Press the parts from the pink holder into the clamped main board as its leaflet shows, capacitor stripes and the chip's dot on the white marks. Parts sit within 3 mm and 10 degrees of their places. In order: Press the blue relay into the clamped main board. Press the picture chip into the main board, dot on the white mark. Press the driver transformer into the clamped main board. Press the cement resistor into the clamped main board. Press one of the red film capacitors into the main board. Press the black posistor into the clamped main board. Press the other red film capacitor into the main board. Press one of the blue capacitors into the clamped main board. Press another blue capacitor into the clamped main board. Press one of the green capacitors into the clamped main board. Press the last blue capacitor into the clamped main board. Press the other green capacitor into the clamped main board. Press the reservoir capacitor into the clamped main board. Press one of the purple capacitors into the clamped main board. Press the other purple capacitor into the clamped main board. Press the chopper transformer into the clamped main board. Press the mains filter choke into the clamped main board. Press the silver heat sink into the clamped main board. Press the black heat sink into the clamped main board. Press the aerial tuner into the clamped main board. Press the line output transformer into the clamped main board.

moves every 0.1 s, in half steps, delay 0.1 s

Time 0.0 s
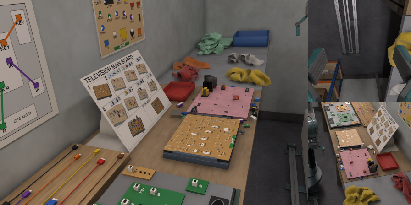C523 R664559541500600500408500539096e660508517

hold
B500500505
B500500517
B500500534
B500500549
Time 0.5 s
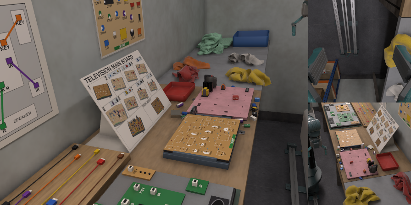C523 R658559542500600500407500536096e656508518

B500500560
B500500566
B500500568
B500500564
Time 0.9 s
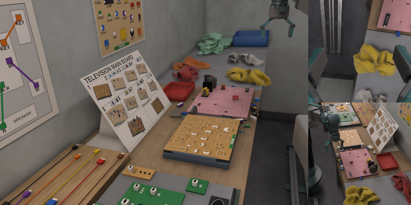C523 R623559544500600500402500518096e628508520

B500500556
B500500544
B500500528
B500500512
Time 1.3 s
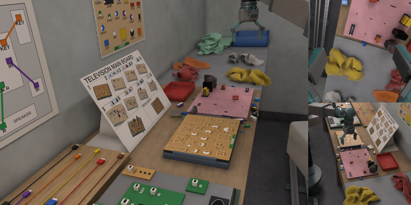C523 R593559541500600500400500503096e600508518

hold
hold
hold
hold
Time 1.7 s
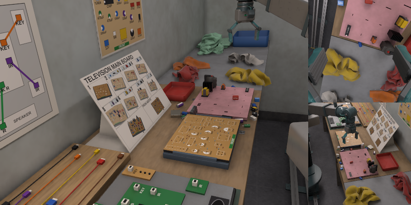C523 R591559541500600500400500502096e596508517

R495490494
R487482485500502500500
R472476464500504500500
R455476444500508500500
R438480424500512500500
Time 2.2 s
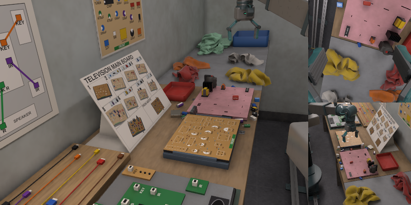C523 R589557538500600500400500503096e595506515

R428484409500516500500
R420490400500516500500
R418494397500518500500
R418498397500518500500
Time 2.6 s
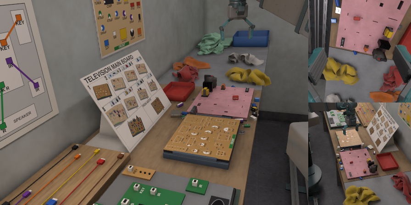C523 R578553523500600500401500511096e585504500

R418500397498518501500
R419504398498518501500
R419508398498520501500
R419514398498520501500
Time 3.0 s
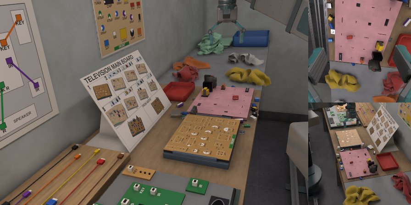C523 R563553505500600500402500522096e573504484

R420518400498518501500
R428524409498516501500
R437526422500514500500
R454528442500512500500
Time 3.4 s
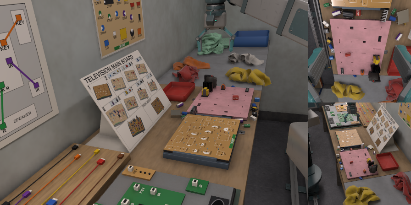C523 R549556488500600500406500533096e562507468

R466528460
R481524477500504503500
R491518489
hold
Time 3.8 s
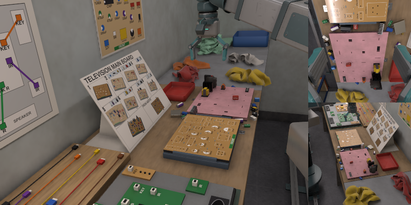C523 R543561480501600500408500538096e557511460

hold
R500502500
hold
hold
R505488503500502500500
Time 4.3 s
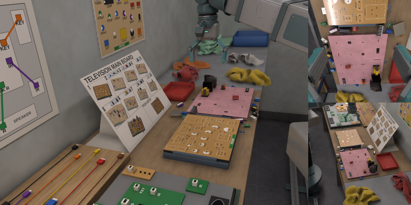C523 R542562479500600500408499538096e557512460

R515480511500504503500
R535484528501514510500
R557498546501526517460
R579520562501538526460
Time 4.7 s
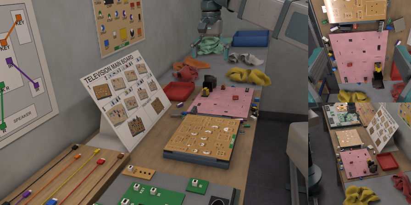C523 R546560482496600501410496543096e560510462

R589538571502546533460
R595554574500550537500
R595560574497552539460
R593564573494552539460
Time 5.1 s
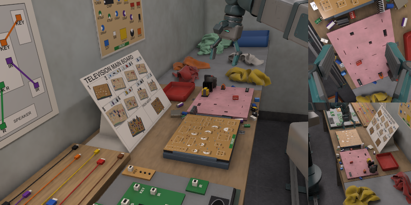C523 R561567494477597504427481566070e581516469

R592566571491552539473
R591570573488550539500
R589574571484548540500
R589576571482546541500
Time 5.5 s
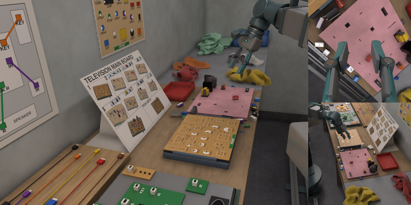C523 R577579507456590508457471585036e604529477

R588578570480544541500
R587580568478542539500
R585582567477542541500
R584586565474540540500
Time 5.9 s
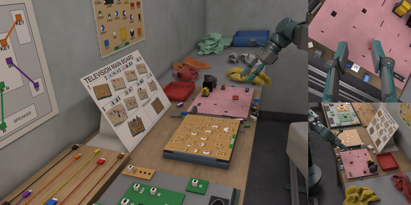C523 R592592519438577511488476596036e625546487

R581588562473536539500
R572584557476530534500
R560578546479522528500
R543566532484516521500
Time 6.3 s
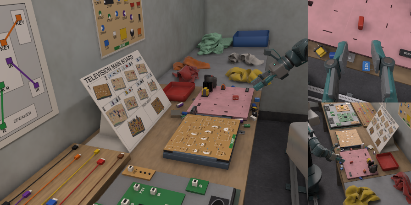C523 R606607530424563515512492599036e644565496

R528554521489510515500
R515538511494506508500
R508524506
R504514502
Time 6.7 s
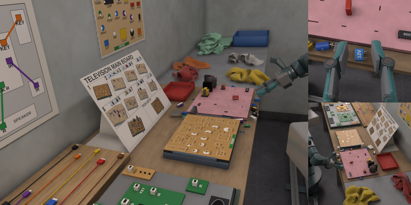C523 R610616533419557515518500598036e652577501

R501506502
hold
hold
R500506500
R500512500499502498500
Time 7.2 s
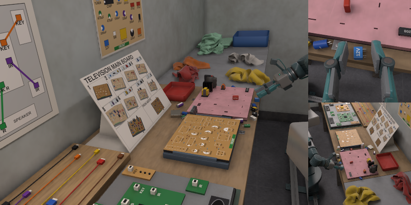C523 R611618534419557515519500598036e652579501

R500520500
R500522500
R500520500500502500500
R501516502
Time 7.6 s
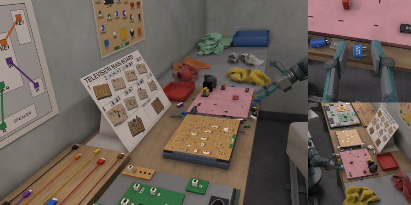C523 R611620534420558516519500598036e652581501

R502512499
R500510500
R500506500
hold
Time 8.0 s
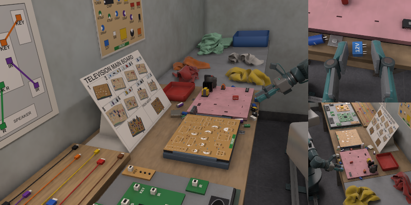C523 R611623534420558517520500598036e652583501

hold
R500500500500500500464
hold
hold
hold
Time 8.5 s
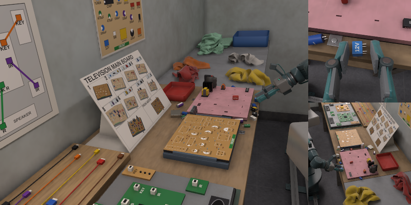C523 R611623534420558517520500598029e652584501

hold
hold
hold
hold
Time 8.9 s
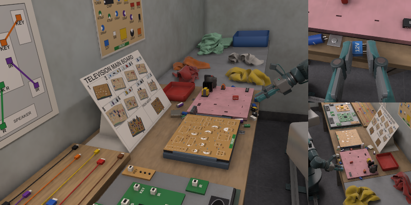C523 R611623534420558517520500598022e652584501

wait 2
R500492500
R500484500
R496472495505498496500
R491462492512494492500
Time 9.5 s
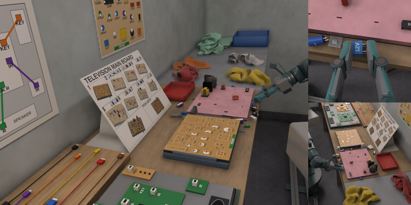C523 R611622534420558517520500598022e652583501

R481458487527486482500
R474462482542478472500
R468470480554470462500
R465480477563464454500
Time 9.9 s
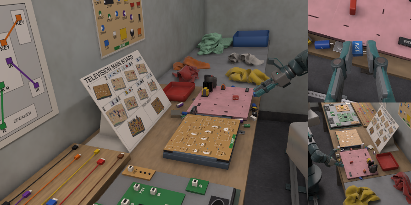C523 R607615531426564520510481598021e648575497

R464486476564458448500
R464492476564456446500
R464496476560454444500
R465498477557452441500
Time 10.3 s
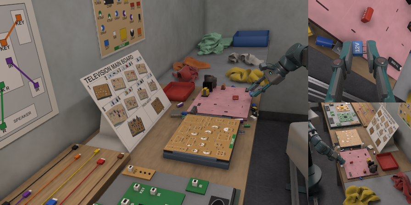C523 R601613527441575530475448582021e636566487

R466500476553450439500
R466502476551448436500
R466506476548448436500
R468506477544448434500
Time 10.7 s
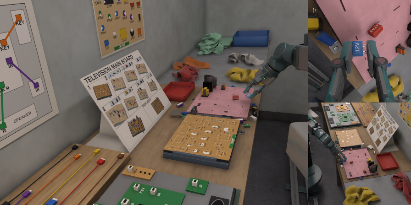C523 R595613523460582541434443549021e622563477

R468508477540448432500
R468510477536448431500
R469512479529452436500
R474512482523458444500
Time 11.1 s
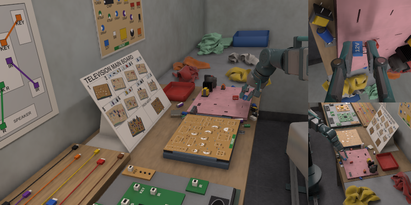C523 R590614519479584551405469512021e608562467

R480512486517468455500
R484510490511476467500
R489510493507484478500
R495510497504490486500
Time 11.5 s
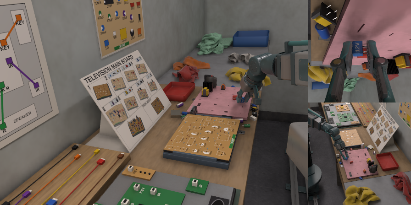C523 R586616517491582556401495491021e599565462

R497510497
R499510498
R500508500
R500508500
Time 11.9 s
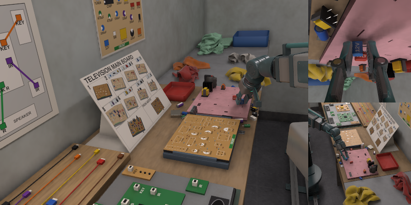C523 R585618516493582557401500488021e597566461

hold
hold
hold
R500500500500500500515
hold
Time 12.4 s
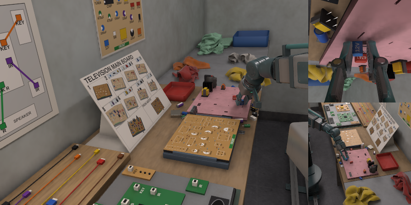C523 R586619516493582557401500488021e597567461

hold
hold
hold
hold
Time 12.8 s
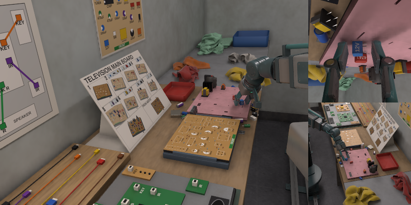C523 R586619516493582557401500488037e597567461

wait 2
R500486500
R501472502498502504500
R503458503490510516500
R504456505482520531493
R504460505472530547500
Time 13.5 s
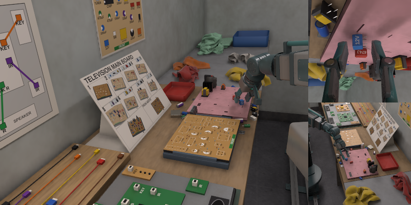C523 R586615517491582556401497490037e598564461

R504470505465538558500
R504480505458544562500
R505488506454546563500
R505492506450546561500
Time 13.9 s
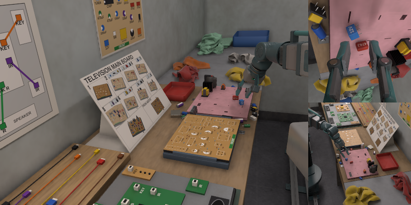C523 R586609517475587543407466514030e606557469

R505496506447544558500
R507498505443544554500
R507500505441542550500
R505502503436542549500
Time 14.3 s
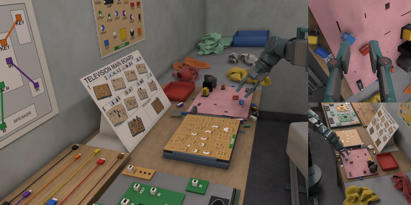C523 R587608518454585525432448551030e616557479

R504504505434540546500
R505508506431538543500
R505510506429536540500
R505510503433532536500
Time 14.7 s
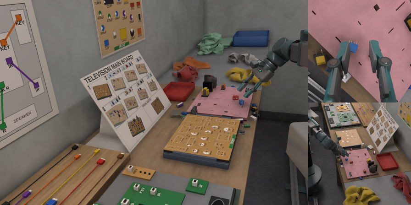C523 R588609519435576507463460584030e626562490

R505510503441526529500
R504510502453518522500
R503510503465512514500
R501510502477508509500
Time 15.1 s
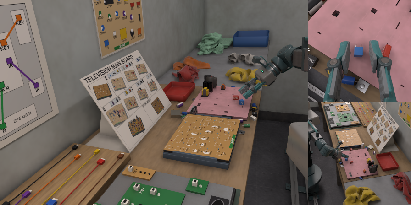C523 R589611520422562494483489598030e633571499

R501510502484506506500
hold
hold
R500500500
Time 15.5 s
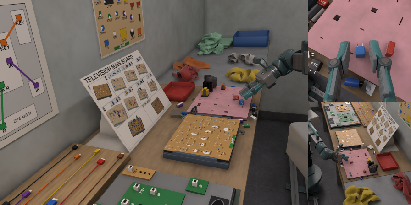C523 R589612520419558490488500599030e635574501

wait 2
R500508500
R500516500500498500500
R500524500
R500526500500496500500
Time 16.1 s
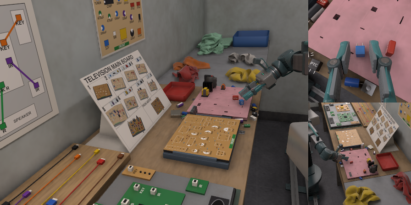C523 R589613520419558490488500599030e635575501

R500526500
R500522500
R500516500
R500510500
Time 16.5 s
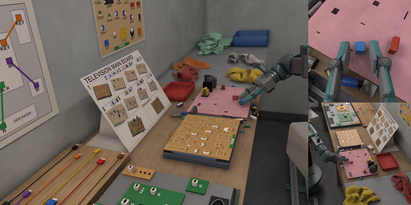C523 R589618520419557488486500599030e635579502

R500506500
hold
R500502500500500500471
hold
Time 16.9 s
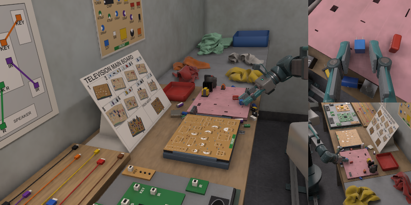C523 R589619520419558488486500599030e634580502

hold
hold
hold
hold
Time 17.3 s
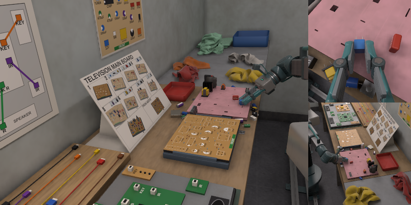C523 R589619520419558488486500599016e634580502

hold
hold
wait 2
R500494500
R499486498
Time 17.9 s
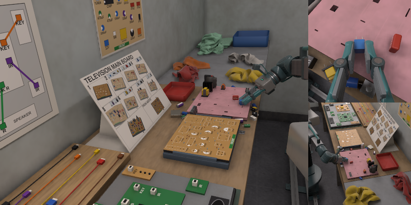C523 R589619520419558488486500599015e634580502

R494472490506498500500
R488464476511492501500
R479460460524478498500
R472460445537466497500
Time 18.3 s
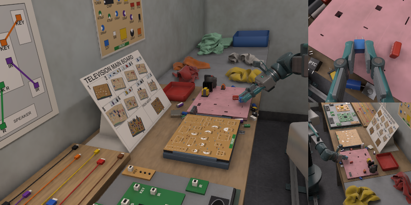C523 R588615518419558489483496598015e634577501

R464464433550452497500
R462468425560442499500
R462474422562434499500
R461478423562432502500
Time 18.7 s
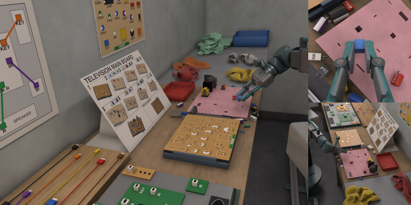C523 R582608506424564484456468584015e627569492

R462482425561430504500
R462486425561428504500
R462488425559426505500
R462488425558424506500
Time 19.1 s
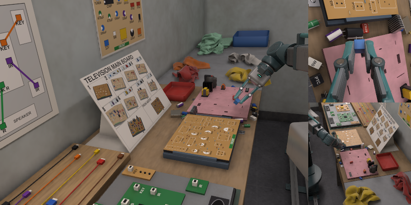C523 R576605493431570478429443542015e618563482

R464490426555422509500
R464492426553422510500
R464494426550420513500
R464494426549420514500
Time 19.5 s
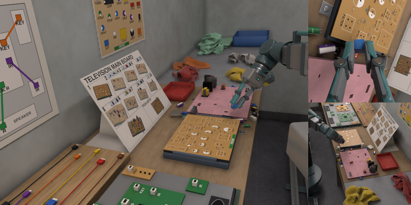C523 R569604480439575472426434486015e609559472

R465496428546418514500
R465496428544418515500
R465498428543418516500
R465498428540416519500
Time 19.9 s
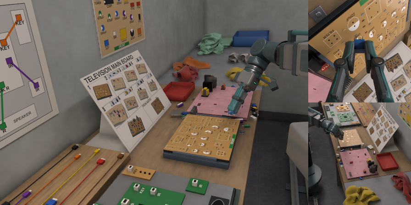C523 R563603467448579466451440436015e601556464

R465500428537416521500
R463502429535414523500
R463504429534414524500
R465504428530414527500
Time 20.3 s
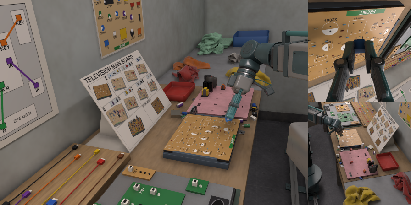C523 R556603454458581460498455411015e592555455

R466506429529414528500
R466508429525412529500
R465512430523412530500
R465514430520414530500
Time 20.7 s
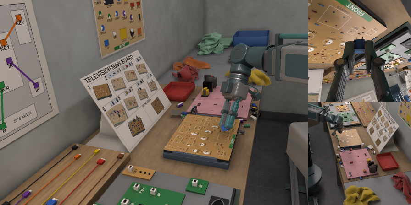C523 R550604442467582454551474418015e583555447

R470518436517422530500
R475520445514432525500
R479522457510448521500
R484524469506462516500
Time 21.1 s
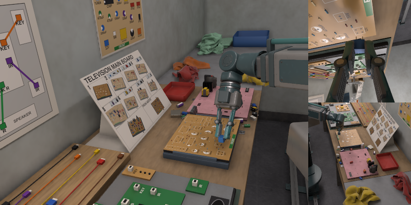C523 R545608431476583449585493448015e575557441

R490522482503476510500
R495518491
R497512497500494503500
hold
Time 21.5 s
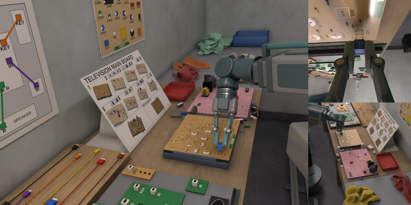C523 R543611428478582448592499461015e571560438

R500502500
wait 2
R501504502503502500500
R503506500
R503508500501502502500
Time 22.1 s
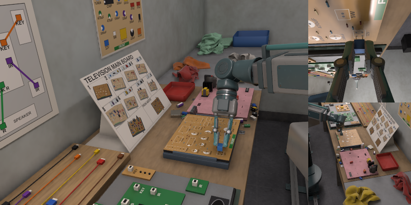C523 R543612427478582447592500461015e571561438

R500508500
R500508500
R500510500
R500512500
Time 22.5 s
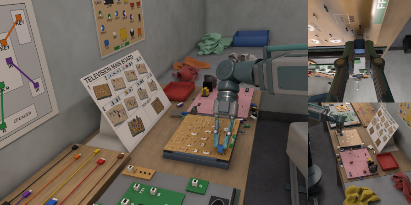C523 R543613427477582448592501460015e572562438

R500514500
R500514500
R499516498
R500518497
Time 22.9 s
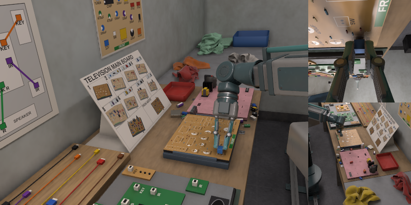C523 R543614427477582447592501461015e572563438

R500518497
hold
hold
R500506497
R500498500502500499500
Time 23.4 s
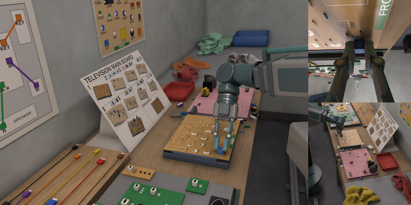C523 R543615427476582447592501461015e572564438

hold
hold
hold
R500498500500502500510
hold
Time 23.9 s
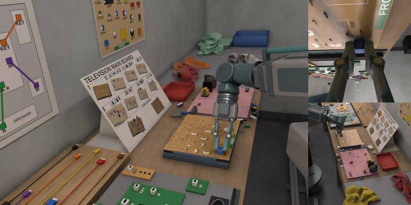C523 R543615427477582448592501461015e572564438

R500500500502500499500
hold
hold
hold
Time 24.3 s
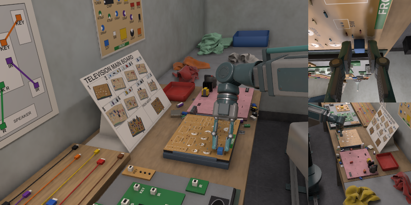C523 R543615427477583449592501461025e572563438

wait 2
R503484503
R505468509500502500500
R512448524499508496500
R522436544497516490500
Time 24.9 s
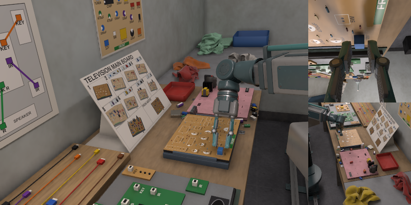C523 R544612428477583449592501460025e572562438

R534432571496530480500
R543436594494544471500
R549446608493554464500
R552456614493560461503
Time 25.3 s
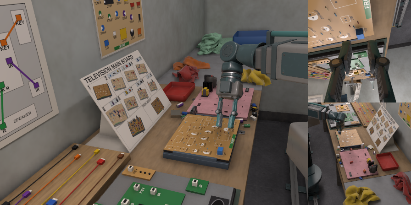C523 R550600441478584451582489443025e576552446

R553464615493564461500
R555472614493568461500
R554478617495570460500
R554482617495570460500
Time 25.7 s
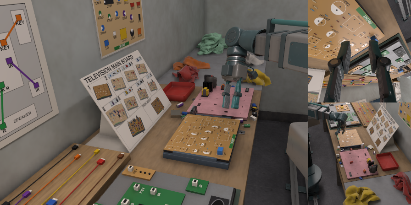C523 R559594461479587456549470418028e581545462

R553486615495570460500
R555488614495572463500
R555492614495572463500
R553496615496574464500
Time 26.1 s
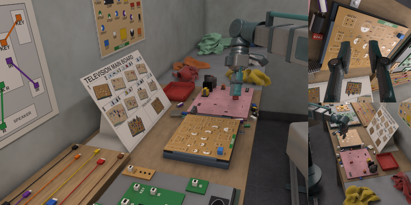C523 R568592481482590461503461408028e586541478

R552498614497574466500
R552500614498574467500
R553502612498574467500
R553506612500576469500
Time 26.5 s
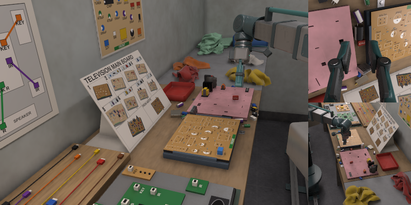C523 R577591501485593466455463418028e592540494

R553510612500576469500
R553512612501578470500
R553516612501578473500
R552520611501578473500
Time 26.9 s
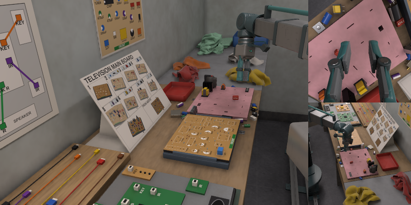C523 R587593520488595472418475449028e598540510

R552526611502578475500
R551530609502578475500
R551540609503576479500
R548546603503574479500
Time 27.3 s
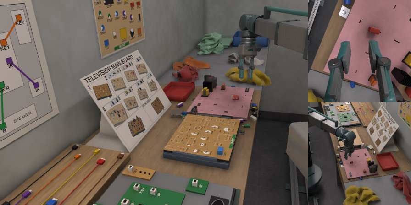C523 R596597540491597478401489493028e604542526

R544554592504566483500
R535560575504556486500
R526558552502538490500
R516550531502524493500
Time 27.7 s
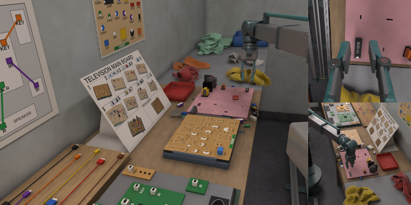C523 R603607555493598483405498531028e609549539

R507538515
R502526506502506499500
R500514503
hold
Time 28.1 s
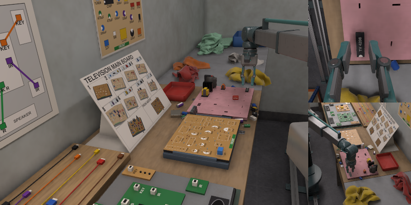C523 R604613558493598484407500538028e611556543

R500502500
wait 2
R500506500
R500512500500498500500
R500520500
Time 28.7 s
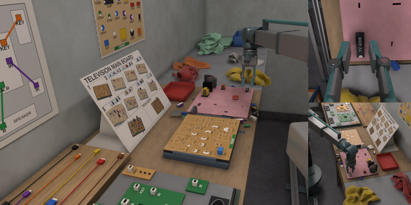C523 R604614558493599484408500538028e611556542

R500522500
R500520500
R500516500
R500512500
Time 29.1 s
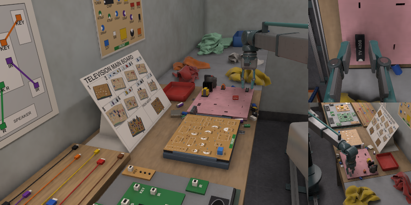C523 R604618558493598484407500537028e611560543

R500508500
hold
R500502500
R500502500500500500472
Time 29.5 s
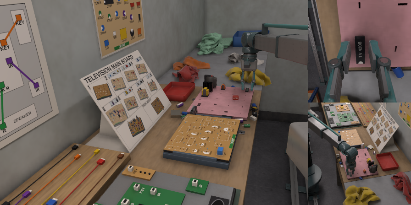C523 R604619558493598484407500537028e611561543

hold
hold
hold
hold
R500500500
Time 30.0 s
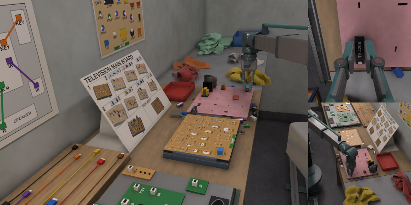C523 R604619558493598484407500537015e611561543

hold
hold
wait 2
R500492500
R499484498
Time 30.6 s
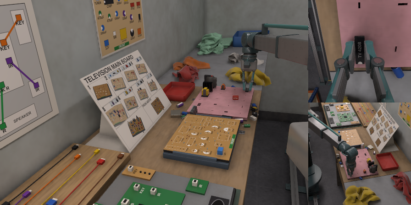C523 R604620558493598484407500537014e611561543

R494472492
R487462482501494502500
R473456462504482502500
R458456441505466503500
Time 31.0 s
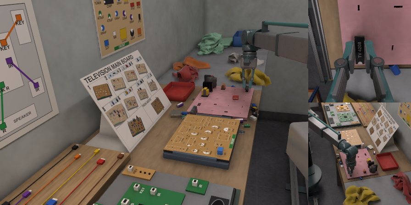C523 R603615557493599484407500537014e610558541

R441460419507448505500
R431464406510436505500
R426472400511428507500
R426478397511424507500
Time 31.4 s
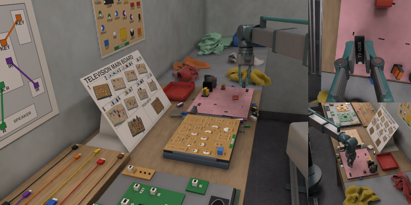C523 R595608545495599487401496510014e602551528

R427482399511422507500
R426484400511420504500
R427488402511420504500
R426490400510420502500
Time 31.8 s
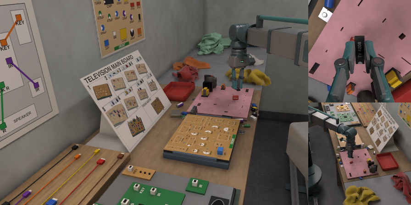C523 R582605527497600492407494464014e590548508

R429492400508420501500
R429492400508418501500
R427494402507418499500
R427496402509418498500
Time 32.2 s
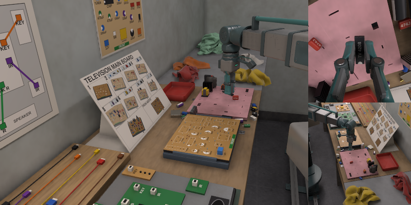C523 R569603510499600497435497424014e579546488

R427498402509418498500
R430500402507418496500
R430502402506418495500
R430504402506418495500
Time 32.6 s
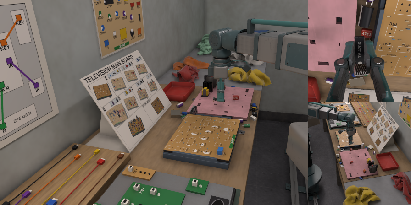C523 R556602493501600503479503402014e568545470

R428504403505418493500
R428506403506418492500
R428508403505418490500
R430510402504416489500
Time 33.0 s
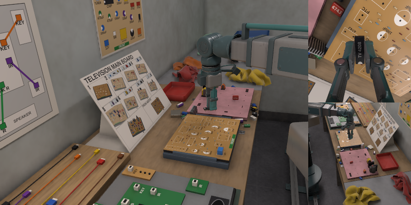C523 R544603476503600508529506404014e558546452

R430514402504418489500
R431518406504420489500
R438522414504426489500
R446524427501436489500
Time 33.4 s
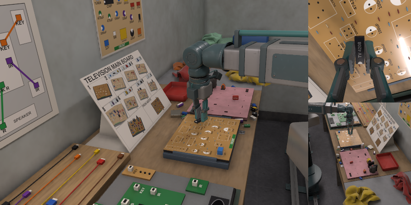C523 R532605459506599513571505430014e548548435

R461526444501452492500
R471526459500466494500
R482522476500480497500
R490518488499488498500
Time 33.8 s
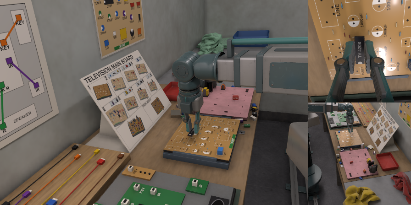C523 R524610448507598516590501457014e541552425

R496512495
hold
hold
hold
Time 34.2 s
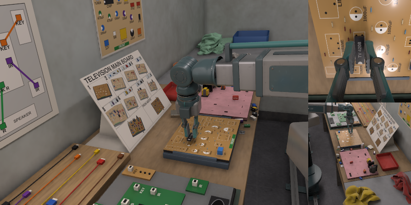C523 R522612446506599516593500462014e540554424

R500504500
R500508500502500499500
R500510500
R500508500
R500508500
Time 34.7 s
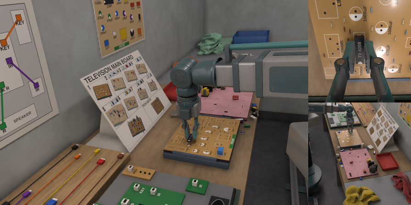C523 R523613446507598516592500462014e540555423

R500510500
R500512500
R501514502
R501516502500502500500
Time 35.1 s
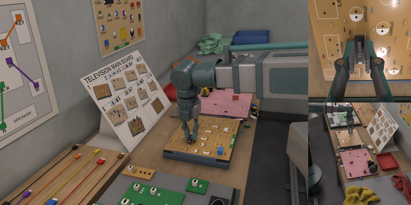C523 R522614446507598517593500462014e540556423

R501518502
R501520502
R501520502
R501516502
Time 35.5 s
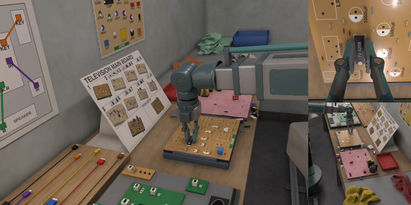C523 R522616446506598517592500462014e540557423

hold
hold
R501508502
R500500500502500499500
R500498500
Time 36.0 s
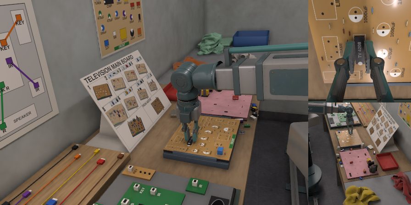C523 R522616446506598517592501462014e540557423

hold
hold
R500498500500500500510
R500500500
hold
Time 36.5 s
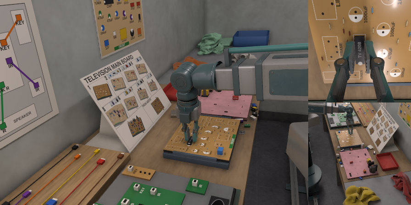C523 R522616446507598517592500462014e540557423

hold
hold
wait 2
R504488505
R511474509500504500500
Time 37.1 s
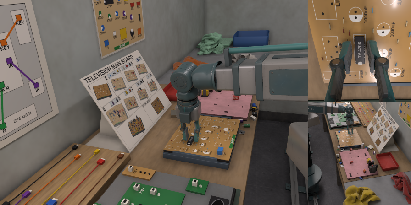C523 R522616446507598517592500462024e540557423

R527462522500514503500
R545458535500526506500
R567458554498542507500
R581464565496556508500
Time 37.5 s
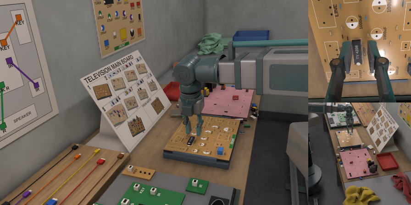C523 R526610449506598517590502455024e543553426

R588472572495566510500
R591480573496570511500
R591486573496572508500
R589490571496572508500
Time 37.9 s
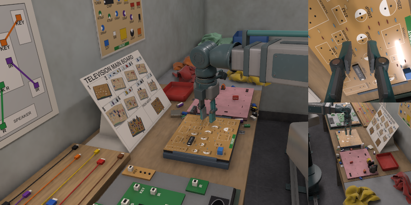C523 R541605461506599512567505426024e556548437

R588492572495574507500
R589496571497574505500
R589498571495574504500
R589502571495574504500
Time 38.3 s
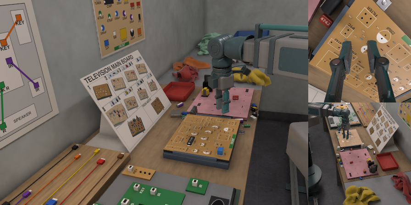C523 R556603474505600506529505404024e568546450

R588504572494574502500
R588508572494574502500
R586510571494576500500
R586514571494576500500
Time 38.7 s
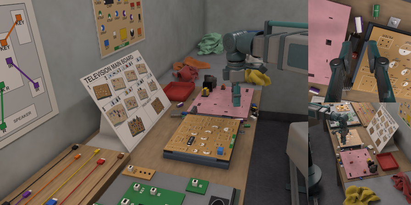C523 R572604486504600501484501401024e581547464

R586518571495574497500
R585522569495572497500
R577528560495566497500
R567530551495558497500
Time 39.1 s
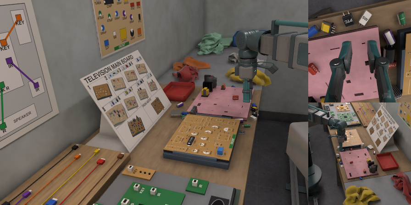C523 R587607499503600495442498418024e593549478

R549532540497542497500
R535530528497530497500
R519526516499516498500
R509522508499508498500
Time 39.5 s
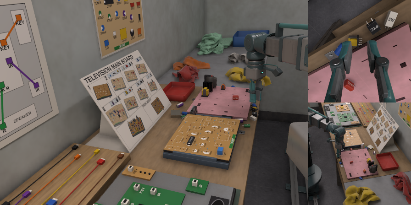C523 R597612506503600492421497439024e601554487

hold
hold
hold
hold
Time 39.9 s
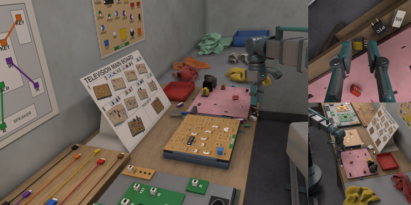C523 R598615507503600491419497442024e602556488

R500506500
R500514500501502502500
R500520500
R500522500
R499520498
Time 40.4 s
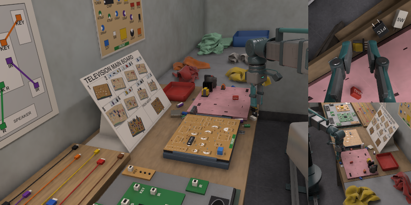C523 R598617507502600492419497442024e602558488

R500516500
R500512500
R500508500
hold
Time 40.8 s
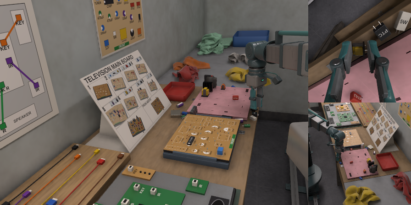C523 R598620507502600491418497442024e602560488

R500502500
R500502500500500500476
hold
R500500500
hold
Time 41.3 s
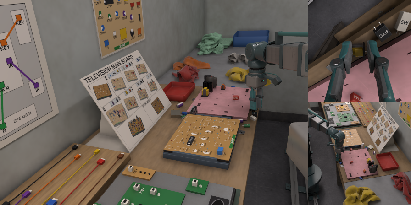C523 R598621507502600492418497442020e602561488

hold
hold
hold
hold
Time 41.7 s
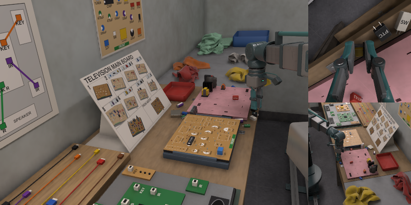C523 R598621507502600492418497442016e602561488

R500494500
R500486500
R496472498
R490458498500504500500
R469450492500514500500
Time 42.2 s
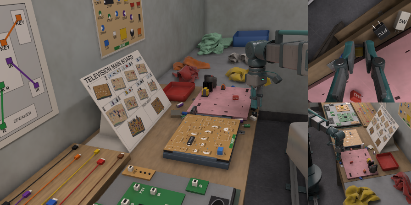C523 R598618507502600492418497442016e602559488

R449452486500526500500
R431472480502534499500
R427496478500538500500
R435516482500534500500
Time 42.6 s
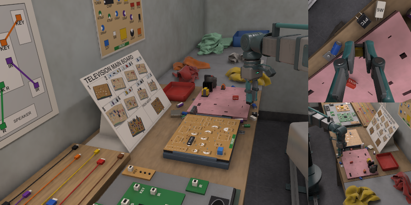C523 R590611505502600492412497453016e596552486

R451524486498528501500
R471522493500518500500
R483518496
R493514498
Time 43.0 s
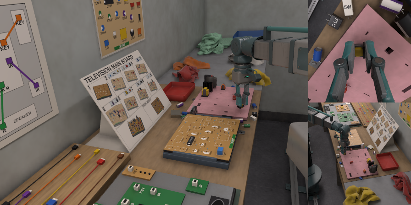C523 R581614502500600491405498469016e589555484

R499510498
R500510500
R501508502
hold
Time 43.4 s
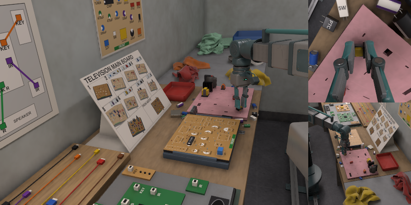C523 R580616502500600492404498470016e588557484

hold
hold
R500500500500500500514
hold
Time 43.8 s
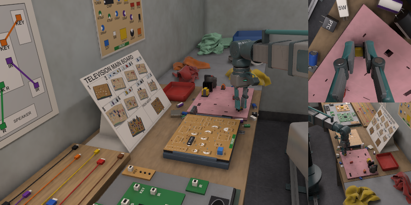C523 R580617502500600492405498470016e588557484

hold
hold
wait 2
R500490500500504503500
R500480500498512507500
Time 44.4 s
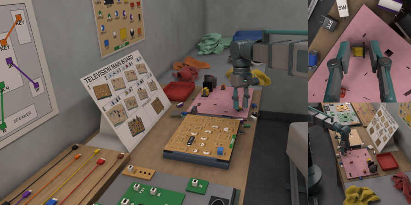C523 R580617502500600492405498470030e588557484

R503474500494526515500
R504476502490540522505
R504482505483556533500
R505486506477566538500
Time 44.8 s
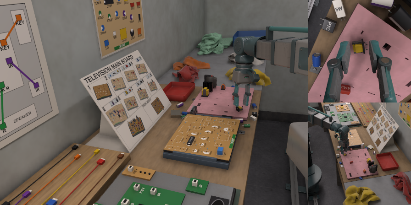C523 R580613502492599489402490483031e593555485

R505492506470570539500
R504494505464570538500
R502496506459568538500
R504496505454566536500
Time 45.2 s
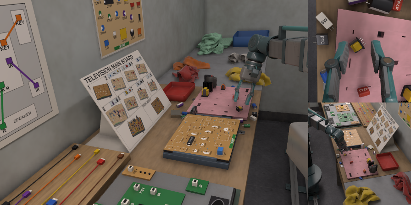C523 R581611503464592483409469526035e606557489

R505498506450562534500
R505500506446560535500
R505504506440556535500
R505504506438550532500
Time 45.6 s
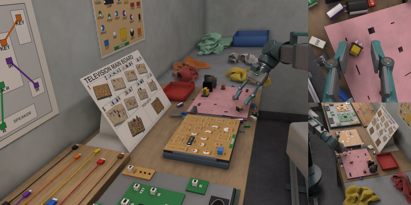C523 R582611504438575477434466567035e619564493

R504506505440542528500
R504506505447534524500
R504508502456526519500
R504508502468518514500
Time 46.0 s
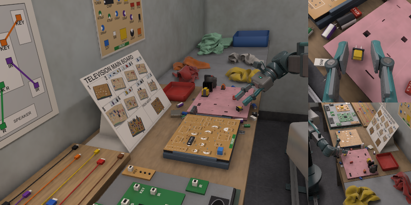C523 R582612505420554474461486591035e628575496

R501508502478510511500
R501508502487506506500
hold
R500502500497502500500
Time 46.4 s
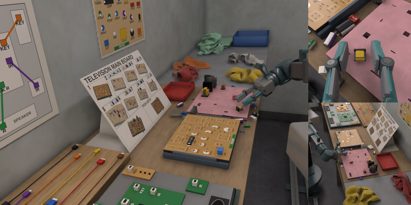C523 R583613506414543473469499595035e631582497

hold
hold
hold
R500508500
R500514500
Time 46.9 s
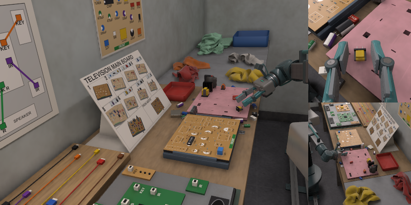C523 R583613506414543473470500596035e632582497

R500522500500498500500
R500524500
R500522500
R500518500
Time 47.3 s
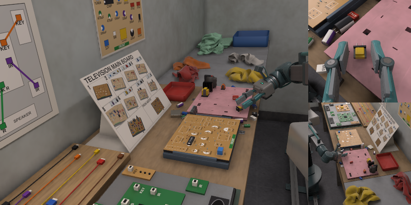C523 R583616506414542473470500595035e632585497

R500512500
R500510500
hold
hold
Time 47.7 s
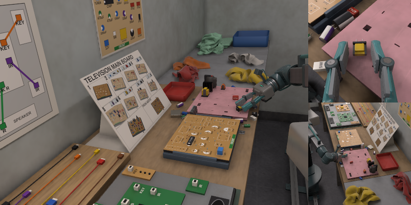C523 R583619506414542472470500595035e631587497

hold
R502500499500500500465
hold
hold
R500500500
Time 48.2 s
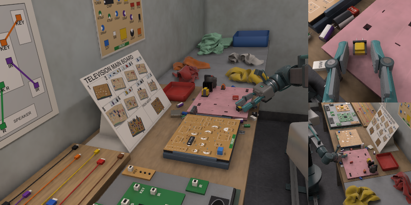C523 R583619505414543472470500595031e632587497

hold
hold
hold
hold
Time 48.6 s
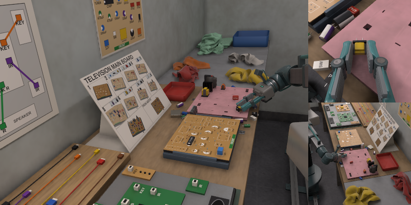C523 R583619505414542472470500595021e632588497

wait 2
R500494500
R496488498
R485478492498500494500
R473472484497502487500
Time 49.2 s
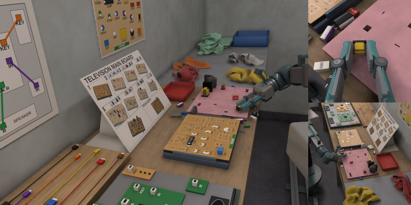C523 R583618505414543472469500595021e632587497

R457470471494504471500
R442470460492506457500
R427472451489510441500
R417474445489512431500
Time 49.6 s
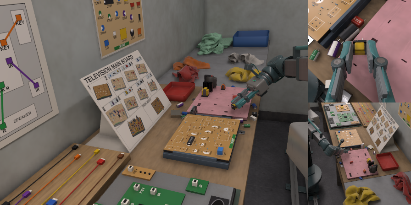C523 R575613500423557472473510596021e623577493

R414476442489516425500
R413478440491518424500
R414482442493520424500
R414486442495522423500
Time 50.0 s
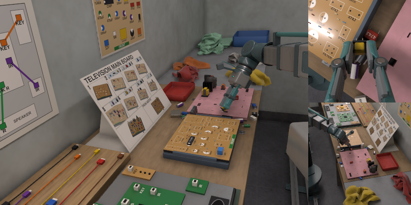C523 R560609490453584473490525596021e598560483

R415488443499524422500
R415490443502524422500
R417492442506526421500
R418496444508526423500
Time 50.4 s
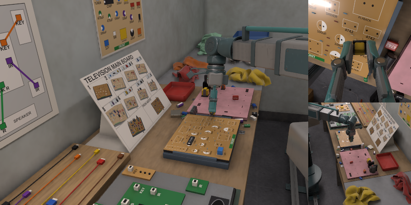C523 R545607480493597477515524596021e567551473

R425502448510524428500
R434508456511520438500
R450514466508514454500
R464518476506510466500
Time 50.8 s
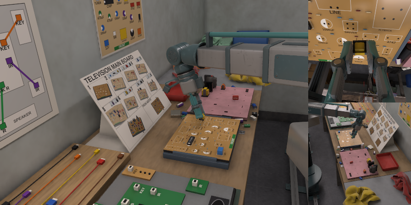C523 R532608471530593482535507593021e535552465

R479518484503506479500
R488518492
R495510497502502496500
hold
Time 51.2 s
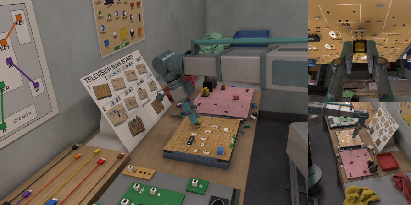C523 R528611468541589482538501592021e524557462

hold
hold
R501506502
R501510502
R500512500
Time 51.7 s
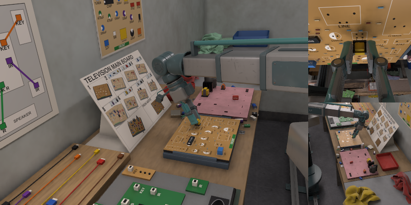C523 R528611468541589482539500592021e523558462

R500510500
R500510500
R500510500
R501512502
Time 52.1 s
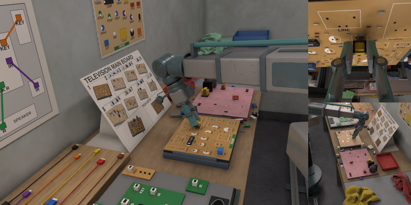C523 R528613468541589482539500592021e523560462

R500514500
R501516502
R503518500
R503520500
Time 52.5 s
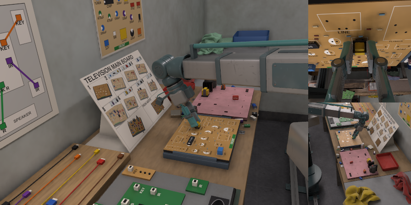C523 R528614468542589482539500592021e523561462

R504518499500500500500
R504516499
hold
hold
R503508500
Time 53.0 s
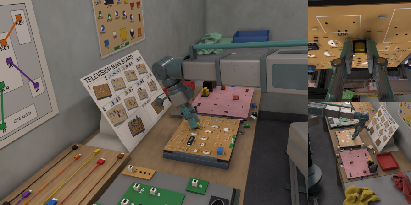C523 R528615468542589482539500592021e523562462

R500500500500500500500
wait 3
R500500500500500500510
hold
hold
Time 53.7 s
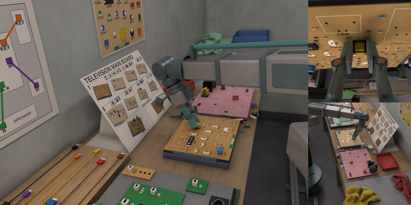C523 R528615469542589482539500592021e523561462

hold
hold
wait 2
R501494502
R501484502
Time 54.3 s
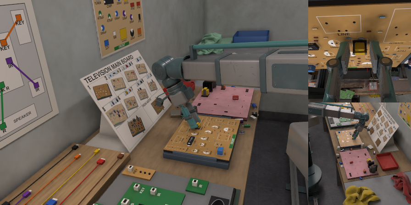C523 R528615468542589482539500592031e523561462

R500468500
R500458500
R500458500
R500466500
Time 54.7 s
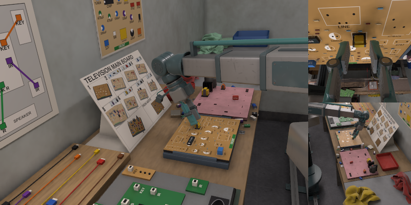C523 R528610469542589482539500592031e523558462

R500476500
R500486500
hold
hold
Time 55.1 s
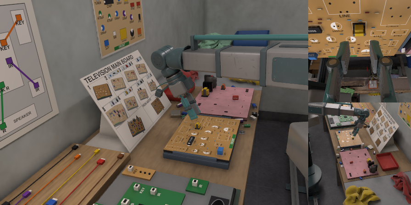C523 R528605469542589482539500592031e523553462

hold
B499500500
B493503500
B480508500
B466513500
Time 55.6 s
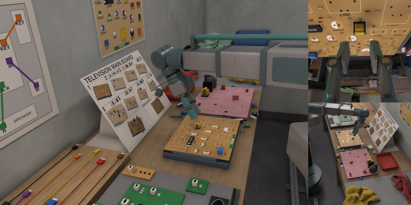C523 R528605468542589482539501592031e523553461

B455518500
B448521500
B446522500
B448521500
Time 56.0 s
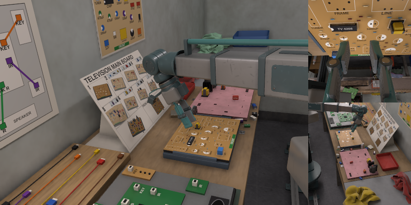C523 R520605450542589482539501592031e515553444

B454518500
R501500502 B464514500
B477509500
B491504500
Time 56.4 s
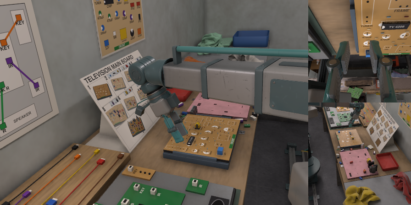C523 R512605429542589482539500592031e507553423

hold
hold
hold
hold
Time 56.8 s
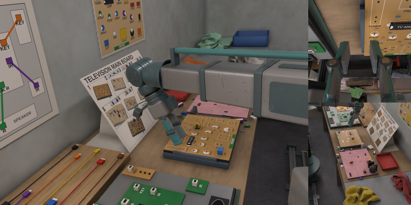C523 R511605428542589482539500592031e506553421

hold
hold
R505486503
R512474511504502502500
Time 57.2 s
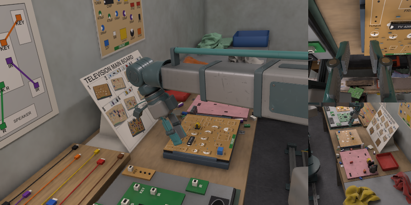C523 R511605428542589482539500592031e506553421

R527464529514504507500
R544466552524508513488
R564474572538514520500
R578482589550520528500
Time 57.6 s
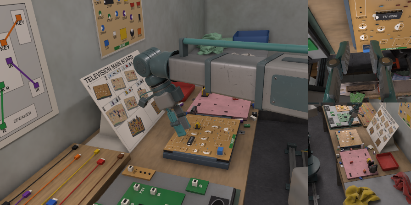C523 R516599434537592489542494591031e511548422

R587494594557522533500
R593500594559522536500
R596508592558522540500
R599512589556522542500
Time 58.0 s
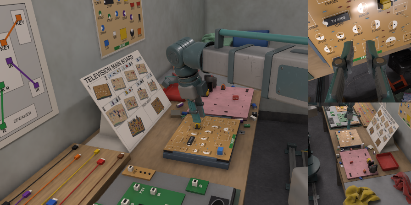C523 R531598450518597516556476579019e533543421

R601514585553522544500
R604516582553522544500
R606520578550522547500
R609524576549520548500
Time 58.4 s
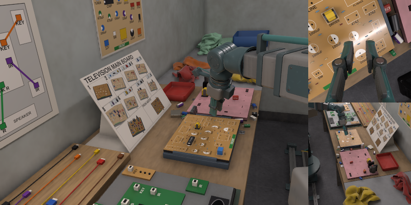C523 R549601465498590544573471562019e559548418

R610526572547518549500
R609528567544516549500
R602528558539514546500
R591528549534512540500
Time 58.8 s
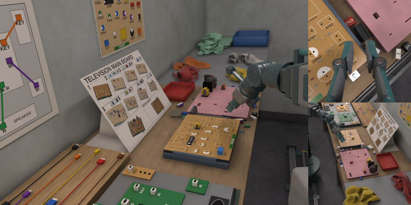C523 R567606477479571567586481547019e583559415

R583528542528510534500
R574528534525508529500
R567528530519506526500
R559528526517506523500
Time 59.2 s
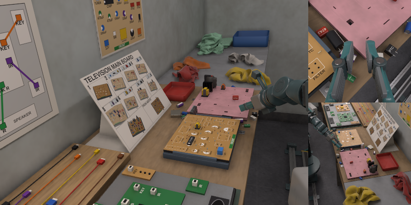C523 R581610484470554579591492540019e600571415

R549530521514504520500
R539530515512504514500
R525526511508502509500
R512520505
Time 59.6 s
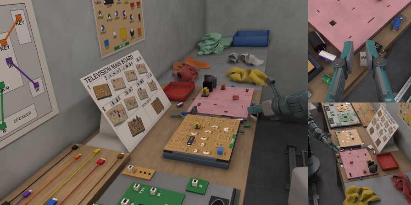C523 R589616488466544583593499538019e609581417

hold
hold
hold
R500502500
R500506500
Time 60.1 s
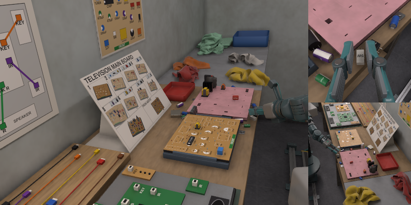C523 R590618488466542584593500538019e610584417

R500512500
R500518500
R500522500
R500522500
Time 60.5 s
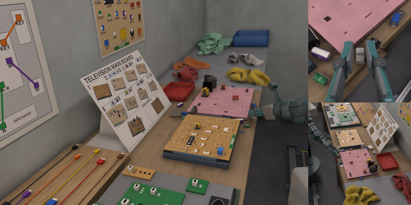C523 R590620488466542584593500538019e610585417

R500518500
R500512500
R500508500
R500506500
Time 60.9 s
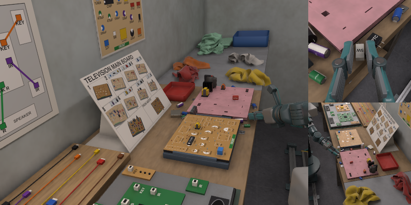C523 R590623488466542584593500538019e610588418

hold
hold
R500500500500500500481
hold
hold
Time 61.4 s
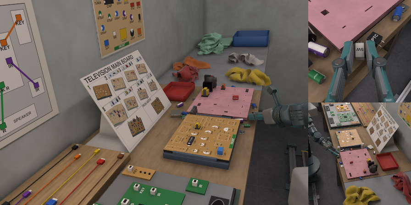C523 R590623488466542584593500538019e610589418

hold
hold
hold
hold
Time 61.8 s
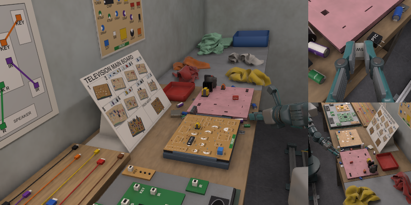C523 R590623488466542584593500538013e610589418

hold
R500494500
R499486498
R496470495
R489456493499500498500
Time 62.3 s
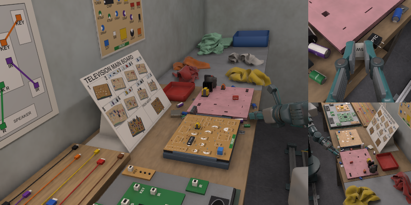C523 R590622488466542584593500538013e610588418

R472446492496500493500
R457444489492498488500
R446446488490498485500
R441456487487496482500
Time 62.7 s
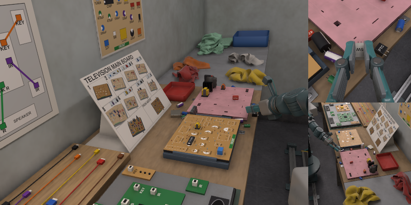C523 R585613486467547582592497538013e607580416

R440466485485496479500
R439470484483496477500
R429472479480494473500
R412470470472490464500
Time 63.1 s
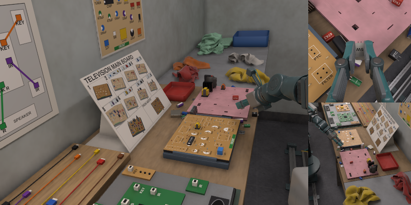C523 R574607484472558577590489542013e596569416

R397472459463488453500
R394476449456484445500
R399480439452482444500
R406486433446478443500
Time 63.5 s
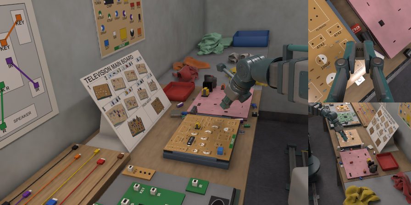C523 R557602476486579560581475553013e577556419

R415494425442474444500
R426500416436472447500
R441508406432470448500
R457516400429470450500
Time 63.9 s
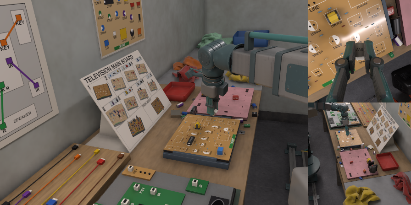C523 R543601463509595529563472572013e553547424

R474524399431470456500
R491532406436474465500
R501534421448480473500
R508538441460486481500
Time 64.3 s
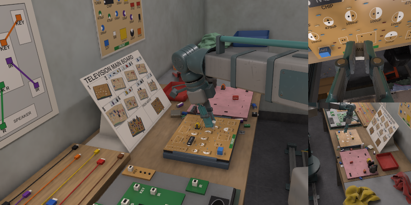C523 R538605446532595496544489589013e536549428

R509536461474490488500
R506530479
R504520489493498498500
hold
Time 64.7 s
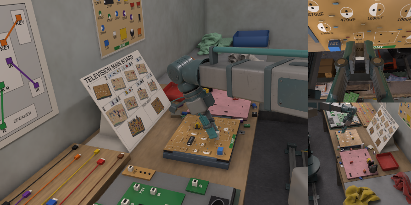C523 R540610439539591484539499592013e532556429

R500504500
hold
R500502500
hold
hold
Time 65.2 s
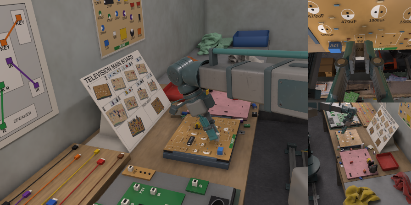C523 R540611439539590483539500592013e532557429

R500504500
R501508502
R501510502
R501510502
R500510500
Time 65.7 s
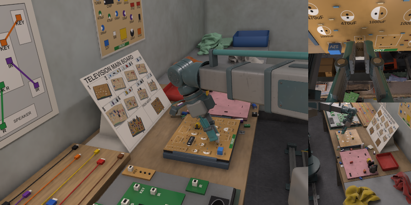C523 R540612439539590483539500592013e533558429

R500510500
R500512500
R500514500
R502516499
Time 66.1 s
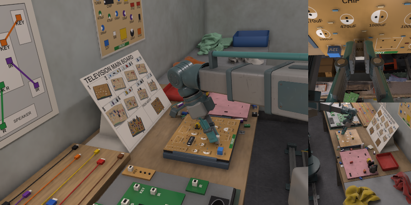C523 R540614439539590483539500592013e532560429

R502516499
R503516497500500503500
R504514499
R504516499
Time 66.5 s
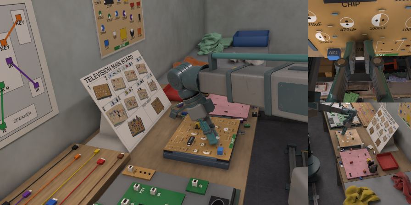C523 R540615439540590483539500592013e532561429

hold
hold
R502508499
R500500500
R500498500
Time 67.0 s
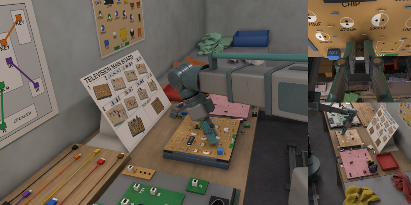C523 R540615439539590483539500592013e532561429

hold
R500498500500500500500
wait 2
R500500500500500500510
hold
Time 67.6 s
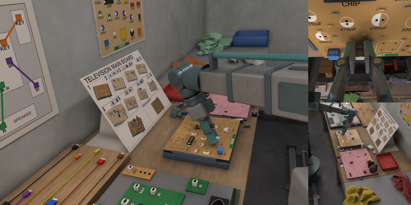C523 R540615439539591483539501592013e533560429

hold
hold
hold
hold
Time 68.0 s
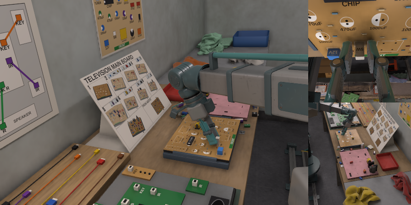C523 R540615439539591483539501592023e533560429

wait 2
R501486502
R503468503
R505442509
R510420518500500503500
R518402537501498504500
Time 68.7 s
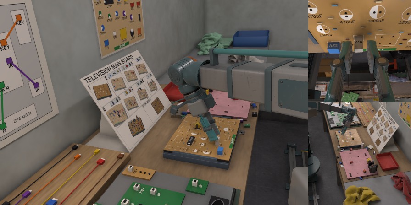C523 R540610440539591483539501592023e533556430

R528392558501498507500
R538396578502496509500
R545408596503496510503
R552424608502494512500
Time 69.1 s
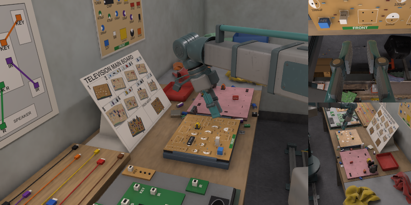C523 R544592449535592484538501593023e538541437

R554438617503492513500
R558454624504492515500
R559468628506492516500
R560480630506492516500
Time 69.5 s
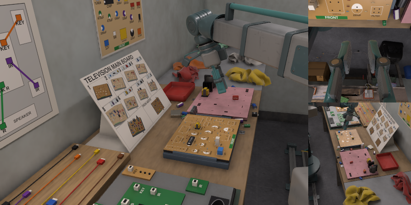C523 R553581468528595487534503594026e548529453

R562490631506492516500
R562502631509492516500
R562512629509492516500
R561526627509492516500
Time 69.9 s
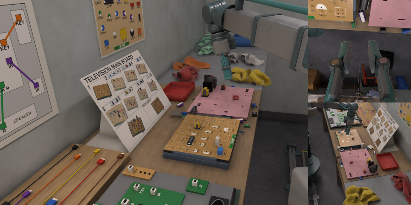C523 R564578491519598491529503596026e561526473

R559538625507492515500
R555552621507492515500
R553564615507492515500
R548582603507494515500
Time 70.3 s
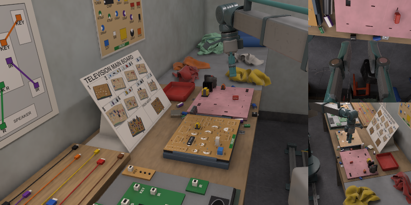C523 R574584513509599496524502597026e574530491

R544596592506494513500
R533602569505496509500
R523596549505496506500
R512580527
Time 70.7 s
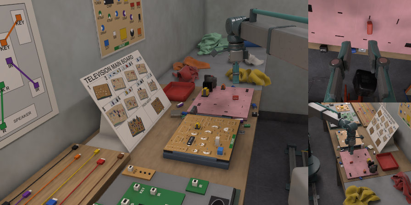C523 R582600529502600499521501598026e585543505

R506562513
R502542506
R501528502
hold
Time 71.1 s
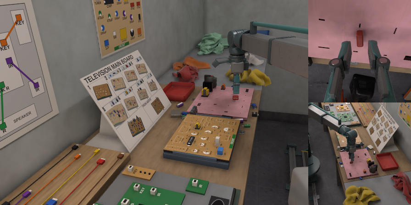C523 R583612533500600501520499598026e587554508

R500504500
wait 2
R498506501
R498514501498500501500
R498520501
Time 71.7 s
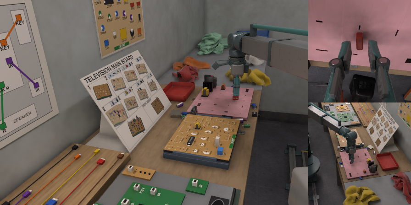C523 R583614533500600501520499598026e587555508

R498522501
R500520500
R500518500
R500514500
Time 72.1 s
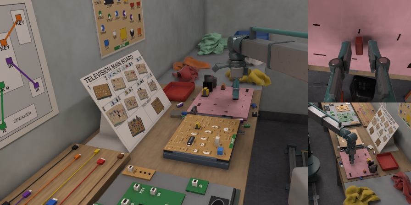C523 R583617533500600500520500598026e587558509

R500510500
hold
hold
R500500500500500500474
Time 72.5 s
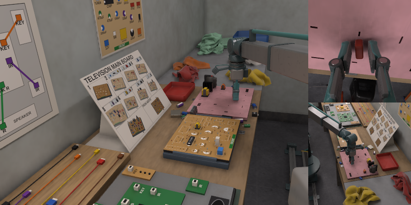C523 R583619533500600500520500598026e587560509

hold
hold
hold
hold
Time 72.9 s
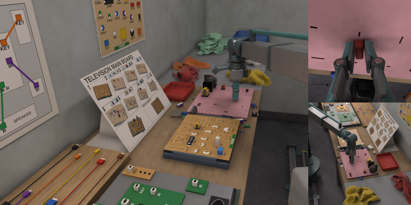C523 R583619533500600500520500598012e587560509

hold
hold
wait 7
R501494502501500504500
R501488502502500506500
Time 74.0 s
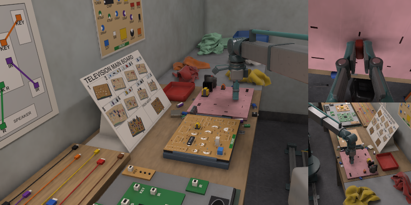C523 R583619533500600500520500598011e587560509

R501482502503500510500
R503476500506500513500
R503474500507500518500
R503474500510500518500
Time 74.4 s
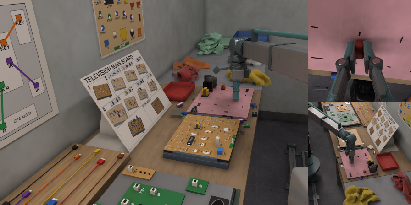C523 R583619533496600501520500598011e588560508

R503474500507500515500
hold
hold
R501474502
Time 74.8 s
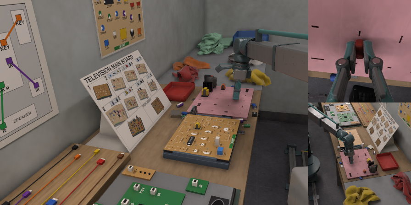C523 R584619533490599503520499598011e592560506

hold
R503474500504500505500
R505474496511500507500
R505474490518500509500
R508474488522500510500
R510472484523500512500
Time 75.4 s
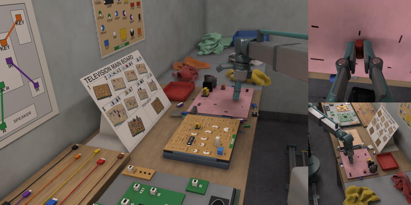C523 R584619533488599507520496598011e593560504

hold
R508476488508498506500
hold
hold
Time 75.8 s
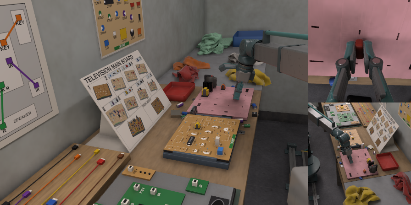C523 R584618532483597517521487597011e596560497

hold
R505478493507500502500
R503478495514500507500
R503476495521500509500
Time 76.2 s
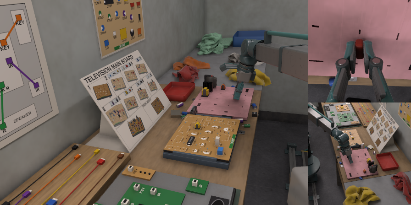C523 R584618532481597518520486597011e597560496

R503476495521500509500
R503476495517500504500
hold
hold
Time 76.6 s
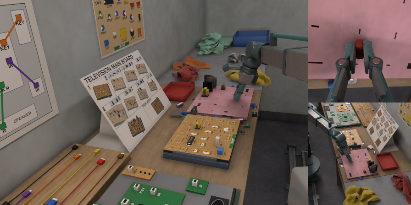C523 R585618531477593527521477595011e600562491

hold
R502478499503500497500
R500478500500500494500
R497478500499500490500
R497478500498500488500
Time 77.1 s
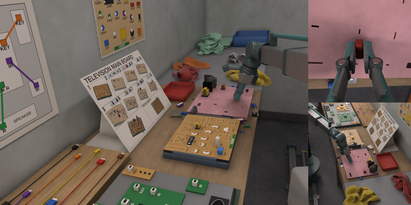C523 R585618531478594528521477595011e599562490

R496480501500500484500
R494480500500500484500
R494480500500500482500
R493480501500500479500
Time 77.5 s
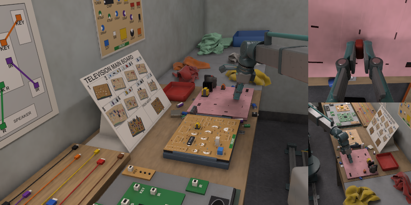C523 R584618532486596525519478596011e594561492

R492480499500500479500
R490478501500498479500
R492478499501498486500
hold
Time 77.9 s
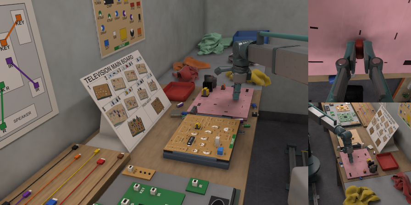C523 R583617532498597523517477596011e588560494

hold
hold
R500502500
R500500500
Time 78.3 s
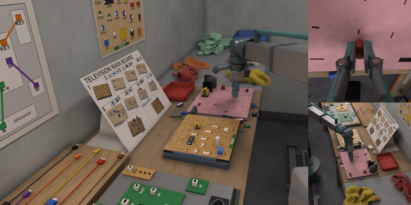C523 R582615532501597524515476596011e585558493

R500494500
R497488497
R490478488499496498500
R481472477497488497500
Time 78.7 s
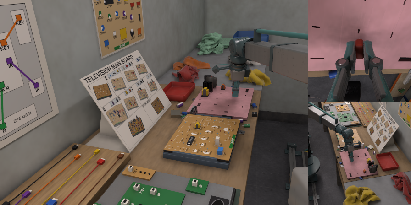C523 R582614532501597524515476596011e585557493

R468470459495474494500
R454470442491462492500
R442474429488448489500
R433478418487438488500
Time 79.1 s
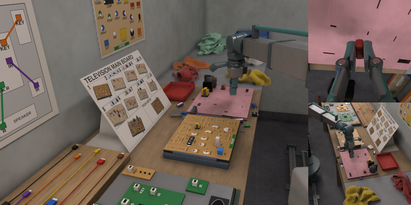C523 R577609526501598522502478598011e581553489

R431484412485430489500
R429488410485428492500
R428492412485426492500
R428496412485426494500
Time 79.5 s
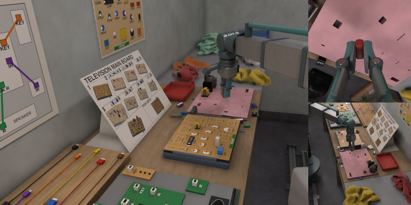C523 R565606511501599514463487592011e571549479

R428500412485426494500
R430506415486428496500
R437512422487434498500
R446518433489442499500
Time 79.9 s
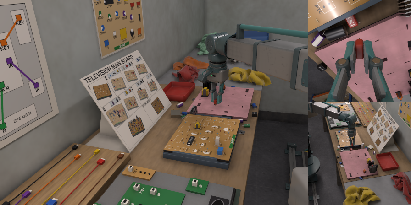C523 R553606495500600506426496567011e561549468

R459522448490456501500
R472524464493468501500
R483522477496482501500
R491518489498490501500
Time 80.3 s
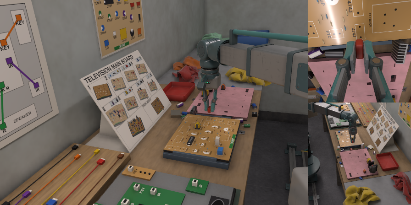C523 R545610485500600500410500543011e555552462

R497512497
hold
hold
hold
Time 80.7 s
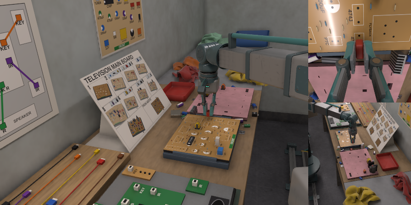C523 R544612484499600500408500538011e554554461

R500504500499500498500
R499506498
R499508498499502498500
R499508498
R500510500
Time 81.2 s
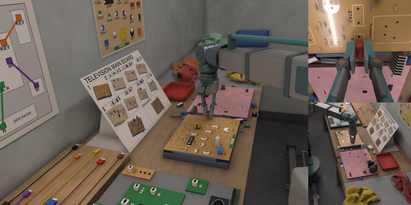C523 R544613484500600499408500539011e554555462

R500510500
R500512500
R500514500
R500516500
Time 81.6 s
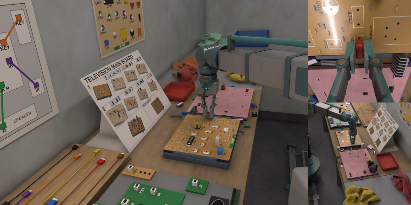C523 R544614484500600499408501539011e553556462

R500518500
R500520500500500500500
R500518500
hold
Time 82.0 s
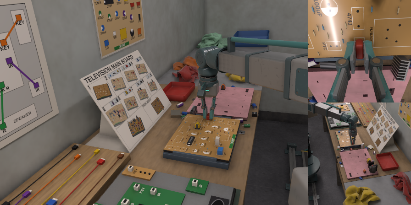C523 R544616484500600499408500539011e554557462

hold
R500508500
R500500500
R500498500
hold
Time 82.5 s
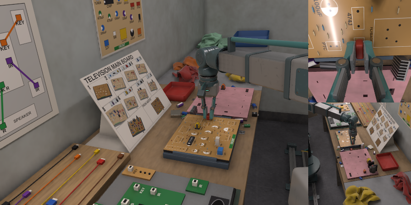C523 R544616484500600499408500539011e554557462

hold
hold
hold
R500498500500500500510
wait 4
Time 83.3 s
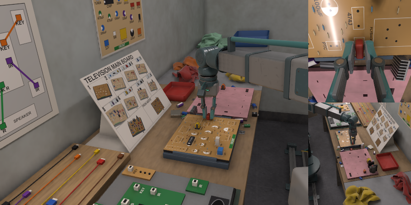C523 R544615484500600499408500539020e554557462

hold
hold
R500488500
R500470500
R504444502499498498500
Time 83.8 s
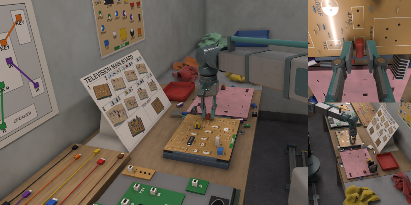C523 R544614484500600499408501539021e554556462

R510422502500496497500
R521400506498486494500
R533388508495474488511
R551390514492458481500
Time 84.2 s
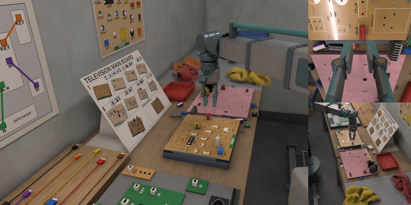C523 R546600484502600498406503534021e554546462

R562402518488444476500
R571422521482434473500
R576442522478428471500
R578464523473426471500
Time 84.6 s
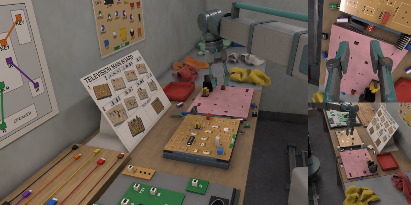C523 R557584487517598494401517501032e556531467

R578480523468424472500
R578498523464426473500
R576512522461426473500
R575526520458428475500
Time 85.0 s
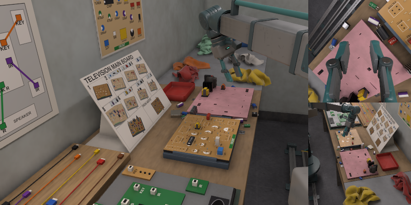C523 R570581491537592488416528454032e558530474

R573540522455430475500
R571556521452436478500
R568574521452440478500
R560592518455448481500
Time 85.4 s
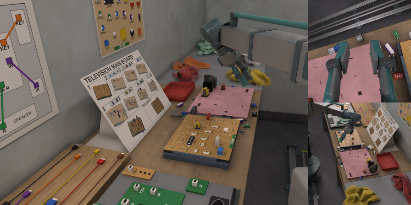C523 R583588495555582484446520418032e559540480

R551606514460456484500
R537606510470468489500
R525598508479480494500
R514578504489488496500
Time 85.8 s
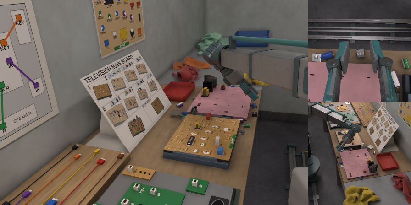C523 R592606498567572481469503405032e561560484

R507562502494494500500
R503542500
R500526500
R500514500
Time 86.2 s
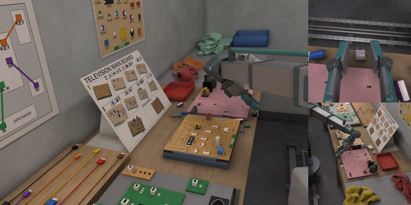C523 R593616498568571481473500404032e562572485

hold
hold
hold
R498506501
R497512500
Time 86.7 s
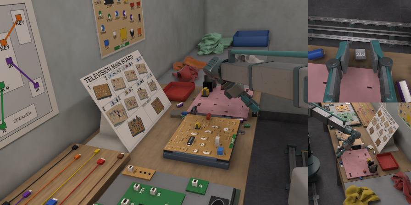C523 R593617498568571481473500404032e562573485

R497518500
R499520498
R500518500
R500516500
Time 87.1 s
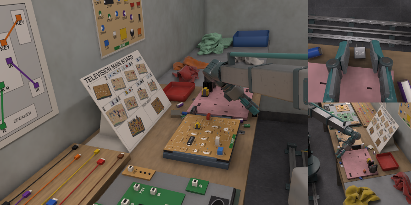C523 R593621498568571481473500404032e561575485

R500512500
R500510500
hold
hold
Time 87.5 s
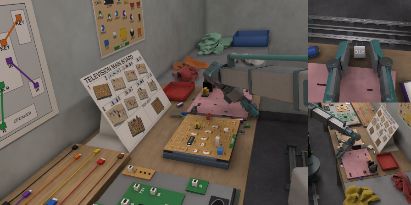C523 R593623498568571481473500404032e561577485

R500500500500500500468
R500500500
hold
hold
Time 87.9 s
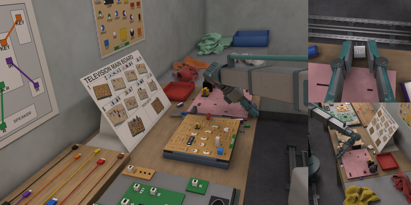C523 R593623498568571481473500404019e561578485

hold
hold
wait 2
R500494500
R498488501
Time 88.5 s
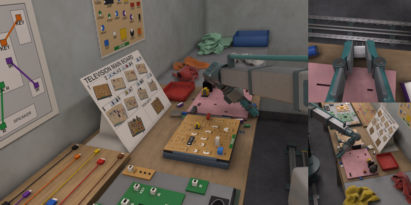C523 R593623498568571481473500404018e561578485

R493476504
R484468506500496500500
R469464513500482500500
R456468519500466503500
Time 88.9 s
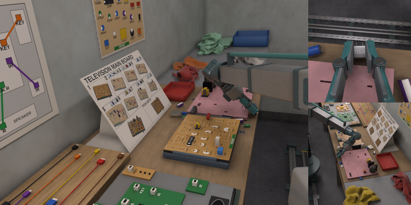C523 R591619498568571481473500404018e560575486

R450480524500452503500
R451490523500448500500
R459500519502456499500
R468506514502466499500
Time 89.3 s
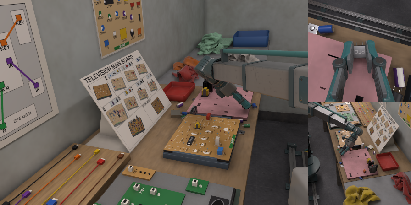C523 R584615502570572498497499400018e553571481

R479512510500480500500
R487514506
R495512504
R498510501
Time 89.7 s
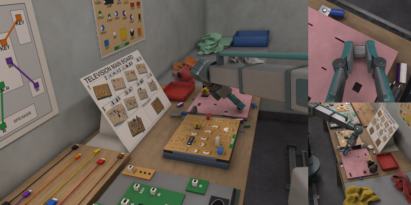C523 R579617504570571509512500401018e549572477

R500510500
R500508500
R500506500
hold
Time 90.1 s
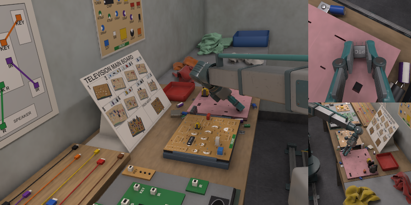C523 R579619504570571509512500401018e549574477

hold
R500500500500500500514
hold
hold
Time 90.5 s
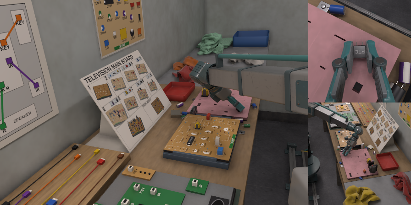C523 R579619504570571509512500401023e549574477

hold
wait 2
R500490500
R500478500502500496500
R497466500503500485500
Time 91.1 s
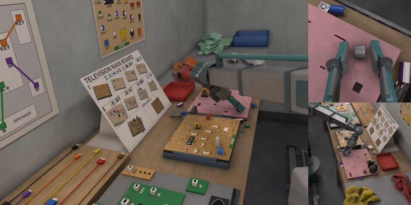C523 R579618504570571509512500401032e549574477

R493462498504500471500
R492470499503500461500
R490484501505500456500
R492498499505500462500
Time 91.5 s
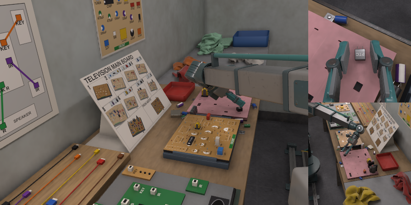C523 R578613504579561510513500401032e543574476

R492506499505500469500
R496510498503500482500
R498510501501500489500
R500508500
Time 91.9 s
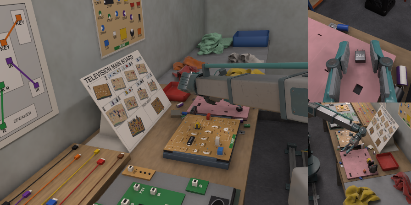C523 R577613504589544511513500401032e537582476

hold
hold
hold
R500506500
R500514500
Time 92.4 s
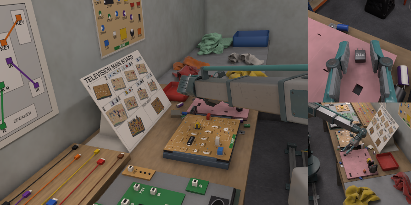C523 R577614504590542511513500401032e536584476

R500520500
R500522500
R500518500
R500516500501502502500
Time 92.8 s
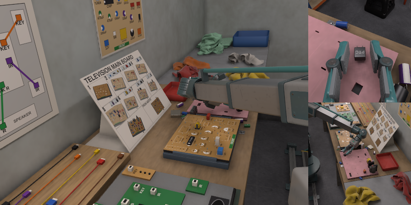C523 R577617504590542511513500401032e536587476

R500512500
R500510500
hold
hold
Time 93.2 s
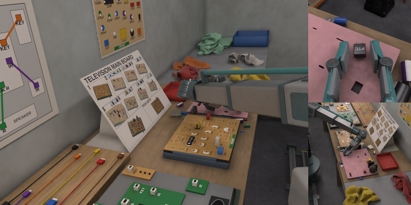C523 R577619504590543511512500401032e536589476

R500500500500500500468
hold
hold
hold
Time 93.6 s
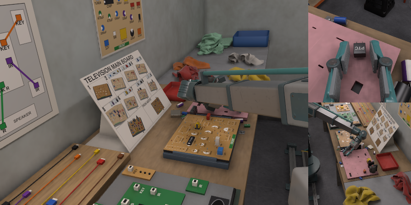C523 R577619504590543511512500401028e536589476

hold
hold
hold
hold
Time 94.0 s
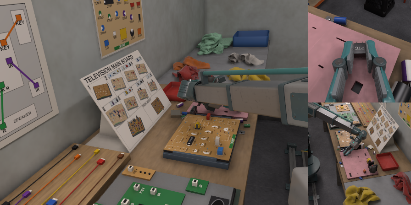C523 R577619504590543511512500401018e536589476

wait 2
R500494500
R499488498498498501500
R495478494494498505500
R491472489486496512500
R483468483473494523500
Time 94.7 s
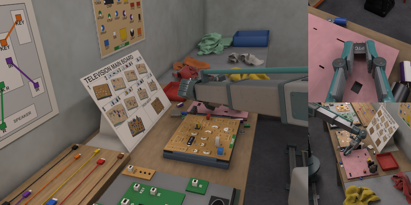C523 R576618504589544511512499401018e536587476

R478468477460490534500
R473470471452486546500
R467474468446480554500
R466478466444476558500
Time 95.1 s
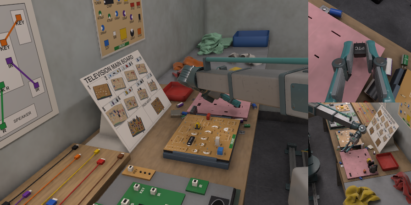C523 R573612500580560505519482404019e538574475

R464482467447472561500
R464484467449470564500
R466486466451470565500
R466490466455468567500
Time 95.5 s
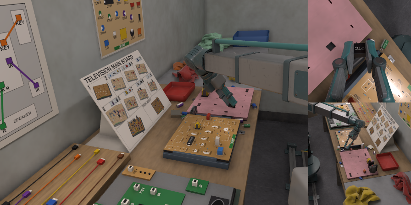C523 R567609494554584491544463418018e546559476

R466492466459466569500
R464496467463464571500
R466498469469464571500
R468506472473468567500
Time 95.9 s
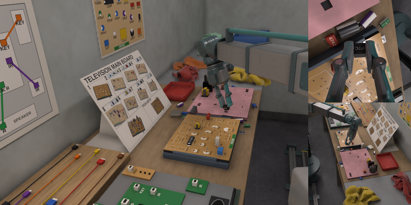C523 R561607488520595476573469439018e558552479

R474510475480472559500
R482516481485478547500
R486518486490484535500
R491520492494492521500
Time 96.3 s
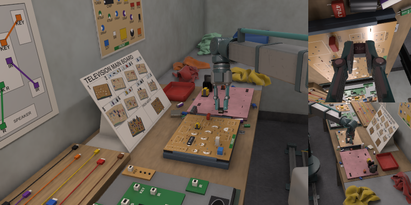C523 R556608484491593463590492457018e568554481

R496518495496496511500
R499512498
hold
hold
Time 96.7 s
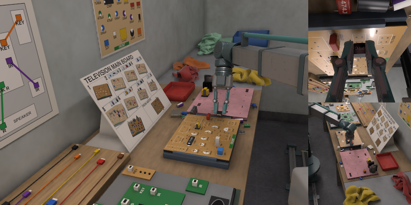C523 R555611483484590460592499461018e570558481

hold
R500504500
R500510500
R500512500
R500510500
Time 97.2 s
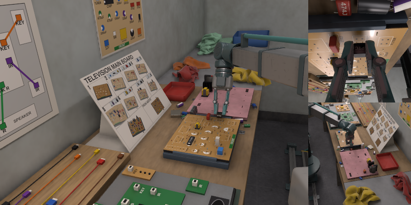C523 R555613483484590460592499461018e570559481

R500510500
R500510500
R500512500
R500514500
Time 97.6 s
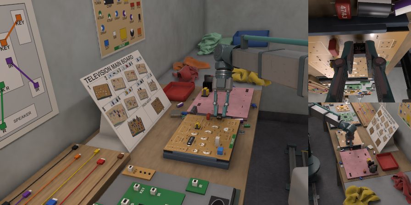C523 R555614483484590460592499461018e570560481

R499516498
R499518498
R497518497
R499516496
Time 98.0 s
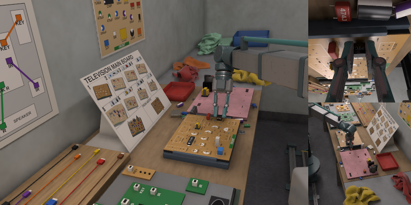C523 R555615483484590460592499461018e570561482

R499516496
hold
R497516497500500500500
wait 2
R499508498
R500500500
R500498500
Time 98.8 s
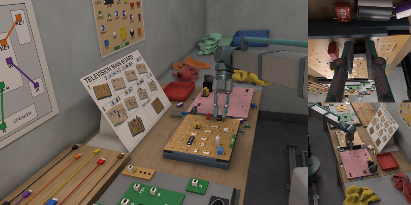C523 R555615483483590460592500461018e571562482

hold
hold
R500500500500500500510
hold
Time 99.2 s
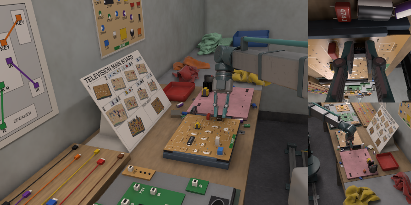C523 R555615483484590460592500461018e570561481

hold
hold
hold
hold
hold
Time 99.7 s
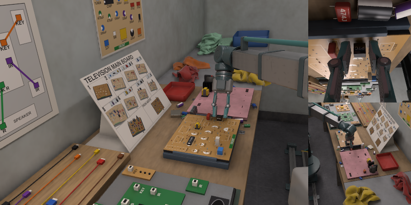C523 R555615483484590460592500461028e571561481

R501486502502500499500
R507472505506502498525
R517460514521506490500
R528458524537510482500
R534474531549512474500
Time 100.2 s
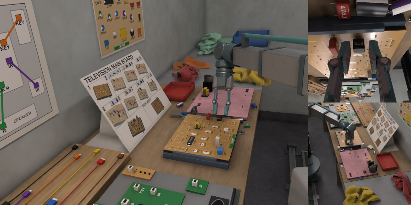C523 R556612484485592464592500460030e571557480

R537498531552514474500
R530520527543512479500
R521534519531508487500
R512532511518504493500
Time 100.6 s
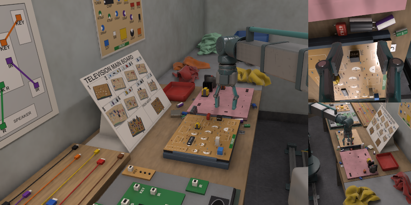C523 R562610489497600492588499453053e571552469

R504526505
R501514502503502497500
hold
hold
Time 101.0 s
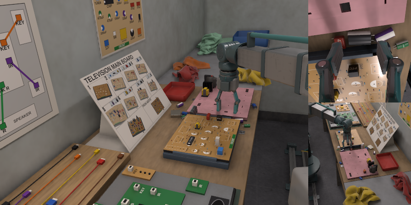C523 R563614490500600500587500451053e570556466

hold
R500506500
R500514500
R502520499
R502522499
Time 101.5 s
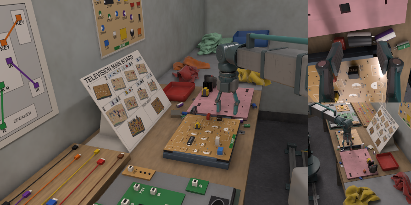C523 R563615490500600500587500451053e570557466

R500518500
R500516500
R500512500
R500510500
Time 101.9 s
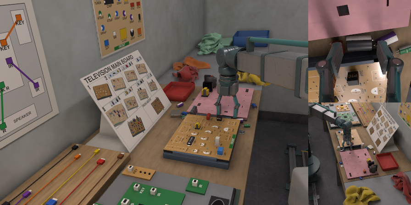C523 R563619490500600500587500451053e570559466

hold
hold
hold
R500500500500500500460
R500500500500500500460
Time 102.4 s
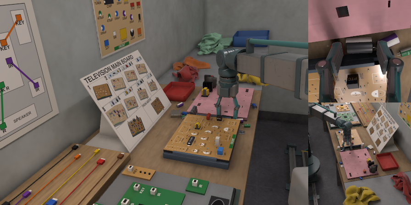C523 R563620490500600500587500451053e570561466

R500500500500500500460
R500500500500500500460
R500500500500500500460
hold
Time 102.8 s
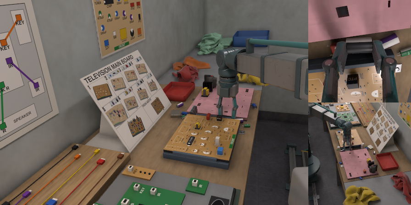C523 R563620490500600500587500451039e570561466

hold
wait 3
R500496500
R500488500500498500500
R505478503500496500500
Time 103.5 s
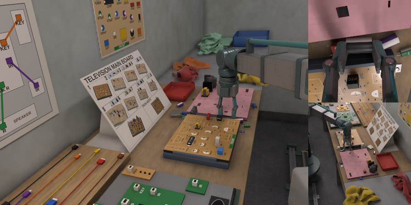C523 R563620490500600500587500451039e570560466

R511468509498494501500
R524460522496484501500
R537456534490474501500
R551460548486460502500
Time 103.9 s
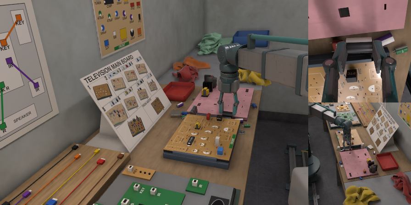C523 R565615492500600499589500454039e572556468

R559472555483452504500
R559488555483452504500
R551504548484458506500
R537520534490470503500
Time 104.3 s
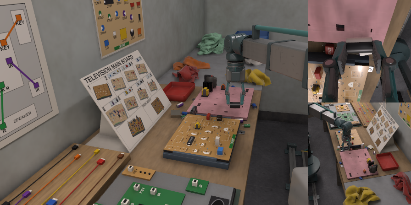C523 R574610500499599490598498479039e580552482

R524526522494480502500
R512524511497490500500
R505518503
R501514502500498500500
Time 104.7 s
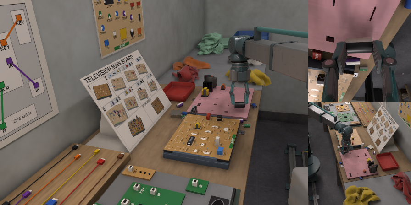C523 R580613505500599484600499494040e584555489

R500512500
R500510500
R500508500
R500506500
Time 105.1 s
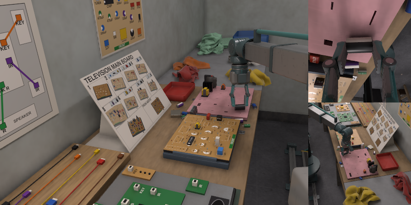C523 R580616505500599484600499494039e584557490

hold
hold
R500502500500500500514
hold
hold
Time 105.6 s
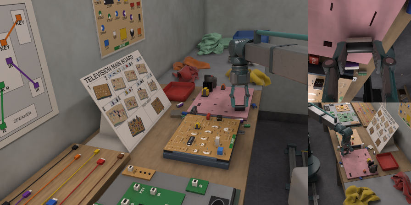C523 R580616505499599484600500494039e584558490

hold
hold
hold
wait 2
R496488498
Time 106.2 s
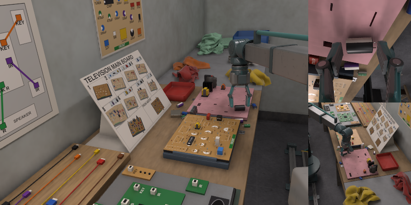C523 R580616505500599484600500494053e584558490

R488476495498504501480
R467466486496512501500
R447464477494522502500
R422474467493534504500
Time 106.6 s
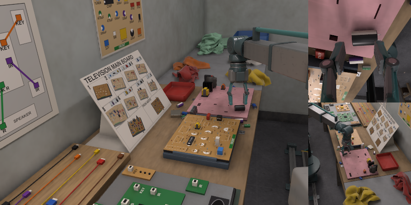C523 R576612504498599483600500490039e583555489

R407486461490544503500
R407506461490544503500
R419520466490540503500
R442532475491528502500
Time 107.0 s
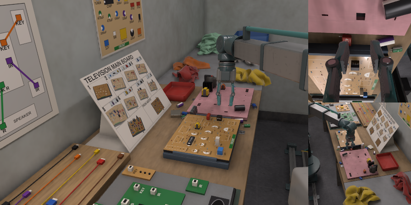C523 R561611497492597479594500467033e573553486

R464534486494518502500
R481530493
R492522496498504501500
hold
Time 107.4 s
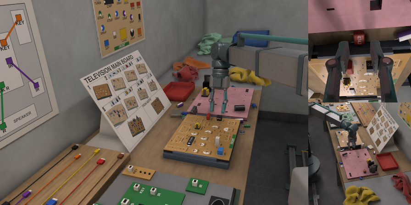C523 R555616495489597477590500457033e568559484

R500504500
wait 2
R501506502
R501514502
R501520502
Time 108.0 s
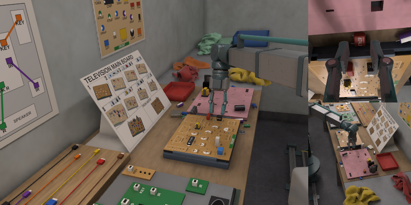C523 R555617495488597477590500456033e568560484

R500522500
R500520500
R500518500
R500512500
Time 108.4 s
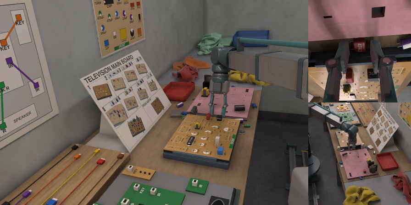C523 R555621495488597477590500456033e568563484

R500508500
R500504500
R500502500500500500467
hold
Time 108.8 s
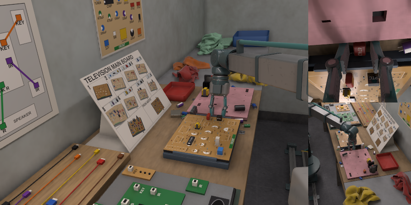C523 R555622495488597477590500456033e568565484

hold
hold
hold
hold
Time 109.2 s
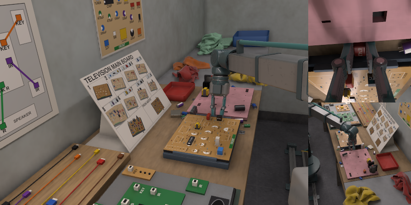C523 R555623495488597477590500456019e568565484

hold
hold
R500494500
R501486502500502500500
R504474505502508499500
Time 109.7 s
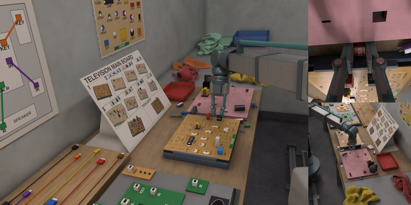C523 R555622495488597477590500456019e568565484

R508466509503518497500
R513464512505536496500
R516468515506554495500
R518472519509572495500
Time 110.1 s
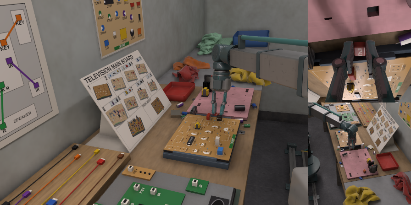C523 R556617496488597479585500448019e569560484

R518474521509584495500
R520478520509590498500
R521484522507592502500
R521486522507592505500
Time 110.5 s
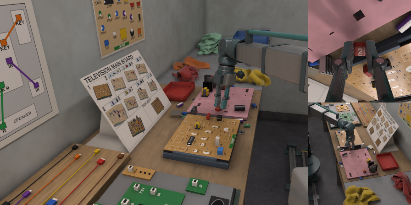C523 R559612500483598491552501415019e574555481

R520488520506594508500
R520488520505594512500
R520490520504592515500
R520492520503592519500
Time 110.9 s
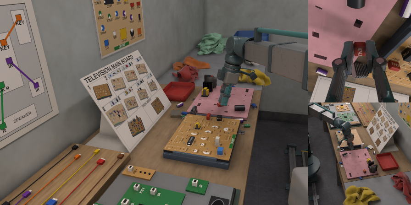C523 R563610503478597506498505400019e580554476

R520492520501592523500
R517494520501590526500
R520494520499590530500
R520496520499588533500
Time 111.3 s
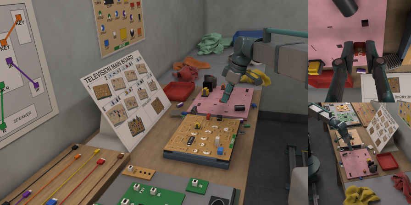C523 R566609507473594520446503416019e586554471

R520496520497586534500
R518496519495584538500
R518496519495584541500
R518498519493584545500
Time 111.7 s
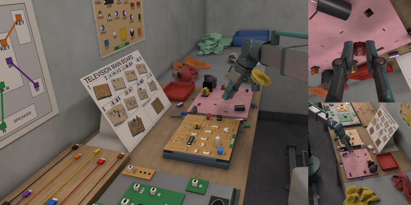C523 R569608510469589534412487455019e591556466

R518498519493582548500
R518498519493578551500
R518498519493576553500
R520500520491574557500
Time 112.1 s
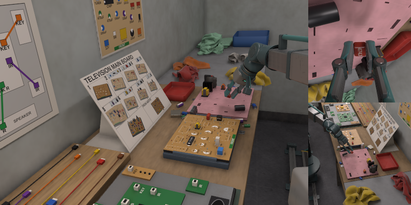C523 R572608514465581547408460502019e595559462

R520500520490572559500
R518500519489570562500
R517500517488568563500
R518502519488566566500
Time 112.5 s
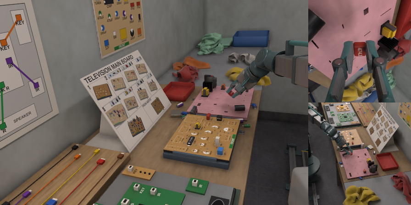C523 R576608517462571559437433540019e600564459

R518502519487562568500
R520504517487558571500
R520504517487556574500
R518504519485554575500
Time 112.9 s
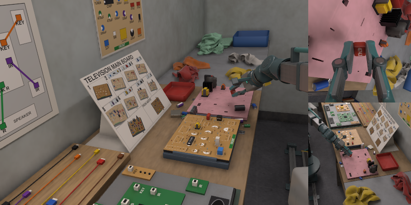C523 R579608520459560569488422561019e604569457

R518508519485552578500
R518508519485548578500
R520510517485544581500
R520512517483540582500
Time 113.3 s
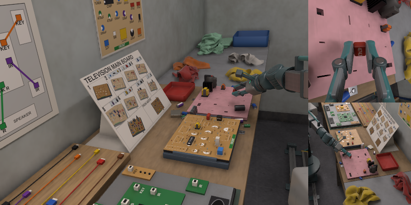C523 R582609524457547577543435563019e607576455

R518516519483538582500
R517518517485532575500
R514520514488526566500
R511520509491518552500
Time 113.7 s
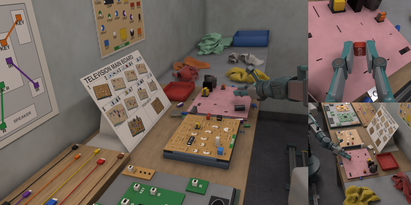C523 R585612527456534583580472553019e611585455

R508520506494514539500
R504520505495508525500
R503516503496504514500
R501514502
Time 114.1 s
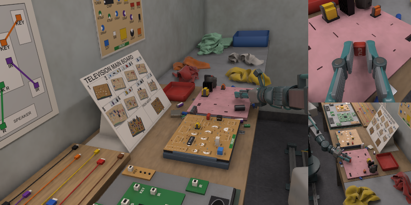C523 R587615528456526586589497546019e612592456

R500512500
R500510500
R500508500
R500506500
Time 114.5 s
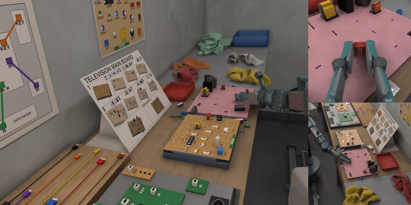C523 R587617528456526586589500546019e612594456

hold
hold
hold
R500500500500500500514
hold
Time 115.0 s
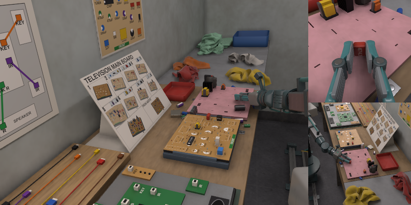C523 R587618528456526586589500546019e612595456

hold
hold
hold
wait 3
R500486500
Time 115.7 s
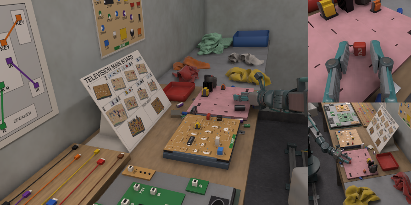C523 R587618528456526586589500546033e612595456

R500472503499498498500
R500458503492488488500
R500454506486478478492
R502460509479462466500
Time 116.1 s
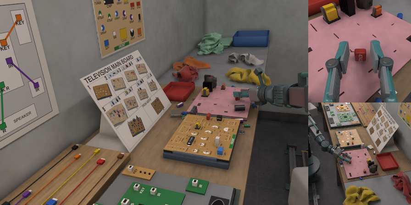C523 R587613529454529584587498549033e613591457

R503470510472450458500
R503484510471438456500
R505490509471432459500
R505496509473424468500
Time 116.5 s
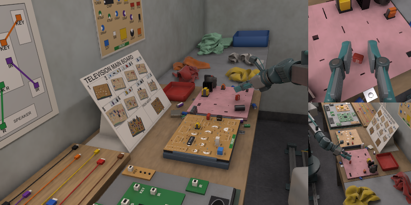C523 R587608530441553561566488574025e618575468

R504498507476420475500
R504502507480416488500
R504504507482414497500
R504506507485414507500
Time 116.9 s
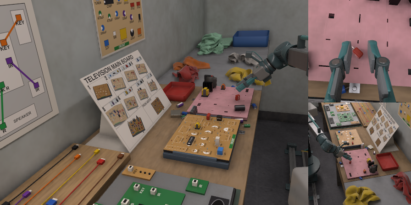C523 R588608531430568522524494597025e625566491

R502508509487416516500
R501508507488424523500
R501510507491434526500
R500510506492448525500
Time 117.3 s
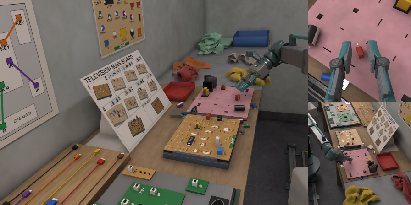C523 R588609533423561481477501597025e629570516

R500512503494462521500
R498510501496476517500
R498508501498486510500
R498506501500492506500
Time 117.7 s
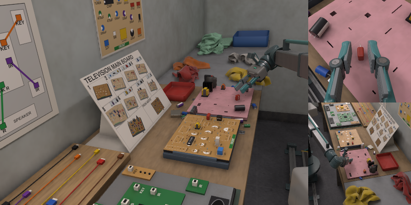C523 R588611533423551462456500590025e630577530

hold
hold
hold
R500510500
R500518500
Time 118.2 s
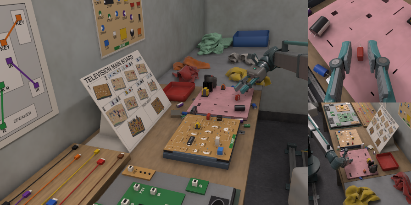C523 R588611533423550460454500589025e630579532

R500528500
R500530500
R500528500
R498522501
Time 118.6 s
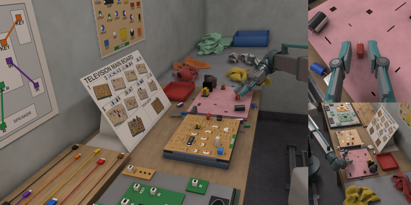C523 R588615533423550460454500589025e630582532

R500518500
R500512500
R500508500
hold
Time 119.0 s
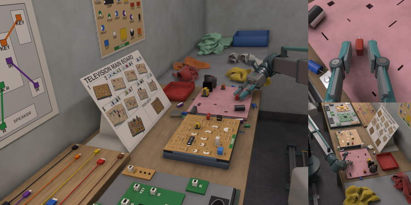C523 R588619533423550460454500589025e630585532

R500502500499500498475
hold
hold
hold
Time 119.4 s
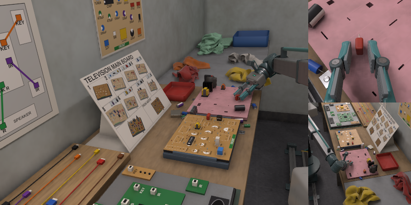C523 R588619534423550460454500589024e630586532

hold
hold
hold
hold
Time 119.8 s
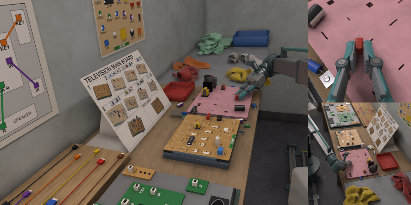C523 R588619534423550460454501589011e630586532

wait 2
R500494500
R499484498
R494470492503498500500
R486460483506498498500
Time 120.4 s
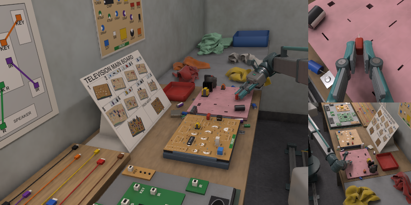C523 R588618533423550460454500589011e630585532

R472448466516498491500
R459442448527496482500
R443440430540492474500
R434444417548490467500
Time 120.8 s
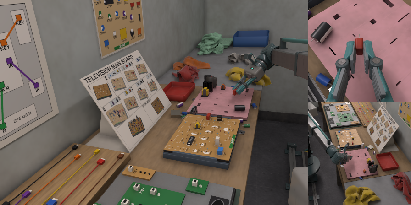C523 R583609527428559465452494588011e624574525

R426452410554486462500
R427458407557484459500
R427464407559482455500
R427470407558482454500
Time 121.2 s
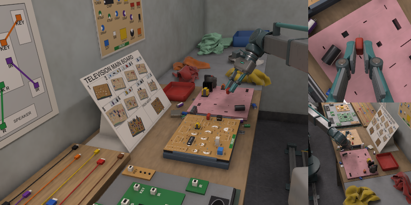C523 R570601512446583483442479578011e605554500

R424478407555480451500
R424484407554478449500
R425492409553478445500
R427498407551476443500
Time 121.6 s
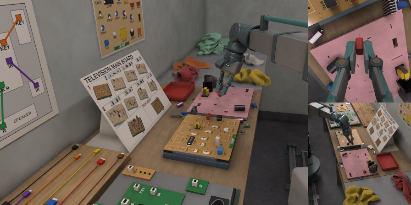C523 R557597495474596508426475562011e581543470

R427510407547476441500
R429524410545478441500
R438540424537482448500
R451552439530486459500
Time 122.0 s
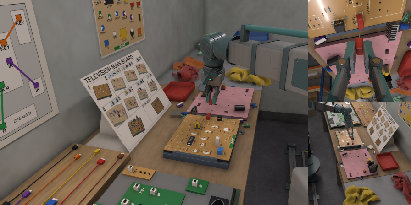C523 R545599479506594534411489545011e556545441

R469556461518490472500
R481552477510494484500
R491540489
R496526495
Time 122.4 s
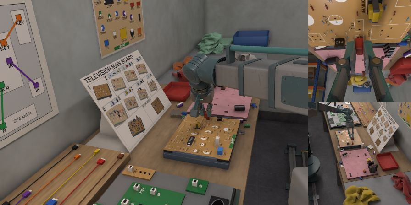C523 R539608473518587546408499539011e543556427

R499514498
R500506500500500500500
R500502500
hold
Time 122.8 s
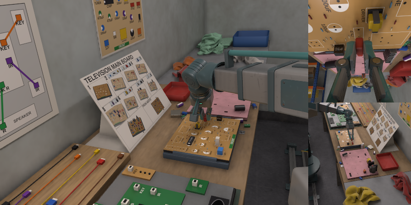C523 R539611472519587546408499539011e542559426

hold
R500504500
R499508498
R499510498
R500510500
R500508500
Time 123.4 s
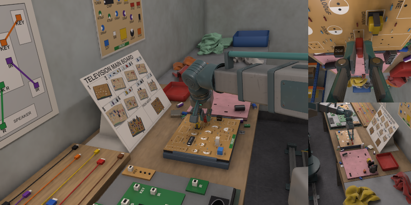C523 R539612472519587546408499539011e542560426

R500510500
R500512500500498500500
R500514500
R500514500
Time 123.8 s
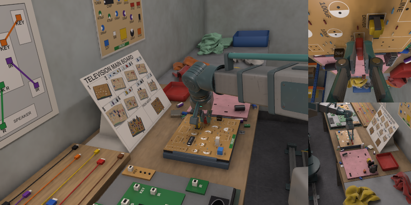C523 R539613472519587546408499539011e542561426

R500516503
R500518503
R501518504
R500514503
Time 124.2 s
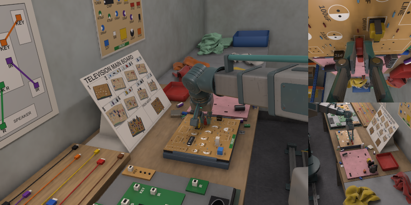C523 R539615472519587546408499539011e542562426

hold
hold
R501506502
R500500500500500500500
R500498500
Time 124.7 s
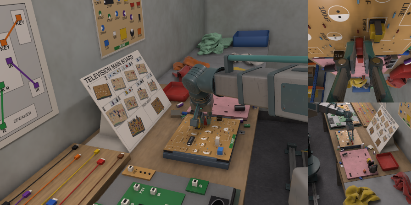C523 R539615472519586547408499539011e542562426

hold
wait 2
R500498500500500500510
R500500500
hold
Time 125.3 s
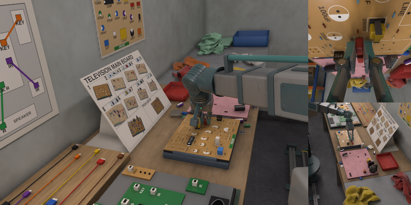C523 R539615472519586546408499539013e542562426

hold
hold
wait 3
R500486500
R503468500
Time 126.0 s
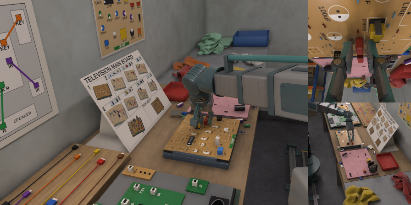C523 R539615472519586546408499539021e542562426

R507440505499498498500
R513418510498496494500
R525398521494488487500
R541388530486478478500
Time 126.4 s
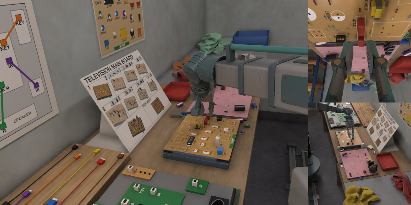C523 R540604473520587546407502537021e543555426

R559394542477466467500
R571408553469456458518
R578428557464450452500
R580444561460446450500
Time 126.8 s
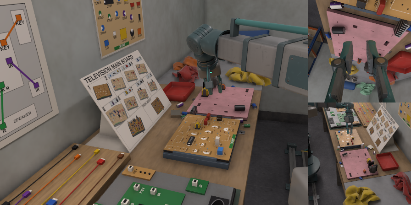C523 R550586480528588539404524515021e546539435

R582462559454444449500
R582474559451444452500
R582488559449444452500
R582498559446444454500
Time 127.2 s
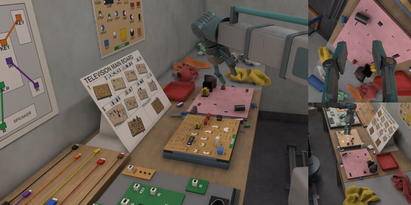C523 R565579491543586527417549474039e550533451

R580508558443444457500
R580516558441446461500
R579528559439448462500
R578538557436450465500
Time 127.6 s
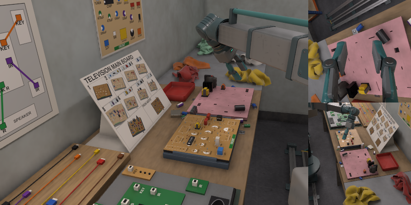C523 R579581501557581515446551433039e555536467

R575554554436452468500
R572566551436454471500
R567584548440458475500
R559598545445464478500
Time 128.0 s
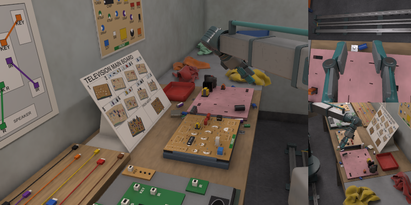C523 R592591511569572503477526406039e560547483

R545602535456474485500
R532598525470482489500
R517582514482488494500
R508564506492494496500
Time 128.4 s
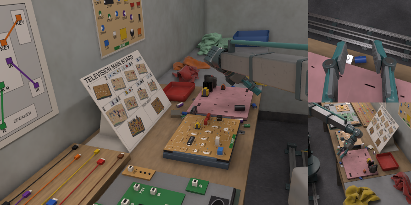C523 R600608517576565497494503400039e563566494

R504544502496498498500
R503528500
hold
R500506500
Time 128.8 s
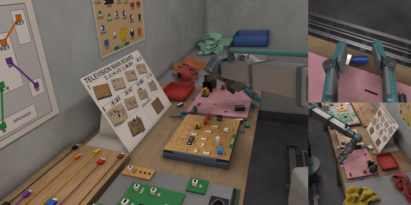C523 R600616517577564496495500400039e563575495

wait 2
R500506500
R500512500
R500518500
R498520501
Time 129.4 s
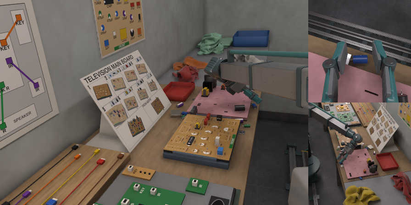C523 R600617517577564496495500400039e564576495

R498520501
R498516501
R499512498
R499508498
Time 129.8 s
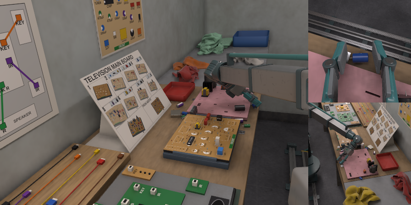C523 R600620517577564496495500400039e563579496

R500506500
hold
R500502500500500500461
hold
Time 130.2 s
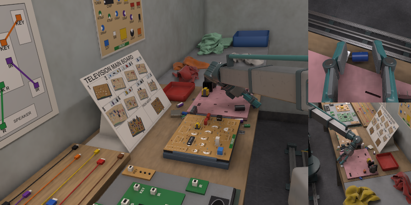C523 R600621517577564497495500400039e563580496

hold
hold
hold
hold
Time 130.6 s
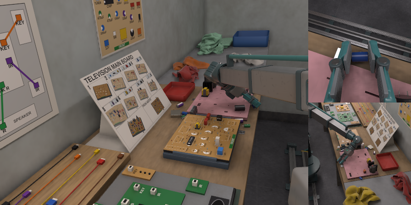C523 R600621517577564497495500400025e563580496

hold
hold
R500494500
R500486500
R496472501500500503500
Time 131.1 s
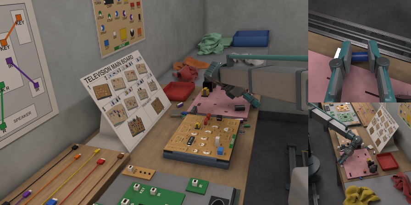C523 R600621517577564497495500400025e563580496

R488462502501502504500
R467454504503508510500
R443452507507516518500
R416466509508528528500
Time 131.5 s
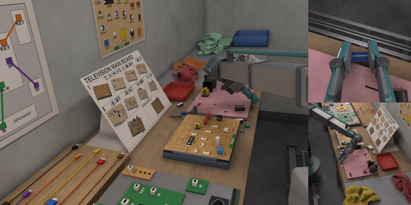C523 R598615517575566496494501400025e562574496

R397484511508536535500
R396506510506538535500
R407516511505536530500
R430522507502528524500
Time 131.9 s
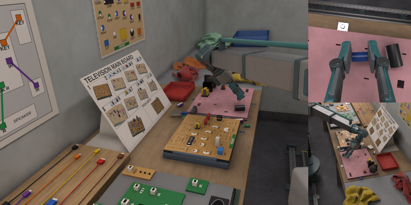C523 R582611519560579487475503403025e555564503

R449522504503522519500
R469520503502514512500
R481518503501508507500
R491514502
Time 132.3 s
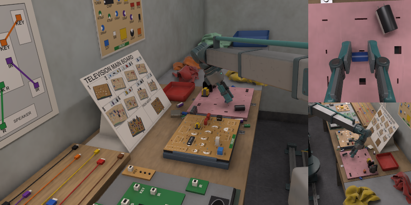C523 R572615520548586480461501408025e552564507

R497512500
R500508500
R500508500
hold
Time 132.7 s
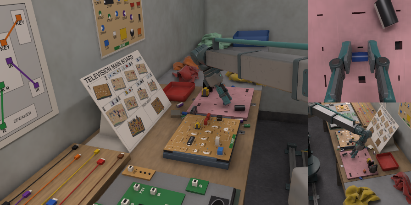C523 R571617520546586480460500408025e552566508

hold
hold
R500502500500500500514
hold
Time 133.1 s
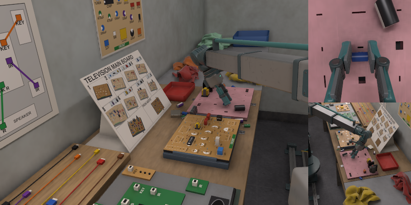C523 R571618520546586480460500408025e552566508

hold
hold
hold
hold
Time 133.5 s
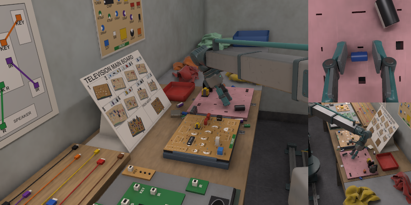C523 R571618520546586480460500408039e552566508

hold
hold
R499488498501494502500
R499476498504486502500
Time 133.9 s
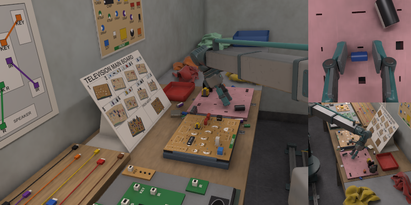C523 R571618520546586480460500408039e552566508

R499472498508468504500
R497476497512452505490
R496482498518432503500
R496486498523418499500
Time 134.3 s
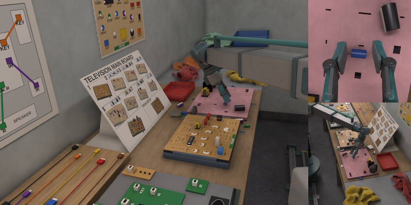C523 R570614520547588494480504402039e552562502

R496488498526410491500
R494492500527410482500
R494494500528412474500
R494498500528414465500
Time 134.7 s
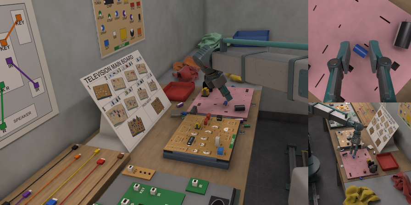C523 R569612520545583531532518407029e552561481

R496500498529418457500
R493502498528424450500
R493504498527434448500
R495506497525446452500
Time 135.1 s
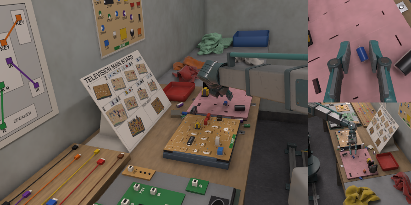C523 R569612520541564565575516436029e555570462

R496506498522460461500
R496508498515472469500
R496510498510482478500
R499508498507490486500
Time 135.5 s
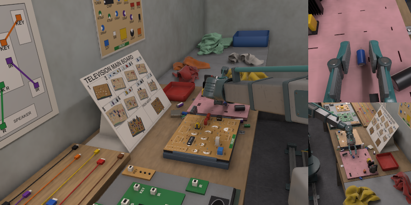C523 R568613519537546581590503457029e557580452

hold
R500502500503498497500
hold
hold
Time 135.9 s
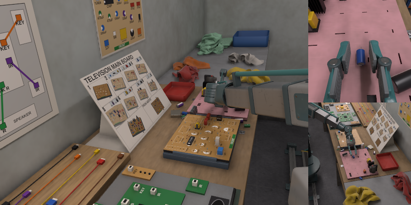C523 R568614519536542583592500460029e557583450

hold
R502508499
R500514497500498500500
R502520496499496498500
R502522496
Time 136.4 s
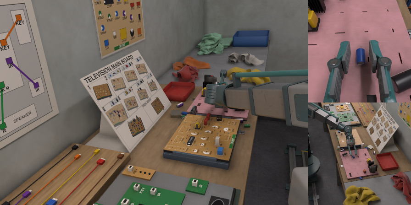C523 R568615519536542583592500460029e557584450

R500520497
R500518500
R500512500
R500510500
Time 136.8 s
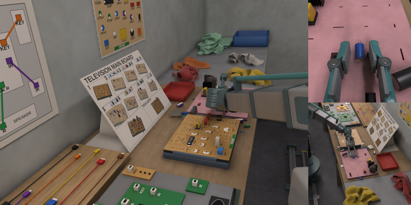C523 R568618518535542584592499462029e558587449

hold
hold
hold
R500500500498500501471
hold
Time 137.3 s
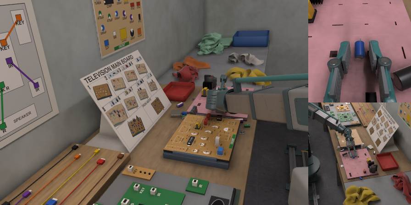C523 R568620518535542584592499462029e558588449

hold
hold
hold
hold
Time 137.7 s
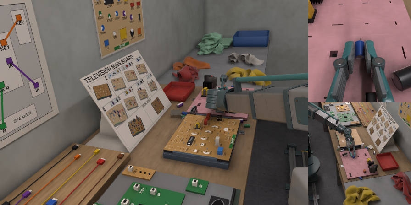C523 R568620518535543583592500462015e558588449

hold
hold
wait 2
R500494500
R500486497
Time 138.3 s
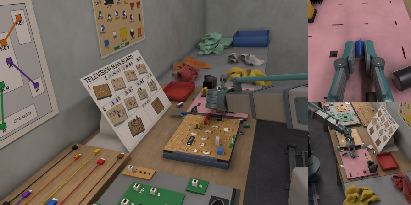C523 R568620518535543583592500462015e558588449

R497474490
R492464478
R481456456
R473452434
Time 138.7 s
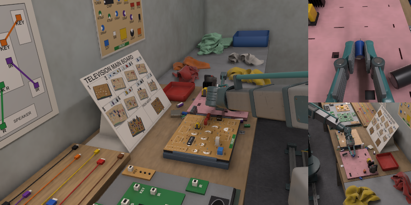C523 R567616517534543583592500462015e558584448

R463452410487498500500
R456458393473498502500
R453468385456496503500
R451476384443494504500
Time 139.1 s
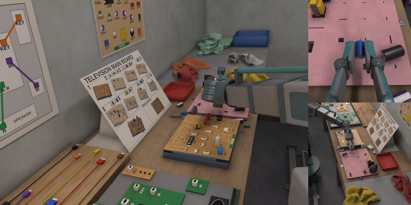C523 R562608503534548581593498463015e554575436

R453484385431492506500
R452488388424490507500
R454490390421488509500
R452492391421486512500
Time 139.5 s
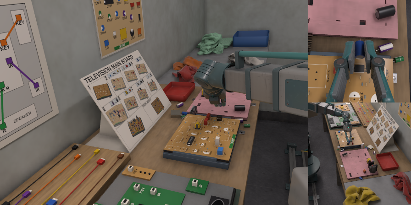C523 R554604483530575559594487469015e550559428

R453496393421484515500
R455498394419484516500
R455500394421484518500
R456502393422484519500
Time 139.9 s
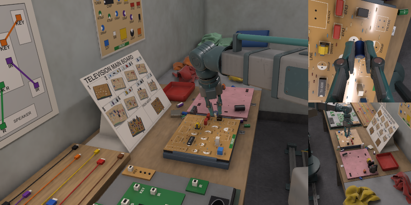C523 R546603464520596521597483485015e548548431

R455506391423484521500
R455510391424484522500
R457516400436488520500
R462520412452490517500
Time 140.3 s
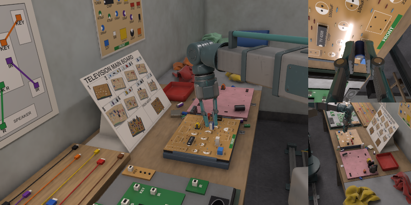C523 R538604445509597478600491500015e546548436

R471526432471494512500
R481530453
R489528475
R495522488
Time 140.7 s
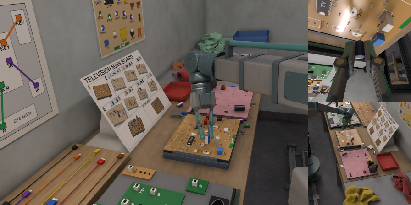C523 R533608432503591458600500506015e544555435

R497512497
R499506498
hold
hold
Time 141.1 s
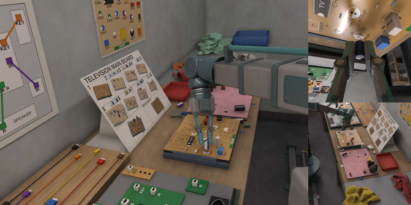C523 R532611430502590457600500506015e544557434

hold
R500504500499500498500
R500508500
R500510500
R500510500
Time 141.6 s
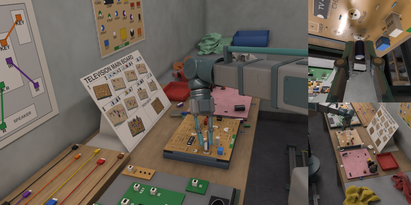C523 R532612430503590457600500506015e544558434

R500508500
R500510500
R500512500
R500514500
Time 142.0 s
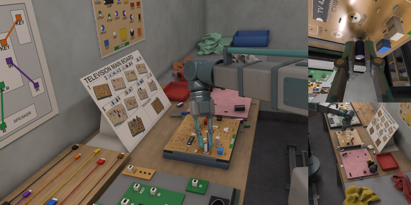C523 R532613430503590457600500506015e544559434

R502516499500500500500
R502518499
R500518497
R500516497
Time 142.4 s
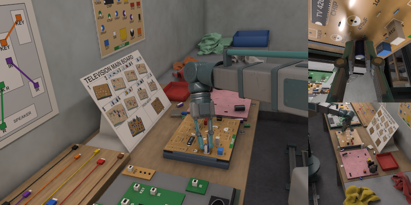C523 R532615430503590456600500506015e544560434

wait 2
R502506499
R500500500500502500500
R500498500
hold
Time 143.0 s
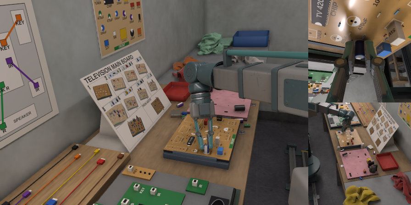C523 R532615430503590456600500506015e544561434

hold
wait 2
R500498500499500498510
R500500500
hold
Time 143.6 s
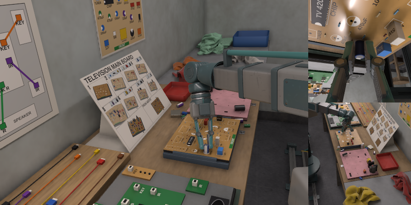C523 R532615430503590456600500505015e544561434

hold
hold
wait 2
R501486502
R501468504
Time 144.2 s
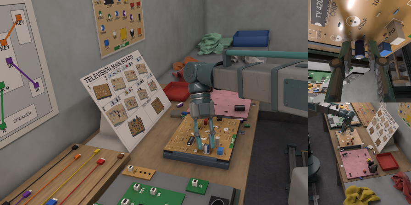C523 R532615430503590456600499505025e543561435

R506442513502502499500
R512422527503508497500
R521410553509518495500
R531406576516530491500
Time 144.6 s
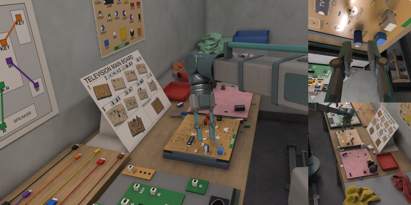C523 R533606432503590457600499504025e544553436

R539414598521542488500
R545426609524552485500
R546440616527560485500
R548452619528564487500
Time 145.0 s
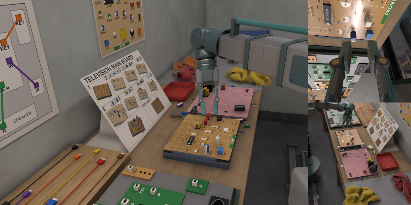C523 R539591448500594466598493481025e550539445

R548462622527566488500
R549468623525568489500
R549476623523570493500
R549480623522572495500
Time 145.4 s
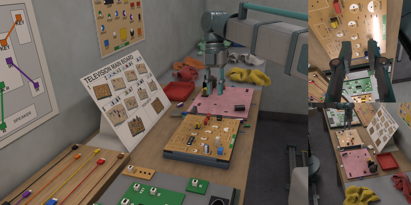C523 R547583469497598482582492444025e558530456

R548486622520572496500
R549490623519572497500
R551494622516574500500
R551498622515574503500
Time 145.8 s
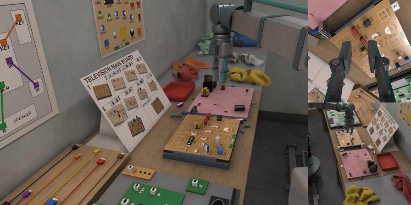C523 R556580490495600496551499414025e566527469

R549502623511574504500
R548506622511574504500
R548508622508574506500
R550512620508574506500
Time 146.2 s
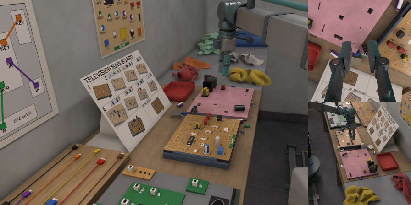C523 R564580512494600506508507401025e574527484

R550516620505574506500
R550520620504574507500
R550526620501574507500
R550530620499574508500
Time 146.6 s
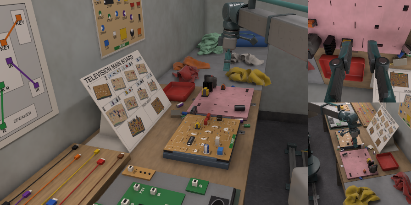C523 R573583533494599512464509407025e581529501

R547536617498574507500
R547542617498574507500
R546550613495572507500
R546560610494570505500
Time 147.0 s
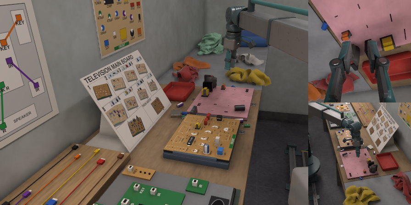C523 R581589553495599513427506432025e587534521

R545572606493566504500
R542582598494562502500
R533588579494550502500
R525586560496538501500
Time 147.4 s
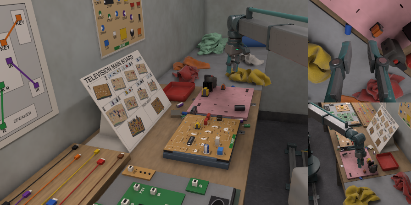C523 R589601572497599511406501467025e593544541

R517576535497524500500
R508560519499514498500
R504544507
R500528503500502500500
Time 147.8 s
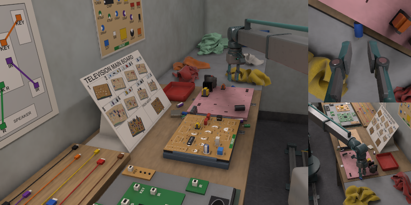C523 R593615580499600509401500485025e595557551

hold
hold
hold
hold
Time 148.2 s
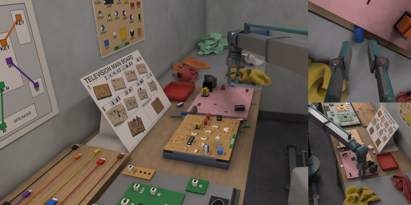C523 R593618581499600509401500486025e595560551

R500506500
R500514500
R500520500
R501522502
R500518500
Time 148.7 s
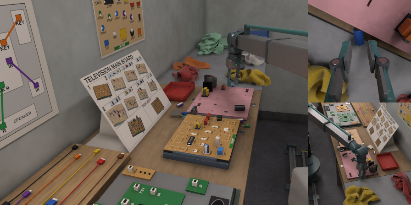C523 R593621581499600509401500486025e595561551

R500516500
R500512500
R500508500
R500504500
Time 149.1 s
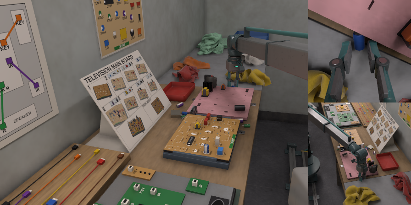C523 R593623581499600509401500486025e595564551

R500502500500500500475
hold
hold
hold
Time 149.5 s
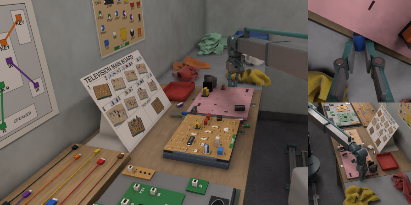C523 R593624581499600509401500486015e595565551

hold
hold
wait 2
R500494500
R500486500
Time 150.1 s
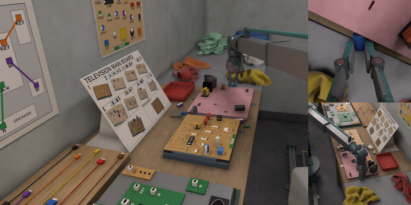C523 R593624581499600509401500486015e595565551

R500472497
R496458493
R492442481500502500500
R485430463501506502500
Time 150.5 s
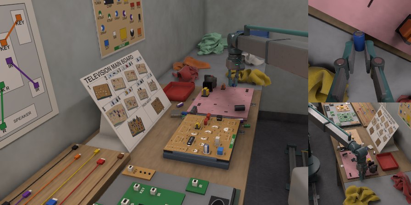C523 R593620580499600509401500486015e595561551

R477428438500512503500
R467434415500518503500
R459452396500522503500
R454472387501524504500
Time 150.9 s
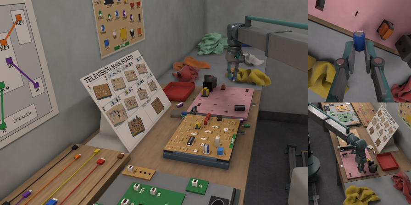C523 R589608571498600509400499492015e592550541

R453490383500526506500
R453506383500528506500
R454522384500528506500
R452534388500526506500
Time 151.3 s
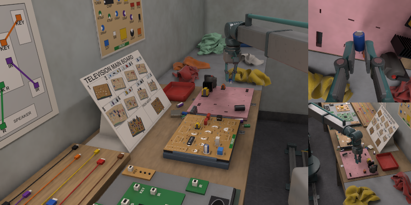C523 R581604551497599510400496507015e586548521

R460544403500522506500
R468548422498518504500
R478548446500514503500
R487542466
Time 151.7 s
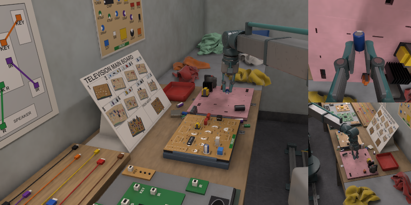C523 R574611534496599510403493521015e581554503

R493532482500504500500
R498524491
R499516498
R500512500
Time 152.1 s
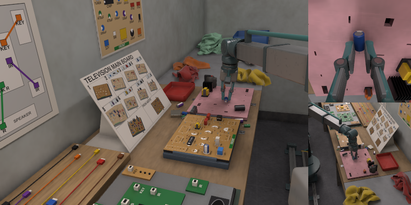C523 R572618529496599511403493525015e579559499

R500508500
R500508500
hold
hold
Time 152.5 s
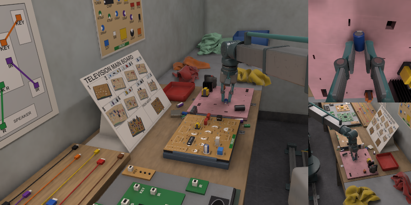C523 R572619529496599511403493525015e579561499

hold
R500502500500500500514
hold
hold
hold
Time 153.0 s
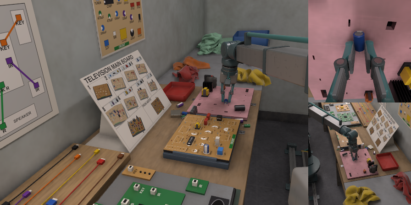C523 R572620529496599510403493525017e579561499

hold
hold
hold
hold
R499486498
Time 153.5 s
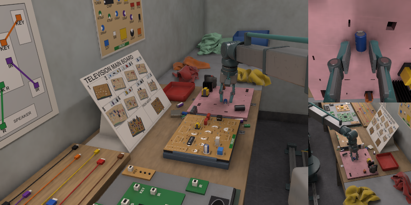C523 R572620529496599511403493525029e579561499

R499470496500498500500
R498462491506482498500
R498462491513464491500
R498472491521442485500
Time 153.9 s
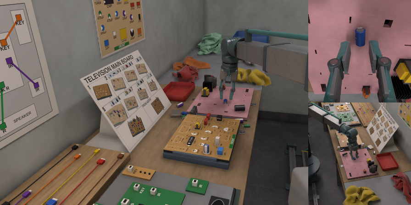C523 R572615528496599512402493520029e579558498

R498480494526426478500
R498486494528418471500
R499488496527416467500
R499490496526416462500
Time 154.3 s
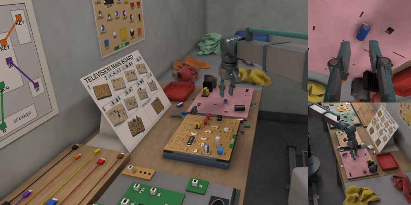C523 R571612527501597526403507476029e577555489

R500492497524416461500
R497494497523418457500
R500494497524418454500
R500494497523420449500
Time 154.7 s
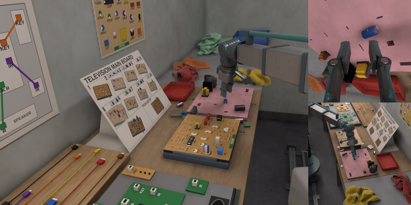C523 R571610527506591542431534436029e574556480

R500494497520422446500
R497494497519426442500
R497496497519428439500
R499498496517430436500
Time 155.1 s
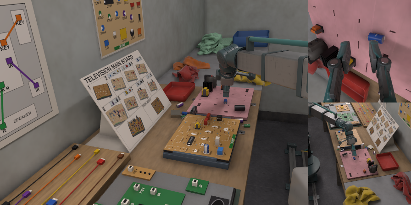C523 R571609526511581557481558421029e572560471

R499498496517434433500
R497498497514436430500
R497498497513438429500
R500500497513442426500
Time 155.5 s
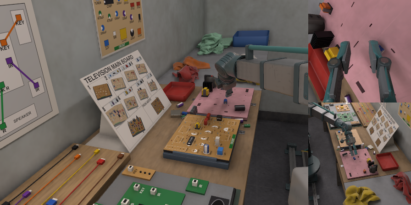C523 R571609525516570570537561430029e569565463

R500500497512444424500
R499502496511448420500
R498502494511452420500
R498504494510458426500
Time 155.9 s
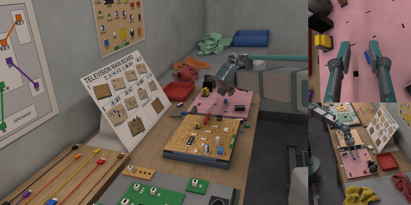C523 R571609525520556581581537454029e567572457

R499508496508466435500
R499514496505476451500
R499522496503486466500
R497522497501492483500
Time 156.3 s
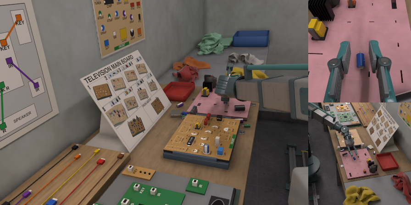C523 R570611524522544587596505473029e566579452

R499520498
R500514500
hold
hold
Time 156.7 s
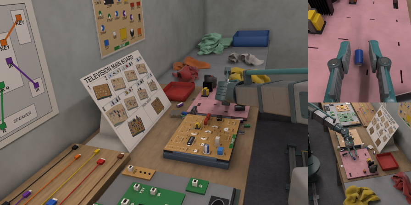C523 R570614524522542588597500475029e566583451

hold
R498506501
R498512501
R497520503
R498522501499498498500
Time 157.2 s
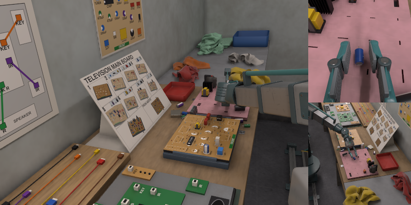C523 R570615524522542588597500475029e566584451

R498520501
R500516500
R500512500
R500510500
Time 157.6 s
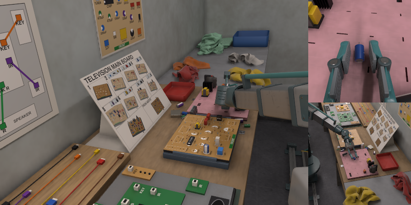C523 R570618524522543588597500476029e566587452

hold
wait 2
R500500500500500500471
hold
hold
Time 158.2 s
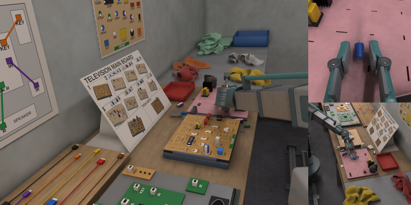C523 R570619524522543588597500476029e566588452

hold
hold
hold
hold
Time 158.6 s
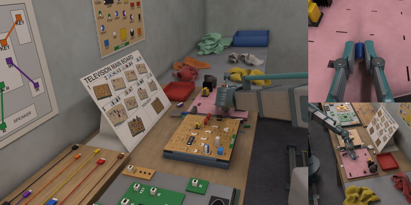C523 R570619524522543588597500476015e566588452

hold
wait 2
R499494498
R499486498
R497472497
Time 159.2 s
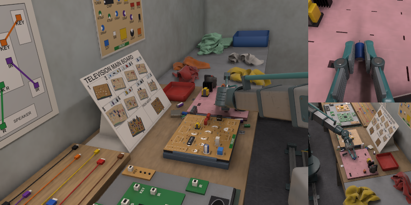C523 R570619524522543588597500476015e566588452

R494458492498500501500
R486442480491500505500
R476432463481502508500
R461432441468502514500
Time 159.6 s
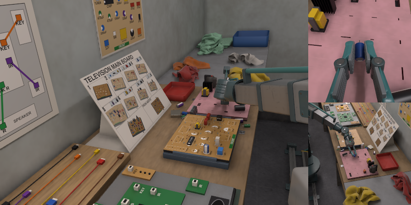C523 R568611522521545586597500476015e565581451

R448440423455502518500
R439454410443502522500
R434468404437502525500
R432480401433504526500
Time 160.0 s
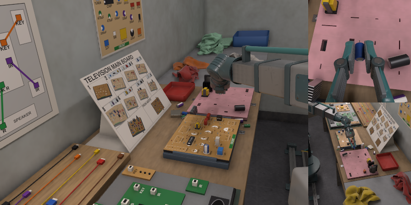C523 R560601509517569570596504473015e561562446

R432490401431504527500
R432496401428504527500
R434502401427504525500
R434508401429506524500
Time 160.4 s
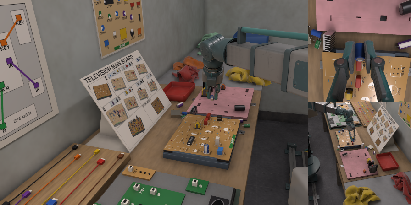C523 R548599491505593537595507469015e556547447

R434514401427506522500
R436522402427508522500
R438526406429506521500
R444534416435506519500
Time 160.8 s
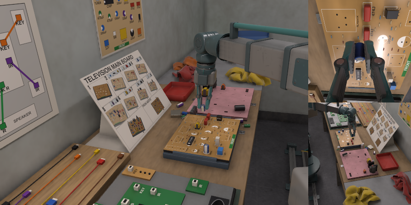C523 R536602474492600496593506463015e552545453

R452538428445506515500
R466540448458504509500
R477538464471504506500
R489532481484502503500
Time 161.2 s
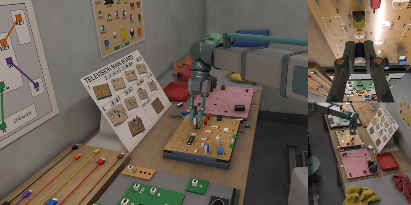C523 R529608462483593466591501459015e549553459

R495524491
R499514498497500500500
hold
hold
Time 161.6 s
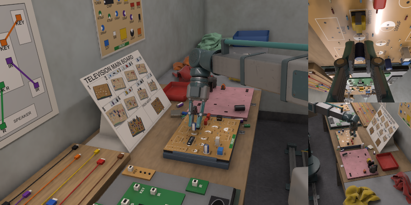C523 R528612460482591461591500459015e548558460

hold
R502504499
R502508499500502500500
R502510499
R500510500
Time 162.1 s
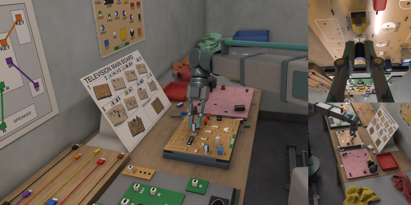C523 R528612460482590461591500459015e548559460

R500510500
R500512500
R500512500
R500514500
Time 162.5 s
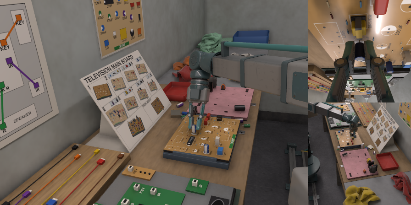C523 R528614460482590461591500458015e548560460

R500516500500500500500
R499518498
R500518497
R499516496
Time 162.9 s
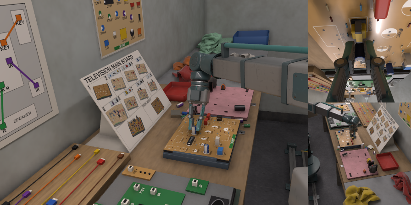C523 R528615460481590461591500458015e549561460

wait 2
R499508498500500500500
R500500500
R500498500
hold
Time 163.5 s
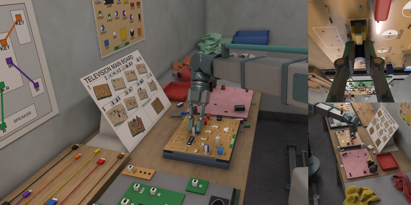C523 R528616460481590461591501458015e549562460

hold
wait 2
R500500500500500500510
hold
hold
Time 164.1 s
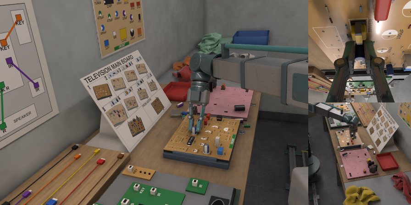C523 R528615460481590461591501458015e549561460

hold
hold
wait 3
R500486500
R502468499500502500500
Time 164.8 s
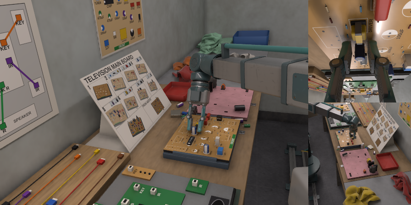C523 R528615460481590461591501458025e549561460

R506442500500504500500
R511422501499512498500
R521404506496530495500
R532398507494552492500
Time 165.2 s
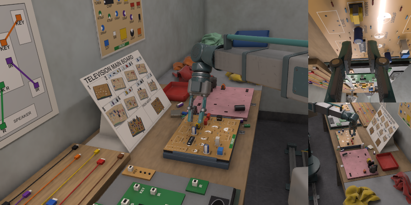C523 R529605461480590462589500454025e550554460

R540408510491570489500
R543424511487582488500
R542442512484588487500
R542456512480590488500
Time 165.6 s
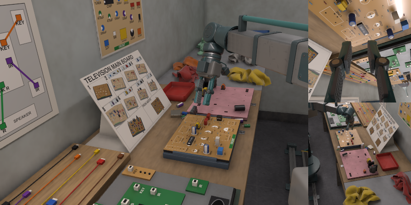C523 R535589462471590467562492422025e559540458

R542464512477590491500
R540472510475588492500
R540478510472588495500
R540482510471588496500
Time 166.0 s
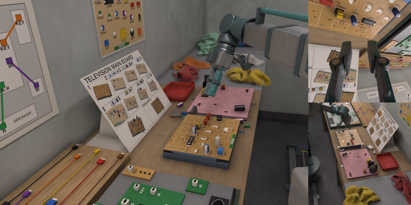C523 R542583464460588474513477404025e571535456

R540486510467586499500
R540490510466586500500
R537494510462584501500
R537496510460584502500
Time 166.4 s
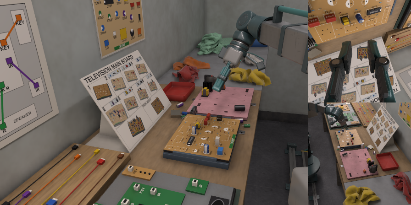C523 R550581466449584481464459416025e583535453

R539500512457582505500
R539502512455580506500
R540506510452578509500
R537508510451578510500
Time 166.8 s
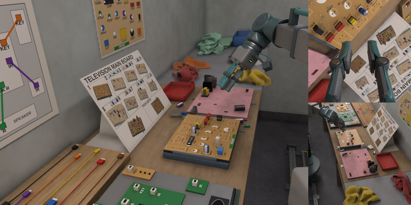C523 R556581468438578488433440456025e593537451

R537512510447576511500
R537514510445574513500
R539518512444572514500
R540520510442570515500
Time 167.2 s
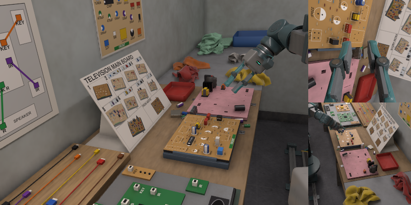C523 R563583470429571495429430510025e603542448

R539524509439568518500
R537528510437566519500
R537534510436564520500
R537538510434560522500
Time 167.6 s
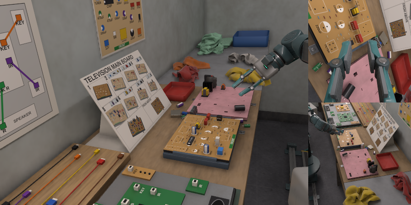C523 R570587472421562501451437560025e613550446

R537546510434558524500
R537554510433556526500
R536568509433552526500
R536578509434546524500
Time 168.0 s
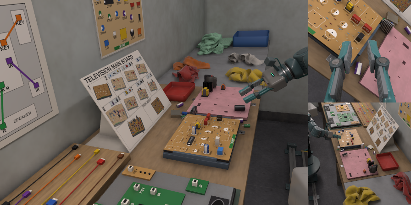C523 R576595474414551507486464592025e622561445

R529588507444538521500
R524588506456528516500
R514576504472518510500
R507560502485510504500
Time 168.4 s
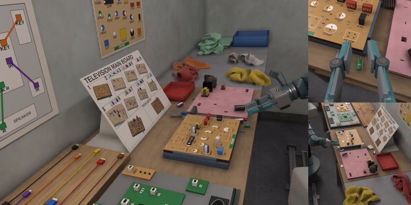C523 R581610475410543511510495599025e628577444

R503542500493504501500
R500528500
hold
R500506500
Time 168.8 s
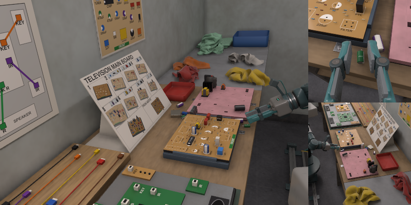C523 R582617475410542512513500599025e629585445

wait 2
R500506500
R500514500
R500520500
R501522502
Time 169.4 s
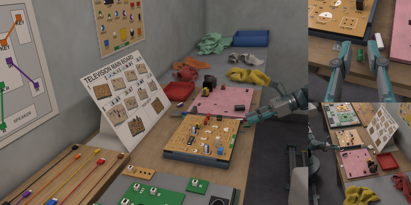C523 R582619475410542512513500599025e629587445

R501520502
R500518500
R500514500
R500510500
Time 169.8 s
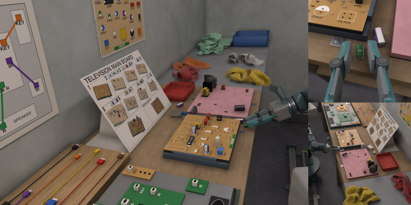C523 R582622475410542512513500599025e630590445

hold
hold
R500500500500500500475
hold
hold
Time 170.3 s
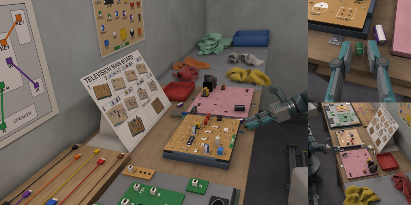C523 R582624475410542512513500599025e630591445

hold
hold
hold
hold
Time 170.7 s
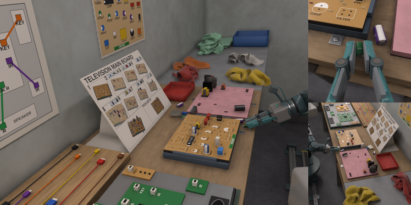C523 R582624475410542512513500599012e630591445

hold
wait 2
R500494500
R499486498
R499470498
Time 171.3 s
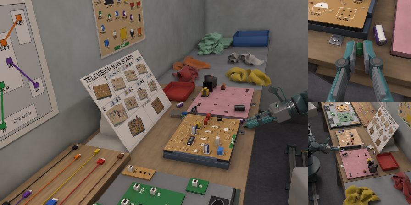C523 R582623475410542512513500599011e630591445

R496454498502498499500
R492432496506496498500
R486414493515492496500
R477402485529482488500
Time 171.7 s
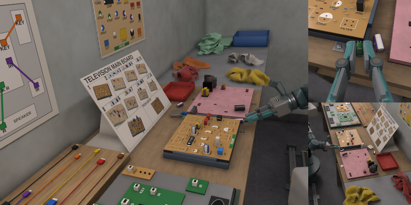C523 R581616475410543511512499599011e629584445

R470398481545470482500
R464406476559460476500
R461420476564452477500
R461436476567448477500
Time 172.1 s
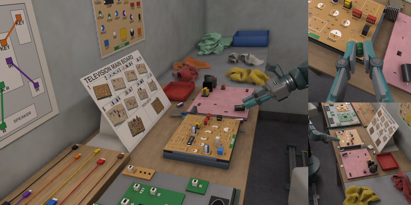C523 R577599472413549509496475597011e623567443

R461448476567444477500
R462456474566442478500
R462462477564440480500
R462468477563438481500
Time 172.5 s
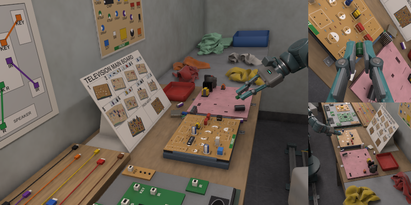C523 R570589467419559503461443573011e615554441

R462472477561436479500
R464476476558432482500
R464480476557430483500
R465484477554428486500
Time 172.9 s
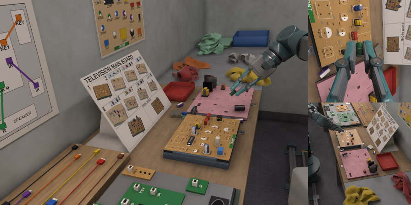C523 R563584463427568497434430527011e606545440

R465486477552426487500
R465490477551424489500
R464492476549422490500
R464496476546422492500
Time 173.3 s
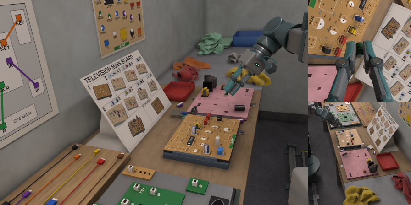C523 R557581459436576490428436474011e597539440

R465498477545420494500
R465500477541418496500
R465504477540416498500
R465508477537416497500
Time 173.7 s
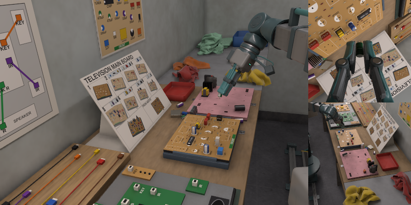C523 R551581455446582483450453427011e587536440

R465510477534416500500
R465514477531414503500
R465518477529412504500
R465524477525412505500
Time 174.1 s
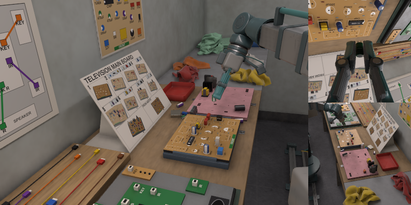C523 R545582451457587477494471404011e577535441

R465528477524412506500
R466534479521412509500
R466542479519410510500
R466556479515412511500
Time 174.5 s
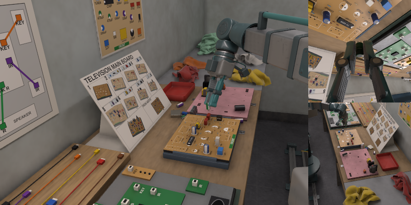C523 R539587447468590470545486412011e566537441

R468570477512416511500
R473580481509428511500
R480582486505444509500
R488574492504464507500
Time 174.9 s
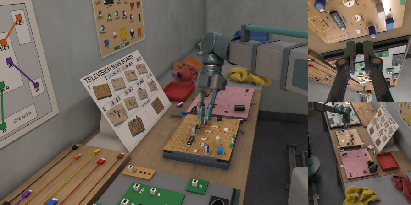C523 R533598443479591463583496444011e556546442

R493558498501480504500
R497540500
R499526498
R499514498
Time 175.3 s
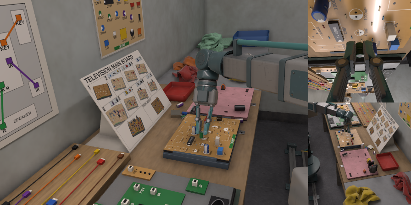C523 R531609442483590461591500459011e552556443

hold
hold
hold
R501504502
R501508502502500499500
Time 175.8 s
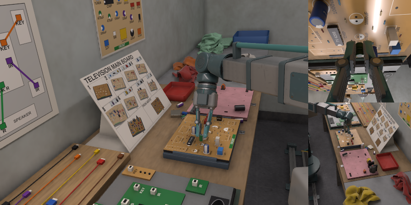C523 R531611442483590461591500459011e552557442

R501510502
R500510500
R500510500
R500510500
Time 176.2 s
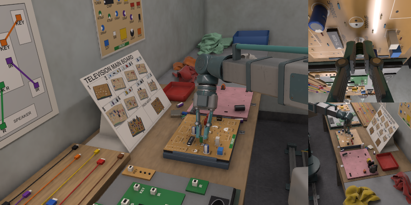C523 R531613442483591462591499459011e552559442

R500512500
R500514500
R499514498
R499516498
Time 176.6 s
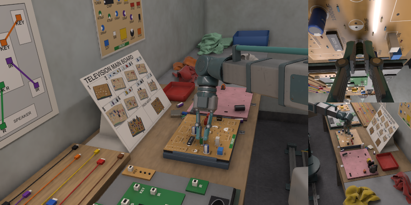C523 R531614442483591461591500459011e552560442

R499518498
R499516498
hold
hold
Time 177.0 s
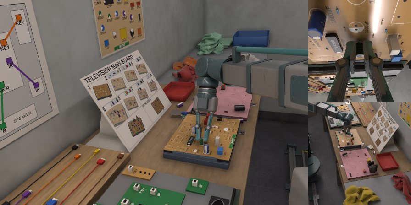C523 R531615442483591461591500459011e552561443

R499506498
R500500500
R500498500
hold
hold
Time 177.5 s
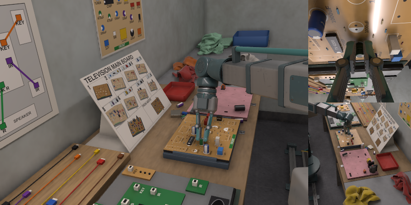C523 R531615442484591461591499459011e552561442

R500500500500500500510
hold
hold
hold
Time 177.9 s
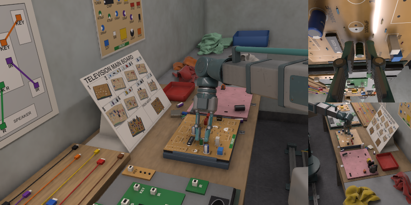C523 R531615442484591462591499459021e552560442

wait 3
R501486502
R500472506
R496450517502504496500
R492436533502510490500
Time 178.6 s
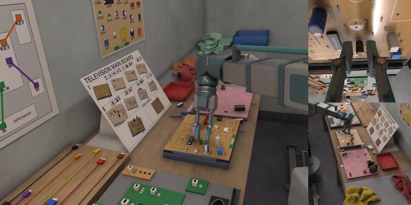C523 R531613443484591462591499459022e552559442

R484434561504522480500
R479442586507532468540
R475458603510542460540
R473474610513546457540
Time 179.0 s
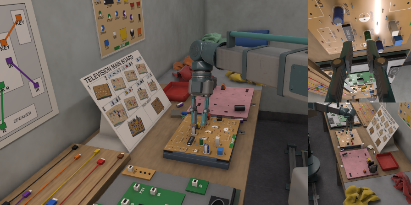C523 R529602452489593466586491449022e547549449

R472490613516550457537
R472500613519550458500
R472510613522552458500
R474516611525552458500
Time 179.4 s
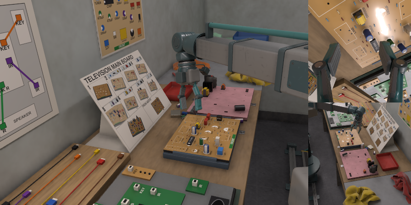C523 R525599471505597475563477426065e534544464

R475524610529552460500
R474530609530550461500
R473536607531550463500
R473542604532548467500
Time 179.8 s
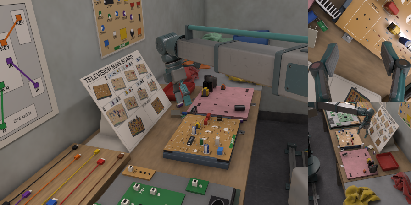C523 R520603490523596486531479407065e520548477

R478548592531542471500
R484550577527536477500
R488548554520526483500
R490540537515516490500
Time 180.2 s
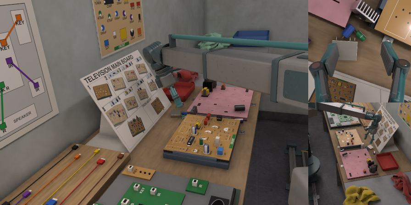C523 R516611507538592494502493400065e508557489

R496532520509508495500
R496522508
hold
hold
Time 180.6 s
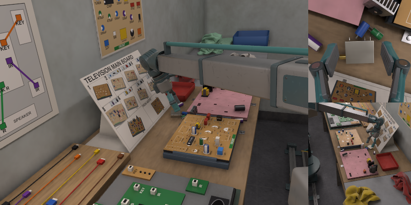C523 R515617512542591497494500400065e504563493

R500502500
hold
hold
R500506500502500499500
R500512500
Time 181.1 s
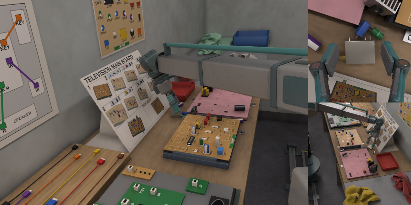C523 R515617512542591498495500400065e504563492

R500518500
R501522502
R501520502500502500500
R500518500
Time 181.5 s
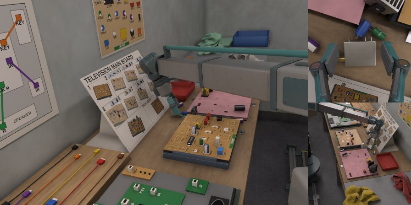C523 R515620512542591498494501400065e504566492

R500512500
R500508500
R500504500
R500502500500500500460
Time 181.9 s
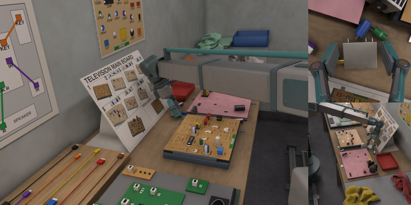C523 R515623512542591498494501400065e504568492

R500500500500500500460
R500500500500500500460
hold
R500500500500500500460
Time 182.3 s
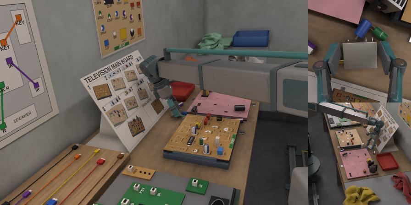C523 R515623512542591498494501400053e504568492

R500500500500500500490
R500500500500500500490
R500500500500500500490
hold
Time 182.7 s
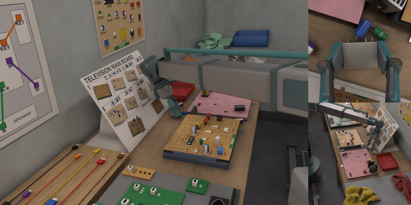C523 R515623512542591498494501400051e504568493

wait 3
R500494500
R500486500
R503472500
R508458501
R522440505500498500500
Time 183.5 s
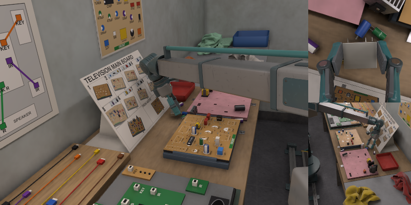C523 R515620512542591498494501400051e504566492

R542428509499496498500
R571428516499494498500
R596436521500492500500
R616454525500490500500
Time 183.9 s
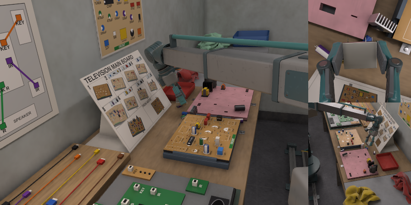C523 R523608514543590498496500400051e510556493

R625470527500488500500
R630490526500488500500
R631506528500488500500
R628520528500488500500
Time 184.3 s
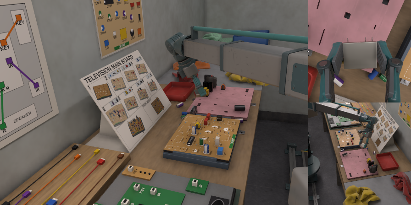C523 R545603519542591501503500400051e529551495

R623532527500488497500
R609542523500490497500
R589548519502492499500
R561546514500494500500
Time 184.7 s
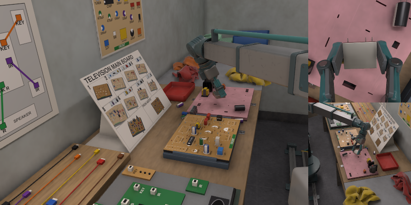C523 R566609523542590504510500400051e548555497

R539542509500496500500
R520534504
R508524501
R503516500
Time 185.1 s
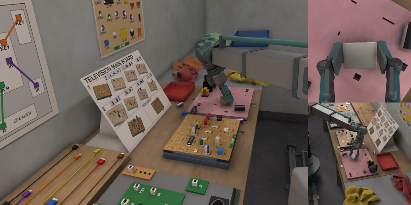C523 R572616525542590505512500401051e556562498

R500512500
R500510500
R500508500
hold
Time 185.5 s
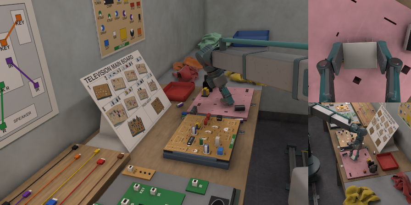C523 R573618525542590505512500401051e556564498

hold
hold
R500500500500500500514
hold
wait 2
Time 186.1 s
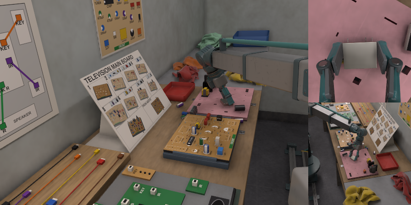C523 R573619525542591505512500401054e556565498

hold
hold
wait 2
R499488498
R496470498
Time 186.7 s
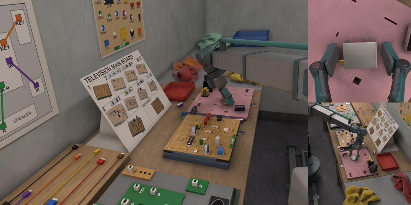C523 R573619525542590505512500401065e556565498

R486446496501502502500
R471432493504508505460
R441426487508520512460
R414434482510532521460
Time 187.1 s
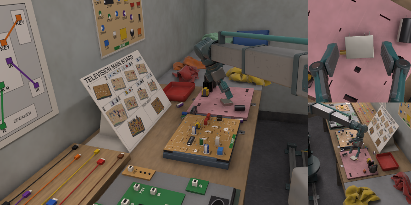C523 R569609524541591505509502400065e555558498

R391454477512544527460
R383476473513550531466
R377498473512554532500
R377516473509556532500
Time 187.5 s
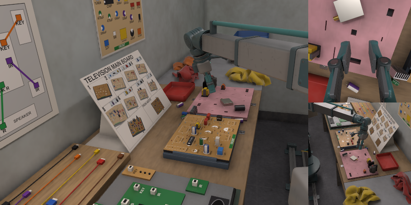C523 R551602520527596503483508402022e546547495

R380532473506556532500
R386544474505554530500
R400552478502546527500
R418556480501538523500
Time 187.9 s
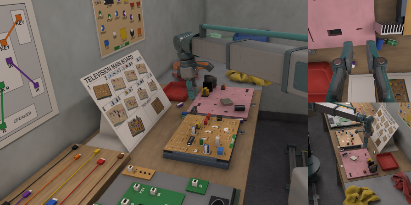C523 R530607515510599501450506414021e536549492

R443554488499528517500
R464548491499518511500
R482534497
R493524498
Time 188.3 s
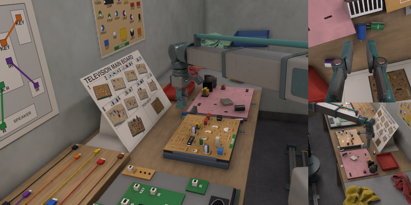C523 R521616513501600500437501423021e531557491

hold
R500506500
hold
hold
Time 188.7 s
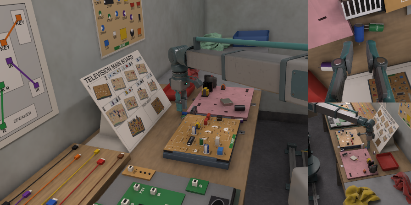C523 R520619513500600500436500423021e531560490

hold
R500500500500502500504
R500502500
R498506501
R498510501
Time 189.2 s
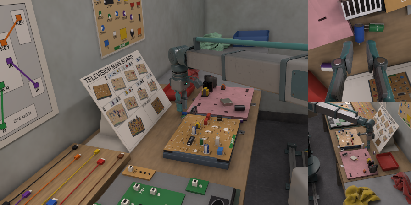C523 R520619513500600500436500424023e531560490

R498516501
R498518501
R498518501
R498514501
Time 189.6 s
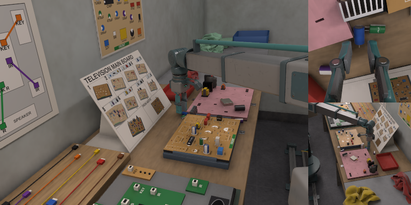C523 R520622513500600500436500424025e531562491

R500512500
R500508500
R500506500
hold
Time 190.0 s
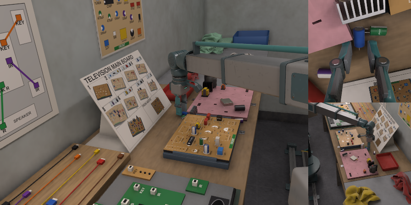C523 R520624513500600500436500424025e531564491

R500500500500500500475
R500500500
hold
hold
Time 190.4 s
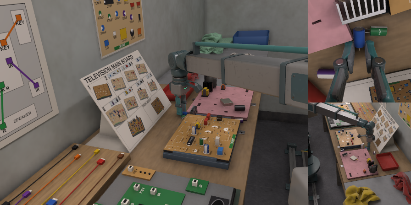C523 R520624513500600500436500424015e531564491

hold
hold
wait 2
R500494500
R500484500
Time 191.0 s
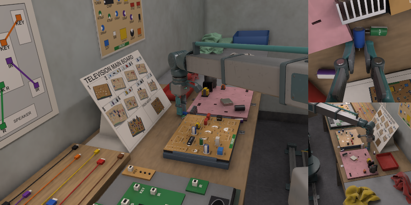C523 R520624513500600500436500424015e531564491

R503468500
R507452502500504500500
R519434510500512500500
R534422518498526501500
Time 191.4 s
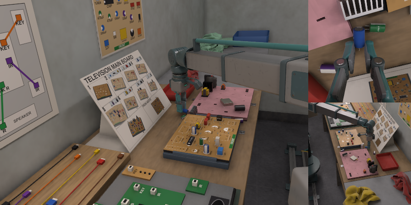C523 R520619513500600500435500424015e531560491

R557424530498546501500
R576438540500566503500
R588462548501580502500
R592486550500586500500
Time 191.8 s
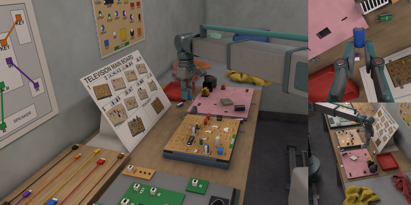C523 R529606518499600500419499442015e539549495

R592508550500586500500
R590528547498584501500
R580542542498576501500
R567550535500564500500
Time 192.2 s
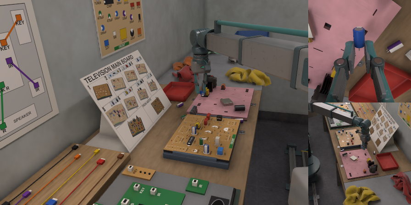C523 R544606526498600500401498489015e553549503

R546552526500546500500
R529548515500530500500
R515536508500516500500
R508526504
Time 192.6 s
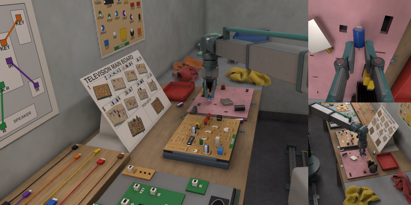C523 R554615532498600500402498521015e562557508

R503518500
R500512500
R500510500
R500508500
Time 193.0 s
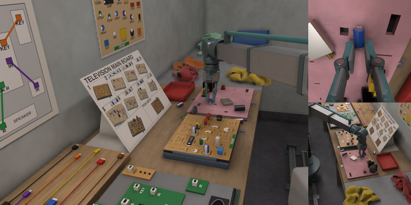C523 R555619532498600500403498524015e562560508

hold
hold
hold
R500500500500500500514
hold
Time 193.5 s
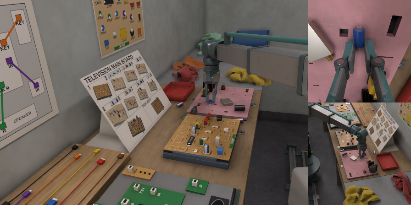C523 R555620532498600500403498524015e562561508

hold
hold
hold
hold
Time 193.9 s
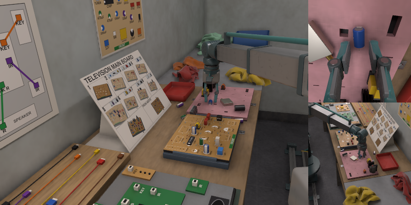C523 R555620532498600500403498524029e562561508

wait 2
R499486498
R499472496502498499500
R498462491506484498500
R498464488513464494500
R498472488521440490500
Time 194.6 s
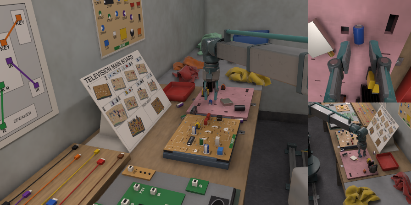C523 R555616531499600501402498521029e562557507

R498480491525424486500
R498486494529416481500
R498490494527412477500
R498492494528412471500
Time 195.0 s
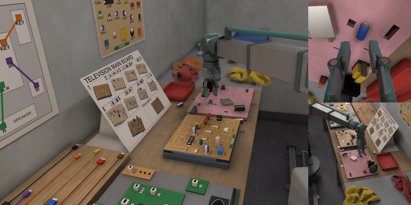C523 R554612530503599515402505481029e560554497

R499492496527414467500
R499492496526416462500
R497494497523416459500
R499494496522418455500
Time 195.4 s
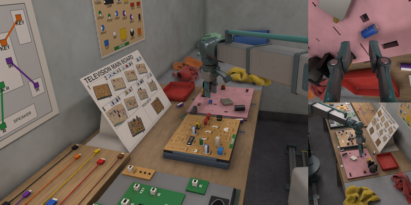C523 R554610529508594534427529438029e558556486

R499496496522420452500
R499496496521422448500
R499496496519424445500
R499496496519428442500
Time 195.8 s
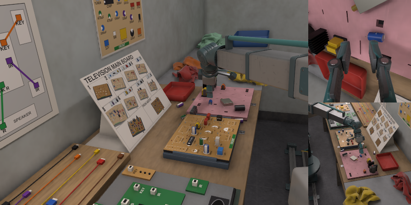C523 R554610528512585551475552418029e556559476

R499496496518430438500
R499498496518432435500
R499498496517436430500
R499500496516440429500
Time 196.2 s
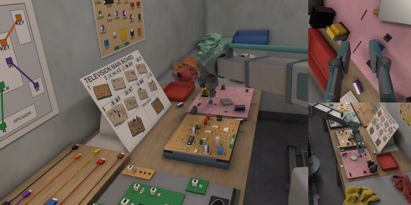C523 R554609528516573566531560426029e554564467

R499500496515442425500
R499500496513446423500
R498502494512450422500
R498506494512456427500
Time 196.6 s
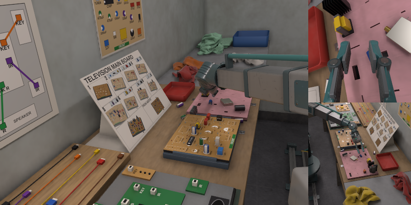C523 R554609527520559579577540451029e552571460

R498508494511464436500
R498516494508476451500
R498520494504484468500
R499524496501492483500
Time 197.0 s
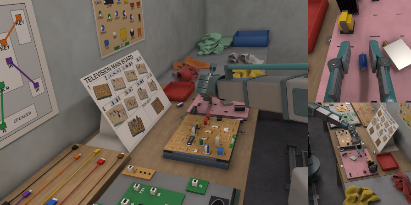C523 R553610526521545587596507473029e551579455

R500520497
hold
R500506500
hold
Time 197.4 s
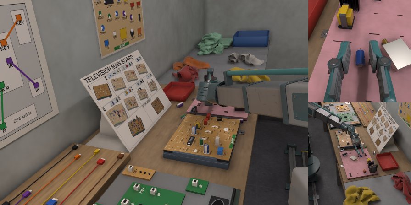C523 R553614525522542588597500476029e551583454

hold
R500508500
R500514500
R500520500501502502500
R500520500
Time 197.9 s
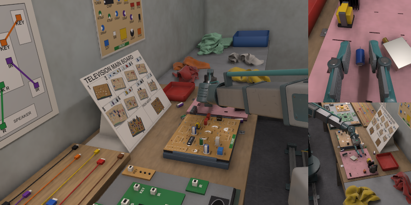C523 R553615525522543588597500476029e551584454

R500518500
R500516500
R500514500
R500510500
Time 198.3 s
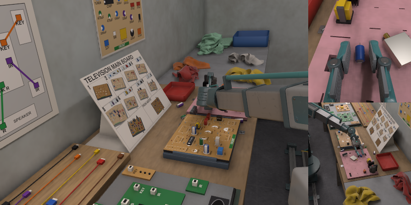C523 R553618525522542588597501475029e551587454

R500506500
hold
R500500500500500500471
R500500500
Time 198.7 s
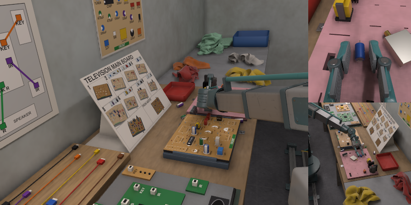C523 R553620525522542588597501475029e551588454

hold
hold
hold
hold
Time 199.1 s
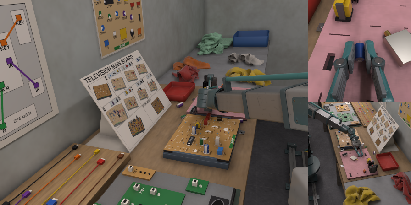C523 R553620525522542588597501475015e551588454

hold
hold
R500494500
R499486498
R497472490497500500500
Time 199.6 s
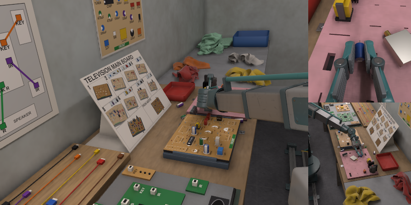C523 R553619525522542588597501475015e551588454

R495462478493500501500
R489452457480500504500
R483450433467500507500
R478454409451500513500
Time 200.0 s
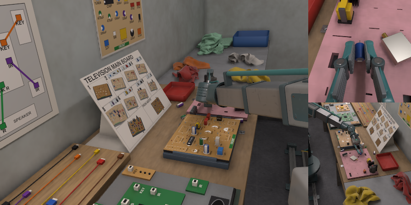C523 R552614522522546586597500475015e551581451

R473462391438500516500
R468470382429500518500
R465478378425498519500
R463484376423498521500
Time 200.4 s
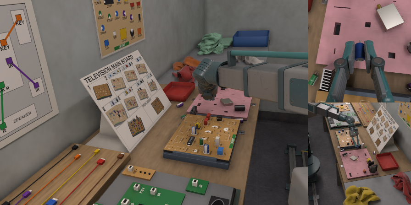C523 R548606505517573566597500474015e550562445

R465488375420498520500
R466492374420500520500
R468498375420500520500
R468504375420500520500
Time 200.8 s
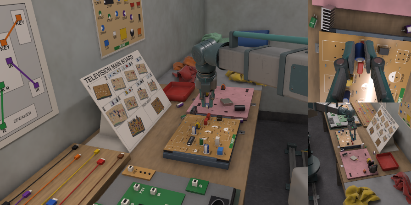C523 R542604483507596527597500475015e550549446

R469510380422500519500
R471516391428500517500
R476524407438500513500
R484528432452500512500
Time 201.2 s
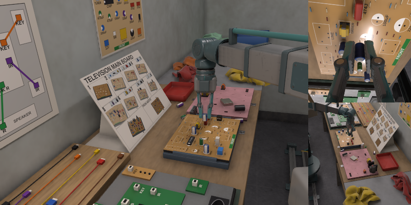C523 R537605462495598482597500476015e550549450

R490532454467500507500
R495530475480502504500
R497524487
R499514496
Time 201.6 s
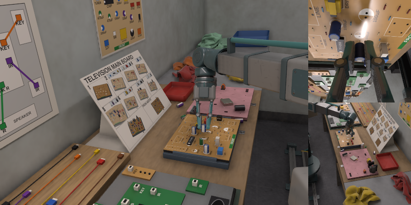C523 R534610452490591460597500476015e551556453

hold
hold
hold
R501506502500498500500
R501510502
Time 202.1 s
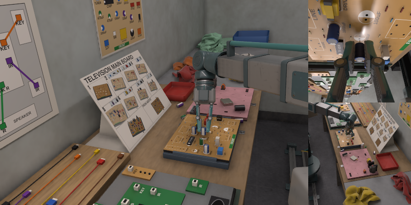C523 R534612452490590459597500475015e551558453

R501512502
R500510500
R500510500
R500510500
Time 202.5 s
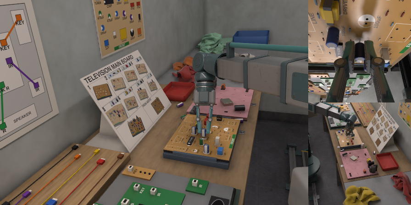C523 R534614452490590459597500476015e551560453

R500512500
R500514500
R500516500
R499516498
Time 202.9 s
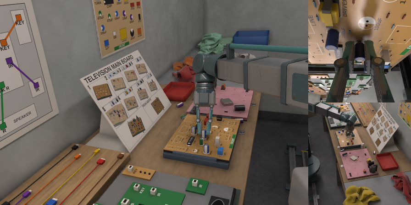C523 R534615452490590458597500476015e551561453

R499518498
R500516497
hold
hold
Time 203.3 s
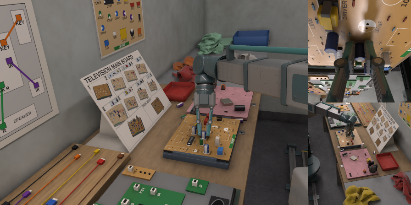C523 R534616452489590458597500476015e551562453

R500508500
R500500500
hold
hold
hold
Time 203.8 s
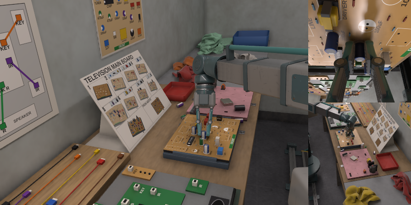C523 R534616452490590458597500476015e551561453

R500500500500498500510
R500502500500498500506
hold
hold
hold
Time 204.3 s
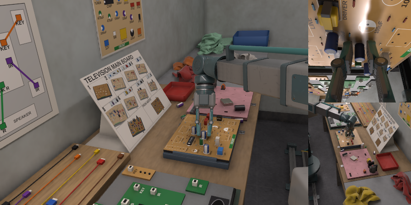C523 R534616452490590458597500477021e551562453

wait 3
R501484502
R498468504500502500500
R498444513500508497500
R494428524502518493500
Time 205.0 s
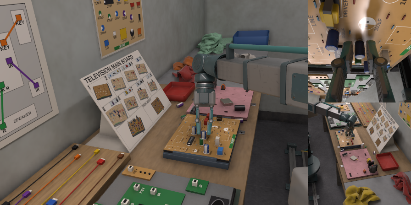C523 R534613452490590459597500477021e551559453

R489418543504538483500
R485422560508556475510
R480436572509572471500
R479454578511580470500
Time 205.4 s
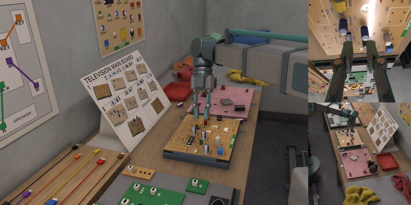C523 R533600458490592463591493458021e549548457

R479470578512584471500
R481480576512586474500
R481490574513588476500
R481498574513588478500
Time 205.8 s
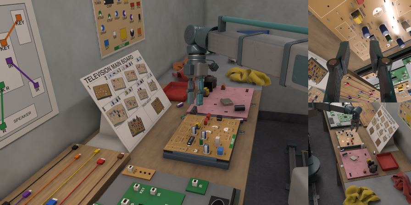C523 R529594472491596474558484420031e545540464

R481506574514588483500
R480514575514590486500
R481522574514590488500
R481532574515590490500
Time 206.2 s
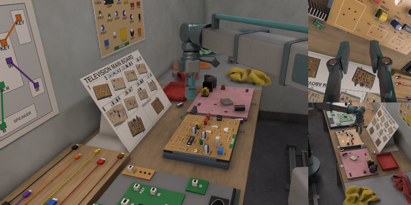C523 R526594485492599486507487401031e541539470

R481546571515588493500
R482558568515584496500
R485570557513572500500
R489574546510558499500
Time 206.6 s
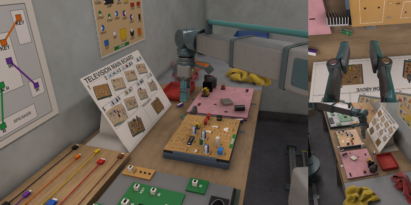C523 R522601497493600499455496411031e537545476

R493570529506538500500
R496558517506522500500
R498542507503510500500
R500526503
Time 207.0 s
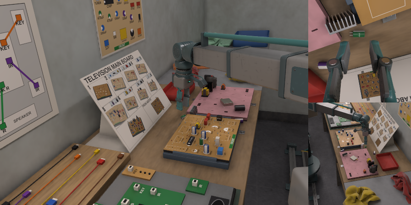C523 R521614504494600505432500426031e535555478

R500514500
hold
hold
hold
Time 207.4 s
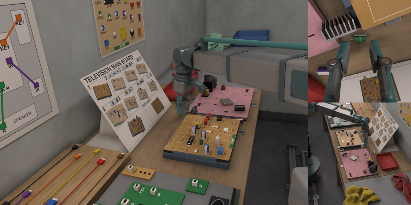C523 R521617504494600506431500428031e535558478

R500506500
R500512500
R500518500
R500520500
R500520500501498502500
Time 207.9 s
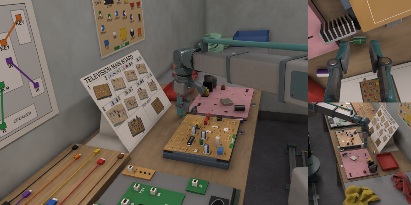C523 R521619504494600506431500428031e535560478

R500516500
R500512500
R500510500
hold
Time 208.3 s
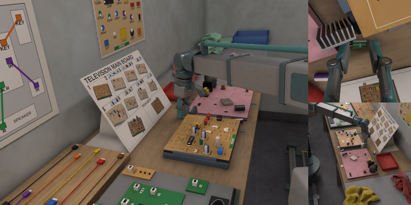C523 R521622504493600506432500427031e536562478

hold
hold
R500500500500500500469
hold
hold
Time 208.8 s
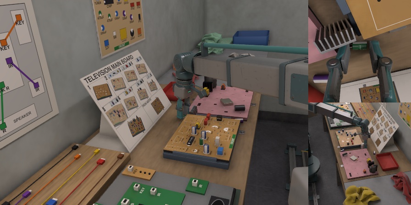C523 R521622504493600507432500427031e536563478

hold
hold
hold
hold
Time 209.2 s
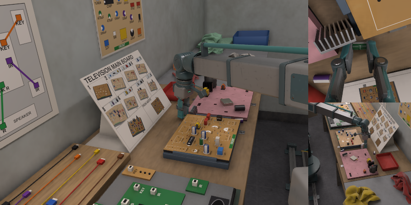C523 R521622504493600506432500427021e536563478

hold
R500494500
R500486500
R503472500
R505460503
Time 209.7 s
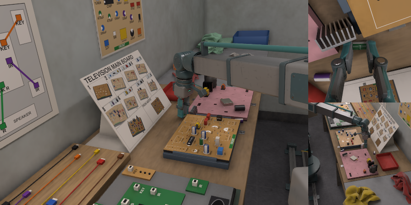C523 R521621504493600506432500427021e536562478

R513442510499498498500
R523428517498492494500
R544424533495482488500
R564432548493472482500
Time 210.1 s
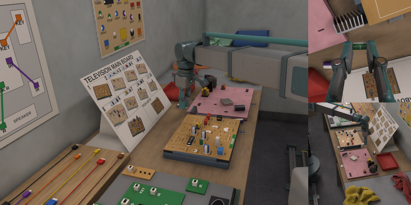C523 R523611506495600506434501425021e537554479

R581454562491464477500
R589480568489458475500
R591508570486456475500
R588530567486456475500
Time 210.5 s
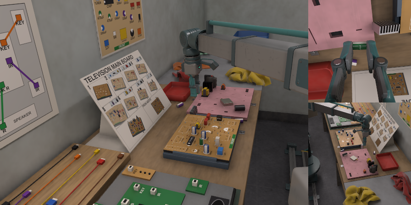C523 R537603516507600500452504412021e542546491

R576546559488462479500
R560554546489470483500
R541552530492480488500
R523546517
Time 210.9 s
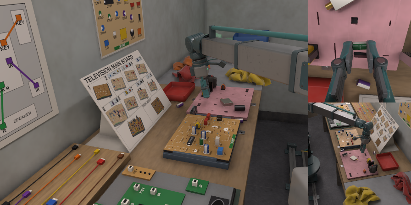C523 R550611526519598495472501404021e547553504

R512532508499494496500
R505522503499498498500
R501516502
R500512500
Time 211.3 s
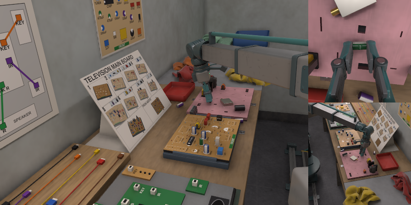C523 R552617528522597495476500403021e548559507

R500510500
R500508500
hold
hold
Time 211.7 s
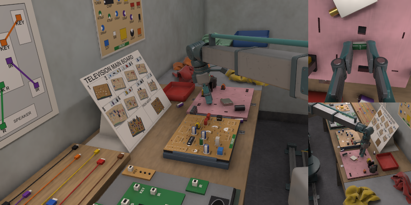C523 R552619528522597495476500403021e548561507

hold
R500500500500500500514
hold
hold
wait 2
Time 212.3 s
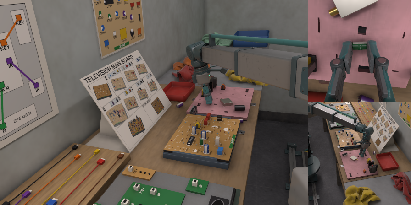C523 R552619528522597494476500403027e548561507

hold
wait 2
R500486497
R500474497503496500491
R500468494510482499500
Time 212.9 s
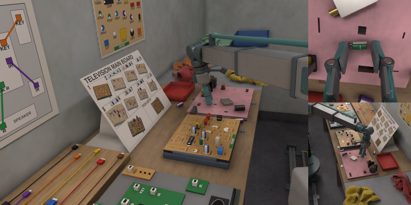C523 R552618528522597494476500403035e548561507

R502472493517464499500
R502482493526444494500
R502488496532430488500
R500494497537424482500
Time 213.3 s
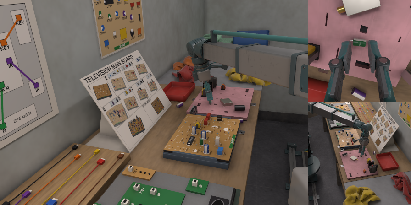C523 R552613527523597507494508401026e548557499

R500494497537422476500
R500496497538424470500
R500496497538426465500
R500498497539428459500
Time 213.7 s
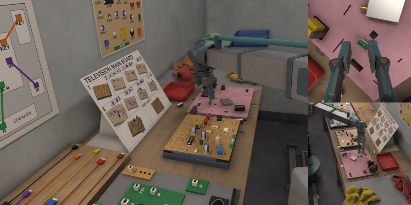C523 R553612526524589538540527412026e548560481

R502498499538432452500
R502500499538438446500
R500500497539442444500
R499502496534450445500
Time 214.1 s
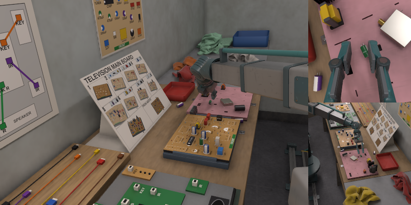C523 R553612526524570567579526444026e549568466

R499502496531460450500
R499504496523472459500
R499506496518480469500
R500510497510488481500
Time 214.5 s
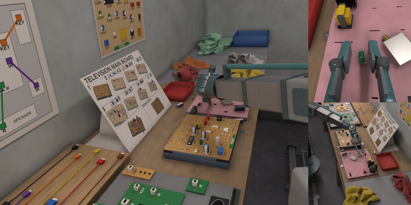C523 R553612525522549585595507471026e551579455

R500510497
hold
R500504500502500499500
R500502500
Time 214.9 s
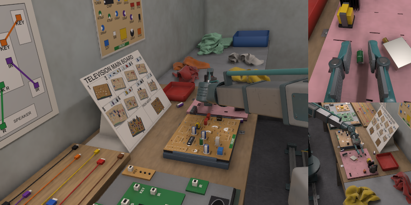C523 R553614525522543588597500476026e551583453

hold
hold
R500506500
R500512500
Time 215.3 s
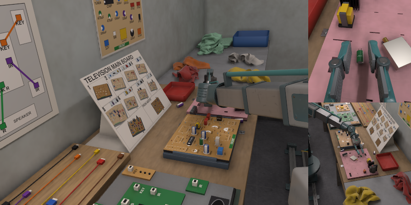C523 R553614525522542588597500476026e551584453

R499518498
R499520498
R499518498
R500516500
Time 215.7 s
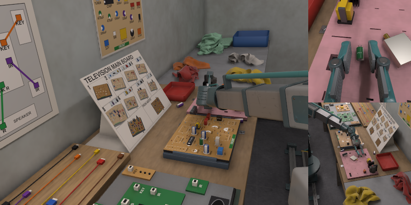C523 R553617525522542588597500476026e551586453

R500512500
R500510500
hold
hold
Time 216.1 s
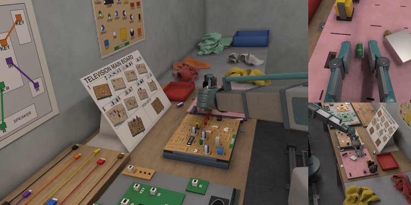C523 R553619525522542588597500476026e551588453

hold
R500500500500502500474
hold
R500500500
hold
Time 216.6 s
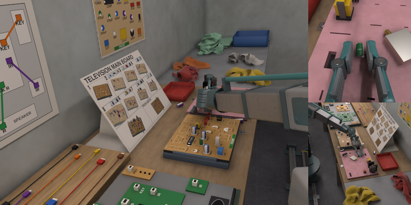C523 R553619525523542588597500475016e550588453

hold
hold
hold
hold
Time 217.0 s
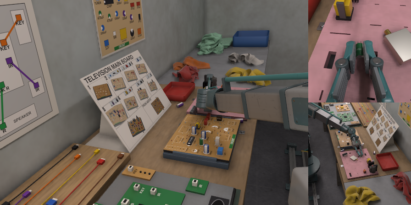C523 R553619525523542588597500475012e550588453

R500494500
R500486497
R497474490498500501500
R495462478494500502500
R488452458487500506500
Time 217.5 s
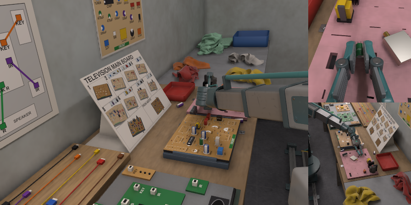C523 R552617524522543588597500475012e550586453

R481446437478500511500
R474446414467502517500
R469448398456504522500
R464454386450504524500
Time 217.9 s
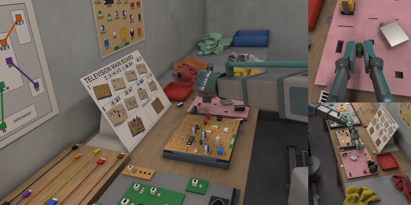C523 R549607512520556580596504474012e550573446

R460460382445504525500
R460466379444504527500
R459470377441506526500
R461476376438506526500
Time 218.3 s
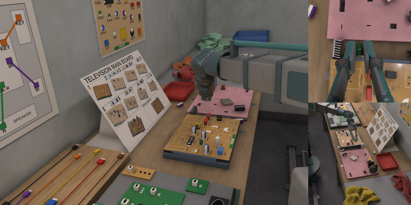C523 R543600492511581558595509469012e549555438

R461480376438506526500
R462486375437508525500
R462492375436508523500
R462498375436510523500
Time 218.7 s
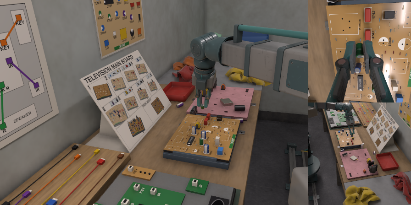C523 R536597470499597525592511462012e549543434

R461506376434510522500
R462516378436510520500
R463528382437508519500
R469542398445508515500
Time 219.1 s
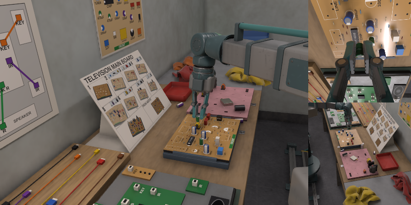C523 R529598448487598488588506453012e549542433

R475554419455506512500
R484556448470504507500
R491552471481502506500
R497538487491502502500
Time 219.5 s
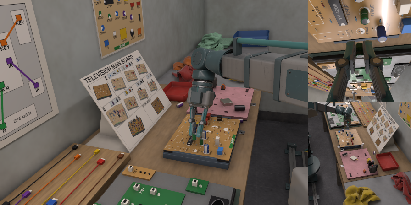C523 R525607435479591465587500450012e549552433

R499526496
R500514500
hold
hold
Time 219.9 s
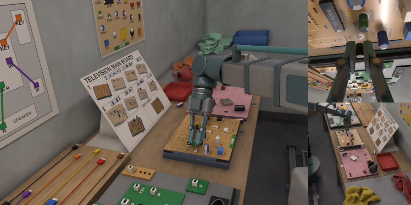C523 R525611434479590463586500450012e549557433

hold
R502504499
R502508499
R502510499
R500510500
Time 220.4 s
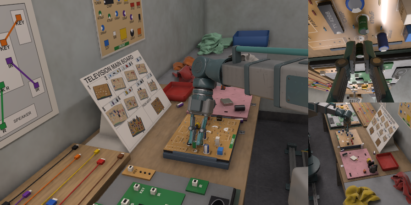C523 R525612434479590463586500450012e549558433

R500510500
R500510500
R500510500
R500512500
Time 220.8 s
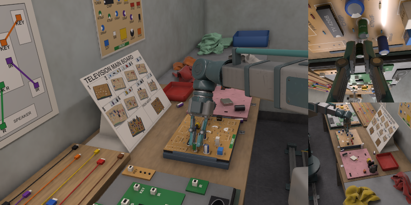C523 R525614434479590463586500450012e549559433

R500516500
R499518498
R499518498
R497518497
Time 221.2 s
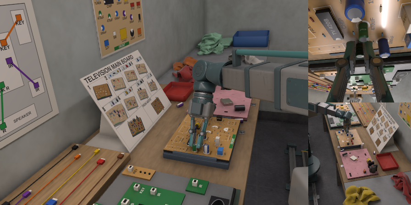C523 R525615434478590463586500449012e550561434

hold
hold
R500506497
R502500499500500500500
R502498499
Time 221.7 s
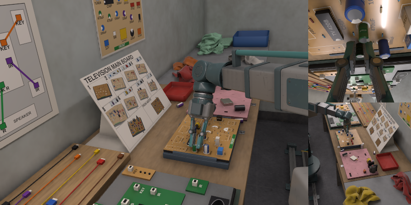C523 R525615434478590463586500449012e550561434

hold
hold
R500498500500500500510
R500500500
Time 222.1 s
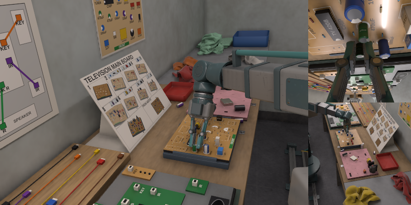C523 R525615434478590463586500449012e550561433

hold
R500502500
hold
hold
R501486502
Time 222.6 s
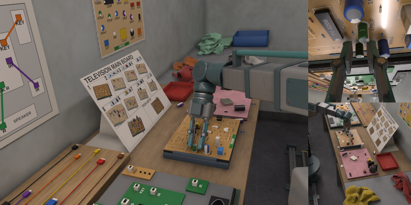C523 R525615434478590463586500449022e550561433

R504470505
R513448518499502493500
R526434533501506483500
R544434557504514468500
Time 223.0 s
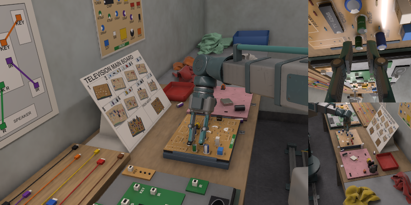C523 R526609435480591463586498449022e550557434

R560440577505522454516
R569454591509528443500
R574468597511532436500
R576480598517532433500
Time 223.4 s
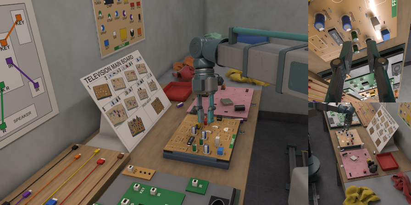C523 R536599448501595468575478437026e548546443

R577490600520532431500
R577496600524532432500
R577502600527532433500
R577508597531532432500
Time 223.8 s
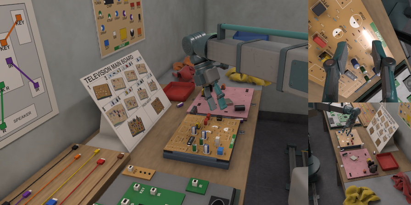C523 R550597466532591476549462421038e543545456

R574512597535530433500
R574518597538528434500
R574522597539524435500
R573528595542522438500
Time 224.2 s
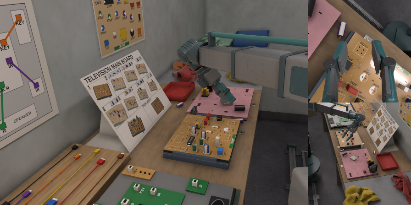C523 R563600483562577484518466408038e539553468

R569532594543520440500
R563538583541516447500
R554542573536510453500
R540542553528506465500
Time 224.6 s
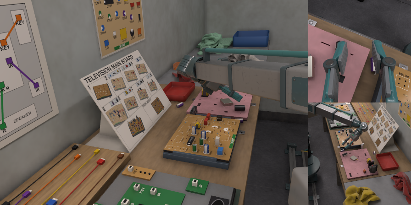C523 R575605498583554491498487401038e538568480

R525538536521504475500
R514532520
R508524509505500493500
R504514505
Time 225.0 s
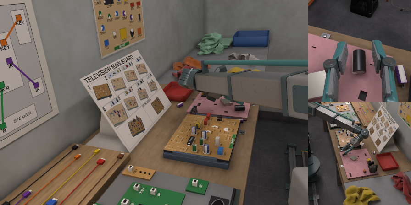C523 R579611504590543495495499400038e538581485

R501506502
hold
hold
R500508500
R500516500
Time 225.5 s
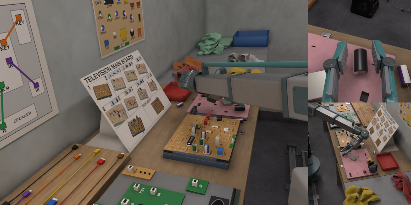C523 R579612505590542495495500400038e538583485

R500526500
R500528500
R499526498
R500522500
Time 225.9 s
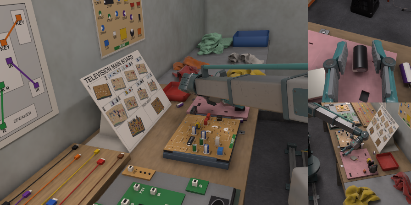C523 R579616505590542495495500400038e538586485

R500516500
R500512500
hold
hold
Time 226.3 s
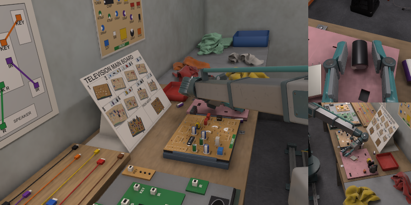C523 R579619504590542495495500400038e538589485

hold
R500500500502500499462
hold
hold
hold
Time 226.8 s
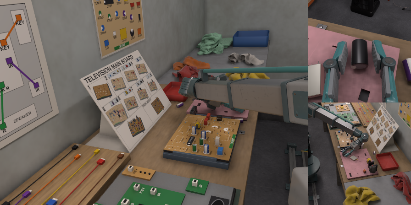C523 R579619504591542495495500400036e538589485

hold
hold
hold
hold
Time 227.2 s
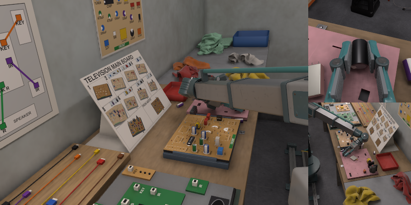C523 R579619504591542495495500400024e538590485

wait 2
R500494500
R499488498500500503500
R495478488495500507500
R489472478489498515500
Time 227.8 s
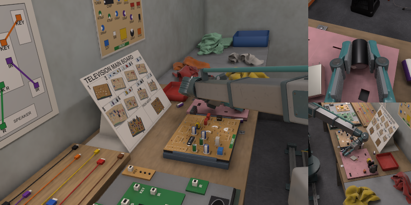C523 R579618504590543495495500400023e538589485

R483468465478494527500
R478468453468490540500
R473470444460484552500
R470474436455480562500
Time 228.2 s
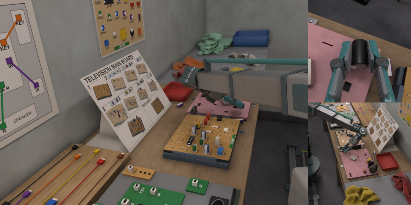C523 R576613498582557492500486401023e539578481

R467478433455476567500
R467480433457474570500
R467484433460470571500
R466486435463468574500
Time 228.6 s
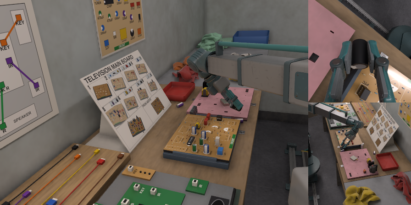C523 R571609486556581484525465410023e547562474

R466490435467466575500
R466492435471464577500
R466496435477464578500
R467498436481464576500
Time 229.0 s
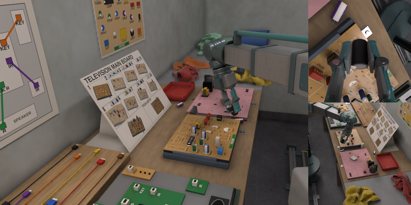C523 R565607475520594474558467426023e560553467

R471504444486466570500
R474510451489470562500
R479516463493478548500
R484518472496484535500
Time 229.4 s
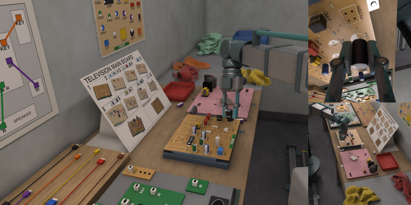C523 R559608465488594467581490442023e572553461

R491518484498492523500
R495518491
R499512496500498506500
hold
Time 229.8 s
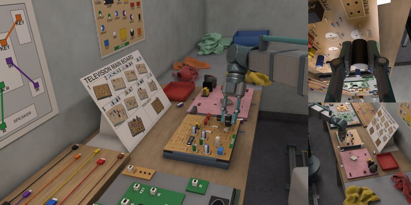C523 R558611462477591465584500446023e577557458

hold
hold
R501504502
R501508502500498500500
R501510502
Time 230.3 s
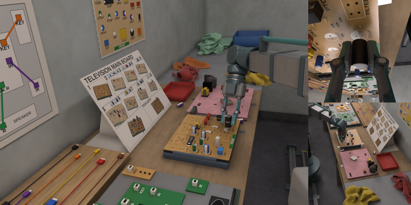C523 R558612462477591465585501447023e577558458

R500510500
R500510500
R500510500
R500510500
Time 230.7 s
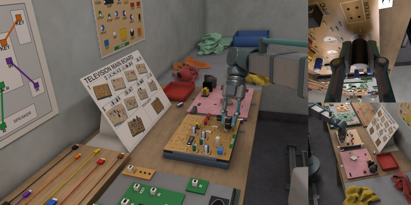C523 R558613462477591464585501447023e577559458

R500512500
R500516500
R499518498
R499518498
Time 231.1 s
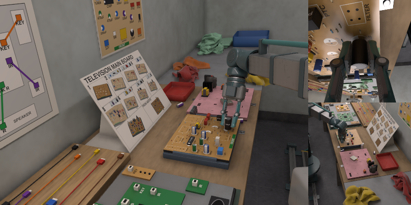C523 R558614462477590464585501447023e577560459

R499516498
hold
R499516498
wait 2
R500506500
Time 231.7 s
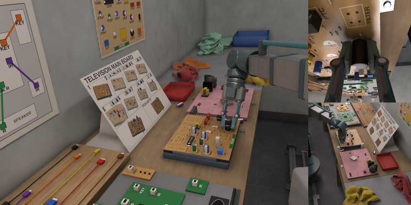C523 R558615462477590464585501447024e577561459

R500500500
R501498502
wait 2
R500498500500500500510
R500500500
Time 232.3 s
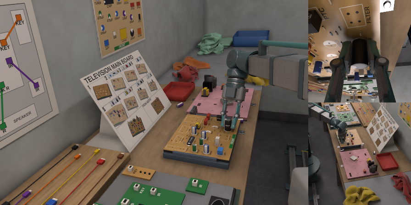C523 R558615462477591464585501447023e577561459

hold
hold
hold
hold
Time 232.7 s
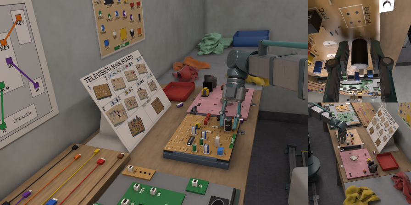C523 R558615462477591464585501447034e577561459

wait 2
R500488500
R500474500
R500452500
R500438500
R500438500
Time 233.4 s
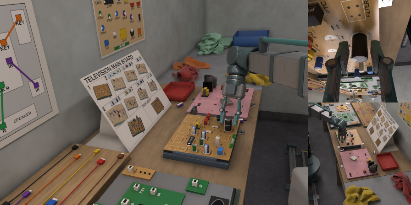C523 R558611462477591465585501447034e577558458

R500448500
R500464500
R500478500
R500488500
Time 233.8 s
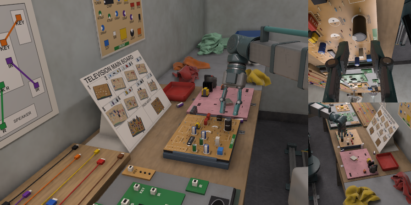C523 R558602462477591465585501447034e577549458

hold
hold
hold
B501499500
B508497500
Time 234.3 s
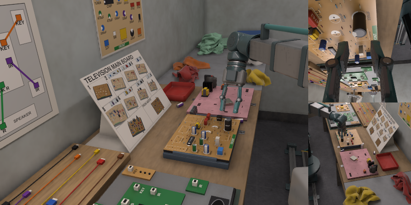C523 R558600462477591464585501447034e577548458

B520492500
B534486500
B546482500
B552479500
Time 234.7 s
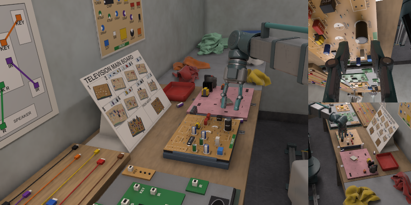C523 R561600470477591465585501447034e581548466

B554478501
B552480501
B546482500
B536485500
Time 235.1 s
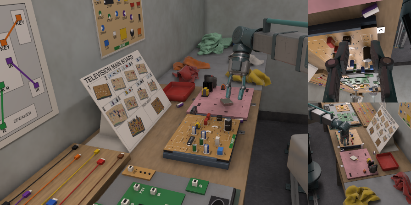C523 R571600493477591464585501447034e590548489

B523491500
B509497500
hold
hold
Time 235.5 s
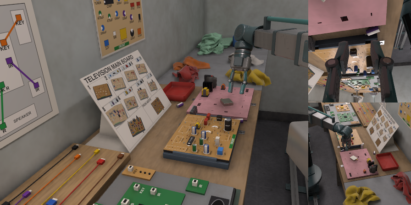C523 R575600504477590464585501447034e595548500

hold
hold
hold
hold
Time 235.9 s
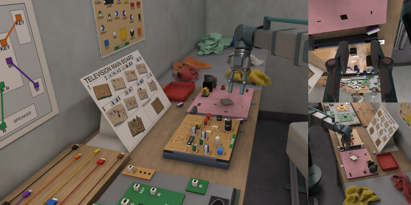C523 R575600503477591464585501447034e594548500

R491492505502500499500
R478484511506502495500
R456484522514502488500
R435492532523504478497
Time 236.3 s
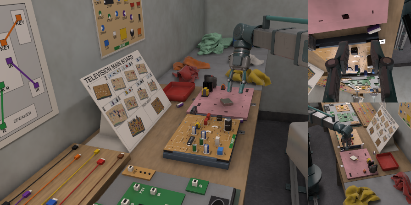C523 R574599504478591465585501447034e593547500

R414504544534506469500
R398512553543510461500
R390520556549510459500
R389524558552510459500
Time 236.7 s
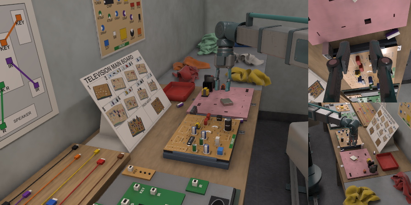C523 R560599511493598483583496444031e574543498

R389530558552510459500
R390532556553510460500
R390538556554510462500
R395542552554510462500
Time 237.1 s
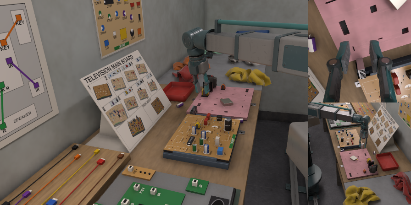C523 R541604521518598513578494437031e545548493

R407544548550508466500
R419546540542506472500
R441542529532504478500
R460538521522504486500
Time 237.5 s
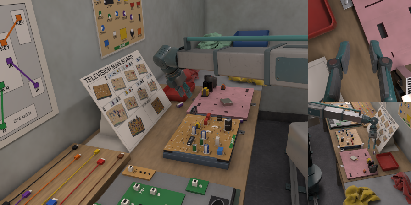C523 R524611530539584539573498432031e519561489

R478530511512502492500
R488522505506500498500
R496512501
hold
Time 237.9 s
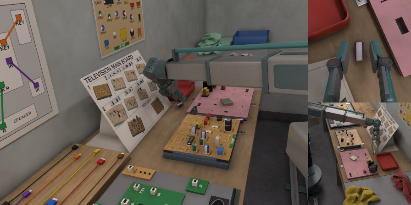C523 R519617532544577546572500431031e511570489

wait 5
R499500498
hold
hold
hold
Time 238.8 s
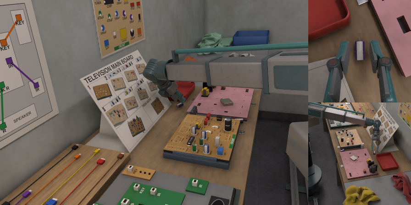C523 R518617532544577546572500431031e511570488

R500506500
R501514502502500499500
R501520502
R501522502
R500520500499502498500
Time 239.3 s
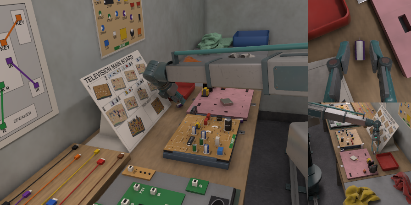C523 R519619532544576547572500431031e510572488

R500518500
R500514500
R502510499500500500500
hold
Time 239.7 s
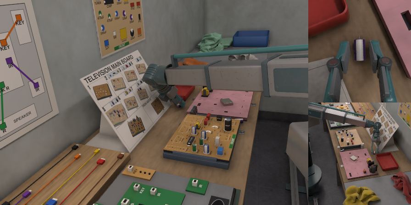C523 R519623532545576546572499430031e510575489

R500502500
hold
R500500500500500500470
hold
hold
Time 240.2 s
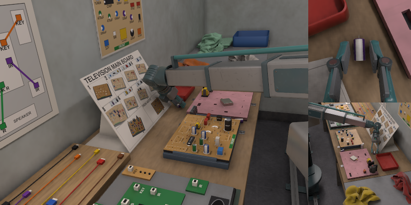C523 R519623532545576546572499430031e510575489

hold
hold
hold
hold
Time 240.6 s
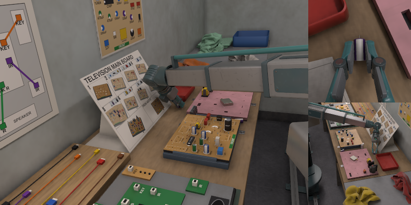C523 R519623532545576546572499430017e510575489

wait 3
R500494500
R500486500
R500472497
R502458490498500501500
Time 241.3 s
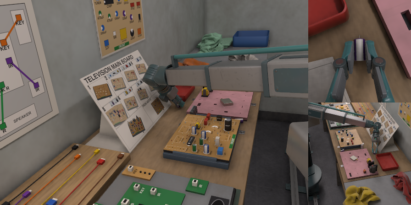C523 R519622532545576546572499430017e510575489

R508442475491498505500
R513432457482498510500
R521430435466496516500
R527436414453494522500
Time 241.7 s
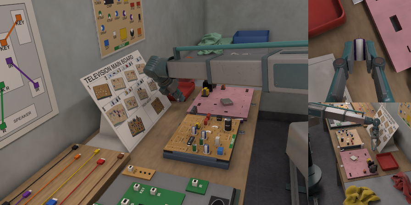C523 R520613529543579543572498431017e513565486

R530448399445490528500
R532460392441490532500
R532472389438490535500
R532482389435488537500
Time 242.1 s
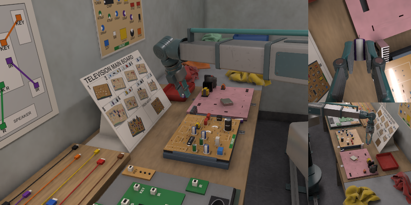C523 R525603513528594519576490436017e525549483

R532490389434488540500
R531496388436488542500
R531502388437488543500
R532506389437488543500
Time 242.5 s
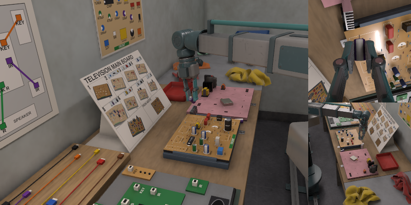C523 R530601493506598483584486447017e542545483

R533514391438488545500
R531520395439490546500
R529528404447492542500
R524532420454494536500
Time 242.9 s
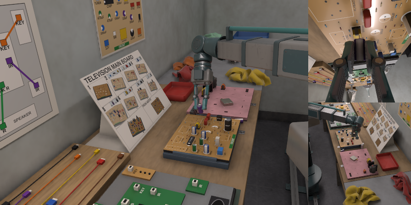C523 R536603474484584449590491458017e558554482

R518534440465496527500
R512534461477498519500
R506528479488498510500
R504522489
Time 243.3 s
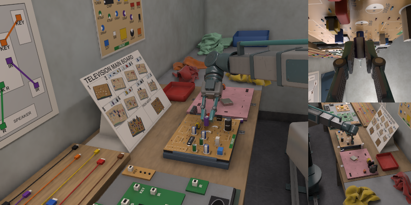C523 R539609462472566431592499461017e567567480

R502512496498500501500
hold
hold
hold
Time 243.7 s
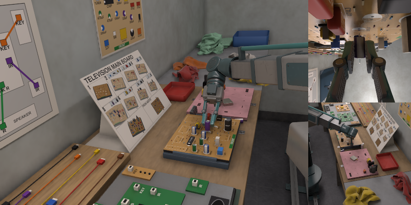C523 R540611461470564429592500462017e568570480

R498504504502488499500
R498506507503480497500
R498506507503480497500
R500506503
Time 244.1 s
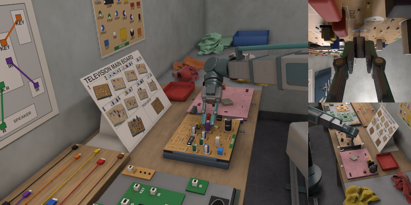C523 R539612462476565428595500468017e566570481

R501506502
R500508500
R500510500
R500512500
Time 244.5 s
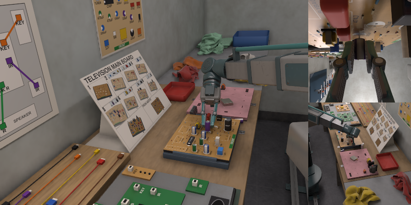C523 R540613462479565427596499471017e564571482

R499514498
R499516498
R499518496
R499522496
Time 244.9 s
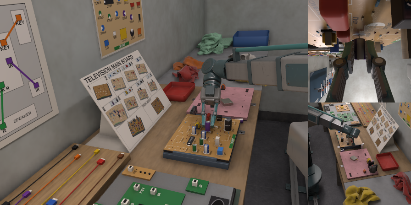C523 R540613462478564427596500471017e564572483

hold
hold
hold
R500508500503500497500
R500498500500500500500
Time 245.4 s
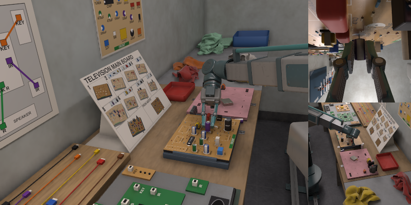C523 R540613462478563426596500471017e564573483

R500494500
R500490500500500500500
R500490500
R500492500
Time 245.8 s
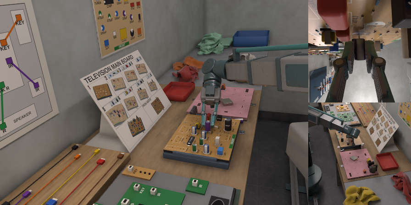C523 R540613462478563426596500471017e564572483

hold
hold
hold
hold
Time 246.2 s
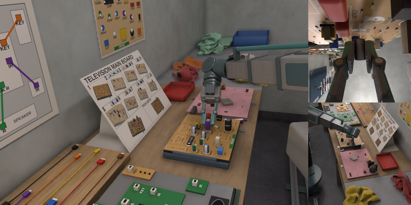C523 R540612462478563426596500471017e564571483

R500504500502502499500
R500506500
R500508500
R501508502
R501510502
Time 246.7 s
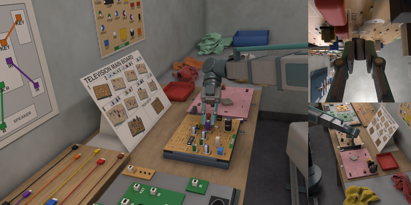C523 R540613462477564427596500470017e564571482

R500510500
R500510500
R500514500502500499500
R499516498
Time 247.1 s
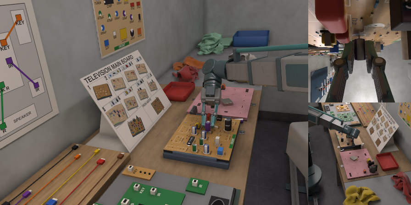C523 R540614462477564426596500470017e565572483

R499516498
R497520497
R499522496
hold
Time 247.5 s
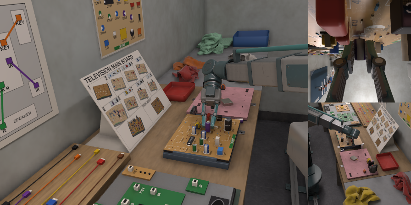C523 R540614462477563426596500471017e564573483

hold
hold
R499504498502500499500
R500498500500500500500
hold
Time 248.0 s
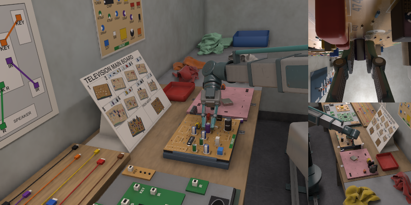C523 R540615462477563426596500471017e564574483

hold
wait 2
R500498500500500500510
hold
R500500500
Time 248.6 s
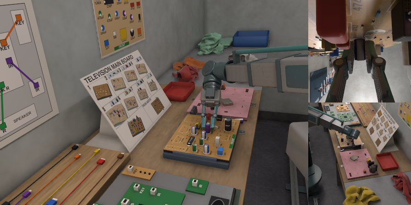C523 R540615462478564426596500471017e564574483

hold
hold
hold
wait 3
R501486502
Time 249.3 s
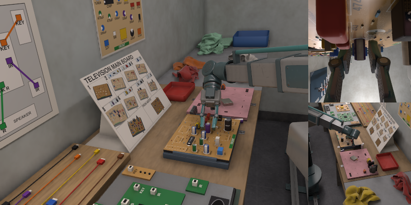C523 R540615462477564426596500471027e564574483

R502472509502500499500
R505456527512500495500
R509450550525500492527
R517448572544500487500
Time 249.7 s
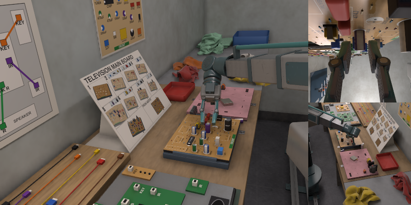C523 R540610465479567429596500471027e564570483

R529450583558500482500
R546458573571500479500
R563468556579500475500
R586480530579500475500
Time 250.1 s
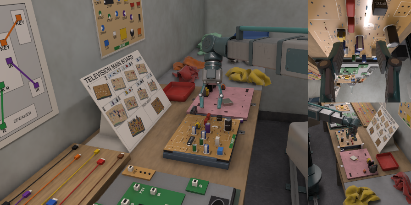C523 R546602478487589456596500471054e565552483

R601494511574500476500
R610518509557500483500
R606544517538500489500
R584566525
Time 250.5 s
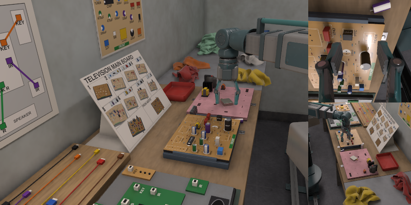C523 R563602481498600495595500470054e574544464

R556578523
R531572515
R515558508
R505540503
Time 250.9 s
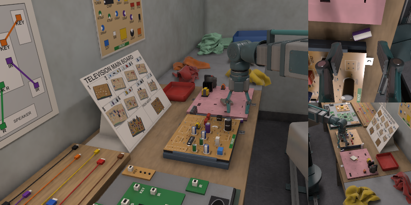C523 R572614485500600499596500470054e583554462

R501526502502500499500
hold
hold
hold
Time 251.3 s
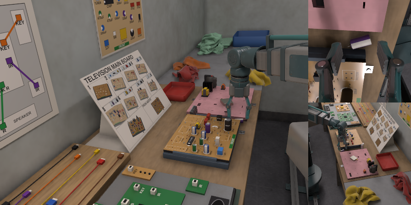C523 R573619485500600500596500470054e583559463

R500508497
R500514497500498500500
R500520500
R500520500
R500518500
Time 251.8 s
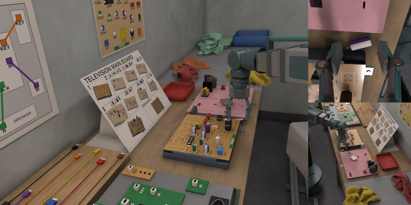C523 R573621485500600500596500471054e583560462

R500516500
R500512500
R500510500
hold
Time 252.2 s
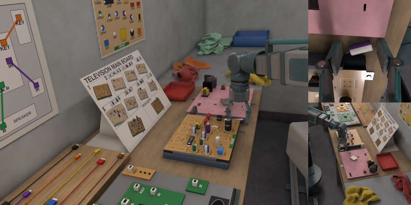C523 R573623485500600500596500471054e583563463

hold
hold
R500500500500500500460
R500500500500500500460
R500500500500500500460
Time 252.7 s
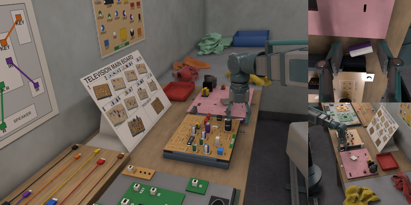C523 R573624485500600500596500471054e583563462

hold
R500500500500500500460
R500500500500500500490
R500500500500500500490
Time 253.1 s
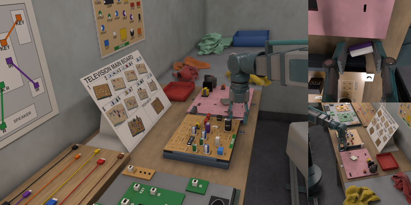C523 R573624485500600500596500471039e583563462

R500500500500500500490
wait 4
R500494500
R498486501
R496472508500504500500
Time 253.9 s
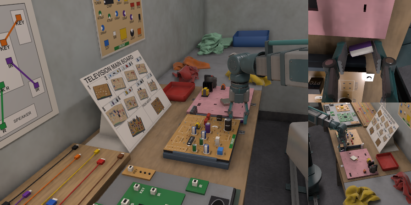C523 R573624485500600500596500471039e583563462

R493462516500510500500
R484458534500528500500
R477460551499546498500
R470468567500564497500
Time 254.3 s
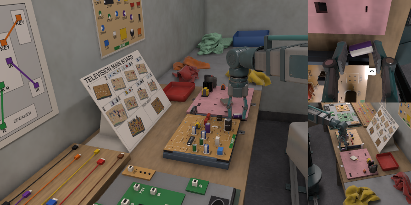C523 R572618487500600500594500465039e582558465

R465476577500578497500
R464486581502584496500
R464494581502588496500
R464502581503588497500
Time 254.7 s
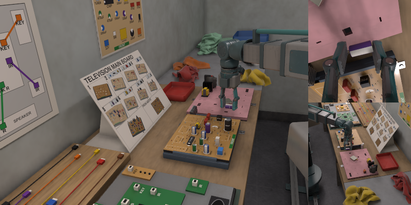C523 R566613500502600500571499429039e576555477

R464506581503588497500
R465510579503588497500
R465512577503588497500
R469514568503580497500
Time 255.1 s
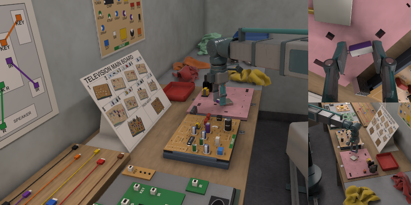C523 R560614514504600500525499403039e568555492

R472516560503570497500
R479516547503554497500
R484514537504540499500
R491512523503526500500
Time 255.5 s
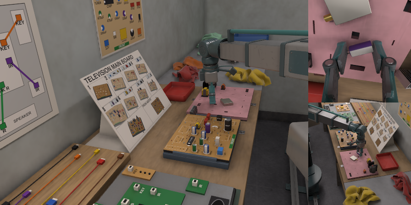C523 R555617525505600499481500402039e563558503

R493510514502516499500
R498510507500508500500
R500510503
R500510500
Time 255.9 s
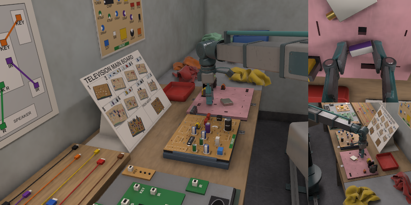C523 R553619528506600500469501405039e561560506

R500508500
hold
R500502500
hold
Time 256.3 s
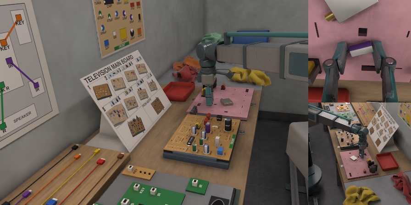C523 R553620528505600500469501405039e561561506

hold
R500502500500500500515
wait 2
R500500500
hold
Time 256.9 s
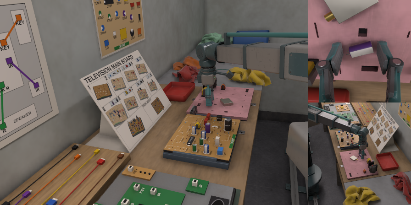C523 R553620528505600500469501405054e561561506

hold
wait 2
R500486500
R500472500502496499500
R500458497510482499500
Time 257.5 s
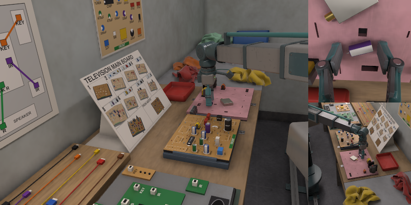C523 R553620528505600500469501405054e561561506

R500454497521464498477
R500460497532446494500
R500470497538432489500
R500482497541426484500
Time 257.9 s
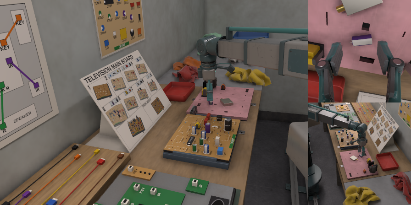C523 R553613528506599511486512402054e561555499

R499486496542424478500
R500492497543426474500
R500496497544428468500
R500500497543432464500
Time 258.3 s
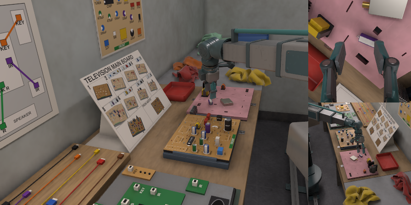C523 R553610527506592538532534412039e562555484

R502500496543434458500
R500502494542438454500
R500504494544440450500
R499508496543444445500
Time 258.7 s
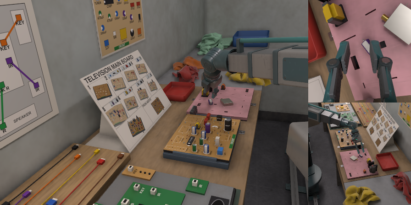C523 R554610527506578562572540443031e563562470

R499510496543448443500
R499510496539456444500
R499510496534464450500
R499510496526474460500
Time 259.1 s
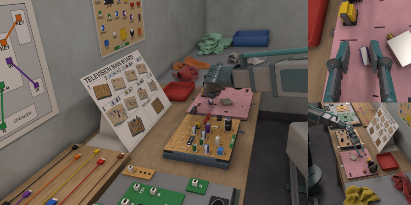C523 R554611526506557582595521478031e564573460

R500510497519482470500
R500510500514490480500
R500508500508494488500
R500506500
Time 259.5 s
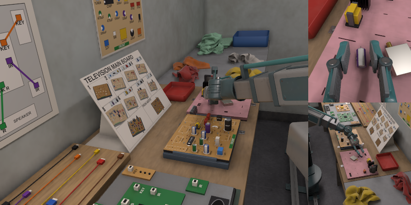C523 R553613525505544590600503493031e564581455

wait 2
R500500500500500500500
hold
R500500500
R500506500
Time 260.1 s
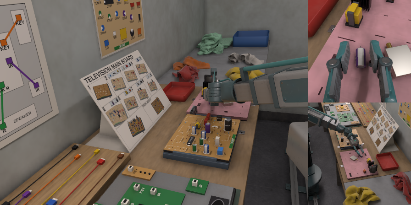C523 R553614526505543590600500494031e564582455

R502512499
R502518499
R502520499502498499500
R501520502
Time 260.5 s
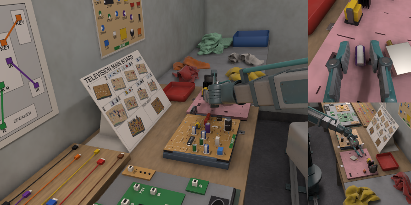C523 R554616525505543590600500494031e565583455

R501516502
R500512500
R500508500
R500506500
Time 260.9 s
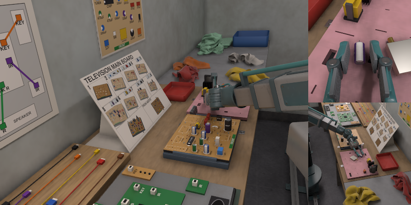C523 R554619525505542591600499495031e565586455

hold
hold
R500500500500500500469
hold
hold
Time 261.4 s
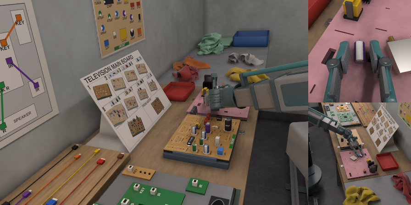C523 R554619525505542591600500495031e565587455

hold
hold
hold
hold
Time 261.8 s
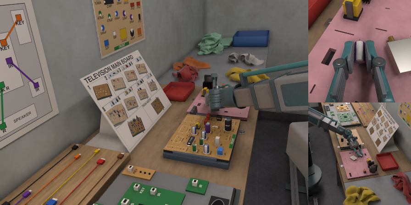C523 R554619525505542591600499495017e565587455

hold
R499494498
R499486498
R499474493498502501500
R498462486494502502500
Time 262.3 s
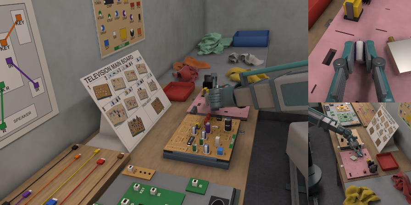C523 R554618525505542591600500495017e565586455

R498454467481502506500
R496448449467502510500
R493452430449504514500
R490458417436504517500
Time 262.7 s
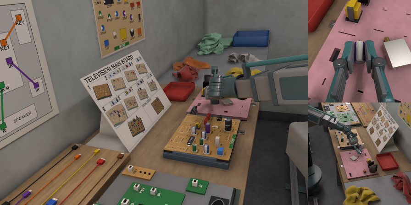C523 R553611521505551586600502493017e565576452

R486468409427504520500
R485476405423506521500
R487484404422508519500
R487488404421508518500
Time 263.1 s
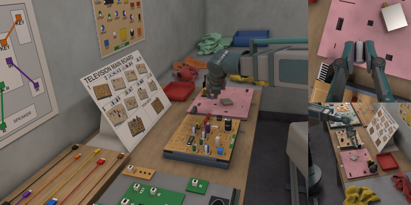C523 R552605506500580560599509487017e566557452

R488492405421510515500
R488496405421510515500
R489504407419512513500
R490510408420512510500
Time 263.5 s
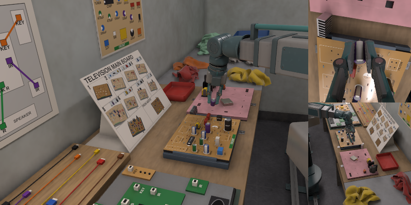C523 R549603489493598518597511477017e567547458

R491518418426510508500
R493524430437508506500
R496530449453506503500
R500534466467506502500
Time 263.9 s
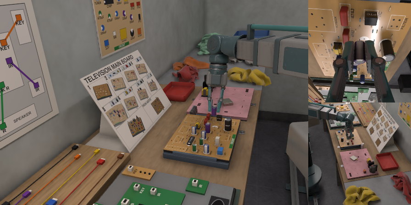C523 R548605474487596475595505468017e568550467

R500528482482504500500
R499522493490502501500
R500512497
hold
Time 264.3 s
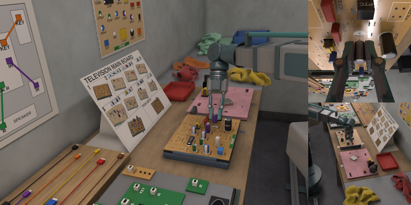C523 R547610469485591461594501466017e568556470

hold
hold
R500506500
R500510500
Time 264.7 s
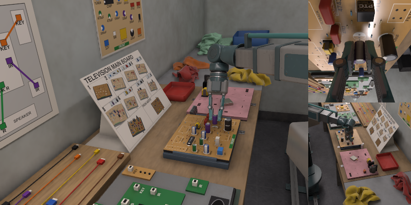C523 R547611469485591461594500466017e568557470

R500510500
R501510502
R501510502
R500510500
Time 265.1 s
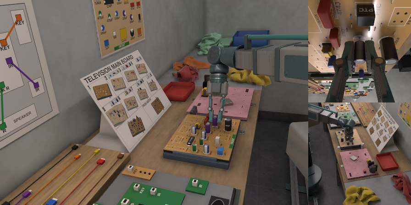C523 R547613469485591461594501466017e568558470

R500512500
R500512500
R500516500
R500516500
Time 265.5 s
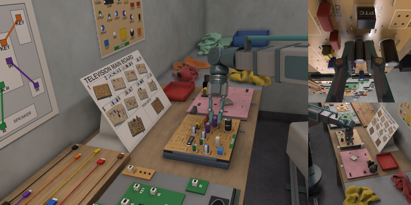C523 R547614469485591460594501466017e568559471

R499518498
R500516497
hold
hold
R500508500
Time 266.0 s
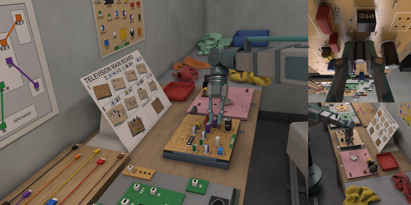C523 R547615469485591460594501465017e569560471

R500500500
hold
R500498500
hold
hold
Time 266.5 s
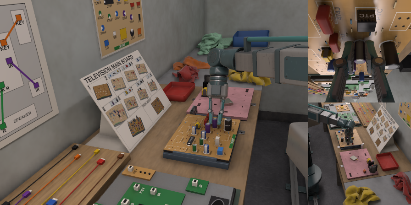C523 R547615469485591461594500466017e568560470

R500500500500500500510
R500500500500500500507
hold
hold
hold
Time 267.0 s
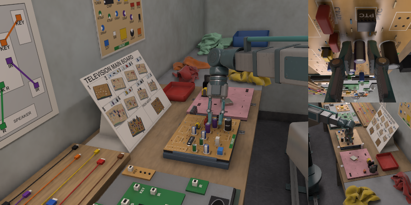C523 R547615469485591461594500466024e568560470

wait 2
R501486502
R500470503
R501444507
R500422516
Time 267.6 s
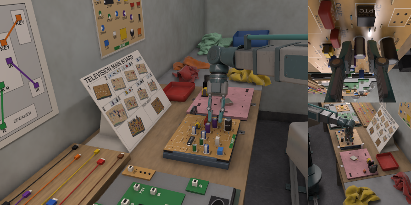C523 R547612470485591461594500466024e568558470

R502400533
R503388550502500499500
R504390573502502499500
R504398588502502499521
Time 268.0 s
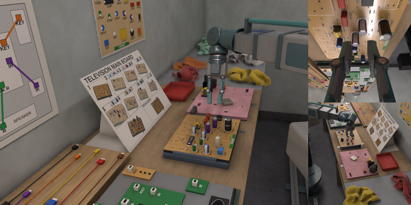C523 R548594476485591462594500465024e568545475

R506414605502502499500
R507428617
R508444627503502497500
R509458634
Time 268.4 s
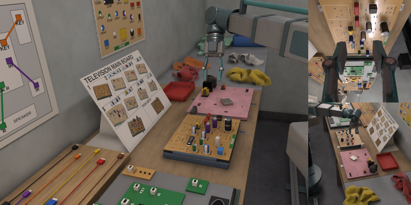C523 R549580494486592463593500464045e568531490

R509476637503502497500
R510492638504502499500
R509510637504502499500
R507526635504502499500
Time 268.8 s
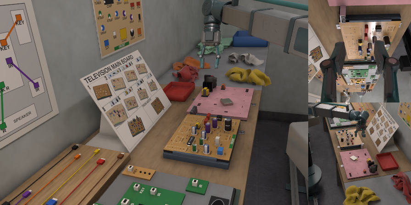C523 R550575518486593465593500463045e568526512

R508544630504502499500
R507562623504502499500
R508582609504502499500
R505598593
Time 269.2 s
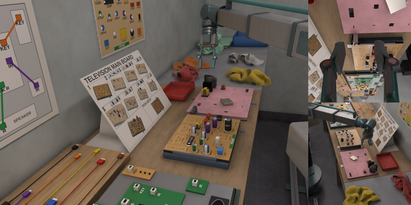C523 R552584540486593467593500462045e568531533

R504602567503502497500
R503596544
R502580524
R502560512
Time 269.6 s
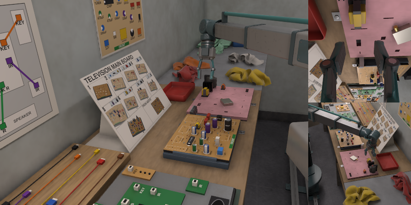C523 R552601552487594468592499461045e568545546

R500542506
R500526500
R500514500
hold
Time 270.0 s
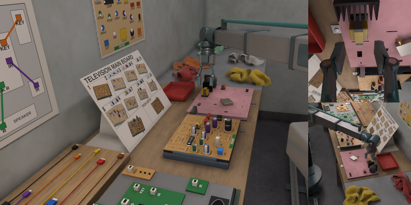C523 R552608552487594468592500461045e568553547

hold
hold
R500508500
R500516500501500502500
R498526501
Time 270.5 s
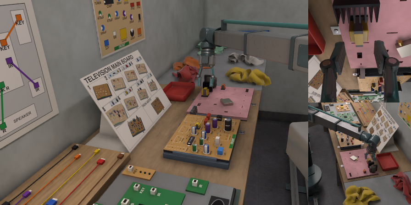C523 R552609553487594468592500461045e568554547

R498530501
R498532501
R500532500
R500526500
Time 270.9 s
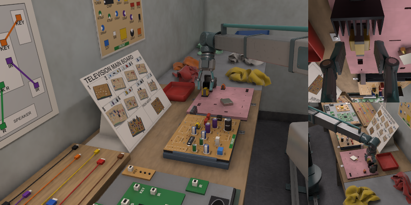C523 R552614553486594469592500461045e568558547

R500520500
R500514500
R500510500
R500506500
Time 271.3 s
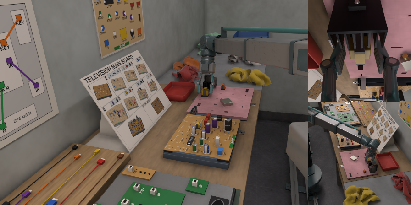C523 R552618553486594469592500461045e568562547

hold
R500502500500498500460
R500500500500498500460
R500500500500500500460
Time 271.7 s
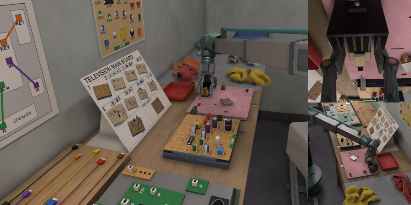C523 R552618553487594469592500462044e568562547

R500500500500500500460
hold
hold
hold
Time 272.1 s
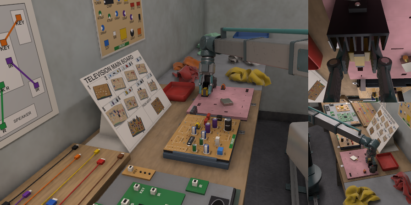C523 R552618553487594469592500462030e568562547

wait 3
R500494500
R500486500
R500470497
R501456492
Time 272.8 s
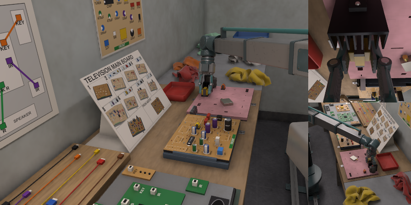C523 R552617553487594469592500462029e568562547

R501438476
R499426456
R497420429
R497422403
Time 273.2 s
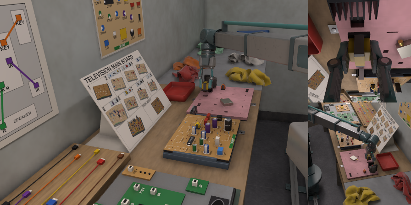C523 R552608549487594469592500462029e568553543

R497434385
R498444374
R497458369
R498466368
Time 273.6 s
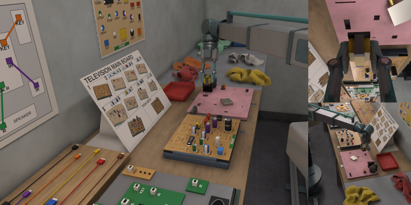C523 R552596531487594469592500462029e568543525

R498476365
R497482364
R497488364
R496494362
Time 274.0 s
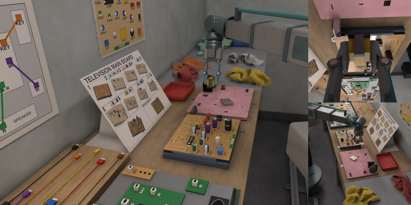C523 R551591507487594469592500462029e569538502

R499502362
R499508362
R497518364
R497526366
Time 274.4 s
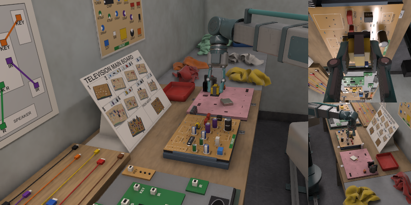C523 R551591483487594469592500462029e570538479

R497540369
R497550376500502500500
R499560396
R499564422
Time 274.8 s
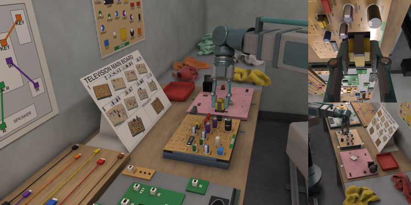C523 R550597460487594469592500462029e571544457

R500560450
R499552472
R500538487
R500526494
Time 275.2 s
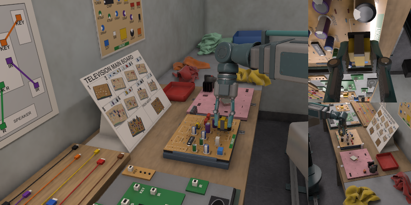C523 R550608449487594469592500461029e572552447

hold
hold
hold
hold
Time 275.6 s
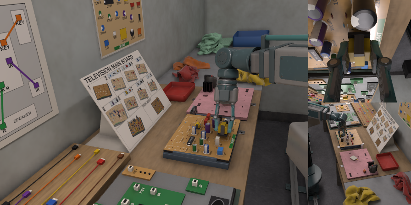C523 R550611449487594469592500461029e572555446

R501504502499498498500
R501508502
R501512502
R500510500
R500510500
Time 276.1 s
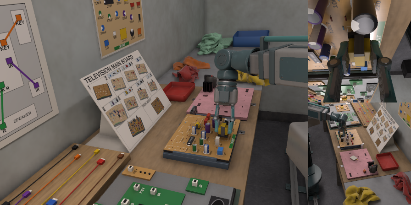C523 R550612449487594468592499462029e572556447

R500508500
R500512500
R500514500
R502516499
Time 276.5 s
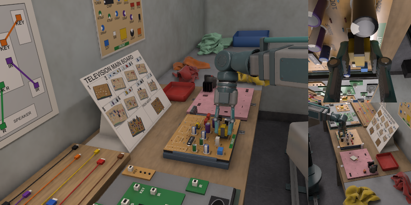C523 R550613449487594468592500461029e572557447

R502518499
R500520497
R500522497
hold
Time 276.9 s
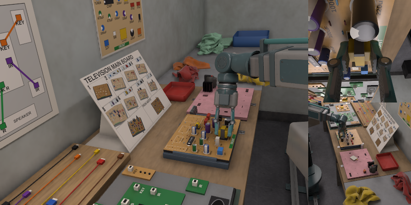C523 R550615449487594469592500461029e572558447

hold
R502508499
R500500500
hold
R500498500
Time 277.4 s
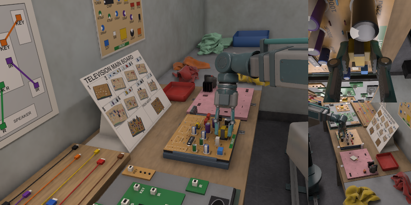C523 R550615449487594469592500461029e572558446

hold
hold
R500500500500500500511
hold
hold
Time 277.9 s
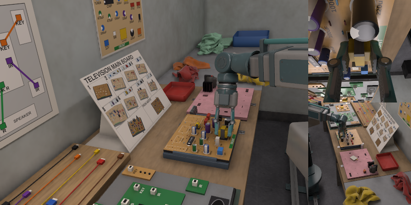C523 R550615449487594469592500461031e572558446

hold
hold
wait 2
R501488502
R503470503
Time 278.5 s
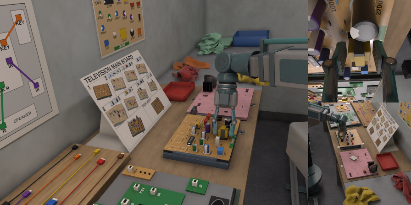C523 R550615449487594469592500461041e572558446

R503444510499500498500
R505422522500502497500
R509406545500510494500
R513398565502518493500
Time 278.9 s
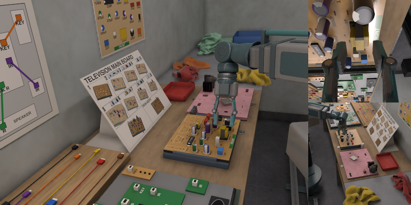C523 R551604451488594469592499461041e572551448

R518402587502526490500
R523414601502532487500
R526428614503536485500
R528440623503540485500
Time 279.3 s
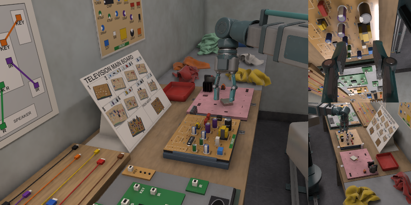C523 R554588466489595472584494447041e573537459

R529452627504544483500
R529460630506548485500
R530470632506548485500
R532478633507548484500
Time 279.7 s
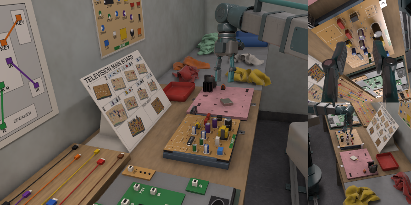C523 R559579488491597477566489426041e575529477

R530486634508550485500
R530494634508550485500
R530502632508552488500
R532508633508552488500
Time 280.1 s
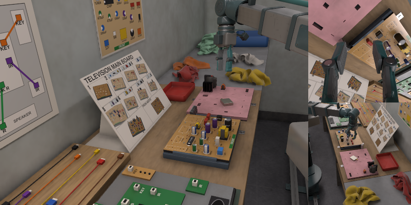C523 R564577511494598483540487409041e577525496

R530514632508552488500
R530520632509550489500
R529530630509550489500
R531540629511550491500
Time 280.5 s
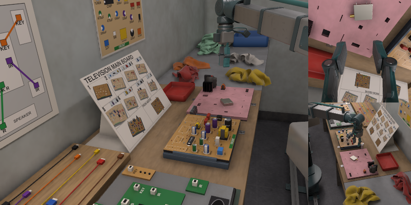C523 R570580535496599490510490401041e579526515

R530552624509548492500
R527560619509548492500
R525576610509544495500
R523588598509540495500
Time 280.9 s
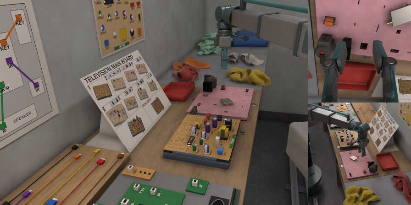C523 R575589556499600495480495402041e582532533

R518594577507530496500
R513590555506522498500
R506576532504512499500
R504560515
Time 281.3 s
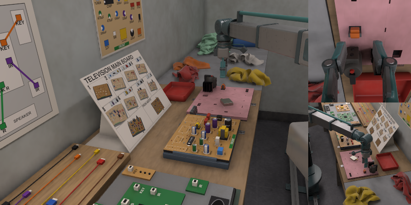C523 R578605569500600499463499407041e584546545

R502540506502502499500
R501526502
hold
R500506500
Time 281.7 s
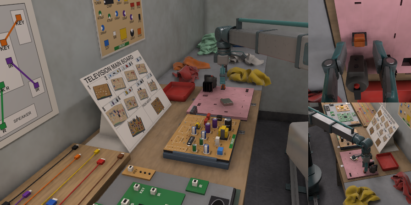C523 R578612570501600500461500408041e584554546

hold
hold
hold
R500506500
R500512500
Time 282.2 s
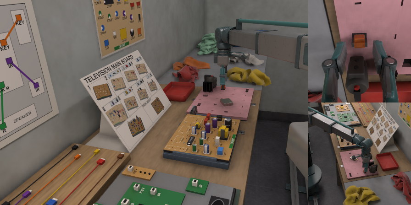C523 R578612570501600500461500408041e584554546

R500518500501502502500
R500520500
R500520500
R500518500
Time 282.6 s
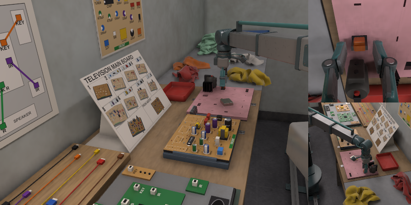C523 R578615570500600500460500408041e584556546

R500514500
R500510500
hold
hold
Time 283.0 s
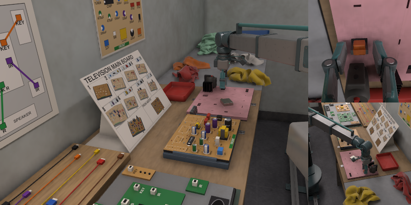C523 R578618570500600501460500408041e584559546

R500500500500500500460
hold
hold
hold
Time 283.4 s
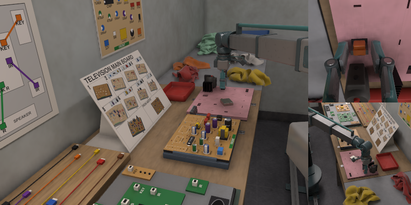C523 R578618570500600501460500408030e584559546

hold
hold
hold
hold
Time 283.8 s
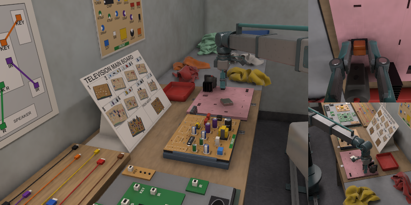C523 R578618570500600501460500408025e584559546

R500494500
R500484500
R499470493
R497458481
R492450454
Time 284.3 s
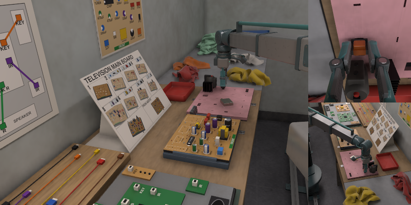C523 R578615570500600501460500408025e584557546

R488448427
R483452396
R480460375
R479468363
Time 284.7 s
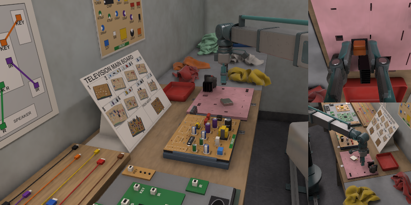C523 R576606556500600501460501408025e583549535

R478474356
R478482353
R478488353
R476492355
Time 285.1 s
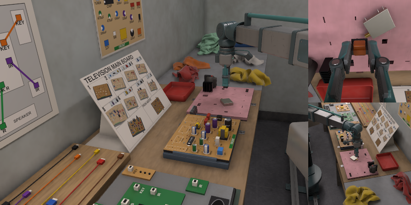C523 R572602531500600501460501408025e580545511

R478496356
R478500356
R479506355498498501500
R478512353
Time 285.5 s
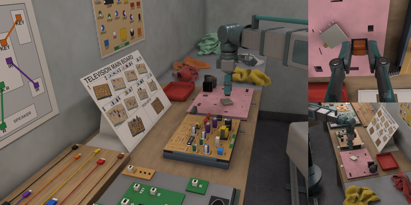C523 R568601506500600501460501408025e578544486

R478518356
R481524372
R483528391
R488532421
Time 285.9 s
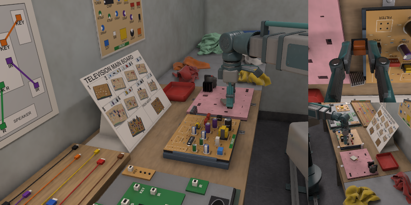C523 R564604482500600501461501408025e577547462

R490532445
R495528470
R497522484
hold
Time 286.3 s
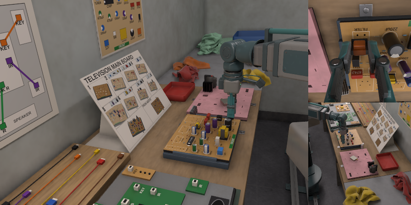C523 R563610473500600500461500408025e576551452

hold
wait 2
R502504499
R502510499500500497500
R502512499
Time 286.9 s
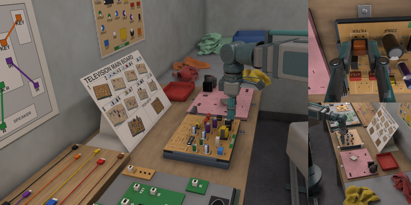C523 R563611472500600500461500408025e576552451

R500510500
R500508500
R500510500
R500512500
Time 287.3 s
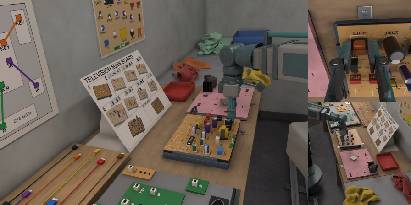C523 R563613472501600501461501408025e576554451

R500514500
R500518500
R500518500
R500520500
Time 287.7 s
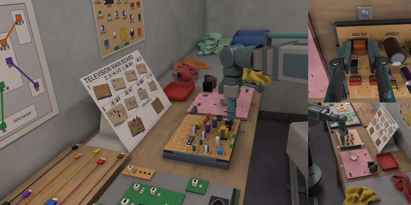C523 R563614472501600501461501408025e576555451

R500518500
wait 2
R500510500
R502502499500500500500
R502500499
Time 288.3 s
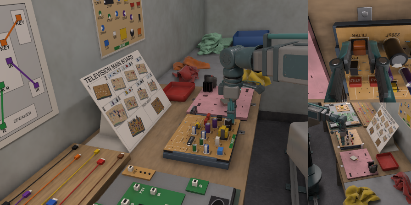C523 R563614472500600501461501408025e576555451

hold
hold
R502500499500500500510
hold
hold
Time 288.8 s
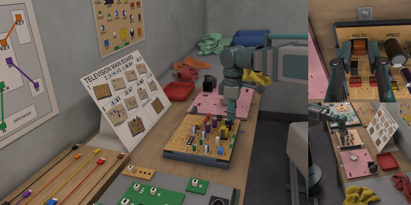C523 R563614472500600501461501408026e576555451

hold
hold
hold
R498488501
R497472503
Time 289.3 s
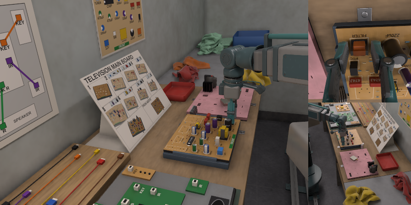C523 R563614472500600501461501408035e576555451

R491448508502494499500
R483432514503486497500
R469424529506468495500
R456428540509450492494
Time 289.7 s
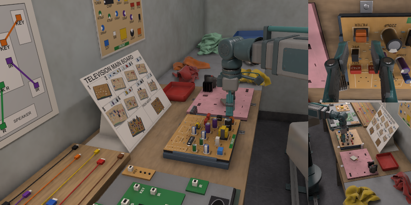C523 R561605474501600502465502406035e575549451

R443442551512434490500
R440460553512426487500
R439478555513422484500
R440492556513420481500
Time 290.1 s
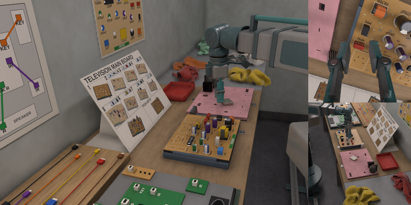C523 R552596482505599510504510401029e565541456

R440504556512420480500
R442512555510422478500
R440522553510424478500
R443530551509426477500
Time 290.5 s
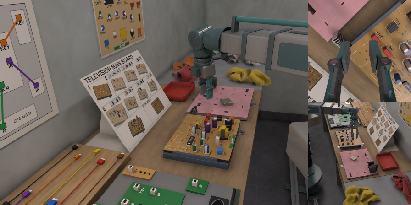C523 R542596492510597520550512415029e553541461

R449540546509432477500
R457544539506442479500
R469544529504460483500
R479540518502474490500
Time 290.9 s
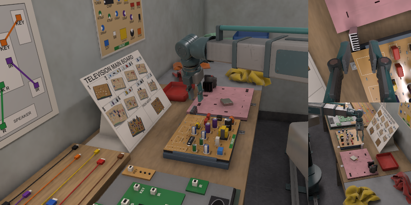C523 R533603500514595529581506441029e543548464

R489532509500486494500
R495524504
R498512501502498499500
hold
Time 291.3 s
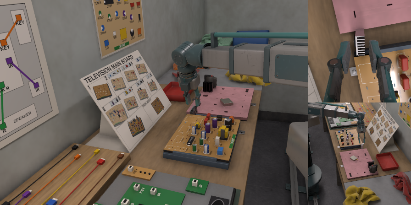C523 R531608501515594531586504448029e539553465

hold
hold
R500508500
R502518499
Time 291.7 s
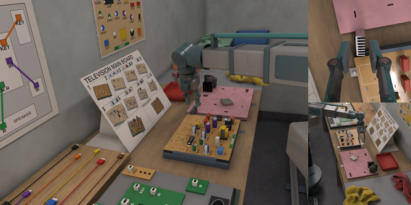C523 R531609501515594532586504449029e539554465

R502526499
R502528499498500501500
R500526500
R500522500
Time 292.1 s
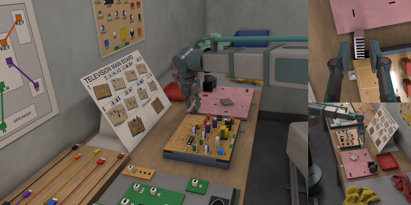C523 R531613501515594531586504448029e540557465

R500516500
R500512500
hold
hold
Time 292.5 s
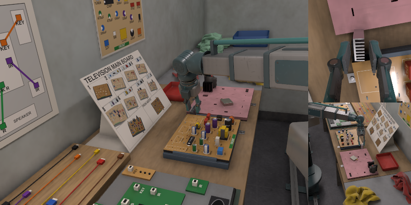C523 R531616501514594531586504449029e540560465

hold
R500500500500500500471
hold
hold
hold
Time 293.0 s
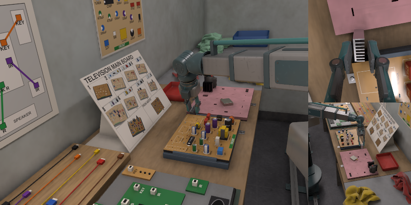C523 R531616501514594531586504449020e540560465

hold
hold
hold
hold
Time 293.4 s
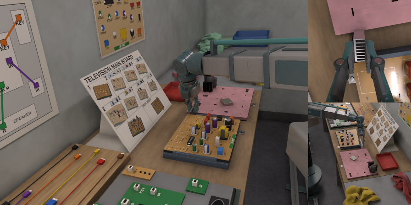C523 R531616501514594531586504449015e540560465

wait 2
R500494500
R500486500
R499470496501502502500
R496456493501506502500
R492440481501520507500
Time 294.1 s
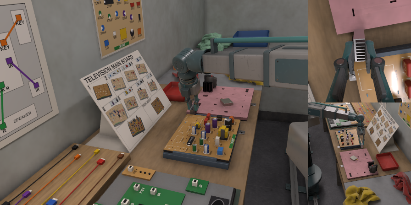C523 R531613501514594531585504448015e540558465

R487432469500536513500
R484434456501558520500
R480444449501572526500
R479458444501582528500
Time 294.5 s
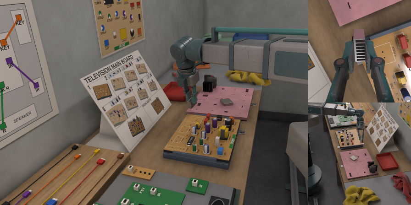C523 R529602495513595528570512429015e539548462

R479468444501588528500
R479478444499590527500
R479482447498590525500
R479488447498590525500
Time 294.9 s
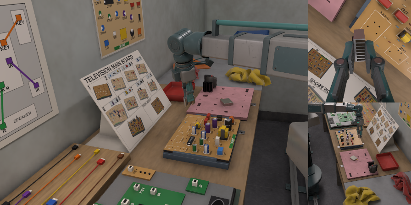C523 R525596485510597523522520405015e537542456

R479492447497590524500
R479496447495592522500
R479498447496592520500
R480500449494592518500
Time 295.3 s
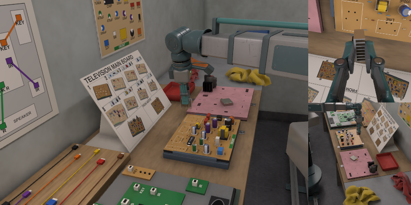C523 R521595476507598516466517407015e536540451

R480504449494592518500
R480506449493592516500
R479510447493592514500
R480512449492592512500
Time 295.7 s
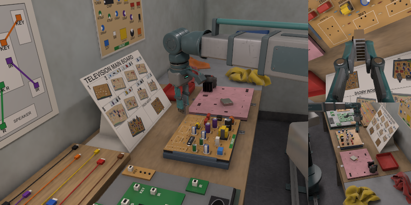C523 R518595467504599510421509439015e535540446

R480516449491594511500
R480520449491594511500
R481524450491592508500
R482528455490584506500
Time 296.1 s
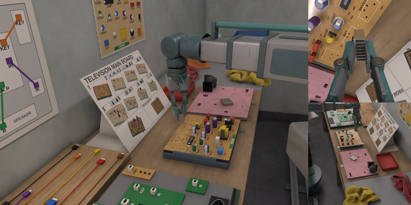C523 R514598458501600503400501490015e533542442

R485532460491572505500
R488532471493556504500
R492532478494540502500
R495528488496524501500
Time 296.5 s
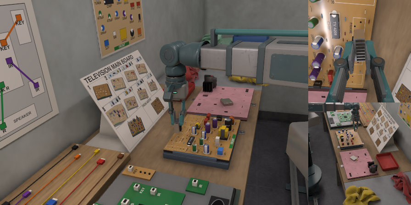C523 R512604452499600498405499531015e533546438

R498522494498512501500
hold
hold
hold
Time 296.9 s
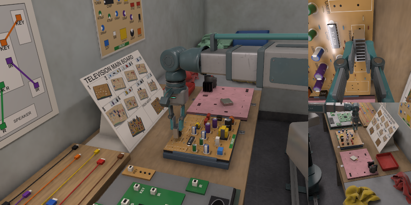C523 R511607451498600497408499539015e533549438

hold
R500504497
R500508497
R499510498
R500510500
R500510500
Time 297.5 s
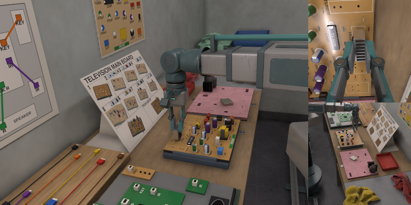C523 R511608450498600497408499539015e533550437

R500510500
R502512499
R500514500
R500516500
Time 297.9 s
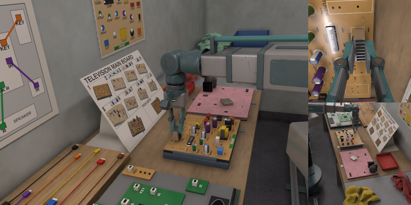C523 R511609450498600497408499539015e533551437

R500518500
R502520499
R502518499
hold
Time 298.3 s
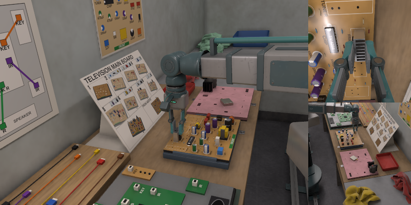C523 R511611450497600497408499539015e533553437

hold
R500508500
R500500500
R502498499500500500500
hold
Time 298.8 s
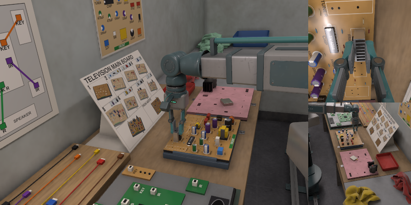C523 R511611450498600497408499539015e533552437

hold
R500500500500500500510
hold
R500500500499500498500
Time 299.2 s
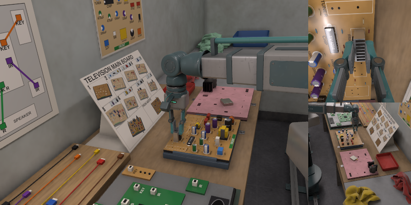C523 R511611450497600498408498539015e533552437

hold
hold
hold
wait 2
R501486502
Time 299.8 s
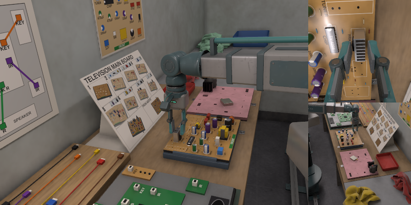C523 R511611450498600497408499539025e533552437

R504472507
R509452523
R518440543
R530436572
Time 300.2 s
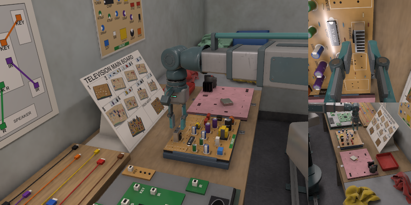C523 R512605452498600497408499539025e533549438

R539440595502500499534
R546452616
R549464623
R551474628
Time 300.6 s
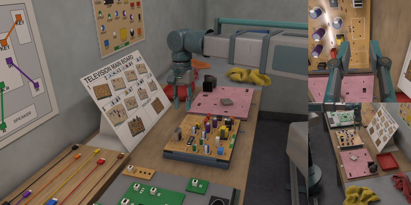C523 R519595469498600497408499539035e538540451

R552482626502500499500
R552488629
R552494629
R552498629502500499500
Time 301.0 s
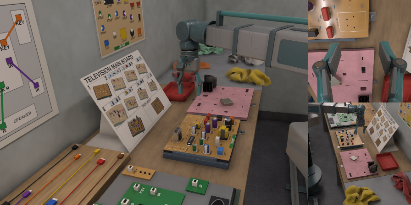C523 R528592492498600498408499539059e544537471

R553500628
R552504626503500497500
R552506629
R551510628
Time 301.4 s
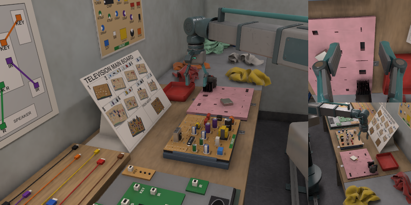C523 R537592514499600498408499539059e550537491

R552514629
R553518628502500499500
R553520628
R552524626
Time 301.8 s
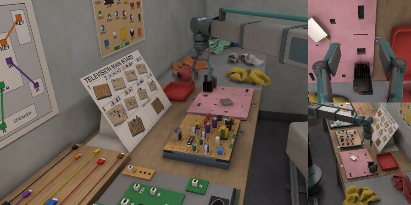C523 R546595536499600499408500539059e556538512

R549530623503500497500
R543534610
R538536594
R527536569
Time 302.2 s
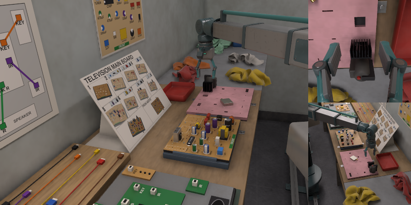C523 R554600557500600499408500539059e563543532

R520534548
R512528527
R506520513
R503512503
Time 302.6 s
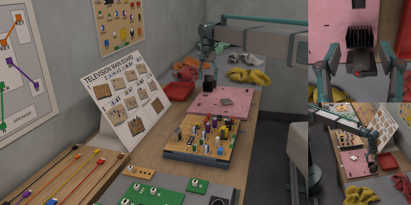C523 R558606565500600500408500539059e566548542

hold
hold
hold
R498506501
R498514501
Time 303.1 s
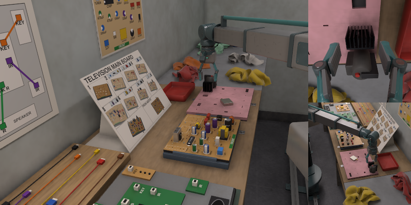C523 R558607566500600500408500539059e566549542

R498524501
R500530500
R500530500
R500530500
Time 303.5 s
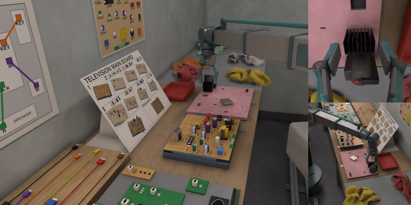C523 R558611566500600500408500539059e566552542

R500524500
R500520500
R500514500
R500510500
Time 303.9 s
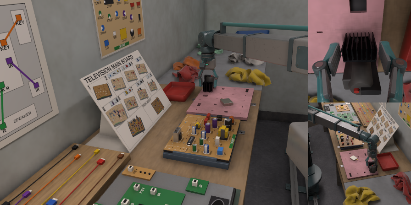C523 R558615566500600500408500539059e566556542

hold
hold
R500500500501500502460
R500500500501500502460
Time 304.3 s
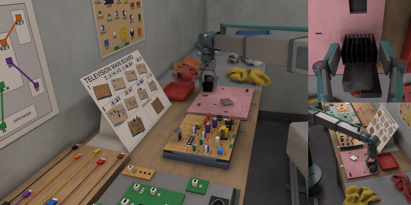C523 R558616566500600500408500539059e566557542

R500500500500500500460
R500500500500500500460
R500500500500500500490
R500502500500500500490
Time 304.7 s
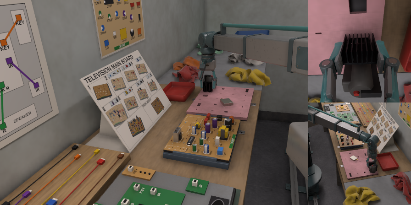C523 R558616566500600500408500539045e566557542

R500502500500500500490
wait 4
R500494500
R499486498
R496472493500502500500
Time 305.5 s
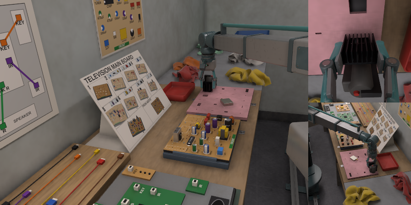C523 R558615566500600500408500539045e566557542

R493458482500504500500
R482450457500512500500
R473448431500522500500
R463454403500536500500
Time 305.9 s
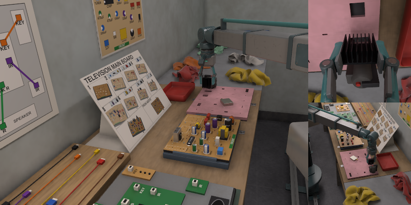C523 R556608561500600500410500543045e565552539

R457460387500546500500
R452468375500554500500
R449474372498558501500
R448482371498558501500
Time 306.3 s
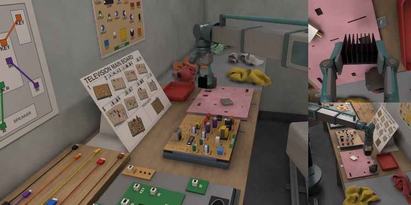C523 R548602542500600501425500566045e559545521

R449484372498560501500
R451490371500560500500
R450492370500562500500
R450496370500562500500
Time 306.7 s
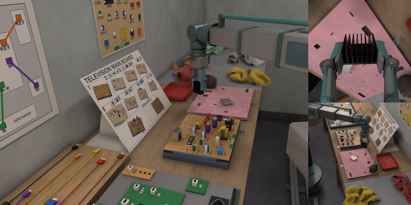C523 R539599519500600501453499588045e553543500

R450498370498562501500
R451504371498562501500
R449508372498562501500
R449514372500562500500
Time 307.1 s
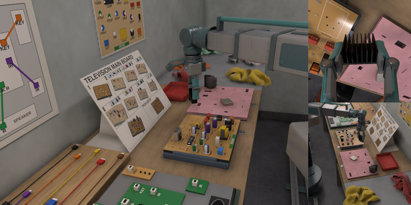C523 R531599496500600501489499599045e546542479

R451518374500560500500
R457522387500556500500
R463526403498548501500
R472530430498536501500
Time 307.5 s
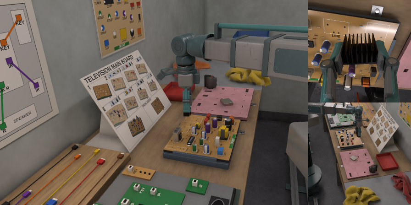C523 R522602475501600501524499597045e540545459

R480532449498524501500
R488526471498514501500
R494520484
R499512496500504500500
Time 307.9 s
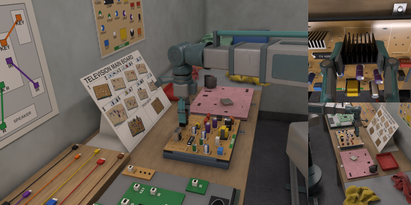C523 R519607467500600500538500593045e537549450

hold
hold
hold
R500504500
R498508501500498500500
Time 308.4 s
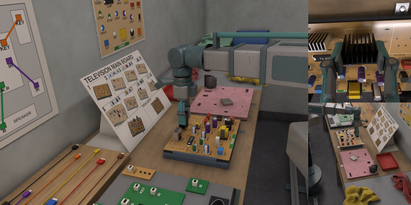C523 R519609466501600500539499592045e537551450

R497510500
R498508501
R500508500
R500508500
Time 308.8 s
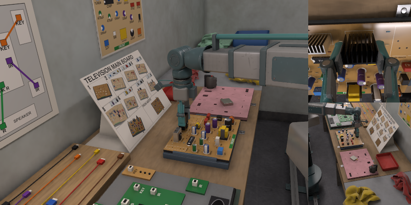C523 R519610467501600500538499592045e537552450

R500512500
R500516500
R500516500
R500520500
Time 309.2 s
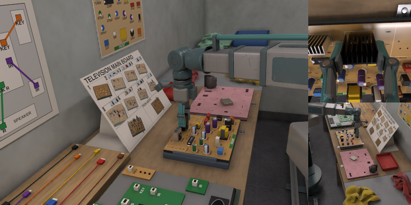C523 R519611466500600501538499592045e537553450

R500522500
R500522500
R500520500
R500516500
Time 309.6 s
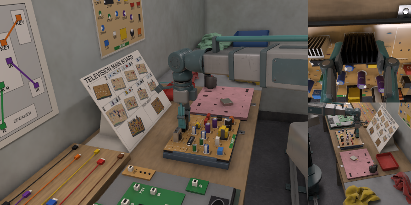C523 R519612466500600500539499592045e537554450

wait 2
R500508500
R500500500
R500498500
hold
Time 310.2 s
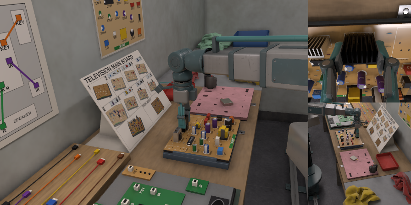C523 R519612466500600500539500592045e537554450

hold
R500498500500500500510
R500500500
hold
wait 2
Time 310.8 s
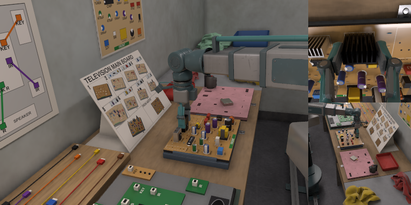C523 R519612466500600500539500592055e537554450

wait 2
R500486500
R500468500
R501442502
R504418505500498500500
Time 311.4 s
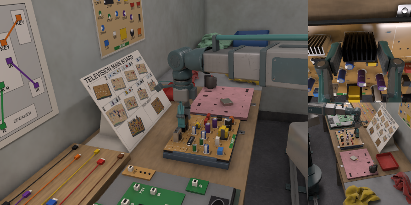C523 R519610466500600500539500592055e537552450

R509394511502490499500
R516378518505480496500
R520372527509466492500
R527376535511452488500
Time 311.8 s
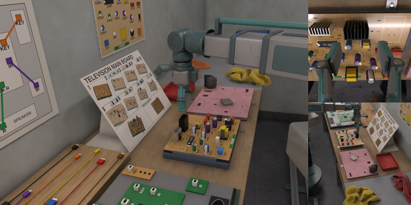C523 R520593468501600501534498594055e538538450

R532388541511438485500
R537402547512428480522
R540418550511420475500
R541430552508418472500
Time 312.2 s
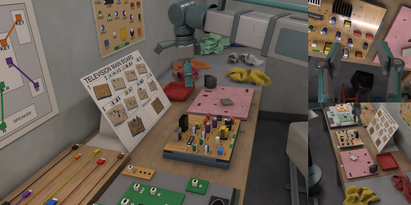C523 R525573475507599510501490600055e539521452

R541444552504416468500
R540454550501416465500
R540466550497416463500
R541472549493418461500
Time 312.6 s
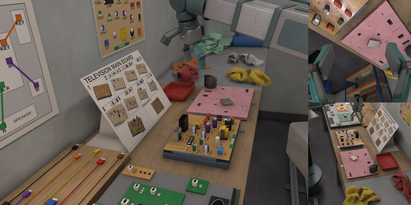C523 R532562484517597519451492587077e540513456

R541480549489420457500
R540486547485420455500
R537492547481422453500
R537498547476424453500
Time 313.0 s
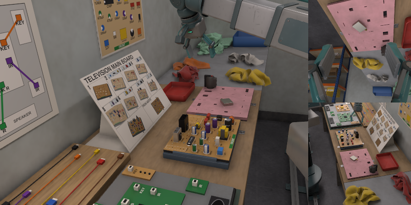C523 R540558492529592525416512553077e540512460

R539504546471426451500
R539508546469430451500
R538512544464432452500
R538518544460434450500
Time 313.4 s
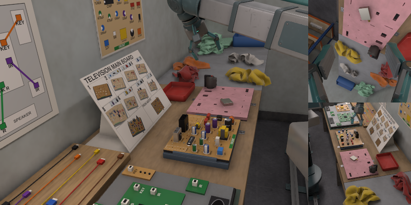C523 R546558500543586527410543508077e538515467

R538524544456436448500
R536528543452440449500
R536534543447444450500
R535540541446446452500
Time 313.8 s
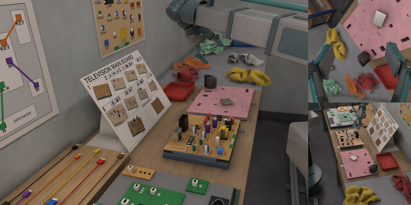C523 R553562508558577526432563462077e536522475

R535550541443448451500
R534556540440452451500
R534564540437458454500
R532574538436462455500
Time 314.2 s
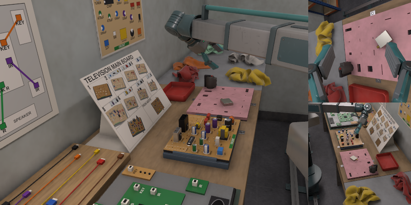C523 R559570515572566522469559425077e534534484

R531586537435466458500
R528598534438470461500
R525612529443476467500
R521622524450480472500
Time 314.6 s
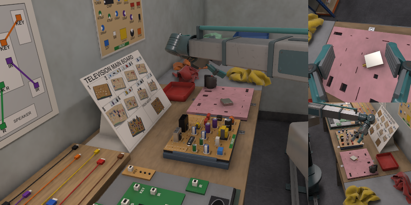C523 R565584522584552516500529404077e532553493

R516618518462486480500
R510606512476492487500
R505582506486496493500
R503564503
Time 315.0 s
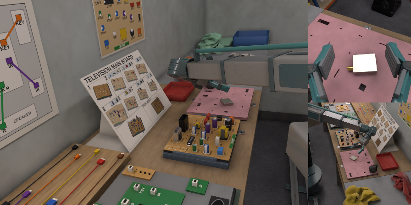C523 R568605525590543512511503401077e531576499

R500542500
R500528500
hold
R500506500500500500500
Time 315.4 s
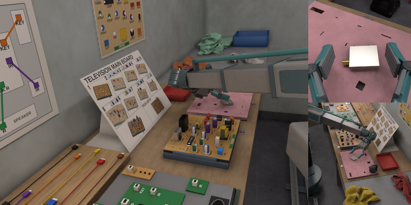C523 R568614526590542511512500401077e531584500

hold
hold
R500506500
R500512500
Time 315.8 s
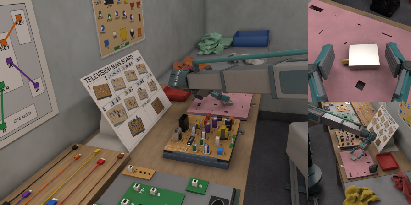C523 R568614526590542511512500401077e531585500

R500520500498498501500
R500522500
R499520498
R499516498
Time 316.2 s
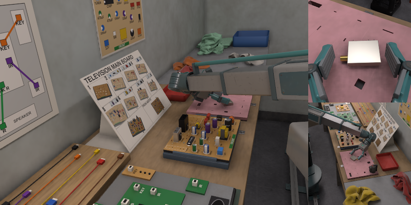C523 R568618526590543512513500401077e531587500

R500512500
R500510500
hold
hold
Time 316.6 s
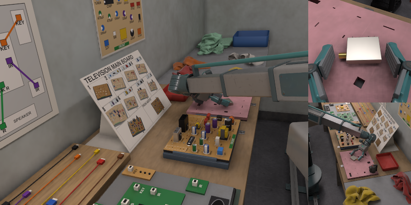C523 R568620526590543512513500401077e531589500

hold
R500500500500500500460
R500500500499500498460
R500500500499500498460
hold
R500500500500500500460
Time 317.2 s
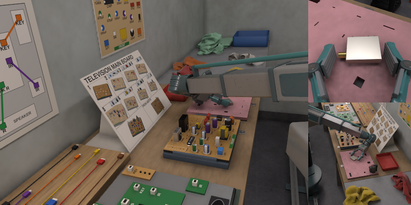C523 R568620526590542511513499401068e531590500

R500500500500500500490
R500500500500500500490
R500500500500500500490
hold
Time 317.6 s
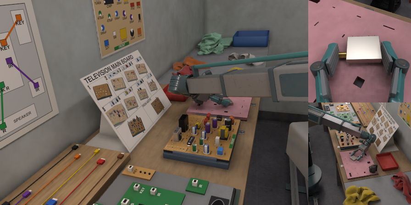C523 R568620526590542511513499401063e531590500

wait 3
R500494500
R500484500
R499468498
R498452494
R491430487500500503500
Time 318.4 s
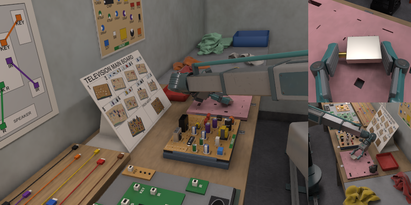C523 R568617526590542511513499401063e531587500

R485412476498498507500
R472398458493492516500
R461392441488488526500
R449398425483482538500
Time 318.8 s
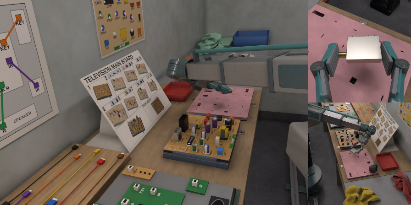C523 R564601521587548513516498401063e530573495

R442410413479480544500
R435424405476476549500
R432438401472472550500
R428450396470468551500
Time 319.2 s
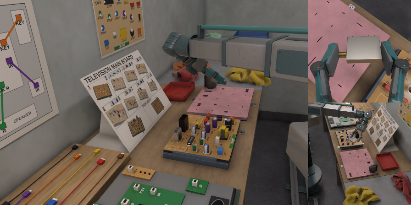C523 R554586505569571515530492405063e531548480

R427460392469466553500
R424472389467466551500
R423480387467464551500
R421492386466464550500
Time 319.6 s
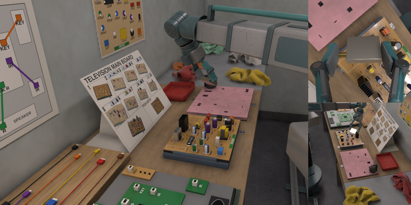C523 R541579487541590511552487415063e535531464

R420500384463462549500
R420512384462462548500
R421522386461462546500
R426536387459462545500
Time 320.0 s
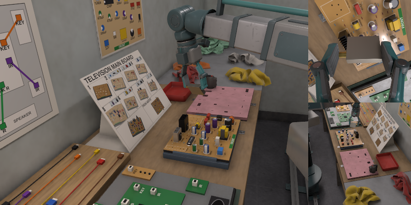C523 R528579466513599498573489432063e538526452

R427550392460464542500
R432570398460466539500
R439586410464470535500
R453596429471478527500
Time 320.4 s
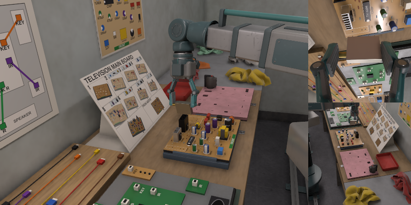C523 R516588448492596475588495452063e539534446

R467596452480484520500
R481582471486492512500
R491566487492496506500
R496544495
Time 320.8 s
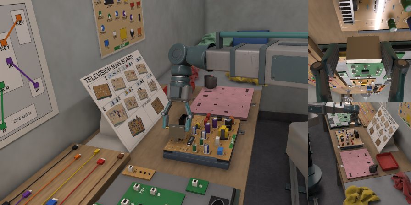C523 R510604439484591462592500461063e538549445

R499528498
R499516498
hold
R500502500
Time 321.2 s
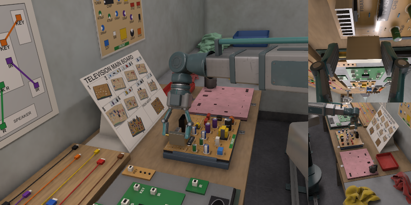C523 R510609439483591461592500461063e538555445

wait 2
R501504502501498502500
R500508503
R500510503
R498508501
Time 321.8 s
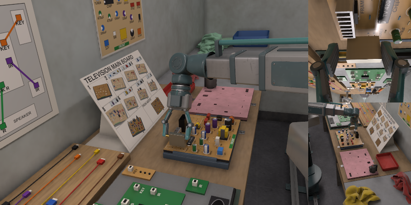C523 R510610439483591462592501462063e538556445

R500508500
R500508500
R500512500
R500514500
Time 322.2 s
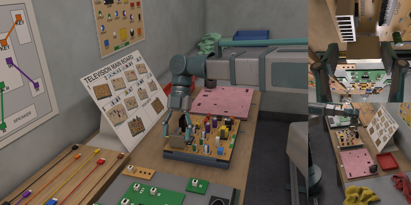C523 R510611439483591462592501462063e538557445

R500516500
R499518498
R499520498
R497520497
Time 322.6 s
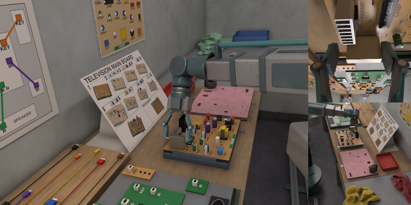C523 R510612439483591461592501461063e538558445

hold
hold
R500506500
R501500502
R501498502
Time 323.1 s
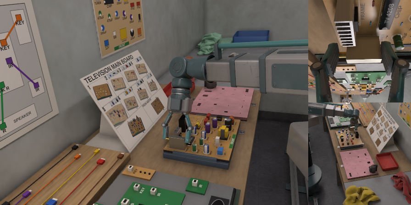C523 R510613439483591461592501461063e538558445

hold
hold
R500498500500498500510
R500500500
hold
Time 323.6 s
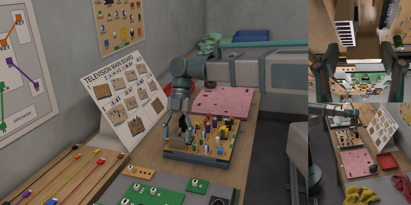C523 R510613439483591462592501461063e538558445

R500500500500500500500
hold
R500500500
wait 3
R501486502
R501468504
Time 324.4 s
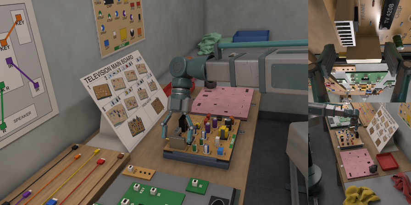C523 R510612439483591462592501462073e538558445

R505442512
R509422526
R517404548502500499500
R527398572504500499500
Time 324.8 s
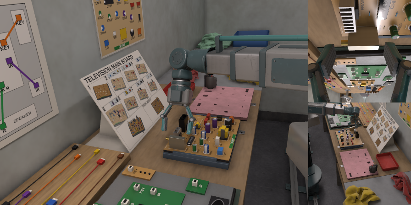C523 R511604441483591462592501462073e539551446

R535402591506500498500
R541412604507500496500
R546426616509500495500
R548436625509500495500
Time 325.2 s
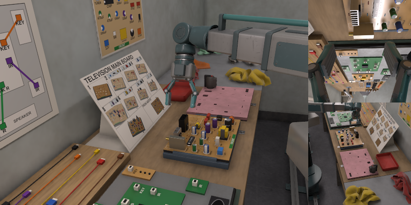C523 R516587455484592465592501461073e542536457

R549446629510500494500
R549454632510500494500
R552464632510500494500
R551470635512500495500
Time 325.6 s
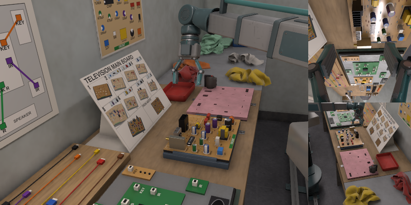C523 R524577477487595470592501461073e547526474

R553476636512500495500
R553480636513500494500
R553486636513500494500
R553492636513500494500
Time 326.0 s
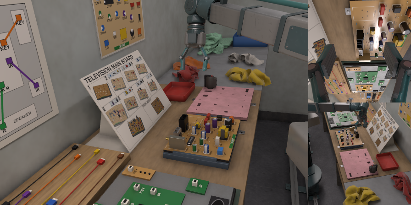C523 R533572501489597476592501461073e552521493

R553498636513500494500
R553502636513500494500
R553510636513500494500
R553516636512500495500
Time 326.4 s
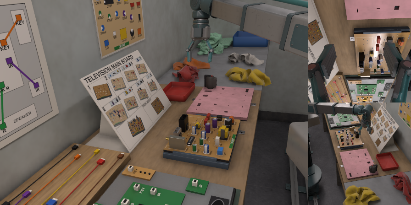C523 R542571524493598484592501461073e557519512

R551524635512500495500
R551530635513500494500
R550540630513500494500
R549550626512500492500
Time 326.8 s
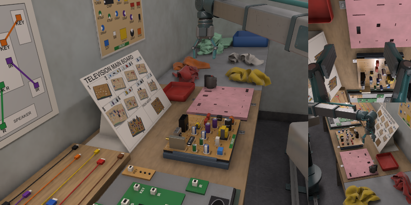C523 R551575548495599490592501462073e563521531

R547568620510500494500
R542580611510500497500
R533586588509500498500
R525586563507500496500
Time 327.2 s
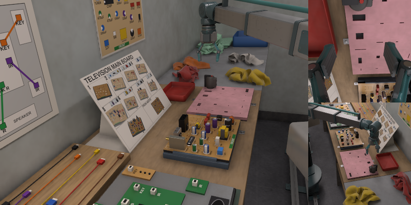C523 R559585570499600497592500462073e568530548

R515576537
R510562521
R505542509
R503526503
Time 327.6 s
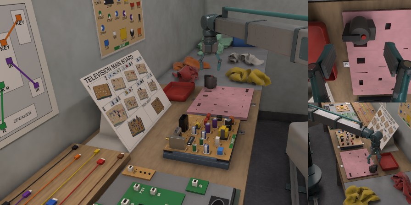C523 R563599578500600499592499462073e570542555

R500514500
hold
hold
hold
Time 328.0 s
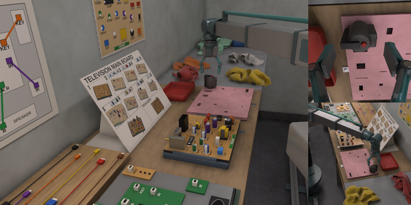C523 R563603579500600500592500462073e570546555

R500508500
R498516501501500502500
R497524500
R499528498
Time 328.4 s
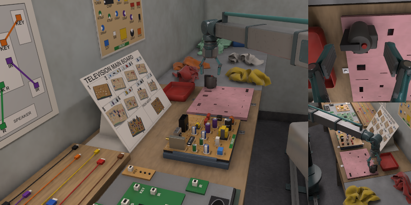C523 R563604579500600500592500462073e570547555

R499526498
R500522500
R500516500
R500512500
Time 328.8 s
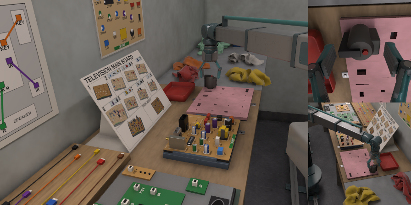C523 R563609579500600500592500462073e570551555

hold
hold
R500500500500500500460
R500500500500500500460
R500500500500500500460
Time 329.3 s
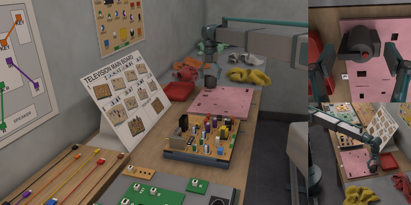C523 R563610579500600500592500462073e570552555

hold
R500500500500500500460
R500500500500500500490
R500500500500500500490
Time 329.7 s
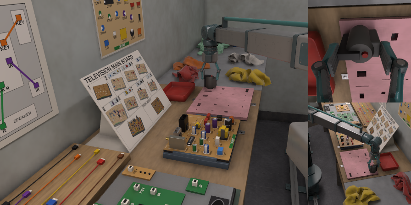C523 R563610579500600500592500462061e570552555

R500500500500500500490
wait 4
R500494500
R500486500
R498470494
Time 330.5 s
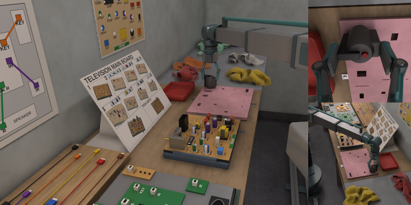C523 R563610579500600500592500462060e570552555

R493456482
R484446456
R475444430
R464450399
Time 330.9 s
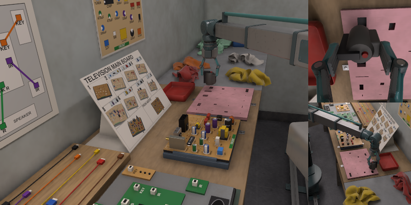C523 R561602574500600500592500462060e570546552

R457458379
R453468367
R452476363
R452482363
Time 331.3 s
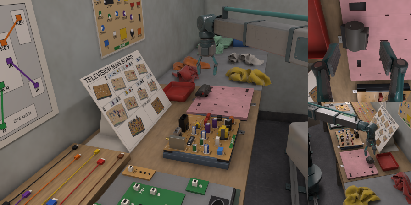C523 R554595553500600501592500462058e564539533

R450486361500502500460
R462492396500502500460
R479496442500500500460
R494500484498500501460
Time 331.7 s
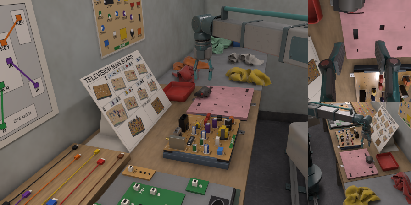C523 R546593532500600501592500461042e558537510

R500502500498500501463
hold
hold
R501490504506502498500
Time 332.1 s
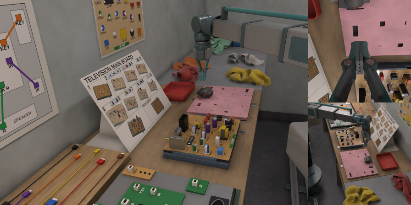C523 R546593531500600501592501461000e557537508

R503484510513504494540
R506488519530510485540
R509502526547514478540
R511518535566520473540
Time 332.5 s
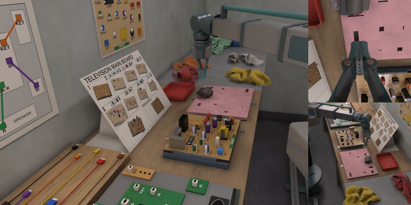C523 R547591533505599512591500458000e556536506

R514528541579522470540
R513536544588522470540
R513540544590520473540
R511540538584516479532
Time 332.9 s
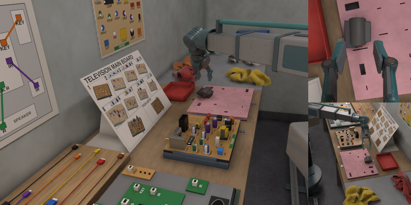C523 R549596540526582552585507447049e549547492

R507536530574512482500
R504532523559508486500
R501528517546506490500
R502522512529504494500
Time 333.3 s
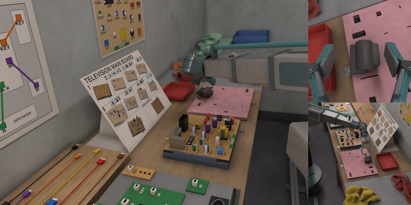C523 R551602546537551578582521447074e544568482

R501516507517502496500
hold
R501504502504500499500
R500502500
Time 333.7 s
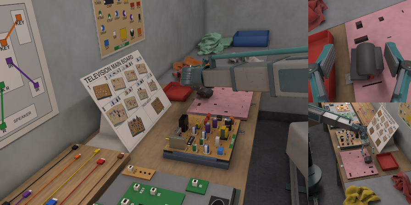C523 R551605547540541582582524448074e543576481

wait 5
R501500502
hold
hold
hold
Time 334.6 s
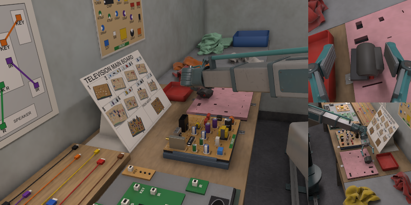C523 R551605547539541582582525448074e543577481

R500508500
R500518500
R500530500
R500538500
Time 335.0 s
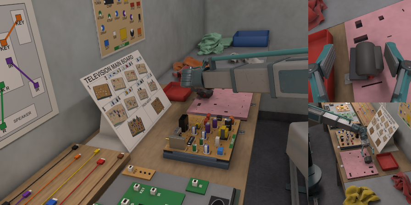C523 R551607547539541582582525448074e543578481

R499540498
R499536498
R500530500
R500524500
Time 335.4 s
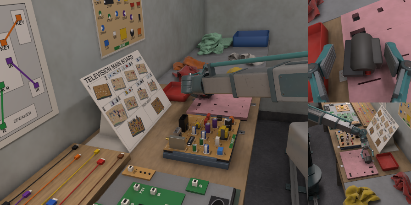C523 R551614547539541582582525448074e543583481

R500518500
R500512500
hold
hold
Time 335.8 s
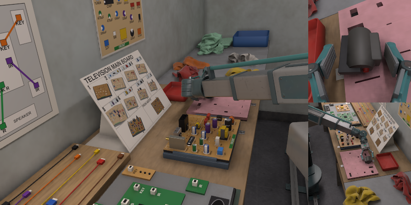C523 R551617547539541582582525449074e543586481

R500502500498500501460
R500502500498500501460
R500500500500500500460
hold
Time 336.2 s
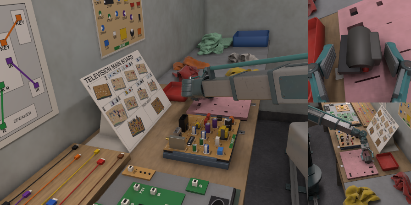C523 R551617547539541582582525448072e543587481

R500500500500500500460
R500500500500500500490
R500500500500500500490
R500500500500500500490
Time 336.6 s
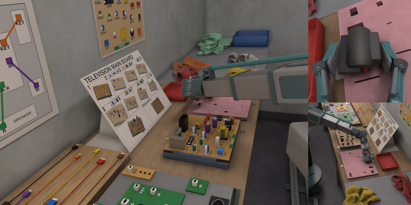C523 R551617547539541582582525448061e543587481

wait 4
R500494497
R499486496
R494476484493500501500
R490468469484498503500
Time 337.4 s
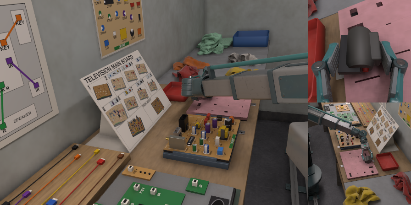C523 R551616547539541582582525448060e543586481

R483464449468498509500
R477464430454496513500
R469464411437492519500
R466468398427490522500
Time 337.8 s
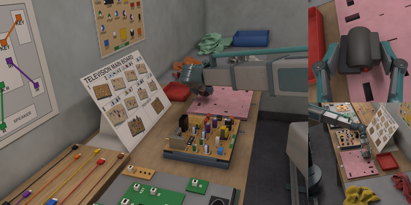C523 R548610537535559572582518445060e543574478

R462472390420488526500
R460474387417486529500
R458478389417484531500
R458480389418482533500
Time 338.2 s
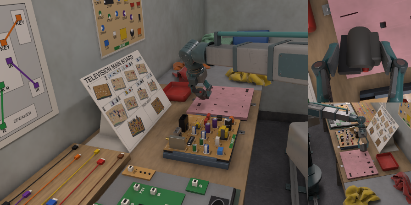C523 R542605519520590538584505446060e545554477

R459486390418482536500
R459490390419482537500
R466494401428484535500
R470500415436486530500
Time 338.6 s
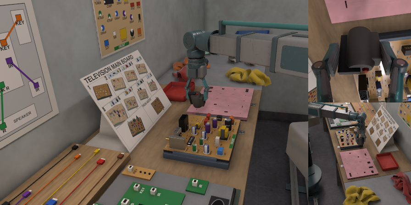C523 R535603499498600493589499454060e549546482

R477508433450490524500
R483516452462494520500
R491518471476496512500
R496518485
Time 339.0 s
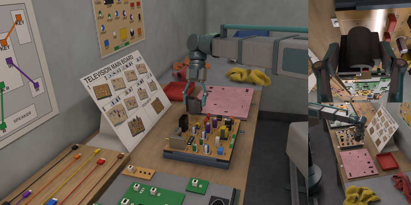C523 R531605488485592464592499460060e552550487

R498512494
R499506498498500501500
hold
hold
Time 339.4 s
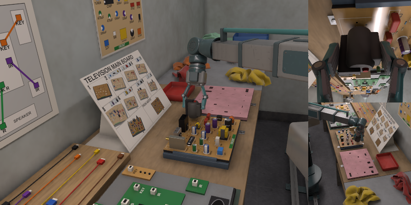C523 R530607487484591461592500461060e553554488

hold
R501502502
R501506502500502500500
R501508502
R502508499
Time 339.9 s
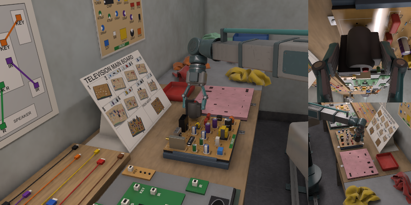C523 R530607487484591461592500461060e553554488

R502508499
R502510499
R500510500
R500512500
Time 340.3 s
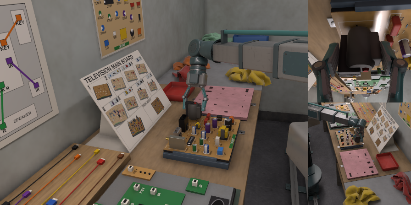C523 R530609487483590461592500460060e553555488

R500514500
R500516500
R499520498
R499520498
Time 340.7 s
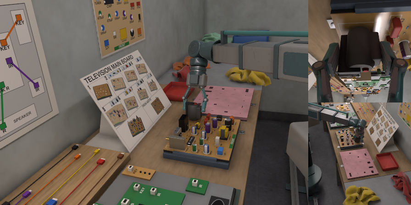C523 R530610487483590461592500460060e553556488

hold
hold
R500506500500500500500
R500498500
R500496500
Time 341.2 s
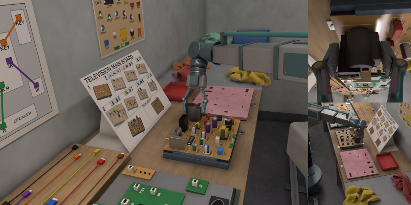C523 R530611487483590461592500460060e553557488

hold
hold
R500498500500500500510
R500498500500500500509
R500500500
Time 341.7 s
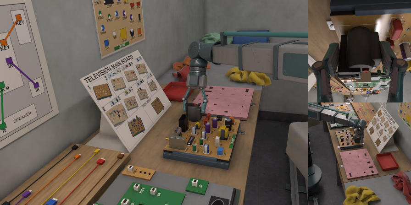C523 R530611487483590461592500460060e553557488

hold
hold
hold
hold
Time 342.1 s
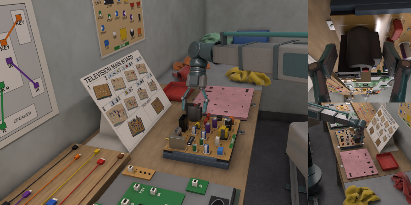C523 R530611487483590461592500460070e553557488

R500488500
R501472502
R501450502
R503432503506496500527
R502416506517482501500
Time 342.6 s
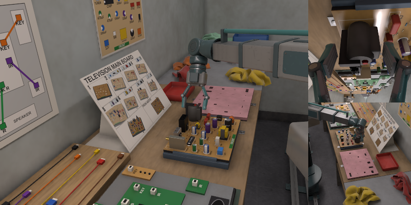C523 R530606487483590461592500460070e553553488

R502408506531468500500
R502408509540454498500
R502416509546448495500
R502430509543450492500
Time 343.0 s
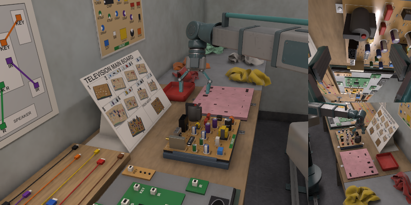C523 R531591488488596473597505476094e551538483

R502442506538456492500
R502456506529464491500
R502468506520472493500
R501480504512484495500
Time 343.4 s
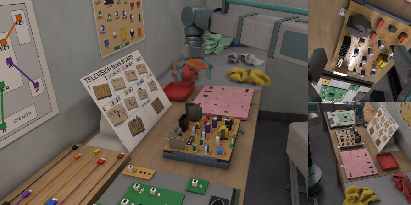C523 R531580489497600494600503504096e548527473

R500488503506492498500
hold
R500498500502498499500
R500500500
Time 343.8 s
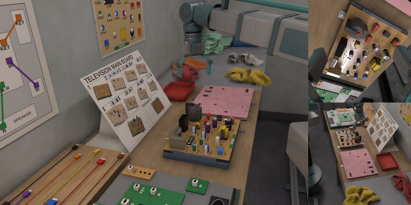C523 R531577490500600499599500512096e547524471

hold
hold
hold
hold
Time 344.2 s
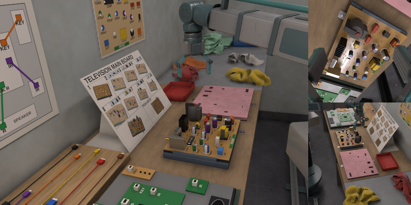C523 R531577490500600500599500513096e547524471

hold
hold
hold
hold
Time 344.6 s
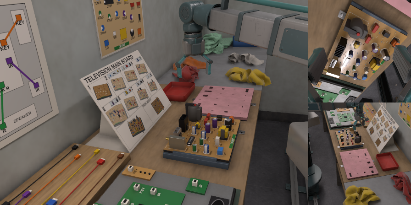C523 R531577490500600500599500512096e547524471

done
